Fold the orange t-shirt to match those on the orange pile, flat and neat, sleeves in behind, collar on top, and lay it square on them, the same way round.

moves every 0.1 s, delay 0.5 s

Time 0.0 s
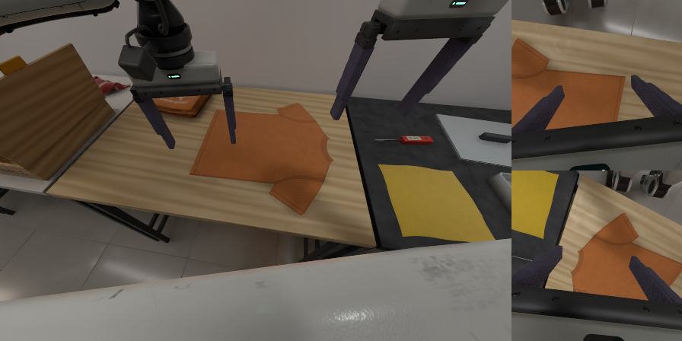C554 R554557322500600500401500489128e607487269 L468576321500600500401500489128e402515285

hold
B503500494
B509500480
B517499463
R502501501 L501501502 B524499449
B528499442
L501500500 B527499442
B522499451
B515499466
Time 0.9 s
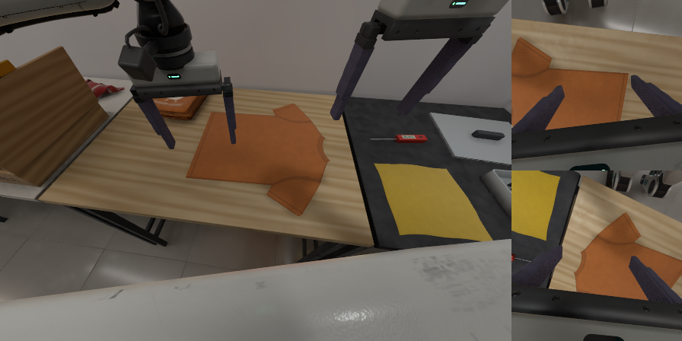C554 R554557322500600500401500489128e607487270 L468576321500600500401500489128e401515283

B507499485
R498499499 L498500499
hold
R499500500
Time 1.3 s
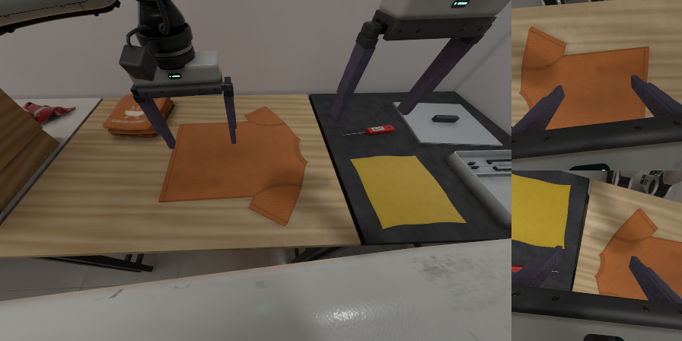C555 R554557322500600500401500489128e607487269 L468576321500600500401500489128e401515282

hold
hold
hold
L497500499500496500500
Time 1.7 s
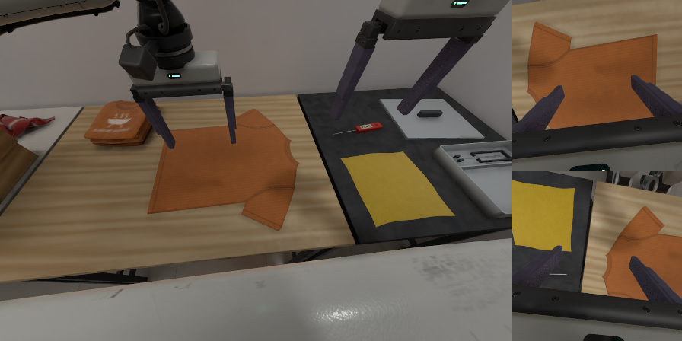C554 R554557322500600500401500489128e608487269 L468576321500600500401500488128e402515286

L494501499501492500495
L493502499501490499500
L493502499501490499500
L493502498501489499505
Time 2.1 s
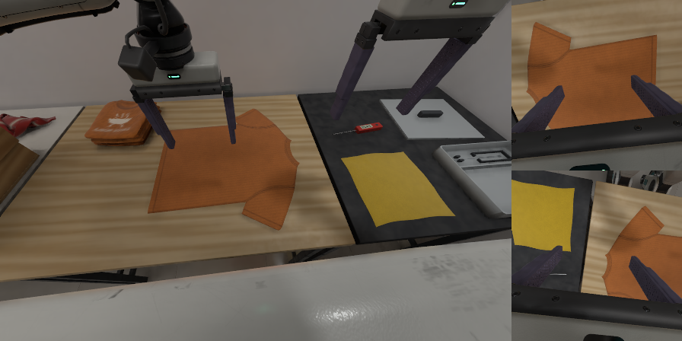C554 R554557322500600500401500489128e607487269 L468576321500600500401500489128e402515285

L493501498501489499495
L492502498500488499500
L491502498500488499500
L491503498501488500500
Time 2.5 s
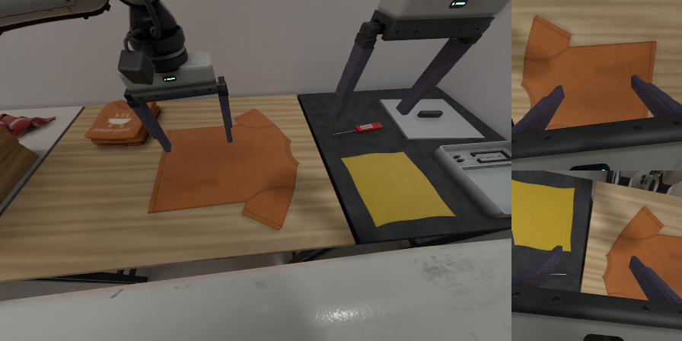C554 R554557322500600500401500489128e607487269 L465577320501600501403501477128e400515284

L492503498501487500494
L492503498501486499500
L491503498501486499500
L490503498501486499500
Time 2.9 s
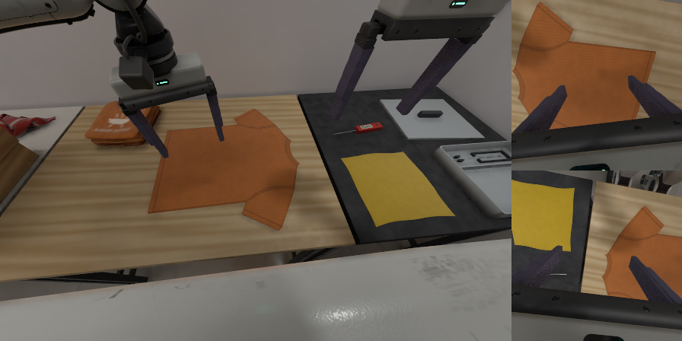C554 R554557322500600500401500489128e607487269 L462578319502600502408503460118e396515282

L490504498501485499493
L491504498501485499500e492498492
L491504497501485499496
L490505497501484499500
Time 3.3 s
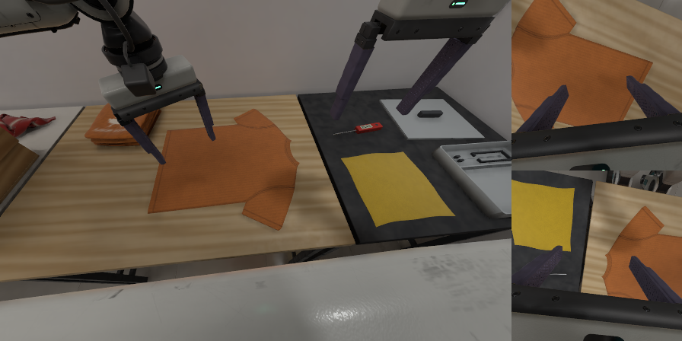C554 R554557322500600500401500489128e607487269 L458579318502600504418504442112e392516279

L490505497501484499496
L491506497501483499500
L491506497501483499496
L490506497502483499500
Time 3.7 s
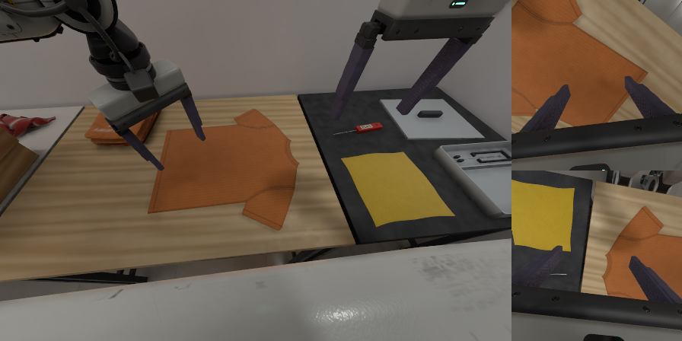C554 R554557322500600500401500489128e607487269 L454580318502600507434506426101e388516275

L490506497502483499496
L491506497501483499500
L491506497501483499496
L491506497501482499500e495499493
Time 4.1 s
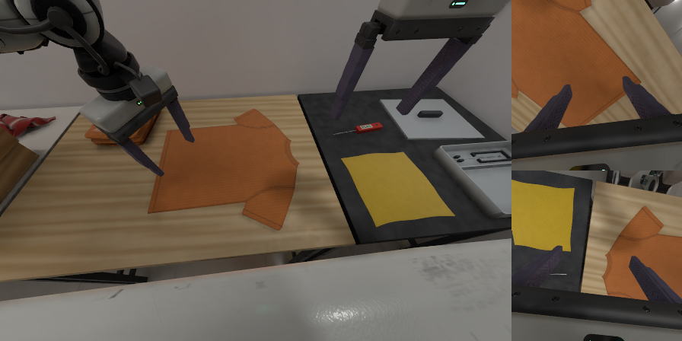C554 R554557322500600500401500489128e607487269 L450583316502600509455509411093e385517272

L491507497501482499495e496499494
L491507497501482499500e495501494
L492507497501482499497
L492507497502483498500
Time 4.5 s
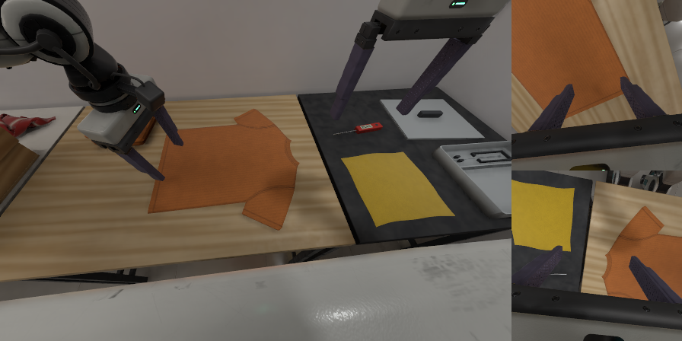C554 R554557322500600500401500489128e607487269 L446586315501599512479512403085e381518269

L492507497503483497496
L492507496502483496500
L492507497502483496496
L493508497502483496500
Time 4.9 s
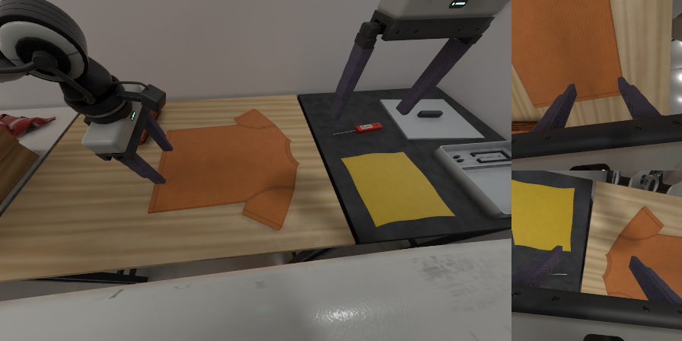C554 R554557322500600500401500489128e607487269 L442589313499599513507513401077e379518266

L493508496502483496497
L494508496502483496500
L494508497503483497500
L494508497503483497500
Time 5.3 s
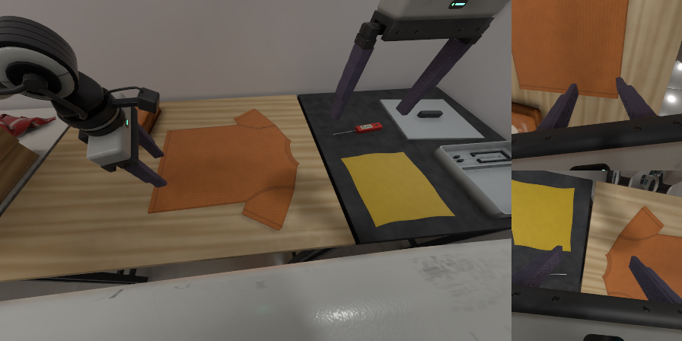C554 R554557322500600500401500489128e607487269 L438592312500599516534516407069e375520262

L494509496502484496493e495502490
L494509496502484496500
L494508497502484496500
L494509496502485497500
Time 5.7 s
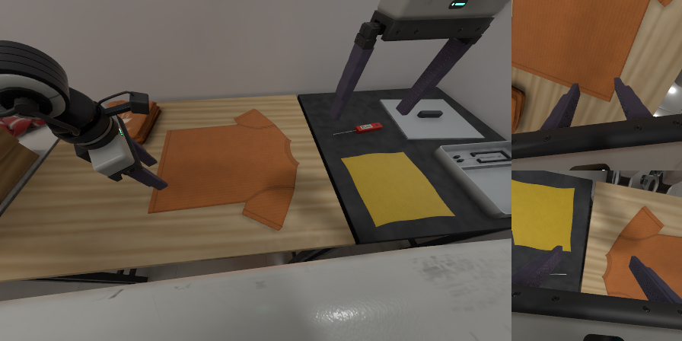C554 R554557322500600500401500489128e607487269 L435595311501598520558516420066e372523257

L495510496502485497493
L495510496502485497500
L495510497502485497500
L495510497502486497500
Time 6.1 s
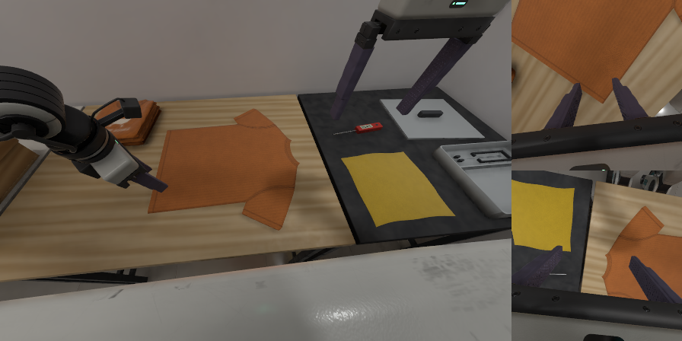C554 R554557322500600500401500489128e607487269 L433599309501597524577515437059e370525253

L496510497502487497495
L496511497502487497500
L496510497502487497500
L496510497502487497500
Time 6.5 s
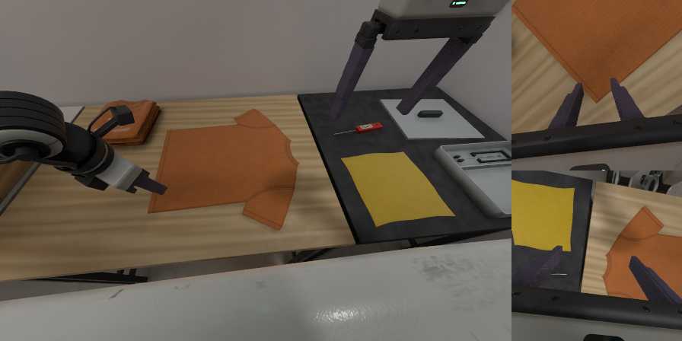C554 R554557322500600500401500489128e607487269 L430603307499596527590512457052e368528250

L496511497502488497495
L496511497501489497500
L497510497501489497500
L497510498502489498500
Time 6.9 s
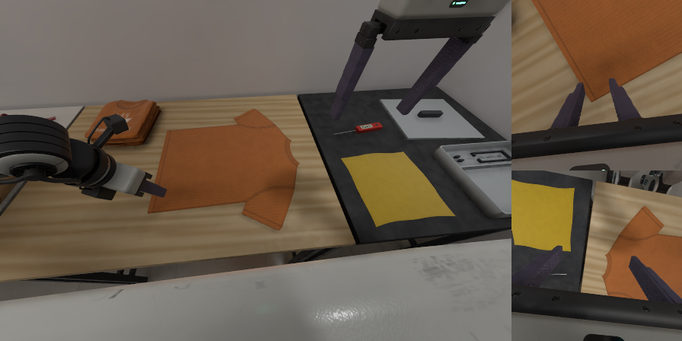C554 R554557322500600500401500489128e607487269 L429608306498596529597509477047e367531248

L497510498502490498500
L497512498502491497500e500501498
L498513498502492497503e499502498
L499508498501495499500
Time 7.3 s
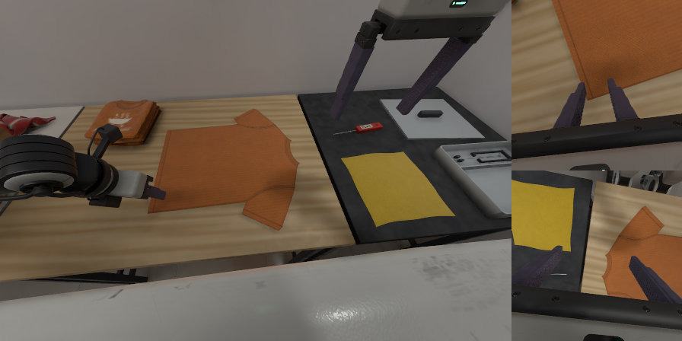C554 R554557322500600500401500489128e607487269 L427612305497595531600505495042e366533246

hold
L500500500500500500495
hold
hold
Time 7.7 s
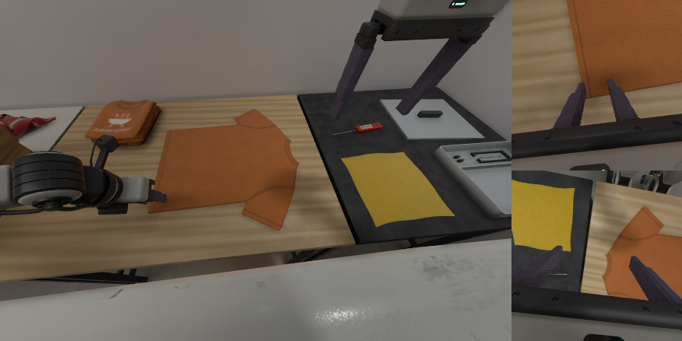C554 R554557322500600500401500489128e607487269 L426618304496594533599501510042e366536245

L500500500500500500505
hold
hold
hold
hold
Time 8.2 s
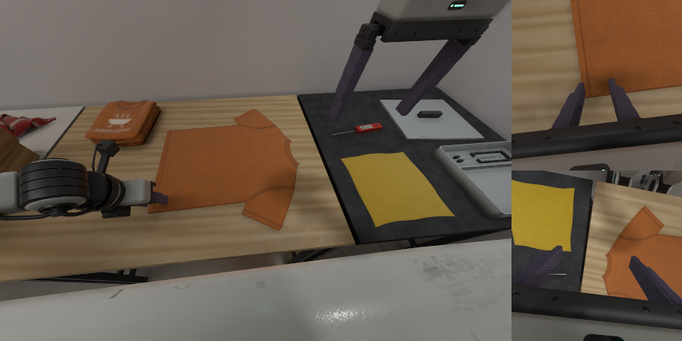C554 R554557322500600500401500489128e607487269 L425619304495594534599500513045e365536245

R503500500500502500500
R507500501501505500500
R512500501501509500500
R516499500501513501500
R520500500501516501500
R524501500501519501500
R527502499501522502500
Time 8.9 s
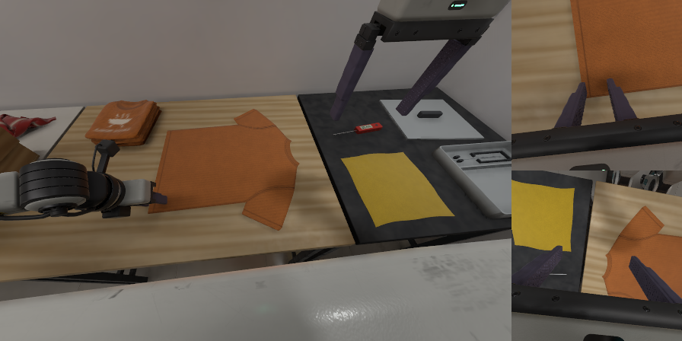C554 R555557322500600500401500490128e608487269 L425619303495594534599500513040e366536245

R529504498501525502500
R530507496501528503500
R529509494500530504500e518516479
R528512493499532505500e517518479
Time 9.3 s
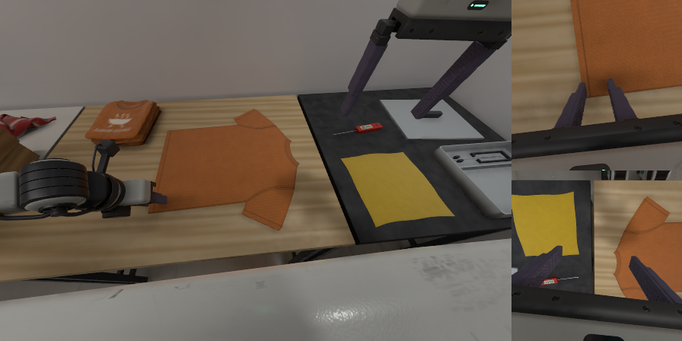C554 R561557322499600502400499508128e612489265 L426619303495594534599500513040e365536245

R526516492498533506500
R522520491497533507500
R516524490495533508500
R510527490494534508500
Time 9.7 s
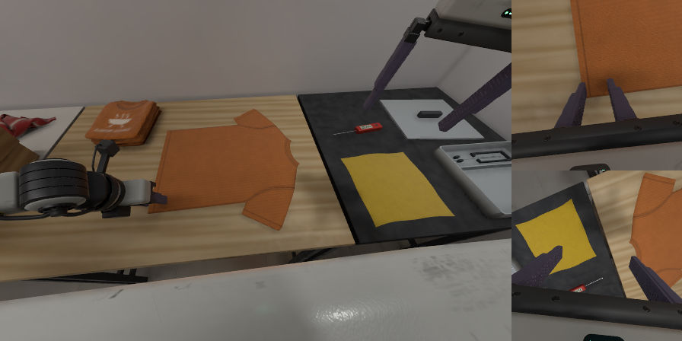C554 R574559321496600504411495545128e620494257 L426619303495594534599500513040e365536245

R502529491492533508500e514536491
R494531492491532509500e511540497
R486532493490530509500e508541501
R477531494489528509500e505541507
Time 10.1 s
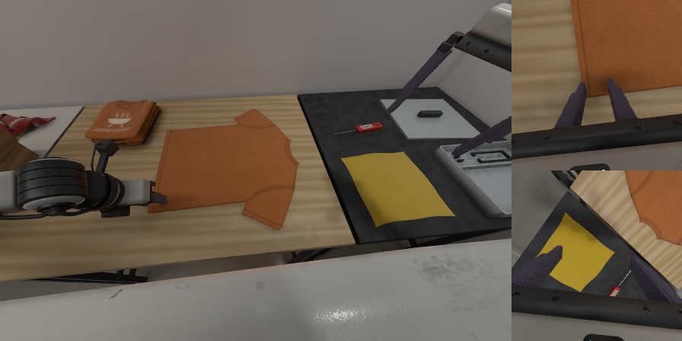C554 R585565318489599506444489582128e629505248 L425619303495594534599500513040e365536245

R469529495488526508500
R462527496487523506500
R458524496486521505500e494540525
R454519497487520504500e490526527
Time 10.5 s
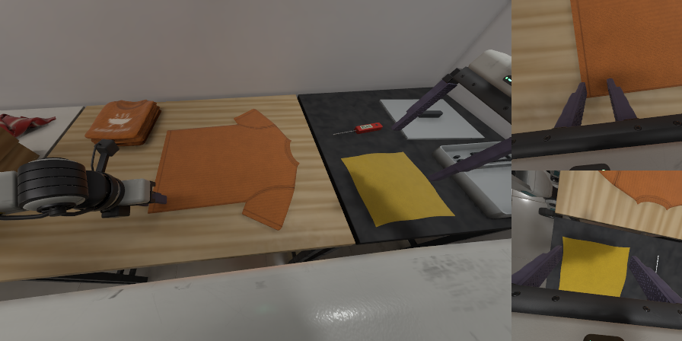C554 R586578314477597503492495600128e635522245 L425619304495594534599500513040e365536245

R450515496488518502500e486524532
R449513494489515500500e483522535
R451509494490514498500e481516536
R453507492492513496500e477513537
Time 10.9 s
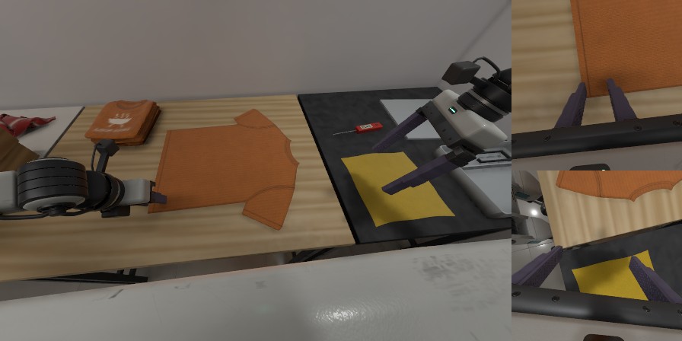C554 R573591312466594497531514594128e635541251 L426619304495594534599500513040e365536245

R456505491493511494500e477506537
R461504490495511493500e475499536
R465503490497510492500e476496533
R470502490499510492500e474492531
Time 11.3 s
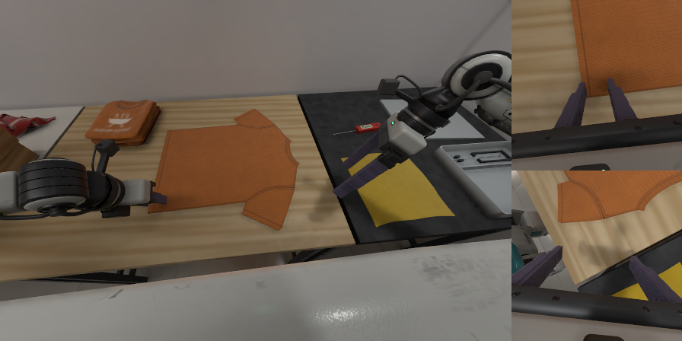C554 R552598310462592490553531579128e629553264 L425619303495594534599500513040e365536245

R475502490500509491500e476491528
R480502491502509491500e474487526
R484502493503508491500e476485523
R487503494504508492500e479485519
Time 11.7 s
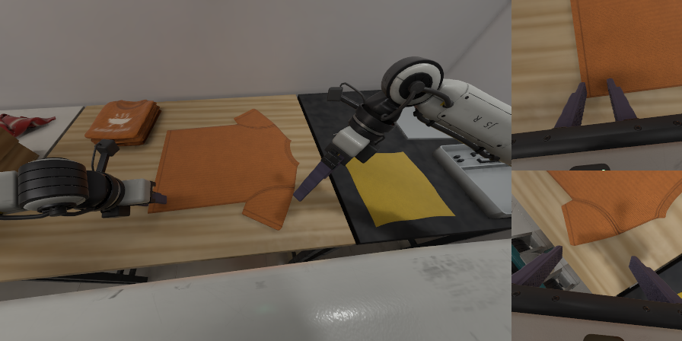C554 R533601306468594486569533564128e619556281 L425619303495594534599500513040e365536245

R491503496504507493500e480483516
R494502497504506494500e482484513
R496501498504506494500e484487511
R497501498504505495500e485488509
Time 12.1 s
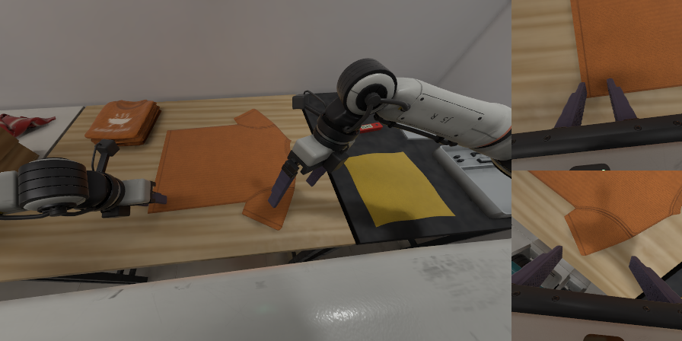C554 R521602302480597490582522553128e607552294 L425619303495594534599500513040e366536245

R498502499504504496500
R499501500503503497500e491492505
R500500500502502498500 Le499499500
R500500500
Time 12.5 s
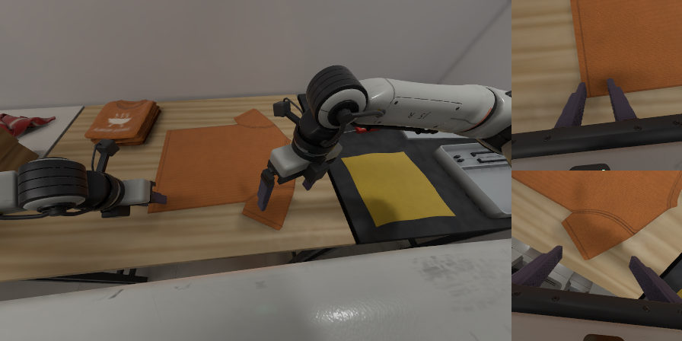C554 R517603300491600498589509545128e598544302 L425619303495594534599500513040e365536245

hold
hold
hold
R499502499501500501492 L500500500
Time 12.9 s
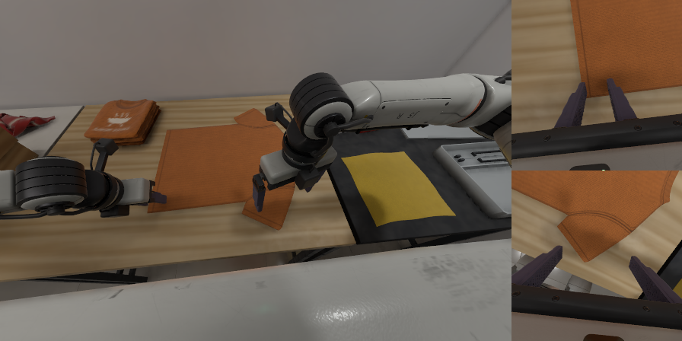C554 R516603299497600504592501539128e592539305 L425618304495594534599500513040e365536245

R497505497502500501481 L500501500
R496507496 L500502500
R496507496501500501468 L500503500
R496508496502500501500 L500503500
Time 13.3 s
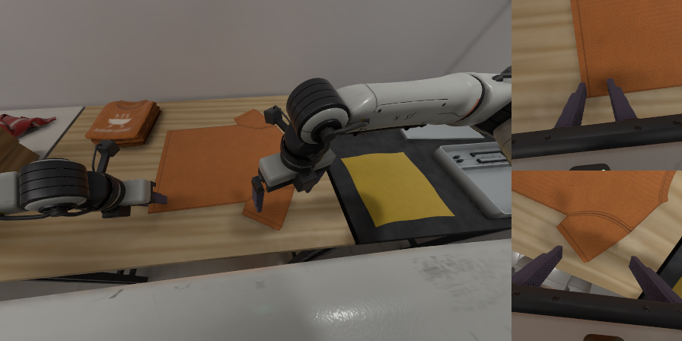C554 R516604299498600505592500539128e592539305 L425619303495594534599500513040e365537245

R497509496502500501479 L500502500
R496510496502500501500 L500502500
R496511496503501501486 L500503501
R497511496503500501500 L500503501
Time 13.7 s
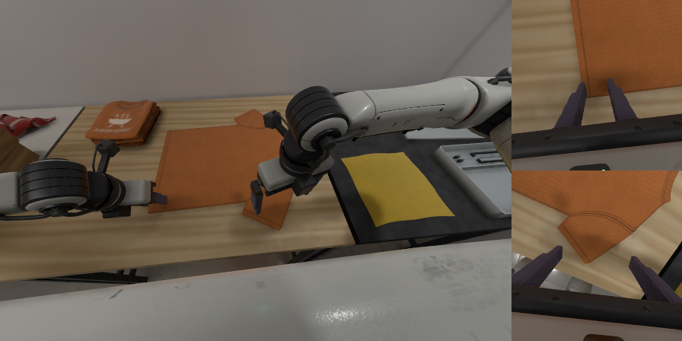C554 R515606298497600506592500539126e591540306 L425620304495594534599500513040e365537245

R497511496502500501485 L500503500
R497511496502500501500 L501503499
R497511497503500501487 L501503500
R498512498503500501500 L500503500
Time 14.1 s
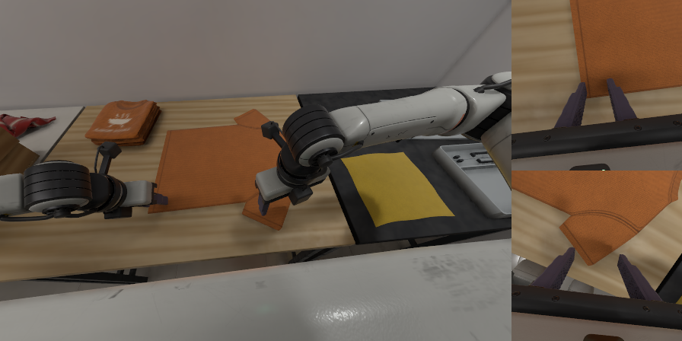C554 R513610297496599509592500539082e590543306 L426621303495594534599500513040e366537245

R499511498502500501500 L500503500
R499510498501500501500 L500503500
R499510498 L500502500
R499510499 L500502500
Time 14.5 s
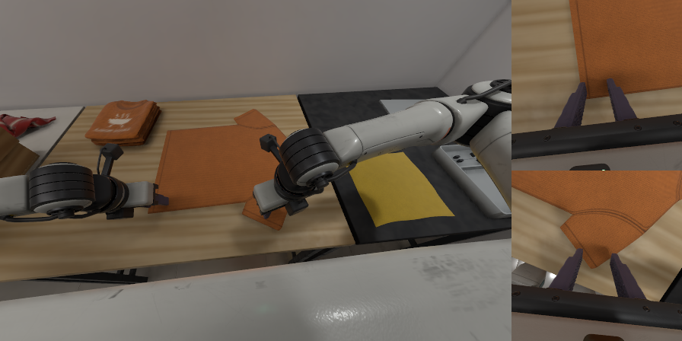C554 R512615295495599513592500538053e588546306 L426622304495594534599500513040e366538246

R499510499 L500502500
R500508500 L501502500
R500507500 L501502500
hold
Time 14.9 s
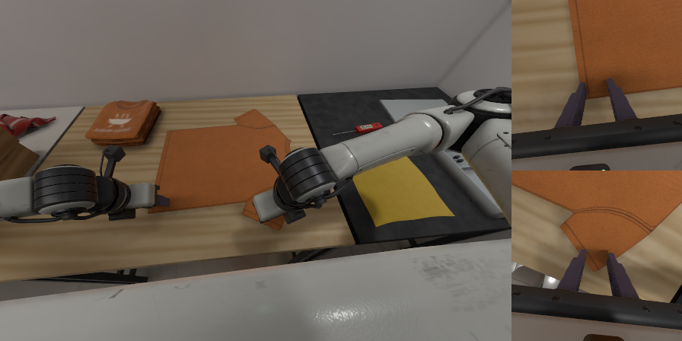C554 R511620294493598516592500538040e587549306 L426623304495594534599500513040e366538246

hold
hold
R500501500
R500502500 L500501500
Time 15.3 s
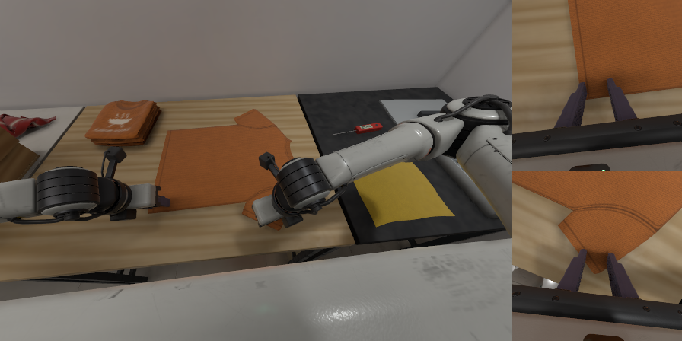C554 R511624294493598516592500538040e587552306 L426624304495594534599500513040e366539246

R500504500 L500502500
R500504500
R500504500 L500501500
R500505500
L499502500
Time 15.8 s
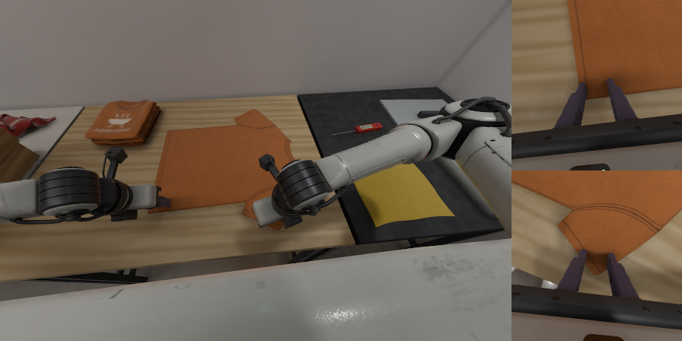C554 R511625294493598516592500538040e587553306 L426625304495594534599500513040e366539247

R500504500
R500503500 L500502500
hold
hold
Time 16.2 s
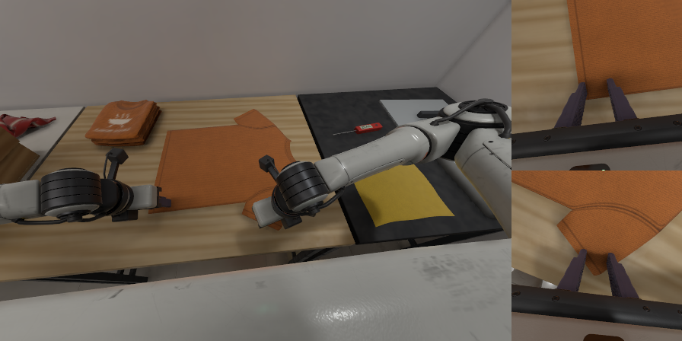C554 R511626294493598516592500538039e587553306 L426625304495594534599500513040e366539247

R500504500
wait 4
L500503500
hold
R500504500500500500496 L500503500500500500495
hold
R500504500500500500496
R501504500500500499497
hold
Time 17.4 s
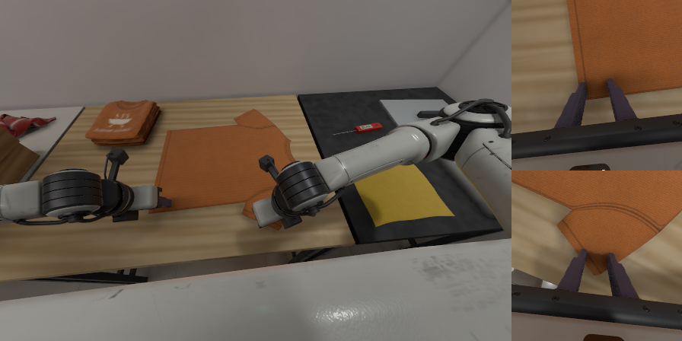C554 R511626294493598516592500538039e587553306 L426626304495594534599500513040e366539247

hold
R501504500500500500496 L499503500499500499495
L500503500
R500504500500500499494 L501503500500500500494
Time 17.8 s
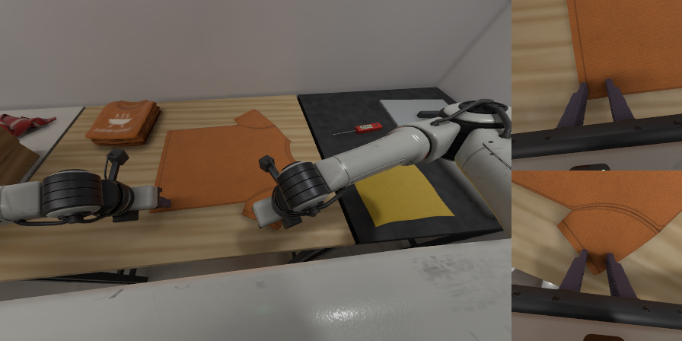C554 R511626294493598517592501538036e587553306 L426626304495594535599500513035e366539247

L502503500
R500504500499501500495 L503503500499500500495
L504503500
R500504500500500499495 L504503500499500499495
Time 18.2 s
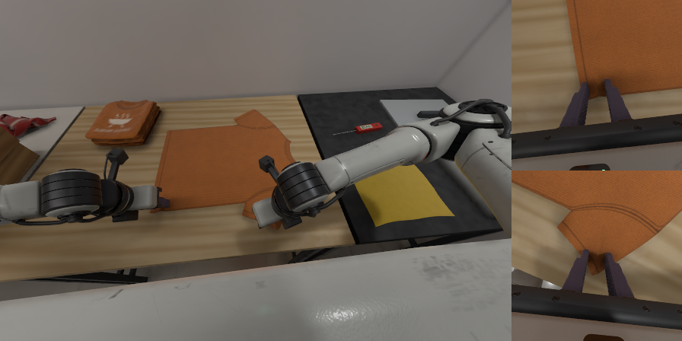C554 R511626294492598517592501539031e587553306 L426626304496594534599500513031e366539247

L504504500
R500504500500500500494 L503503500500500500495
R499505500 L504503500
L504504500500500500497
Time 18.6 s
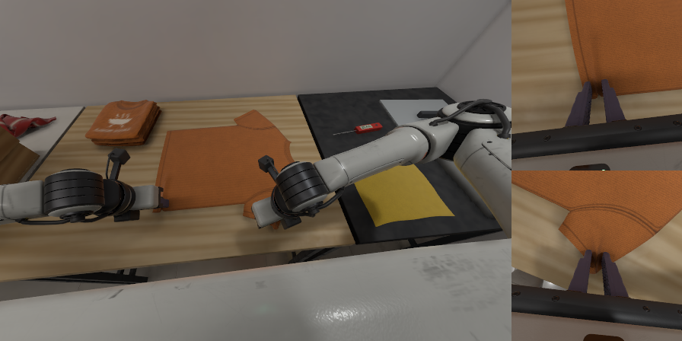C554 R510626294492598516593501538020e587553306 L427626304495594534599500513020e366539248

R500504500500500499497 L504504500
R499505500500500499495 L503503500499500499500
L504503500
R500504499 L504504500499500499495
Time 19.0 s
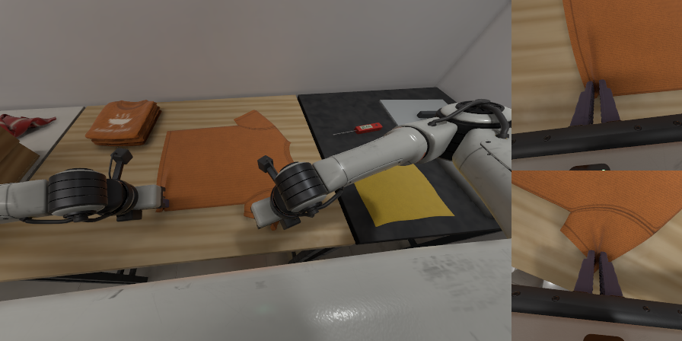C554 R510626293492598516592501538010e586554306 L428626304495594534599500513011e367540249

hold
L501503500
hold
L501504500
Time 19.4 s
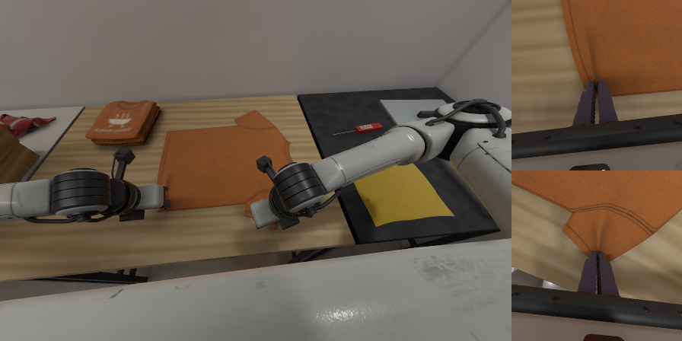C554 R510626293493598517592500538004e585554306 L429626304495594534599500513007e368540251

R499505500 L501504500500500500500
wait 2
R499501501499500500500 L501502500498500499500
R499497503498501500500 L501501500497500499500
R499493505 L501500500497500499500
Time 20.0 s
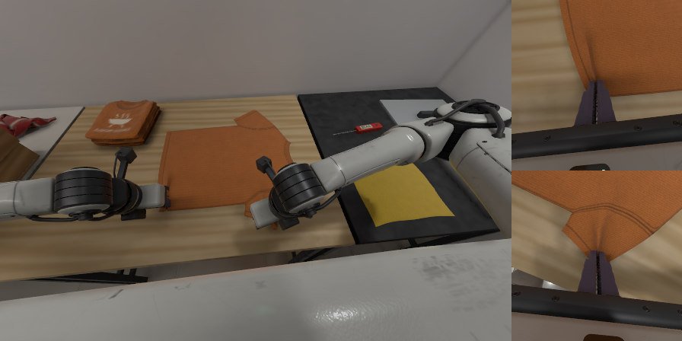C554 R510626293493598517592500538004e585554306 L430626305496594534599500513004e368540252

R499490506499501500500 L500499501497500499500
R499489506498501499500 L500497501496501500500
R499488507498502499500 L500497502496501500500
R499488508498502500500 L500497502496500500500
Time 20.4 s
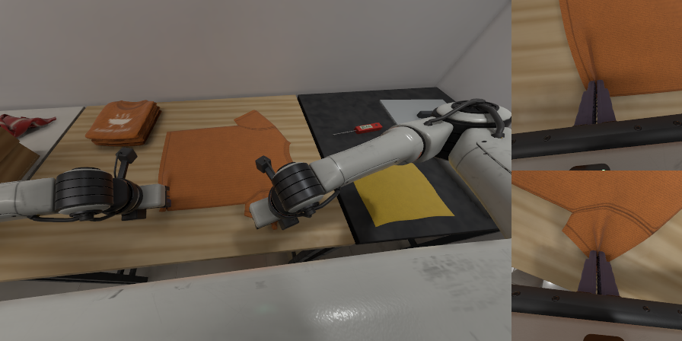C554 R510626293494598516592500538004e585554306 L430626305495594534599500513004e368540252

R499488509498502500500 L500497501496500499500
R499487510498501499500 L500496502496500499500
R498487510498501499500 L500496502495500499500
R498487510498502499500 L500497502495500499500
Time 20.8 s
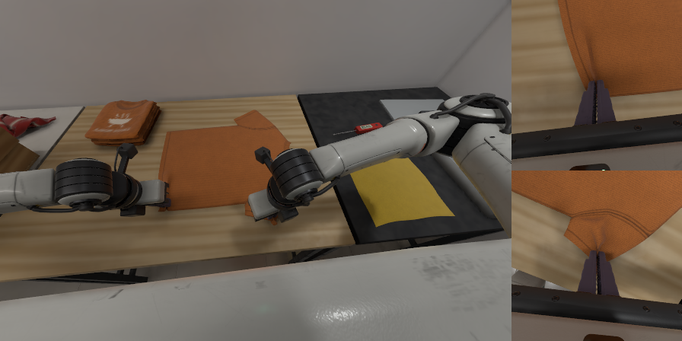C554 R509622296494599514593500537004e585551307 L430625305496596529599500513004e368539253

R498487511497502499500 L500497502495500499500
R498487511496502499500 L499497502494500500500
R498487512496503499500 L499497502492500499500
R498488512496503499500 L500497503491500499500
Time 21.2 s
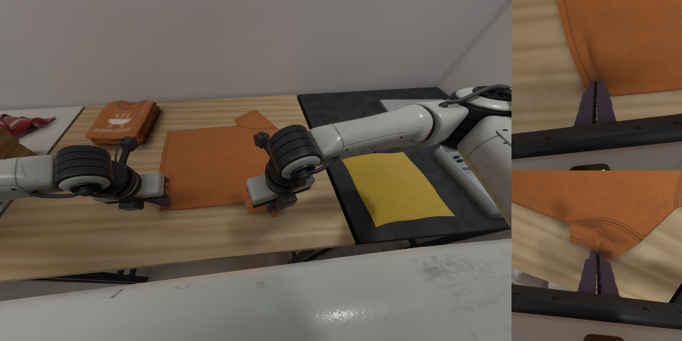C554 R509616299496599511594501534004e585548307 L430623305497597523599500513004e369537254

R498488512496503499500 L500496503491500499500
R499489513495503499500 L500497503491500499500
R499489513495503499500 L500497503492500499500
R498490513496503499500 L500498502492500499500
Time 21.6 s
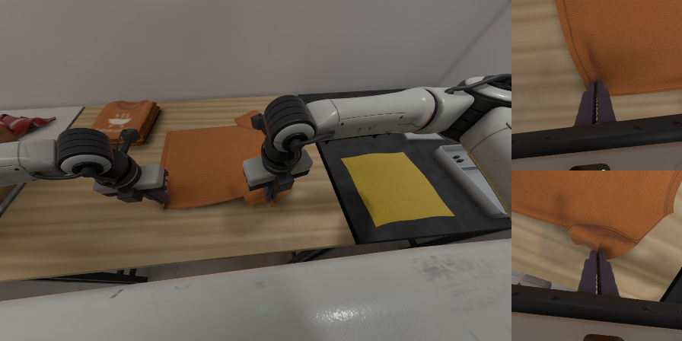C554 R508611304497600506595501531004e585545308 L430622306498599514599500513004e370536257

R498491512497503498500 L499498502492500499500
R498491511497503499500 L500498503493500499500
R498492511497502499500 L499498502494500499500
R499493510497502499500 L500498502495500499500
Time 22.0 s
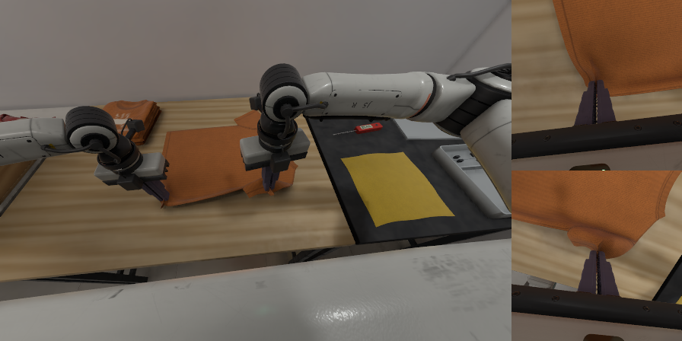C554 R507605309499600499596501527004e583542309 L430620307500600501599500513004e373535261

R499494508498502499500 L500499502495500500500
R499496505499501500500 L500499501497500500500
hold
hold
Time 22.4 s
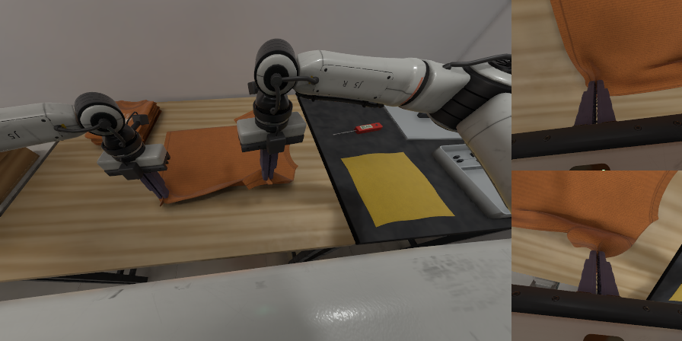C554 R506601315501600493597501522004e580540309 L430619308502599489599500513004e376535266

hold
hold
hold
hold
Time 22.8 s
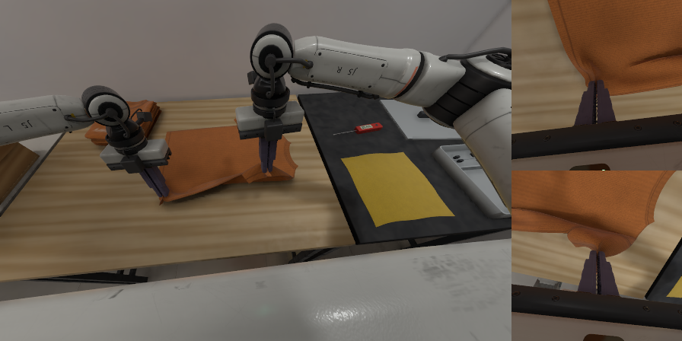C554 R506598318501599489598501520004e578539310 L430619309502598482599500513004e378535268

hold
B502500500
B512500500
L500501501 B527500500
B538500500
B539500500
B528500500
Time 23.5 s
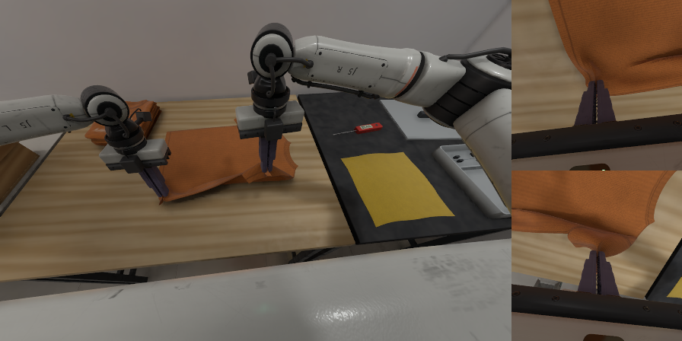C554 R506598318501599490598501520004e578539310 L430618309503598482599500513004e378535268

B512500500
hold
hold
hold
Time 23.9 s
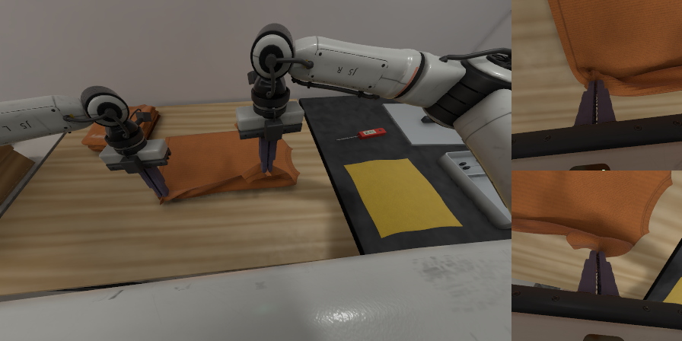C554 R506598318501599490598501520004e578539310 L430619309503598483599500513004e378535268

hold
hold
hold
hold
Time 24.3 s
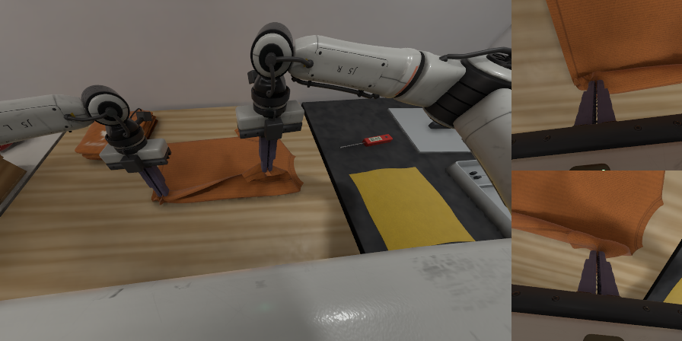C554 R506598318501599489598501520004e578539310 L430619309503598482599500513004e378535268

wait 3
R500500502498501500500 L500500500498500500500
R499500504497502500500 L500500500496500499500
R499501505496502499500 L500501501495500499500
R499502505495502499500 L500501501494500499500
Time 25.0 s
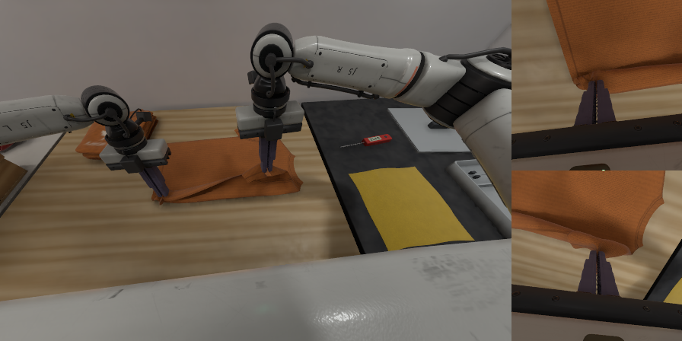C554 R506598318501599490598501520004e578539310 L430619309503598482599500513004e378535268

R499503506495502499500 L500501501493500500500
R499503507495503499500 L500501501493500499500
R499504508494503499500 L499501501493500499500
R499504508494503499500 L499501501493500499500
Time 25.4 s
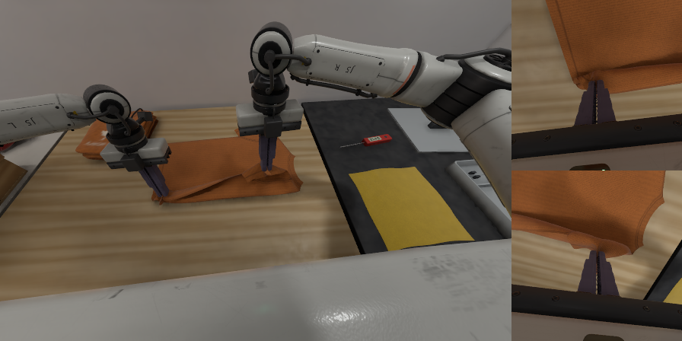C554 R506598319501599486598501518004e578539310 L430619309503598478599500513004e378535269

R499505509494503499500 L500501501492500499500
R499506510494503499500 L500501501492500499500
R498507510493503499500 L500501501492500499500
R498508510493503499500 L500500501491500499500
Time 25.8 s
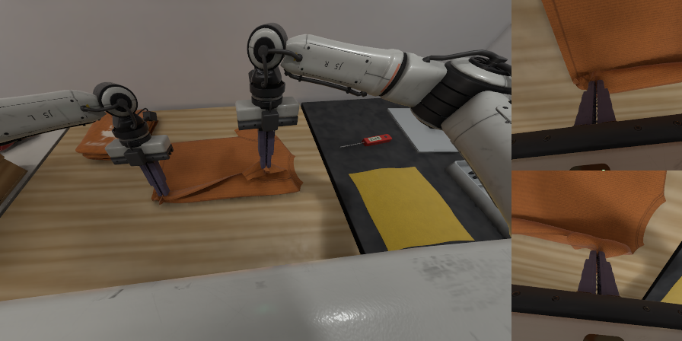C554 R505599322502598478599501514004e574540311 L430619310505595468599500513004e382537273

R499508510493504499500 L499501501491500499500
R499508510494504499500 L499501501492500499500
R499509510495504500500 L500501500492500499500
R499510511497504500500 L500501500492501500500
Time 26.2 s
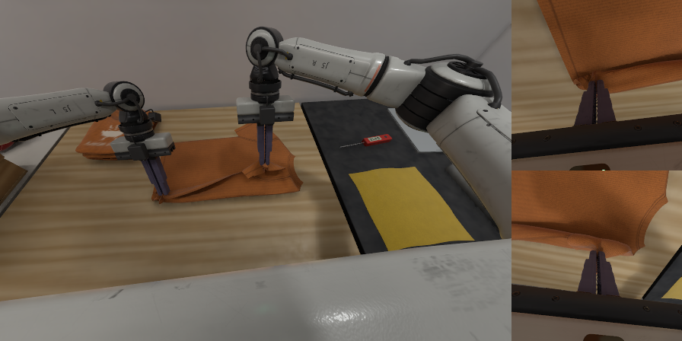C554 R505602326502595468600501510004e570542312 L430619310506590457599499513004e386539277

R499511511498504500500 L500501501492501500500
R498513511498503500500 L500500502492500499500
R498514510498503500500 L499501501492500499500
R499514509498504500500 L499501500493500499500
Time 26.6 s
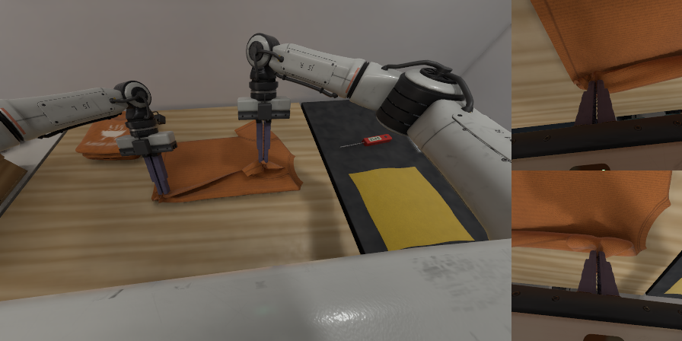C554 R504605330502591458600500504004e563544312 L429619311508584446599499514004e392542282

R499513510498504500500 L500500501494500499500
R499513509499503500500 L500501501494500500500
R498512508499502500500 L500501500495500500500
R499511508499502500500 L500500500496500499500
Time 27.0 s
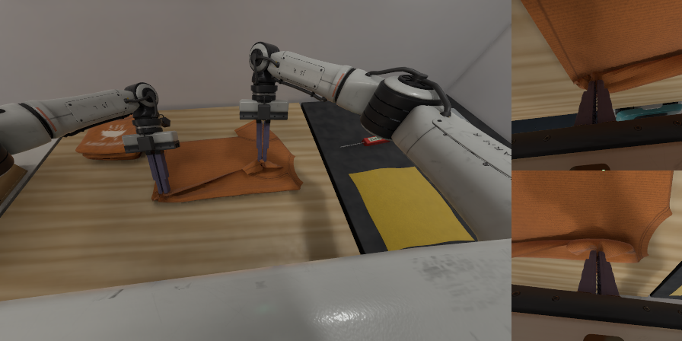C554 R503611335499589454600500499004e557547312 L429620311509576436599500513004e399545287

L500500500497500499500
R500502502
hold
hold
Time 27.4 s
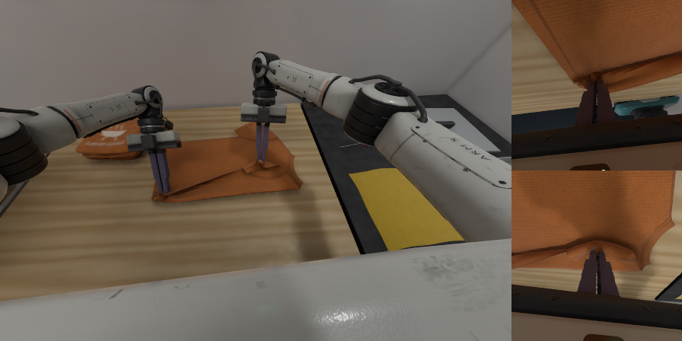C554 R503616339497587451600500494004e549549311 L429620311510569429599500513004e406549290

hold
R500500500
R500499499
R500495496500499500500 L500499499
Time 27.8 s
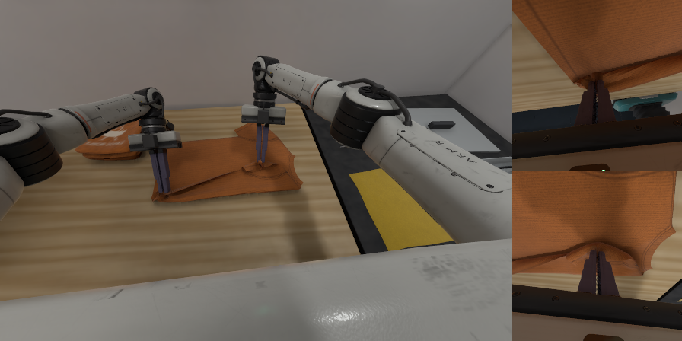C554 R503619340496587450600500492004e543550310 L429620311510567426599500514004e409551291

R501491493 L500498498
R502488491501498500500 L500498498
R502488490501498500500 L500498498e497493499
R501488489500498500500 L500498497e497490500
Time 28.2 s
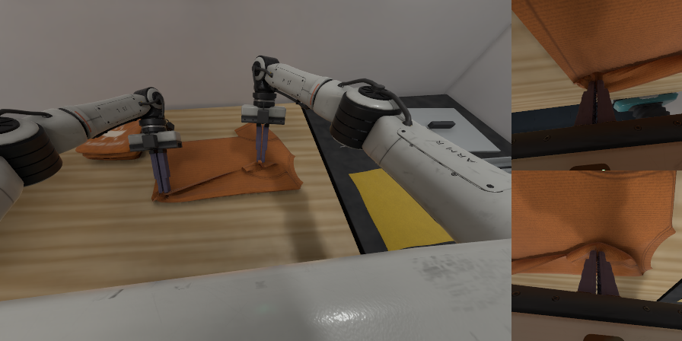C554 R503619340496587451600500492004e543550310 L429620311510567426599500514004e409551291

R501489489500498500500 L500498497500501501500
R501489488501497500500 L500498497
R502488488501497500500 L501498496500500500500
R502488487500497499500 L501498496
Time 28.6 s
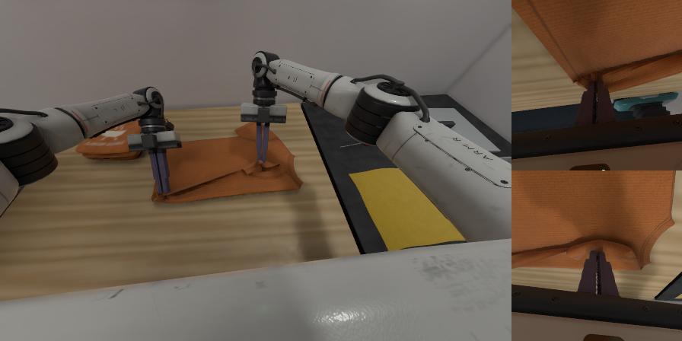C554 R503615337497588452600500495004e550549311 L429619311510567426599500513004e408550291

R502488486500497499500e510490501 L500498496
R502489486501497500500e513486501 L500499496
R502490485501497500500 L501499495
R502490484502497500500 L501499494
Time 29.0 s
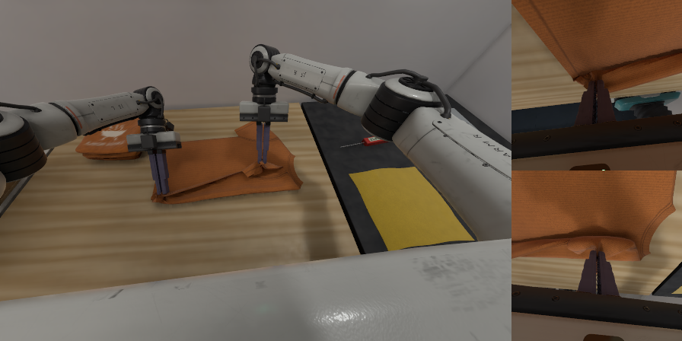C554 R504610332499588453600500499004e557547312 L429619309509567426599501513004e407547291

R502490483503497500500 L501499494
R502490482503497501500 L501499493500500500500
R502490481504497501500 L501499492
R503491481504497500500 L501500492
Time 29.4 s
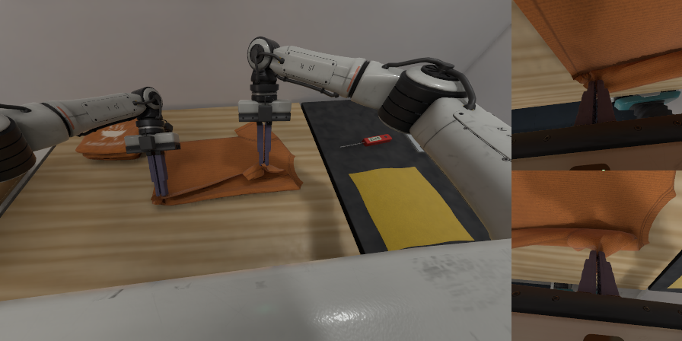C554 R505605326502589455600499503004e563543312 L430618307509567426599500513004e404546290

R503493481504496500500 L501500492
R502496482503497500500 L501500492
R502499483502497500500 L501501492
R502503483 L501502493
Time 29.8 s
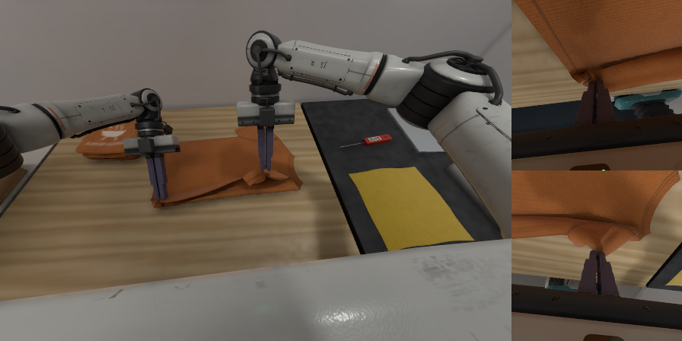C554 R506600319503591459600500508004e569541312 L430618305509567426599500513004e401545288

R502507484500498500500 L501503493
R502509486 L501503493
R502509490499499500500 L501503494
R501508495498499500500
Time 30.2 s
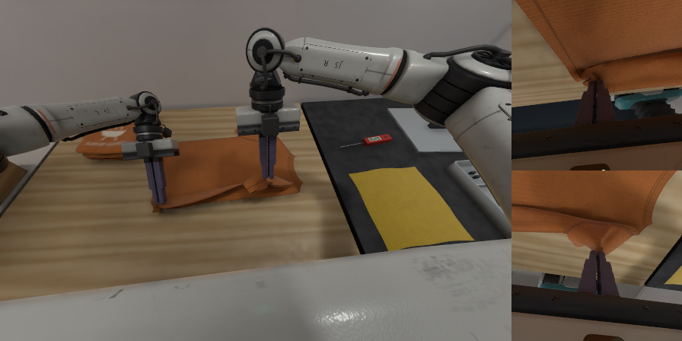C554 R507598311505594466599499513004e574539311 L430618301509567426599500513004e398544286

R500507501496501500500 L500502500
R499506507495502500500 L499501503
R498505511495503500500 L499500504
R498504515495503499500 L500500505499500500500
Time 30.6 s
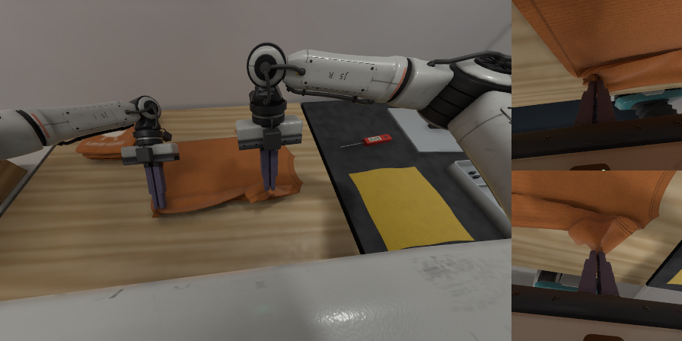C554 R507601304506594466599499515004e577540310 L431619298509567426599500513004e396544285

R498504517495503499500 L500501506
R497505518496503500500 L499501507
R498505518496503500500 L499500506
R498505516496503499500 L500500506
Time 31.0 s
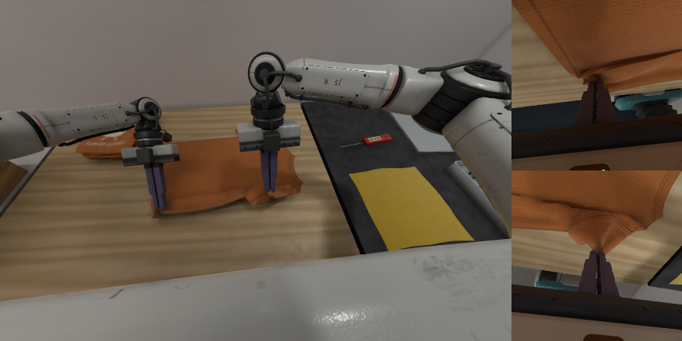C554 R507604305505592461599500514004e576543310 L431619298509567426599500513004e396545285

R498506515496503499500 L499500506
R498507514497503500500 L499500505499500500500
R498507513498503500500 L499500504
R499508512498503500500 L500501504
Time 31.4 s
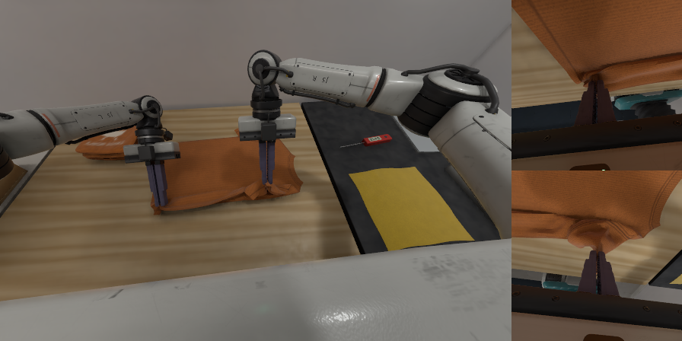C554 R506606313504589454600500509004e572544311 L430620301509566426599500513004e398546286

R499508511498503500500 L499501504
R498508511498503500500 L499501504
R498508511498503500500 L500501504
R498509511498502500500 L500501503499500500500
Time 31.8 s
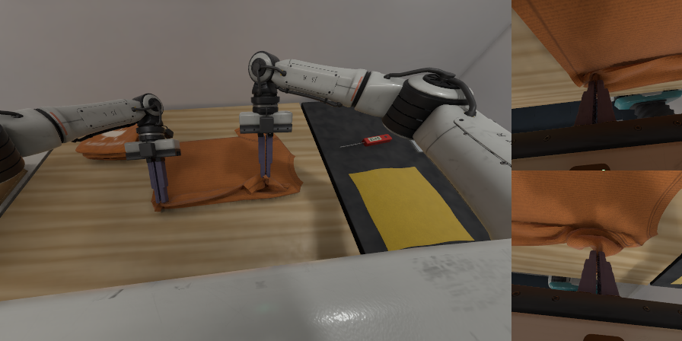C554 R505608319502585448600500504004e566546312 L430620303509566425599500513004e401547288

R499509510498502500500 L499501503
R499508510498502500500 L499501503
R499507509499503500500 L500501503
R498507509499503500500 L500501503
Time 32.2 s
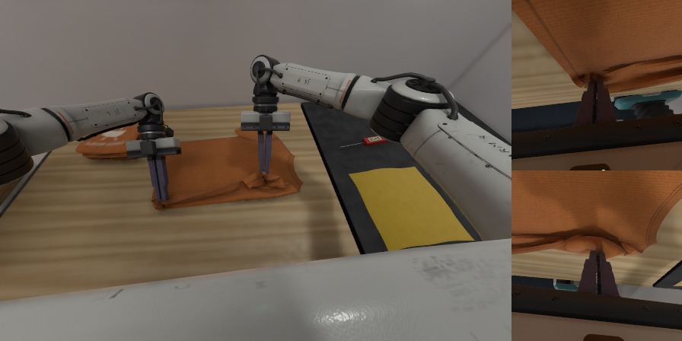C554 R505612324500583445600500500004e561548312 L430620305509566425599501513004e403547289

R499508509499502500500 L500501503
R499508508499501500500 L499501503
R499507506499501500500 L499501502
hold
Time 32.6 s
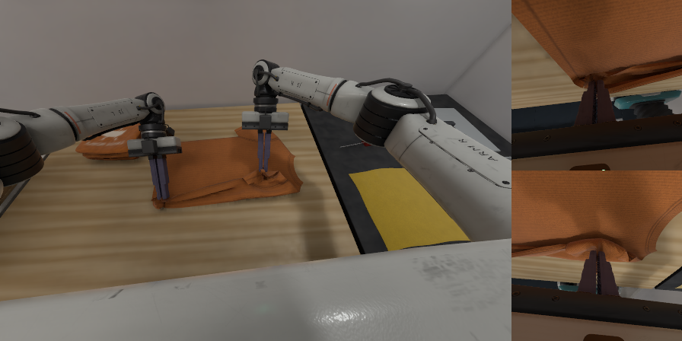C554 R504615329498581442600500496004e555550311 L430620306509565424599501513004e405548290

hold
hold
hold
R500500501500501499505 L499500500500500500515
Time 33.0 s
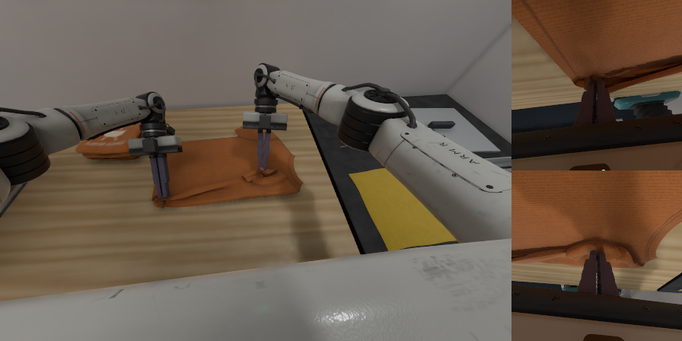C554 R504619332496580440600500493004e547552310 L429621308509565424599501513004e407549291

R500500500500501500512 L497500500500500500512
R500500500500500500500 L496500499
R501500500500500500519 L496500499500500500512
L497500500
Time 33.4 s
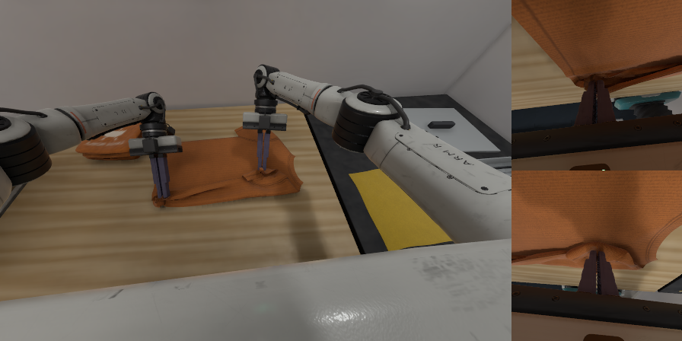C554 R504619332496580440600500493004e545552310 L429621308509565424599501513004e407549291

R500500500500500500508 L498500500500500500515
L498500500
R500500501501500500507 L498500501500500500519
R500498503503500500500 L497498503503500500500
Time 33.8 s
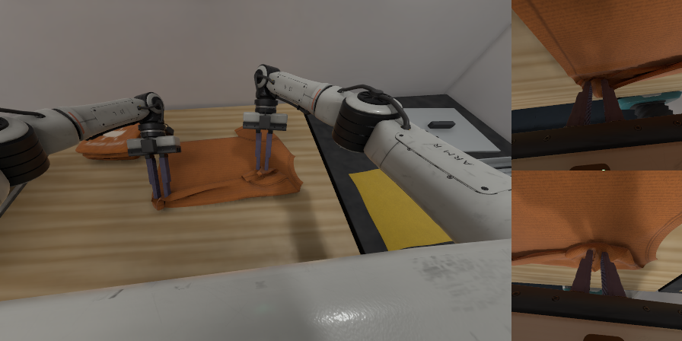C554 R504619332496580440600500492023e545552310 L428621307509565424599501513016e407549290

R499495505505500500506 L497495504505500500507
R499492506506500499500 L497492506506500500500
R499491508506501499500 L497491508507500500500
R499491510507501500500 L496491509508500501500
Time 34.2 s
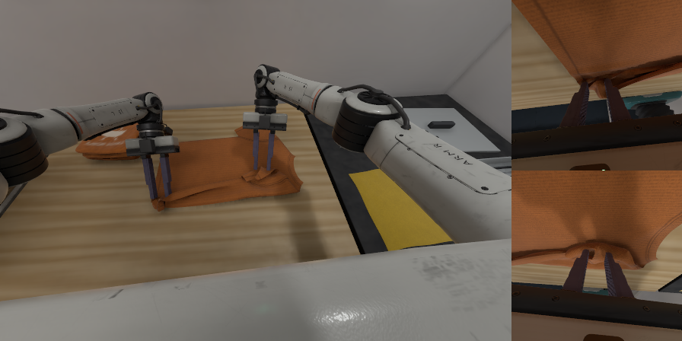C554 R504619332496580440600500492038e545552310 L427621308509565425599501513037e406549290

R498492510508500500500 L497492509509500501500
R499491510509500499500 L498492509510500501500
R499491510509500499500 L497492510510500501500
R499492511509500500500 L498492510510499501500
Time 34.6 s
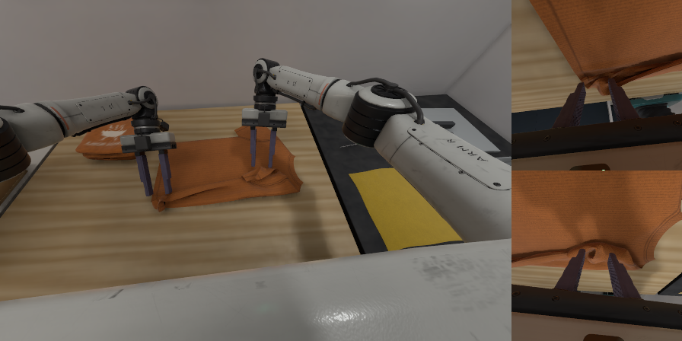C554 R503617335496584446600499492043e549550311 L426618310509570429599500513044e403546289

R498492512509500500500 L499491511510500501500
R498491513509500499500 L498491511510500502500
R499490514510500499500 L499491512511500502500
R498491514510500499500 L499492512511500501500
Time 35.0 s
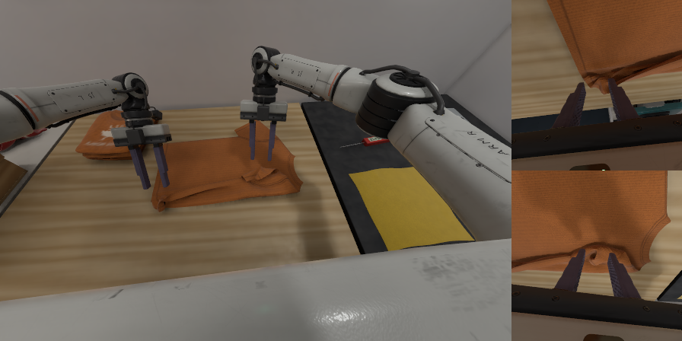C554 R503613339497590457600499492043e554546312 L425615314508580440599500512044e397540286

R498491514509500499500 L500492512510500501500
R498490516509500500500 L499491513510500501500
R499490517509500500505 L500491514510500501504
R498490517510500499500 L500490515510500501500
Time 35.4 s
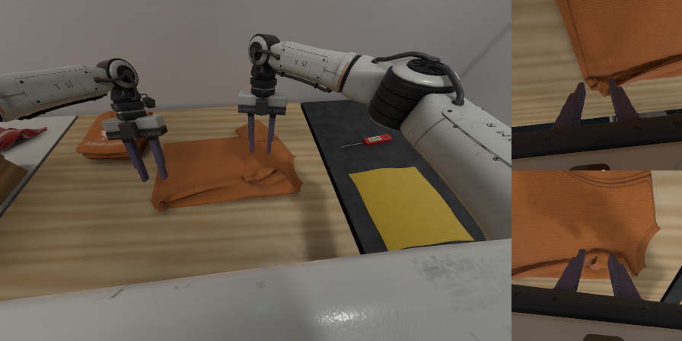C554 R502609345498596471600500492043e557542312 L424611318506588453599500513044e392535283

R498491516509500499500 L501491514510500501500
R498493510505500500500 L500495509
R500498503502500500497 L500499503502500500504
L500500500500500500497
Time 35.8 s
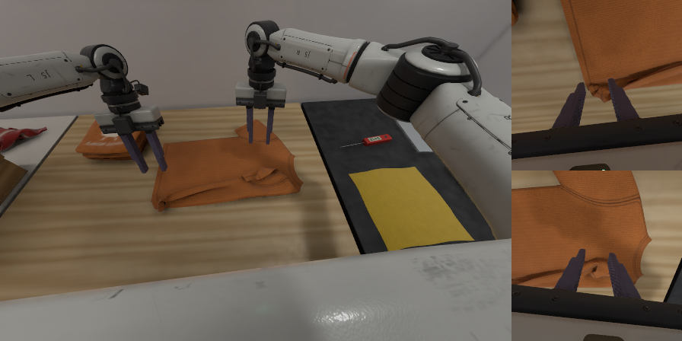C554 R501605351499599485600500491043e559537312 L423607324504595468599500513044e389531279

Le501495500
R500500500500500500507 L500500500
hold
hold
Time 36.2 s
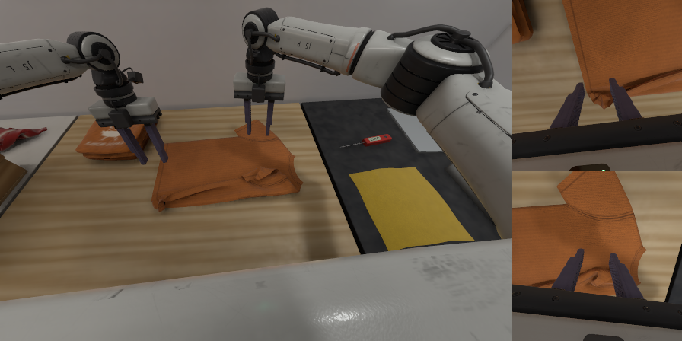C554 R501601357499600495600500492048e559534312 L424604329503598479599500513048e387528278

hold
hold
hold
R502501488503499500493
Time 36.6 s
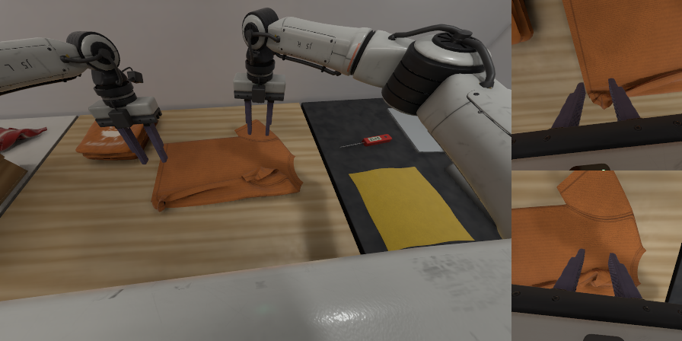C554 R501602357500600495600500492045e559534312 L424604329503598479599500513045e387527277

R504502475506497500487
R506503470507497500500
R506504471507497500481
R505505473506497500500
R504506474506497500493
R504508475506497499500
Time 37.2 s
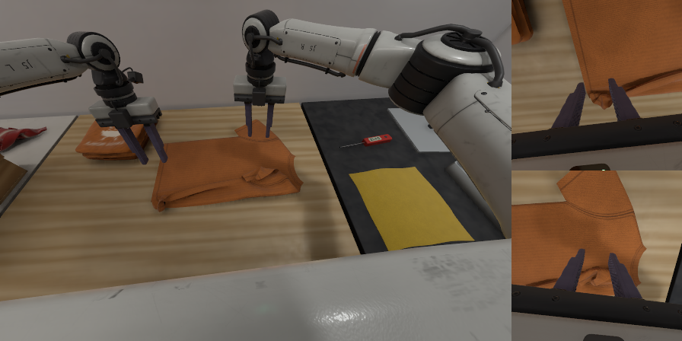C554 R501602353500600498600500493045e562534312 L424604329503598479599500513045e387527277

R504508475506497499496
R503509476506497500500
R503510478506498500500
R503512477506498500500
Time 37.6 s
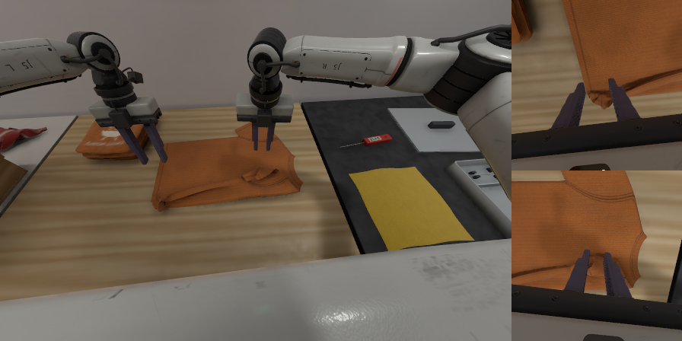C554 R504604341499600510600501498019e574533311 L424604329503598479599500513045e387527277

R503515476506499500500
R503517478506499500500e498505501
R502517481506499500500e496505501 Le500500500
R501516488505499500500
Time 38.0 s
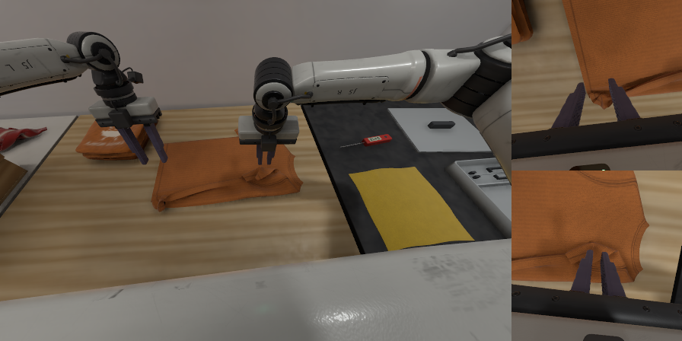C554 R505608330499598520600500502015e580533310 L424604329503598479599500513045e387527278

R501515494504500500500
R500512499502500500500
R500512501
R500510503
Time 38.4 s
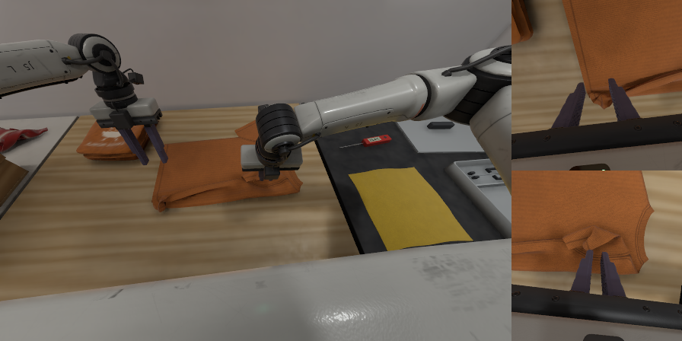C554 R506615321499596529600500504015e581537309 L424605329503598479599500513045e387527278

R499507503
R499504505
R499502507
R500501510
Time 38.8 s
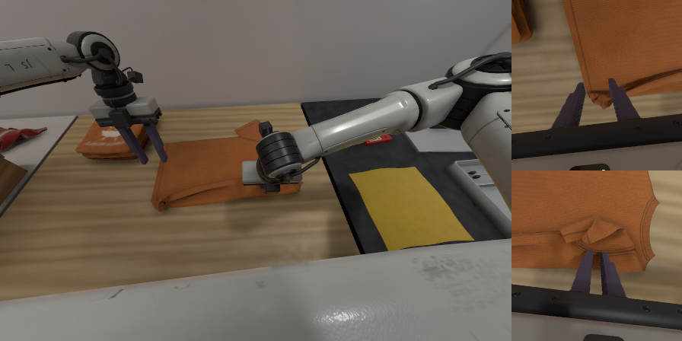C554 R507620318498594534600500504015e579539310 L424604329503598479599500513045e387527278

R499501512
R499501514
R499501514
R499500515
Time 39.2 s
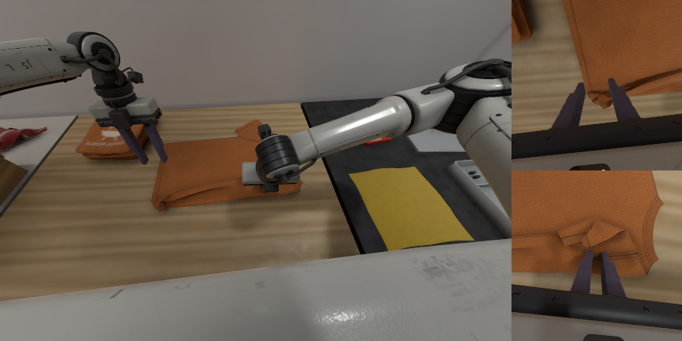C554 R506623320498594534600500504015e579541310 L424604329503598479599500513045e387527278

R499500515
R499500514
R499500514
R499500514e497496501
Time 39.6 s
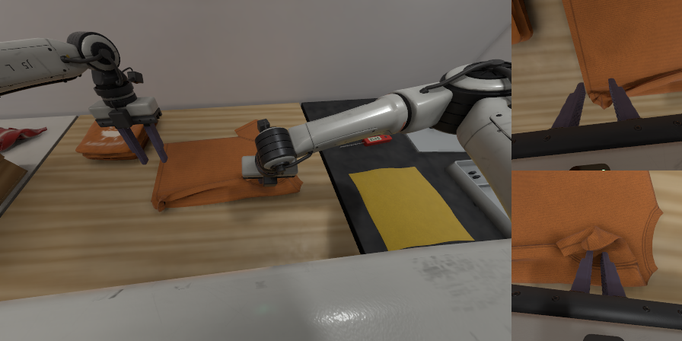C554 R506624326499594534600500504015e579541310 L424604329503598479599500513045e387527278

R499501513
R499500513
R500500514
R500500514
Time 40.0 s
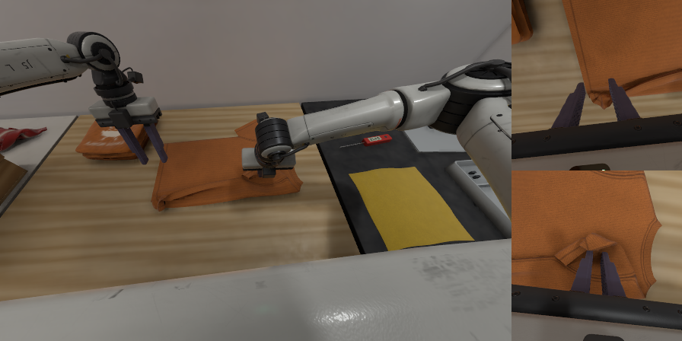C554 R506624332499594534600500504015e579541310 L424604329503598479599500513045e387527278

R499500514
R499500515
R500501514
R500501514
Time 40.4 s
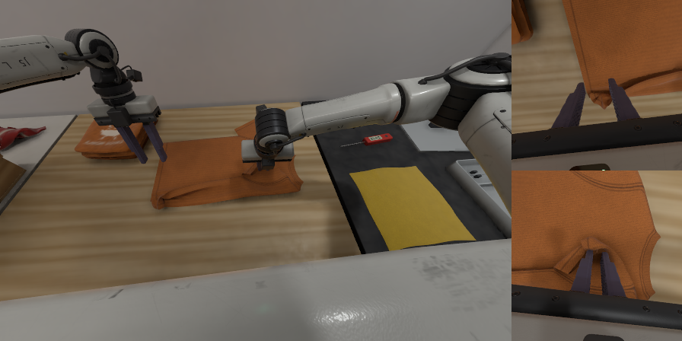C554 R505623338499594534600500504015e579539310 L424603329503598479599500513045e387526277

R500500514
R499500514
R499500514
R499500514500500500497
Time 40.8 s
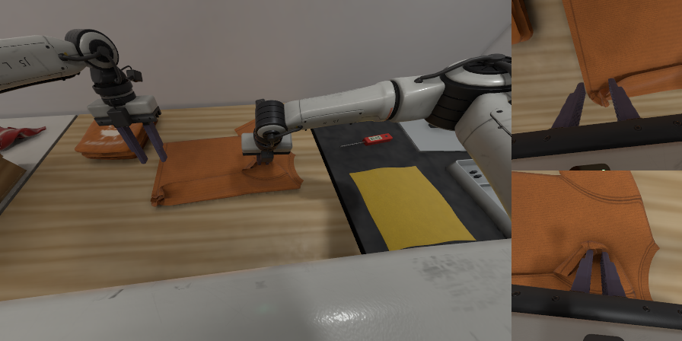C554 R505623344499594534600500504015e578540310 L424603329503598479599500513045e387526277

R500500513500500500492
R500500513501500500492
R499500513501500500492
R498500513500500500500
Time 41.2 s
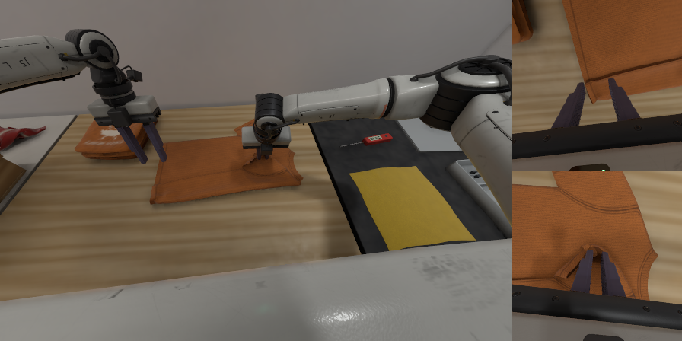C554 R505623350498594534600500504016e577540310 L424603329503598479599500513045e387526277

R498500512499500500515
R499497512499501500500
R499493512498502500503
R499488512498502500500
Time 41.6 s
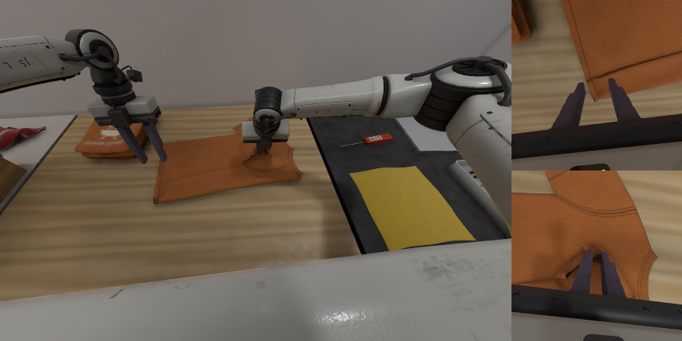C554 R505623356499594534600500504013e575541311 L424603329503598479599500513045e387526277

R498485511498501500504
R499482510497501500500
R499480510497502500503e493487501
R498478511498502500500
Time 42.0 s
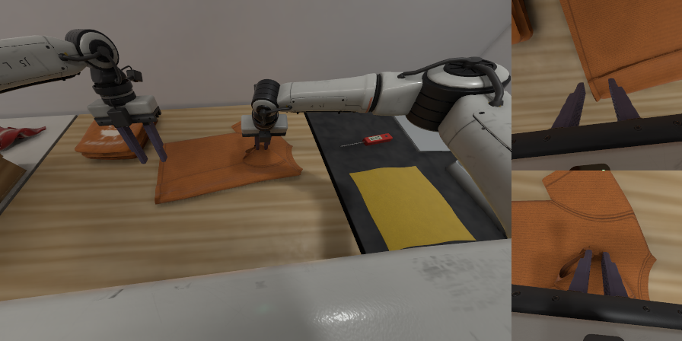C554 R504622361499595532600500503023e572541311 L424603329503598479599500513045e387526277

R498480509498501500500
R498488505498501500500
hold
R500500500500500500500
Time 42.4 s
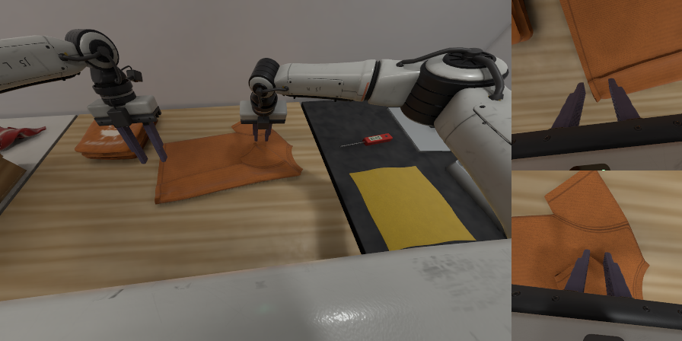C554 R503616366500596528600500501030e569539312 L424603329503598479599500513045e387526277

hold
R501500498500500500508 L501501499501500500505
R501502488498498500500 L507505496502499500500
R502505477496496500515 L514509492503498501510
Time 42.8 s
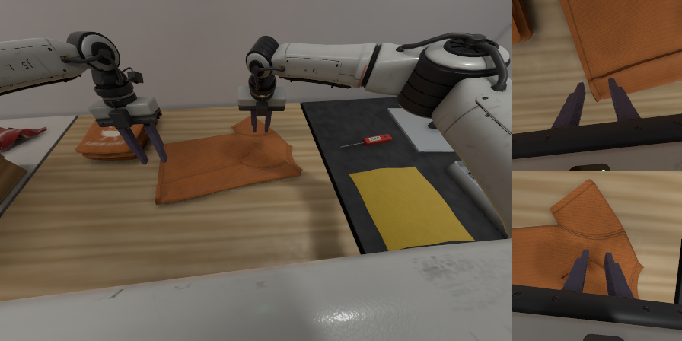C554 R503609369500597525600500499030e566535312 L424604329503598479599500513045e387527278

R502506472496496499500 L517511490504498501500
R502506472495496499506 L516510491504498501514
R501506474495496499500 L515510492504498500500
R501507476495495500508 L514510492504498500505
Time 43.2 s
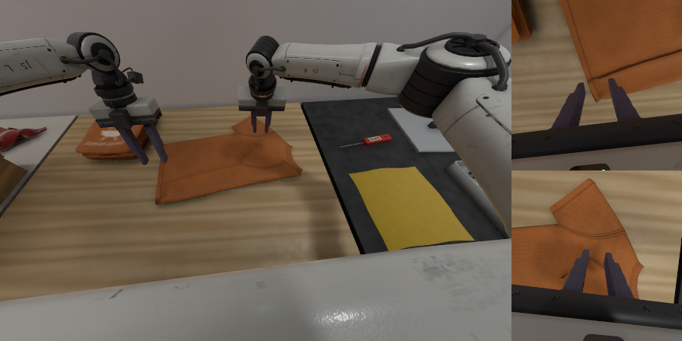C554 R503609368500597525600500500030e566535312 L424605328503598480599500513045e387527277

R502507478495495500500 L513510493504498501500
R501506480494496500507 L512510494504498501505
R501506482494496499500 L510510494504499500500
R501507484495496499507 L508510495504498500505
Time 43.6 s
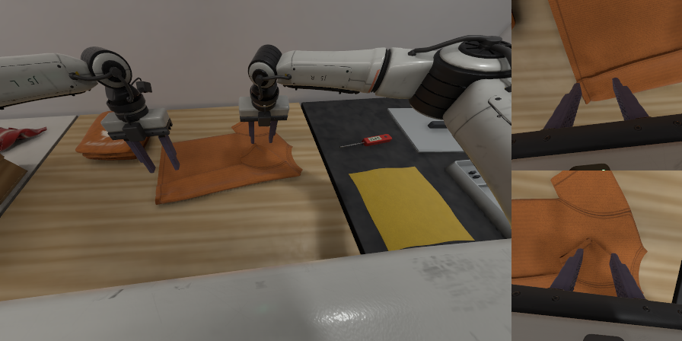C554 R504612357500598519600499506051e571535312 L431609325502599485599501516060e385527276

R501507487495496499500 L507509496504498501500
R501507489495495500507 L506509496503498501505
R500507492495495500500 L504509498503498500500
R500507495496496500500 L503509499504499500500
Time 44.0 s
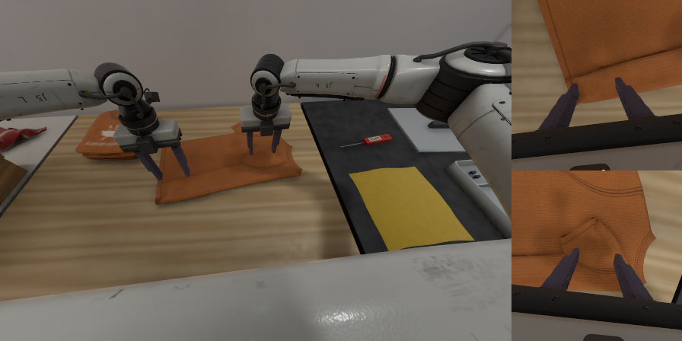C554 R504615347499599511599500513066e573537311 L437613322501600492598501519070e385528276

R500508497497498500500 L501509499
R501509498 L500509499
R501509498 L500509500
R500508499 L500508501
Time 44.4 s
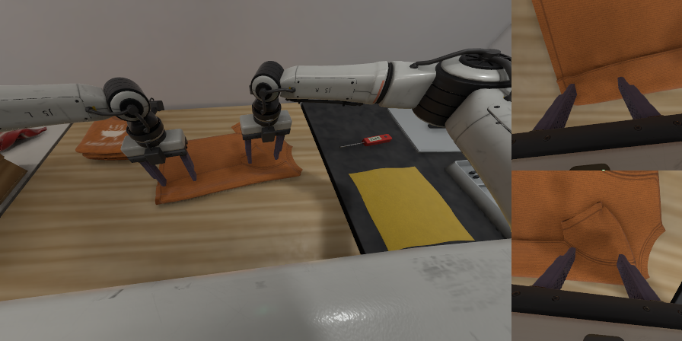C554 R505618342499600504598500520080e574539311 L440618320500600497598501522080e384529275

R500508499 L500507500
R500507499 L500506500
R501505500 L500505500
R500503500 L500504500
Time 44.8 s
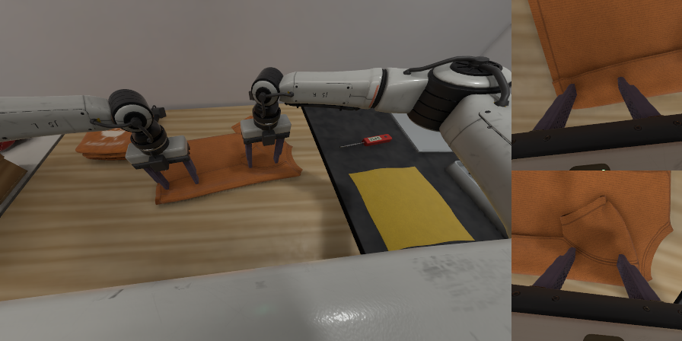C554 R505622340499600500597501522080e573541311 L440622319500600500598500522080e384531275

R500503500 L500503500
R500503500 L500503500
hold
R500502500 L500502500
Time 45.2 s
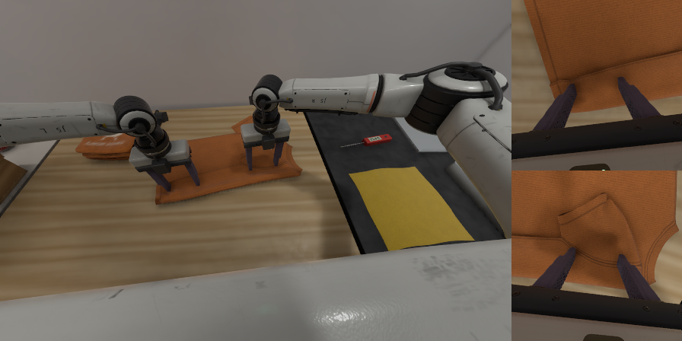C554 R505625340499600500597501522080e573543311 L440625320500600500598500522080e384532276

hold
hold
hold
hold
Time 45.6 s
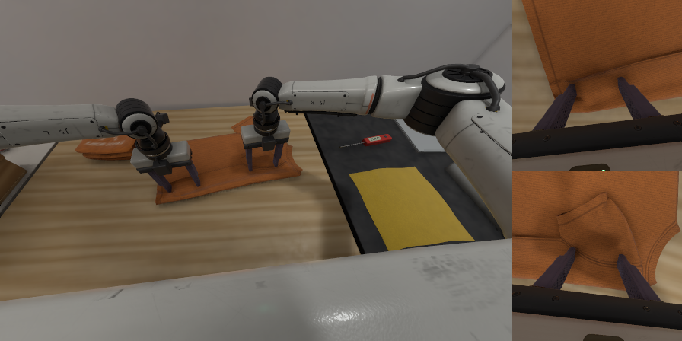C554 R505626340499600500597501522080e573543311 L440626320500600500598500522080e384533276

R501502499
R501502498 L500502499
R501502497 L501502498
R501502496
R501502495 L501501497
R502502494 L501501496
R502502494 L500502496
R501502493 L500502496
R501502492 L501502495
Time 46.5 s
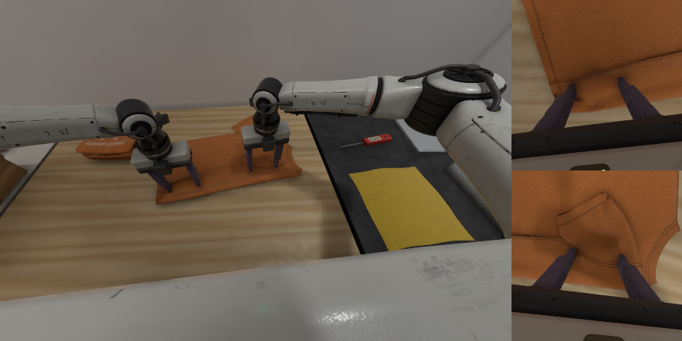C554 R505626340499600501597501522080e573543311 L440626319500600500598500522080e384533276

R502502492 L501502495
R502502492 L501502494
R502502491 L500502494
R502502490 L500502494
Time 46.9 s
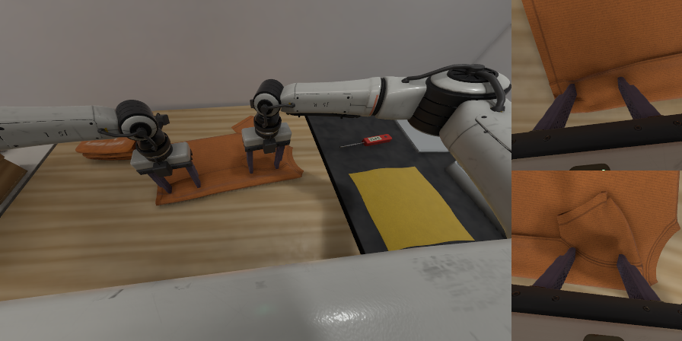C554 R506626338499600501597501522080e575543311 L440626319500600501598500522080e384533275

R503502489 L501502494
R503502489 L501502493
R502502490 L501502493
R501502493
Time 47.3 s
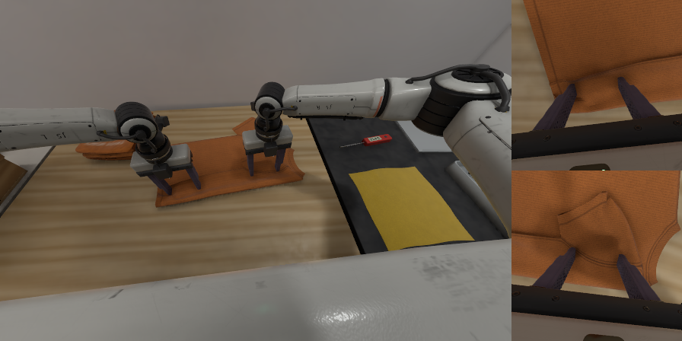C554 R506626335499600501597501522080e576543310 L441626317500600501598500522080e384533275

R501502496
hold
hold
R500497499499499499500 L500497498e502495501
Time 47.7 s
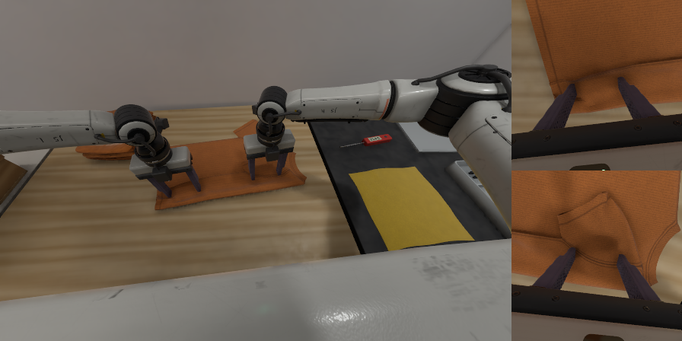C554 R507626331499600501597501522080e578543310 L441626315500600501598500522080e383533274

R500492499 L500493498
R500490499499499500500 L500490500500501500500
R500490500500498500500 L500490500500502500500
R500491500 L500492500
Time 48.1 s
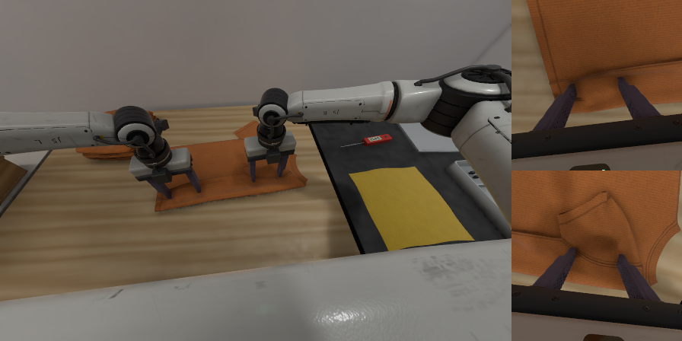C554 R507626329499600501597501522080e579543310 L442626314500600501598500522080e383533274

R500493500499498500500 L500494501499503500500
R501495501499493500500e500495500 L500496501499508500500
R502496502499487500500e500495500 L500498502500514500494
R504497503500484500500e501495500 L500499503500517500500
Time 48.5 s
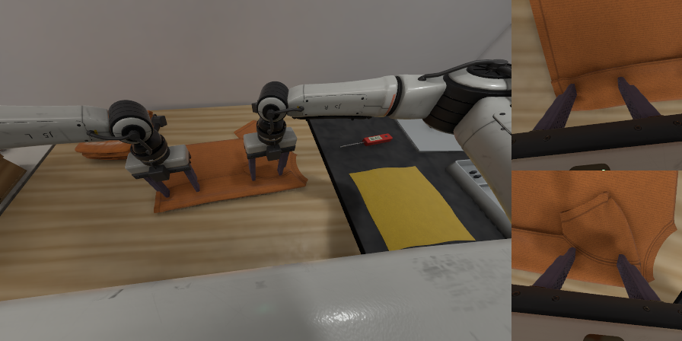C554 R508622329500600500597500524080e579541310 L442622313500600500598500521080e383530274

R505498504500484500500e504498499 L500499504499517500500
R507497505500485500500 L500498505499517500504
R508497506499485500496 L500498506500517500493
R509498506499484500500 L500499506500517500500
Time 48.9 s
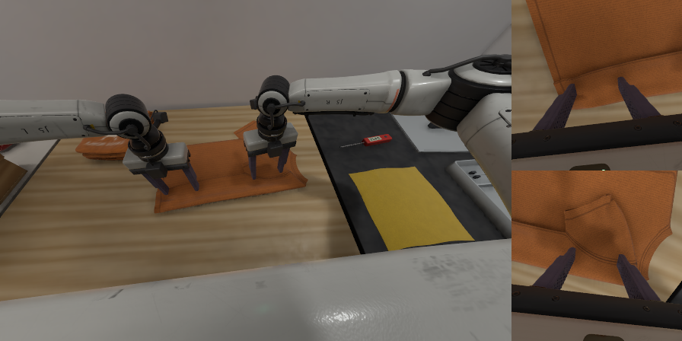C554 R508620329500600499595500532080e579540310 L442621314500600500599500512080e383530274

R509498507500484500500 L500499507500517499500
R508498507500485500506 L500499506500517499500
R508499506500485500500 L500499506500517500493
R507499505500485500500 L500500504500517500500
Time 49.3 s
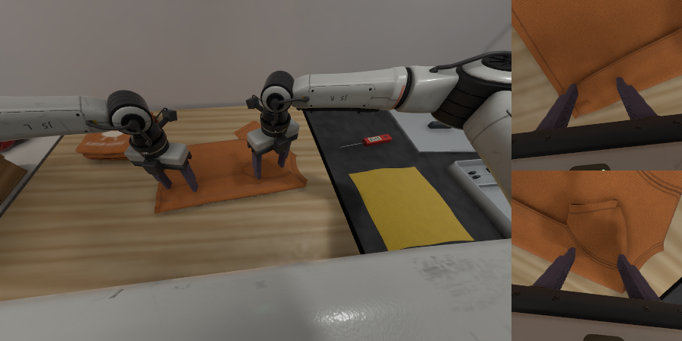C554 R510618331500600499584500554080e580539309 L442620316500600499599500486074e383529274

R507500505500485500500 L500500503500517500500
R505500505500484500500 L499500502500516500500
R505501504499483500496 L500501501499517500496
R505501504499483500500 L500501501499517500500
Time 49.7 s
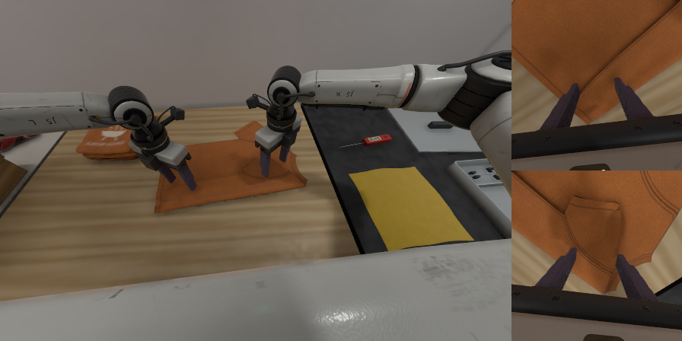C554 R514618334501600498569501572076e583538309 L442619318500600499592499460060e384530275

R505502504500483500500 L500501501500517499500
R504503504500483500500 L500502501500517499500
R504503504500483500500 L499503500500517499495
R504503503500483501500 L500503501500517500500
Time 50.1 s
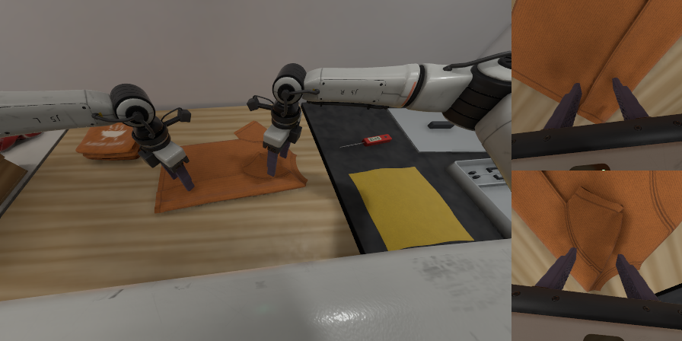C554 R517618336501600498549501587076e584538308 L441619320500600498579499438056e385530276

R504504503500483501500 L500503501500516500500e501499501
R503504503500483500500 L500503500500516500500
R503505502500484500500 L500503500500517499495
R502505501500484500500 L500504500499517499500
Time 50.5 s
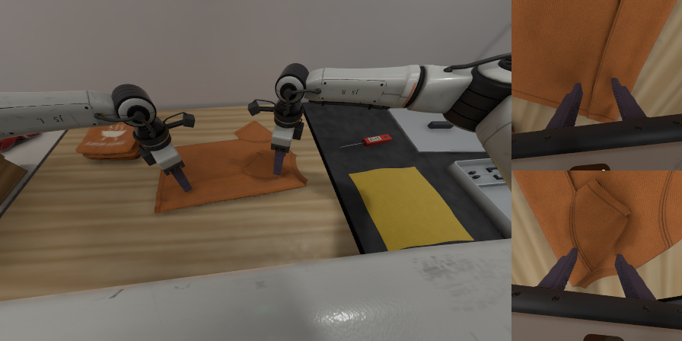C554 R519619338501600498525502597072e585539308 L441620320500600497559498420051e385531276

R501504501499484500500 L500504500499516500500
R500505501499490500500 L500504500500510500500
R500506500500497500500 L500504500
R500507500 L500505500
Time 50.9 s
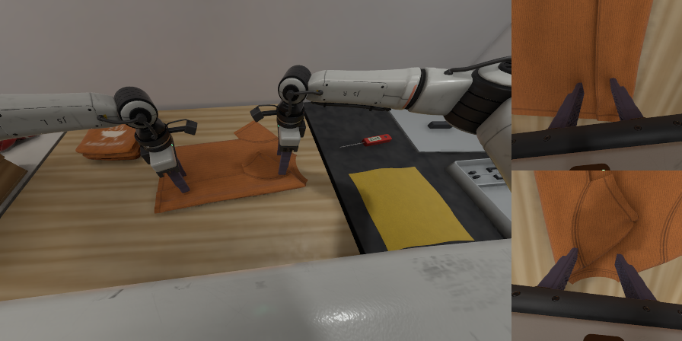C554 R520620339501600498499502600072e586540308 L441621320500600497537498407046e385532277

R500507500 L500505500
R500507500 L500505500
R500506500 L500505500
R500504500 L500504500
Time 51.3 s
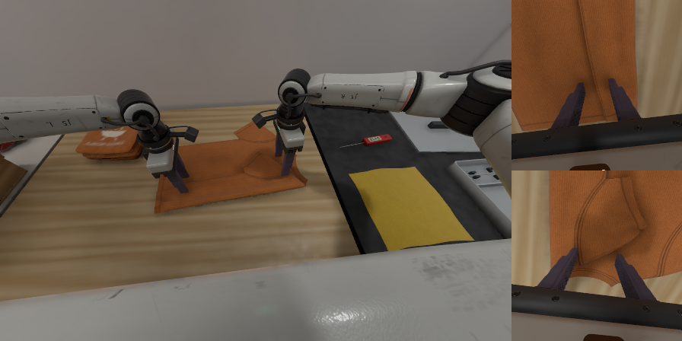C554 R521622339501600497481503598072e586541308 L441623320500600497519497402046e386533277

R500503500500500500497 L500504500
R500503500 L500503500
R500503500 L500503500
hold
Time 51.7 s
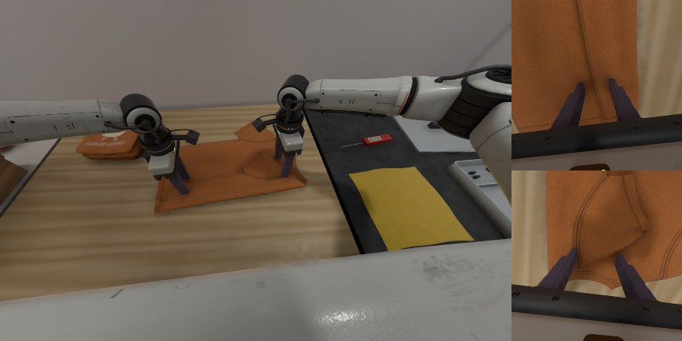C554 R521625339501600498481503598072e585542308 L441625320500600497519497402046e386534277

hold
hold
hold
hold
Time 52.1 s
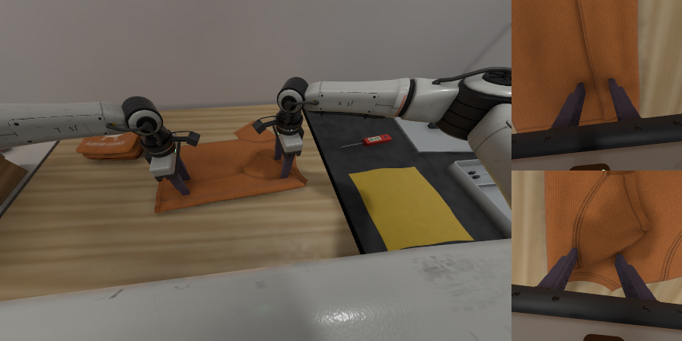C554 R521626340501600498481503598072e585543308 L441626320500600497519497402046e386535278

R500503500 L500503500
R500504500500500500504 L500503500500500500505
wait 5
R501503500500500500505 L500503500500500500505
R501503499 L500503499
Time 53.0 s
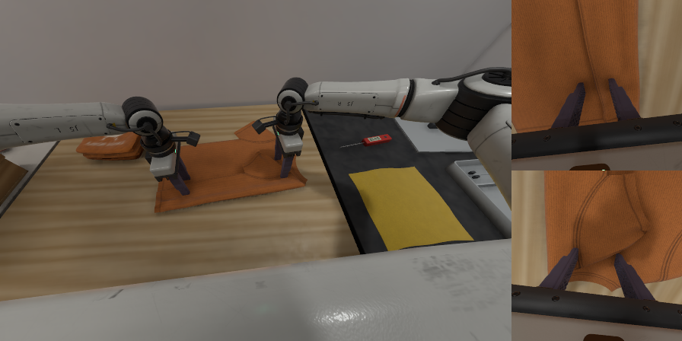C554 R521626340501600498481502598072e585543308 L441626320500600497519497402046e386535278

R501504498500500500505 L500503497499500500505
R501504497
R501503496499500500505 L500503496500500500505
R501503496
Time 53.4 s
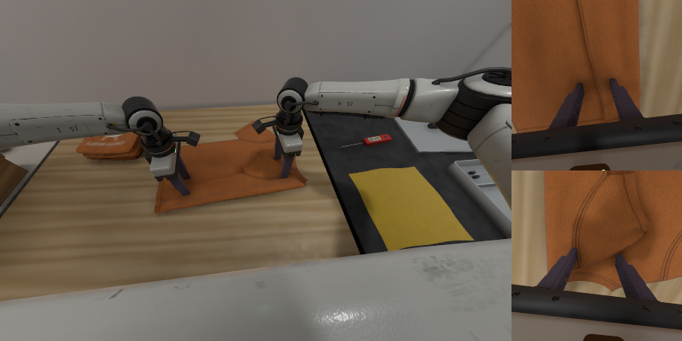C554 R521626340501600498481502598077e585543308 L441626321500600497519497402055e386535278

R501504496500500500505 L500504496499500500505
R502504496 L500503495
R502503497499500499505 L500503495499500500506
R501503496 L500504496
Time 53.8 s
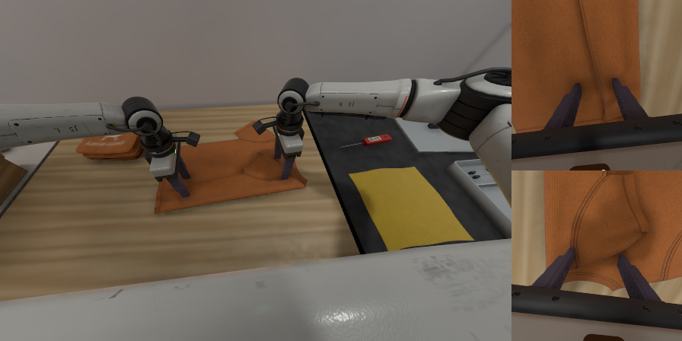C554 R521626339501600498481502598085e586543308 L442626320500600497519497402063e386535278

R501504496499500500505 L500504496499500500505
L500503495
R501504497500500500505 L500504496499500500505
R501503496 L500504496
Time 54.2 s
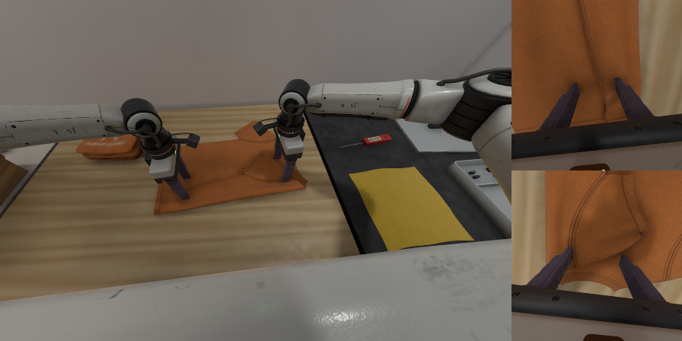C554 R521626338501600498481502598094e587543307 L442626319500600497519497402073e385535277

R502503496 L500503496
R502504496 L500503495
R501503496 L500504495
hold
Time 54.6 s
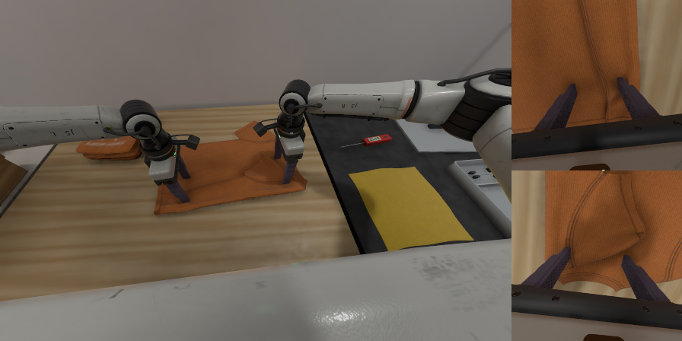C554 R521626337501600498481502598102e587543307 L442626318500600497519497402082e385535277

L500503497
hold
hold
hold
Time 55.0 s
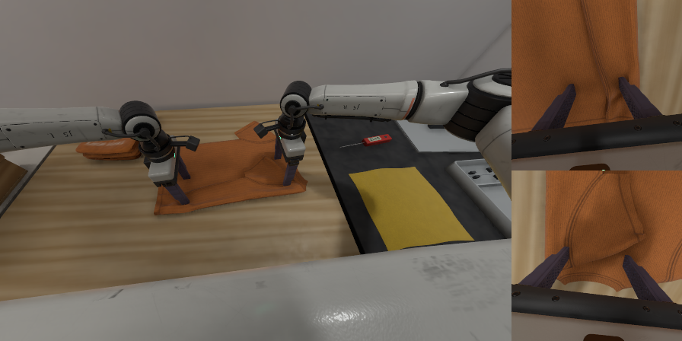C554 R521626336501600499481501598103e588543307 L442626317500600498519498402082e385535276

R501499499 L500500498
R501495498e499493501 L500497498
R500491499e500492501 L500494499e500494500
R500490500 L500492499
R501491500 L500492499
R500491500500501500495 L500493500500499500500
R498492502500506500500 L499493502500494500500
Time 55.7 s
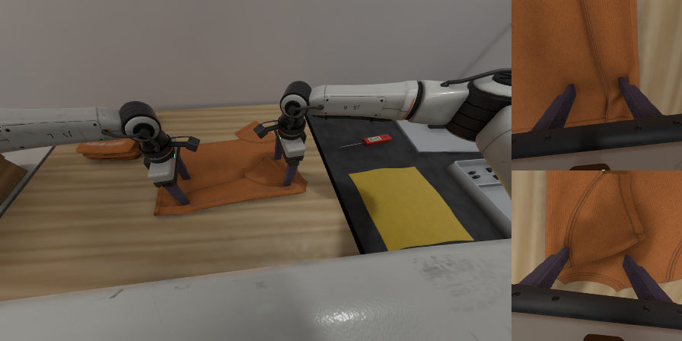C554 R521626335501600498481502598103e588543307 L442626316500600497519497402083e385534276

R498492504501512501491 L498493504500490500494
R497492507502515501500 L497493506500488500500
R496492510503515501496 L496493508501487501500
R495492513503515501500 L494494510501487501500
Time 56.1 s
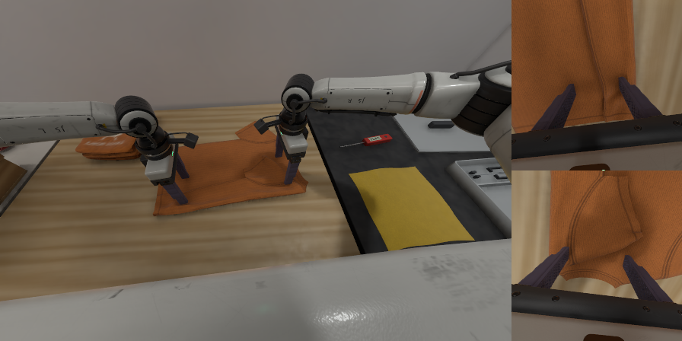C554 R522622335501600498481502598104e589540307 L442623316500600497519497402083e384532276

R494493515502515501496 L494494512500487500495
R493493517502515501500 L493493514500487500500
R492493519503514501496 L492493516500487500500
R491493521503514501500 L491494517501488500500
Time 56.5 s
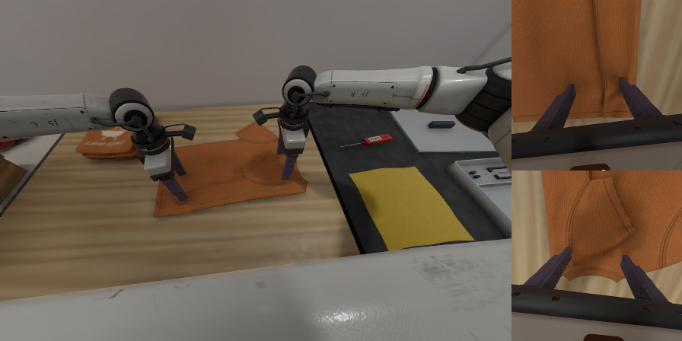C554 R521618337500600500496500600095e589538307 L441620317501600497531497405077e384531275

R491494522502515502496 L491495517501488501494
R491494522502515502500 L492495517500487501500
R491495522503515501496 L492495518500487500500
R491496522503515501500 L491496517501488500500
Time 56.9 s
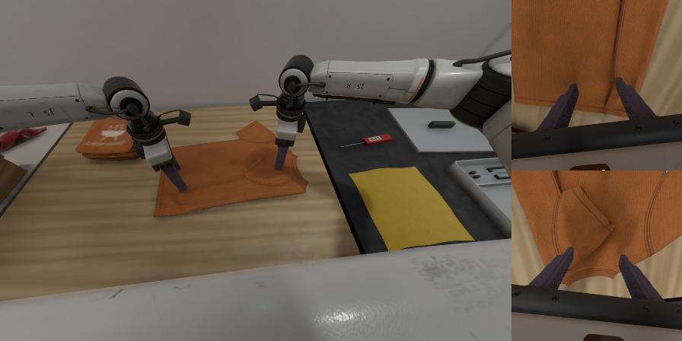C554 R518615343499600503519497598087e586537308 L439617322501600497550497413072e384530275

R491496521503514501495 L491497516501488500495
R492497520503514501500 L492498515501487501500e505496504
R493498519503515501496 L493499514501487501500
R493500518504514502500 L493500514500488500500
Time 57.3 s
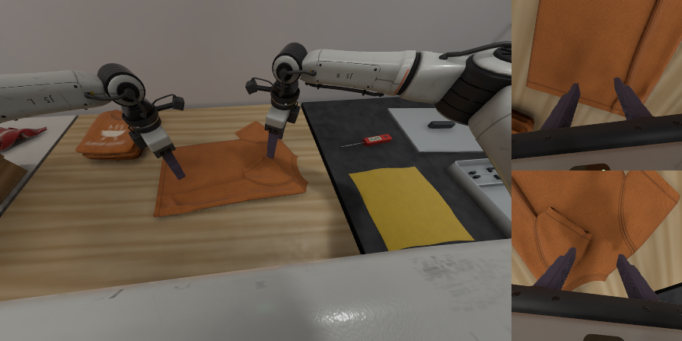C554 R514612353498600507541495591079e580537310 L435614330500600498566498425066e386529277

R493501517505513503496 L494501513500489500494
R494501517505513504500 L494501512500489500500
R494501517505513504496 L494500512501489500500
R493502517505512503500 L494501512501488500500
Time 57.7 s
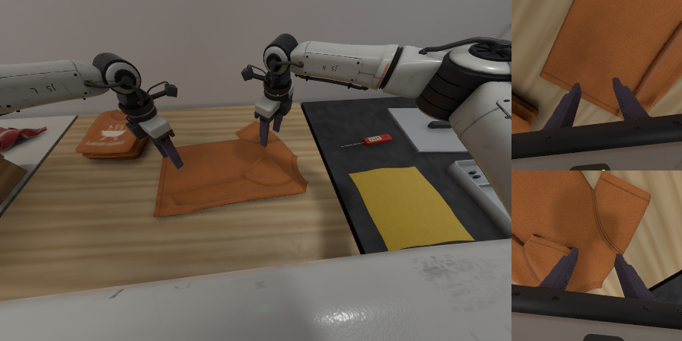C554 R510610362499599511560492580070e573536311 L431613337501600499579499439061e388529278

R493502516505512503495 L494502512500488500494
R493503517505513503500 L494502511500489500500
R494503517504513504496 L494502511500489500500
R494503517505513504500 L495503512500489500500
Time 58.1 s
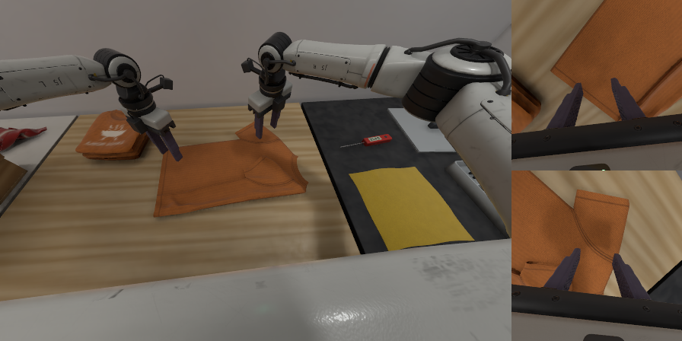C554 R508610369497598517576491565062e568537312 L428613343501600499589499454055e390529280

R494503517505513503496 L495503512500489501495
R493505517505513503500 L494503511501489501500
R494505517505513503496 L494504511501489500500
R494505517505512503500 L494505511500488500500
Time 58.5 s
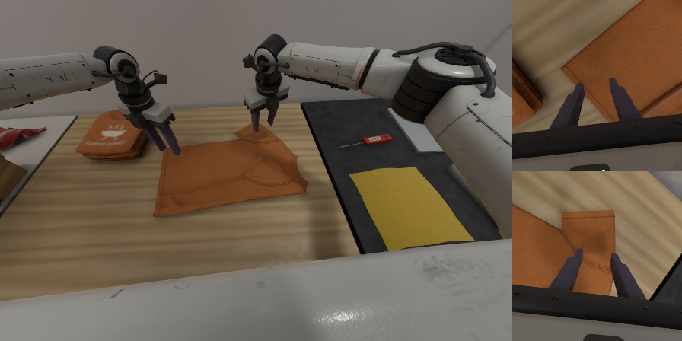C554 R505611377497597525587491548053e564538312 L426614348501600499595499470049e392531282

R494506517505512503495 L495505511500488500494
R494507517505513504500 L494506511500489500500
R494507517505513504496 L494506511500489500500
R494508517505513503500 L495507510501489500500
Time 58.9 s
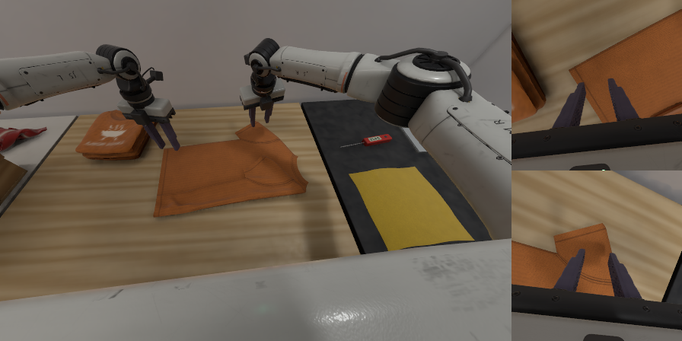C554 R502613384497595532595493529045e558540312 L423615353501600499599499487044e395532285

R494508516504512503500 L496507510501490501500
R496505509503507502500 L497504506500493501500
L499501502500498500503
R500500501
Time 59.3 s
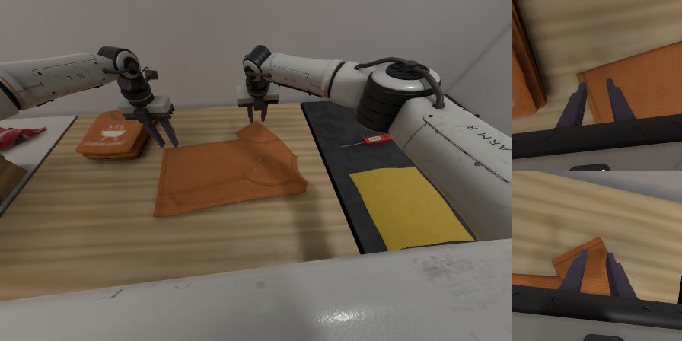C554 R499616392499592538599497509036e551543312 L421617358501600499600499505038e399534287

hold
L499500500500500500494
R500500500
hold
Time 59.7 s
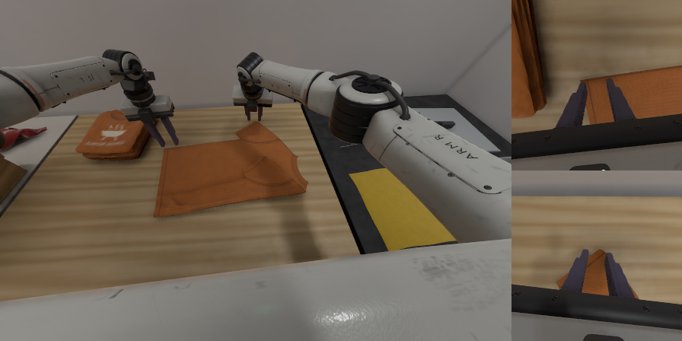C554 R497619397502590543600501493032e541546310 L419620361501600499598499519038e403537290

L500500500500500500505
hold
hold
R501501500 L500502500
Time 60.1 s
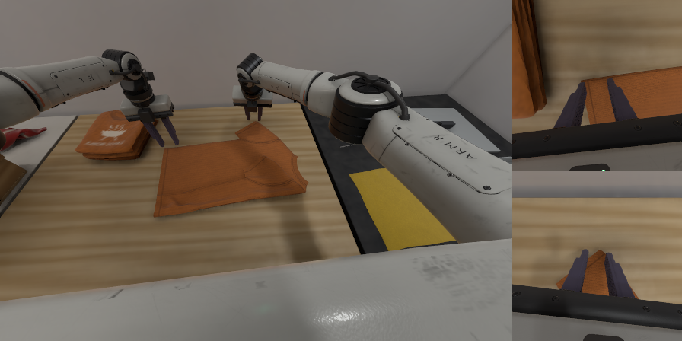C554 R497619398502590544600501493032e541546310 L419620361501600500598499519041e403537290

R501503500 L500504501
R501505501 L500506501
R501506501 L499506501500500501500
R500507501500501499500 L498506501
R501507501 L499507501
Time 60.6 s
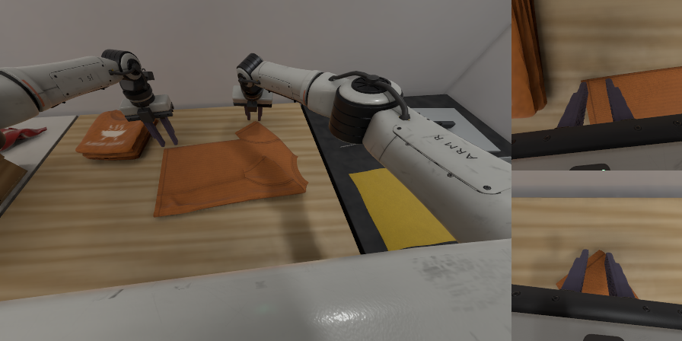C554 R497619398502590544600501493032e541546310 L419620361501600500598499519035e403537290

R501506501 L499507501
R502505501 L499506502
R501504501 L500505502
R501504501 L500505501
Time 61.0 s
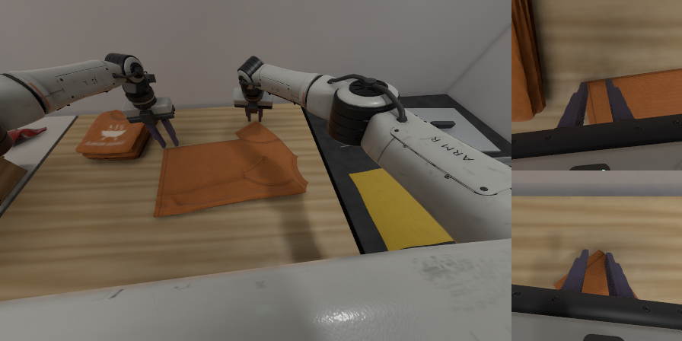C554 R497621398502590543600501493032e540547309 L418622362500600500598500519035e404538290

L500503500501500501500
R500501500
L500499500500500500500
hold
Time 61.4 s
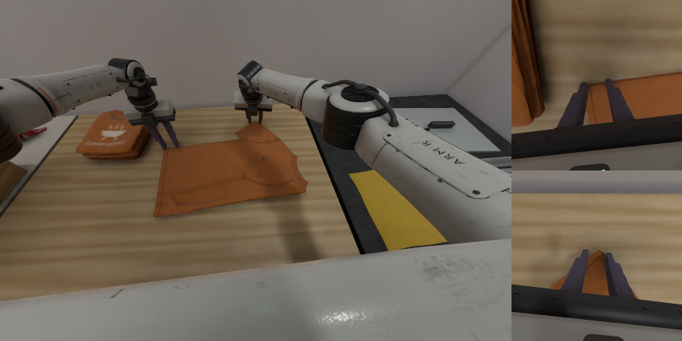C554 R498624399503590544600500492032e538549309 L418625362500600500598500519035e405540291

L500501500
hold
R500502500
R500504500 L500501500
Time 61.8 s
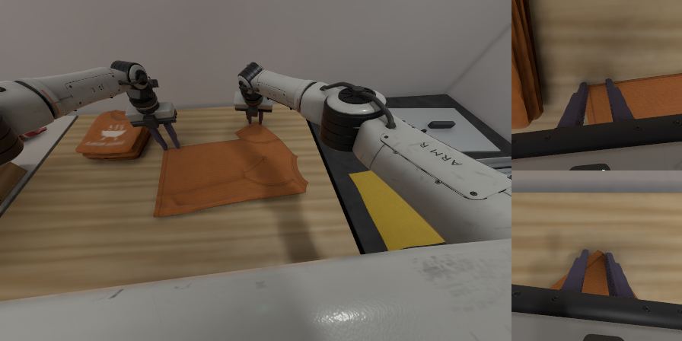C554 R498624399503590544600500492032e537550308 L418626362499600500598501519035e405540291

R500505500 L500502500
R500505500 L500502500
R500506500
L500502501
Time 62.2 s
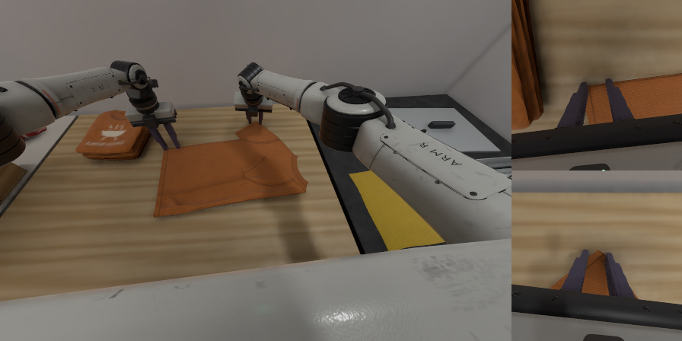C554 R498624399503590544600500492032e537550308 L418626362500600500598500519035e405541291

L500503501
hold
hold
hold
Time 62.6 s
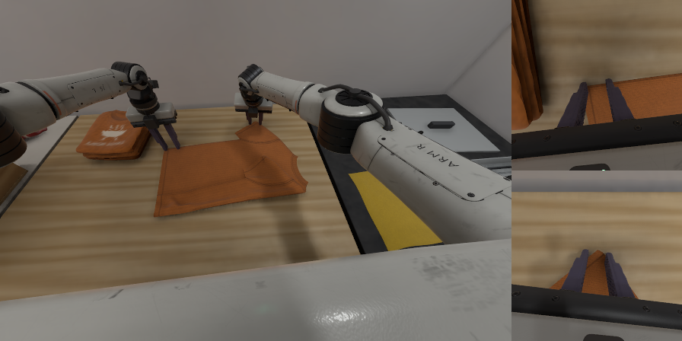C554 R498625399503590544600500492032e536550308 L418626363500600500598500519035e405541291

L500503500
R500506500500500500496 L500503500500500500495
hold
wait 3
R501505499499500499497
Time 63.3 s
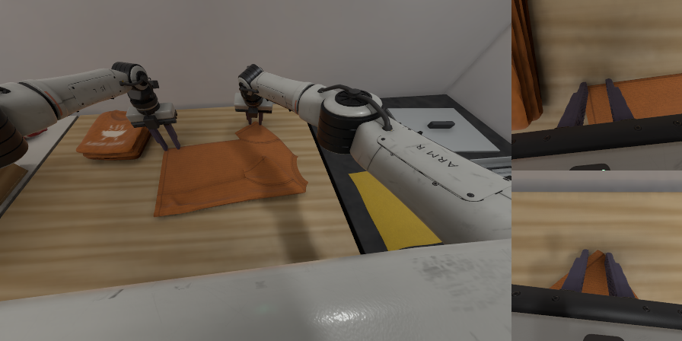C554 R498625399503590544600500492032e536550308 L418626363500600500598500519035e405541291

hold
hold
R501506499499500500497 L500503501500500500495
R500506499 L501503501
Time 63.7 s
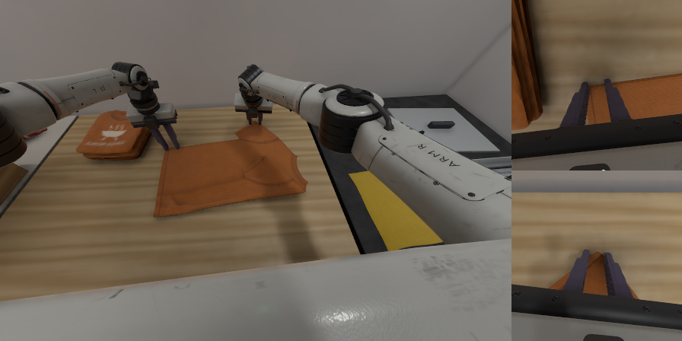C554 R498625399503590544600500492028e537550308 L418626363499600500598500519030e405541291

R500506499499500500495 L502503501500500500490
L503503501
R500506499499500499495 L503503501500500500495
L503503501
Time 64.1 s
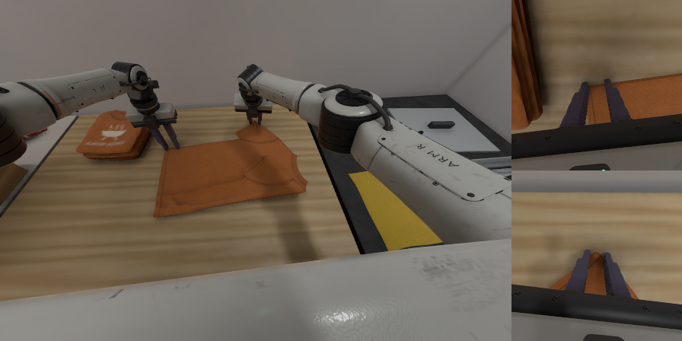C554 R498625399503590544600500492025e536550308 L418626363500600500598500519030e405541291

R500506499500500500496 L503503501500500500495
L503503501
R501506499499500500497 L503503501500500499497
L503503501
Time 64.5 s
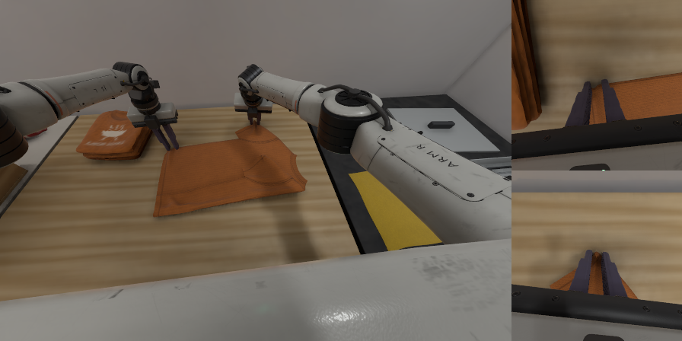C554 R498625399503590544600501493018e536550308 L418626363499600500598501519020e406541291

L503504501
R500506499 L504504501
L504503501
R500507499 L503504501
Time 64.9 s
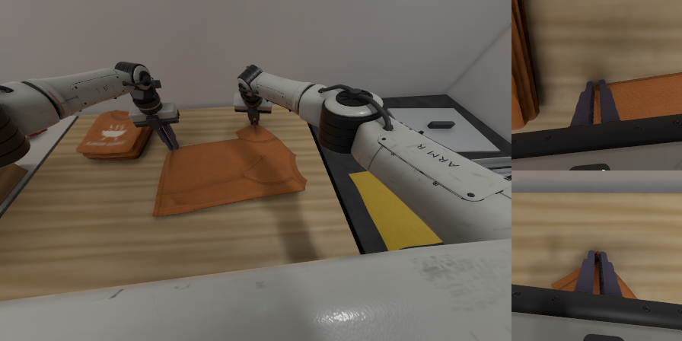C554 R497625399503589545600501493009e536550308 L420626363499600500598501519011e406541292

hold
hold
hold
hold
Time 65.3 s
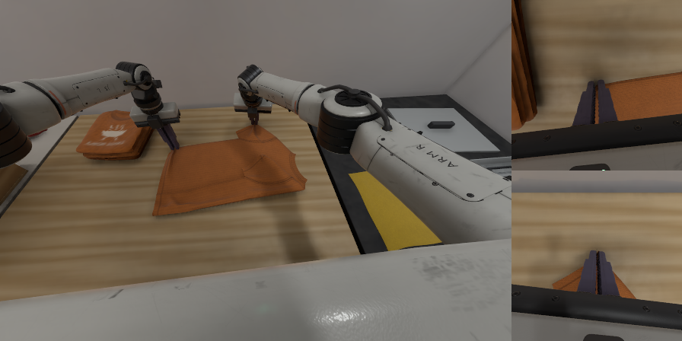C554 R497625399503590544600501493004e536550308 L421626363500600501598500519007e406541292

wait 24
R501502496500499502500 L501502500503501500500
R501497493501498504500 L501500500507501499500
R502492491502497505500 L501499499509501499500
R501489491502497505500 L501497498510501499500
R502488491502497506500 L501496497510501498495
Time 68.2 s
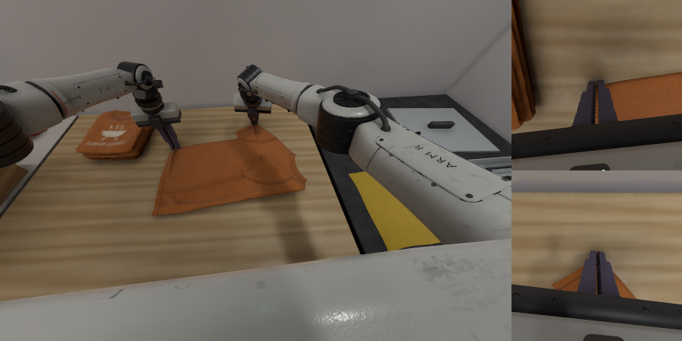C554 R497625399503590544600500493004e535550308 L421626363500600501598500519007e407541292

R502489491502497506500 L501496497510501498500
R502489491502497505500 L501495498510501499500
R501489490502497505500 L501495498509501499500
R501490490502497506500 L500496497509500498500
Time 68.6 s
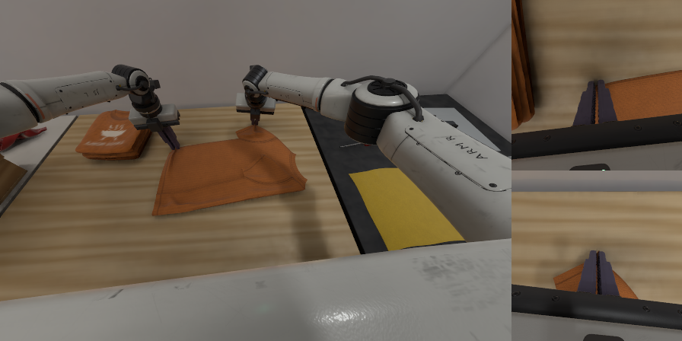C554 R498623396497588547600506496004e549548311 L422626363500599511598498517006e400539288

R502491490502497506500 L500496497509501498500
R502491491502497505500 L501496497509501499500
R501490491502496505500 L501496497509501499500
R501490490502495505500 L501497496508503498500
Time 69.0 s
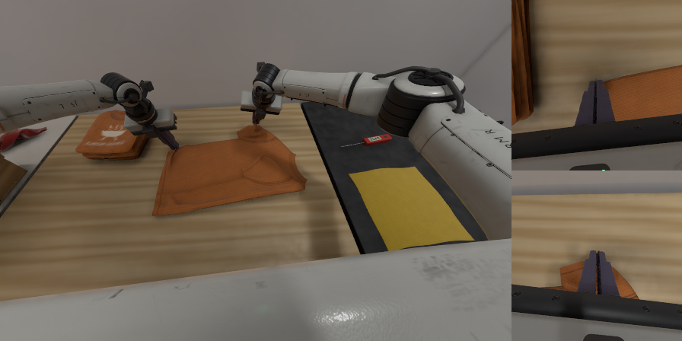C554 R498618392488586550599514501004e563545312 L422624362502597526599494515002e390536281

R501490490501493505500 L501496496507505497500
R502490489501491505500 L501496496506506497500
R502490489501490505500 L501496496505507497500
R502490488501490504500 L501496495504507497500
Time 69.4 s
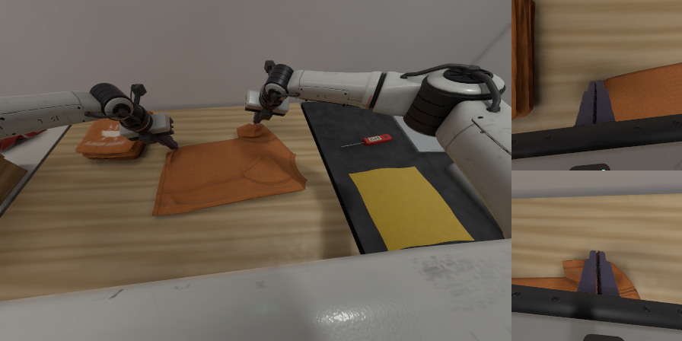C554 R499613388478583552597522506004e573544311 L422622360504592539599490513002e383535274

R501490488501490504500 L501495495505507496500
R501489488501490504500 L501495495505508496500
R502490488501490505500 L500496495505508497500
R502490488502490505500 L501496495505507497500
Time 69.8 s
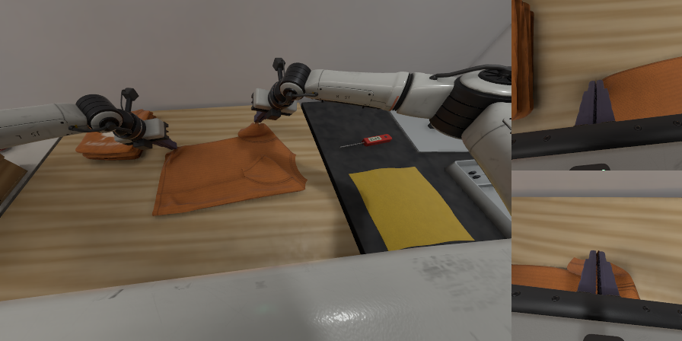C554 R500609383466579551594529517004e583543308 L423620359511587548599485504002e377535268

R502491488501490504500 L502496495505507496500
R501492488501490504500 L501496494505507496500
R501493488501490505500 L500497494505507497500
R502494487501490505500 L501497495505507497500
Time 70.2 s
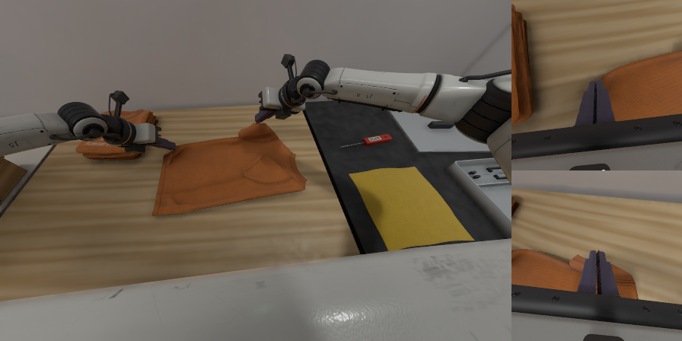C554 R501604378454576546588534532004e592543305 L423618356521583552598480492002e373536261

R502495487501490504500 L502498494505507496500
R501496488501490504500 L501499494505507496500
R501497489502491504500 L501499495504507497500
R501499493501494503500 L501500497503505498500
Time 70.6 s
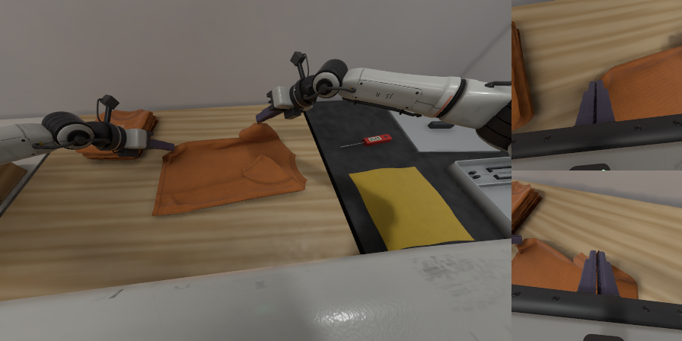C554 R501600373443571540580539545004e599543301 L424616354531577555595476480002e370538255

hold
hold
hold
hold
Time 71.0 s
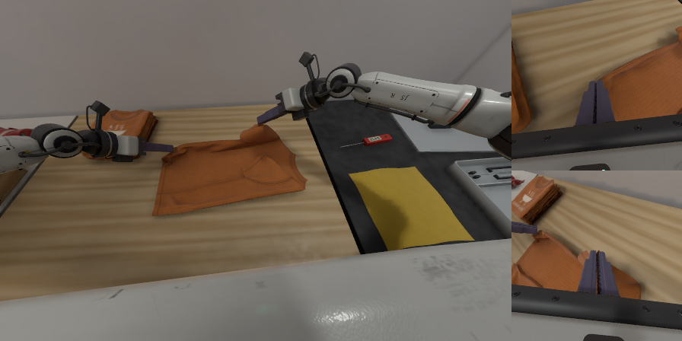C554 R502598367433567532570543557004e604546297 L424615351541571557591473468002e367540250

hold
hold
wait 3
R501502494504493500500 L500499497503506501500
R502503488509487501500 L501499494506511502500
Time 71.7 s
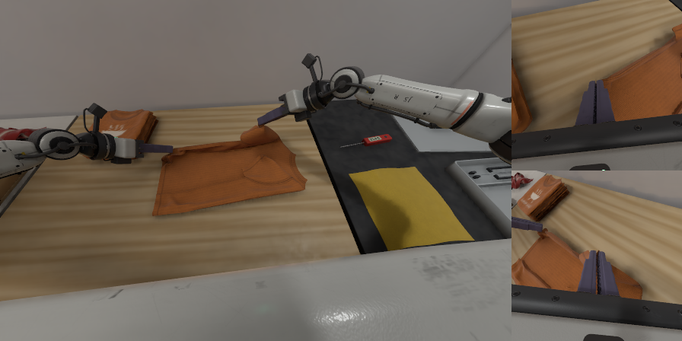C554 R502598366430565530567544560004e606548296 L424615351543570557590473465002e367541248

R502503486510485501500 L501500492508513502500
R502503487510485501500 L501499493508513502500
R502504488510484501500 L501500493507513502500
R502505488510484500500 L502500493507514502500
R502504488510485500500 L501500494508514502500
R502504487510485501500 L500500494508513502500
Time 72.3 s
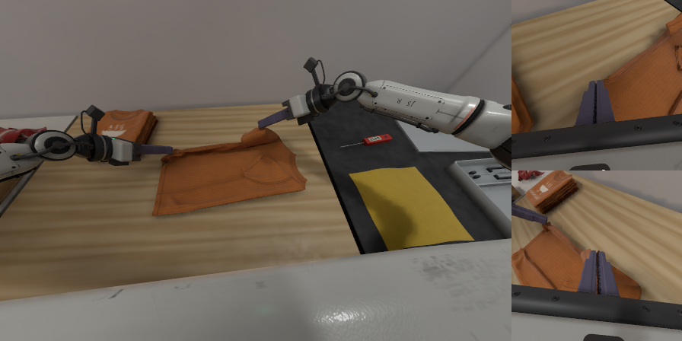C554 R503599363426562526558539571004e607550295 L425615349548567556586477454002e366543246

R502504488510484501500 L501500494508513502500
R501504489510484501500 L502499494508513503500
R501504489510484501500 L501500494507514503500
R502504489510485500500e498502501 L501500495507514502500
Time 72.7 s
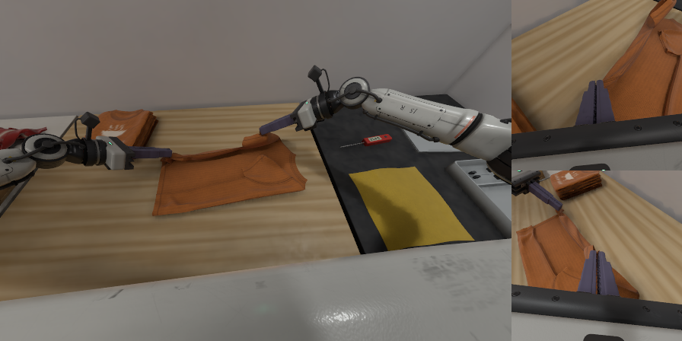C554 R503600357421558518539527588004e609555292 L425615346557563553575486436002e365546243

R501504490510485500500 L501500495507513502500
R501505491510485501500 L501500495508513502500
R501505490511486501500 L501501496509512503500
R502505491513487502500 L501501496511511504500
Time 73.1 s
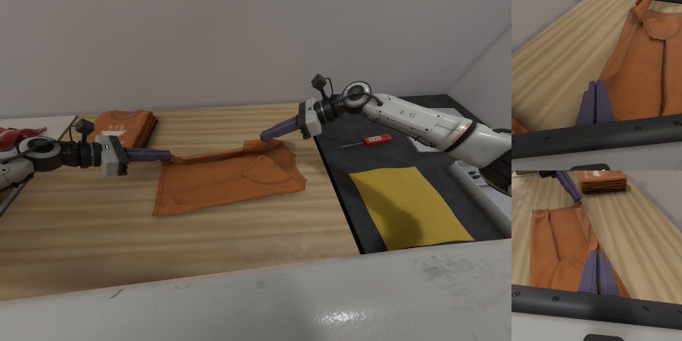C554 R504602352417555507517513598004e609559290 L426615344565559548561497421002e366550242

R502505491514488503500 L501500495511511504500
R501505491514488503500 L501500495511511504500e500500500
R501505491514488503500 L501501496512511504500
R501505491514488503500 L500501496512510504500
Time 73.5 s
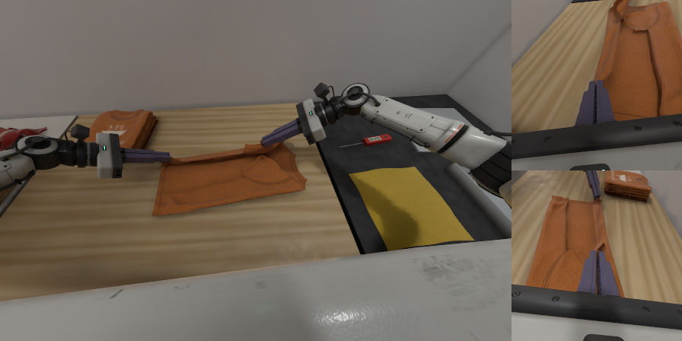C554 R505604348416554497494497600004e608561291 L426615341572556541544508411002e367552243

R502506491514488503500 L501502496512510504500
R501506492514488503500 L501502496512510504500
R501506493513489503500 L501501496512511504500
R501506492513489503500 L501501497511511504500
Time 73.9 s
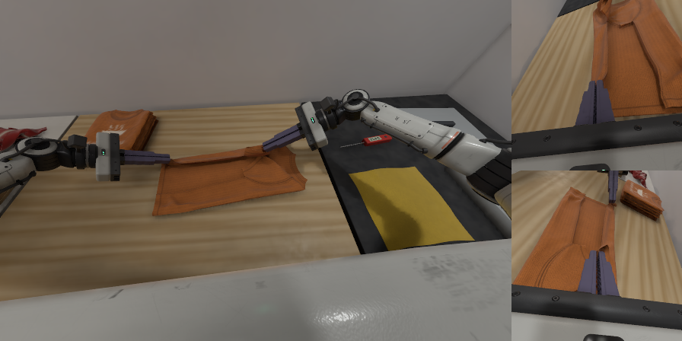C554 R506606344415552492476476594004e608564289 L426615339575554538528526408002e367553244

R501506492514488503500 L501501497511510504500
R501506493514488503500 L500502496512510504500
R501506493514488503500 L500503496512511504500
R501506493514488503500 L500502498512511504500
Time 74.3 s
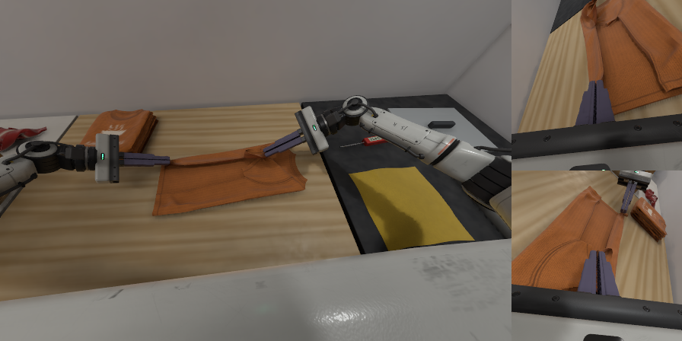C554 R506608340414550487462456581004e607567287 L427615338578552536511545411002e367555243

R501506493514488503500 L501502497511510504500
R501507493513488503500 L501502497512510504500
R501507494513489503500 L501503497512511504500
R501507494514489503500 L500503498512511504500
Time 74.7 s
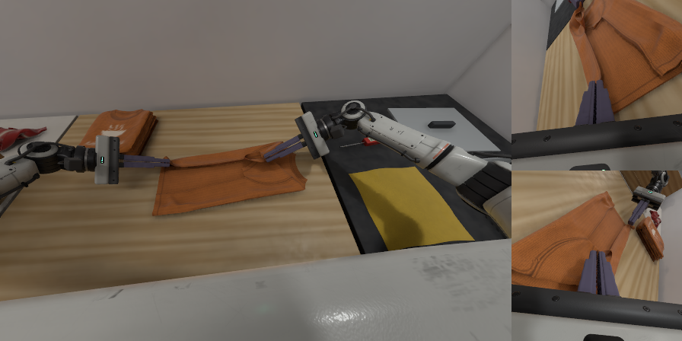C554 R507611337414549483452438562004e607570287 L427616336580550532494560420002e368557244

R501507495514488503500 L500503498512510504500
R501506495513489503500 L501502498511509503500
R500504497508494502500 L500502499506506502500
hold
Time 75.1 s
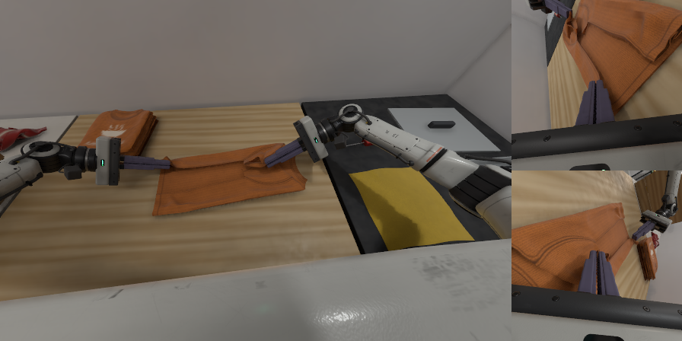C554 R507614334416549477446425538004e605572286 L427617335582550528478573435002e369559245

R500500500
hold
hold
R501500499 L500500499
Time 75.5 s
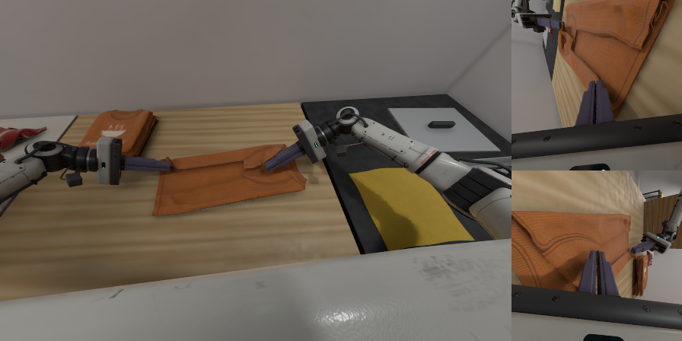C554 R508617331417550474446417514004e604574286 L427618334583550524466581451002e370561246

R501501497 L501500497
R501501496 L501500496
R501501495 L500500496
R501501495 L500500495
R501501495 L501501495
R502501494500499500500 L501501495
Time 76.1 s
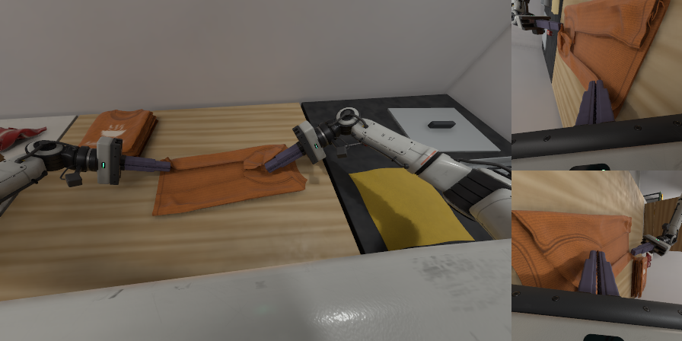C554 R508617331417550474446417513004e604574286 L427618334583550524465581452002e370561247

R502501494 L500501495
R501501494 L500500494
R501501494 L501500495
R501501495 L501501496
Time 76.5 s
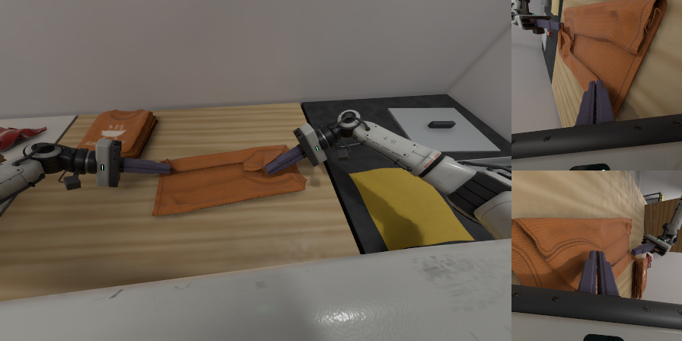C554 R508617329417550474446417513004e605575285 L428618332583550524465581452002e369560245

R501501496 L501501495
R501501496 L500500496
R501500496 L500500497
hold
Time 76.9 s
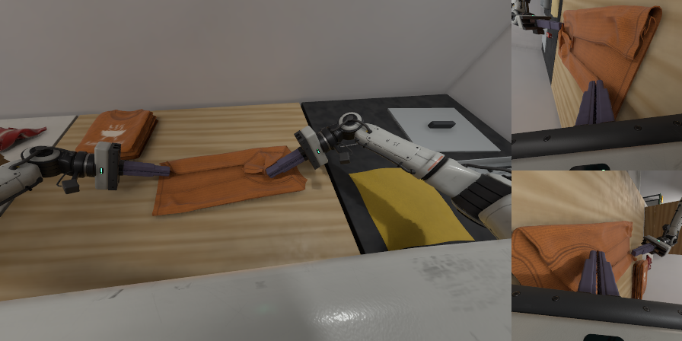C554 R509618326418550473446417513004e607575283 L428619329583550524465580452002e368560243

L500500499
hold
hold
hold
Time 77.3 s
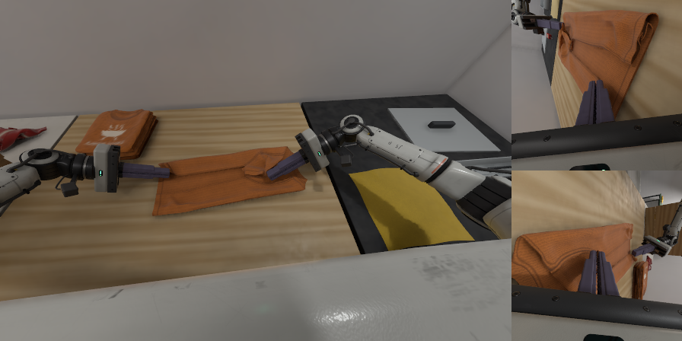C554 R509618324418550473446417513004e608575282 L428619328583550524465581452002e368559241

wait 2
L501500498
L501500496
R500500499500501500500 L500500496
R500500499500501500504e503496500 L500500497501500500514
L501500498501500500506
R500500501501500500506 L500500499500500500508
R500500500
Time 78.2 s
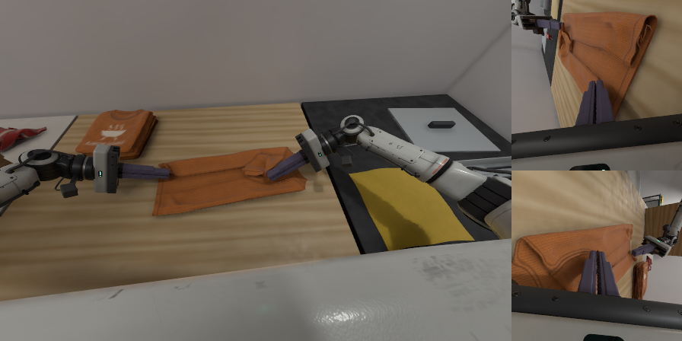C554 R509618324418550473446417513004e608575282 L428619327583550524465580452002e368559241

R500500500500500500500
hold
R500500500500500500506 L500500500500500500506
hold
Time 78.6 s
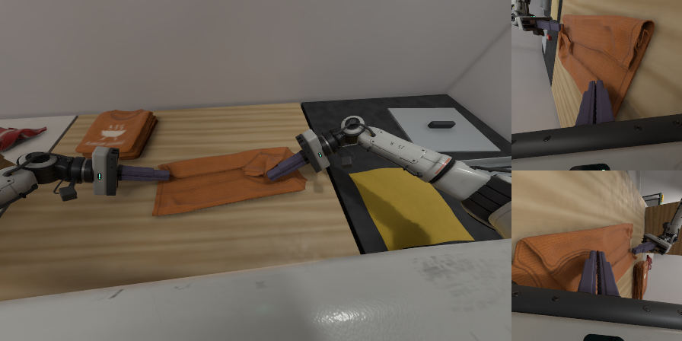C554 R509618324417550474446417513004e609574282 L429619326583550524466581452009e367559239

R500499500500500500505 L500500500500500500505
hold
L500499500
R501500500 L499499500
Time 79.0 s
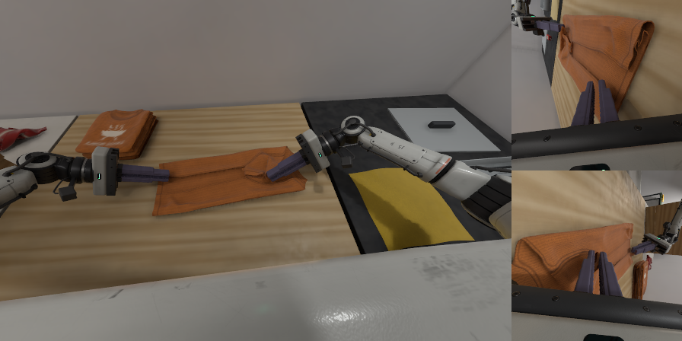C554 R509618324417550474446417513009e609574282 L428619325583550524466581452009e367559239

R502499500 L498499500
R505499501 L495499499
R507498501500500500503 L493499499500500500503
R508498501 L492499499e499495500
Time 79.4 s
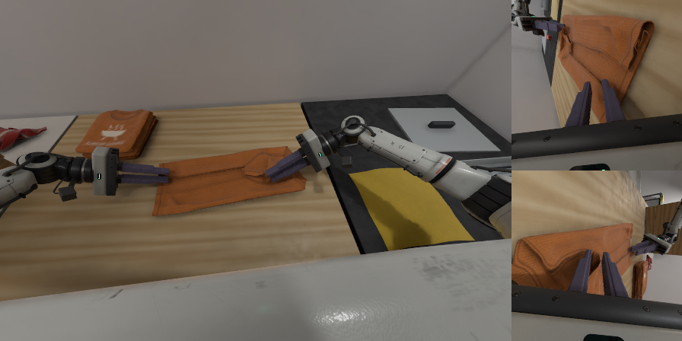C554 R509618324417550474446417513020e609573281 L428619325583550524466581452020e367559239

R509498502 L491498498
R510498502 L490497498
R510498502 L490498498
R510497502 L490497498
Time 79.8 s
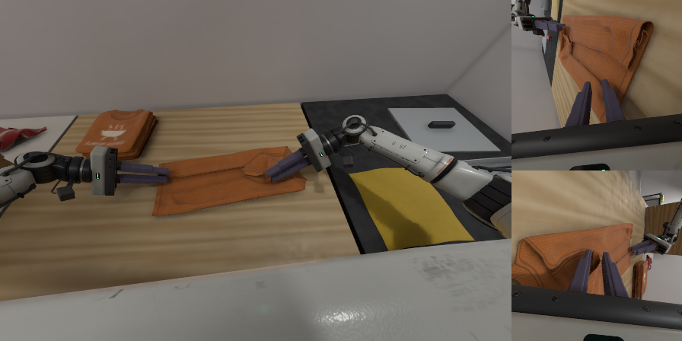C554 R510617324417550474446417513020e610573281 L427618325583550524466581452020e367558239

R510497502 L491497498500500501500
R509496502500500497500 L491496499500500503500
R509494502501500494505 L491494499499500505505
R509492501501500493500 L492491498498500507500
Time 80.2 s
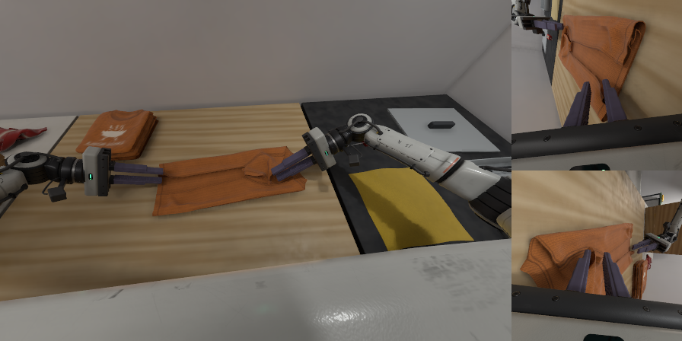C554 R514617325417550474446417513023e611572280 L423618325583550524466581452023e366557238

R510490501501500493500 L492490498499500507500
R510488502501500494500 L492488499499500507500
R510487502501500494500 L492487498498501507500
R510486502501499493500 L492486498498501507500
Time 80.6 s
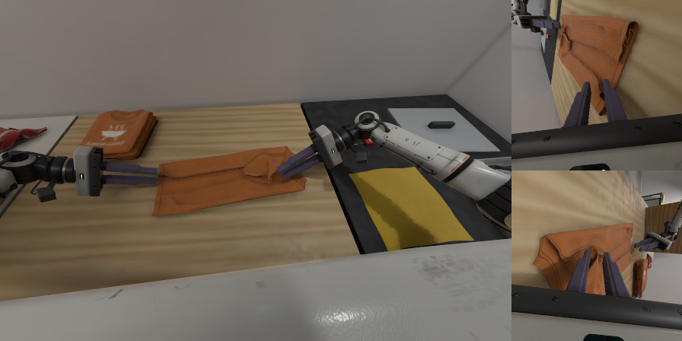C554 R519615326418552475444418513023e613571280 L419616324582552524464580452023e366555237

R509486502502499493500 L492486499499500506500
R505491501501500496500 L495491499500500503505
R502497501500500499505 L498497500500500501500
hold
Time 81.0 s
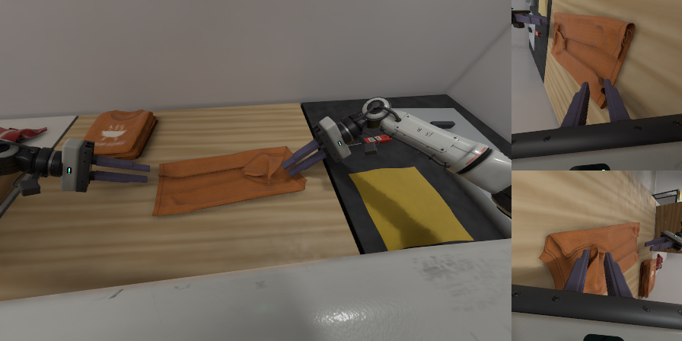C554 R523611326424560476436424511028e615566280 L416612323576560523456575450028e364551235

R500500500
R500500500500500500496 L500500500500500500496
hold
hold
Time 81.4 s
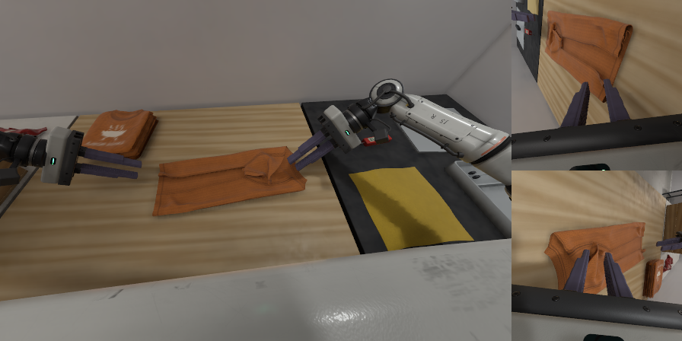C554 R526606327430567477430430510028e617561281 L412607322571567522450570449028e364548234

R498500501499505497507 L507500500500502503515
R497500503497511493500 L514500501500503507506
R497500504497513492500 L516500501500504508500
R496501504497512492505 L515501501499504508514
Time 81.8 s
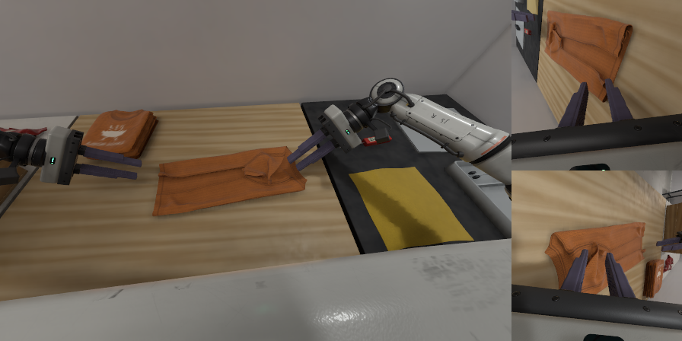C554 R526606327430567476430430510033e616562281 L412607323571567521449570449033e364548234

R496500504497512492500 L514501501499504508500
R496500504497512492500 L514501501499504508500
R496501504497512492500 L514501501499504508509
R496501504497513493500 L514501501500504508509
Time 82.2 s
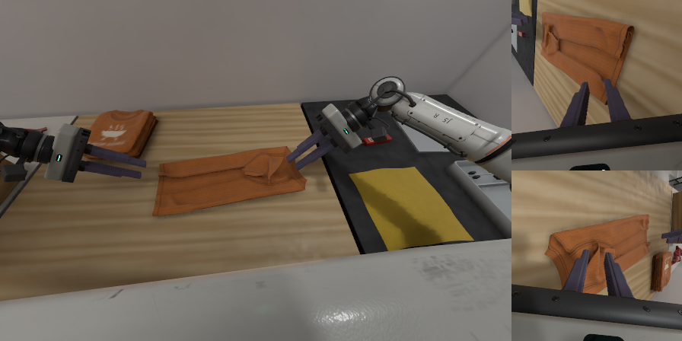C554 R526606328432571482427435519030e617560281 L416607323567572519443566451030e364548235

R496501503497513492500 L514501501500504508500
R497500503497512492504 L513501501499504508504
R496500504497512492500 L513502501499504508500
R496502504497512492500 L512502501500504508505
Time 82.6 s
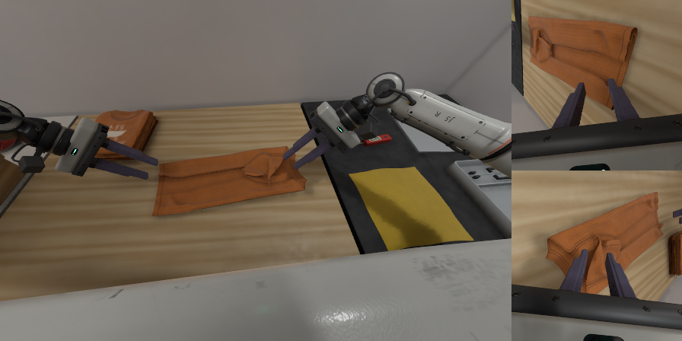C554 R524606330439579490424445536035e617558282 L423607323559579514433558454048e365548240

R496501503497512492500 L512502500500504508500
R497501503497513492500 L512502501499504508504e507495518
R497501504497513492500 L513502501499504508500e508495519
R496502504497512492505 L512502501500504508505e509498518
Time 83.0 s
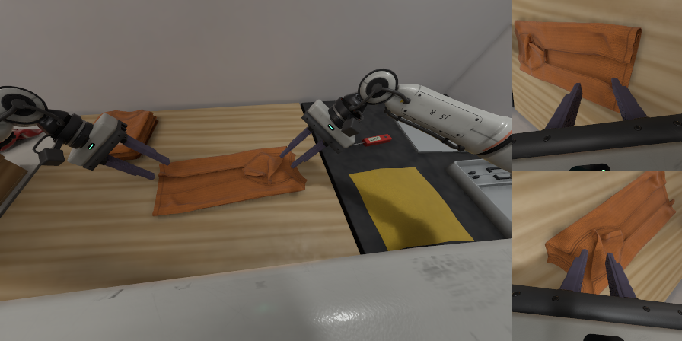C554 R522606332447585498427456552035e615556285 L428608324549586510424549458057e367548246

R496502503497512492500 L511503500499504507500e510500518
R496502503497512492500 L511503500499504507505
R496502503497512492500 L511503501500504508500
R496501503497512492500 L511502501500504508504
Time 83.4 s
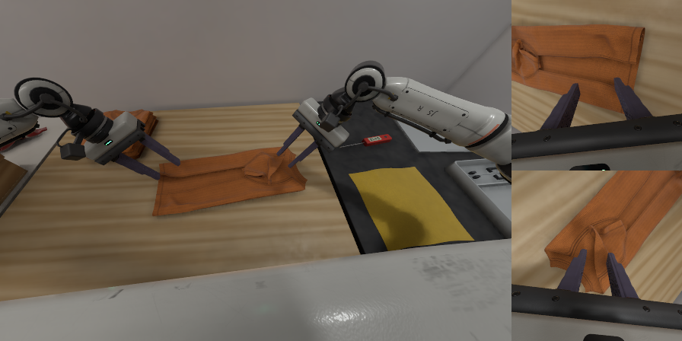C554 R521607333458591502434468568039e611555289 L434608324539592507416538462066e370548254

R496501503497512492500 L511503500499504508500
R496502503497512492500e482492513 L510503500499504508500
R496503503498511493500e483494511 L510504501500504507500
R496504504498509494500 L511506501500503506505
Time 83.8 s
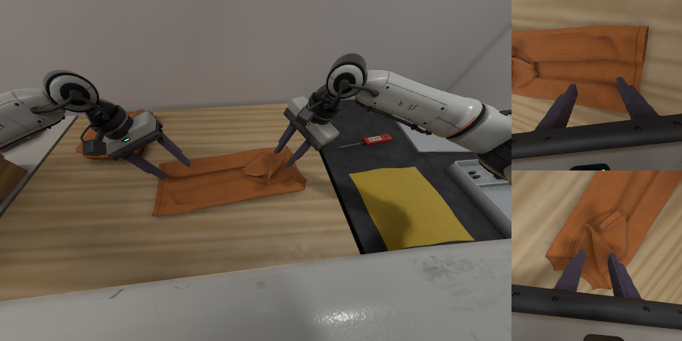C554 R519608335471595504444479580044e605554295 L439610324528596504410528468076e374547261

R495506503498508495500 L511509501500503505500
R495507504498508495500 L511511501500503505500
R495508503498509494500 L510512500500503505500
R495508503498509494500 L509512500500503506505
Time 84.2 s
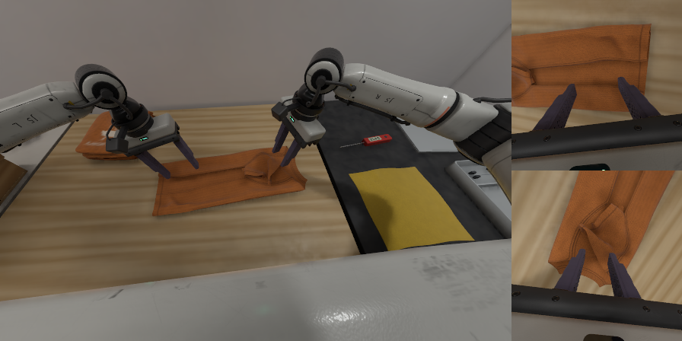C554 R517608336483598504458489590044e597552301 L444611325517599501405516473080e379546269

R497508502498508495500 L506511500499503506500
R498508501498507495500 L504509500500502505500
R499508500499505497500 L502508500500501503500
R499508500 L501508500
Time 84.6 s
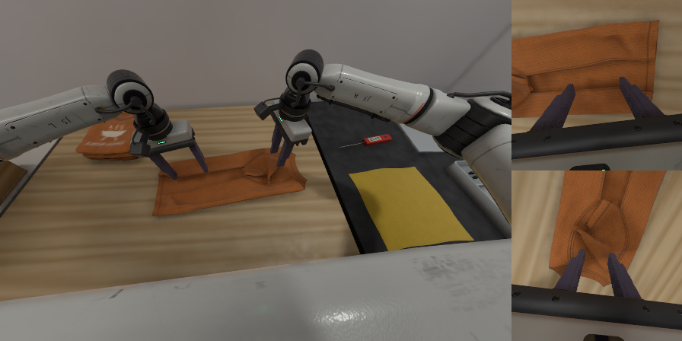C554 R515611337492600503469495595044e590551305 L448615325508600501403508478085e385547275

R500508500 L501507500
R501508501 L501506500
R500507500 L500506500
R500508500 L500506500
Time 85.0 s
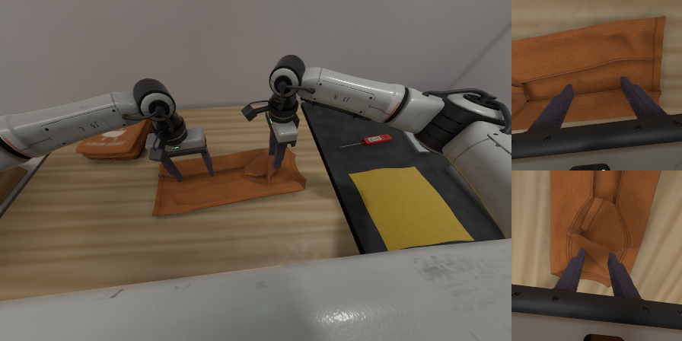C554 R514615338500600500481500598044e583552307 L451620325500600500402500481090e390548280

R500508500 L499505500
R500508500500500500505 L500504500
R500508500 L500504500
R500508500 L500504500
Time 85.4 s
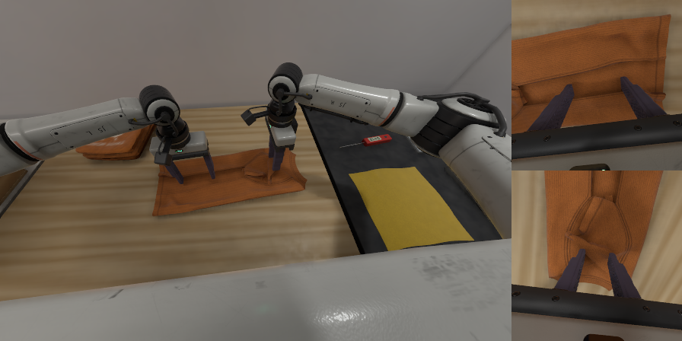C554 R514618338500600500482500598044e582553307 L451623325500600500402500481090e391550280

R500505500
R500502500500500500505
R499500500500500500497
hold
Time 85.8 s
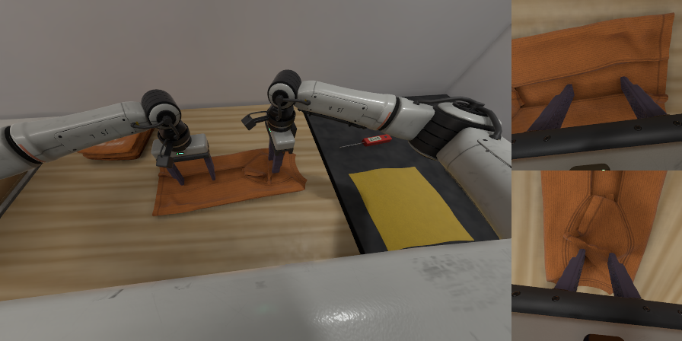C554 R514622338500600500482500598044e582555307 L451625325500600500402500481090e391551280

hold
hold
hold
R500501500 L500501500
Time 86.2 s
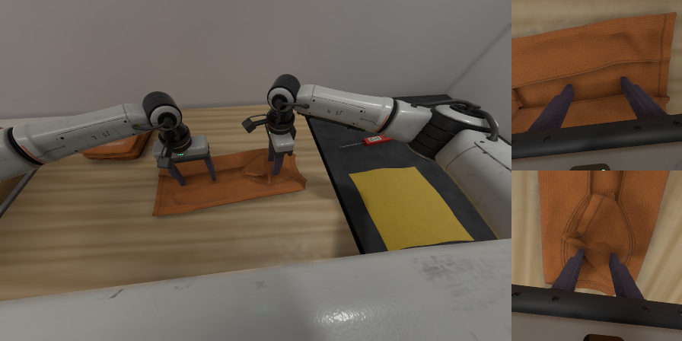C554 R514624338500600500482500598049e582556307 L451626325500600500402500481090e391551280

R500502500 L500502500
R501504500 L500503500
R500505500 L500503500
R500505500 L500502500
R500504500
R500504500 L500502500
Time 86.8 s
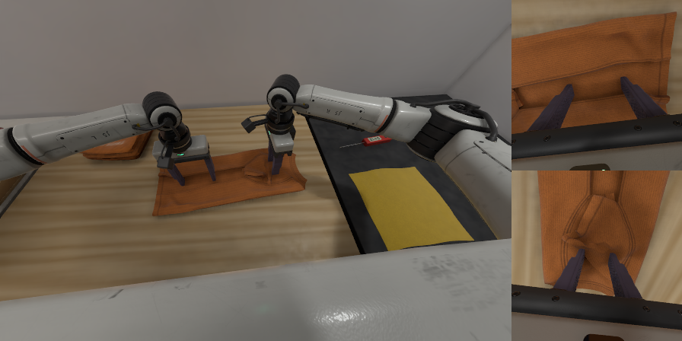C554 R514624338500600500482500598045e582556307 L451626325500600500402500481090e391551280

R500505500
hold
L500503500
hold
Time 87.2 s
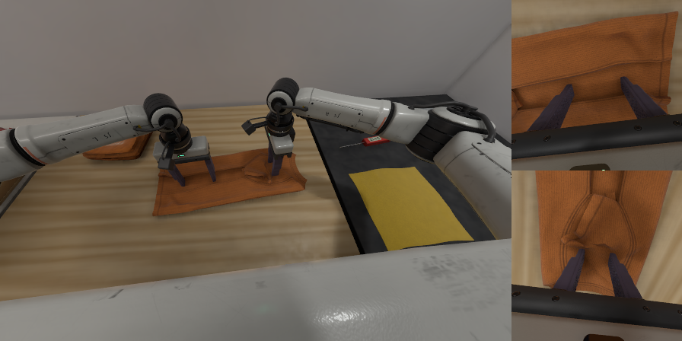C554 R514625338500600500482500598045e582557307 L451627325500600500402500481090e391552280

R501503500
L500502500
R500504500
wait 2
R500503502500498500500 L501503498500498500500
R500503504500495500500 L502503495500496500500
R500503506500494499500 L503503493500495500500
R500503507500494499500 L503503492499494500500
R500503507500494500500 L503503491499493500500
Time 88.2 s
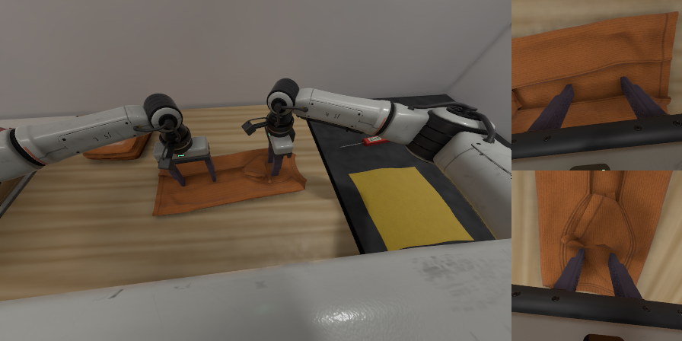C554 R514626339500600500482500598046e582557307 L451627325500600500402500481090e391552280

R500503507500494500500 L504503491499493499500
R499503508500493500500 L504503490499493499500
R498503509500492500500 L505503490499493500500
R498503509500492500500 L505503489499492500500
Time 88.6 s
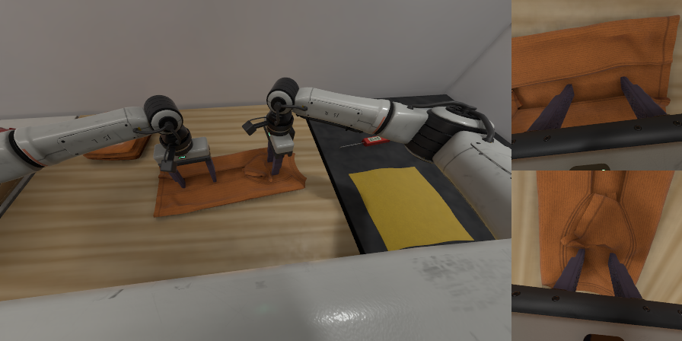C554 R513626340500600500476500597045e581557307 L451627324500600501403500476090e391552280

R498503509500491499500 L506503489499491500500
R498503509501491499500 L506503488499491500500
R497503509501491500500 L507503488500491499500
R496503509500490500500 L507503488500490499500
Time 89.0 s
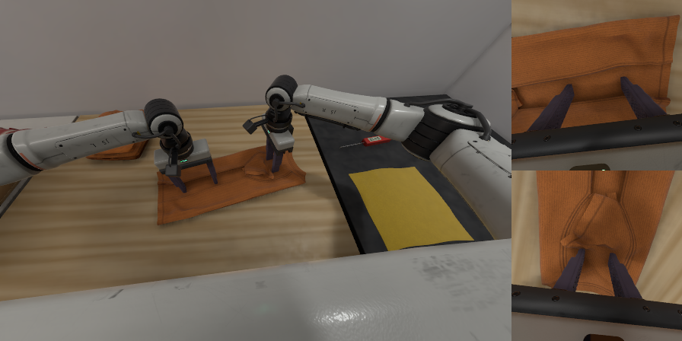C554 R513626343500600500467500594045e580556308 L453627321500600501406500466090e390553279

R495503509500490500500 L507503488499490500500
R495503509500490500500 L508503488499490500500
R495503509500489500500 L509503488499489499500
R494503509500489500500 L510503488499489499500
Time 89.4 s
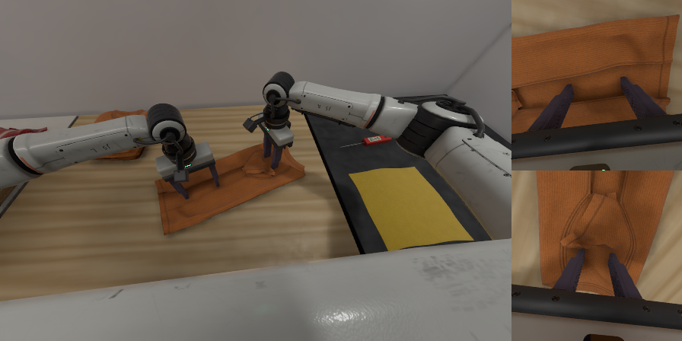C554 R512626346500600500455500589045e577555308 L455627316500600500411500455090e390553279

R493503508501489500500 L511503488499489500500
R492503508501489499500 L511503488500489500500
R492503508500488499500 L511503488500488499500
R491503507500488500500 L511503488499488499500
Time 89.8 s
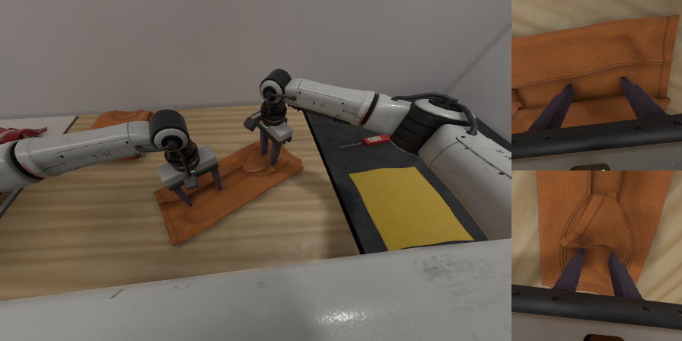C554 R510626350500600500442500581045e573555309 L458627312500600501419500442090e391554279

R491503507500488500500 L512503489499489499500
R491503506500489500500 L513503490500489500500
R490503506500489500500 L513503490500488500500
R490503505501488500500 L513503490499488499500
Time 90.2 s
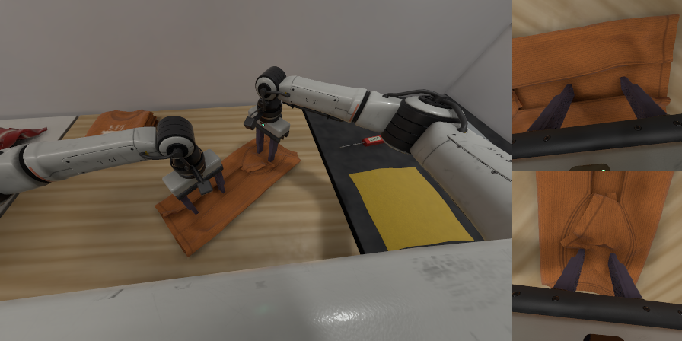C554 R507626353500600500429500571045e569554310 L462627307499600501429500429090e392556280

R489503504501488500500 L513503490499489499500
R489503504500489500500 L513503491500489499500
R489503503500489500500 L513503492500489500500
R489503502500489500500 L513503492500489500500
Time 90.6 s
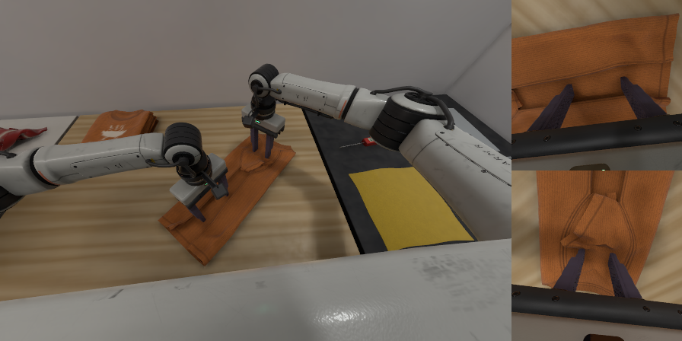C554 R503626356500600500418500557045e563553311 L467627303500600500443500418090e395558282

R489503502500489500500 L513503493500489499500
R489503501500489500500 L513503494500489499500
R489503501500490500500 L513503494500490499500
R489503500500490500500 L513503495500490499500
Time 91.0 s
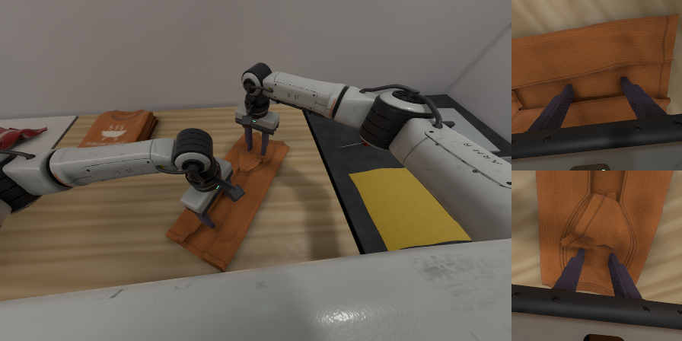C554 R499626358500600500410500543045e558552311 L473627299500600500458500409090e399560284

R490503499500490500500 L512503495500490500500
R490503499500490500500 L512503495500491500500
R490503499500491500500 L511503496500491499500
R490503498500492500500 L510503497500491499500
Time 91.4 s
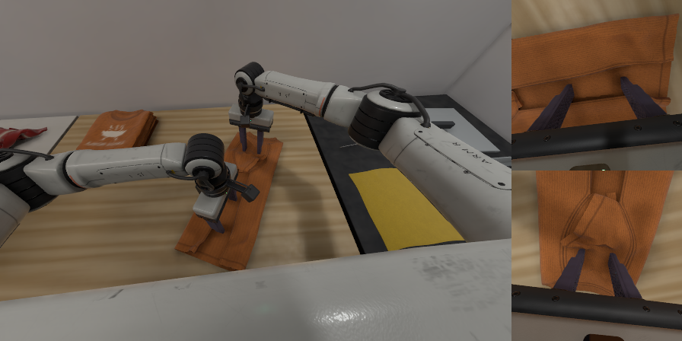C554 R495626358500600500404500527045e552552311 L478627296500600500473500404090e404562286

R491503498500492500500 L510503497500492500500
R492503498500492500500 L510503498500493500500
R492503497500493500500 L509503498500493500500
R492503497500493500500 L509503498500493499500
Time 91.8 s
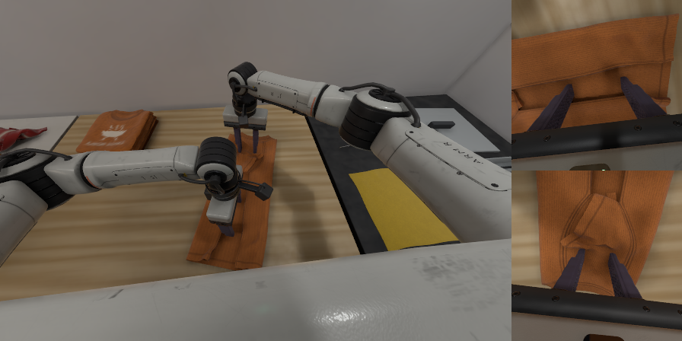C554 R490626358500600500401500513045e548551310 L483627294500600500487500401090e409564287

R493503498500494500500 L508503498500494499500
R494503498500494500500 L507503499500494500500
R495503498500495500500 L507503499500495500500
R496503498
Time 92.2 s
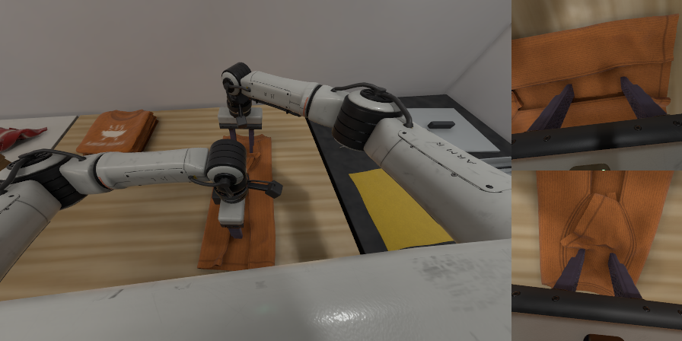C554 R487626358500600500400500501045e544551310 L487627293500600500499500400090e413566288

hold
L501503500500499500500
hold
hold
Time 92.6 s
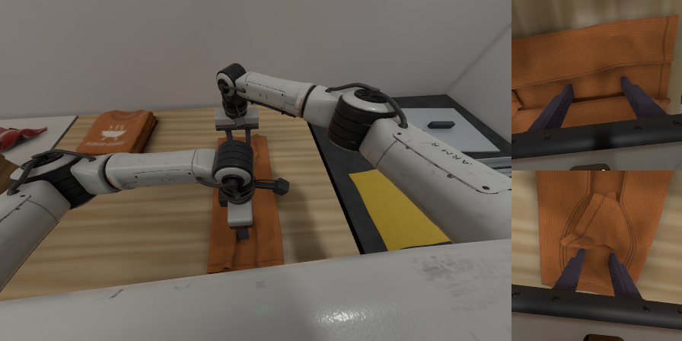C554 R484626357500600501400500492045e542551309 L490627293500600500508500400090e416567289

hold
hold
B495500500
B483500500
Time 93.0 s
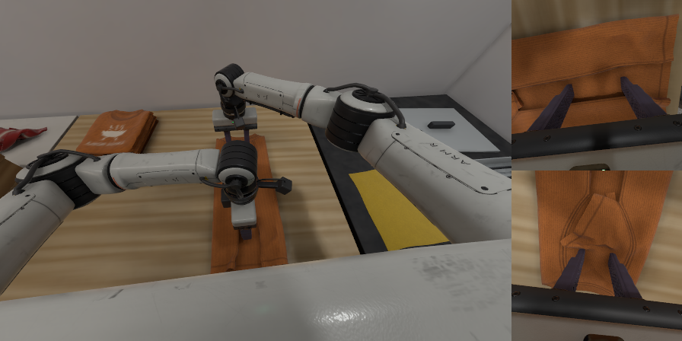C554 R483626356500600501401500489045e541551309 L491627293500600500511500401090e417567289

R500503498 L500503498 B468500500
R501503496500499500500 B459500500
B460500500
B472500500
B488500500
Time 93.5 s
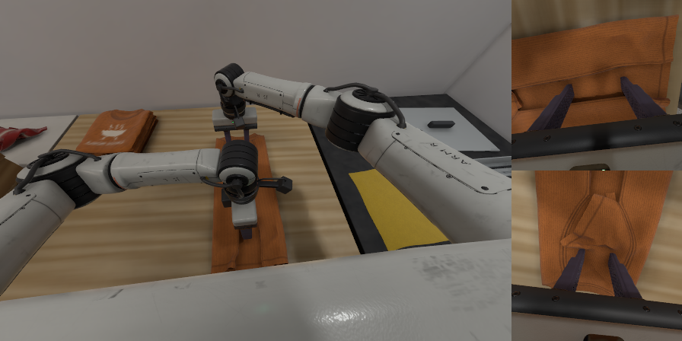C555 R483626356500600501401500490045e541551309 L492627293500600500511500401090e417567289

hold
hold
R501503501
hold
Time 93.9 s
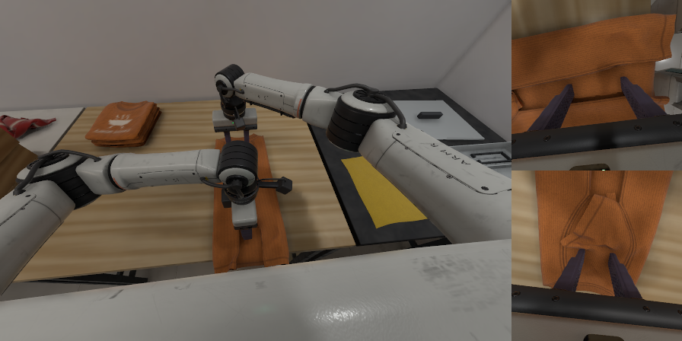C554 R483626356500600501401500489045e541551312 L491627293500600500511500401090e417567291

hold
R500501501500500500500 L500500501500500500500
hold
hold
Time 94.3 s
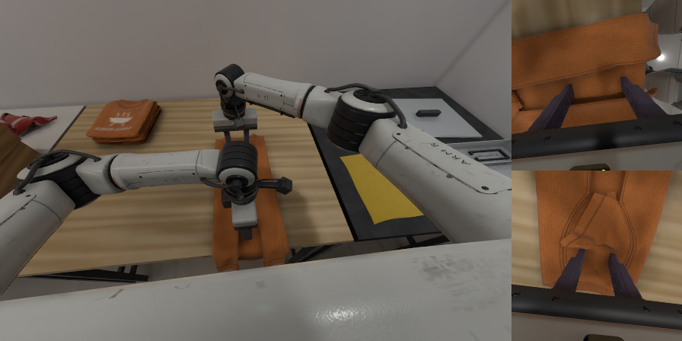C554 R483626356500600501401500488045e542551309 L492627292500600500511500401090e417567289

L500501500
hold
hold
hold
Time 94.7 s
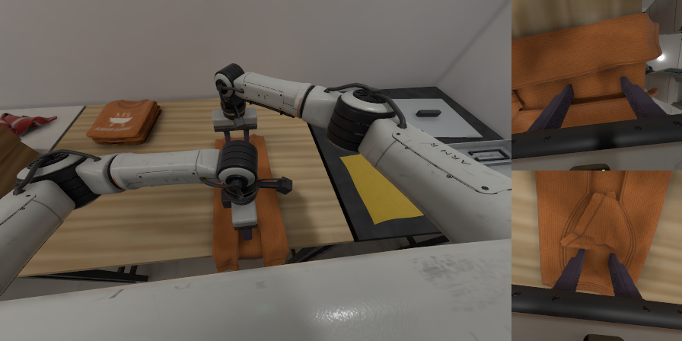C554 R483625356500600500401500488045e542551309 L492626292500600500511500401090e417567289

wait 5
R500501501 L500501501
R500501503 L500501502
R500501504 L499501504
R500501505 L499501505
R500502505 L499501506
R499502505 L499501506
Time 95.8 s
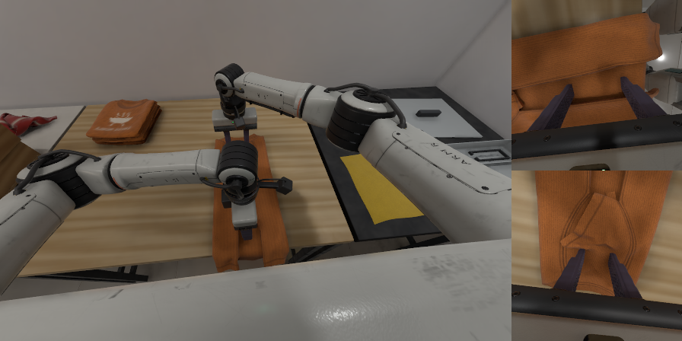C554 R483625356500600500401500488045e542551309 L492626292500600500511500401090e417567289

R500501505 L499501505
R500501505 L499501505
R499501504 L500501504
R499501503 L500501504
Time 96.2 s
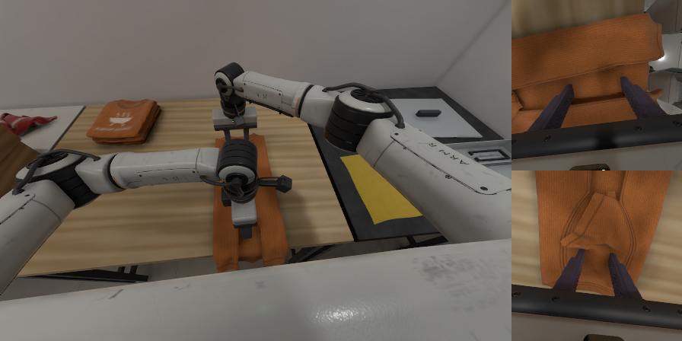C554 R483625357500600500401500489045e540551309 L491627293500600500511500401090e417567289

R500501502
hold
hold
hold
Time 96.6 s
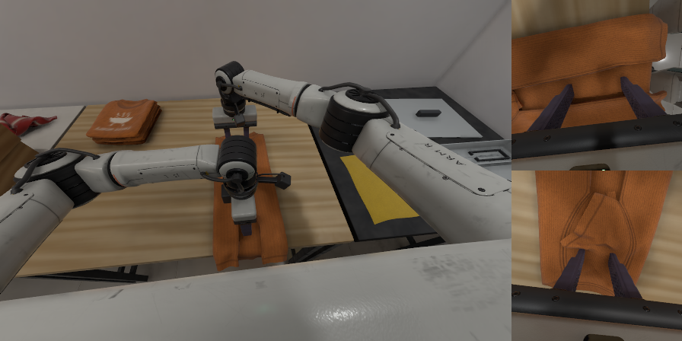C554 R483625359500600500401500488045e538550308 L491627295500600500511500401090e417566289

hold
hold
hold
hold
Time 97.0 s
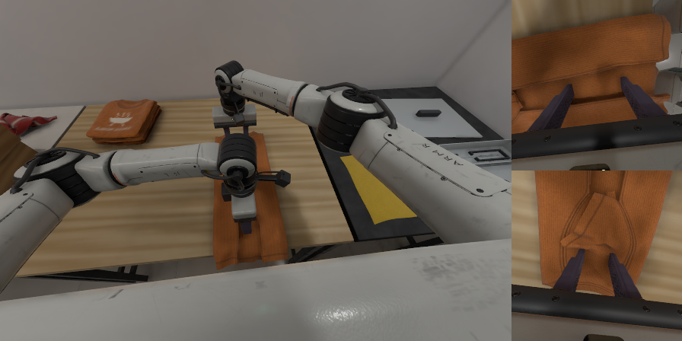C554 R482625360500600500401500488045e537550308 L491627296500600500511500401090e417566289

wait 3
R500494501 L500494500
R500486501 L500487500
R500483500 L500485500
R500484500 L500486500
R500486500 L500488500
R500487499 L500490500500501500500e498488504
R502490497499500504500 L498491501503505497500e490483502
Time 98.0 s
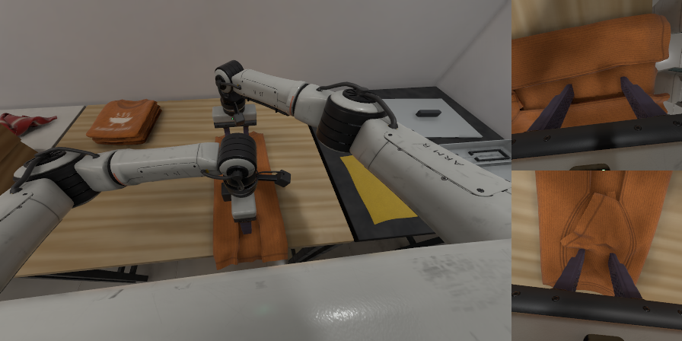C554 R482624360500600500401500488045e537550308 L491626296500600500511500401090e417566290

R506492495498500508505 L495492502506510495500e479488497
R512493492498501510500 L491493503508513493500e473494491
R515492487498501510500 L488494505508513493496
R520492483498501509500 L484494506508512493500
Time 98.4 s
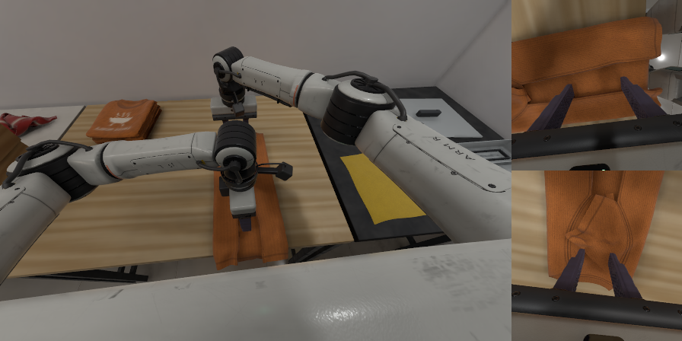C554 R483618360500600501401500489045e538546309 L491619296500600500511500401090e417563291

R524493479498501509504 L482494507508512493500
R527494476498500510500 L480495507507513493500
R528494475498500510500 L478496506507513493500
R528495474497501509500 L478496506508512493500
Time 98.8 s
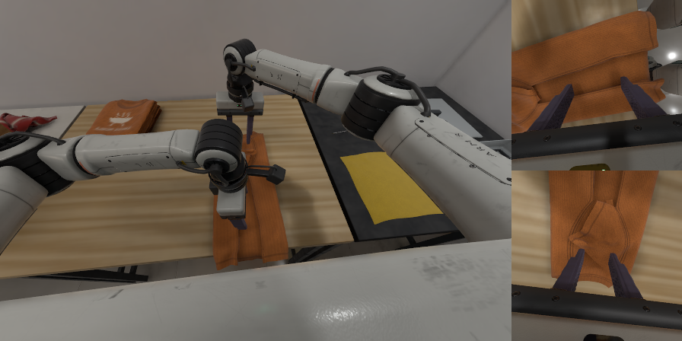C554 R485613358490599499401490489051e550547311 L489616297507599508498508400090e409558290

R529496473497501509504 L478496506508512493496
R528497473497500510500 L479497505507513494500
R526498473497500510500 L480498503507513494500
R522498474498500509500 L482498501508512493500
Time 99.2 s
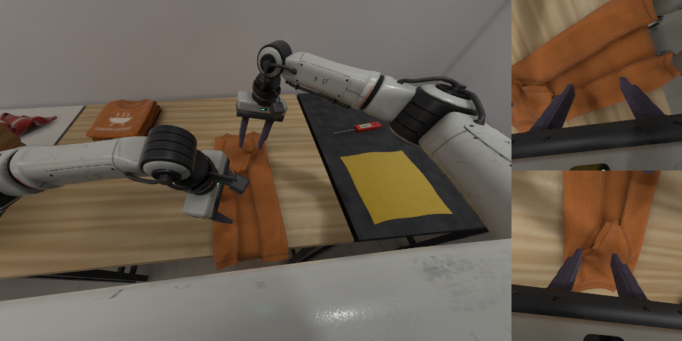C554 R495610349476597498403476490054e574550310 L481613300520596517481521404086e393557280

R519499475498500509500 L484499498508512493500
R516500476497500509500 L487500496508512493500
R514501478497500509504 L489501495507512494495
R513501479498501509500 L489501493507512494500
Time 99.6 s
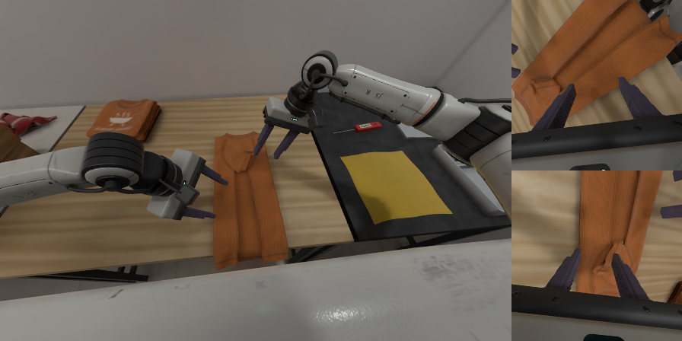C554 R508608338462592496408462492058e597554301 L472612302534591522466534412082e377555264

R513502478498501509500 L489500492507512493500
R513502478498500509500 L491500491507512493505
R512503478498500509500 L491500490508512494500
R512503479499500509500 L492501489508512494500
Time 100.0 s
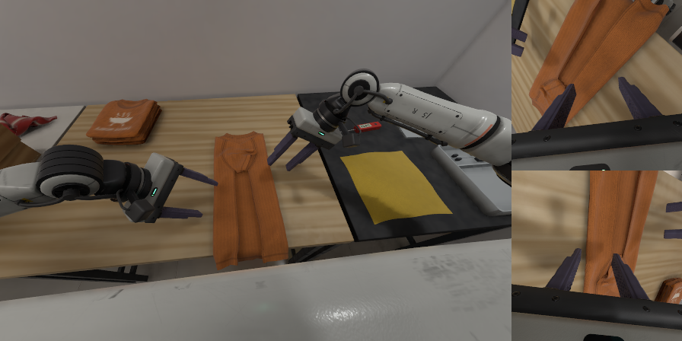C554 R516607327449586493414449494058e612556288 L465611302548584526455549425082e367552246

R511503480499500508500 L493500490507512494500
R507502487499500505500e508501482 L496500494
R502501496e501510492 L498500498502503499500
R500501500499500500500e498513497
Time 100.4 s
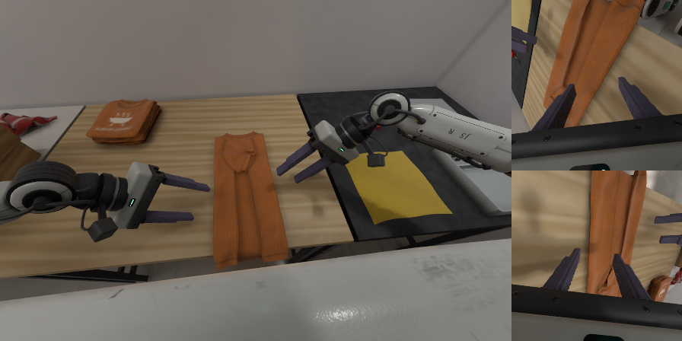C554 R522608317438578492422437496062e623555276 L460611298561576525449561440082e363548233

Re496517497 L500500500500500500500
Re496519496
Re495520495
Re494521495
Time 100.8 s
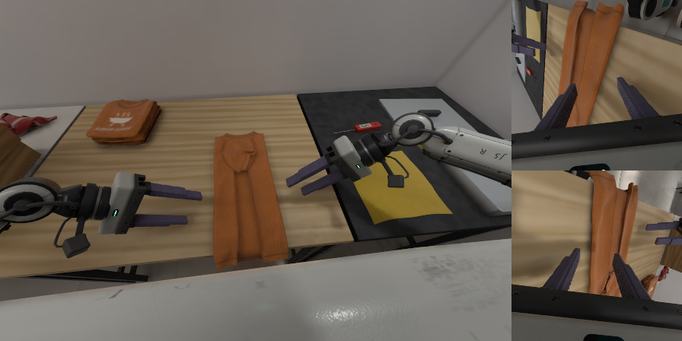C554 R526609309429570491430429497062e629554264 L457611295570568522446570454077e362545226

Re492523495
Re490526494
Re488528494
Re485529494
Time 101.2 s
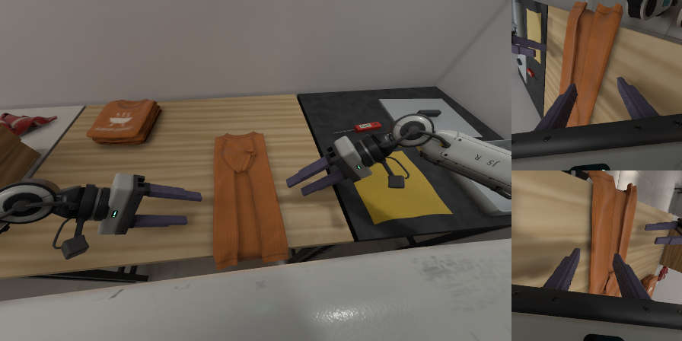C554 R527609309429570491430429498062e628560263 L457611294570568522446571454077e362545225

Re482530495
Re479531495
Re476531496
R499500500500500500505e474530496 L500500500500500500496
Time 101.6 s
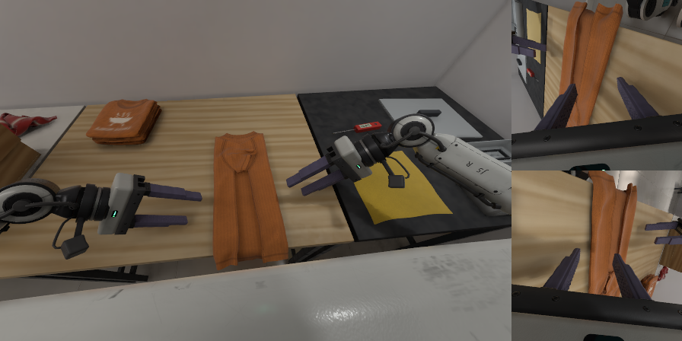C554 R527609309429570491430429498062e624571260 L457611294570568522446571454077e362545225

R503501493500500502500e484521487 L498500496502504498500
R508502484499500506500e499510474 L496500491505509495500
R510503479499501508500 L495500488507511494506
R510503479498501509500 L495500487507512494500
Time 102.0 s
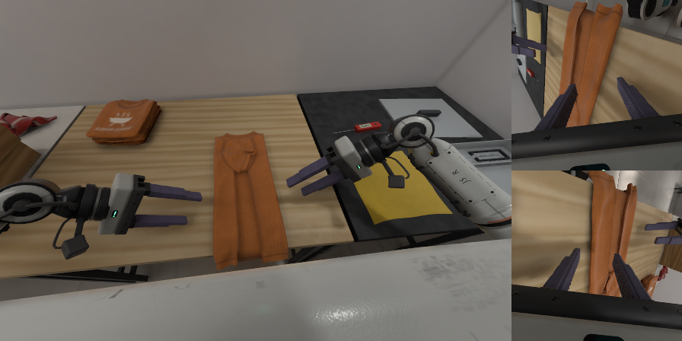C554 R527609309429570491430429498062e617584257 L457611294570568522446571455077e362545225

R508503482498500508500 L497500489507511495500
R506502486499500506500 L498500491505508495500
R505502487499500505500 L499501493504507496500
R504502488499500504500e500499490 L499500493504506497500e500505497
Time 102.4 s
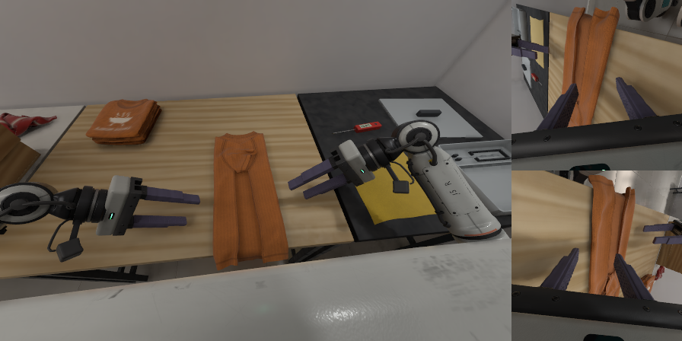C554 R528610306426567491433426499067e611593251 L456611292574565520445574461073e362544223

R503501489e499500486 L500500493502504498500e501506494
R503501490500500501500e499499488 L500501492e501503493
R502501490 L501501493e500501493
R502501491 L501500493501500500500e501501493
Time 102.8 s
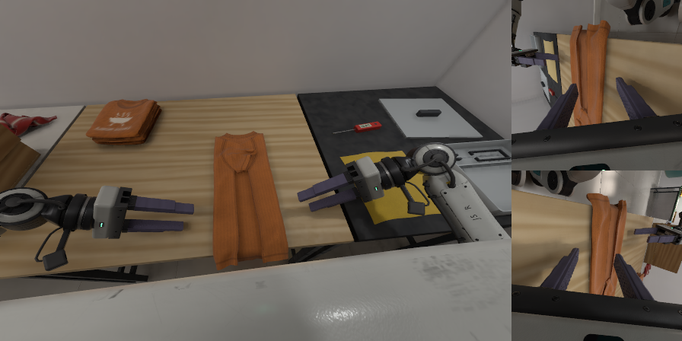C554 R532611298419558491442418501067e613593237 L455611288581557514447582476073e362543221

R502500490 L501500493e501503491
R502500489 L502501491500501500500e501505491
R502501489 L502501489e501503491
R501501489 L502500489e501502489
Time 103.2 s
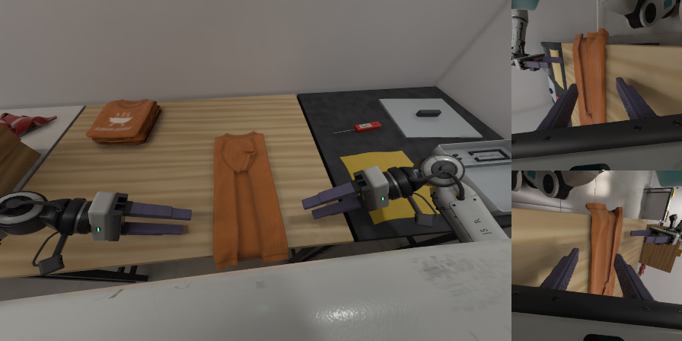C554 R534611293416554490446416501067e612593230 L455611285584553511449584482073e362545219

R501501488500500501500 L502501489500500499500e502504489
R501501487 L502500488
R500501482 L503501482501501500500
R500502476 L505502475501501500500e513526462
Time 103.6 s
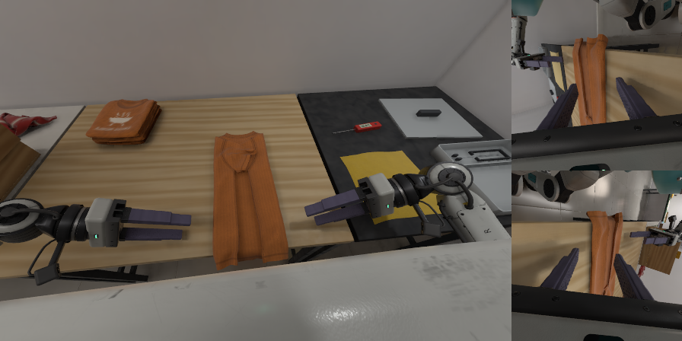C554 R535611289416554490446416502067e613592226 L455611281584553511449584483073e362546215

R499502474499500501500 L506503474e517529458
R498502477 L506503476500501500500e517523465
R496503483 L505504481500502499500e514516476
R495504488500499501500 L504504486501502499500e511511484
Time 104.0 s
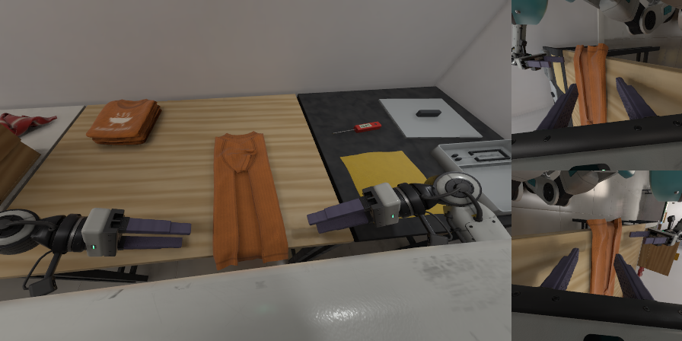C554 R535612283416553490446416502067e612592219 L456611276584553510449585483073e363547210

R495506493 L504506492e507509491
R495508497 L504509496e505509496
R495511498 L505511499e507514498
R495514499500500500506 L505513500499500500497e509518498
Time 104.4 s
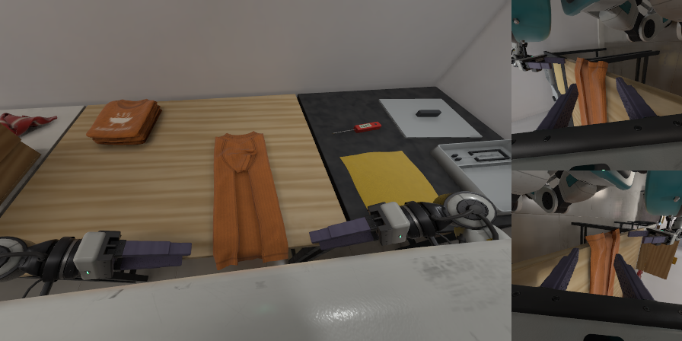C554 R535613273415552490447415502067e610590208 L459613266585552510449585485073e370558194

R494514499 L506514501500500500507e507516501
R494512499 L507512501
R496507499 L505507501
R499503500500500500497
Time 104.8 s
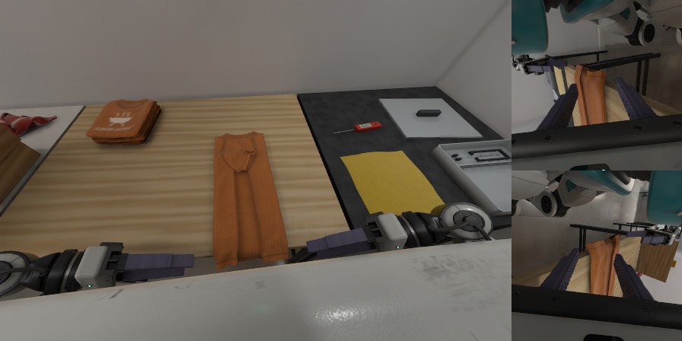C554 R532615270415552490448415502067e607589204 L460615261585552509450585487073e374562188

hold
hold
hold
hold
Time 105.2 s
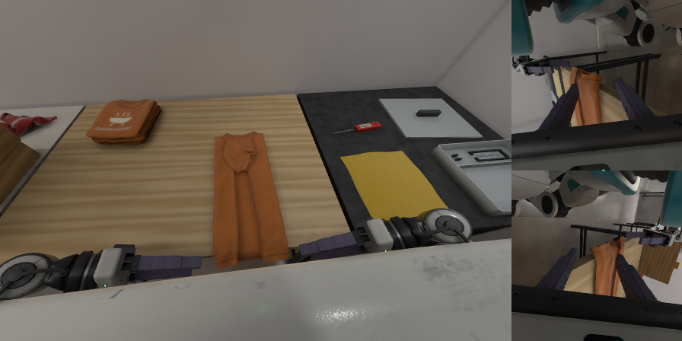C554 R530621269415551490448415502073e605591203 L463621262585551509450586487070e376569188

R492502500 L508503501
R484505499 L516506502
R481505499 L518506503
R481505498 L517505503
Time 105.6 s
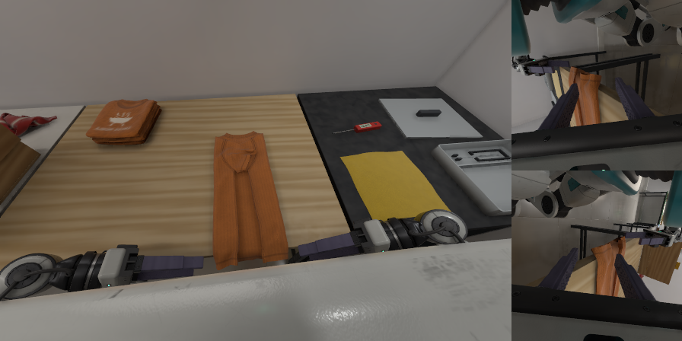C554 R530622269415551490448414502070e605591203 L464621262585552509450585487070e377569189

R482505499 L517505503
R484505499 L516505503
R486504499 L514505502499500500500
R487503499 L512504502
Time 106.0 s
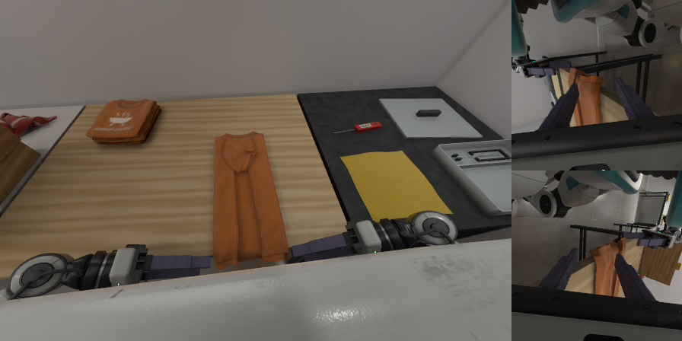C554 R525623269415551489448414502070e604592204 L468623262585551509450585487070e377571191

R489503499 L510504502
R491503499 L509503501
R494502500500501499500 L506502501
R496501500 L504501501
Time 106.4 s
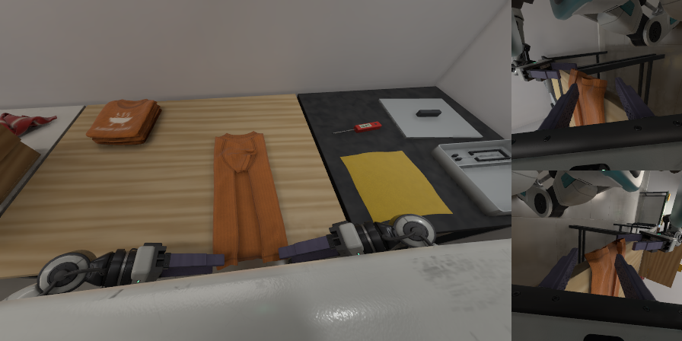C554 R518625268415551489448415502070e601595205 L476625264585551509450585487070e379578194

R498501500500500500500
hold
hold
R500500500500500500488 L500500499500500500489
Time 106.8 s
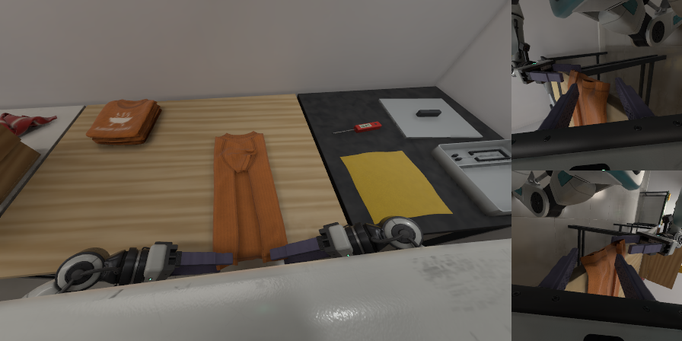C554 R513627268415552490448415502070e599597205 L480627264585552509450585486070e381582196

hold
hold
hold
hold
hold
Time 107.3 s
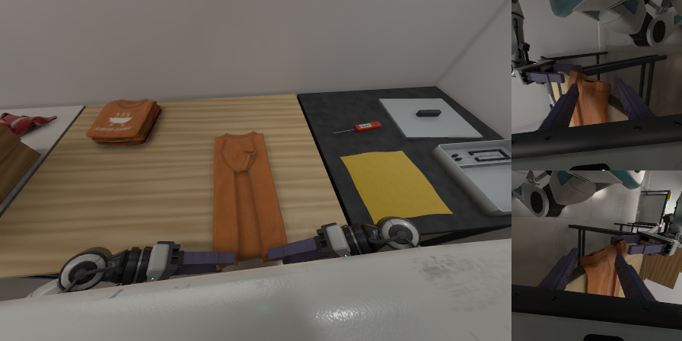C554 R512627268415552490448415502070e599597205 L480627265585552509450585486070e382583196

R500500499500500500488 L500500500500500500488
hold
R500500500
R500500500500500500488 L500500500500500500488
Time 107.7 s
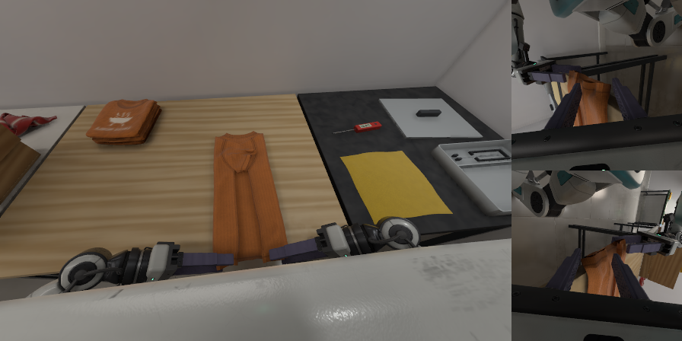C554 R512627268415552490448415502059e599597205 L481627264585552509450585486059e382583196

hold
R500500500500500500489 L500500500500500500489
hold
R500500500500500500490 L500500500500500500490
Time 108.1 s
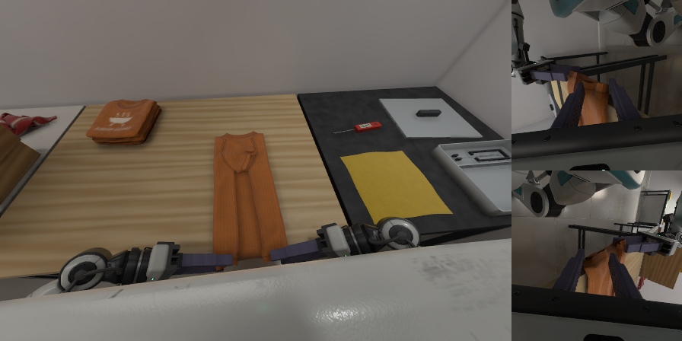C554 R512627268415552490448415502046e599597205 L481627264585552509450585486047e382583196

R500500500500500500490 L500500500500500500490
R500500500500500500497 L500500500500500500497
hold
hold
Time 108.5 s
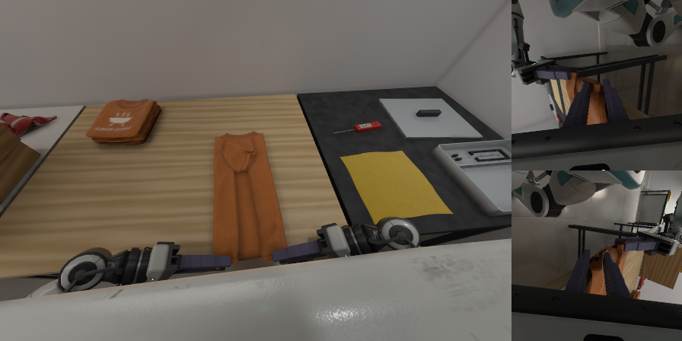C554 R512627268415552490448415502023e599597205 L481627264585552509450585486024e382583196

hold
hold
hold
R500500500500500500495 L500500500500500500495
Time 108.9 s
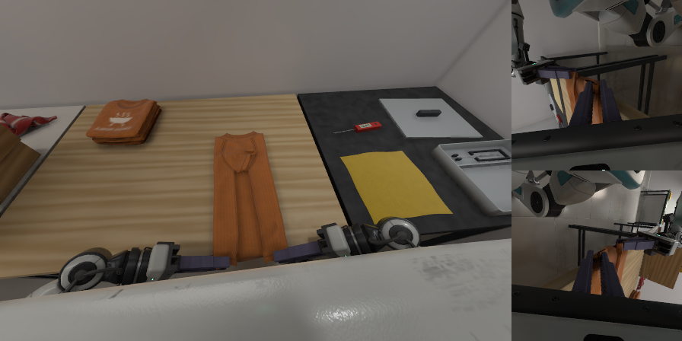C554 R512627268415552490448415502014e599597205 L481627264585552509450585486014e382583196

R500500500500500500495 L500500500500500500495
hold
hold
hold
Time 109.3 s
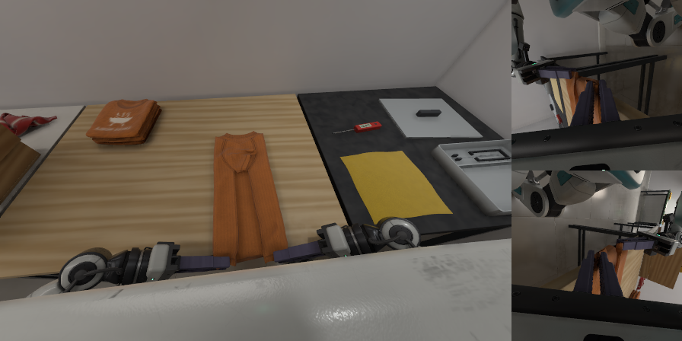C554 R512627268415552490448415502011e599597205 L481627264585552509450585486011e382583196

L500500501500500500490
hold
hold
hold
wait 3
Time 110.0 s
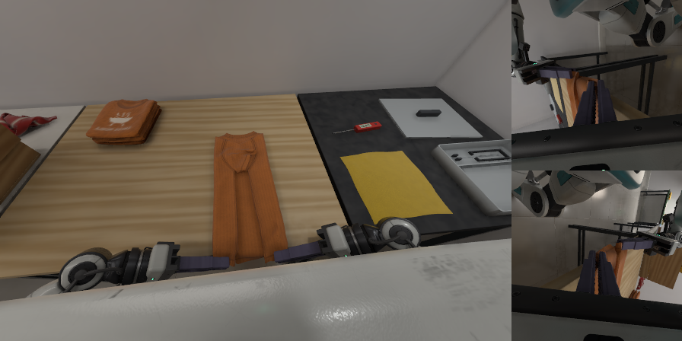C554 R512627268415552490448415502006e599597205 L481627264585552509450585486006e382583196

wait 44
R500496501496500500500 L500496500497499499500
R500492501492500501500e499505510 L500492501493499497500
R500490502491500502500e498506512 L500490502491500496500
R499490503491500502500 L500489502491500496500
R499489503491500502500 L500489502492499497500
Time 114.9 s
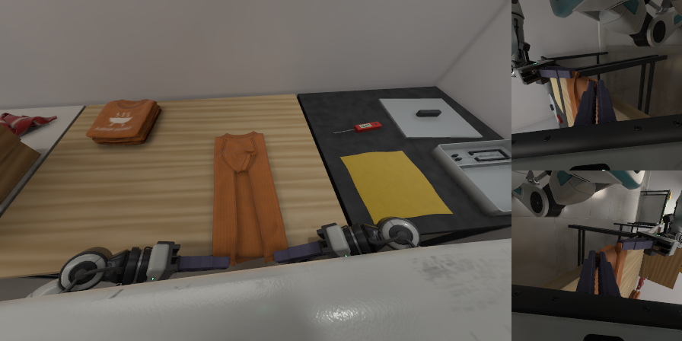C554 R512627268415552490448415502006e599597205 L481627264585551509450585486005e382583196

R499489503490501502500 L500489503492499497500
R499489504490501502500 L500488503491499496500
R499488505489501502500 L500487504490499495500
R499487506488501502500 L500487506489498495500
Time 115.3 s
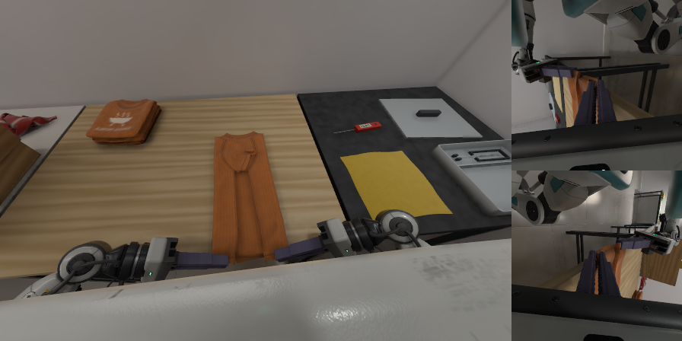C554 R512624268414549485449415512006e598599209 L481624265587549504454586477005e382584198

R498486508488502502500 L500487508488498495500
R498485510488502503500 L499486510488498494500
R498485512488502503500 L499485511489498494500
R498485514488503503500 L499485513489498495500
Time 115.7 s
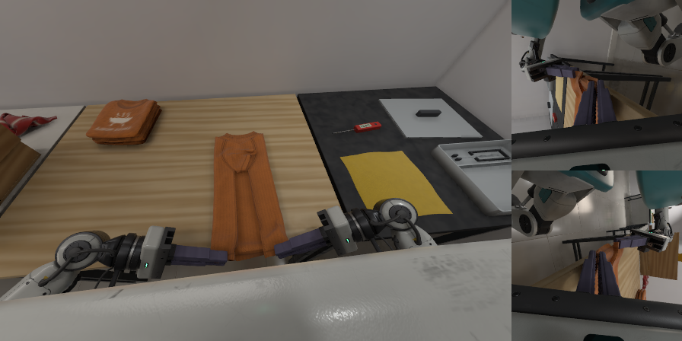C554 R512619270413544479452416525006e599601215 L480619266590544499458584465005e381585202

R498485514488503503500 L499485515488497495500
R498485515487502503500 L498484516488497494500
R498484516487502502500 L498484516489498494500
R498484517488502502500e494504519 L498484517489498495500
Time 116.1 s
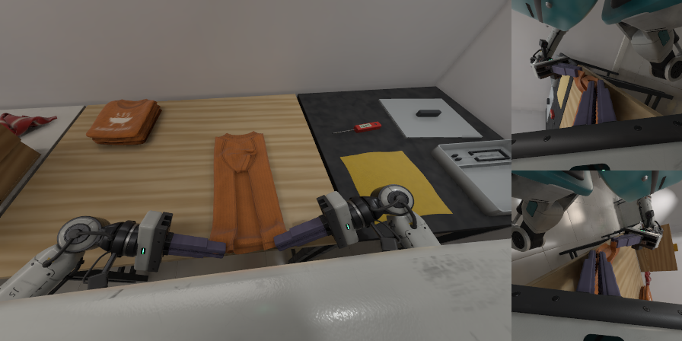C554 R511612274411536473456421541006e599603222 L480613270593536495466579450005e381587207

R499484518488503503500e493504518 L498484518489497495500
R498484518488503503500e494503517 L497484518489497495500
R498484517488502503500 L498484518488498495500
R498484517488502503500 L498485518488498495500
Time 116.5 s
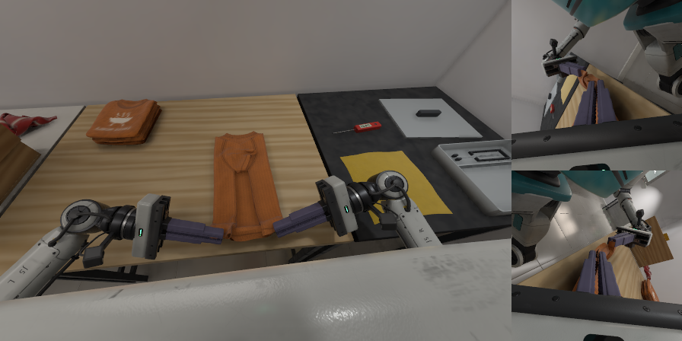C554 R510606280408527471460428557006e597605230 L479606277596527493474572435005e382589213

R498485518487503502500 L498485517489497495500
R498484517487504501500 L498484517488496496500
R498483517487505500500 L498483517487495496500
R498482518487505500500 L498482518487495497500
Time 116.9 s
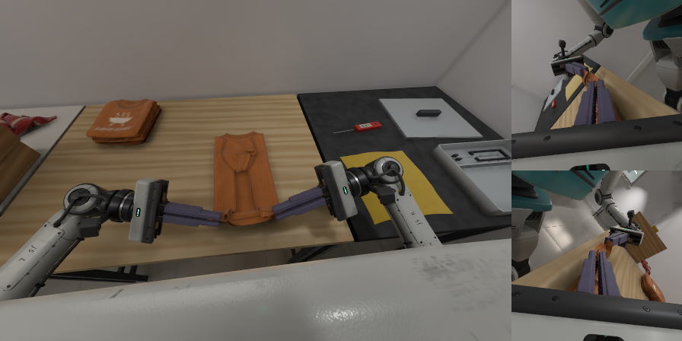C554 R509599288407519469465439571006e595606239 L478598284598519492482561423005e384591219

R498482518487505500500 L498481518488495497500
R498481519488505500500 L498481519488495497500
R498480519488505500500 L497481519487495497500
R497481519487505500500 L497481520487496498500
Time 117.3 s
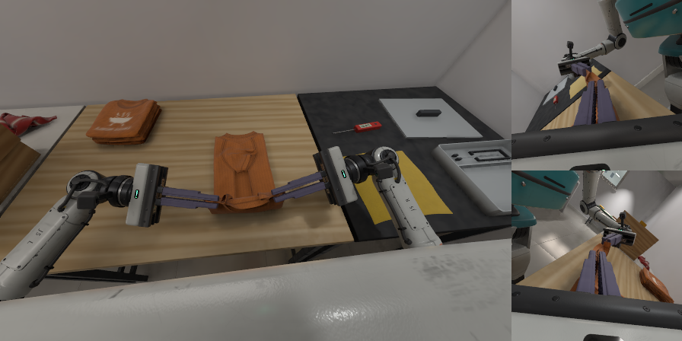C554 R508592295405510471470453583006e594606245 L477592292599511493489547412005e385592226

R497483519487504500500 L498482520487495497500
R498484520487505500500 L498484520488495497500
R498485520487505500500 L497486520488495497500
R498488520487505500500 L498488519487495498500
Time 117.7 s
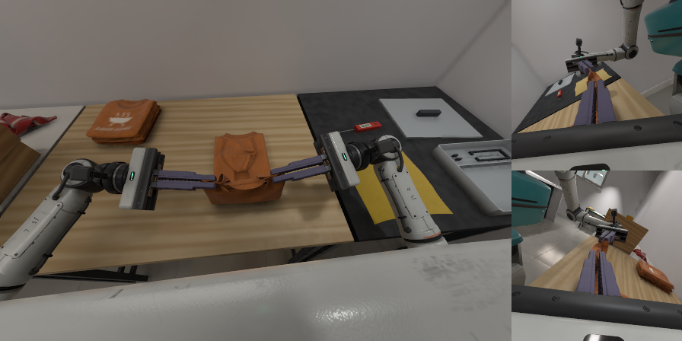C554 R507583304403506476476471592006e594605251 L476583300600506499497529404005e384591230

R497492520487505500500 L498491520487495498500
R498496520488505499500 L497496520488495498500
R498499520488505498500 L497499520488494498500
R498503520488506498500 L498503520488494500500
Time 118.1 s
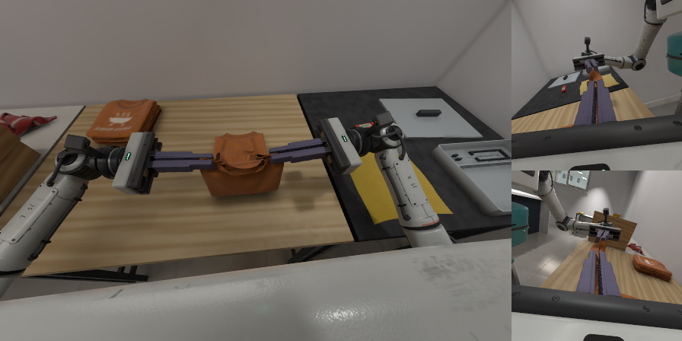C554 R506576312402502482482490598006e594603257 L475576309600502505504511401005e384589235

R497507520489506497500e498499504 L498507520488494501500
R498510520489506497500e497499505 L497510520489494501500
R497512520489506497500 L497513520489494501500
R497515520489507496500 L498515520488494501500
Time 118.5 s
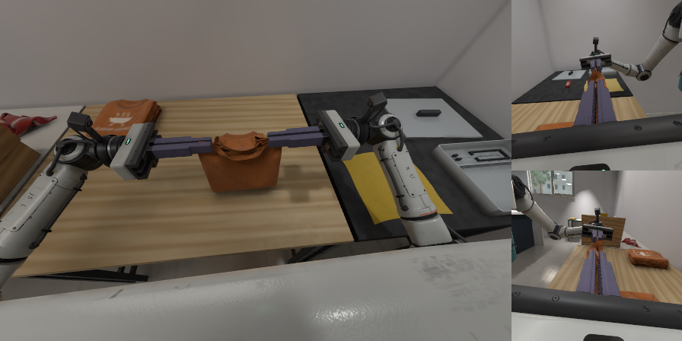C554 R505573321401501489489509599006e593601262 L474573317599501512512491401005e383587240

R498516520489507496500 L498516520488494501500
R498518521489506497500 L497517520489494501500
R498518520489506497500 L497518520489493501500
R498518520489506496500 L497518520488493501500
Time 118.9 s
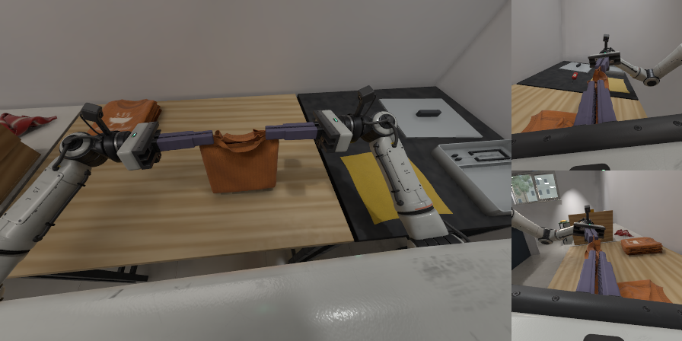C554 R504576330400503497498526596006e593600264 L473576326598504520520474406005e383586242

R498517519490506496500 L497517519488494501500
R498516519490506496500 L498516519489495502500
R498515517490505496500 L498515518490495502500
R498514518491505496500 L498515518490495503500
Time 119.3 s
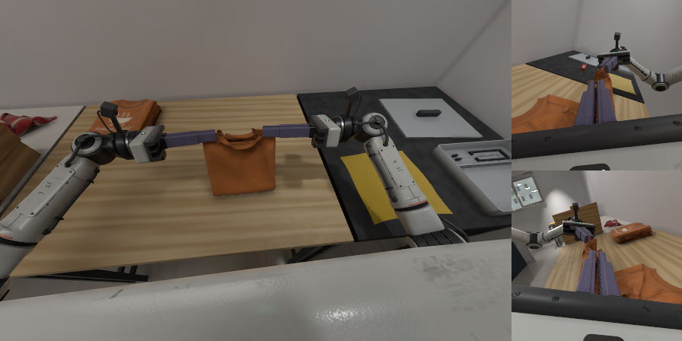C554 R503584339401509505508542590006e592600267 L472583335596509527528458414005e384586246

R498515518492504495500 L498515518491495503500
R498514517492504495500 L497514517491496503500
R498515517491504495500 L497514517491496503500
R498515517491504495500 L498515517491496503500
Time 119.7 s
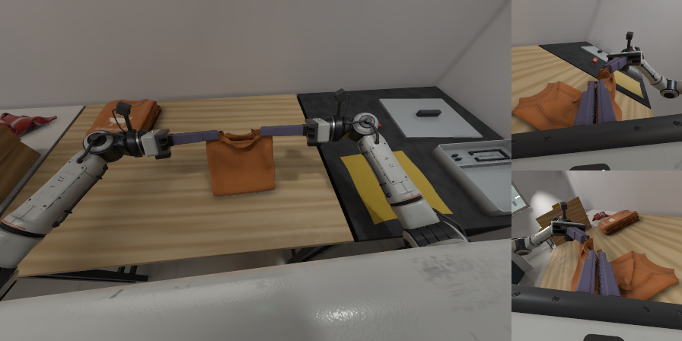C554 R502591347402516511518555581006e592598270 L471591343593516533536445425005e385585249

R498515517492504494500 L498515517491496503500
R498515516492504494500 L498515516491496504500
R499515516492504495500 L498515516491496503500
R499515516492504495490 L498516516491496503500
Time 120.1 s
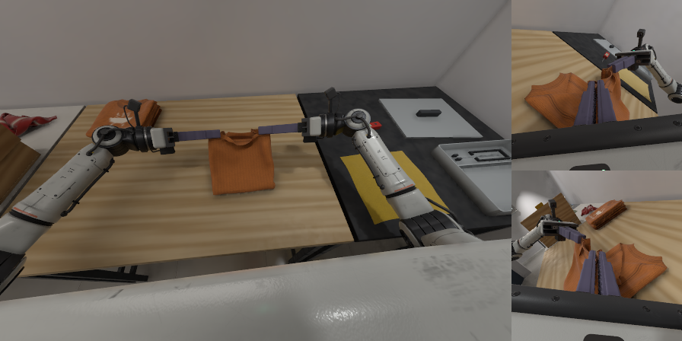C554 R501597355404524514527564572006e590596275 L470597351590525535543436436005e386583255

R498515516492504495500 L498516515490496503500
R498515516492504495500 L498515515490496504500
R498515514492503495500 L498514514492497503500
R499509509 L499509509495498502500
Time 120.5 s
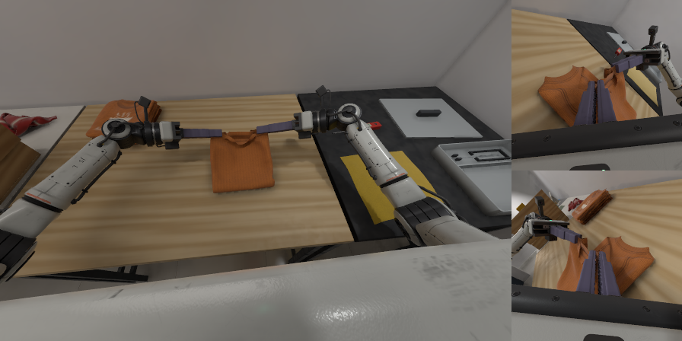C554 R500604362407534516536570562006e588593280 L469604358587534536549431447005e389581261

R500503503 L500503503
R501500500500501500500
hold
hold
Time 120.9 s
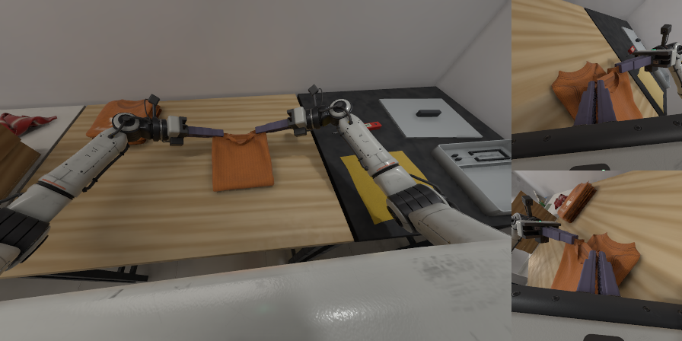C554 R499610369411542516544574551005e584590286 L469610365583543535555426460005e393578268

hold
R500499500500500499500
hold
R500500500
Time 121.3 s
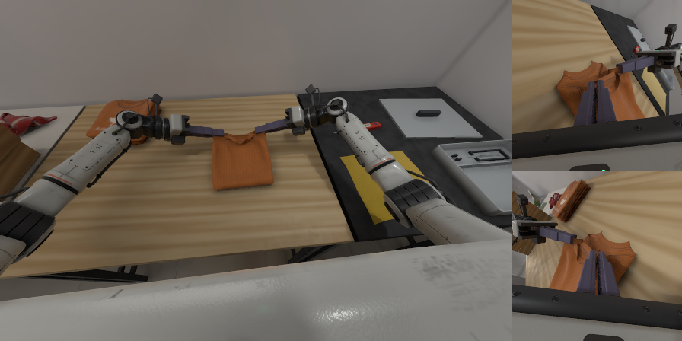C554 R499612370412544516546575548005e582588289 L468612367582545535556426463005e395577270

hold
hold
hold
R500501500
hold
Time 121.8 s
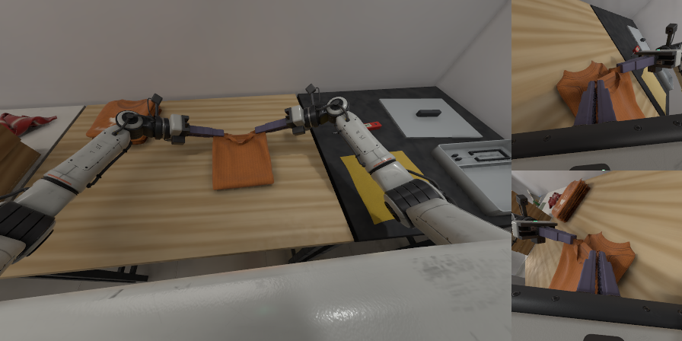C554 R499612370412545516546574549005e583588289 L468612366582544535556426463005e395577270

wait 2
R500501502499500500500 L499501502499500500500
R500502503498500500500 L499502503
R500502504498500499500 L499502504498500501500
R500502505498501499500 L499502505497499501500
R500502505498501499500 L499502505
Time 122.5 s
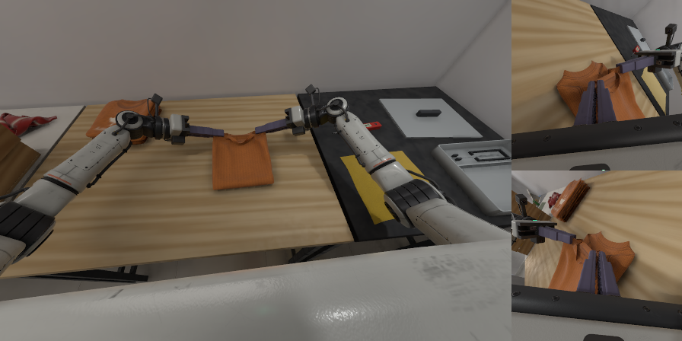C554 R499612370412545516546574548005e583588288 L468612366582544535556426463005e395577270

R500503505498501499500 L498503505498499500500
R501503505497500499500 L498503505497500500500
R501503506497500499500 L499503506497500501500
R501503506497501499500 L499503506497499501500
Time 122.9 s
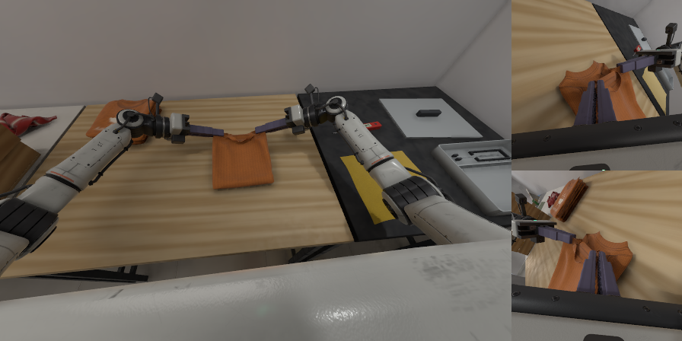C554 R499613372412545515547575547005e581587290 L468613368582546534556425465005e396577271

R500503506497501499500 L498504506497499501500
R500503506498500499500 L498504505497499500500
R501503505498500499500 L498503505497500500500
R501503505497501499500 L498503505498500501500
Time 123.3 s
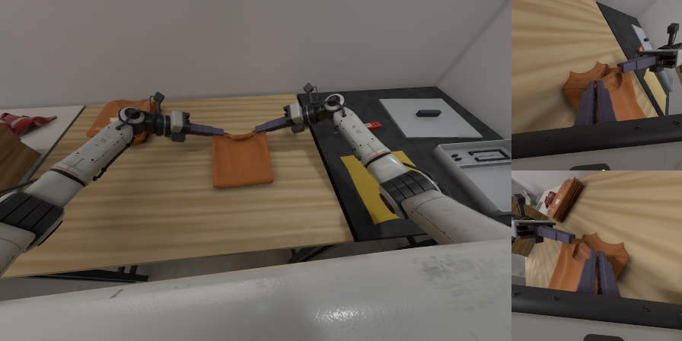C554 R500614374413547513548576544005e580585292 L467614370582547532556424468005e398576274

R500503505497501499500 L499503505498499501500
R500502504 L499502504498499501500
R501502503499500499500 L499501504498500500500
R501501502499500499500
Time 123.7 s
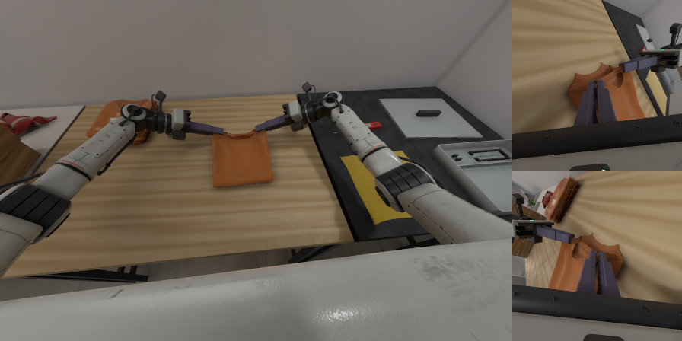C554 R500616376413548512549577541005e577583295 L467616372581549531557423472005e401574277

L499501501
R500500500
hold
hold
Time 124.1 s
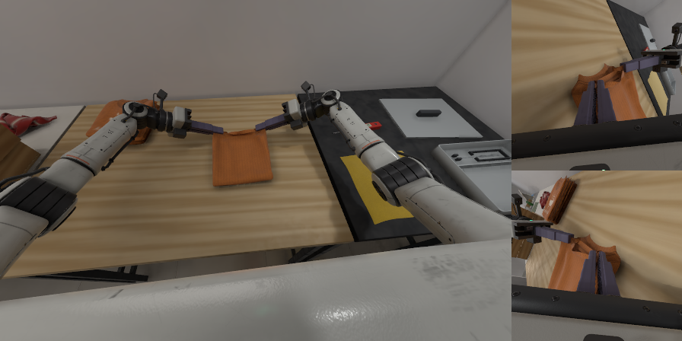C554 R500617378414550511550578538005e575580297 L466616374581551530558423474005e403573280

L500500500
R500500501 L500500501
R500501503 L500501503
R499501504 L500501504
R499501503 L500501503
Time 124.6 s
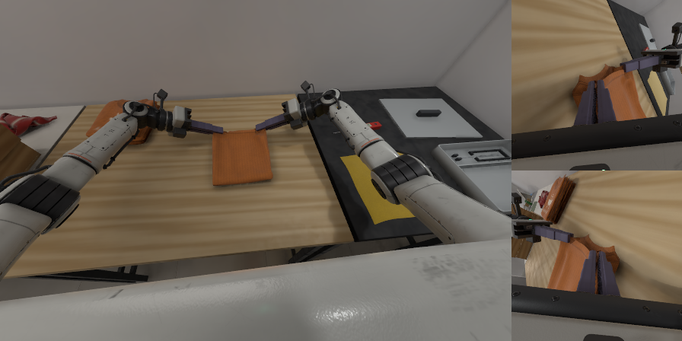C554 R500617379414550511550578537005e574580298 L466617375581551530558422475005e404572281

R500501502500500500514 L499501502500500500515
L499500501500500500503
R500500501500500500506 L500500501500500500507
hold
hold
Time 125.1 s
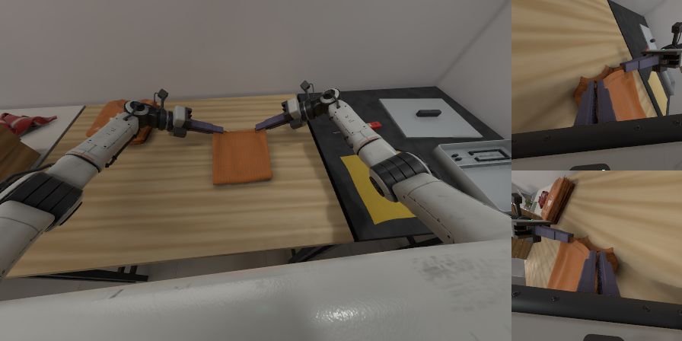C554 R500617380414550511550578537005e573579299 L466617376581551529558422475005e406572282

hold
hold
hold
hold
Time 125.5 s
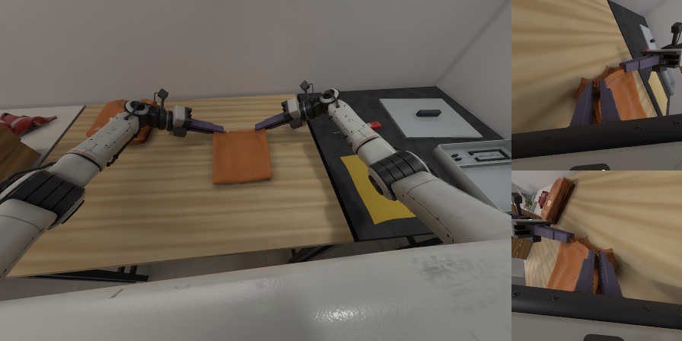C554 R500617380414550510550578538018e572578299 L466617376581550529557422475020e407572282

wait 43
R500500500500500500505 L500500500500500500505
hold
hold
hold
hold
hold
R500500500500500500506 L500500500500500500506
hold
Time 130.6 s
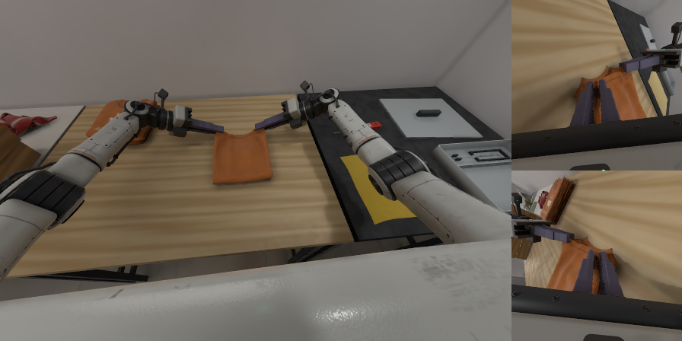C554 R500617380414550511550578538011e572578300 L466617376581550529557422475012e407572282

hold
hold
R501500500 L499500500
R502500500 L498500499
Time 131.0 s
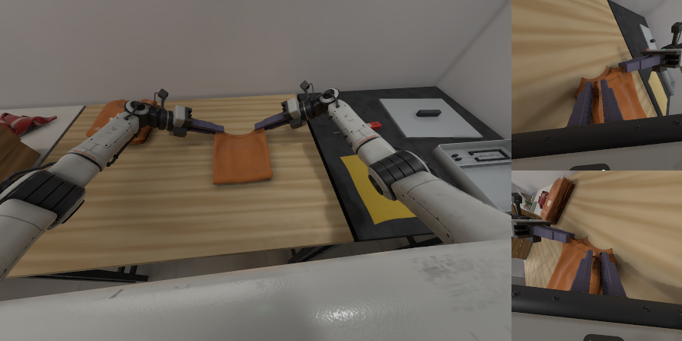C554 R500617380414550511550578538023e572578300 L466617376581550529557422475023e407572282

R504500500 L496499499
R506499500 L495499499
R508499501 L493499499
R509499501 L491500498
R510499501 L490500498
R511499500 L490499497
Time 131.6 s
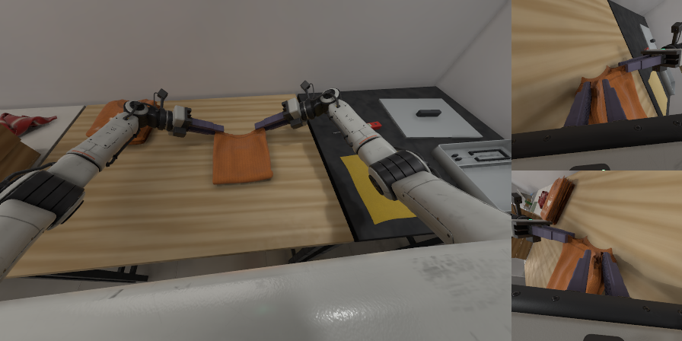C554 R500617380414550511550578538022e572578299 L465617376581550529557422475023e406572282

R511499500 L489498498
R511498499 L489498497
R510498499500500500504 L490498497500500500504
R510498498 L491498497
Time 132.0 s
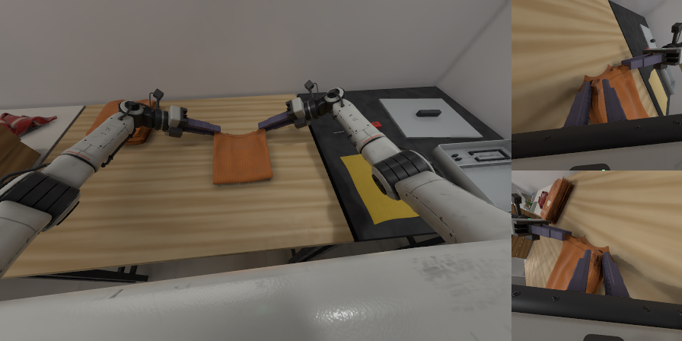C554 R504617380414550511550578538022e574578299 L462617375581550529558422475023e405571281

R509497498500500498507 L491497497500500502507
R508496496500500495500 L491495495499500505500
R507493494501500493500e510503495 L493492493499500507500
R508491492501500492500 L493491492499500508500
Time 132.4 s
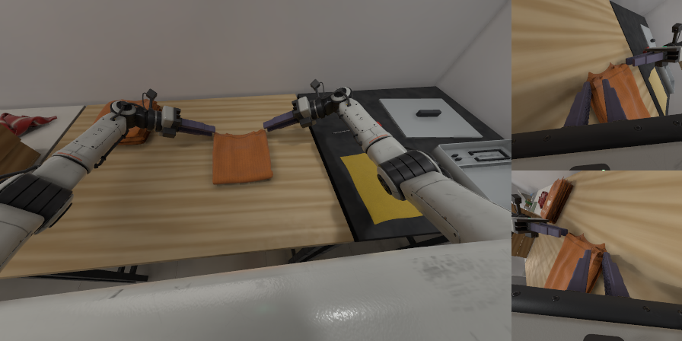C554 R509616380414550511550578538022e576577299 L457616374581551530558422475023e402571280

R508488491501500492507 L494488490499500508507
R509486491501500492500 L494486488499500508500
R508485489500500492504 L495484487499500508504
R508483488500500492500 L495484486499500508500
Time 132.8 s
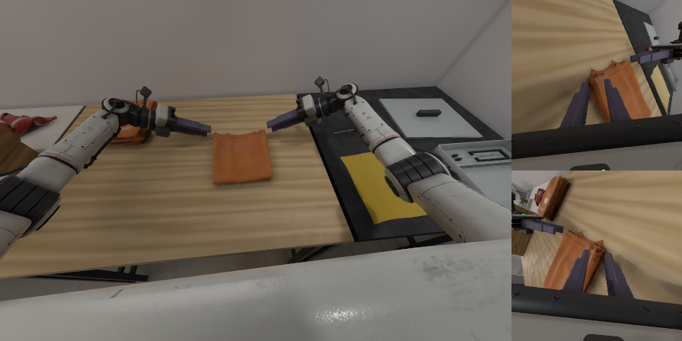C554 R513615379417554511554575538029e580577298 L453615372578555529561425475030e399570278

R506487491501500494500 L496487490499500506500
R503494496 L498494495
hold
hold
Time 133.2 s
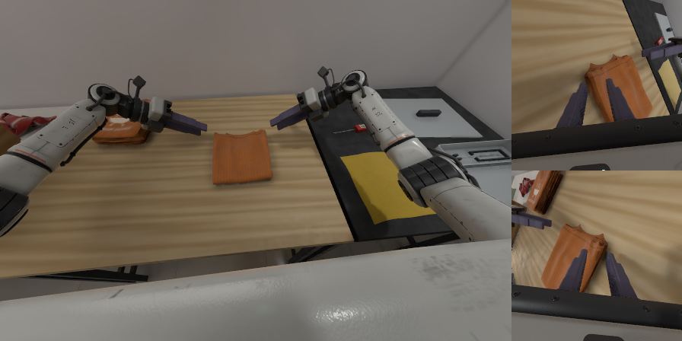C554 R516609375424564512563567539041e586577295 L451609368571564529570433476041e391566275

hold
hold
hold
R500499500 L501500501
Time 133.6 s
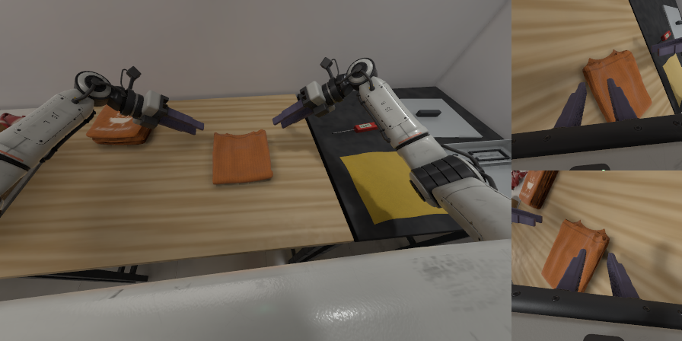C554 R518605372429569513568562539040e591576294 L449605364566570528575438477041e387562272

hold
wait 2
R495500498499500497505 L497497496506503499500
R491500494498501494511 L495494491512507497500
R488499492498502493500 L493494488513508495500
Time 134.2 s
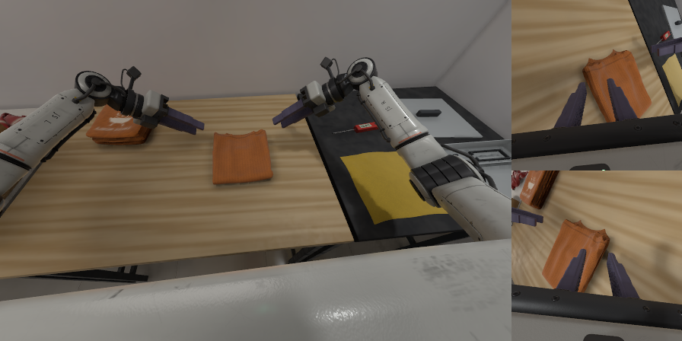C554 R518605372429569513568562539040e591575294 L450605364566569528575438477041e387562273

R489500493497503493517 L494494489513507495503
R489500494497502493500 L495495490514507496500
R489500493498502492506 L495495490514508496500
R490500493498502492500 L495495490513508495500
R490500493498502493506 L496496490513508495500
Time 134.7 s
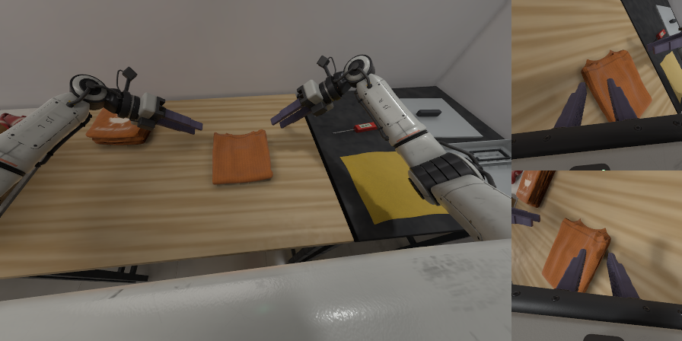C554 R516605371432572512570560538040e590575295 L448604363569566531572439468041e384563269

R490500494497502493500 L496497490513508496500
R490500494497502493506 L496497490513507496504
R491500494498502493500 L496497490513507495500
R491500494498502493506 L497497490513508495500
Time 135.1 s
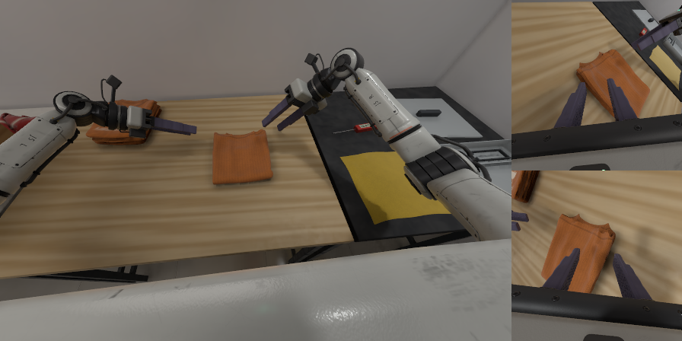C554 R512605368441580512578553533063e587573298 L446601358577554535564443448044e380567261

R491500494498502493500 L497497491513508496500
R491500494498502493505 L497498491514508496500
R491500494498502493500 L497498490514507495500
R491500495498502493506 L498498491513507495504
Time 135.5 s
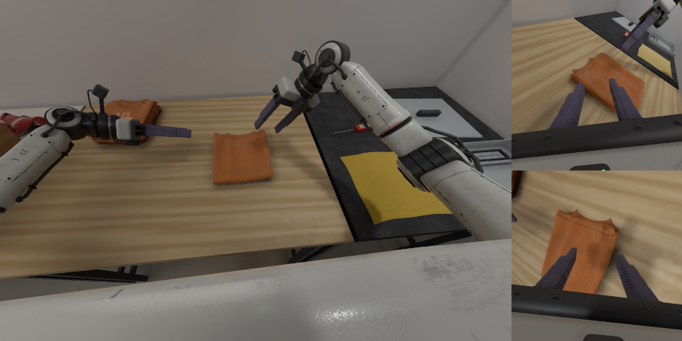C554 R507605365451586510585545528075e583570301 L444599354584542535553451431048e379572255

R492500495497502493500 L498499491513508496500
R492500496497502493506 L498499491513508496500
R492500495498502493500 L498499491513507496500
R492500495498502493506 L499499491513507496500
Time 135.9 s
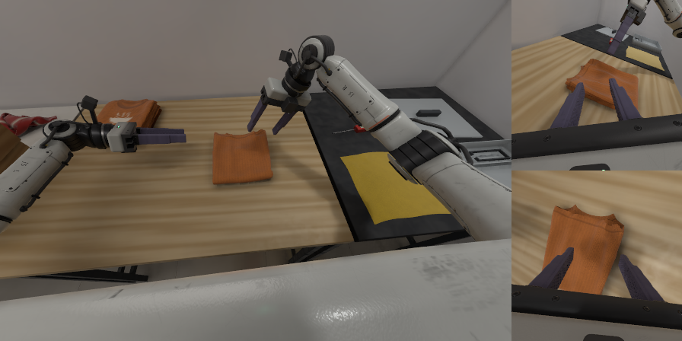C554 R503605362460591509590536524086e578567304 L443598349590529532541464416048e380576253

R493500495498502492500 L499499492513508496500
R493500496498502492506 L499499492513508495504
R492500496498502493500 L500499492513508495500
R493500496498502494500 L500500492514507497500
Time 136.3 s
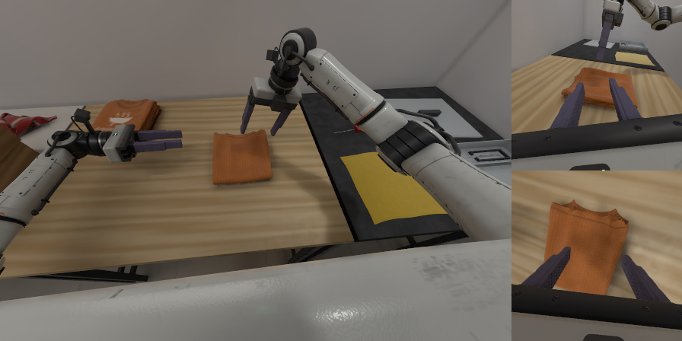C554 R500605360471595507594527520098e571564307 L441597345595516527530480407048e383580253

R493501496498501495500 L500501492514507501500
R493501496499501497500 L501501492515507504504
R493502496500500498500 L501502492515507505500
R493503496500500498504 L501502492515507506500
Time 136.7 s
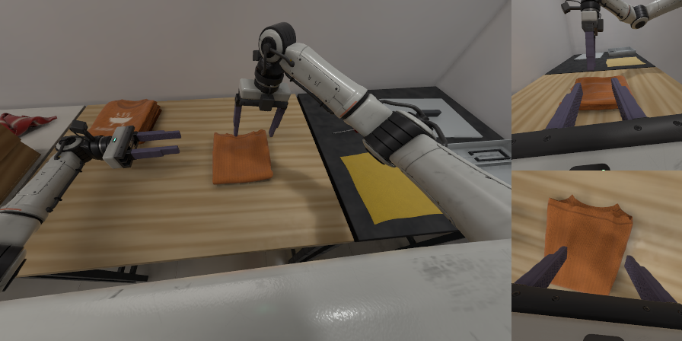C554 R496605358482598505597517517110e563560309 L441597342598505518518498402056e387583256

R492504496499501498500 L501503492515507506500
R492505496499501498500 L501503492516506506504
R493507496499500498500 L501503492516506505500
R494507496500500498500 L501504492515506505500
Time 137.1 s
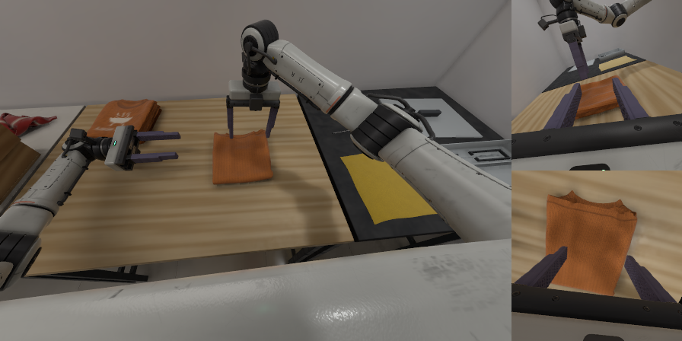C554 R493605356490599502599510514110e557558310 L441597338600502508507520402060e390582261

R494507497500501498500 L501504493515507506500
R494507497499501498504 L501504493515507506504
R495508497499501498500 L501504493515506506500
R496507498500501498500 L500505493515506505500
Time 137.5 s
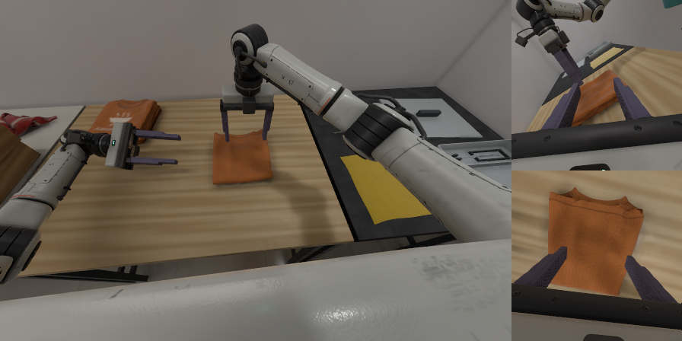C554 R490607355493600501599507513114e552558309 L441598335599510499495542410064e390581262

R497507498500500498500 L500504494516507505500
R498507499499500498500 L501504495515506506504
R499507500 L501503495513504505500
R500506500 L500504495511502504500
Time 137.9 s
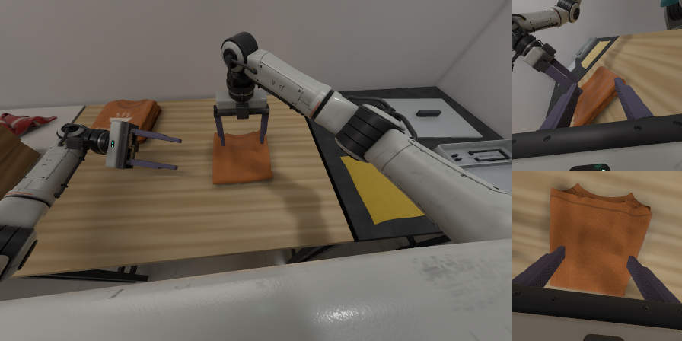C554 R487610353496600500599504512118e549558309 L442600331598519493482561423068e390580263

R501507500 L500504496511501504500
R500507500 L501503495511501505500
R500506500 L501503495510501505500
R500506500 L500504496510501504505
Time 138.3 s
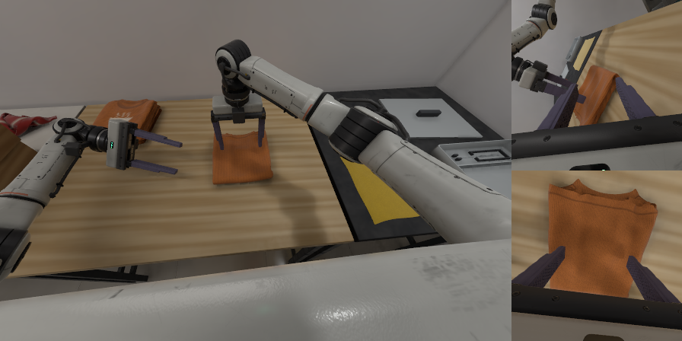C554 R486613352499600499599501512118e545558308 L442602329595530490470575441072e388579261

R500507501 L500504497510502504500
R500507500 L501504496510502504500
R500507500 L500504497511501504500
R500507500500500500505 L500504496511501504504
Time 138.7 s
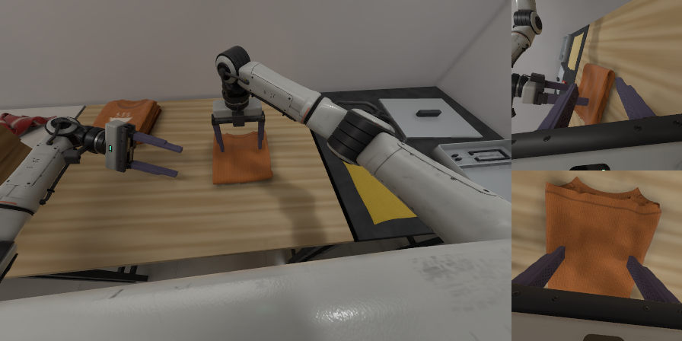C554 R486616352500600499599501511118e545559308 L442603327592538493463582456072e385580256

R500507500 L500503497510501505500
R500507500 L500503498509501504500
L500502499506501502500
hold
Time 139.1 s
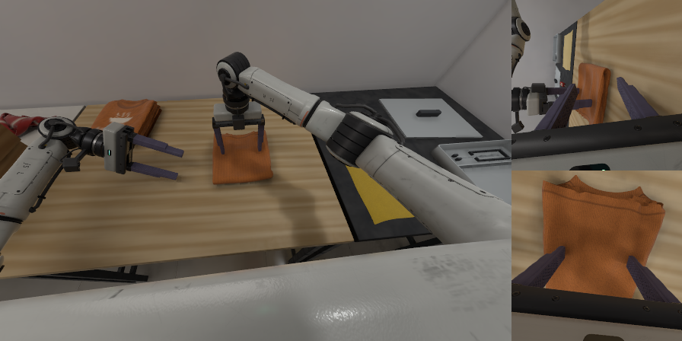C554 R486619352500600499599501511118e545560307 L443605325589545497457585470077e382580252

R500500500500500500497
hold
hold
hold
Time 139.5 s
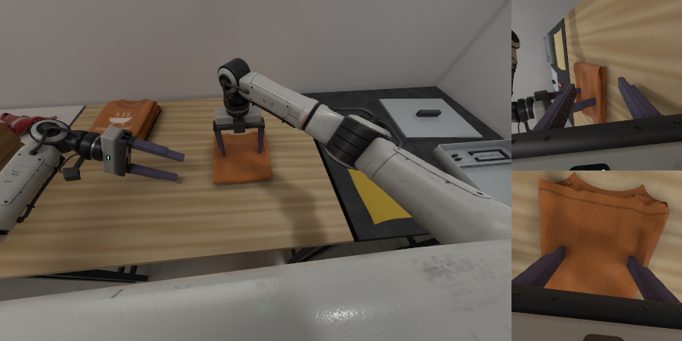C554 R486622352500600499599501511121e545562307 L443607324586550504451585484081e380580247

hold
hold
hold
R500501500
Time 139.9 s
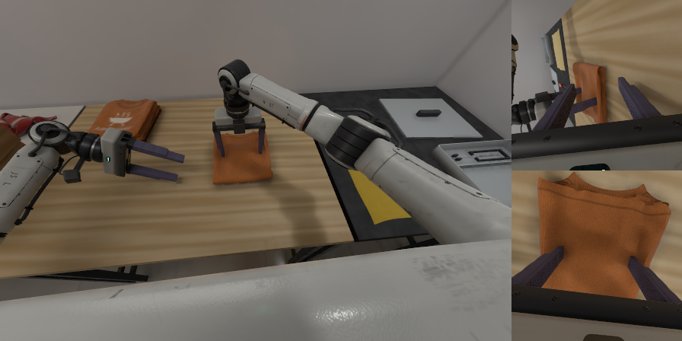C554 R486622352500600499599501511121e545562307 L443607324586551504450585486081e380580246

R500503500
R500505500
R500505500
R500504500
R500505500
R500505500
R500505500
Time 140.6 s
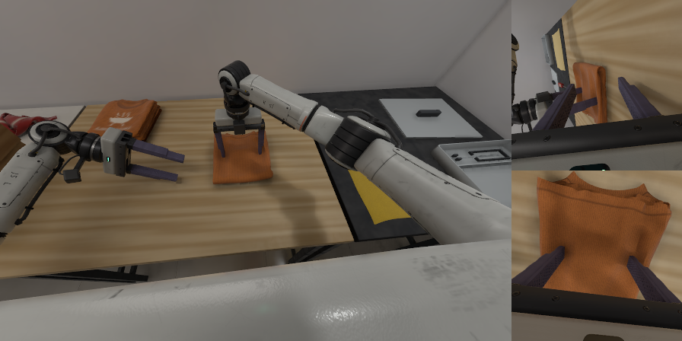C554 R486623352500600499599501511120e545562307 L443607324586551504450585486081e380580246

R500506500
hold
hold
R500504500
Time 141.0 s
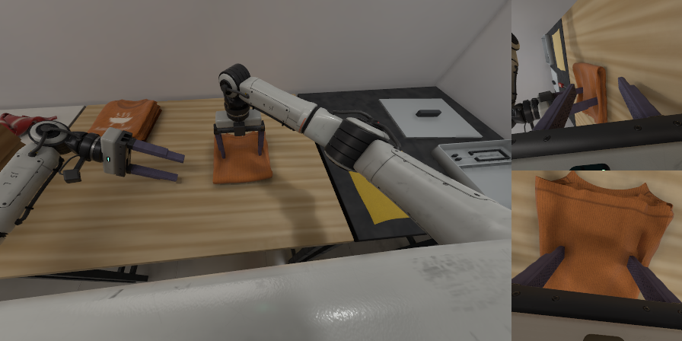C554 R486625353499600499599501511120e545563307 L443607324586551504450585486081e380580246

hold
R500505500
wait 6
R500505500500497500500
R500505500500494500500
R500505500500492499500
R501505499500490499500
R501505499500489500500
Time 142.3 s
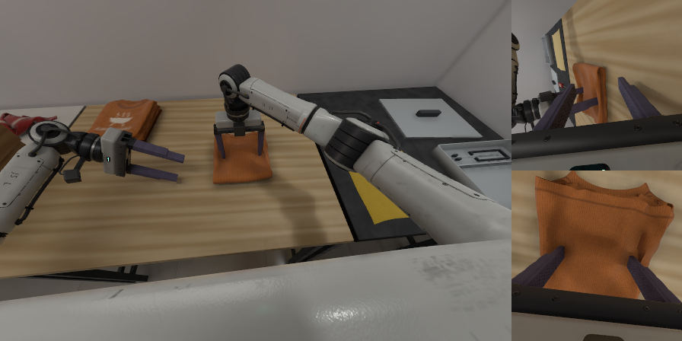C554 R486625353499600499599501512120e545563307 L443607324586551504450585486081e380580246

R501505499499489500500
R501505499499489499500
R500505500500488499500
R501505500500487500500
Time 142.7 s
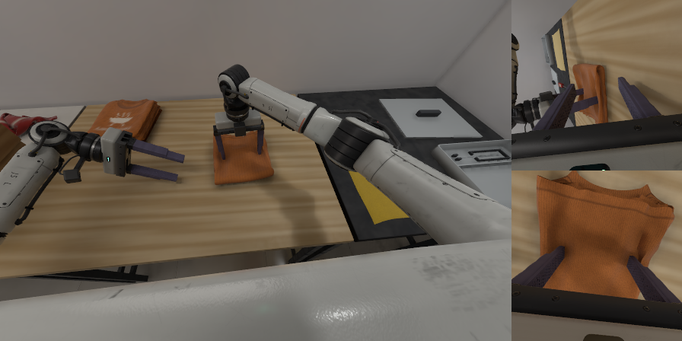C554 R485625353500600500598500520120e545562307 L443607324586551504450585486081e380580246

R501505499500486500500
R501505499500486499500
R501505500499485499500
R501505500499484499500
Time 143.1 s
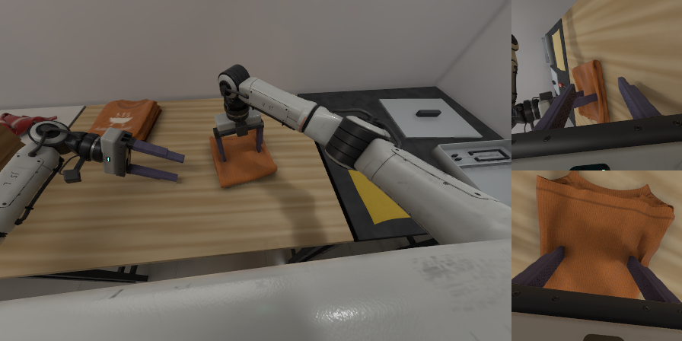C554 R485625353500600500593500536120e545562307 L443607324586551504450585486081e380580246

R501505499500484499500
R501505499500484500500
R501505500500484500500
R501505500500483499500
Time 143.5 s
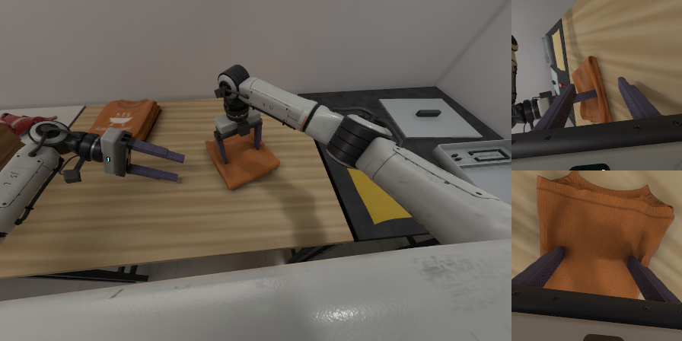C554 R485625353500600500585500553120e545561307 L443607324586551504450585486081e380580246

R501505500500482499500
R501505500500482500500
R501505500500482500500
R501505499500482499500
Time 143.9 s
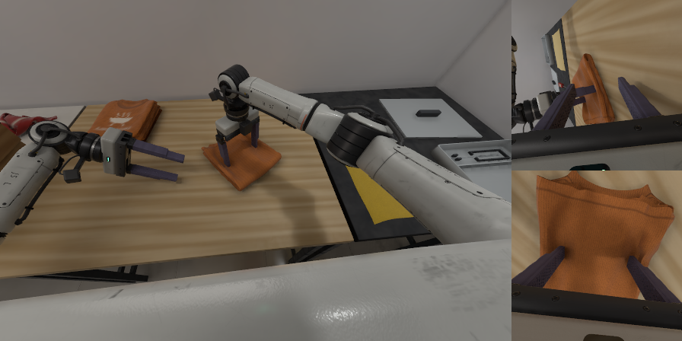C554 R485625353500600500570501571120e545560308 L443607324586551504450585486081e380580246

R501505499500481499500
R501505500500481499500
R501505500500481499500
R500505500500481500500
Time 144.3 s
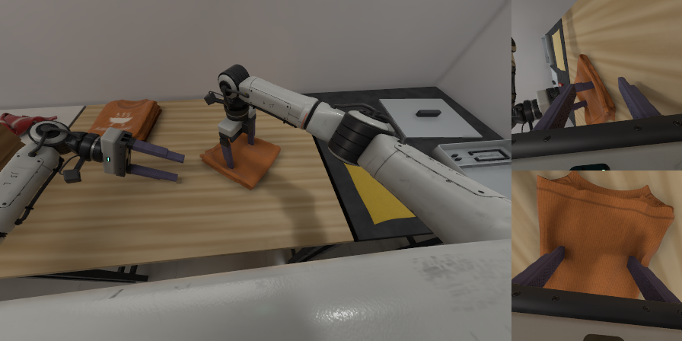C554 R485625353499600500550500587120e546560308 L443607324586551504450585486081e380580246

R500505500500480500500
R501505500500480499500
R501505500500480499500
R501505500500480500500
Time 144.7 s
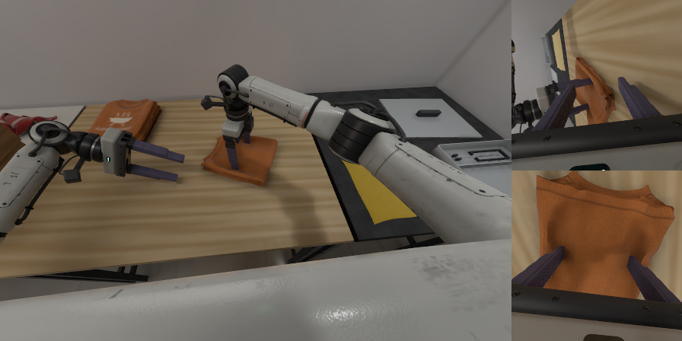C554 R485625353500600500525500597120e546559308 L443607324586551504450585486081e380580246

R501505500500481500500
R501505500500481500500
R500505499500480500500
R500505499501480500500
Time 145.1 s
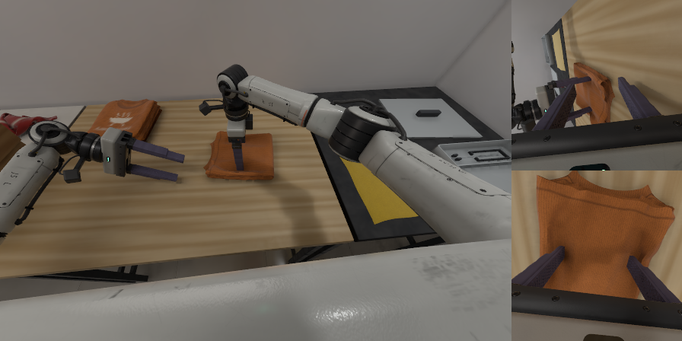C554 R485625353501600500497500600120e545558309 L443607324586551504450585486081e380580246

R501505500501481500500e501504500
R501505501500481499500e499504498
R501505500500481500500
R501505500500481500500
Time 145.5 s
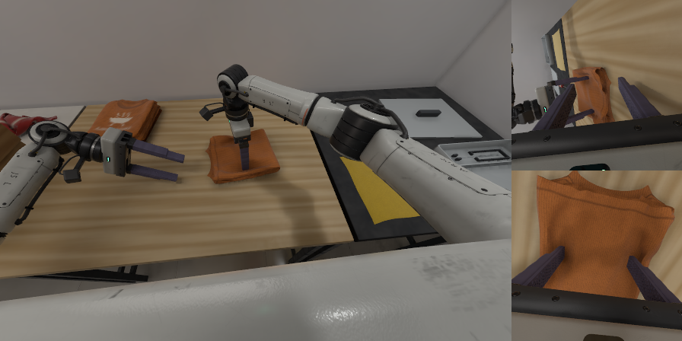C554 R485625353500600500469500595120e546557309 L443607324586551504450585486081e380580246

R501505500500482500500
R500505500500482500500
R500505500500482500500
R500505500501483500500
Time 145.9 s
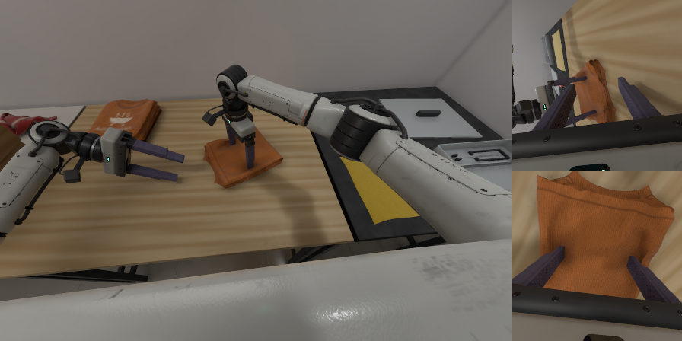C554 R485625353501600500444500583120e546557309 L443607324586551504450585486081e380580246

R500505500501483500500
R501505501500483500500
R501505501500484500500
R500505500500485500500
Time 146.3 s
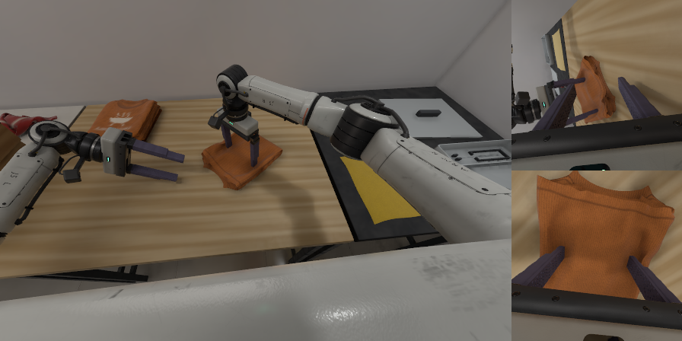C554 R485625352501600500424501565120e546557309 L443607324586551504450585486081e380580246

R500505500500485500500
R500505500500485501500
R500505500500486501500
R501505500500487500500
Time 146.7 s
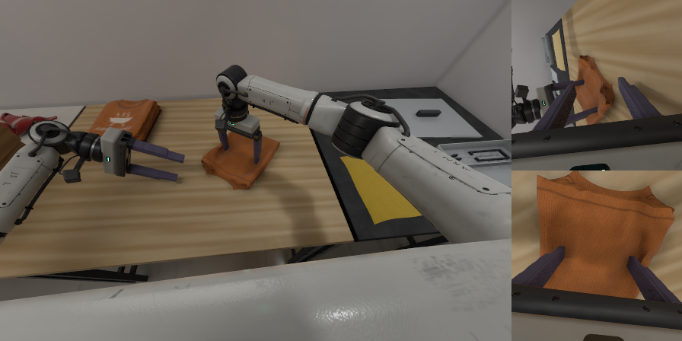C554 R485625353501600500411500545120e546556309 L443607324586551504450585486081e380580246

R500505500500487500500
R500505500500488500500
R500505500499489500500
R500505500499489501500
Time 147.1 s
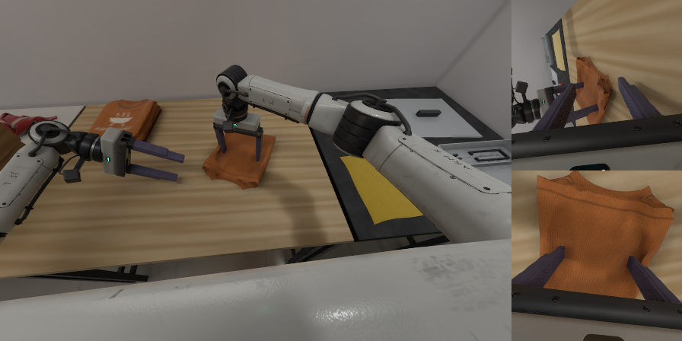C554 R485625353500600501403500526120e546555309 L443607324586551504450585486081e380580246

R500505500500489501500
R501505500500490500500
R500505500500492500500
R500505500500495500500
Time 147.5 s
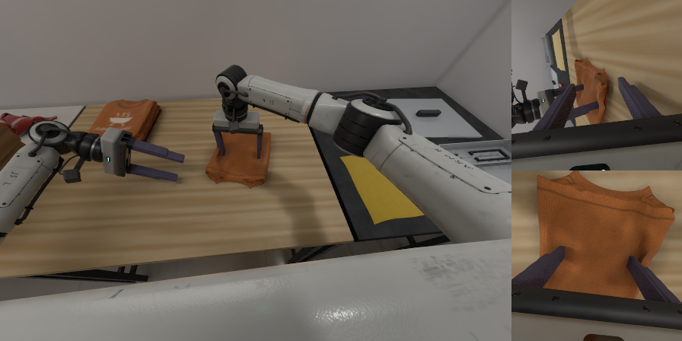C554 R485625353501600501400501509120e546555310 L443607324586551504450585486081e380580246

hold
hold
hold
hold
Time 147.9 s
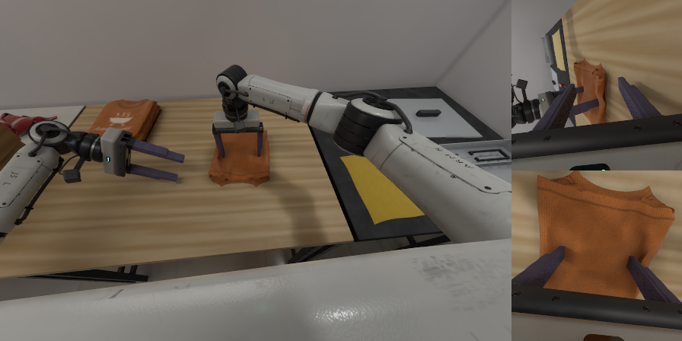C554 R485625353501600501400501494120e546554310 L443607324586551504450585486081e380580246

hold
R500505499499498501500
R500505499499497501500
R500505500500496500500
R500505500500495500500
R500505500500496500500
R501505500500496501500
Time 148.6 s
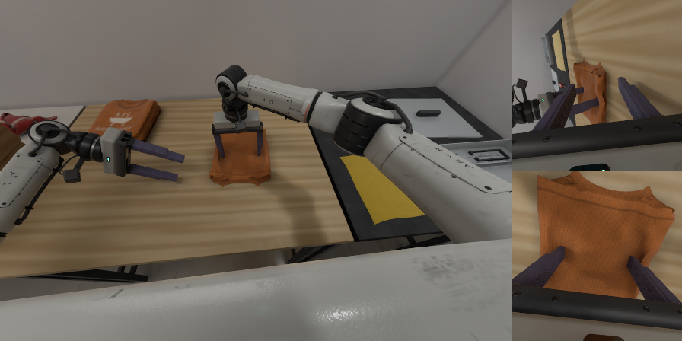C554 R485625353501600501400501492120e546554310 L443607324586551504450585486081e380580246

hold
R500505500499499500500
R500505500
hold
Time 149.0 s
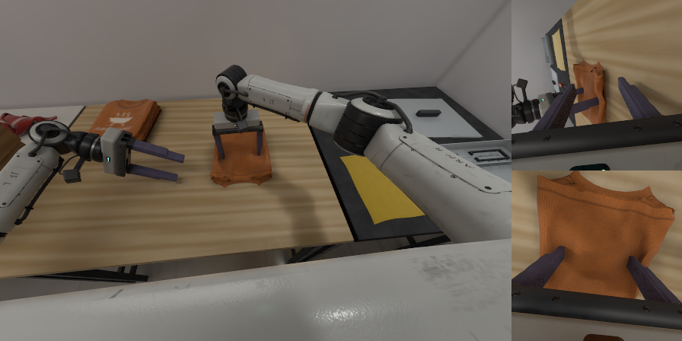C554 R485625353501600501401501487120e546554310 L443607324586551504450585486081e380580246

hold
hold
B494500500
B482500500
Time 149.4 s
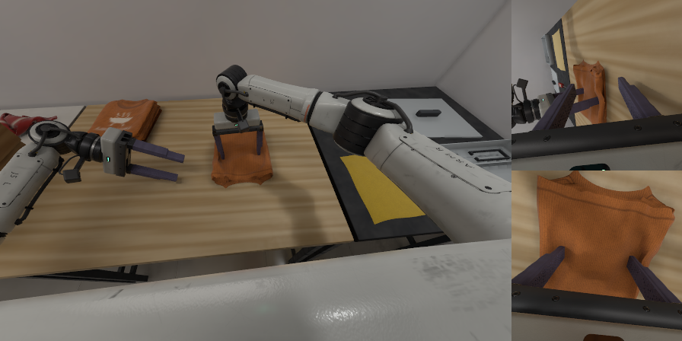C554 R485625353501600501401501485120e547554310 L443607324586551504450585486081e380580246

B468500500
B456500500
B447500501
B441500501
B438500500
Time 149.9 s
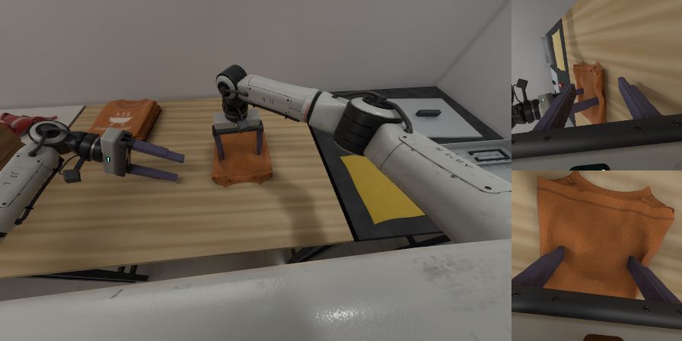C555 R485625353501600501401501485120e546554309 L443607323586551504450585486081e380580246

B438500500
B440500501
B446500501
B454500500
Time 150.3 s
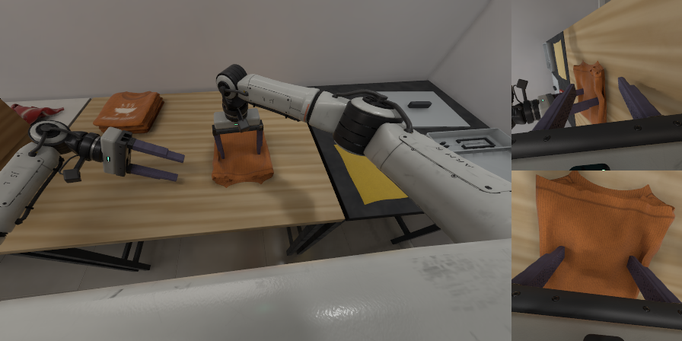C554 R485625353500600501401501484120e546554309 L443607324586551504450585486081e380580246

B464500500
B475500500
B488500500
hold
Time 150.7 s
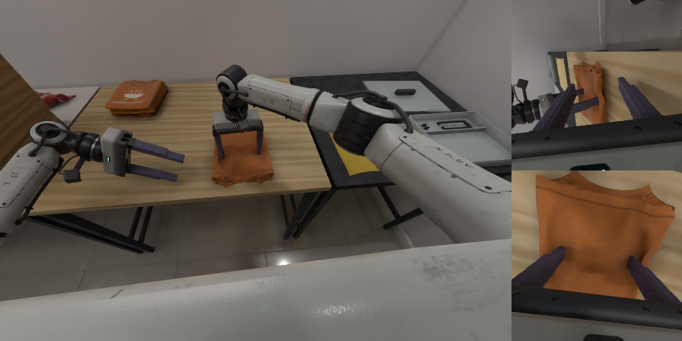C554 R485625353500600501401501484120e546554310 L443607324586551504450585486081e380580246

hold
hold
hold
R500500500500500500500
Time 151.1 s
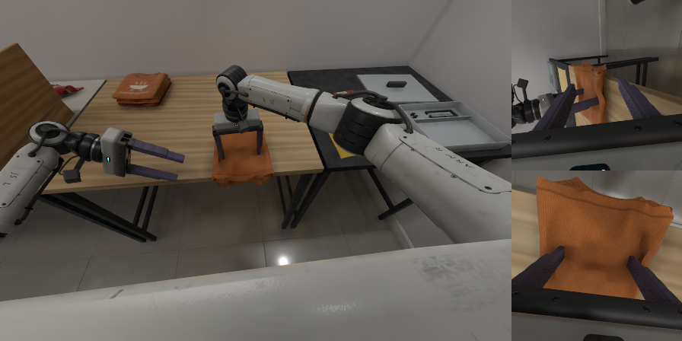C554 R485625353500600502401501484120e546554310 L443607324586551504450586486081e380580247

hold
R500502501
hold
hold
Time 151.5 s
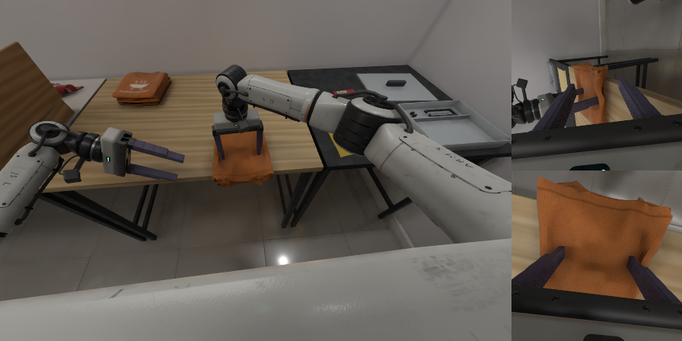C554 R485625353501600501401501484120e546554310 L443607324586551504450585486081e380580246

R500494500 L501501500501499500500
R500487500 L501502500
R500483500 L501503500501498501500
R500483500 L502503501501498501505
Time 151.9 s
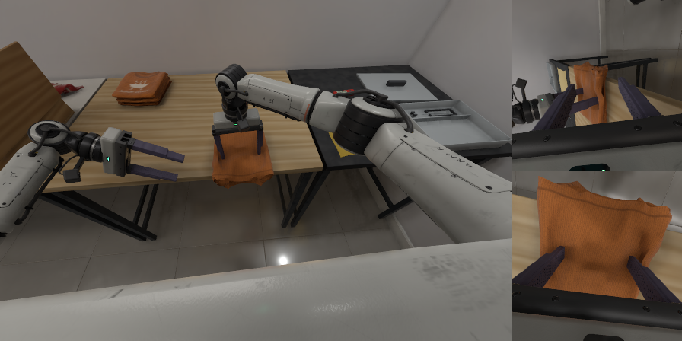C554 R485624353501600501401501484120e546554310 L443607324586551504450585486081e380580246

R500484500 L502502500501499500500
R500487500500500501500 L502502500501499500500
R502488499499501506500 L502503500501499500500
R506488498497501511493 L502503500
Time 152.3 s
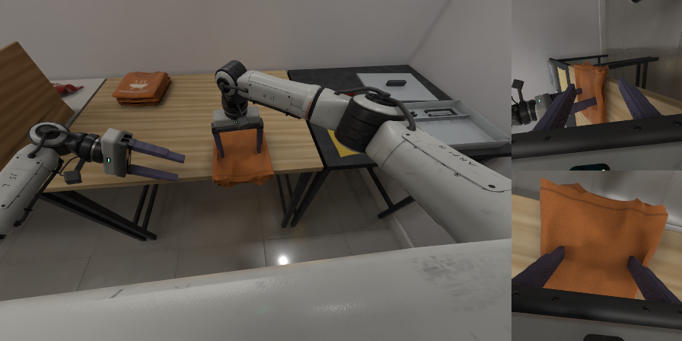C554 R485622352501600501401501484120e547553310 L443607324586551505450586486081e379580245

R512489497497501513500 L503503501
R516490495497501513500 L503503501
R520489494497502513500 L503503500
R523489493497502513493 L503503500
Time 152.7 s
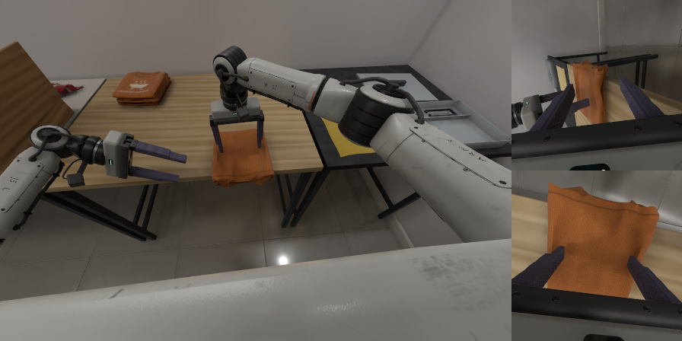C554 R485615352500600501401500484120e548549311 L444608324585552508450585486086e379580244

R525491492497501514500 L504503500
R525492491497501514500 L503503500
R525493491497501513500 L503503500
R524494491497501513493 L503503501
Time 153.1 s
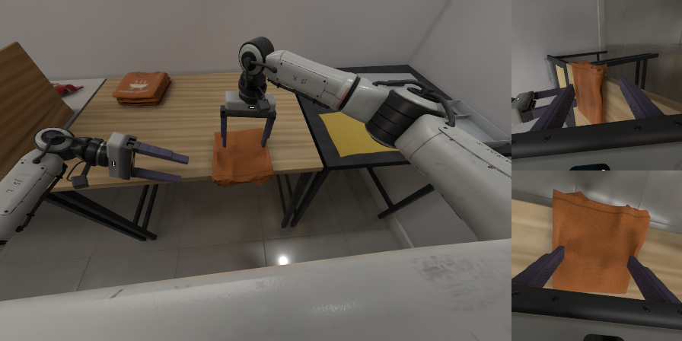C554 R490610351482598498403482486114e564552311 L445609324585551509450586487086e380581244

R522496491497501513500 L503503501
R521498491497501513500 L503503501
R518500491497501511500 L503503500
R516502491498501510496 L502503500
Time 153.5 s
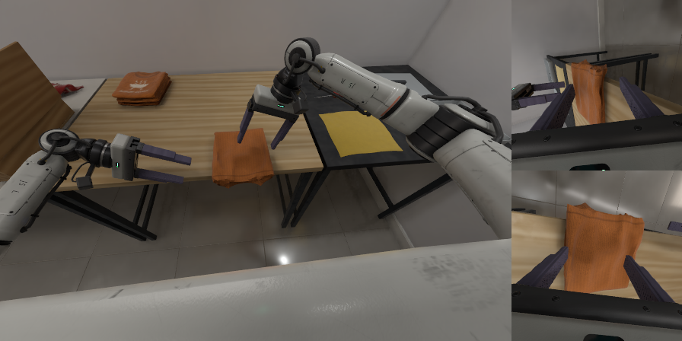C554 R500605348462592495408462490107e584557306 L446611324585551509450585487086e380582244

R516503490498501509500 L502503500
R517505490498501508500 L502503500
R516506489498501509500 L503502500
R515507489498501509495 L503502500
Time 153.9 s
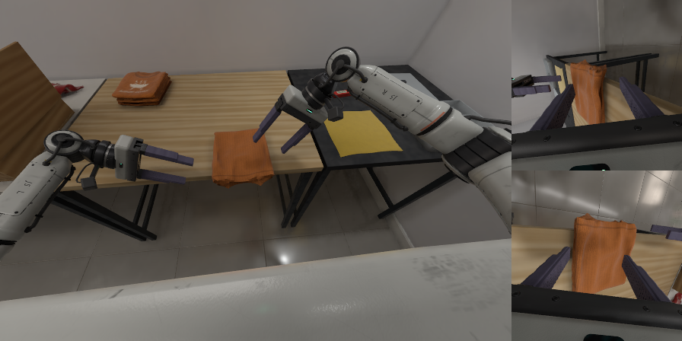C554 R510603344444583492418444493100e600561296 L448612324585551509450585487086e381583244

R515507490498501509500 L503503500
R513508491498501509500 L502503500
R511509492498500509500 L502503500
R510509492498500509495 L503503501
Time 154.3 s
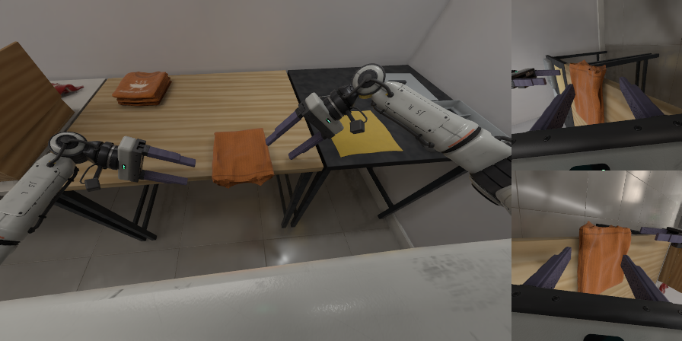C554 R518605339433574491426433496096e609564287 L449613324585551509450586487086e381583244

R507509494498501509500 L504504501
R504510497498501508500 L504504501
R500511499 L504504501
R496512499500500501500 L505505501
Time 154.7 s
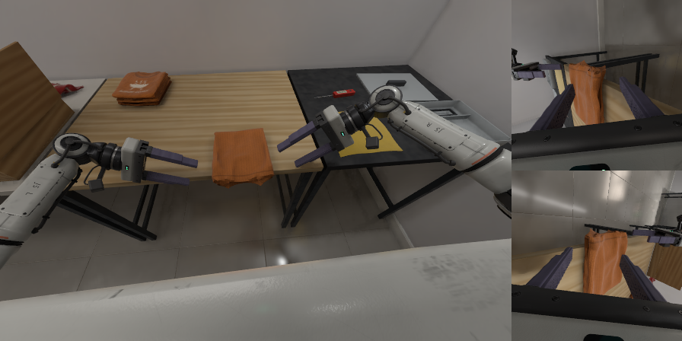C554 R524608335423564491436423499091e616567278 L450614324585551509450586487086e382584244

R492513498 L507506501
R489514498 L508507501
R488513499 L508508501
R489511499 L508507501
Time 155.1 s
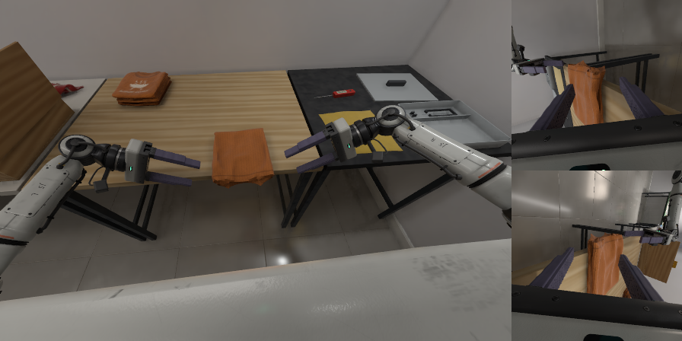C554 R527612333415552490447415502086e618570273 L451616325585551509450585487086e383585245

R489509499 L509506501
R489507499 L509505501
R490506499 L509505501
R490506499 L509505502
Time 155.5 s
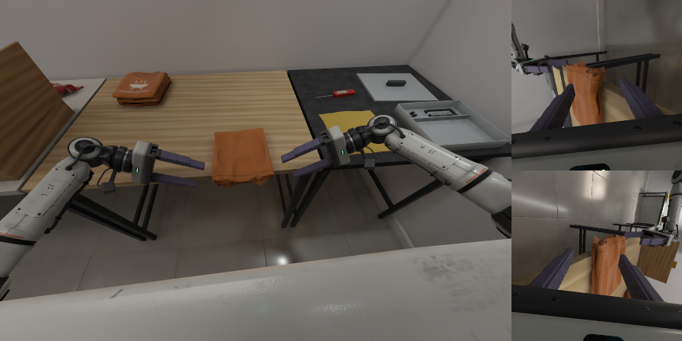C554 R524617332415551490448415502086e616573273 L454618325585551509450586487086e384586245

R489506499 L510505502
R489506499 L510504502
R489505499 L510504501
R489504499 L511504501
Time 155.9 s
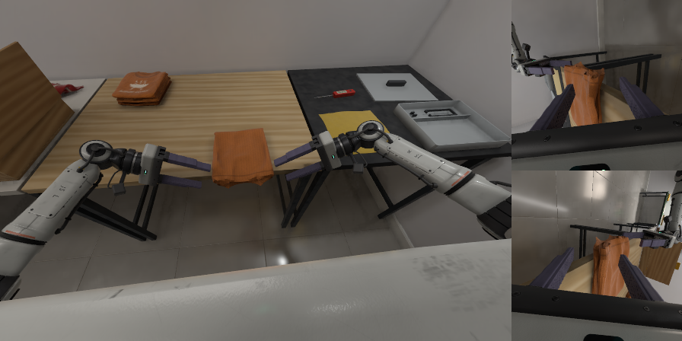C554 R519621332415552490448415502086e614576274 L458621325585551509450586487086e386588246

R489503500 L512504501
R488503500 L512504502
R488502499 L511504502
R489501499 L511503502
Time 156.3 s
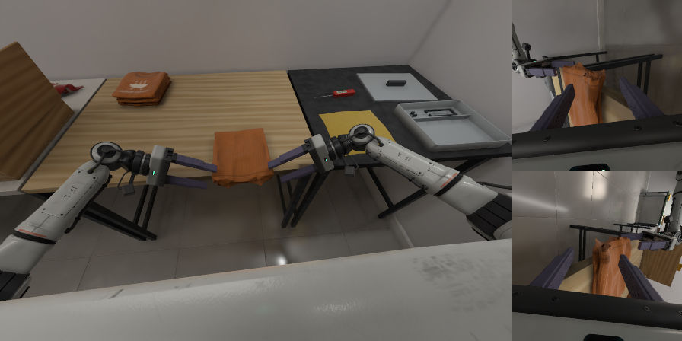C554 R514624331415552490448415502086e611578275 L462623326585551509450586487086e388589247

R493500500 L507501501
hold
L500500500
hold
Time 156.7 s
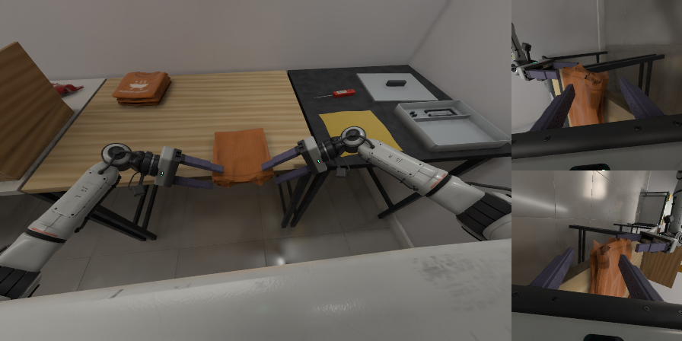C554 R509626331415552490448415502086e609580276 L467625327585551509450585487086e390591248

hold
hold
R499500500500500500492 L502500500500500500492
R497501500500500500485 L503501500500500500485
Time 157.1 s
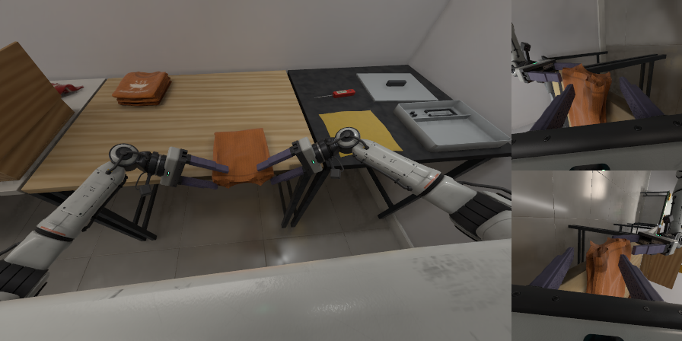C554 R506626331415552490448415502086e607581277 L470626327585551509450585487086e392591249

R497501500 L503501500
R498500500 L502500501
R499500500
hold
R500500500500500500490 L500500500500500500490
hold
R500500500500500500490 L500500500500500500490
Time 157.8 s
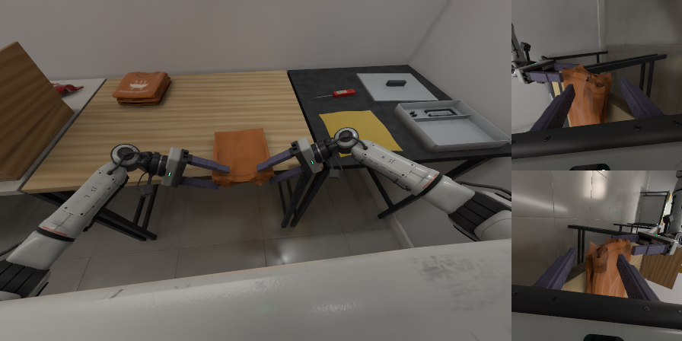C554 R505626331415552490448415502070e607581277 L471626327585551509450585487083e392592250

hold
R500500500500500500490 L500500500500500500490
hold
R500500500500500500490 L500500500500500500490
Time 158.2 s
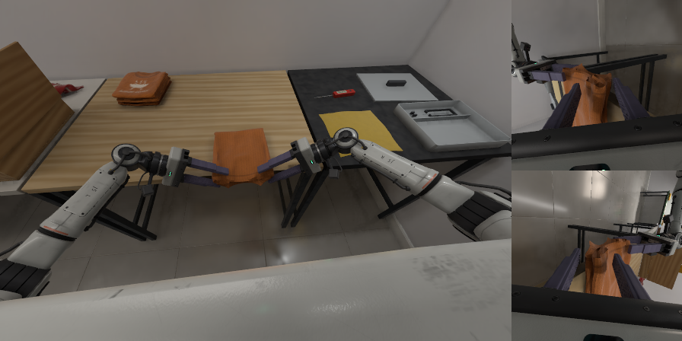C554 R505626331415552490448415502061e607581278 L472626328585551509450585487061e392592250

hold
hold
R500500500500500500497 L500500500500500500497
hold
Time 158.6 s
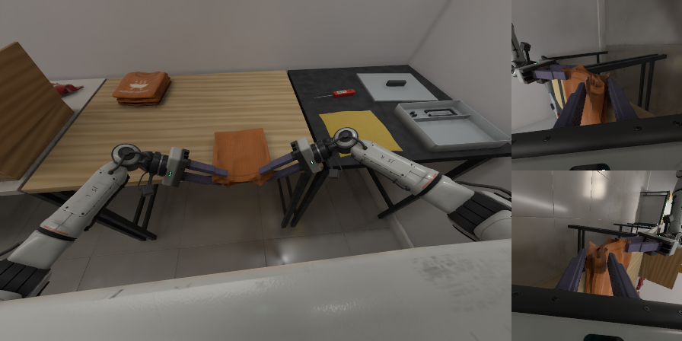C554 R505626331415552490448415502041e607581278 L472626328585551509450585487041e392592250

hold
R500500500500500500492 L500500500500500500492
hold
hold
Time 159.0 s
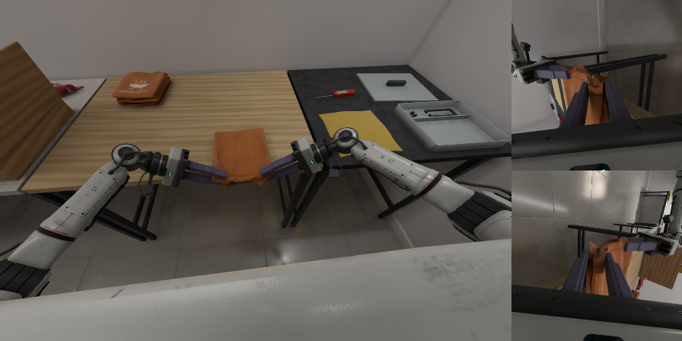C554 R505626331415552490448415502031e607581278 L472626328585551509450585487031e392592250

hold
R500500500500500500490 L500500500500500500490
hold
hold
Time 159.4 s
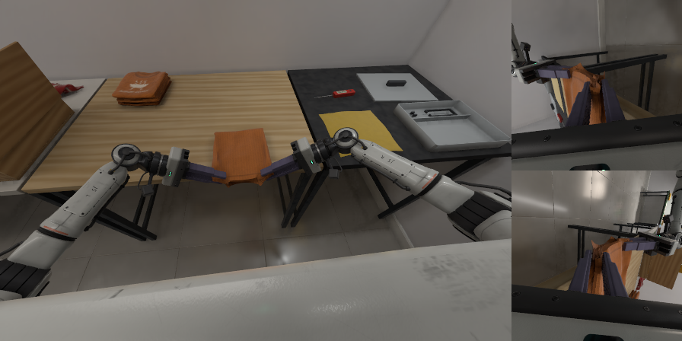C554 R505626331415552490448415502020e607581278 L472626328585551509450585487020e392592250

R500500500500500500495 L500501500500500501495
R500500500500500500495 L500501500500500501495
hold
hold
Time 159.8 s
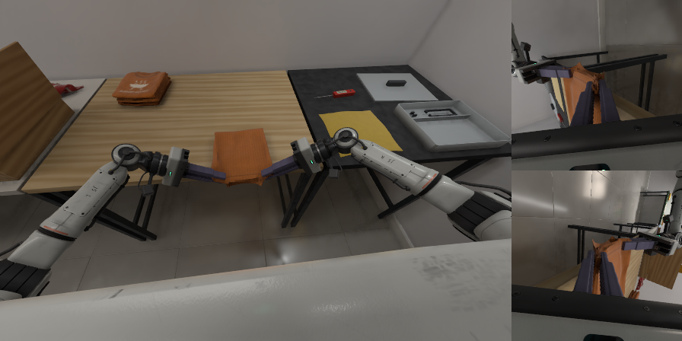C554 R505626331415552490448415502011e607581278 L472626328585551509450586487011e392592250

hold
hold
hold
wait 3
R501495500495501501500 L499495500496499498500
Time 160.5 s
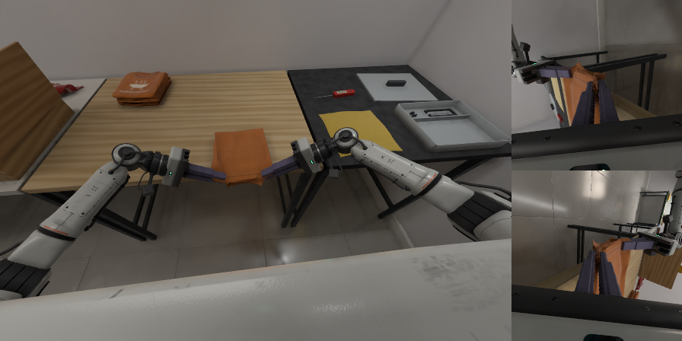C554 R505626331415551490448414502008e607581278 L472626328585552509449585487009e392592250

R501490501490501502500 L499489501491499496500
R500487503489501502500 L499486502490499495500
R500486503489501502500 L499486502490499495500
R501486502489501503500 L499486502490499495500
R501486502489501503500 L499486503490499495500
R500486503489501502500 L499486504489499495500
R500485505488502502500 L499485504488498495500
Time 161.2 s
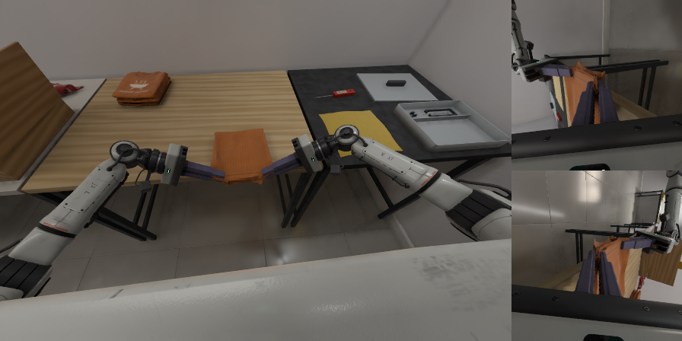C554 R505623331414549486450414510008e606581279 L472623328587549505453586479009e393591251

R500485506488502503500 L499485505489498495500
R500484506488502503500 L498485506489498495500
R499484507488502503500 L498484507488498495500
R500485507487502502500 L499484507488498495500
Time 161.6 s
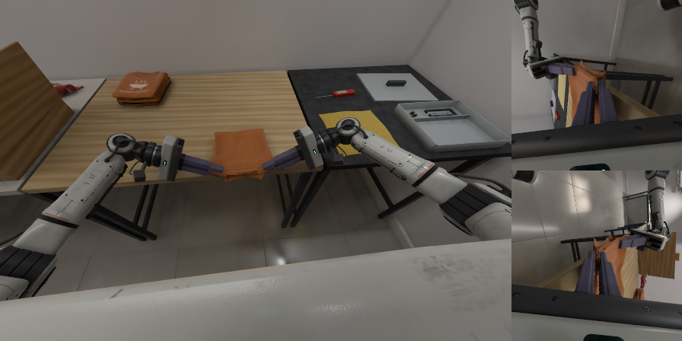C554 R505617332412542480453415526008e604580281 L471617329591542500460585465009e394590255

R500485508487502502500 L500484507489498495500
R499484508488502503500 L499485507489498495500
R499484508488502503500 L499484508489497494500
R499484507488502502500 L499484507488497494500
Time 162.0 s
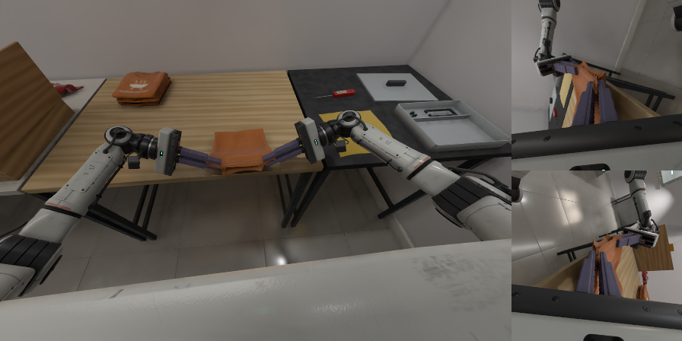C554 R505610334410535475458420542008e601579285 L471610331594535496468580450009e395588259

R499485506488503502500 L499484507488498495500
R500484506488503503500 L499484506489498495500
R500485505487502503500 L500485504489498495500
R499485504488502502500 L500485504489498495500
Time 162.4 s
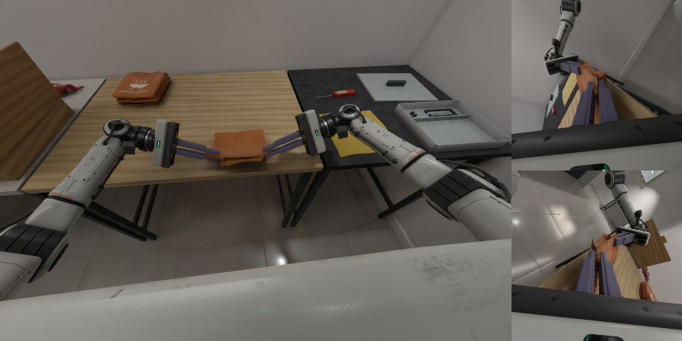C554 R505603338408526472462428558008e598578288 L470603334596527493475572435009e397586264

R500485502489503502500 L499485503489497496500
R501485501490503501500 L499485502490496497500
R500485501490504501500 L500485501491496497500
R500484502490504501500 L500485501491497497500
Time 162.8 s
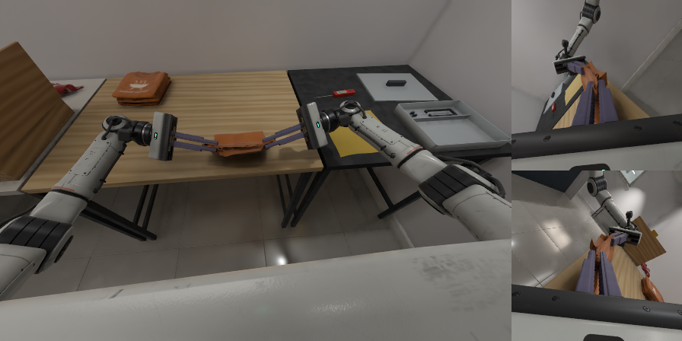C554 R505596340406517471467438572008e596577290 L470596337598517493483561423009e399585267

R501485502490504500500 L499485501491497497500
R500485501491503500500 L499485501491496498500
R500486500491503501500e508495497 L499485501491496498500
R500486501490504501500 L500485501490496497500
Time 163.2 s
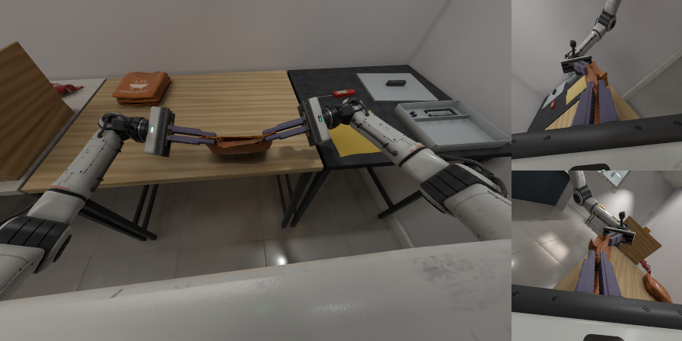C554 R504590341404511473471451582008e596577290 L470590338599511495490549414008e399584267

R500486501490504501500 L500486501490496497500
R501486501490504500500 L499487501491497497500
R501487501491503500500 L499487500491497497500
R500488501491503501500 L500488500491496497500
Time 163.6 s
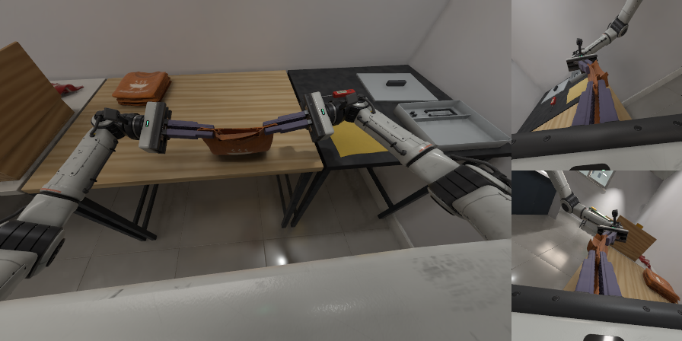C554 R504583342403506477476463590008e599576289 L470583339600507499496537407008e396584265

R500487499492503501500 L500487499492497498500
R501487497493503500500 L500487497494498499500
R501487496494502499500 L500487496495498499500
R501487495495501499500 L500488495494498499500
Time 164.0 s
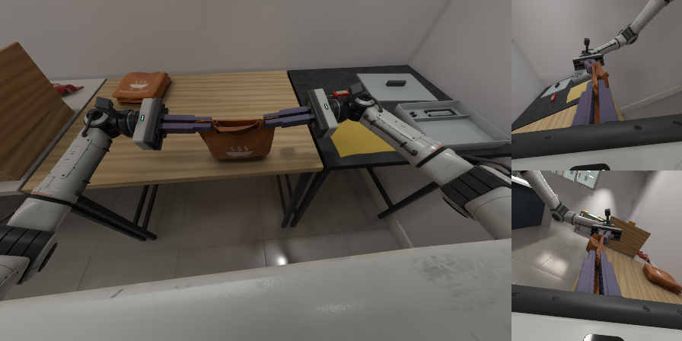C554 R504577342402503482481477596008e603574287 L470577339600503503503524403008e394584263

R501488494495502500500 L500488494494499499500
R501490493494502500500 L500489493494499499500
R501493492494501500500 L501492492494498499500
R501495493495501500500 L501495493495498499500
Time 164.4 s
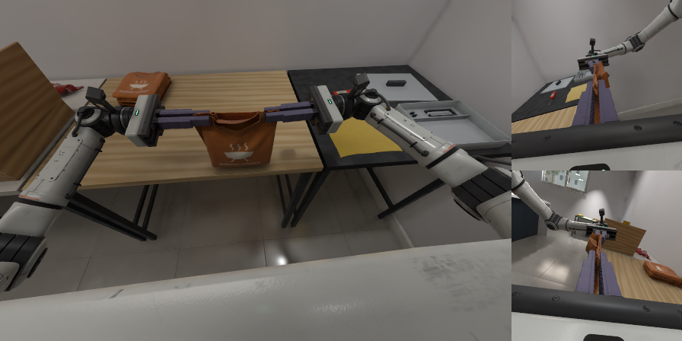C554 R504572342401501486486488598008e606573285 L470572338600501507507513401008e392584261

R502498494497501500500 L500498493
R501499494 L500499494499500500500
R501500493 L500501494
R501501494 L500501493
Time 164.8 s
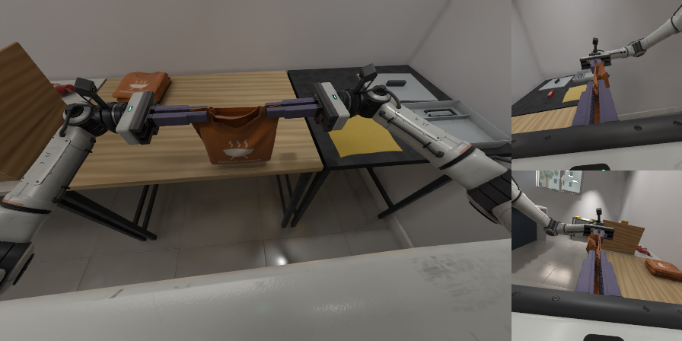C554 R504567339401501488488496599008e610571283 L470567336600501510510504401008e388583258

R501501494 L500501493
R501501493 L501501494
R501502493 L501502494
R501502493 L500502493
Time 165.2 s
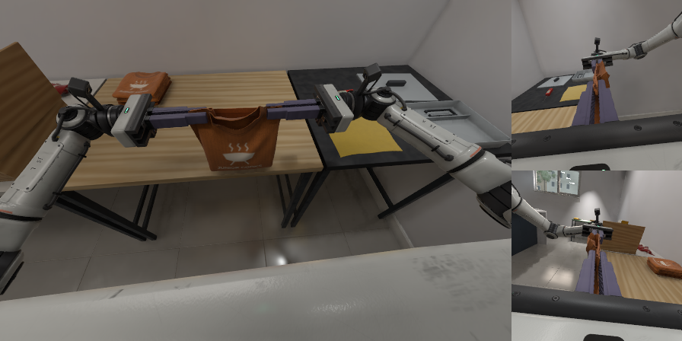C554 R505566336401500489489500599008e612570281 L471566333599501511511500401008e386583254

R501503493 L500503492
R501503493 L500503493
R501502496 L500502496
L500500499
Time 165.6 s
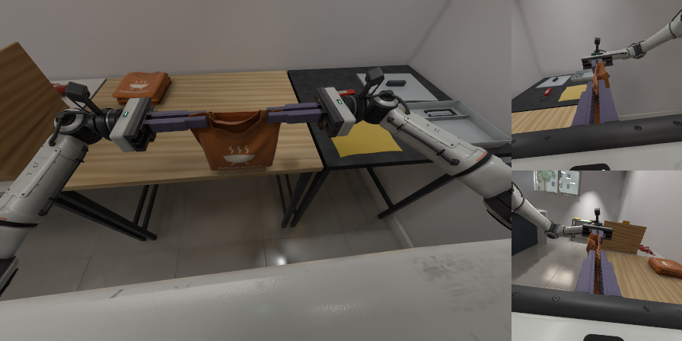C554 R505567333401500489489500599008e614570279 L471567330599501511511500401008e385583252

hold
hold
hold
hold
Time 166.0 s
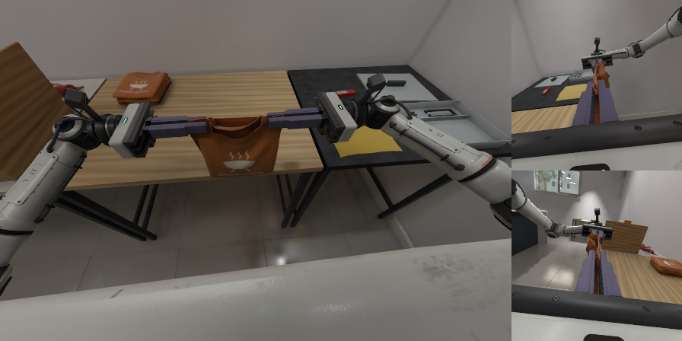C554 R505568330401500489489500599008e616570276 L471568327599501511511500401008e384584249

hold
hold
hold
hold
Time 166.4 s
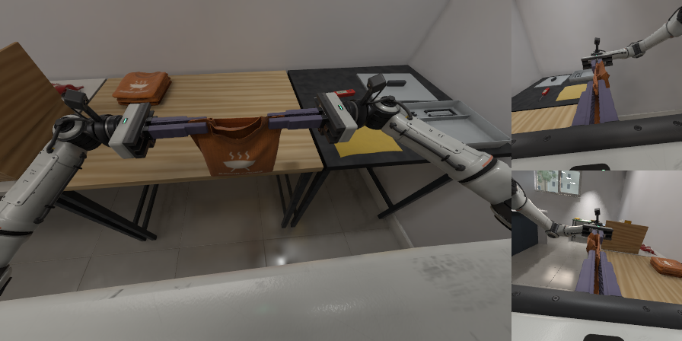C554 R505568330401500489489500599008e616570276 L471568327599501511511500401008e384584249

R501501500 L500501500
R501506500 L500506500
R500512500 L499512500
R500514500 L499514500
R501514501 L499514500
R501513501 L500513500
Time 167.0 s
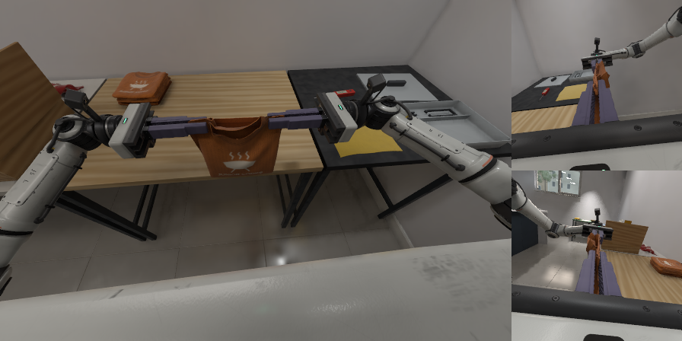C554 R505568330401500489489500599008e616570276 L471568327599501511511500401008e384584249

R500512501 L499512501
R501511501 L499510501500500499500
R501509501 L499509501
R501507501 L499507501
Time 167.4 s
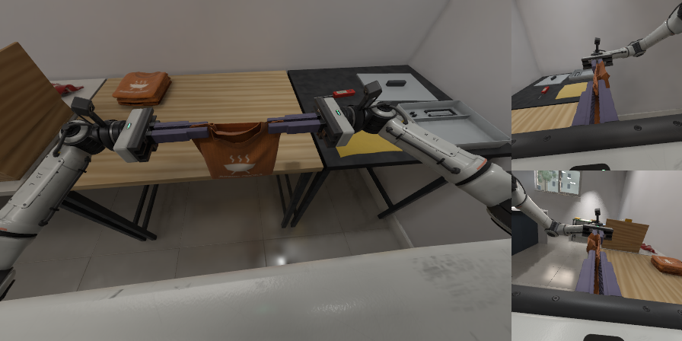C554 R506572330401500489489500599008e615572276 L471572327599500511511500401008e385585248

R501506502499501499500 L499506502499499500500
R501505503496502499500 L499505503497498500500
R501504505494503499500 L499504505495497500500
R500503507493503499500 L498503508493497500500
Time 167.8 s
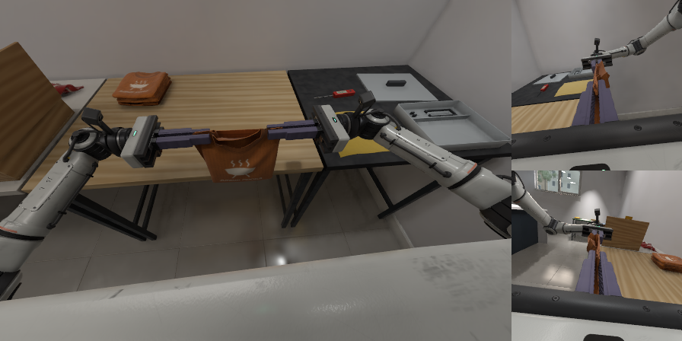C554 R506577330401500489489500599008e614574275 L471577327599500511511500401008e386587247

R500502510493503499500e501495503 L498502510493497500500
R499502513493504498500 L498502513493496500500
R499501515494504498500 L498501514493496500500
R499501516493504499500 L498501515493496500500
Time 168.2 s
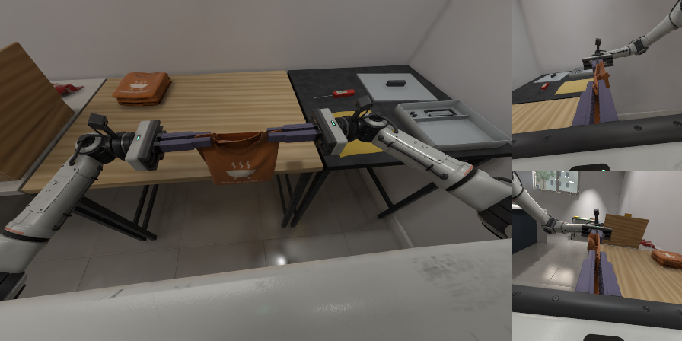C554 R506580331401500490490502599008e614575275 L471580328599499512512498401008e387588247

R499501517493504499500 L497502517493496500500
R498502517493503498500 L497502517493496500500
R499502517493503498500 L498502516493497500500
R499502516493504499500 L498502516493497500500
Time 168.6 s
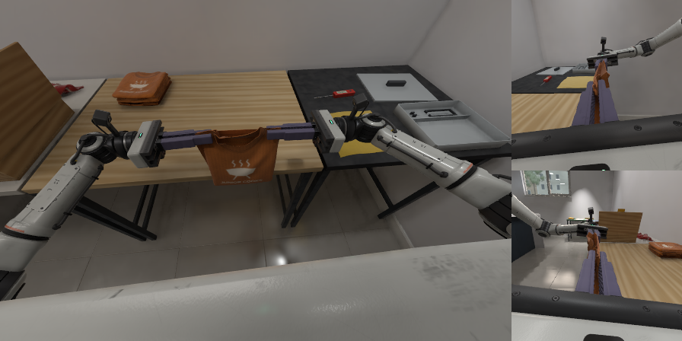C554 R505581335400501495495513599008e614573276 L471581332599501517517488402008e387587248

R499503515493504499500 L498503515493496500500
R499504514493504498500 L498503514493495500500
R499504513493504497500 L497504513492496501500
R499505513493504497500 L497505513492496501500
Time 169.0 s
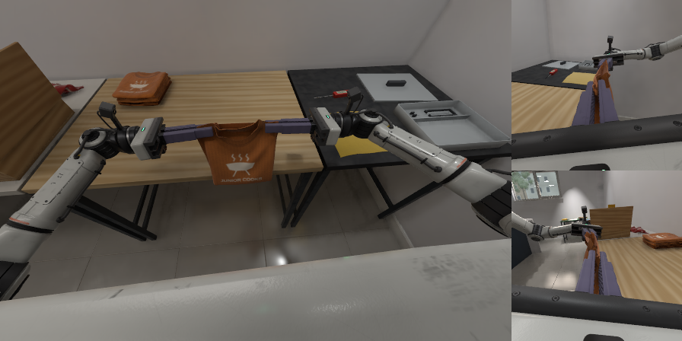C554 R505582343400503500500523597008e612573279 L470582339597503522522478405008e388586251

R499507513493504497500 L498506514492496501500
R499507513493504497500 L498508513492496502500
R500508514493504497500 L498508513492496502500
R500509513492504496500 L498509513492496501500
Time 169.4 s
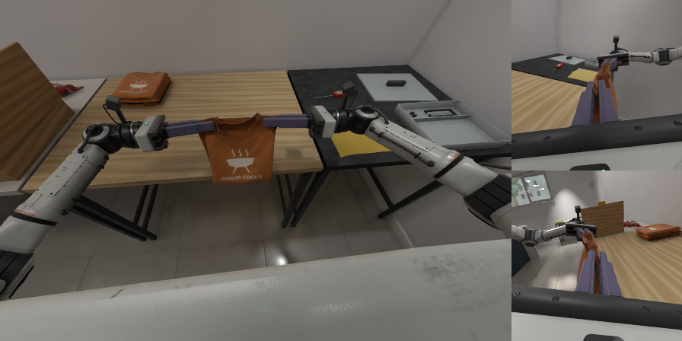C554 R504583349400505504506533594008e610572282 L469583346596505527527468409008e388585254

R499509513492504497500 L498509513492496501500
R499510513493504497500 L498509513492496502500
R499509512493504497500 L498509512492496502500
R500509512493504497500 L498509511492496501500
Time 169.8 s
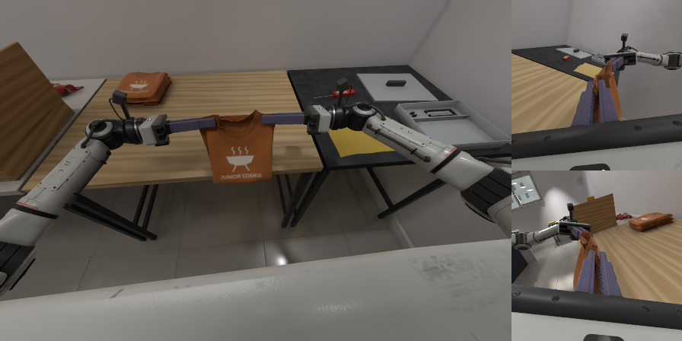C554 R503586355401510509513543590008e608571284 L468586352595510531532458415008e389583258

R500509512493504497500 L498510511493496501500
R500511511492504496500 L498510512492496502500
R499511511492504496500 L498511511491496502500
R499511511492503496500 L498511511492497502500
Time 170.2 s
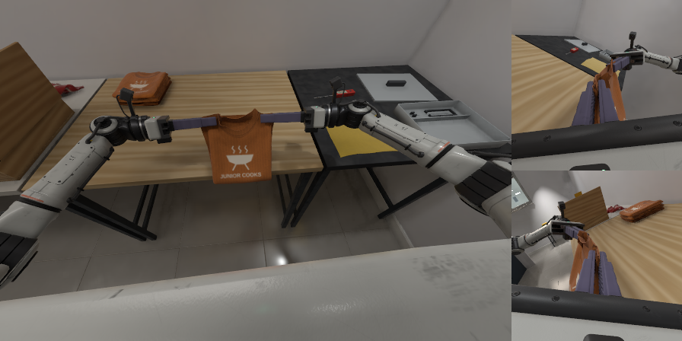C554 R502590361402516513519552583008e606570287 L468590357592516534538449423008e390581261

R500511511492503496500 L498512511492497503500
R500512511492503495500 L498511511491497503500
R500512510492503495500 L498512510491497503500
R499512509492503496500 L498512509491496502500
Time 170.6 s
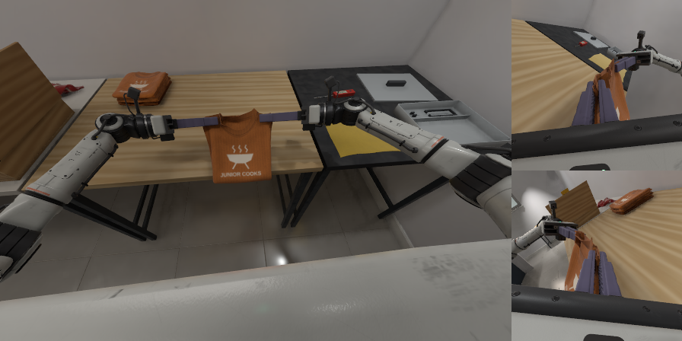C554 R502594366404522516527560576008e604568290 L467594362590522537543441432008e391580264

R500512509493503496500 L498512509492496502500
R500512508493503495500 L498512508492497503500
R500511507492503496500 L499511507492497503500
R500511506493503497500 L499511506492498502500
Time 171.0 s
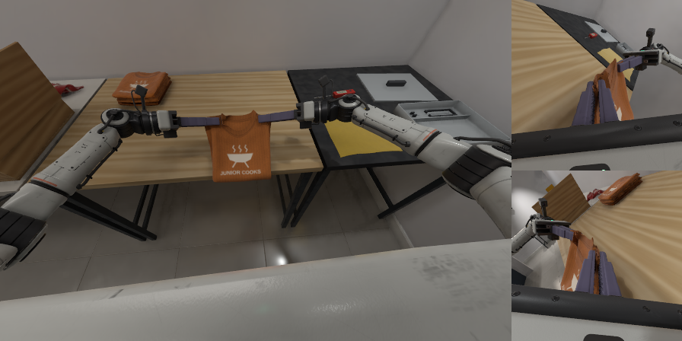C554 R502599370406530517534566567008e600566294 L467599367588530538547434442008e393577268

R500510506494502497500 L498510505493499501500
R501511505494501497500 L498510505494499501500
R500510505494501497500 L499510505494498501500
R500510504495501497500 L499511504494499502500
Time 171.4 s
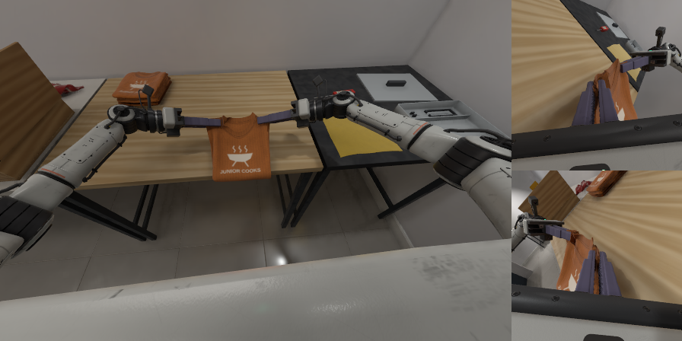C554 R501604374409538517540571557008e596564297 L466604371585537537552429453008e395575272

R500509504495501498500 L499510504494499502500
R501510504495501498500 L499509503494499501500
R501509502495501498500 L499509502495499501500
R501505501497501498500 L498505502497499501500
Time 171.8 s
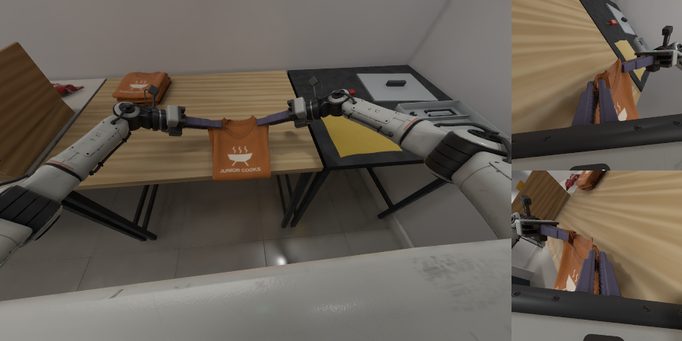C554 R501609377411543515545575549008e592563300 L466609374584543535554425461008e398573276

hold
L500500500
hold
hold
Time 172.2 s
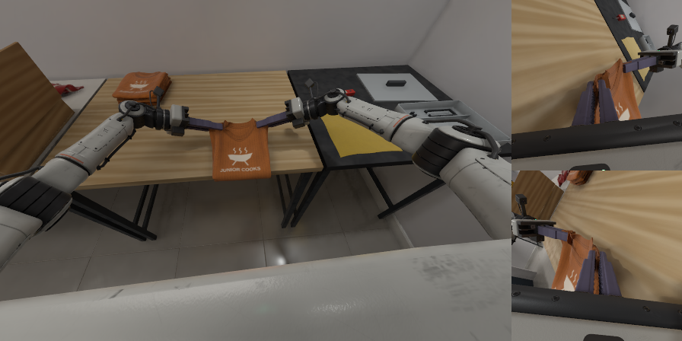C554 R500613378413547513548577542008e587563302 L466613375582547532556423469008e402572280

hold
hold
hold
R501504500498500500500 L499503499498500500500
R501507500496500499500 L499506499496500500500
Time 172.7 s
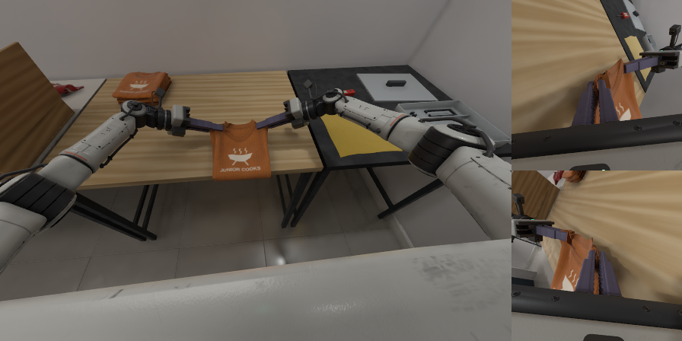C554 R501615379413548512549577540008e586563303 L466615376582548531557423471008e403571281

R500507500495500499500 L499507500496500500500
R500506500496500499500 L499507500496500500500
R501505500496500499500 L499506499496500500500
R501504500496500500500 L499505500496499500500
R501503500496500500500 L499503500495500500500
R501503500496500499500 L500502500496500500500
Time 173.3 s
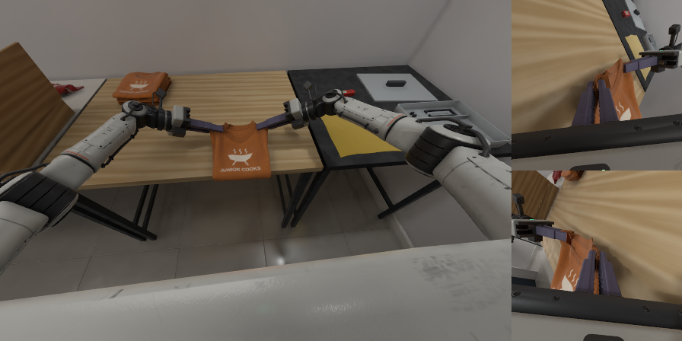C554 R501616379414549511549578538008e584563303 L466616375582549530556422473008e404571281

L500501500498500500500
R501500500500500499505 L499501499499500500505
hold
hold
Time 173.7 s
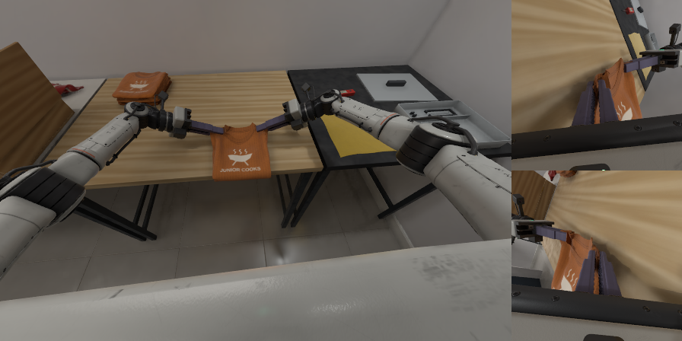C554 R500618379414550508549580533008e580564305 L466619375582550527556420478008e407571283

hold
hold
hold
R500500500500500500506 L500500500500500500506
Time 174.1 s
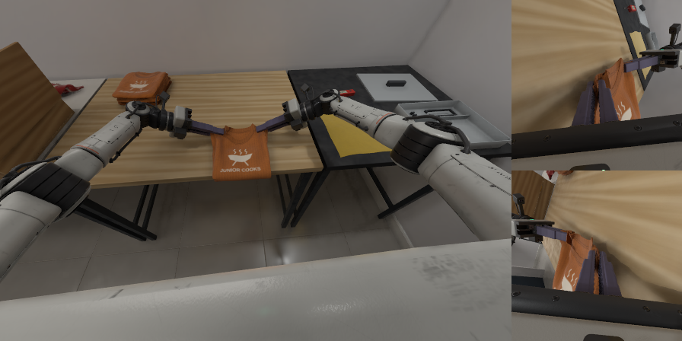C554 R501619378414551506550581530008e579563305 L466619375583551525555419481008e409569285

hold
R499500500500500500507 L500500500500500500507
hold
R500500500
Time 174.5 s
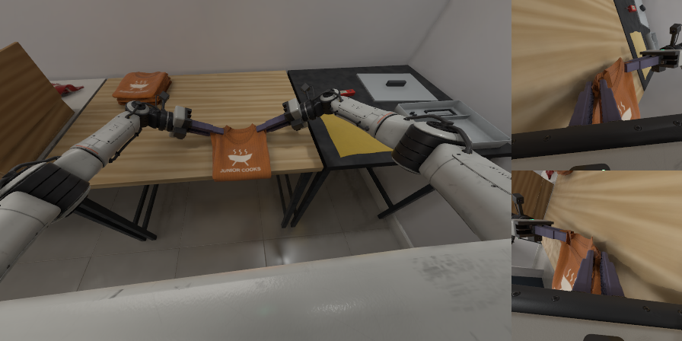C554 R501619379414551506550581530013e579563305 L466619375582551525556419481014e409569285

R501500500 L499500500
R503500501 L498500500
R505500501 L495499500
R507500501 L493499500
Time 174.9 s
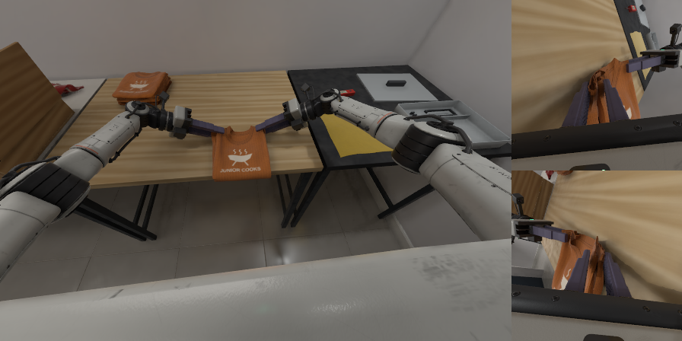C554 R501619379414551506550581530026e579563305 L465619375582551525556419481027e409569285

R509499502 L491500500
R511499502 L490500500
R511499502 L489499500
R512500502 L489499499
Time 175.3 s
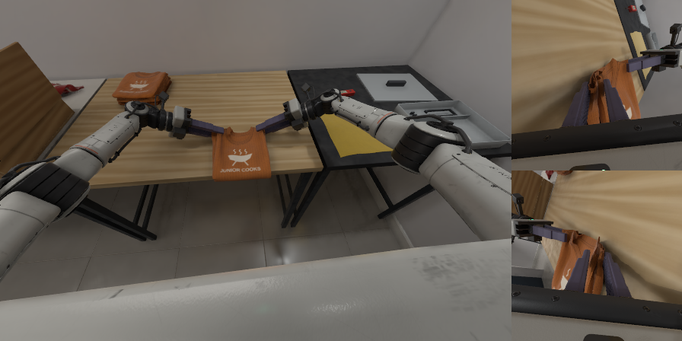C554 R502619379414551506550581530026e579563305 L465619375582551525556419481027e409569285

R511499501 L488500498
R511499501500500500504 L488500498500500500504
R511499500 L489499498
R510499499500500500509 L490498497500500500509
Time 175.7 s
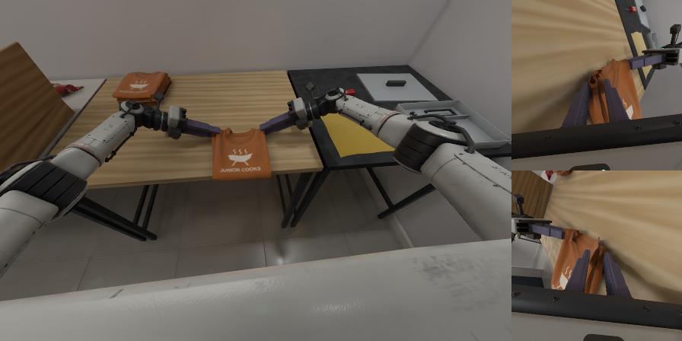C554 R506619380414551506550581530026e579563305 L461619375582551525556419481027e409569285

R508498498500500498500 L491497497499500503500
R508495497500500495514 L492495495499500505514
R508491495500500494500 L493491493500500506500
R509488493500500494505 L493489491499500505505
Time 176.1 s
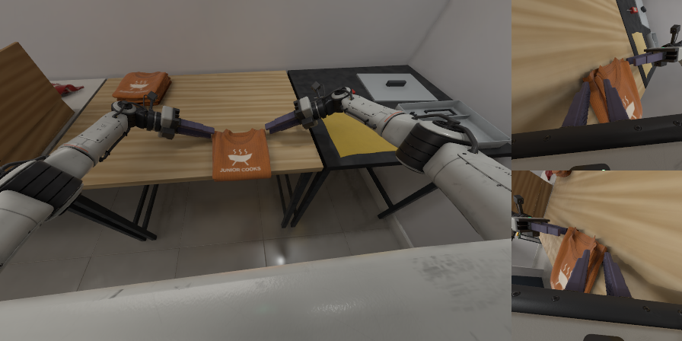C554 R511618380414551506550581530026e580563305 L456619374582551525556419481027e407568285

R509486492501499494500 L493486490499500505500
R509484491501499495505e521481495 L494484489500500506505
R508483489500500495500 L494482489500500506500
R508483490500500495500 L495483489499500505500
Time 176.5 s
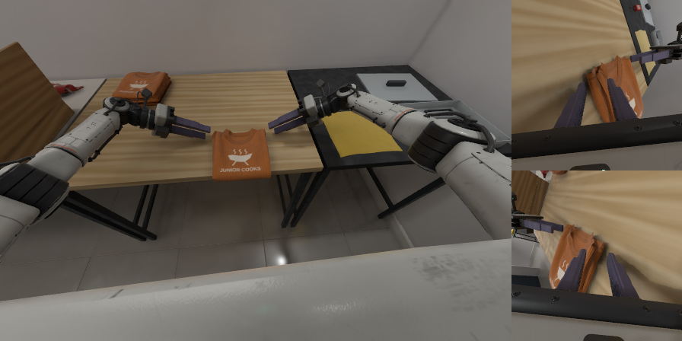C554 R515617379417555506554578530040e585561304 L452617372580555525560422482041e403567283

R505489494 L497489492
R502496498500500499500 L499497497
hold
hold
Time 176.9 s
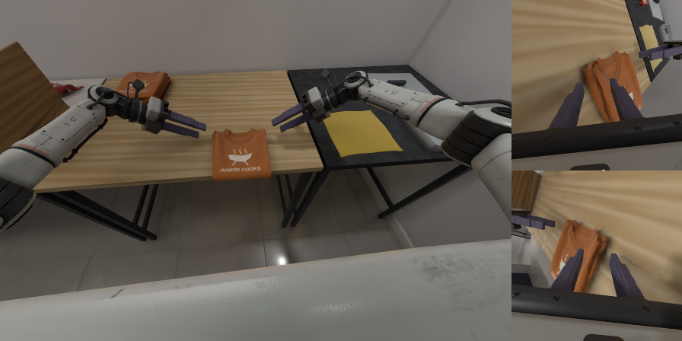C554 R519610375422562507560573531050e594554302 L449610368574562525566427483051e393564277

R500500492499503503500 L501498493501497497500
R501500483498506505500 L501496485502493494500
R502499479498508506500 L501495481503491493500
R501498480498508507500 L503495482504491492500
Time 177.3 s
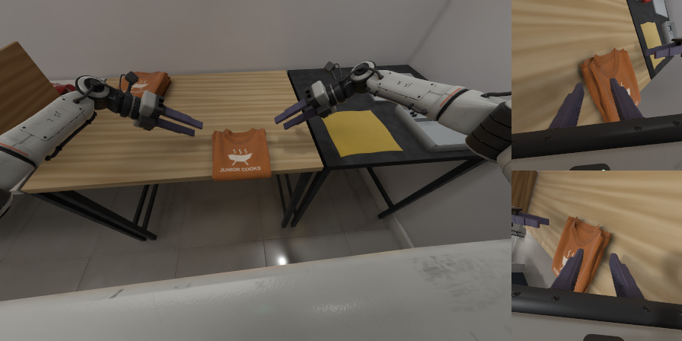C554 R520606373424565507564571531050e600549300 L448606366572565524569430483051e389561275

R501499481497507507500 L504497483503491492500
R501500481497507506505 L504498482503491493504
R501499481498508506500 L504497482503491493500
R501500481498508507500 L504497482503491492500
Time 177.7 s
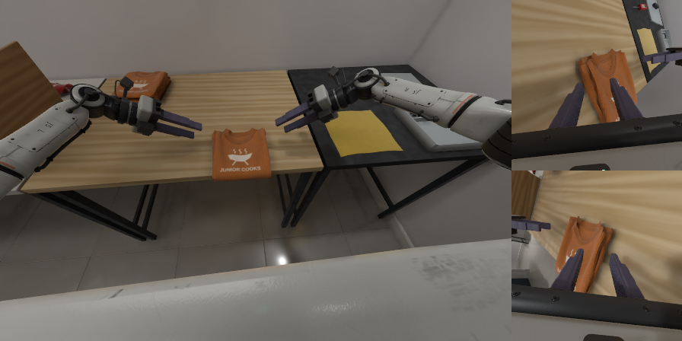C554 R521606369422561511562574526050e605549297 L448605361574560531566426486051e384563269

R500500482498507507500 L505498483503492492500
R499500482497507506500 L506499483503492492500
R499500482497507506500 L506499483503491493500
R500500481498507506500 L506500483503491493500
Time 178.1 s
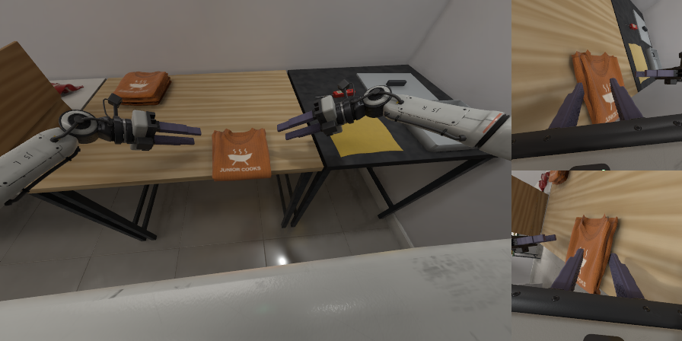C554 R521606360418554518557580516050e614551288 L450604354574550544559420491051e376566255

R500500482498508506500 L506500483503491493500
R499500483498508507504 L506500483503491492505
R498500483498508507500 L507500483503492492500
R498500483498507506500 L507500484503492493500
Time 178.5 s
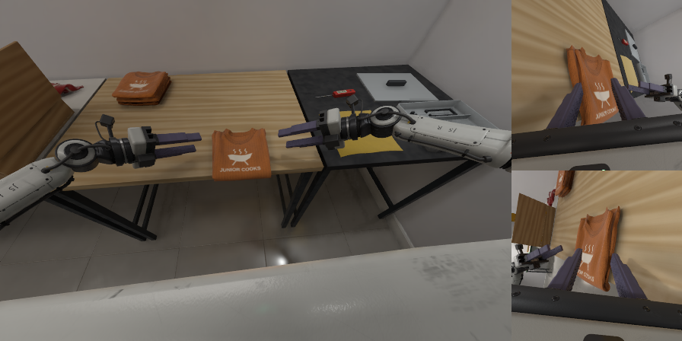C554 R521606352416547526550586507055e621551279 L452603346573540556551414495055e371566243

R498500483498507506500 L507499484502491493500
R498501483498507507508 L507500483501490493503
R498503482497507507500 L508503483499490493500
R498504483497507506500 L509506483497490493500
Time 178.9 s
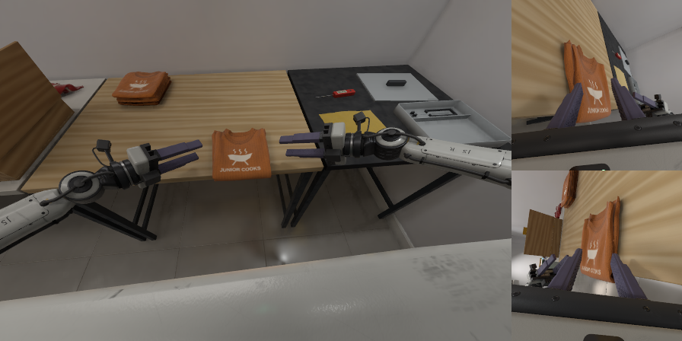C554 R521606344415540535542591499055e626552271 L454603338568529568541409498055e368565233

R497506484498507505500 L509509484496490494500
R497509484498507505500 L509512484496490494500
R497511484498507506505 L510513485497490494505
R497512484498507506500 L511515485497489494500
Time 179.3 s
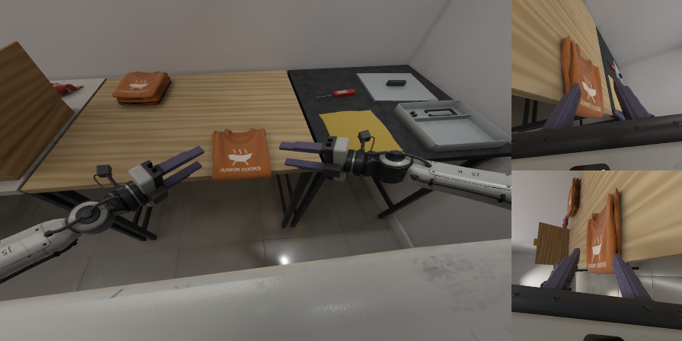C554 R520606337416533543533594491063e629555263 L457603331560521577532405501063e368566228

R497514486498508506500 L511517486496489494500
R496514489498508506500 L509516489496488493500
R496515492498508506500 L507516492496489493500
R495515495498507505500 L506516495497491494500
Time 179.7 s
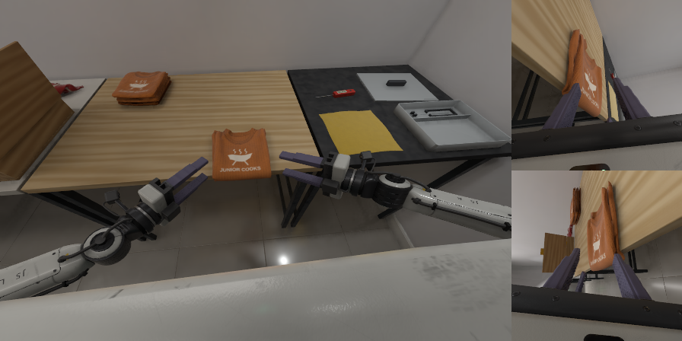C554 R519609330419528551524596485068e630563253 L461608324549520585521403510068e369569227

R495515496498505505505 L506515498497492495505
R495515497498505505500 L506515499497492496500e517519500
R496514498499505503500 L505513499498493497500e515515501
R498508499500503501497 L503508499499496498500
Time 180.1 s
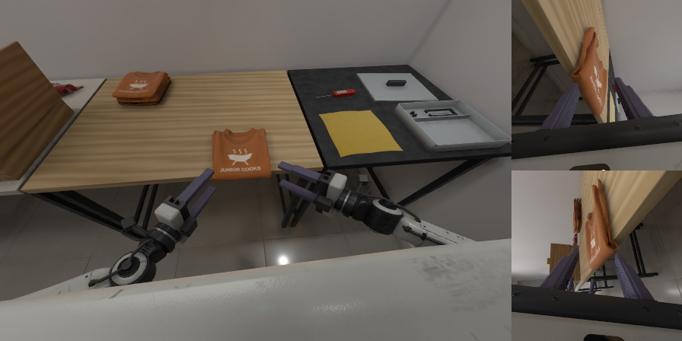C554 R517615324423523560513597480068e626577239 L466614318536520591509402518068e375581225

L501502500499499499497
hold
hold
hold
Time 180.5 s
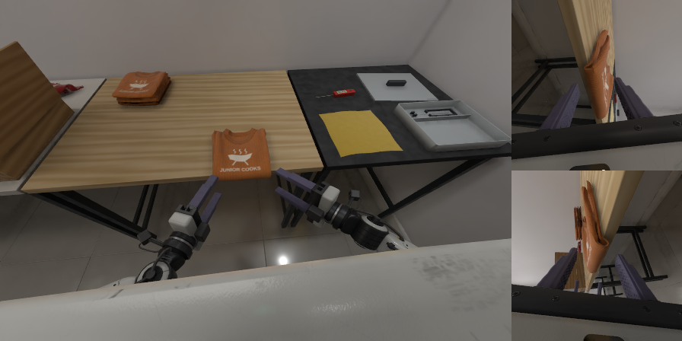C554 R515621322427519566504597476073e617588228 L468621317526522594499403523068e383590223

hold
R497500503 L500501504
R494501506500500500495 L500501507500500500496
R492501508 L500502509
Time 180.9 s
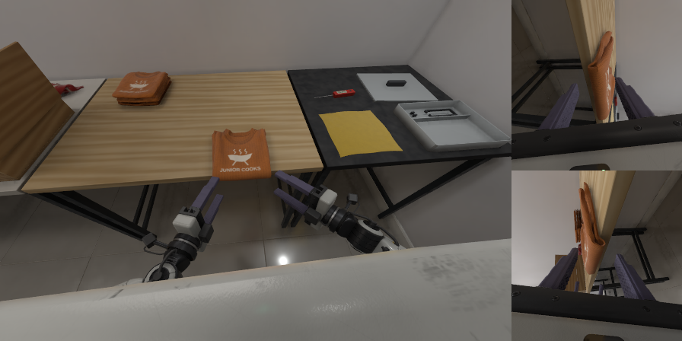C554 R515623322428518567503597477070e614591225 L469622317524523594498403524070e385593223

R492502508 L501502510
R491502509 L501502511
R490502509499499501494 L501502512500500500493
R490502510 L501502512
R490502510 L501502512
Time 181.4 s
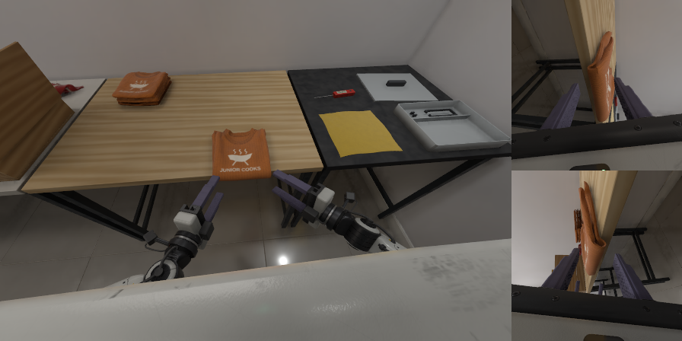C554 R513623324428518567503597477065e614592227 L469623319524523594498403524066e385593224

R490502509 L501502511
R491501508500500500496 L501502510500500500496
R492502507 L501503509
R494502506 L501502508
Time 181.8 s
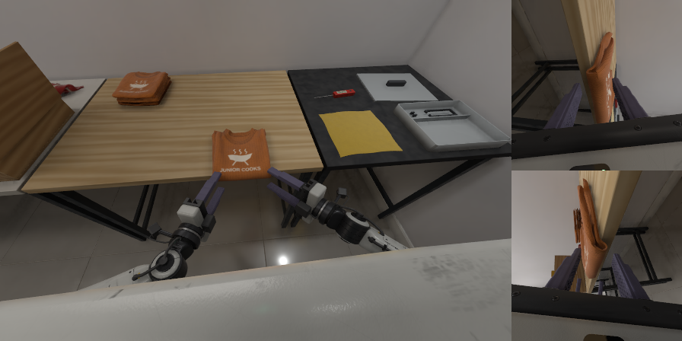C554 R509624328427518566502597476059e612594232 L469624324524522594498403524059e387594227

R497500504
R499500501 L499500501
hold
L500500500
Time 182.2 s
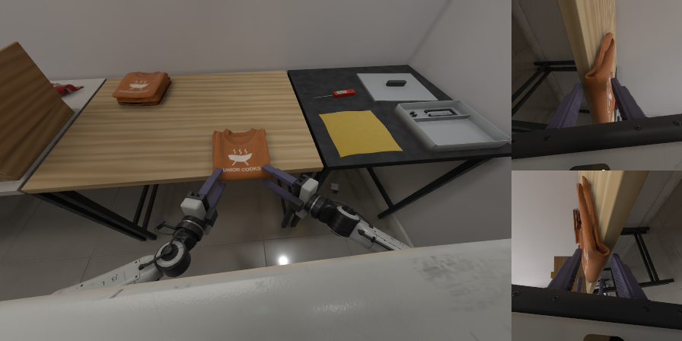C554 R505625332427518566502597476055e609597237 L470625329524523594498403524055e388595229

R500500500500500500488 L500500500500500500488
hold
hold
hold
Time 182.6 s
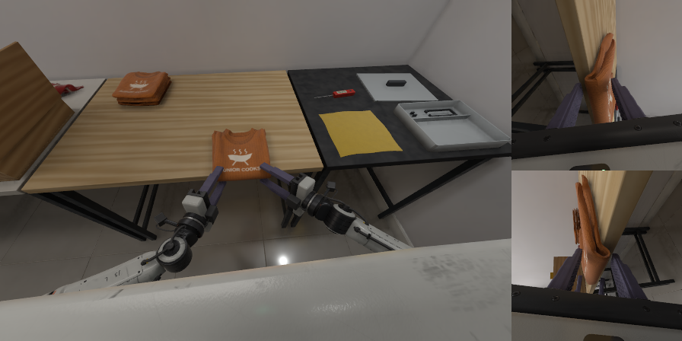C554 R504625333427518566502597476055e608598240 L470625331524523594498403524055e389595231

hold
hold
hold
hold
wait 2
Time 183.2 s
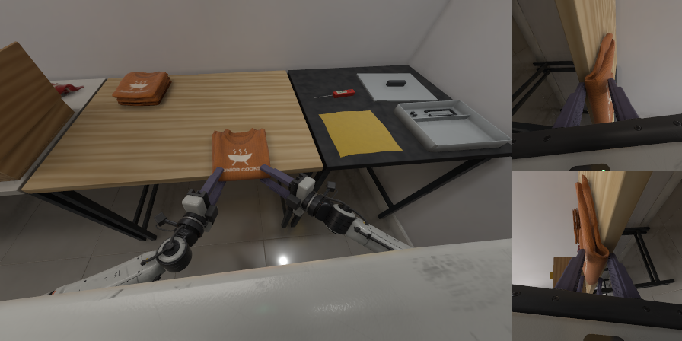C554 R504625333427518566502597476043e608597239 L470625331524522594498403524043e389595231

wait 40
R500500500500500500490 L500500500500500500489
hold
hold
hold
R500500500500500500497
hold
R500500500500500500492 L500500500500500500490
hold
hold
hold
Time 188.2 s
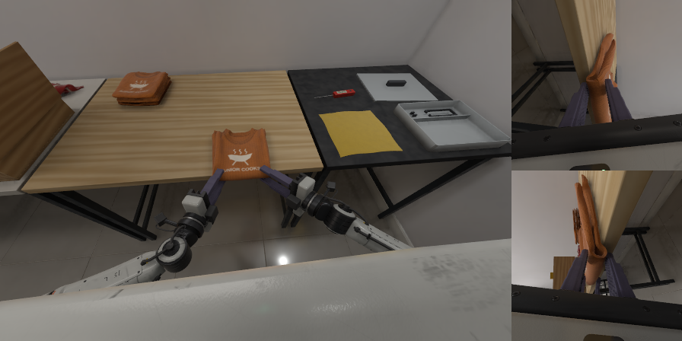C554 R504625333427518566502597476033e608597239 L470625331524523594498403524032e389595231

R500500500500500500490 L500500500500500500490
hold
hold
hold
R500500500500500500493 L500500500500500500493
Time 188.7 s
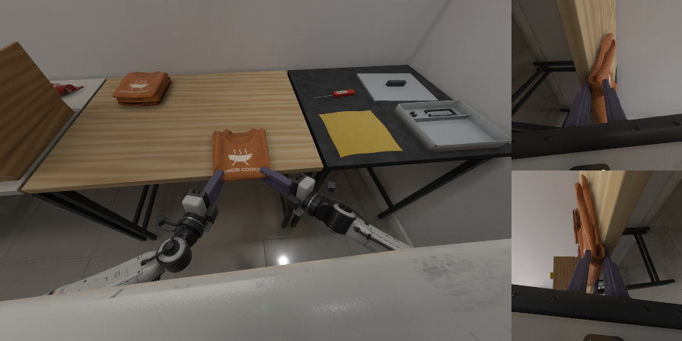C554 R504625333427518566502597476022e608597239 L470625331524522594498403524022e389595231

R500500500500500500493 L500500500500500500493
hold
hold
hold
hold
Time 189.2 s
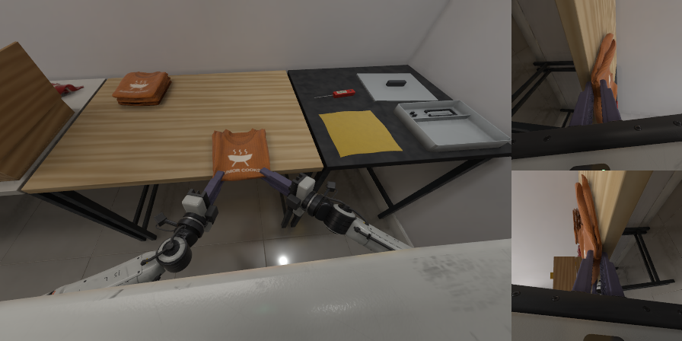C554 R504625333427518566502597476013e608597239 L470625331524522594498403524013e389595231

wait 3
R501498500499501499500 L500498499
R501495499 L500495499499499500500
R501493499 L500492499
R501491500500500499500 L500490499499500500500
R501489501499500499500 L499489500
R501488501 L499488501499500500500
R501487501499500500500 L499486502499500500500
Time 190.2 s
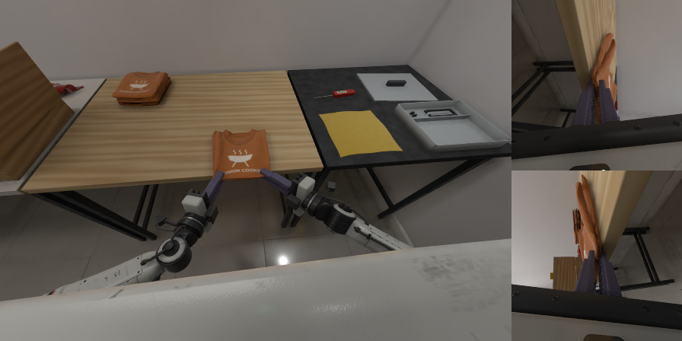C554 R504625333428519567502597475008e608597240 L470625330524522594497403524009e389595231

R500485502498500500500e506492510 L500485503499500500500
R499484505498500500500 L500484504498500500500
R499483506498500500500 L499482506498500500500
R500481507498500500500 L499482507498500499500
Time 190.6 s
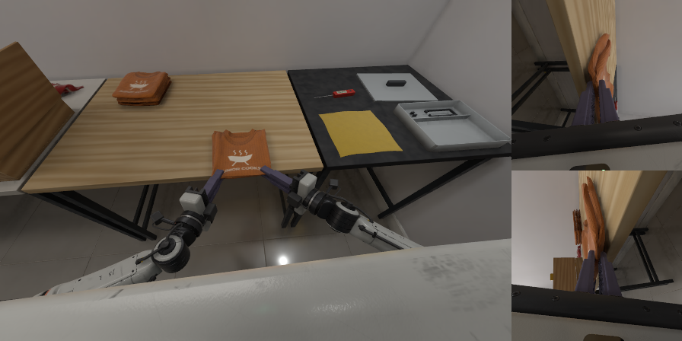C554 R504621333428520567503597474008e611595242 L470621330524524594497403526009e388594231

R500481508498500500500 L499481508498500499500
R499481509497500500500 L499480509498500500500
R499480509497500499500 L499480510497500500500e497490519
R499479510497500499500 L499479510497500500500
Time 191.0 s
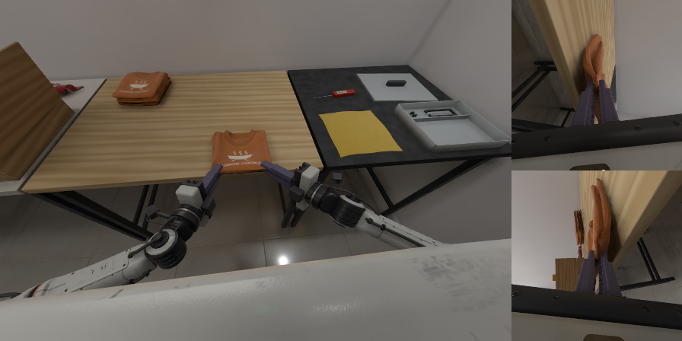C554 R504614334428522566503596472008e614591247 L469614331524526593497404528009e387592234

R499479511497500500500 L498478511497500500500
R499478511497500500500 L498478512497500499500
R499478512497500499500 L499478512497500499500
R499478513497499499500 L499478513497500500500
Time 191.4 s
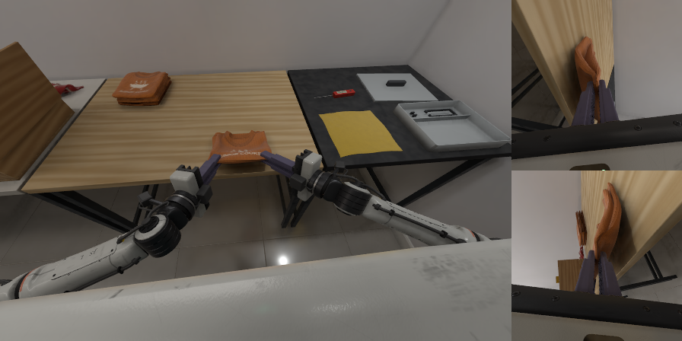C554 R504606338428524565503595468008e616585255 L469606335524529593497405531009e385590239

R499477514497499500500 L498478513497500500500
R499478514497500500500 L498478513
R499478513 L498478513498499500500
R498478513498500500500 L499478514497500500500
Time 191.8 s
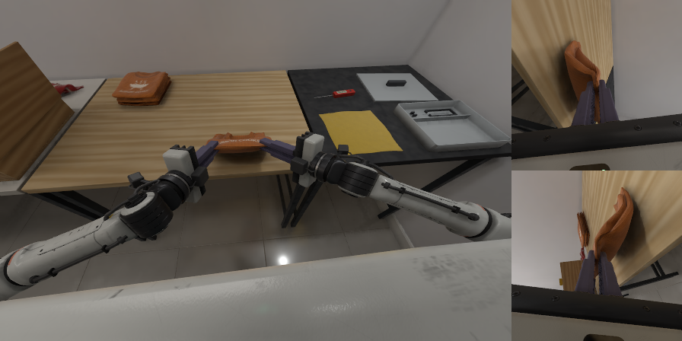C554 R503597342429528564504593464008e618578264 L468597340524534591496407536009e384585248

R499479514498500500500 L499478514
R499479514498500500500 L498479514498500499500
R499479514498500499500 L498479514
R498480514498500500500 L498480514498500500500
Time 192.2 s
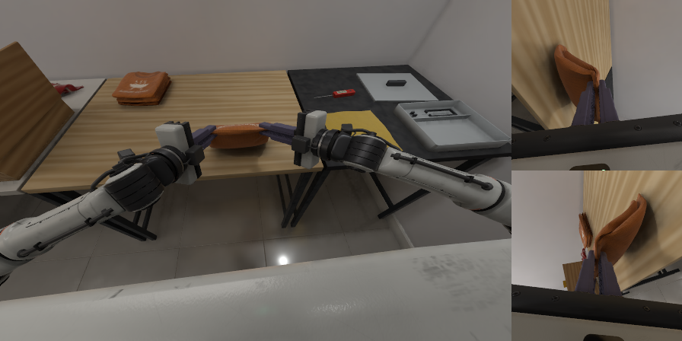C554 R503587348429531563505591460008e618570273 L468587345525537590496408539009e384580255

R498481514498500500500 L498481513
R499481512 L498481512499500500500
R499481511499500500500 L499482511498500500500
R500483510498501500500 L499482510
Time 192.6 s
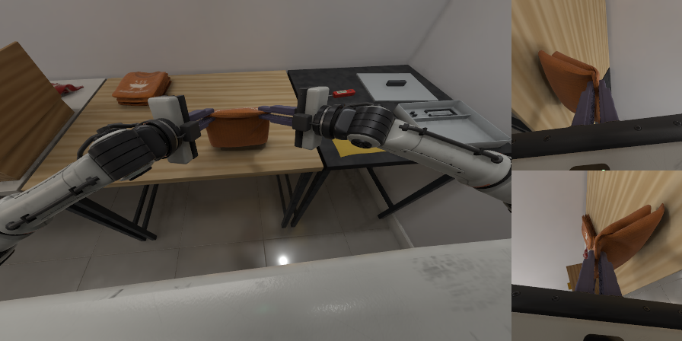C554 R502578354429533562505590457008e617564279 L467578351525540588495410543009e386574263

R500483508 L499483508499500500500
R499484506499500500500 L499484507499499499500
R499484506499500500500 L499484506499500499500
R500486506 L499486505499500500500
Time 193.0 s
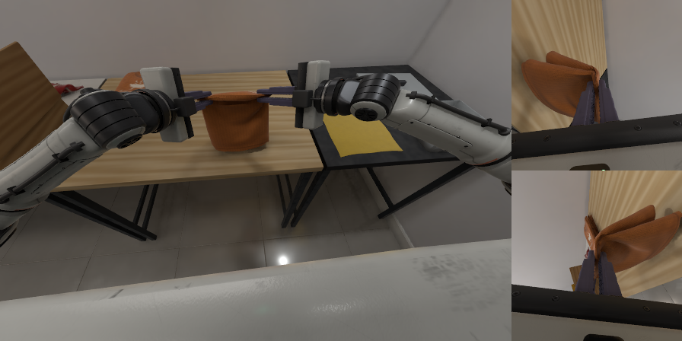C554 R501569360429535561506589455008e615559285 L466569357525543587495411545009e387569269

R500487505499500500500 L499487504499500500500
R500487504498500499500 L500488504499500500500
R500488503 L500488503499500500500
R500490502 L499490502
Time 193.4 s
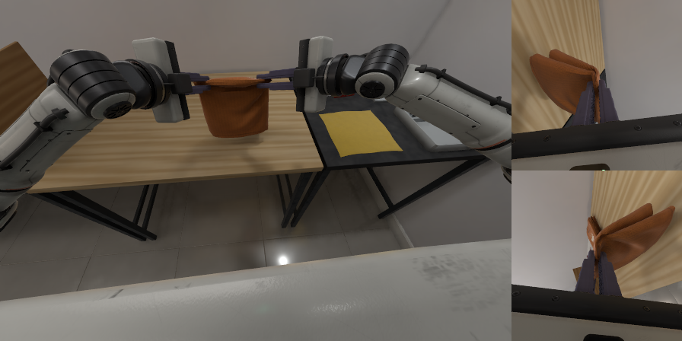C554 R501562364429536560505588453008e613555288 L466562361525545586495412547009e389565273

R500492502 L499491502
R500495502499500500500 L500495502
L500498501
hold
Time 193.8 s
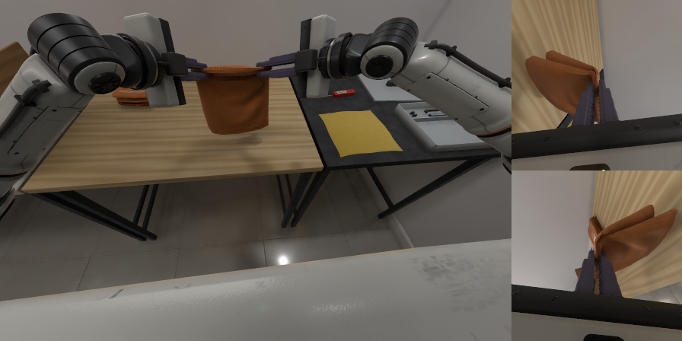C554 R501556366429538559506587451008e611552291 L466556363525546585495413549009e390561276

R500500499
hold
L500500500499500500500
hold
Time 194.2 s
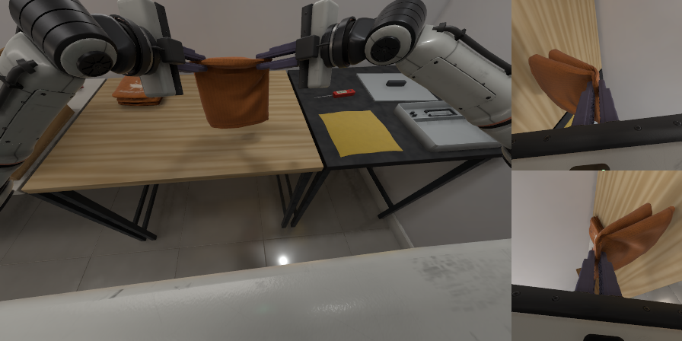C554 R501552367429539559506586450008e610550292 L466552364525547585495413549009e391559278

hold
hold
hold
hold
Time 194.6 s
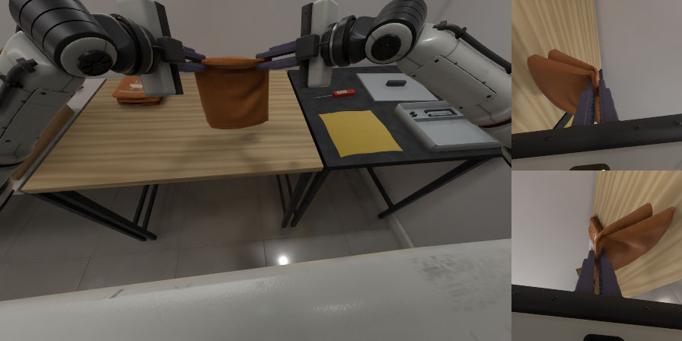C554 R501552367429539559506586450008e610550292 L466552364525546585495413549009e391559278

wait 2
B501500502
B502500510
B504500523
R499500500 L498500500 B507500537
R498500500 B509500549
L498500500 B511501558
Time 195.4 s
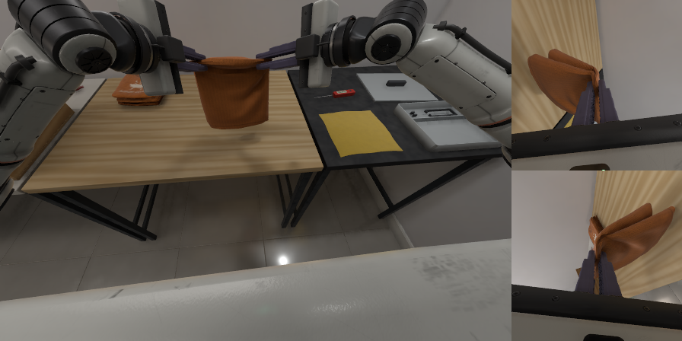C554 R501552367429539559506586450008e610550292 L466552364525547584495414550009e391558278

R499500500 B512501566
B512501571
L499500500500499500500 B513501574
R500499500 B513501573
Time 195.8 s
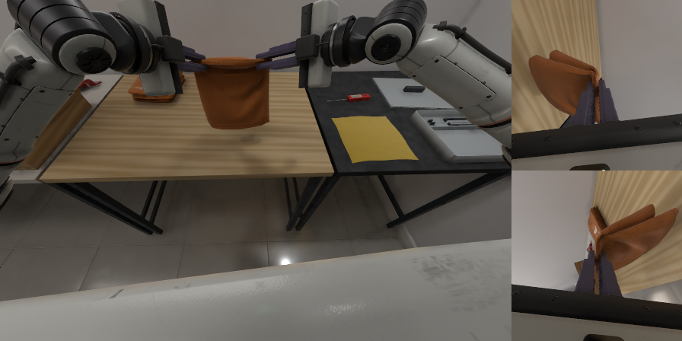C554 R500552367429539559506586450008e611550289 L466552364525547585495414550009e392558280

B512501570
B511501565
B510500557
L501500500 B509500547
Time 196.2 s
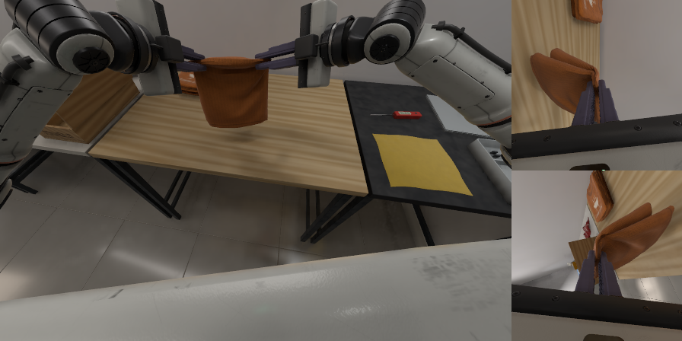C554 R500552367429539559506586450008e612550288 L465552364525547584495414550009e393558280

R502500500 B506500535
B504500522
L501499499 B503500509
R503500499 L502500500 B509500501
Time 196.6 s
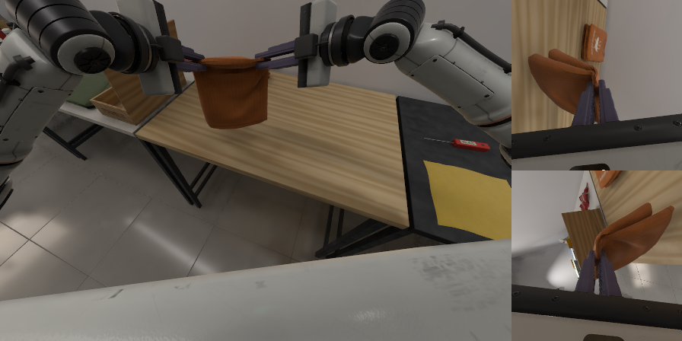C554 R500552367429539559506586450008e611550289 L465552364524547585494414550009e392558280

B521500499
R500501502 L500501502500500500500 B536500500
B549500500
R499502502500500500500 B556500500
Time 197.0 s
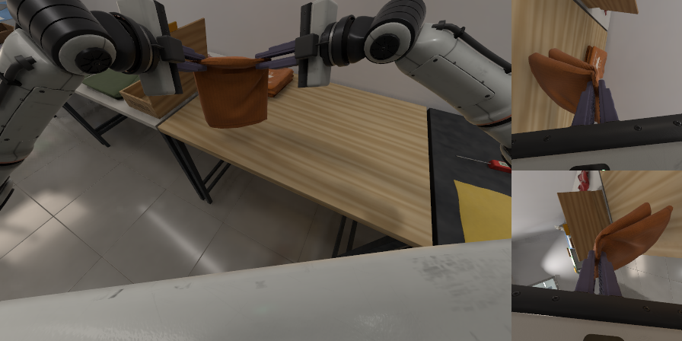C554 R500552367429539559506586450008e610550292 L465552364525547585494414550009e391558278

B557500500
B553500501
B546500501
B534500500
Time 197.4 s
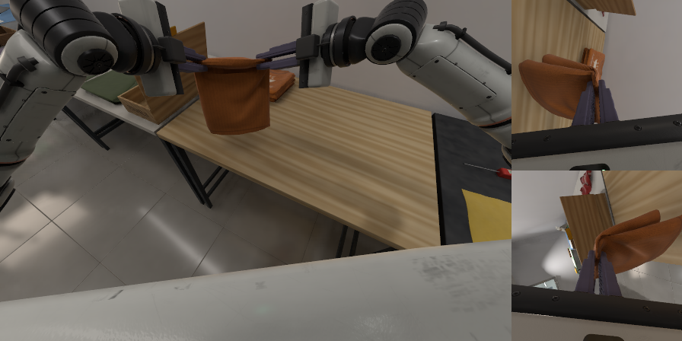C554 R501552367429539559506586450008e610550290 L466552364524547585494413550009e392559276

B519500500
B506500497
B504500487
B510500472
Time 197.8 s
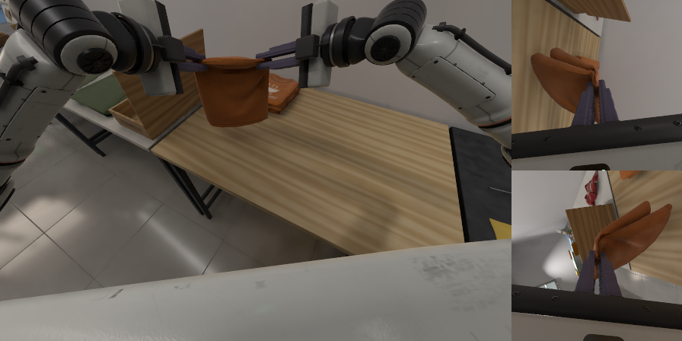C555 R500552367429539559506586450008e610550289 L466552364525547585494414550009e392558275

R502501502 L501502502 B518499458
B524499446
R502500500 L502500501500501500500 B528499437
B530498431
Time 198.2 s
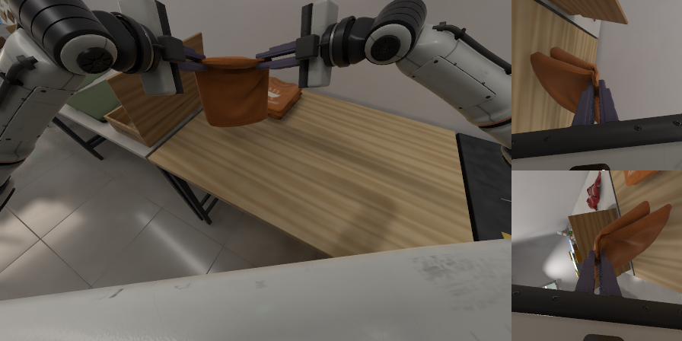C554 R500552367429539559506586450008e610551293 L466552364525547585494413550009e391558278

B531498429
B530498430
R501500500 B528498435
B524499443
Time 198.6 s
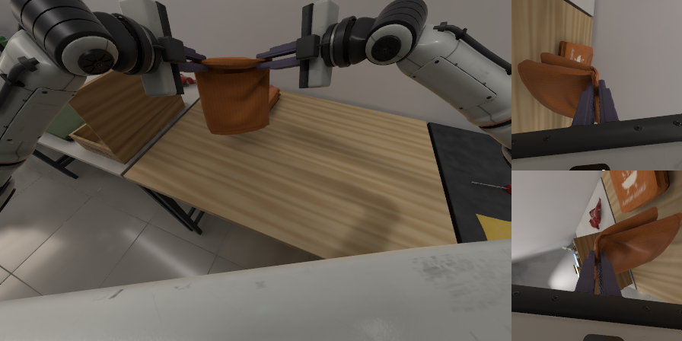C554 R501552367429539559506586450008e608550293 L466552364525547585494413550009e390559274

B519499454
R499499499 B514500468
R499499499 L499499498 B507500483
R498499500 L498499498
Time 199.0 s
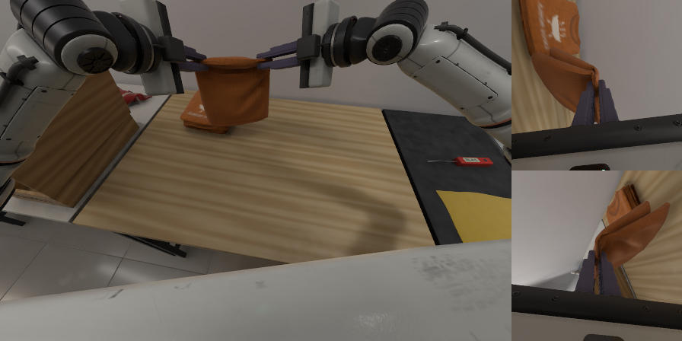C554 R501552367429539559506586450008e609550293 L466552364525547584495414550009e390558274

R498499499 L498499498
hold
hold
hold
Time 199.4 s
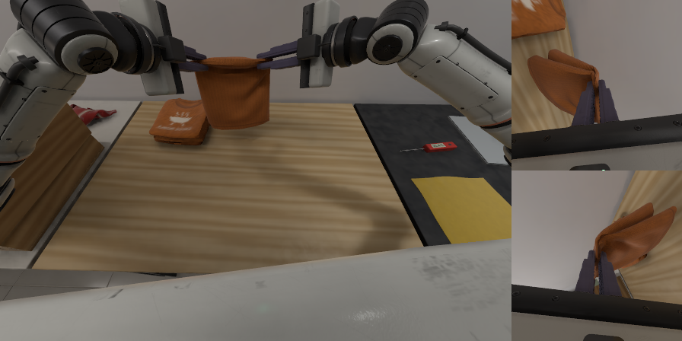C554 R501552367429539559506586450008e610550292 L466552364525547584495414550009e391558277

hold
hold
hold
hold
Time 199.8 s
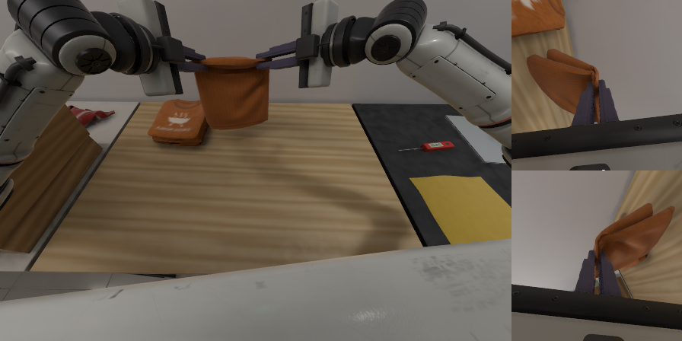C554 R501552367429539559506586450008e610550292 L466552364525547584495413550009e391559278

hold
hold
hold
hold
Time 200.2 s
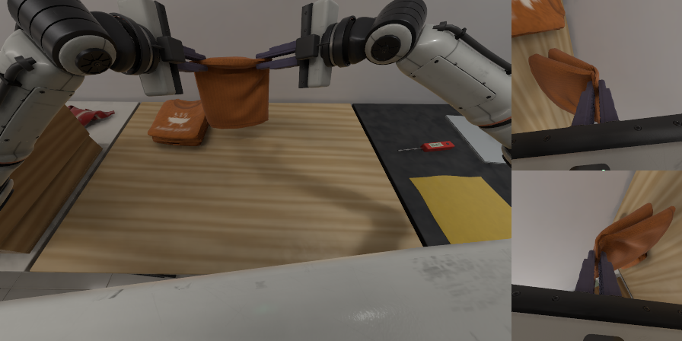C554 R501552367429539559506586450008e610550292 L466552364525547584495413550009e391559278

hold
hold
hold
hold
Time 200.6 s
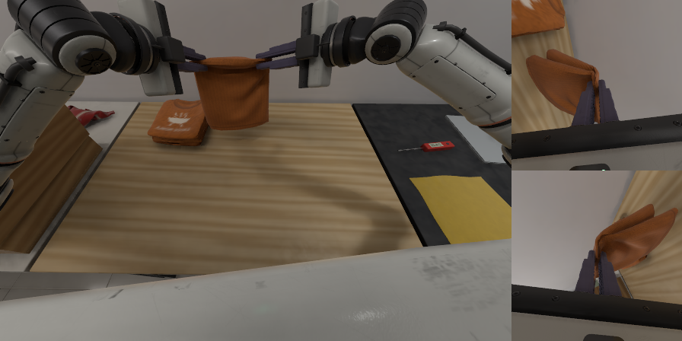C554 R501552367429539559506586450008e610550292 L466552364525547584495413550009e391559278

hold
hold
hold
hold
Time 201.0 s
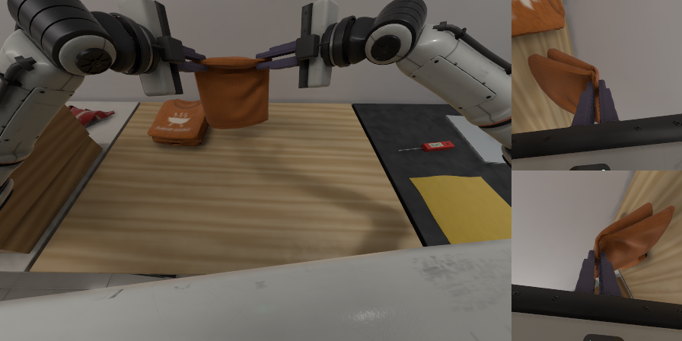C554 R501552367429539559506586450008e610550292 L466552364525547585495413550009e391559278

hold
hold
hold
hold
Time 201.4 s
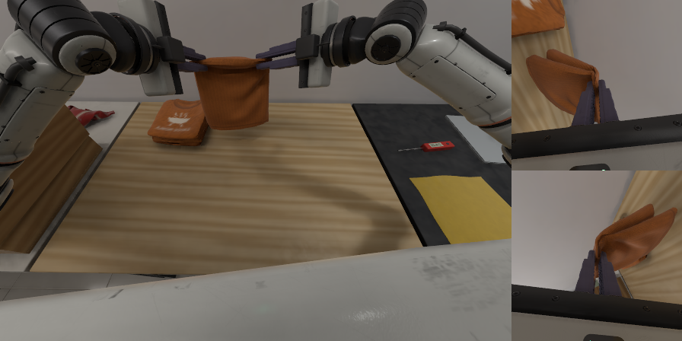C554 R501552367429539559506586450008e610550292 L466552364525547585495413550009e391559278

hold
hold
hold
hold
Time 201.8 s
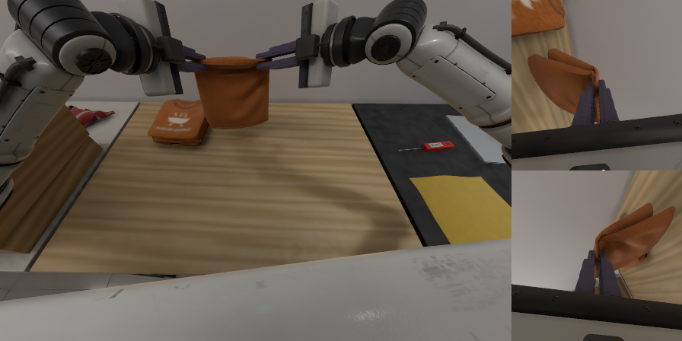C554 R501552367429539559506586450008e610550292 L466552364525547585495413550009e391559278

hold
R496500502 L495500502
R491499503501500501500 L490499504501500500500
R488499504501501501500 L487499506
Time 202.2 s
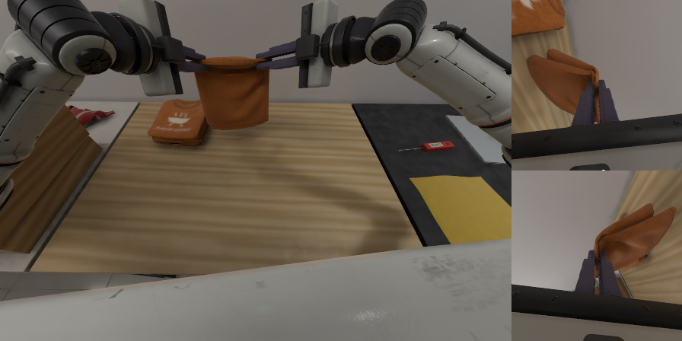C554 R501552367429539559506586450008e610550292 L466552364525547584495413550009e391559278

R487500506501501500500 L487499507501501500500
R486499506501501500500 L485499507
R484499506501501500500 L484499507501501500500
R483498508502502500500 L483499509502501500500
R483498509502502500500 L482500510502502500500
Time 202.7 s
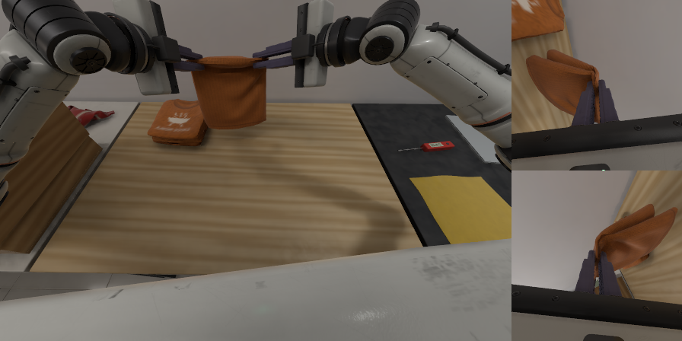C554 R498552368429538559505587451008e609551293 L463552365525546585495413549009e390559277

R482499509502502500500 L480499511
R481499509 L480498511502501500500
R480500510502502501500 L479499512502501501500
R479500511502502501500 L478500513502502501500
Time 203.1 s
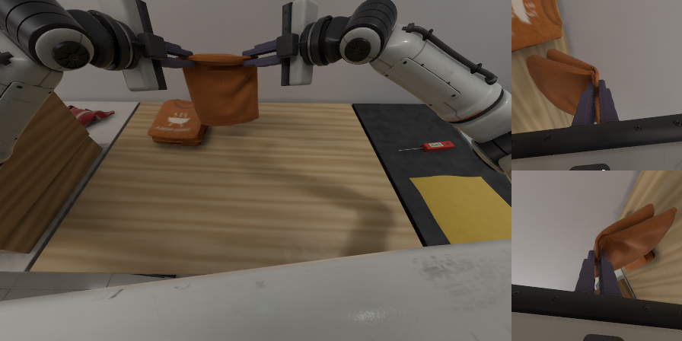C554 R491552371430537561505588452008e603552297 L457552368527545585496412548009e386558273

R478500512502502500500 L478500514502502500500
R478498513503502500500 L478500514503501500500
R479499513 L477499515503501500500
R479500513502502500500 L478499516502502500500
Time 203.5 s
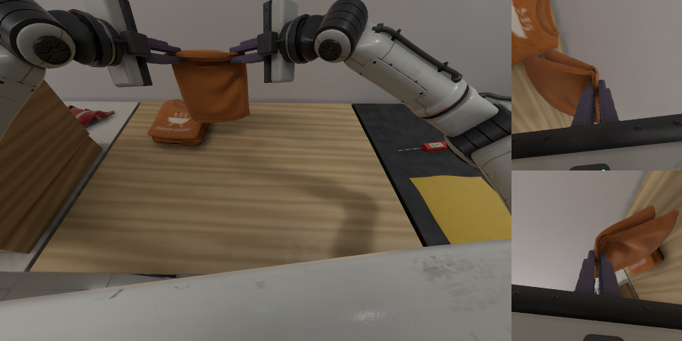C554 R483551375431536563504589454008e595553302 L448551373528543586497411546009e383558270

R479500514503502500500 L478499517503502500500
R478500515503502501500 L478500517503501500500
R478499515503502501500 L477501517503501500500
R478500516503502500500 L477500518503502500500
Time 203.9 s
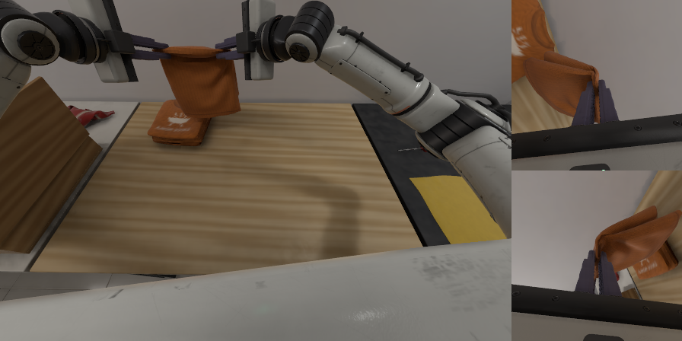C554 R473551380433533566502590457008e585554306 L438551380530541586498410543009e380558267

R478500517504503500500 L477500519503502500500
R478501517504503500500 L478500520504502500500
R479502517503502500500 L478501519504502500500
R480501517503502500500 L479502519503501500500
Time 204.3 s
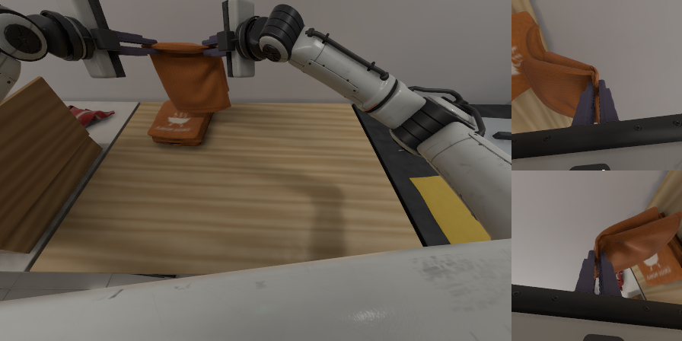C554 R463551386434531569501592460008e574554309 L429551387533538587499408540009e379557266

R482501517504502500500 L482502519503501500500
R484501517 L484501518503501500500
R487501516503501500500 L486502517503500500500
R489501516503501500500 L488502517503500500500
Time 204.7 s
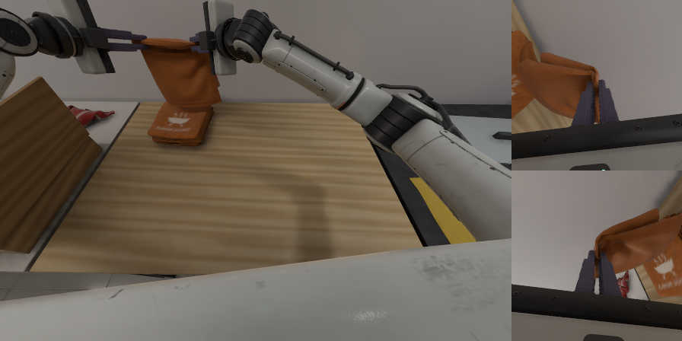C554 R454552394437527573500593464008e561554311 L419552395536533587501406535009e381557268

R491503515503501500500 L491502516
R493503515 L492502515502499501500
R495504514502500500500 L493505514502499501500
R496505513 L494506513502500500500
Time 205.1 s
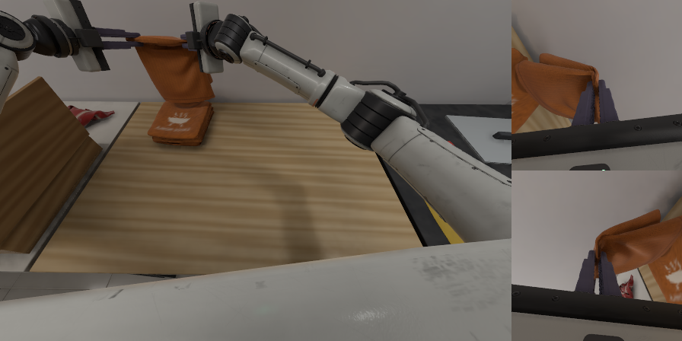C554 R446552401438525575499595468008e550552310 L411552404538529588501405532009e385557273

R496507512501500500500 L496506512502500500500
R497506511502500501500 L497506511
R498505509 L497505510501499500500
R499505508 L498505508501499500500
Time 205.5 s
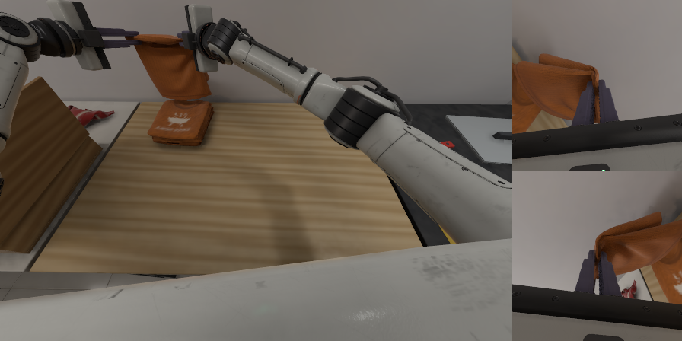C554 R442554408439522576499596471008e541549309 L407554410538527588502404529009e390556278

R499502505
L499500501
hold
hold
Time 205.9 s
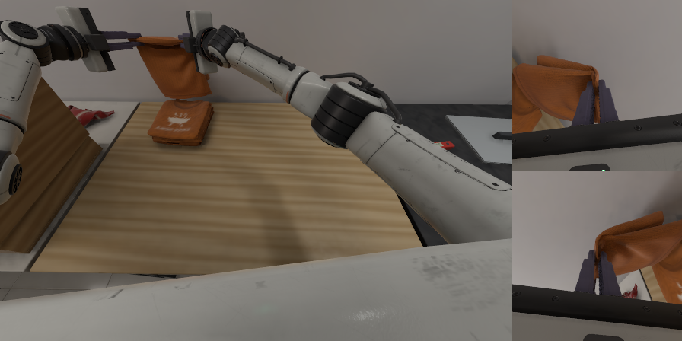C554 R440557413439520576499596474008e534547308 L405556416538525589501404526009e396554283

hold
hold
L499500500
R500500499 L499500499
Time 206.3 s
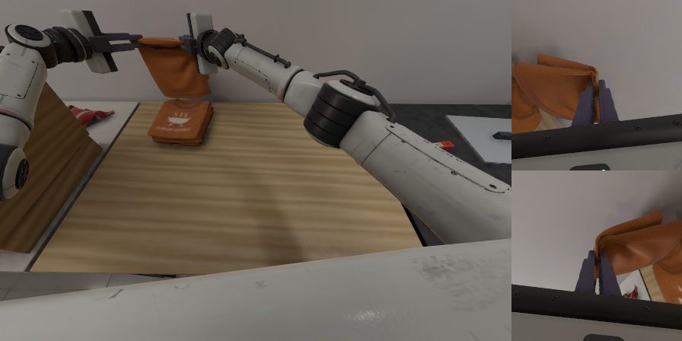C554 R440558415439520576499596474008e531546306 L405557417538524589501403526009e398553285

R500500499501500500500 L499500499
hold
hold
hold
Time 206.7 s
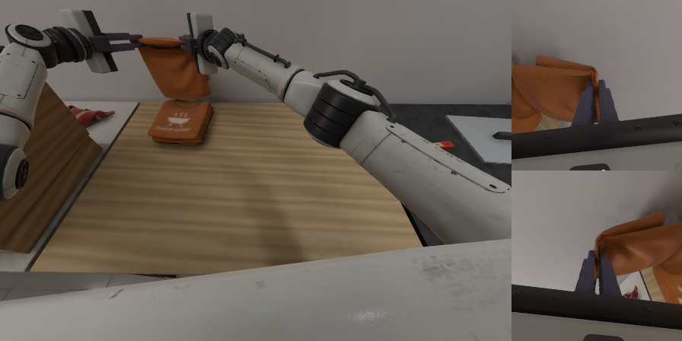C554 R440558415439520576499596474008e531546306 L405557417538525589501403526009e398553285

hold
hold
hold
hold
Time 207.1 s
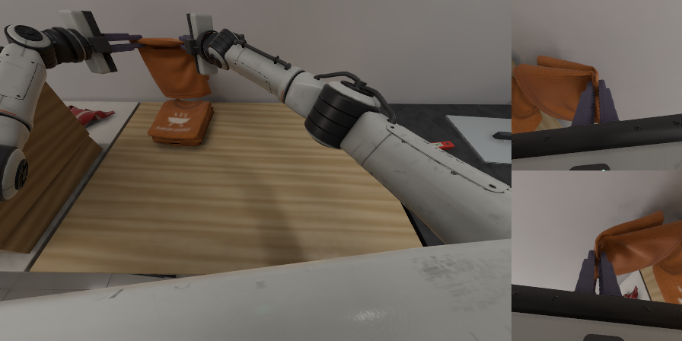C554 R440557414439519577499597474008e531546307 L405558417538525589501403526009e398553285

hold
hold
R500501502 L500500501
R499502503500500499500 L499501502
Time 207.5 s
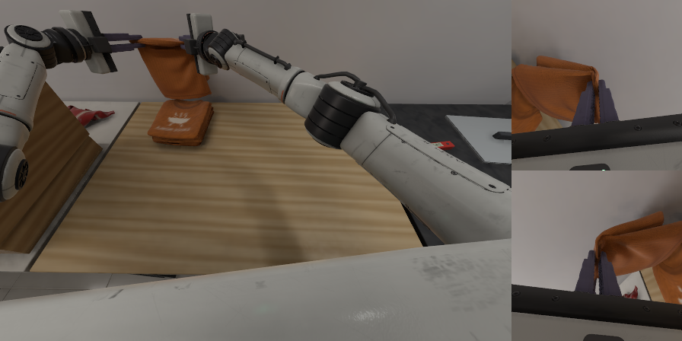C554 R440558414439519577499597474008e531546307 L405558417538525589501403526009e398553285

R499502502 L499502502
R499502501 L499504501
R499505501 L499505500
R498505501 L498505500
R499506501 L498506500
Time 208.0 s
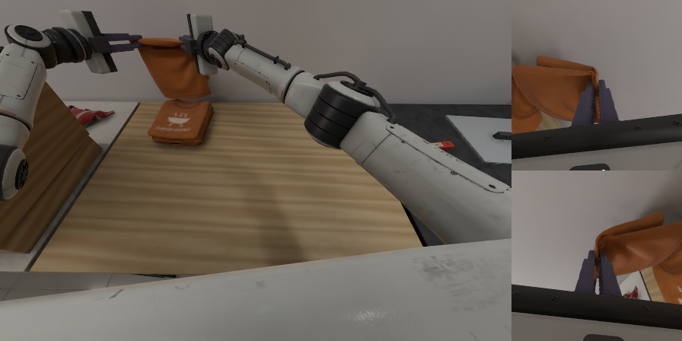C554 R440558415439519577499597474008e531546306 L405558417538525589501403526009e398553285

R499507499 L499507499
R499509496499500500500 L499508497
R499509494 L498508494
R499510490499500500500 L499510490499500500500
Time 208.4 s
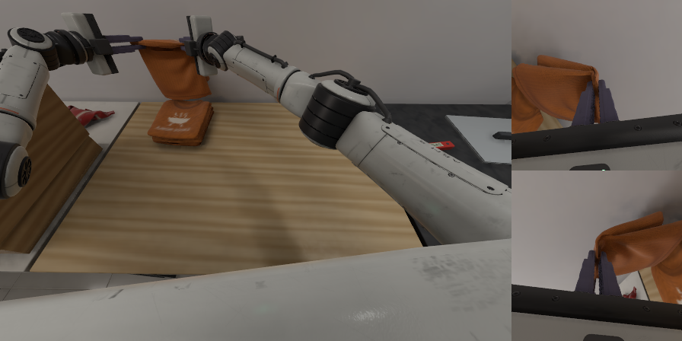C554 R439559415439520576499597474008e528545305 L404559418538524589501403526009e399553286

R500510488e517515504 L499511487
R500510487499500500500e516514503 L500511486499500500500
R500511487e514514501 L500511487499500500500
R500511488499500501500 L500511488499500500500
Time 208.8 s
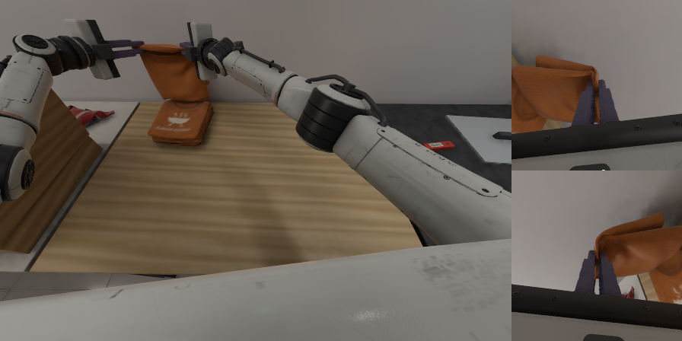C554 R439562415439521576500596474008e528547305 L404562417538525589501403526009e399555285

R500511488498500501500 L500511488499500500500
R500510488 L499511487499501500500
R500510488499500500500 L500510487499501500500e489505487
R500510488 L500509488499500500500
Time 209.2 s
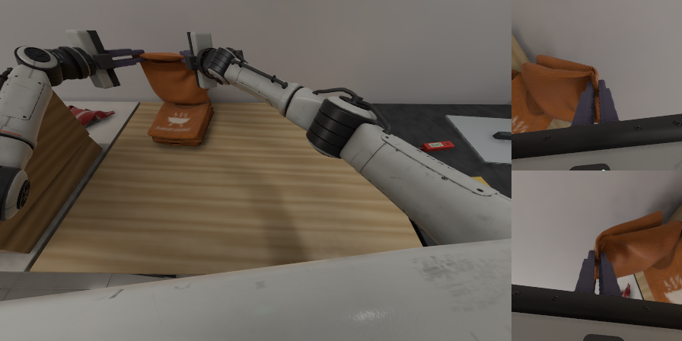C554 R438567410439522576500596472008e534553307 L403567412537526589501404528009e394561279

R500509488499500500500 L499509489499500500500
R500509490 L500508490498500500500
R500508491499500500500 L500507490
R500506492 L500506491
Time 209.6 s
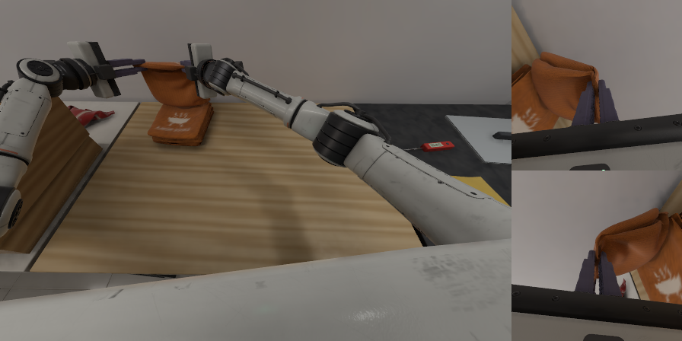C554 R438572404439523576499595470008e538559306 L403572407537528589501404529009e390566274

R500505493499500500500 L499505493
R500504496 L500503496
L500501499499500500500
hold
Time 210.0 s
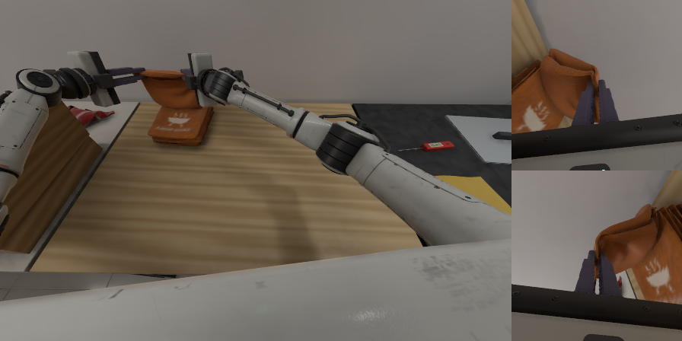C554 R438576399439524575499595469008e541564305 L403576402537529588501405531009e386568268

hold
hold
hold
hold
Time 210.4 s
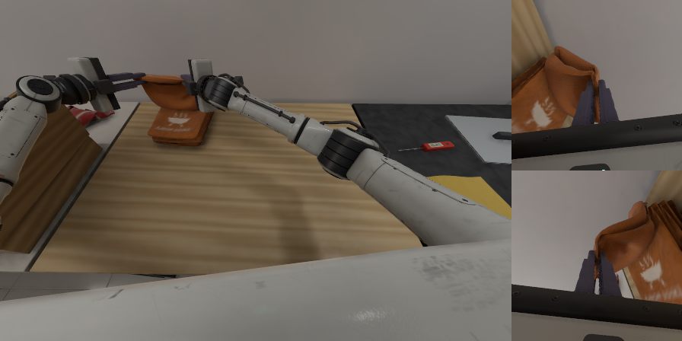C554 R438578396439525575499595467008e542566305 L403578399537530588501405532009e384569265

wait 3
R500500499 L500501499
R500502496 L500503496
R500504494499500500500 L499505494500501500500
R500505492 L499506492499501499500
R501507491499500501500 L499508491
R501510490498500501500 L500509490499500500500
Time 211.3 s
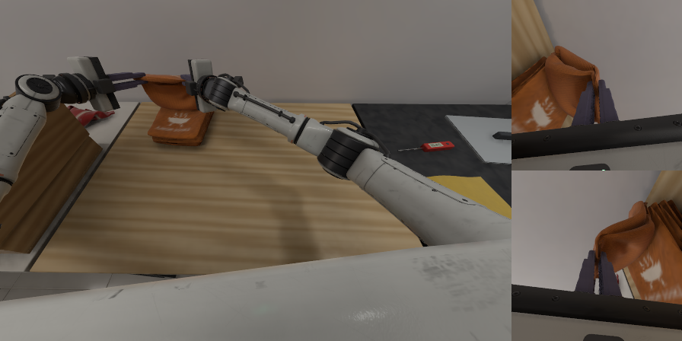C554 R438578396439525575499595467008e542566305 L403578399537531588501405533009e384569266

R500510490 L500510489498500500500
R500511488498500500500 L500511488498500500500
R500512487498500500500 L500512487498500501500
R500512487498500500500 L500512487498500500500
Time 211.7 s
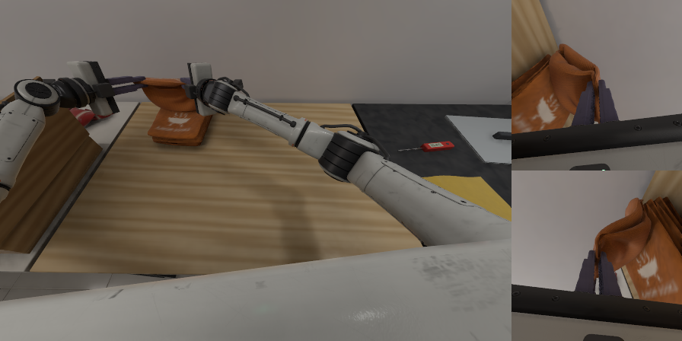C554 R438580394439526575499594466008e543568304 L403580396538531587501406534009e383570264

R500513486498500500500 L500513486498500500500
R500514485498500500500 L500514486498500500500
R500514485498500500500 L500514485498500500500
R500515485498500500500 L500514485498500500500
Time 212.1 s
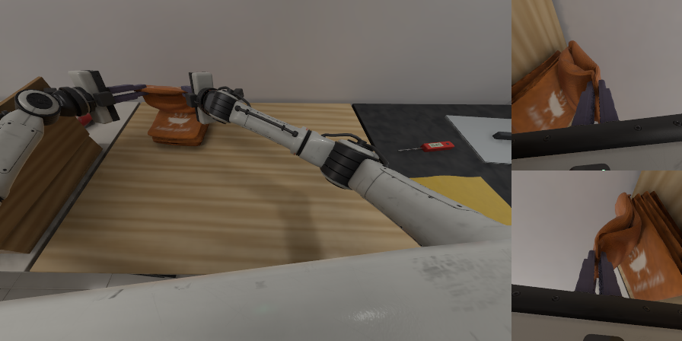C554 R438585389438528574498593464008e545572302 L403585391538534586501407536009e381571259

R500515486498500500500 L500514485498500500500
R500515486498500500500 L500514486498501500500
R500514487498500500500 L499514487
R500513488 L500514488499500500500
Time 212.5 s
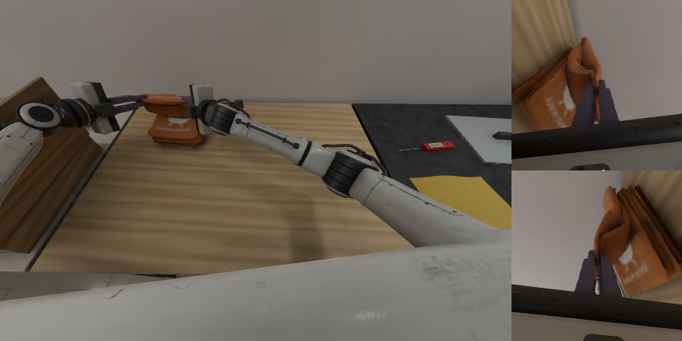C554 R438590382438530573498592461008e546577300 L403591385538536585501408539009e378572253

R500513489499500500500 L500514489
R500512490499500500500 L500512490499500500500e496498492
R500512491 L500512491
R500510492 L500511492499500500500
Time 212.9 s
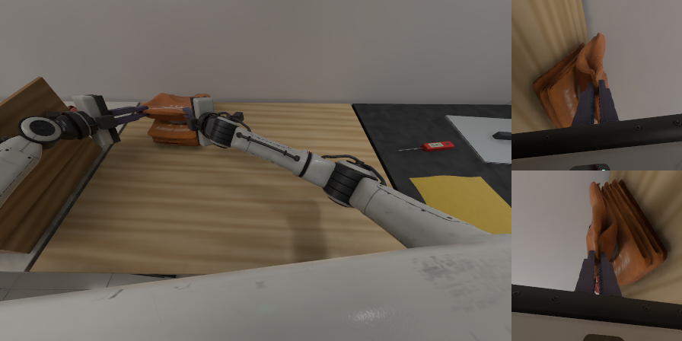C554 R438597376438532572499591458008e548582297 L403597378538539584501409541009e376573247

R500510492499500500500 L500510493
R500508494 L500507494
R501507495 L500506495499501500500
R500504497 L500504497
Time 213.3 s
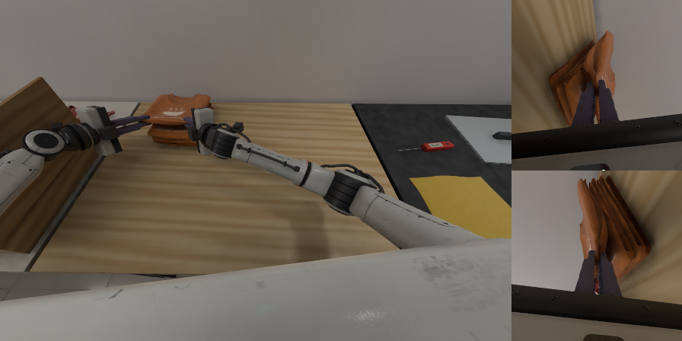C554 R438602371438533571499590457008e549586294 L403603374538540584501409542009e375574243

hold
hold
hold
hold
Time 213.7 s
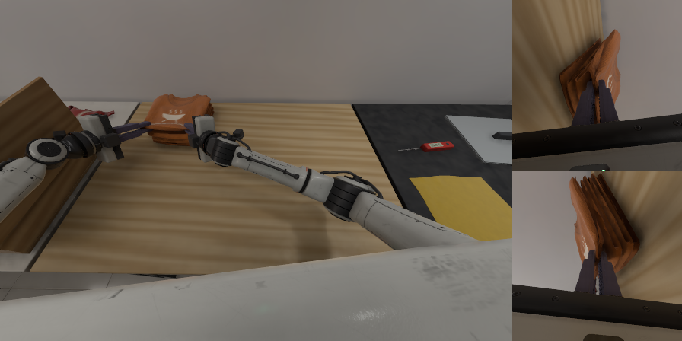C554 R438607368438534571499590456008e549589292 L403607371538540583501410543009e374575240

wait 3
R501500500500500500508 L500499500500499501508
R502500500500500500516 L501499500500499501516
hold
R502503498
L500500499
R501502499499500500507 L500500499500500500506
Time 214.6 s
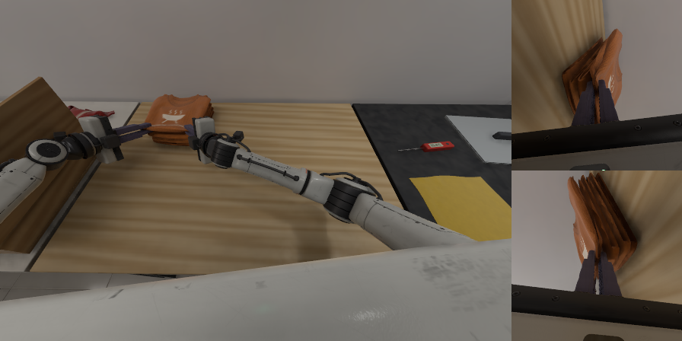C554 R438607368438534571499590456008e549589291 L403607370538541583501410544009e374575239

hold
R500503499 L500501499
R500502498 L500500499
L500500499
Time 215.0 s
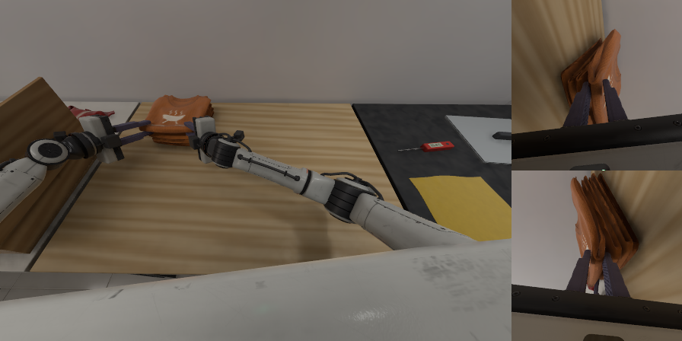C554 R439606368438533571498590457024e549590291 L403607370537541583502410544025e374574239

R500502497 L500499498
R499502495 L499499497
R499501493 L499499496
R499501493 L500500495
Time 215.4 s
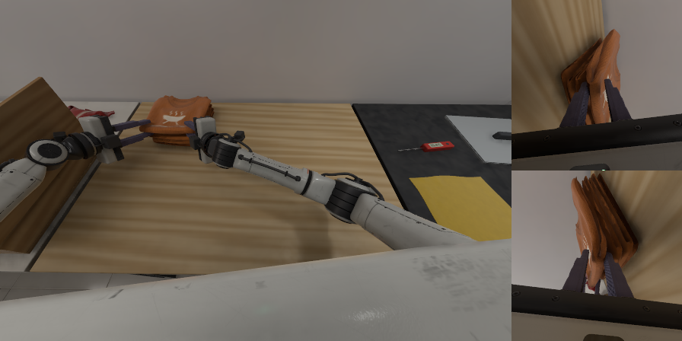C554 R439607368438533571498590457030e550590291 L404607370537541583502410544031e374574239

R499501493 L500500493
R499501492500500500500 L499500492
R499500492 L499500492
R499500492 L500500492
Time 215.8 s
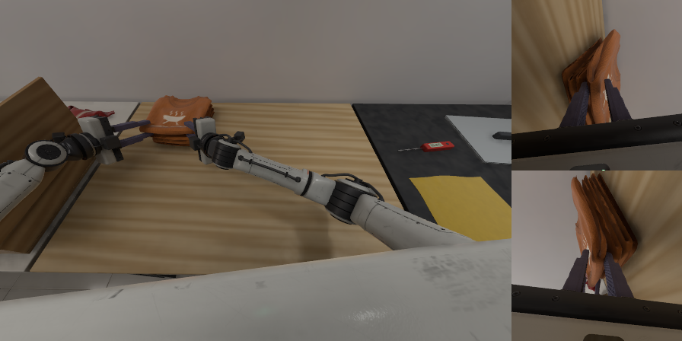C554 R439607367438533571498590457030e550590291 L403607369537541583502410544031e373574238

R499499491 L500500491
R499500491 L500499491
R499500491 L499500491
R499499491 L499500492
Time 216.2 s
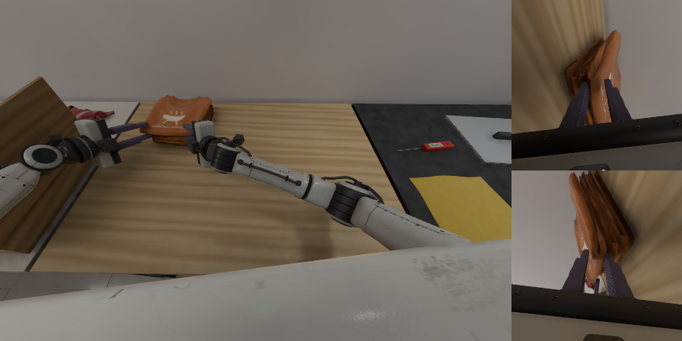C554 R438607364438534571498590456031e550591290 L403607366537541583502410544031e372572235

R500499492 L500500492
R501498492 L500498492
R502496491 L499496491
R503494491500500500504 L499493491499500500504
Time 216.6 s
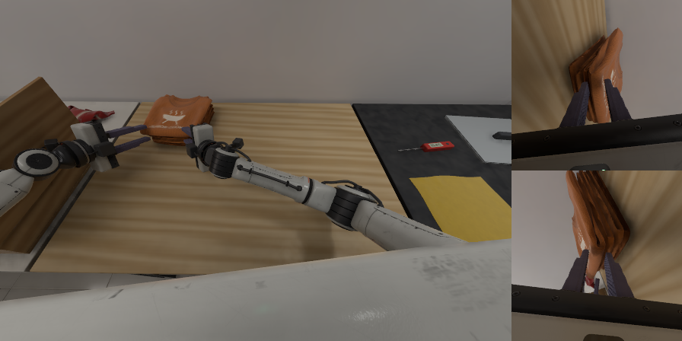C554 R438607360438534571498590456031e550593288 L403607362537541583502410544031e370571232

R504491491499500500500 L499491491
R504489491499500500508 L498490491499500500509
R505488492 L498489492
R505488493499500500512 L498488493499500500504
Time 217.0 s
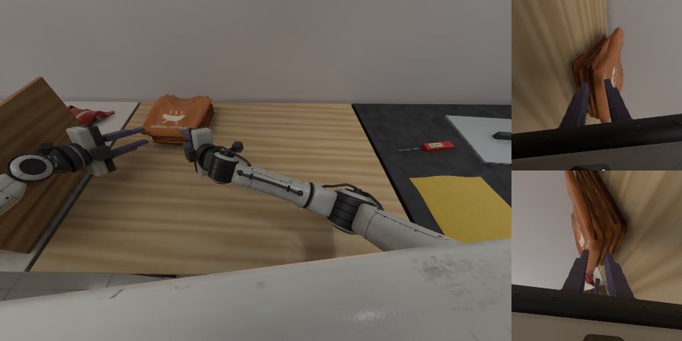C554 R438606356438534571498590456031e551594287 L403606359537541583502410544031e369569228

R505488495 L498487495
R504488496500500500504 L499487496500500500504
R505488497e504495506 L499488497
R505487497499500500504 L498488497499500500504
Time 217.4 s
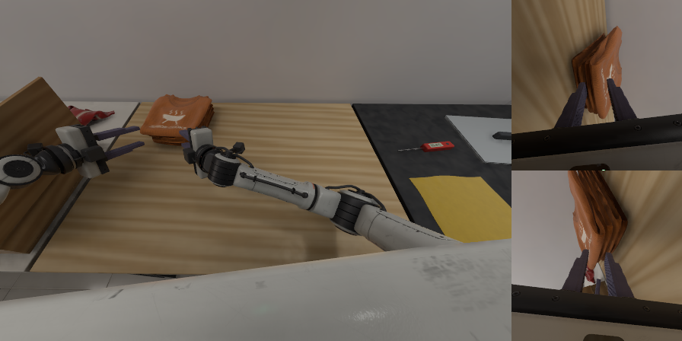C554 R440603352438534571498589455031e553595286 L402603355537542583502411545040e366563225

R505487497 L498486498
R505485498 L498485498
R505485498 L498485498
R505485498 L498485498
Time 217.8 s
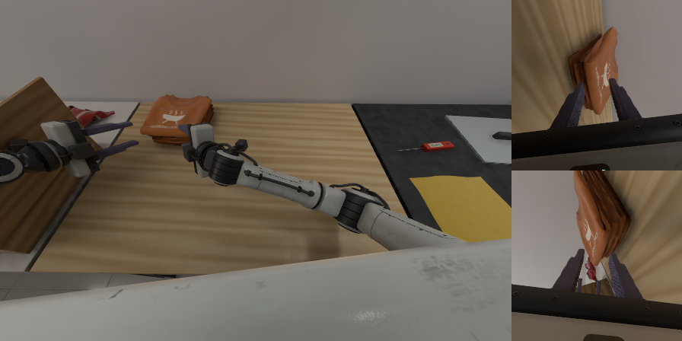C554 R442597350438535571498589455047e555594287 L401597352537543583502411545048e365558223

R505484498 L498484498499501500500
R505483499499500500500 L498483499
R506483499 L497482500
R505483499 L498483500
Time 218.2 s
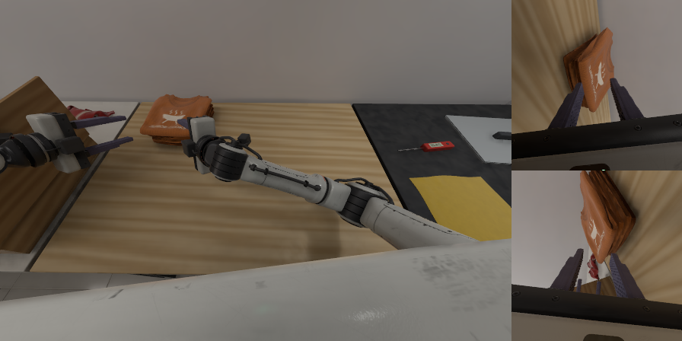C554 R444591348438535570498589454051e556592290 L400591351536543582501411546052e363553222

R503490500 L499490499
R501497500 L500497500
hold
hold
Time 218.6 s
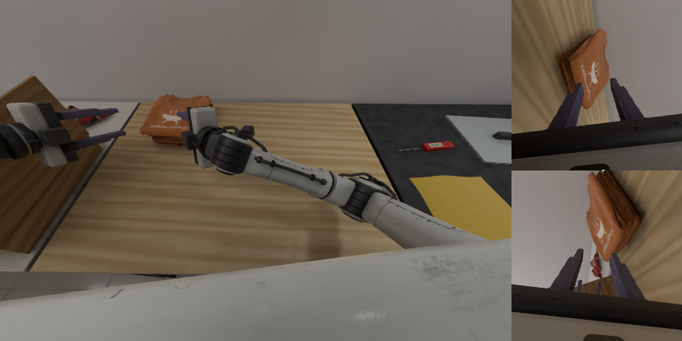C554 R446584347438536570498588453051e557589292 L399584350537544582502412547052e363549221

hold
hold
R507500497 L502499497
R515501493 L504497495
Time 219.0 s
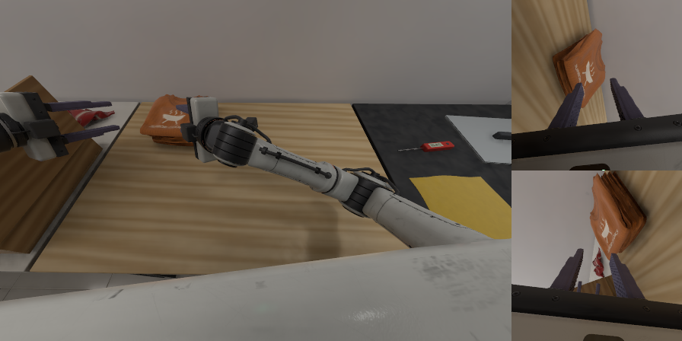C554 R448580347438536570498588453051e557588294 L399580350537544582502412547052e362548221

R521501491 L506495493
R523502490 L506495493
R525502490 L506495492
R527502489 L507495492
R528502488 L508494491
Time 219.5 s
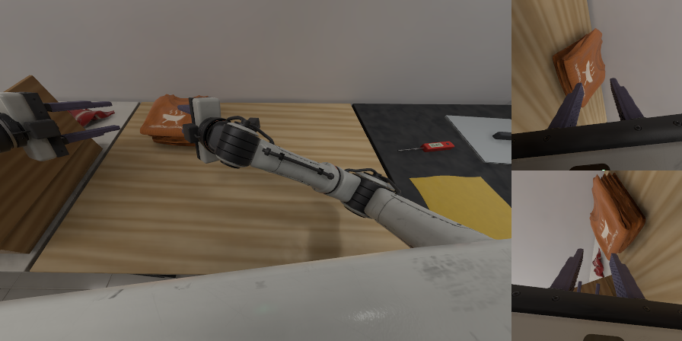C554 R450580346438536570498588453051e559588293 L400579349537544582502412547052e363547220

R528502488 L508494491
R528502488 L507495491
R527502488 L507495491
R525502489 L507495492e501489494
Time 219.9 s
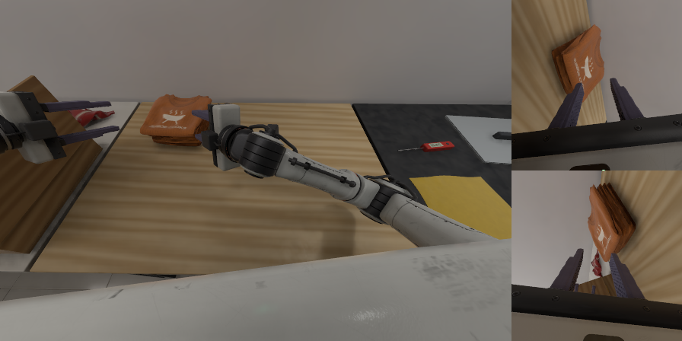C554 R461580342438536570498588453051e568590291 L402577346537544582502412547052e362541218

R523502490 L507495493e501491494
R521502491 L506495493
R518501493 L505497494
R510500496
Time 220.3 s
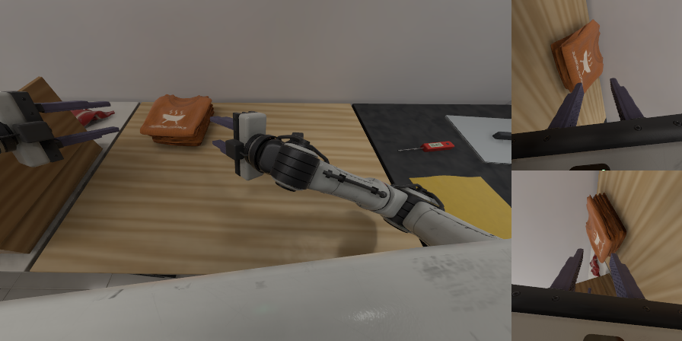C554 R473581336438536570498588453051e580591286 L405575342537544582502412547052e362532216

hold
L500500500
hold
hold
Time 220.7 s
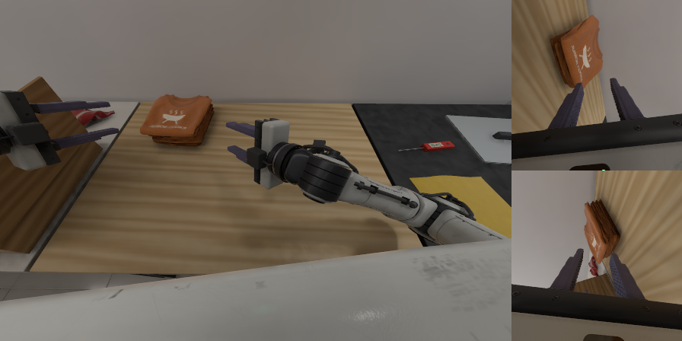C554 R483582332438536570498588453051e592590281 L408572339537544582502412547052e363527213

hold
hold
hold
hold
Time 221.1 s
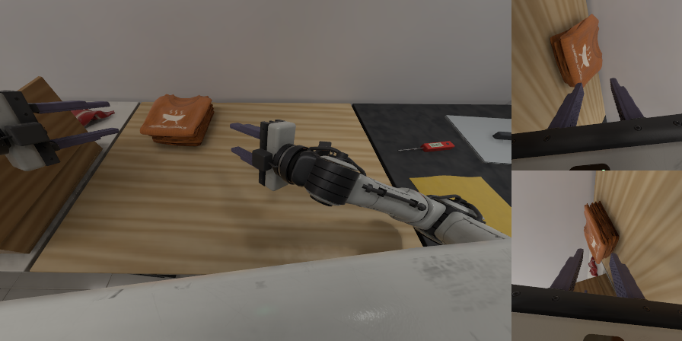C554 R485582331438536570498588453051e594590280 L408572339537544582502412547052e363525213

hold
hold
hold
hold
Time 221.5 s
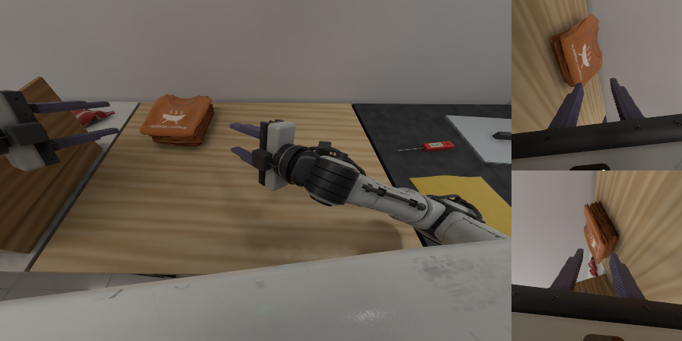C554 R485582331438536570498588453051e594590280 L408572338537544582502412547052e363525213

hold
hold
hold
hold
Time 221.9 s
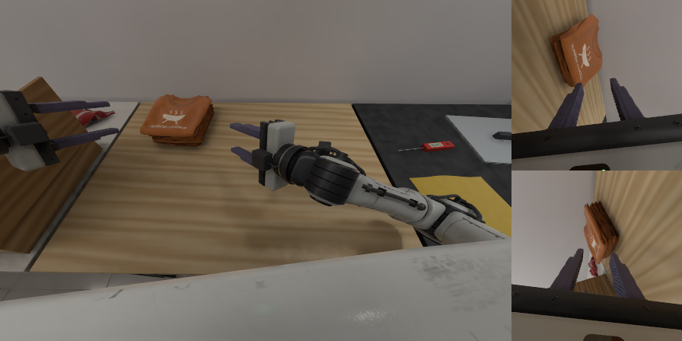C554 R485582331438536570498588453051e594590280 L408572338537544582502412547052e363525213

done
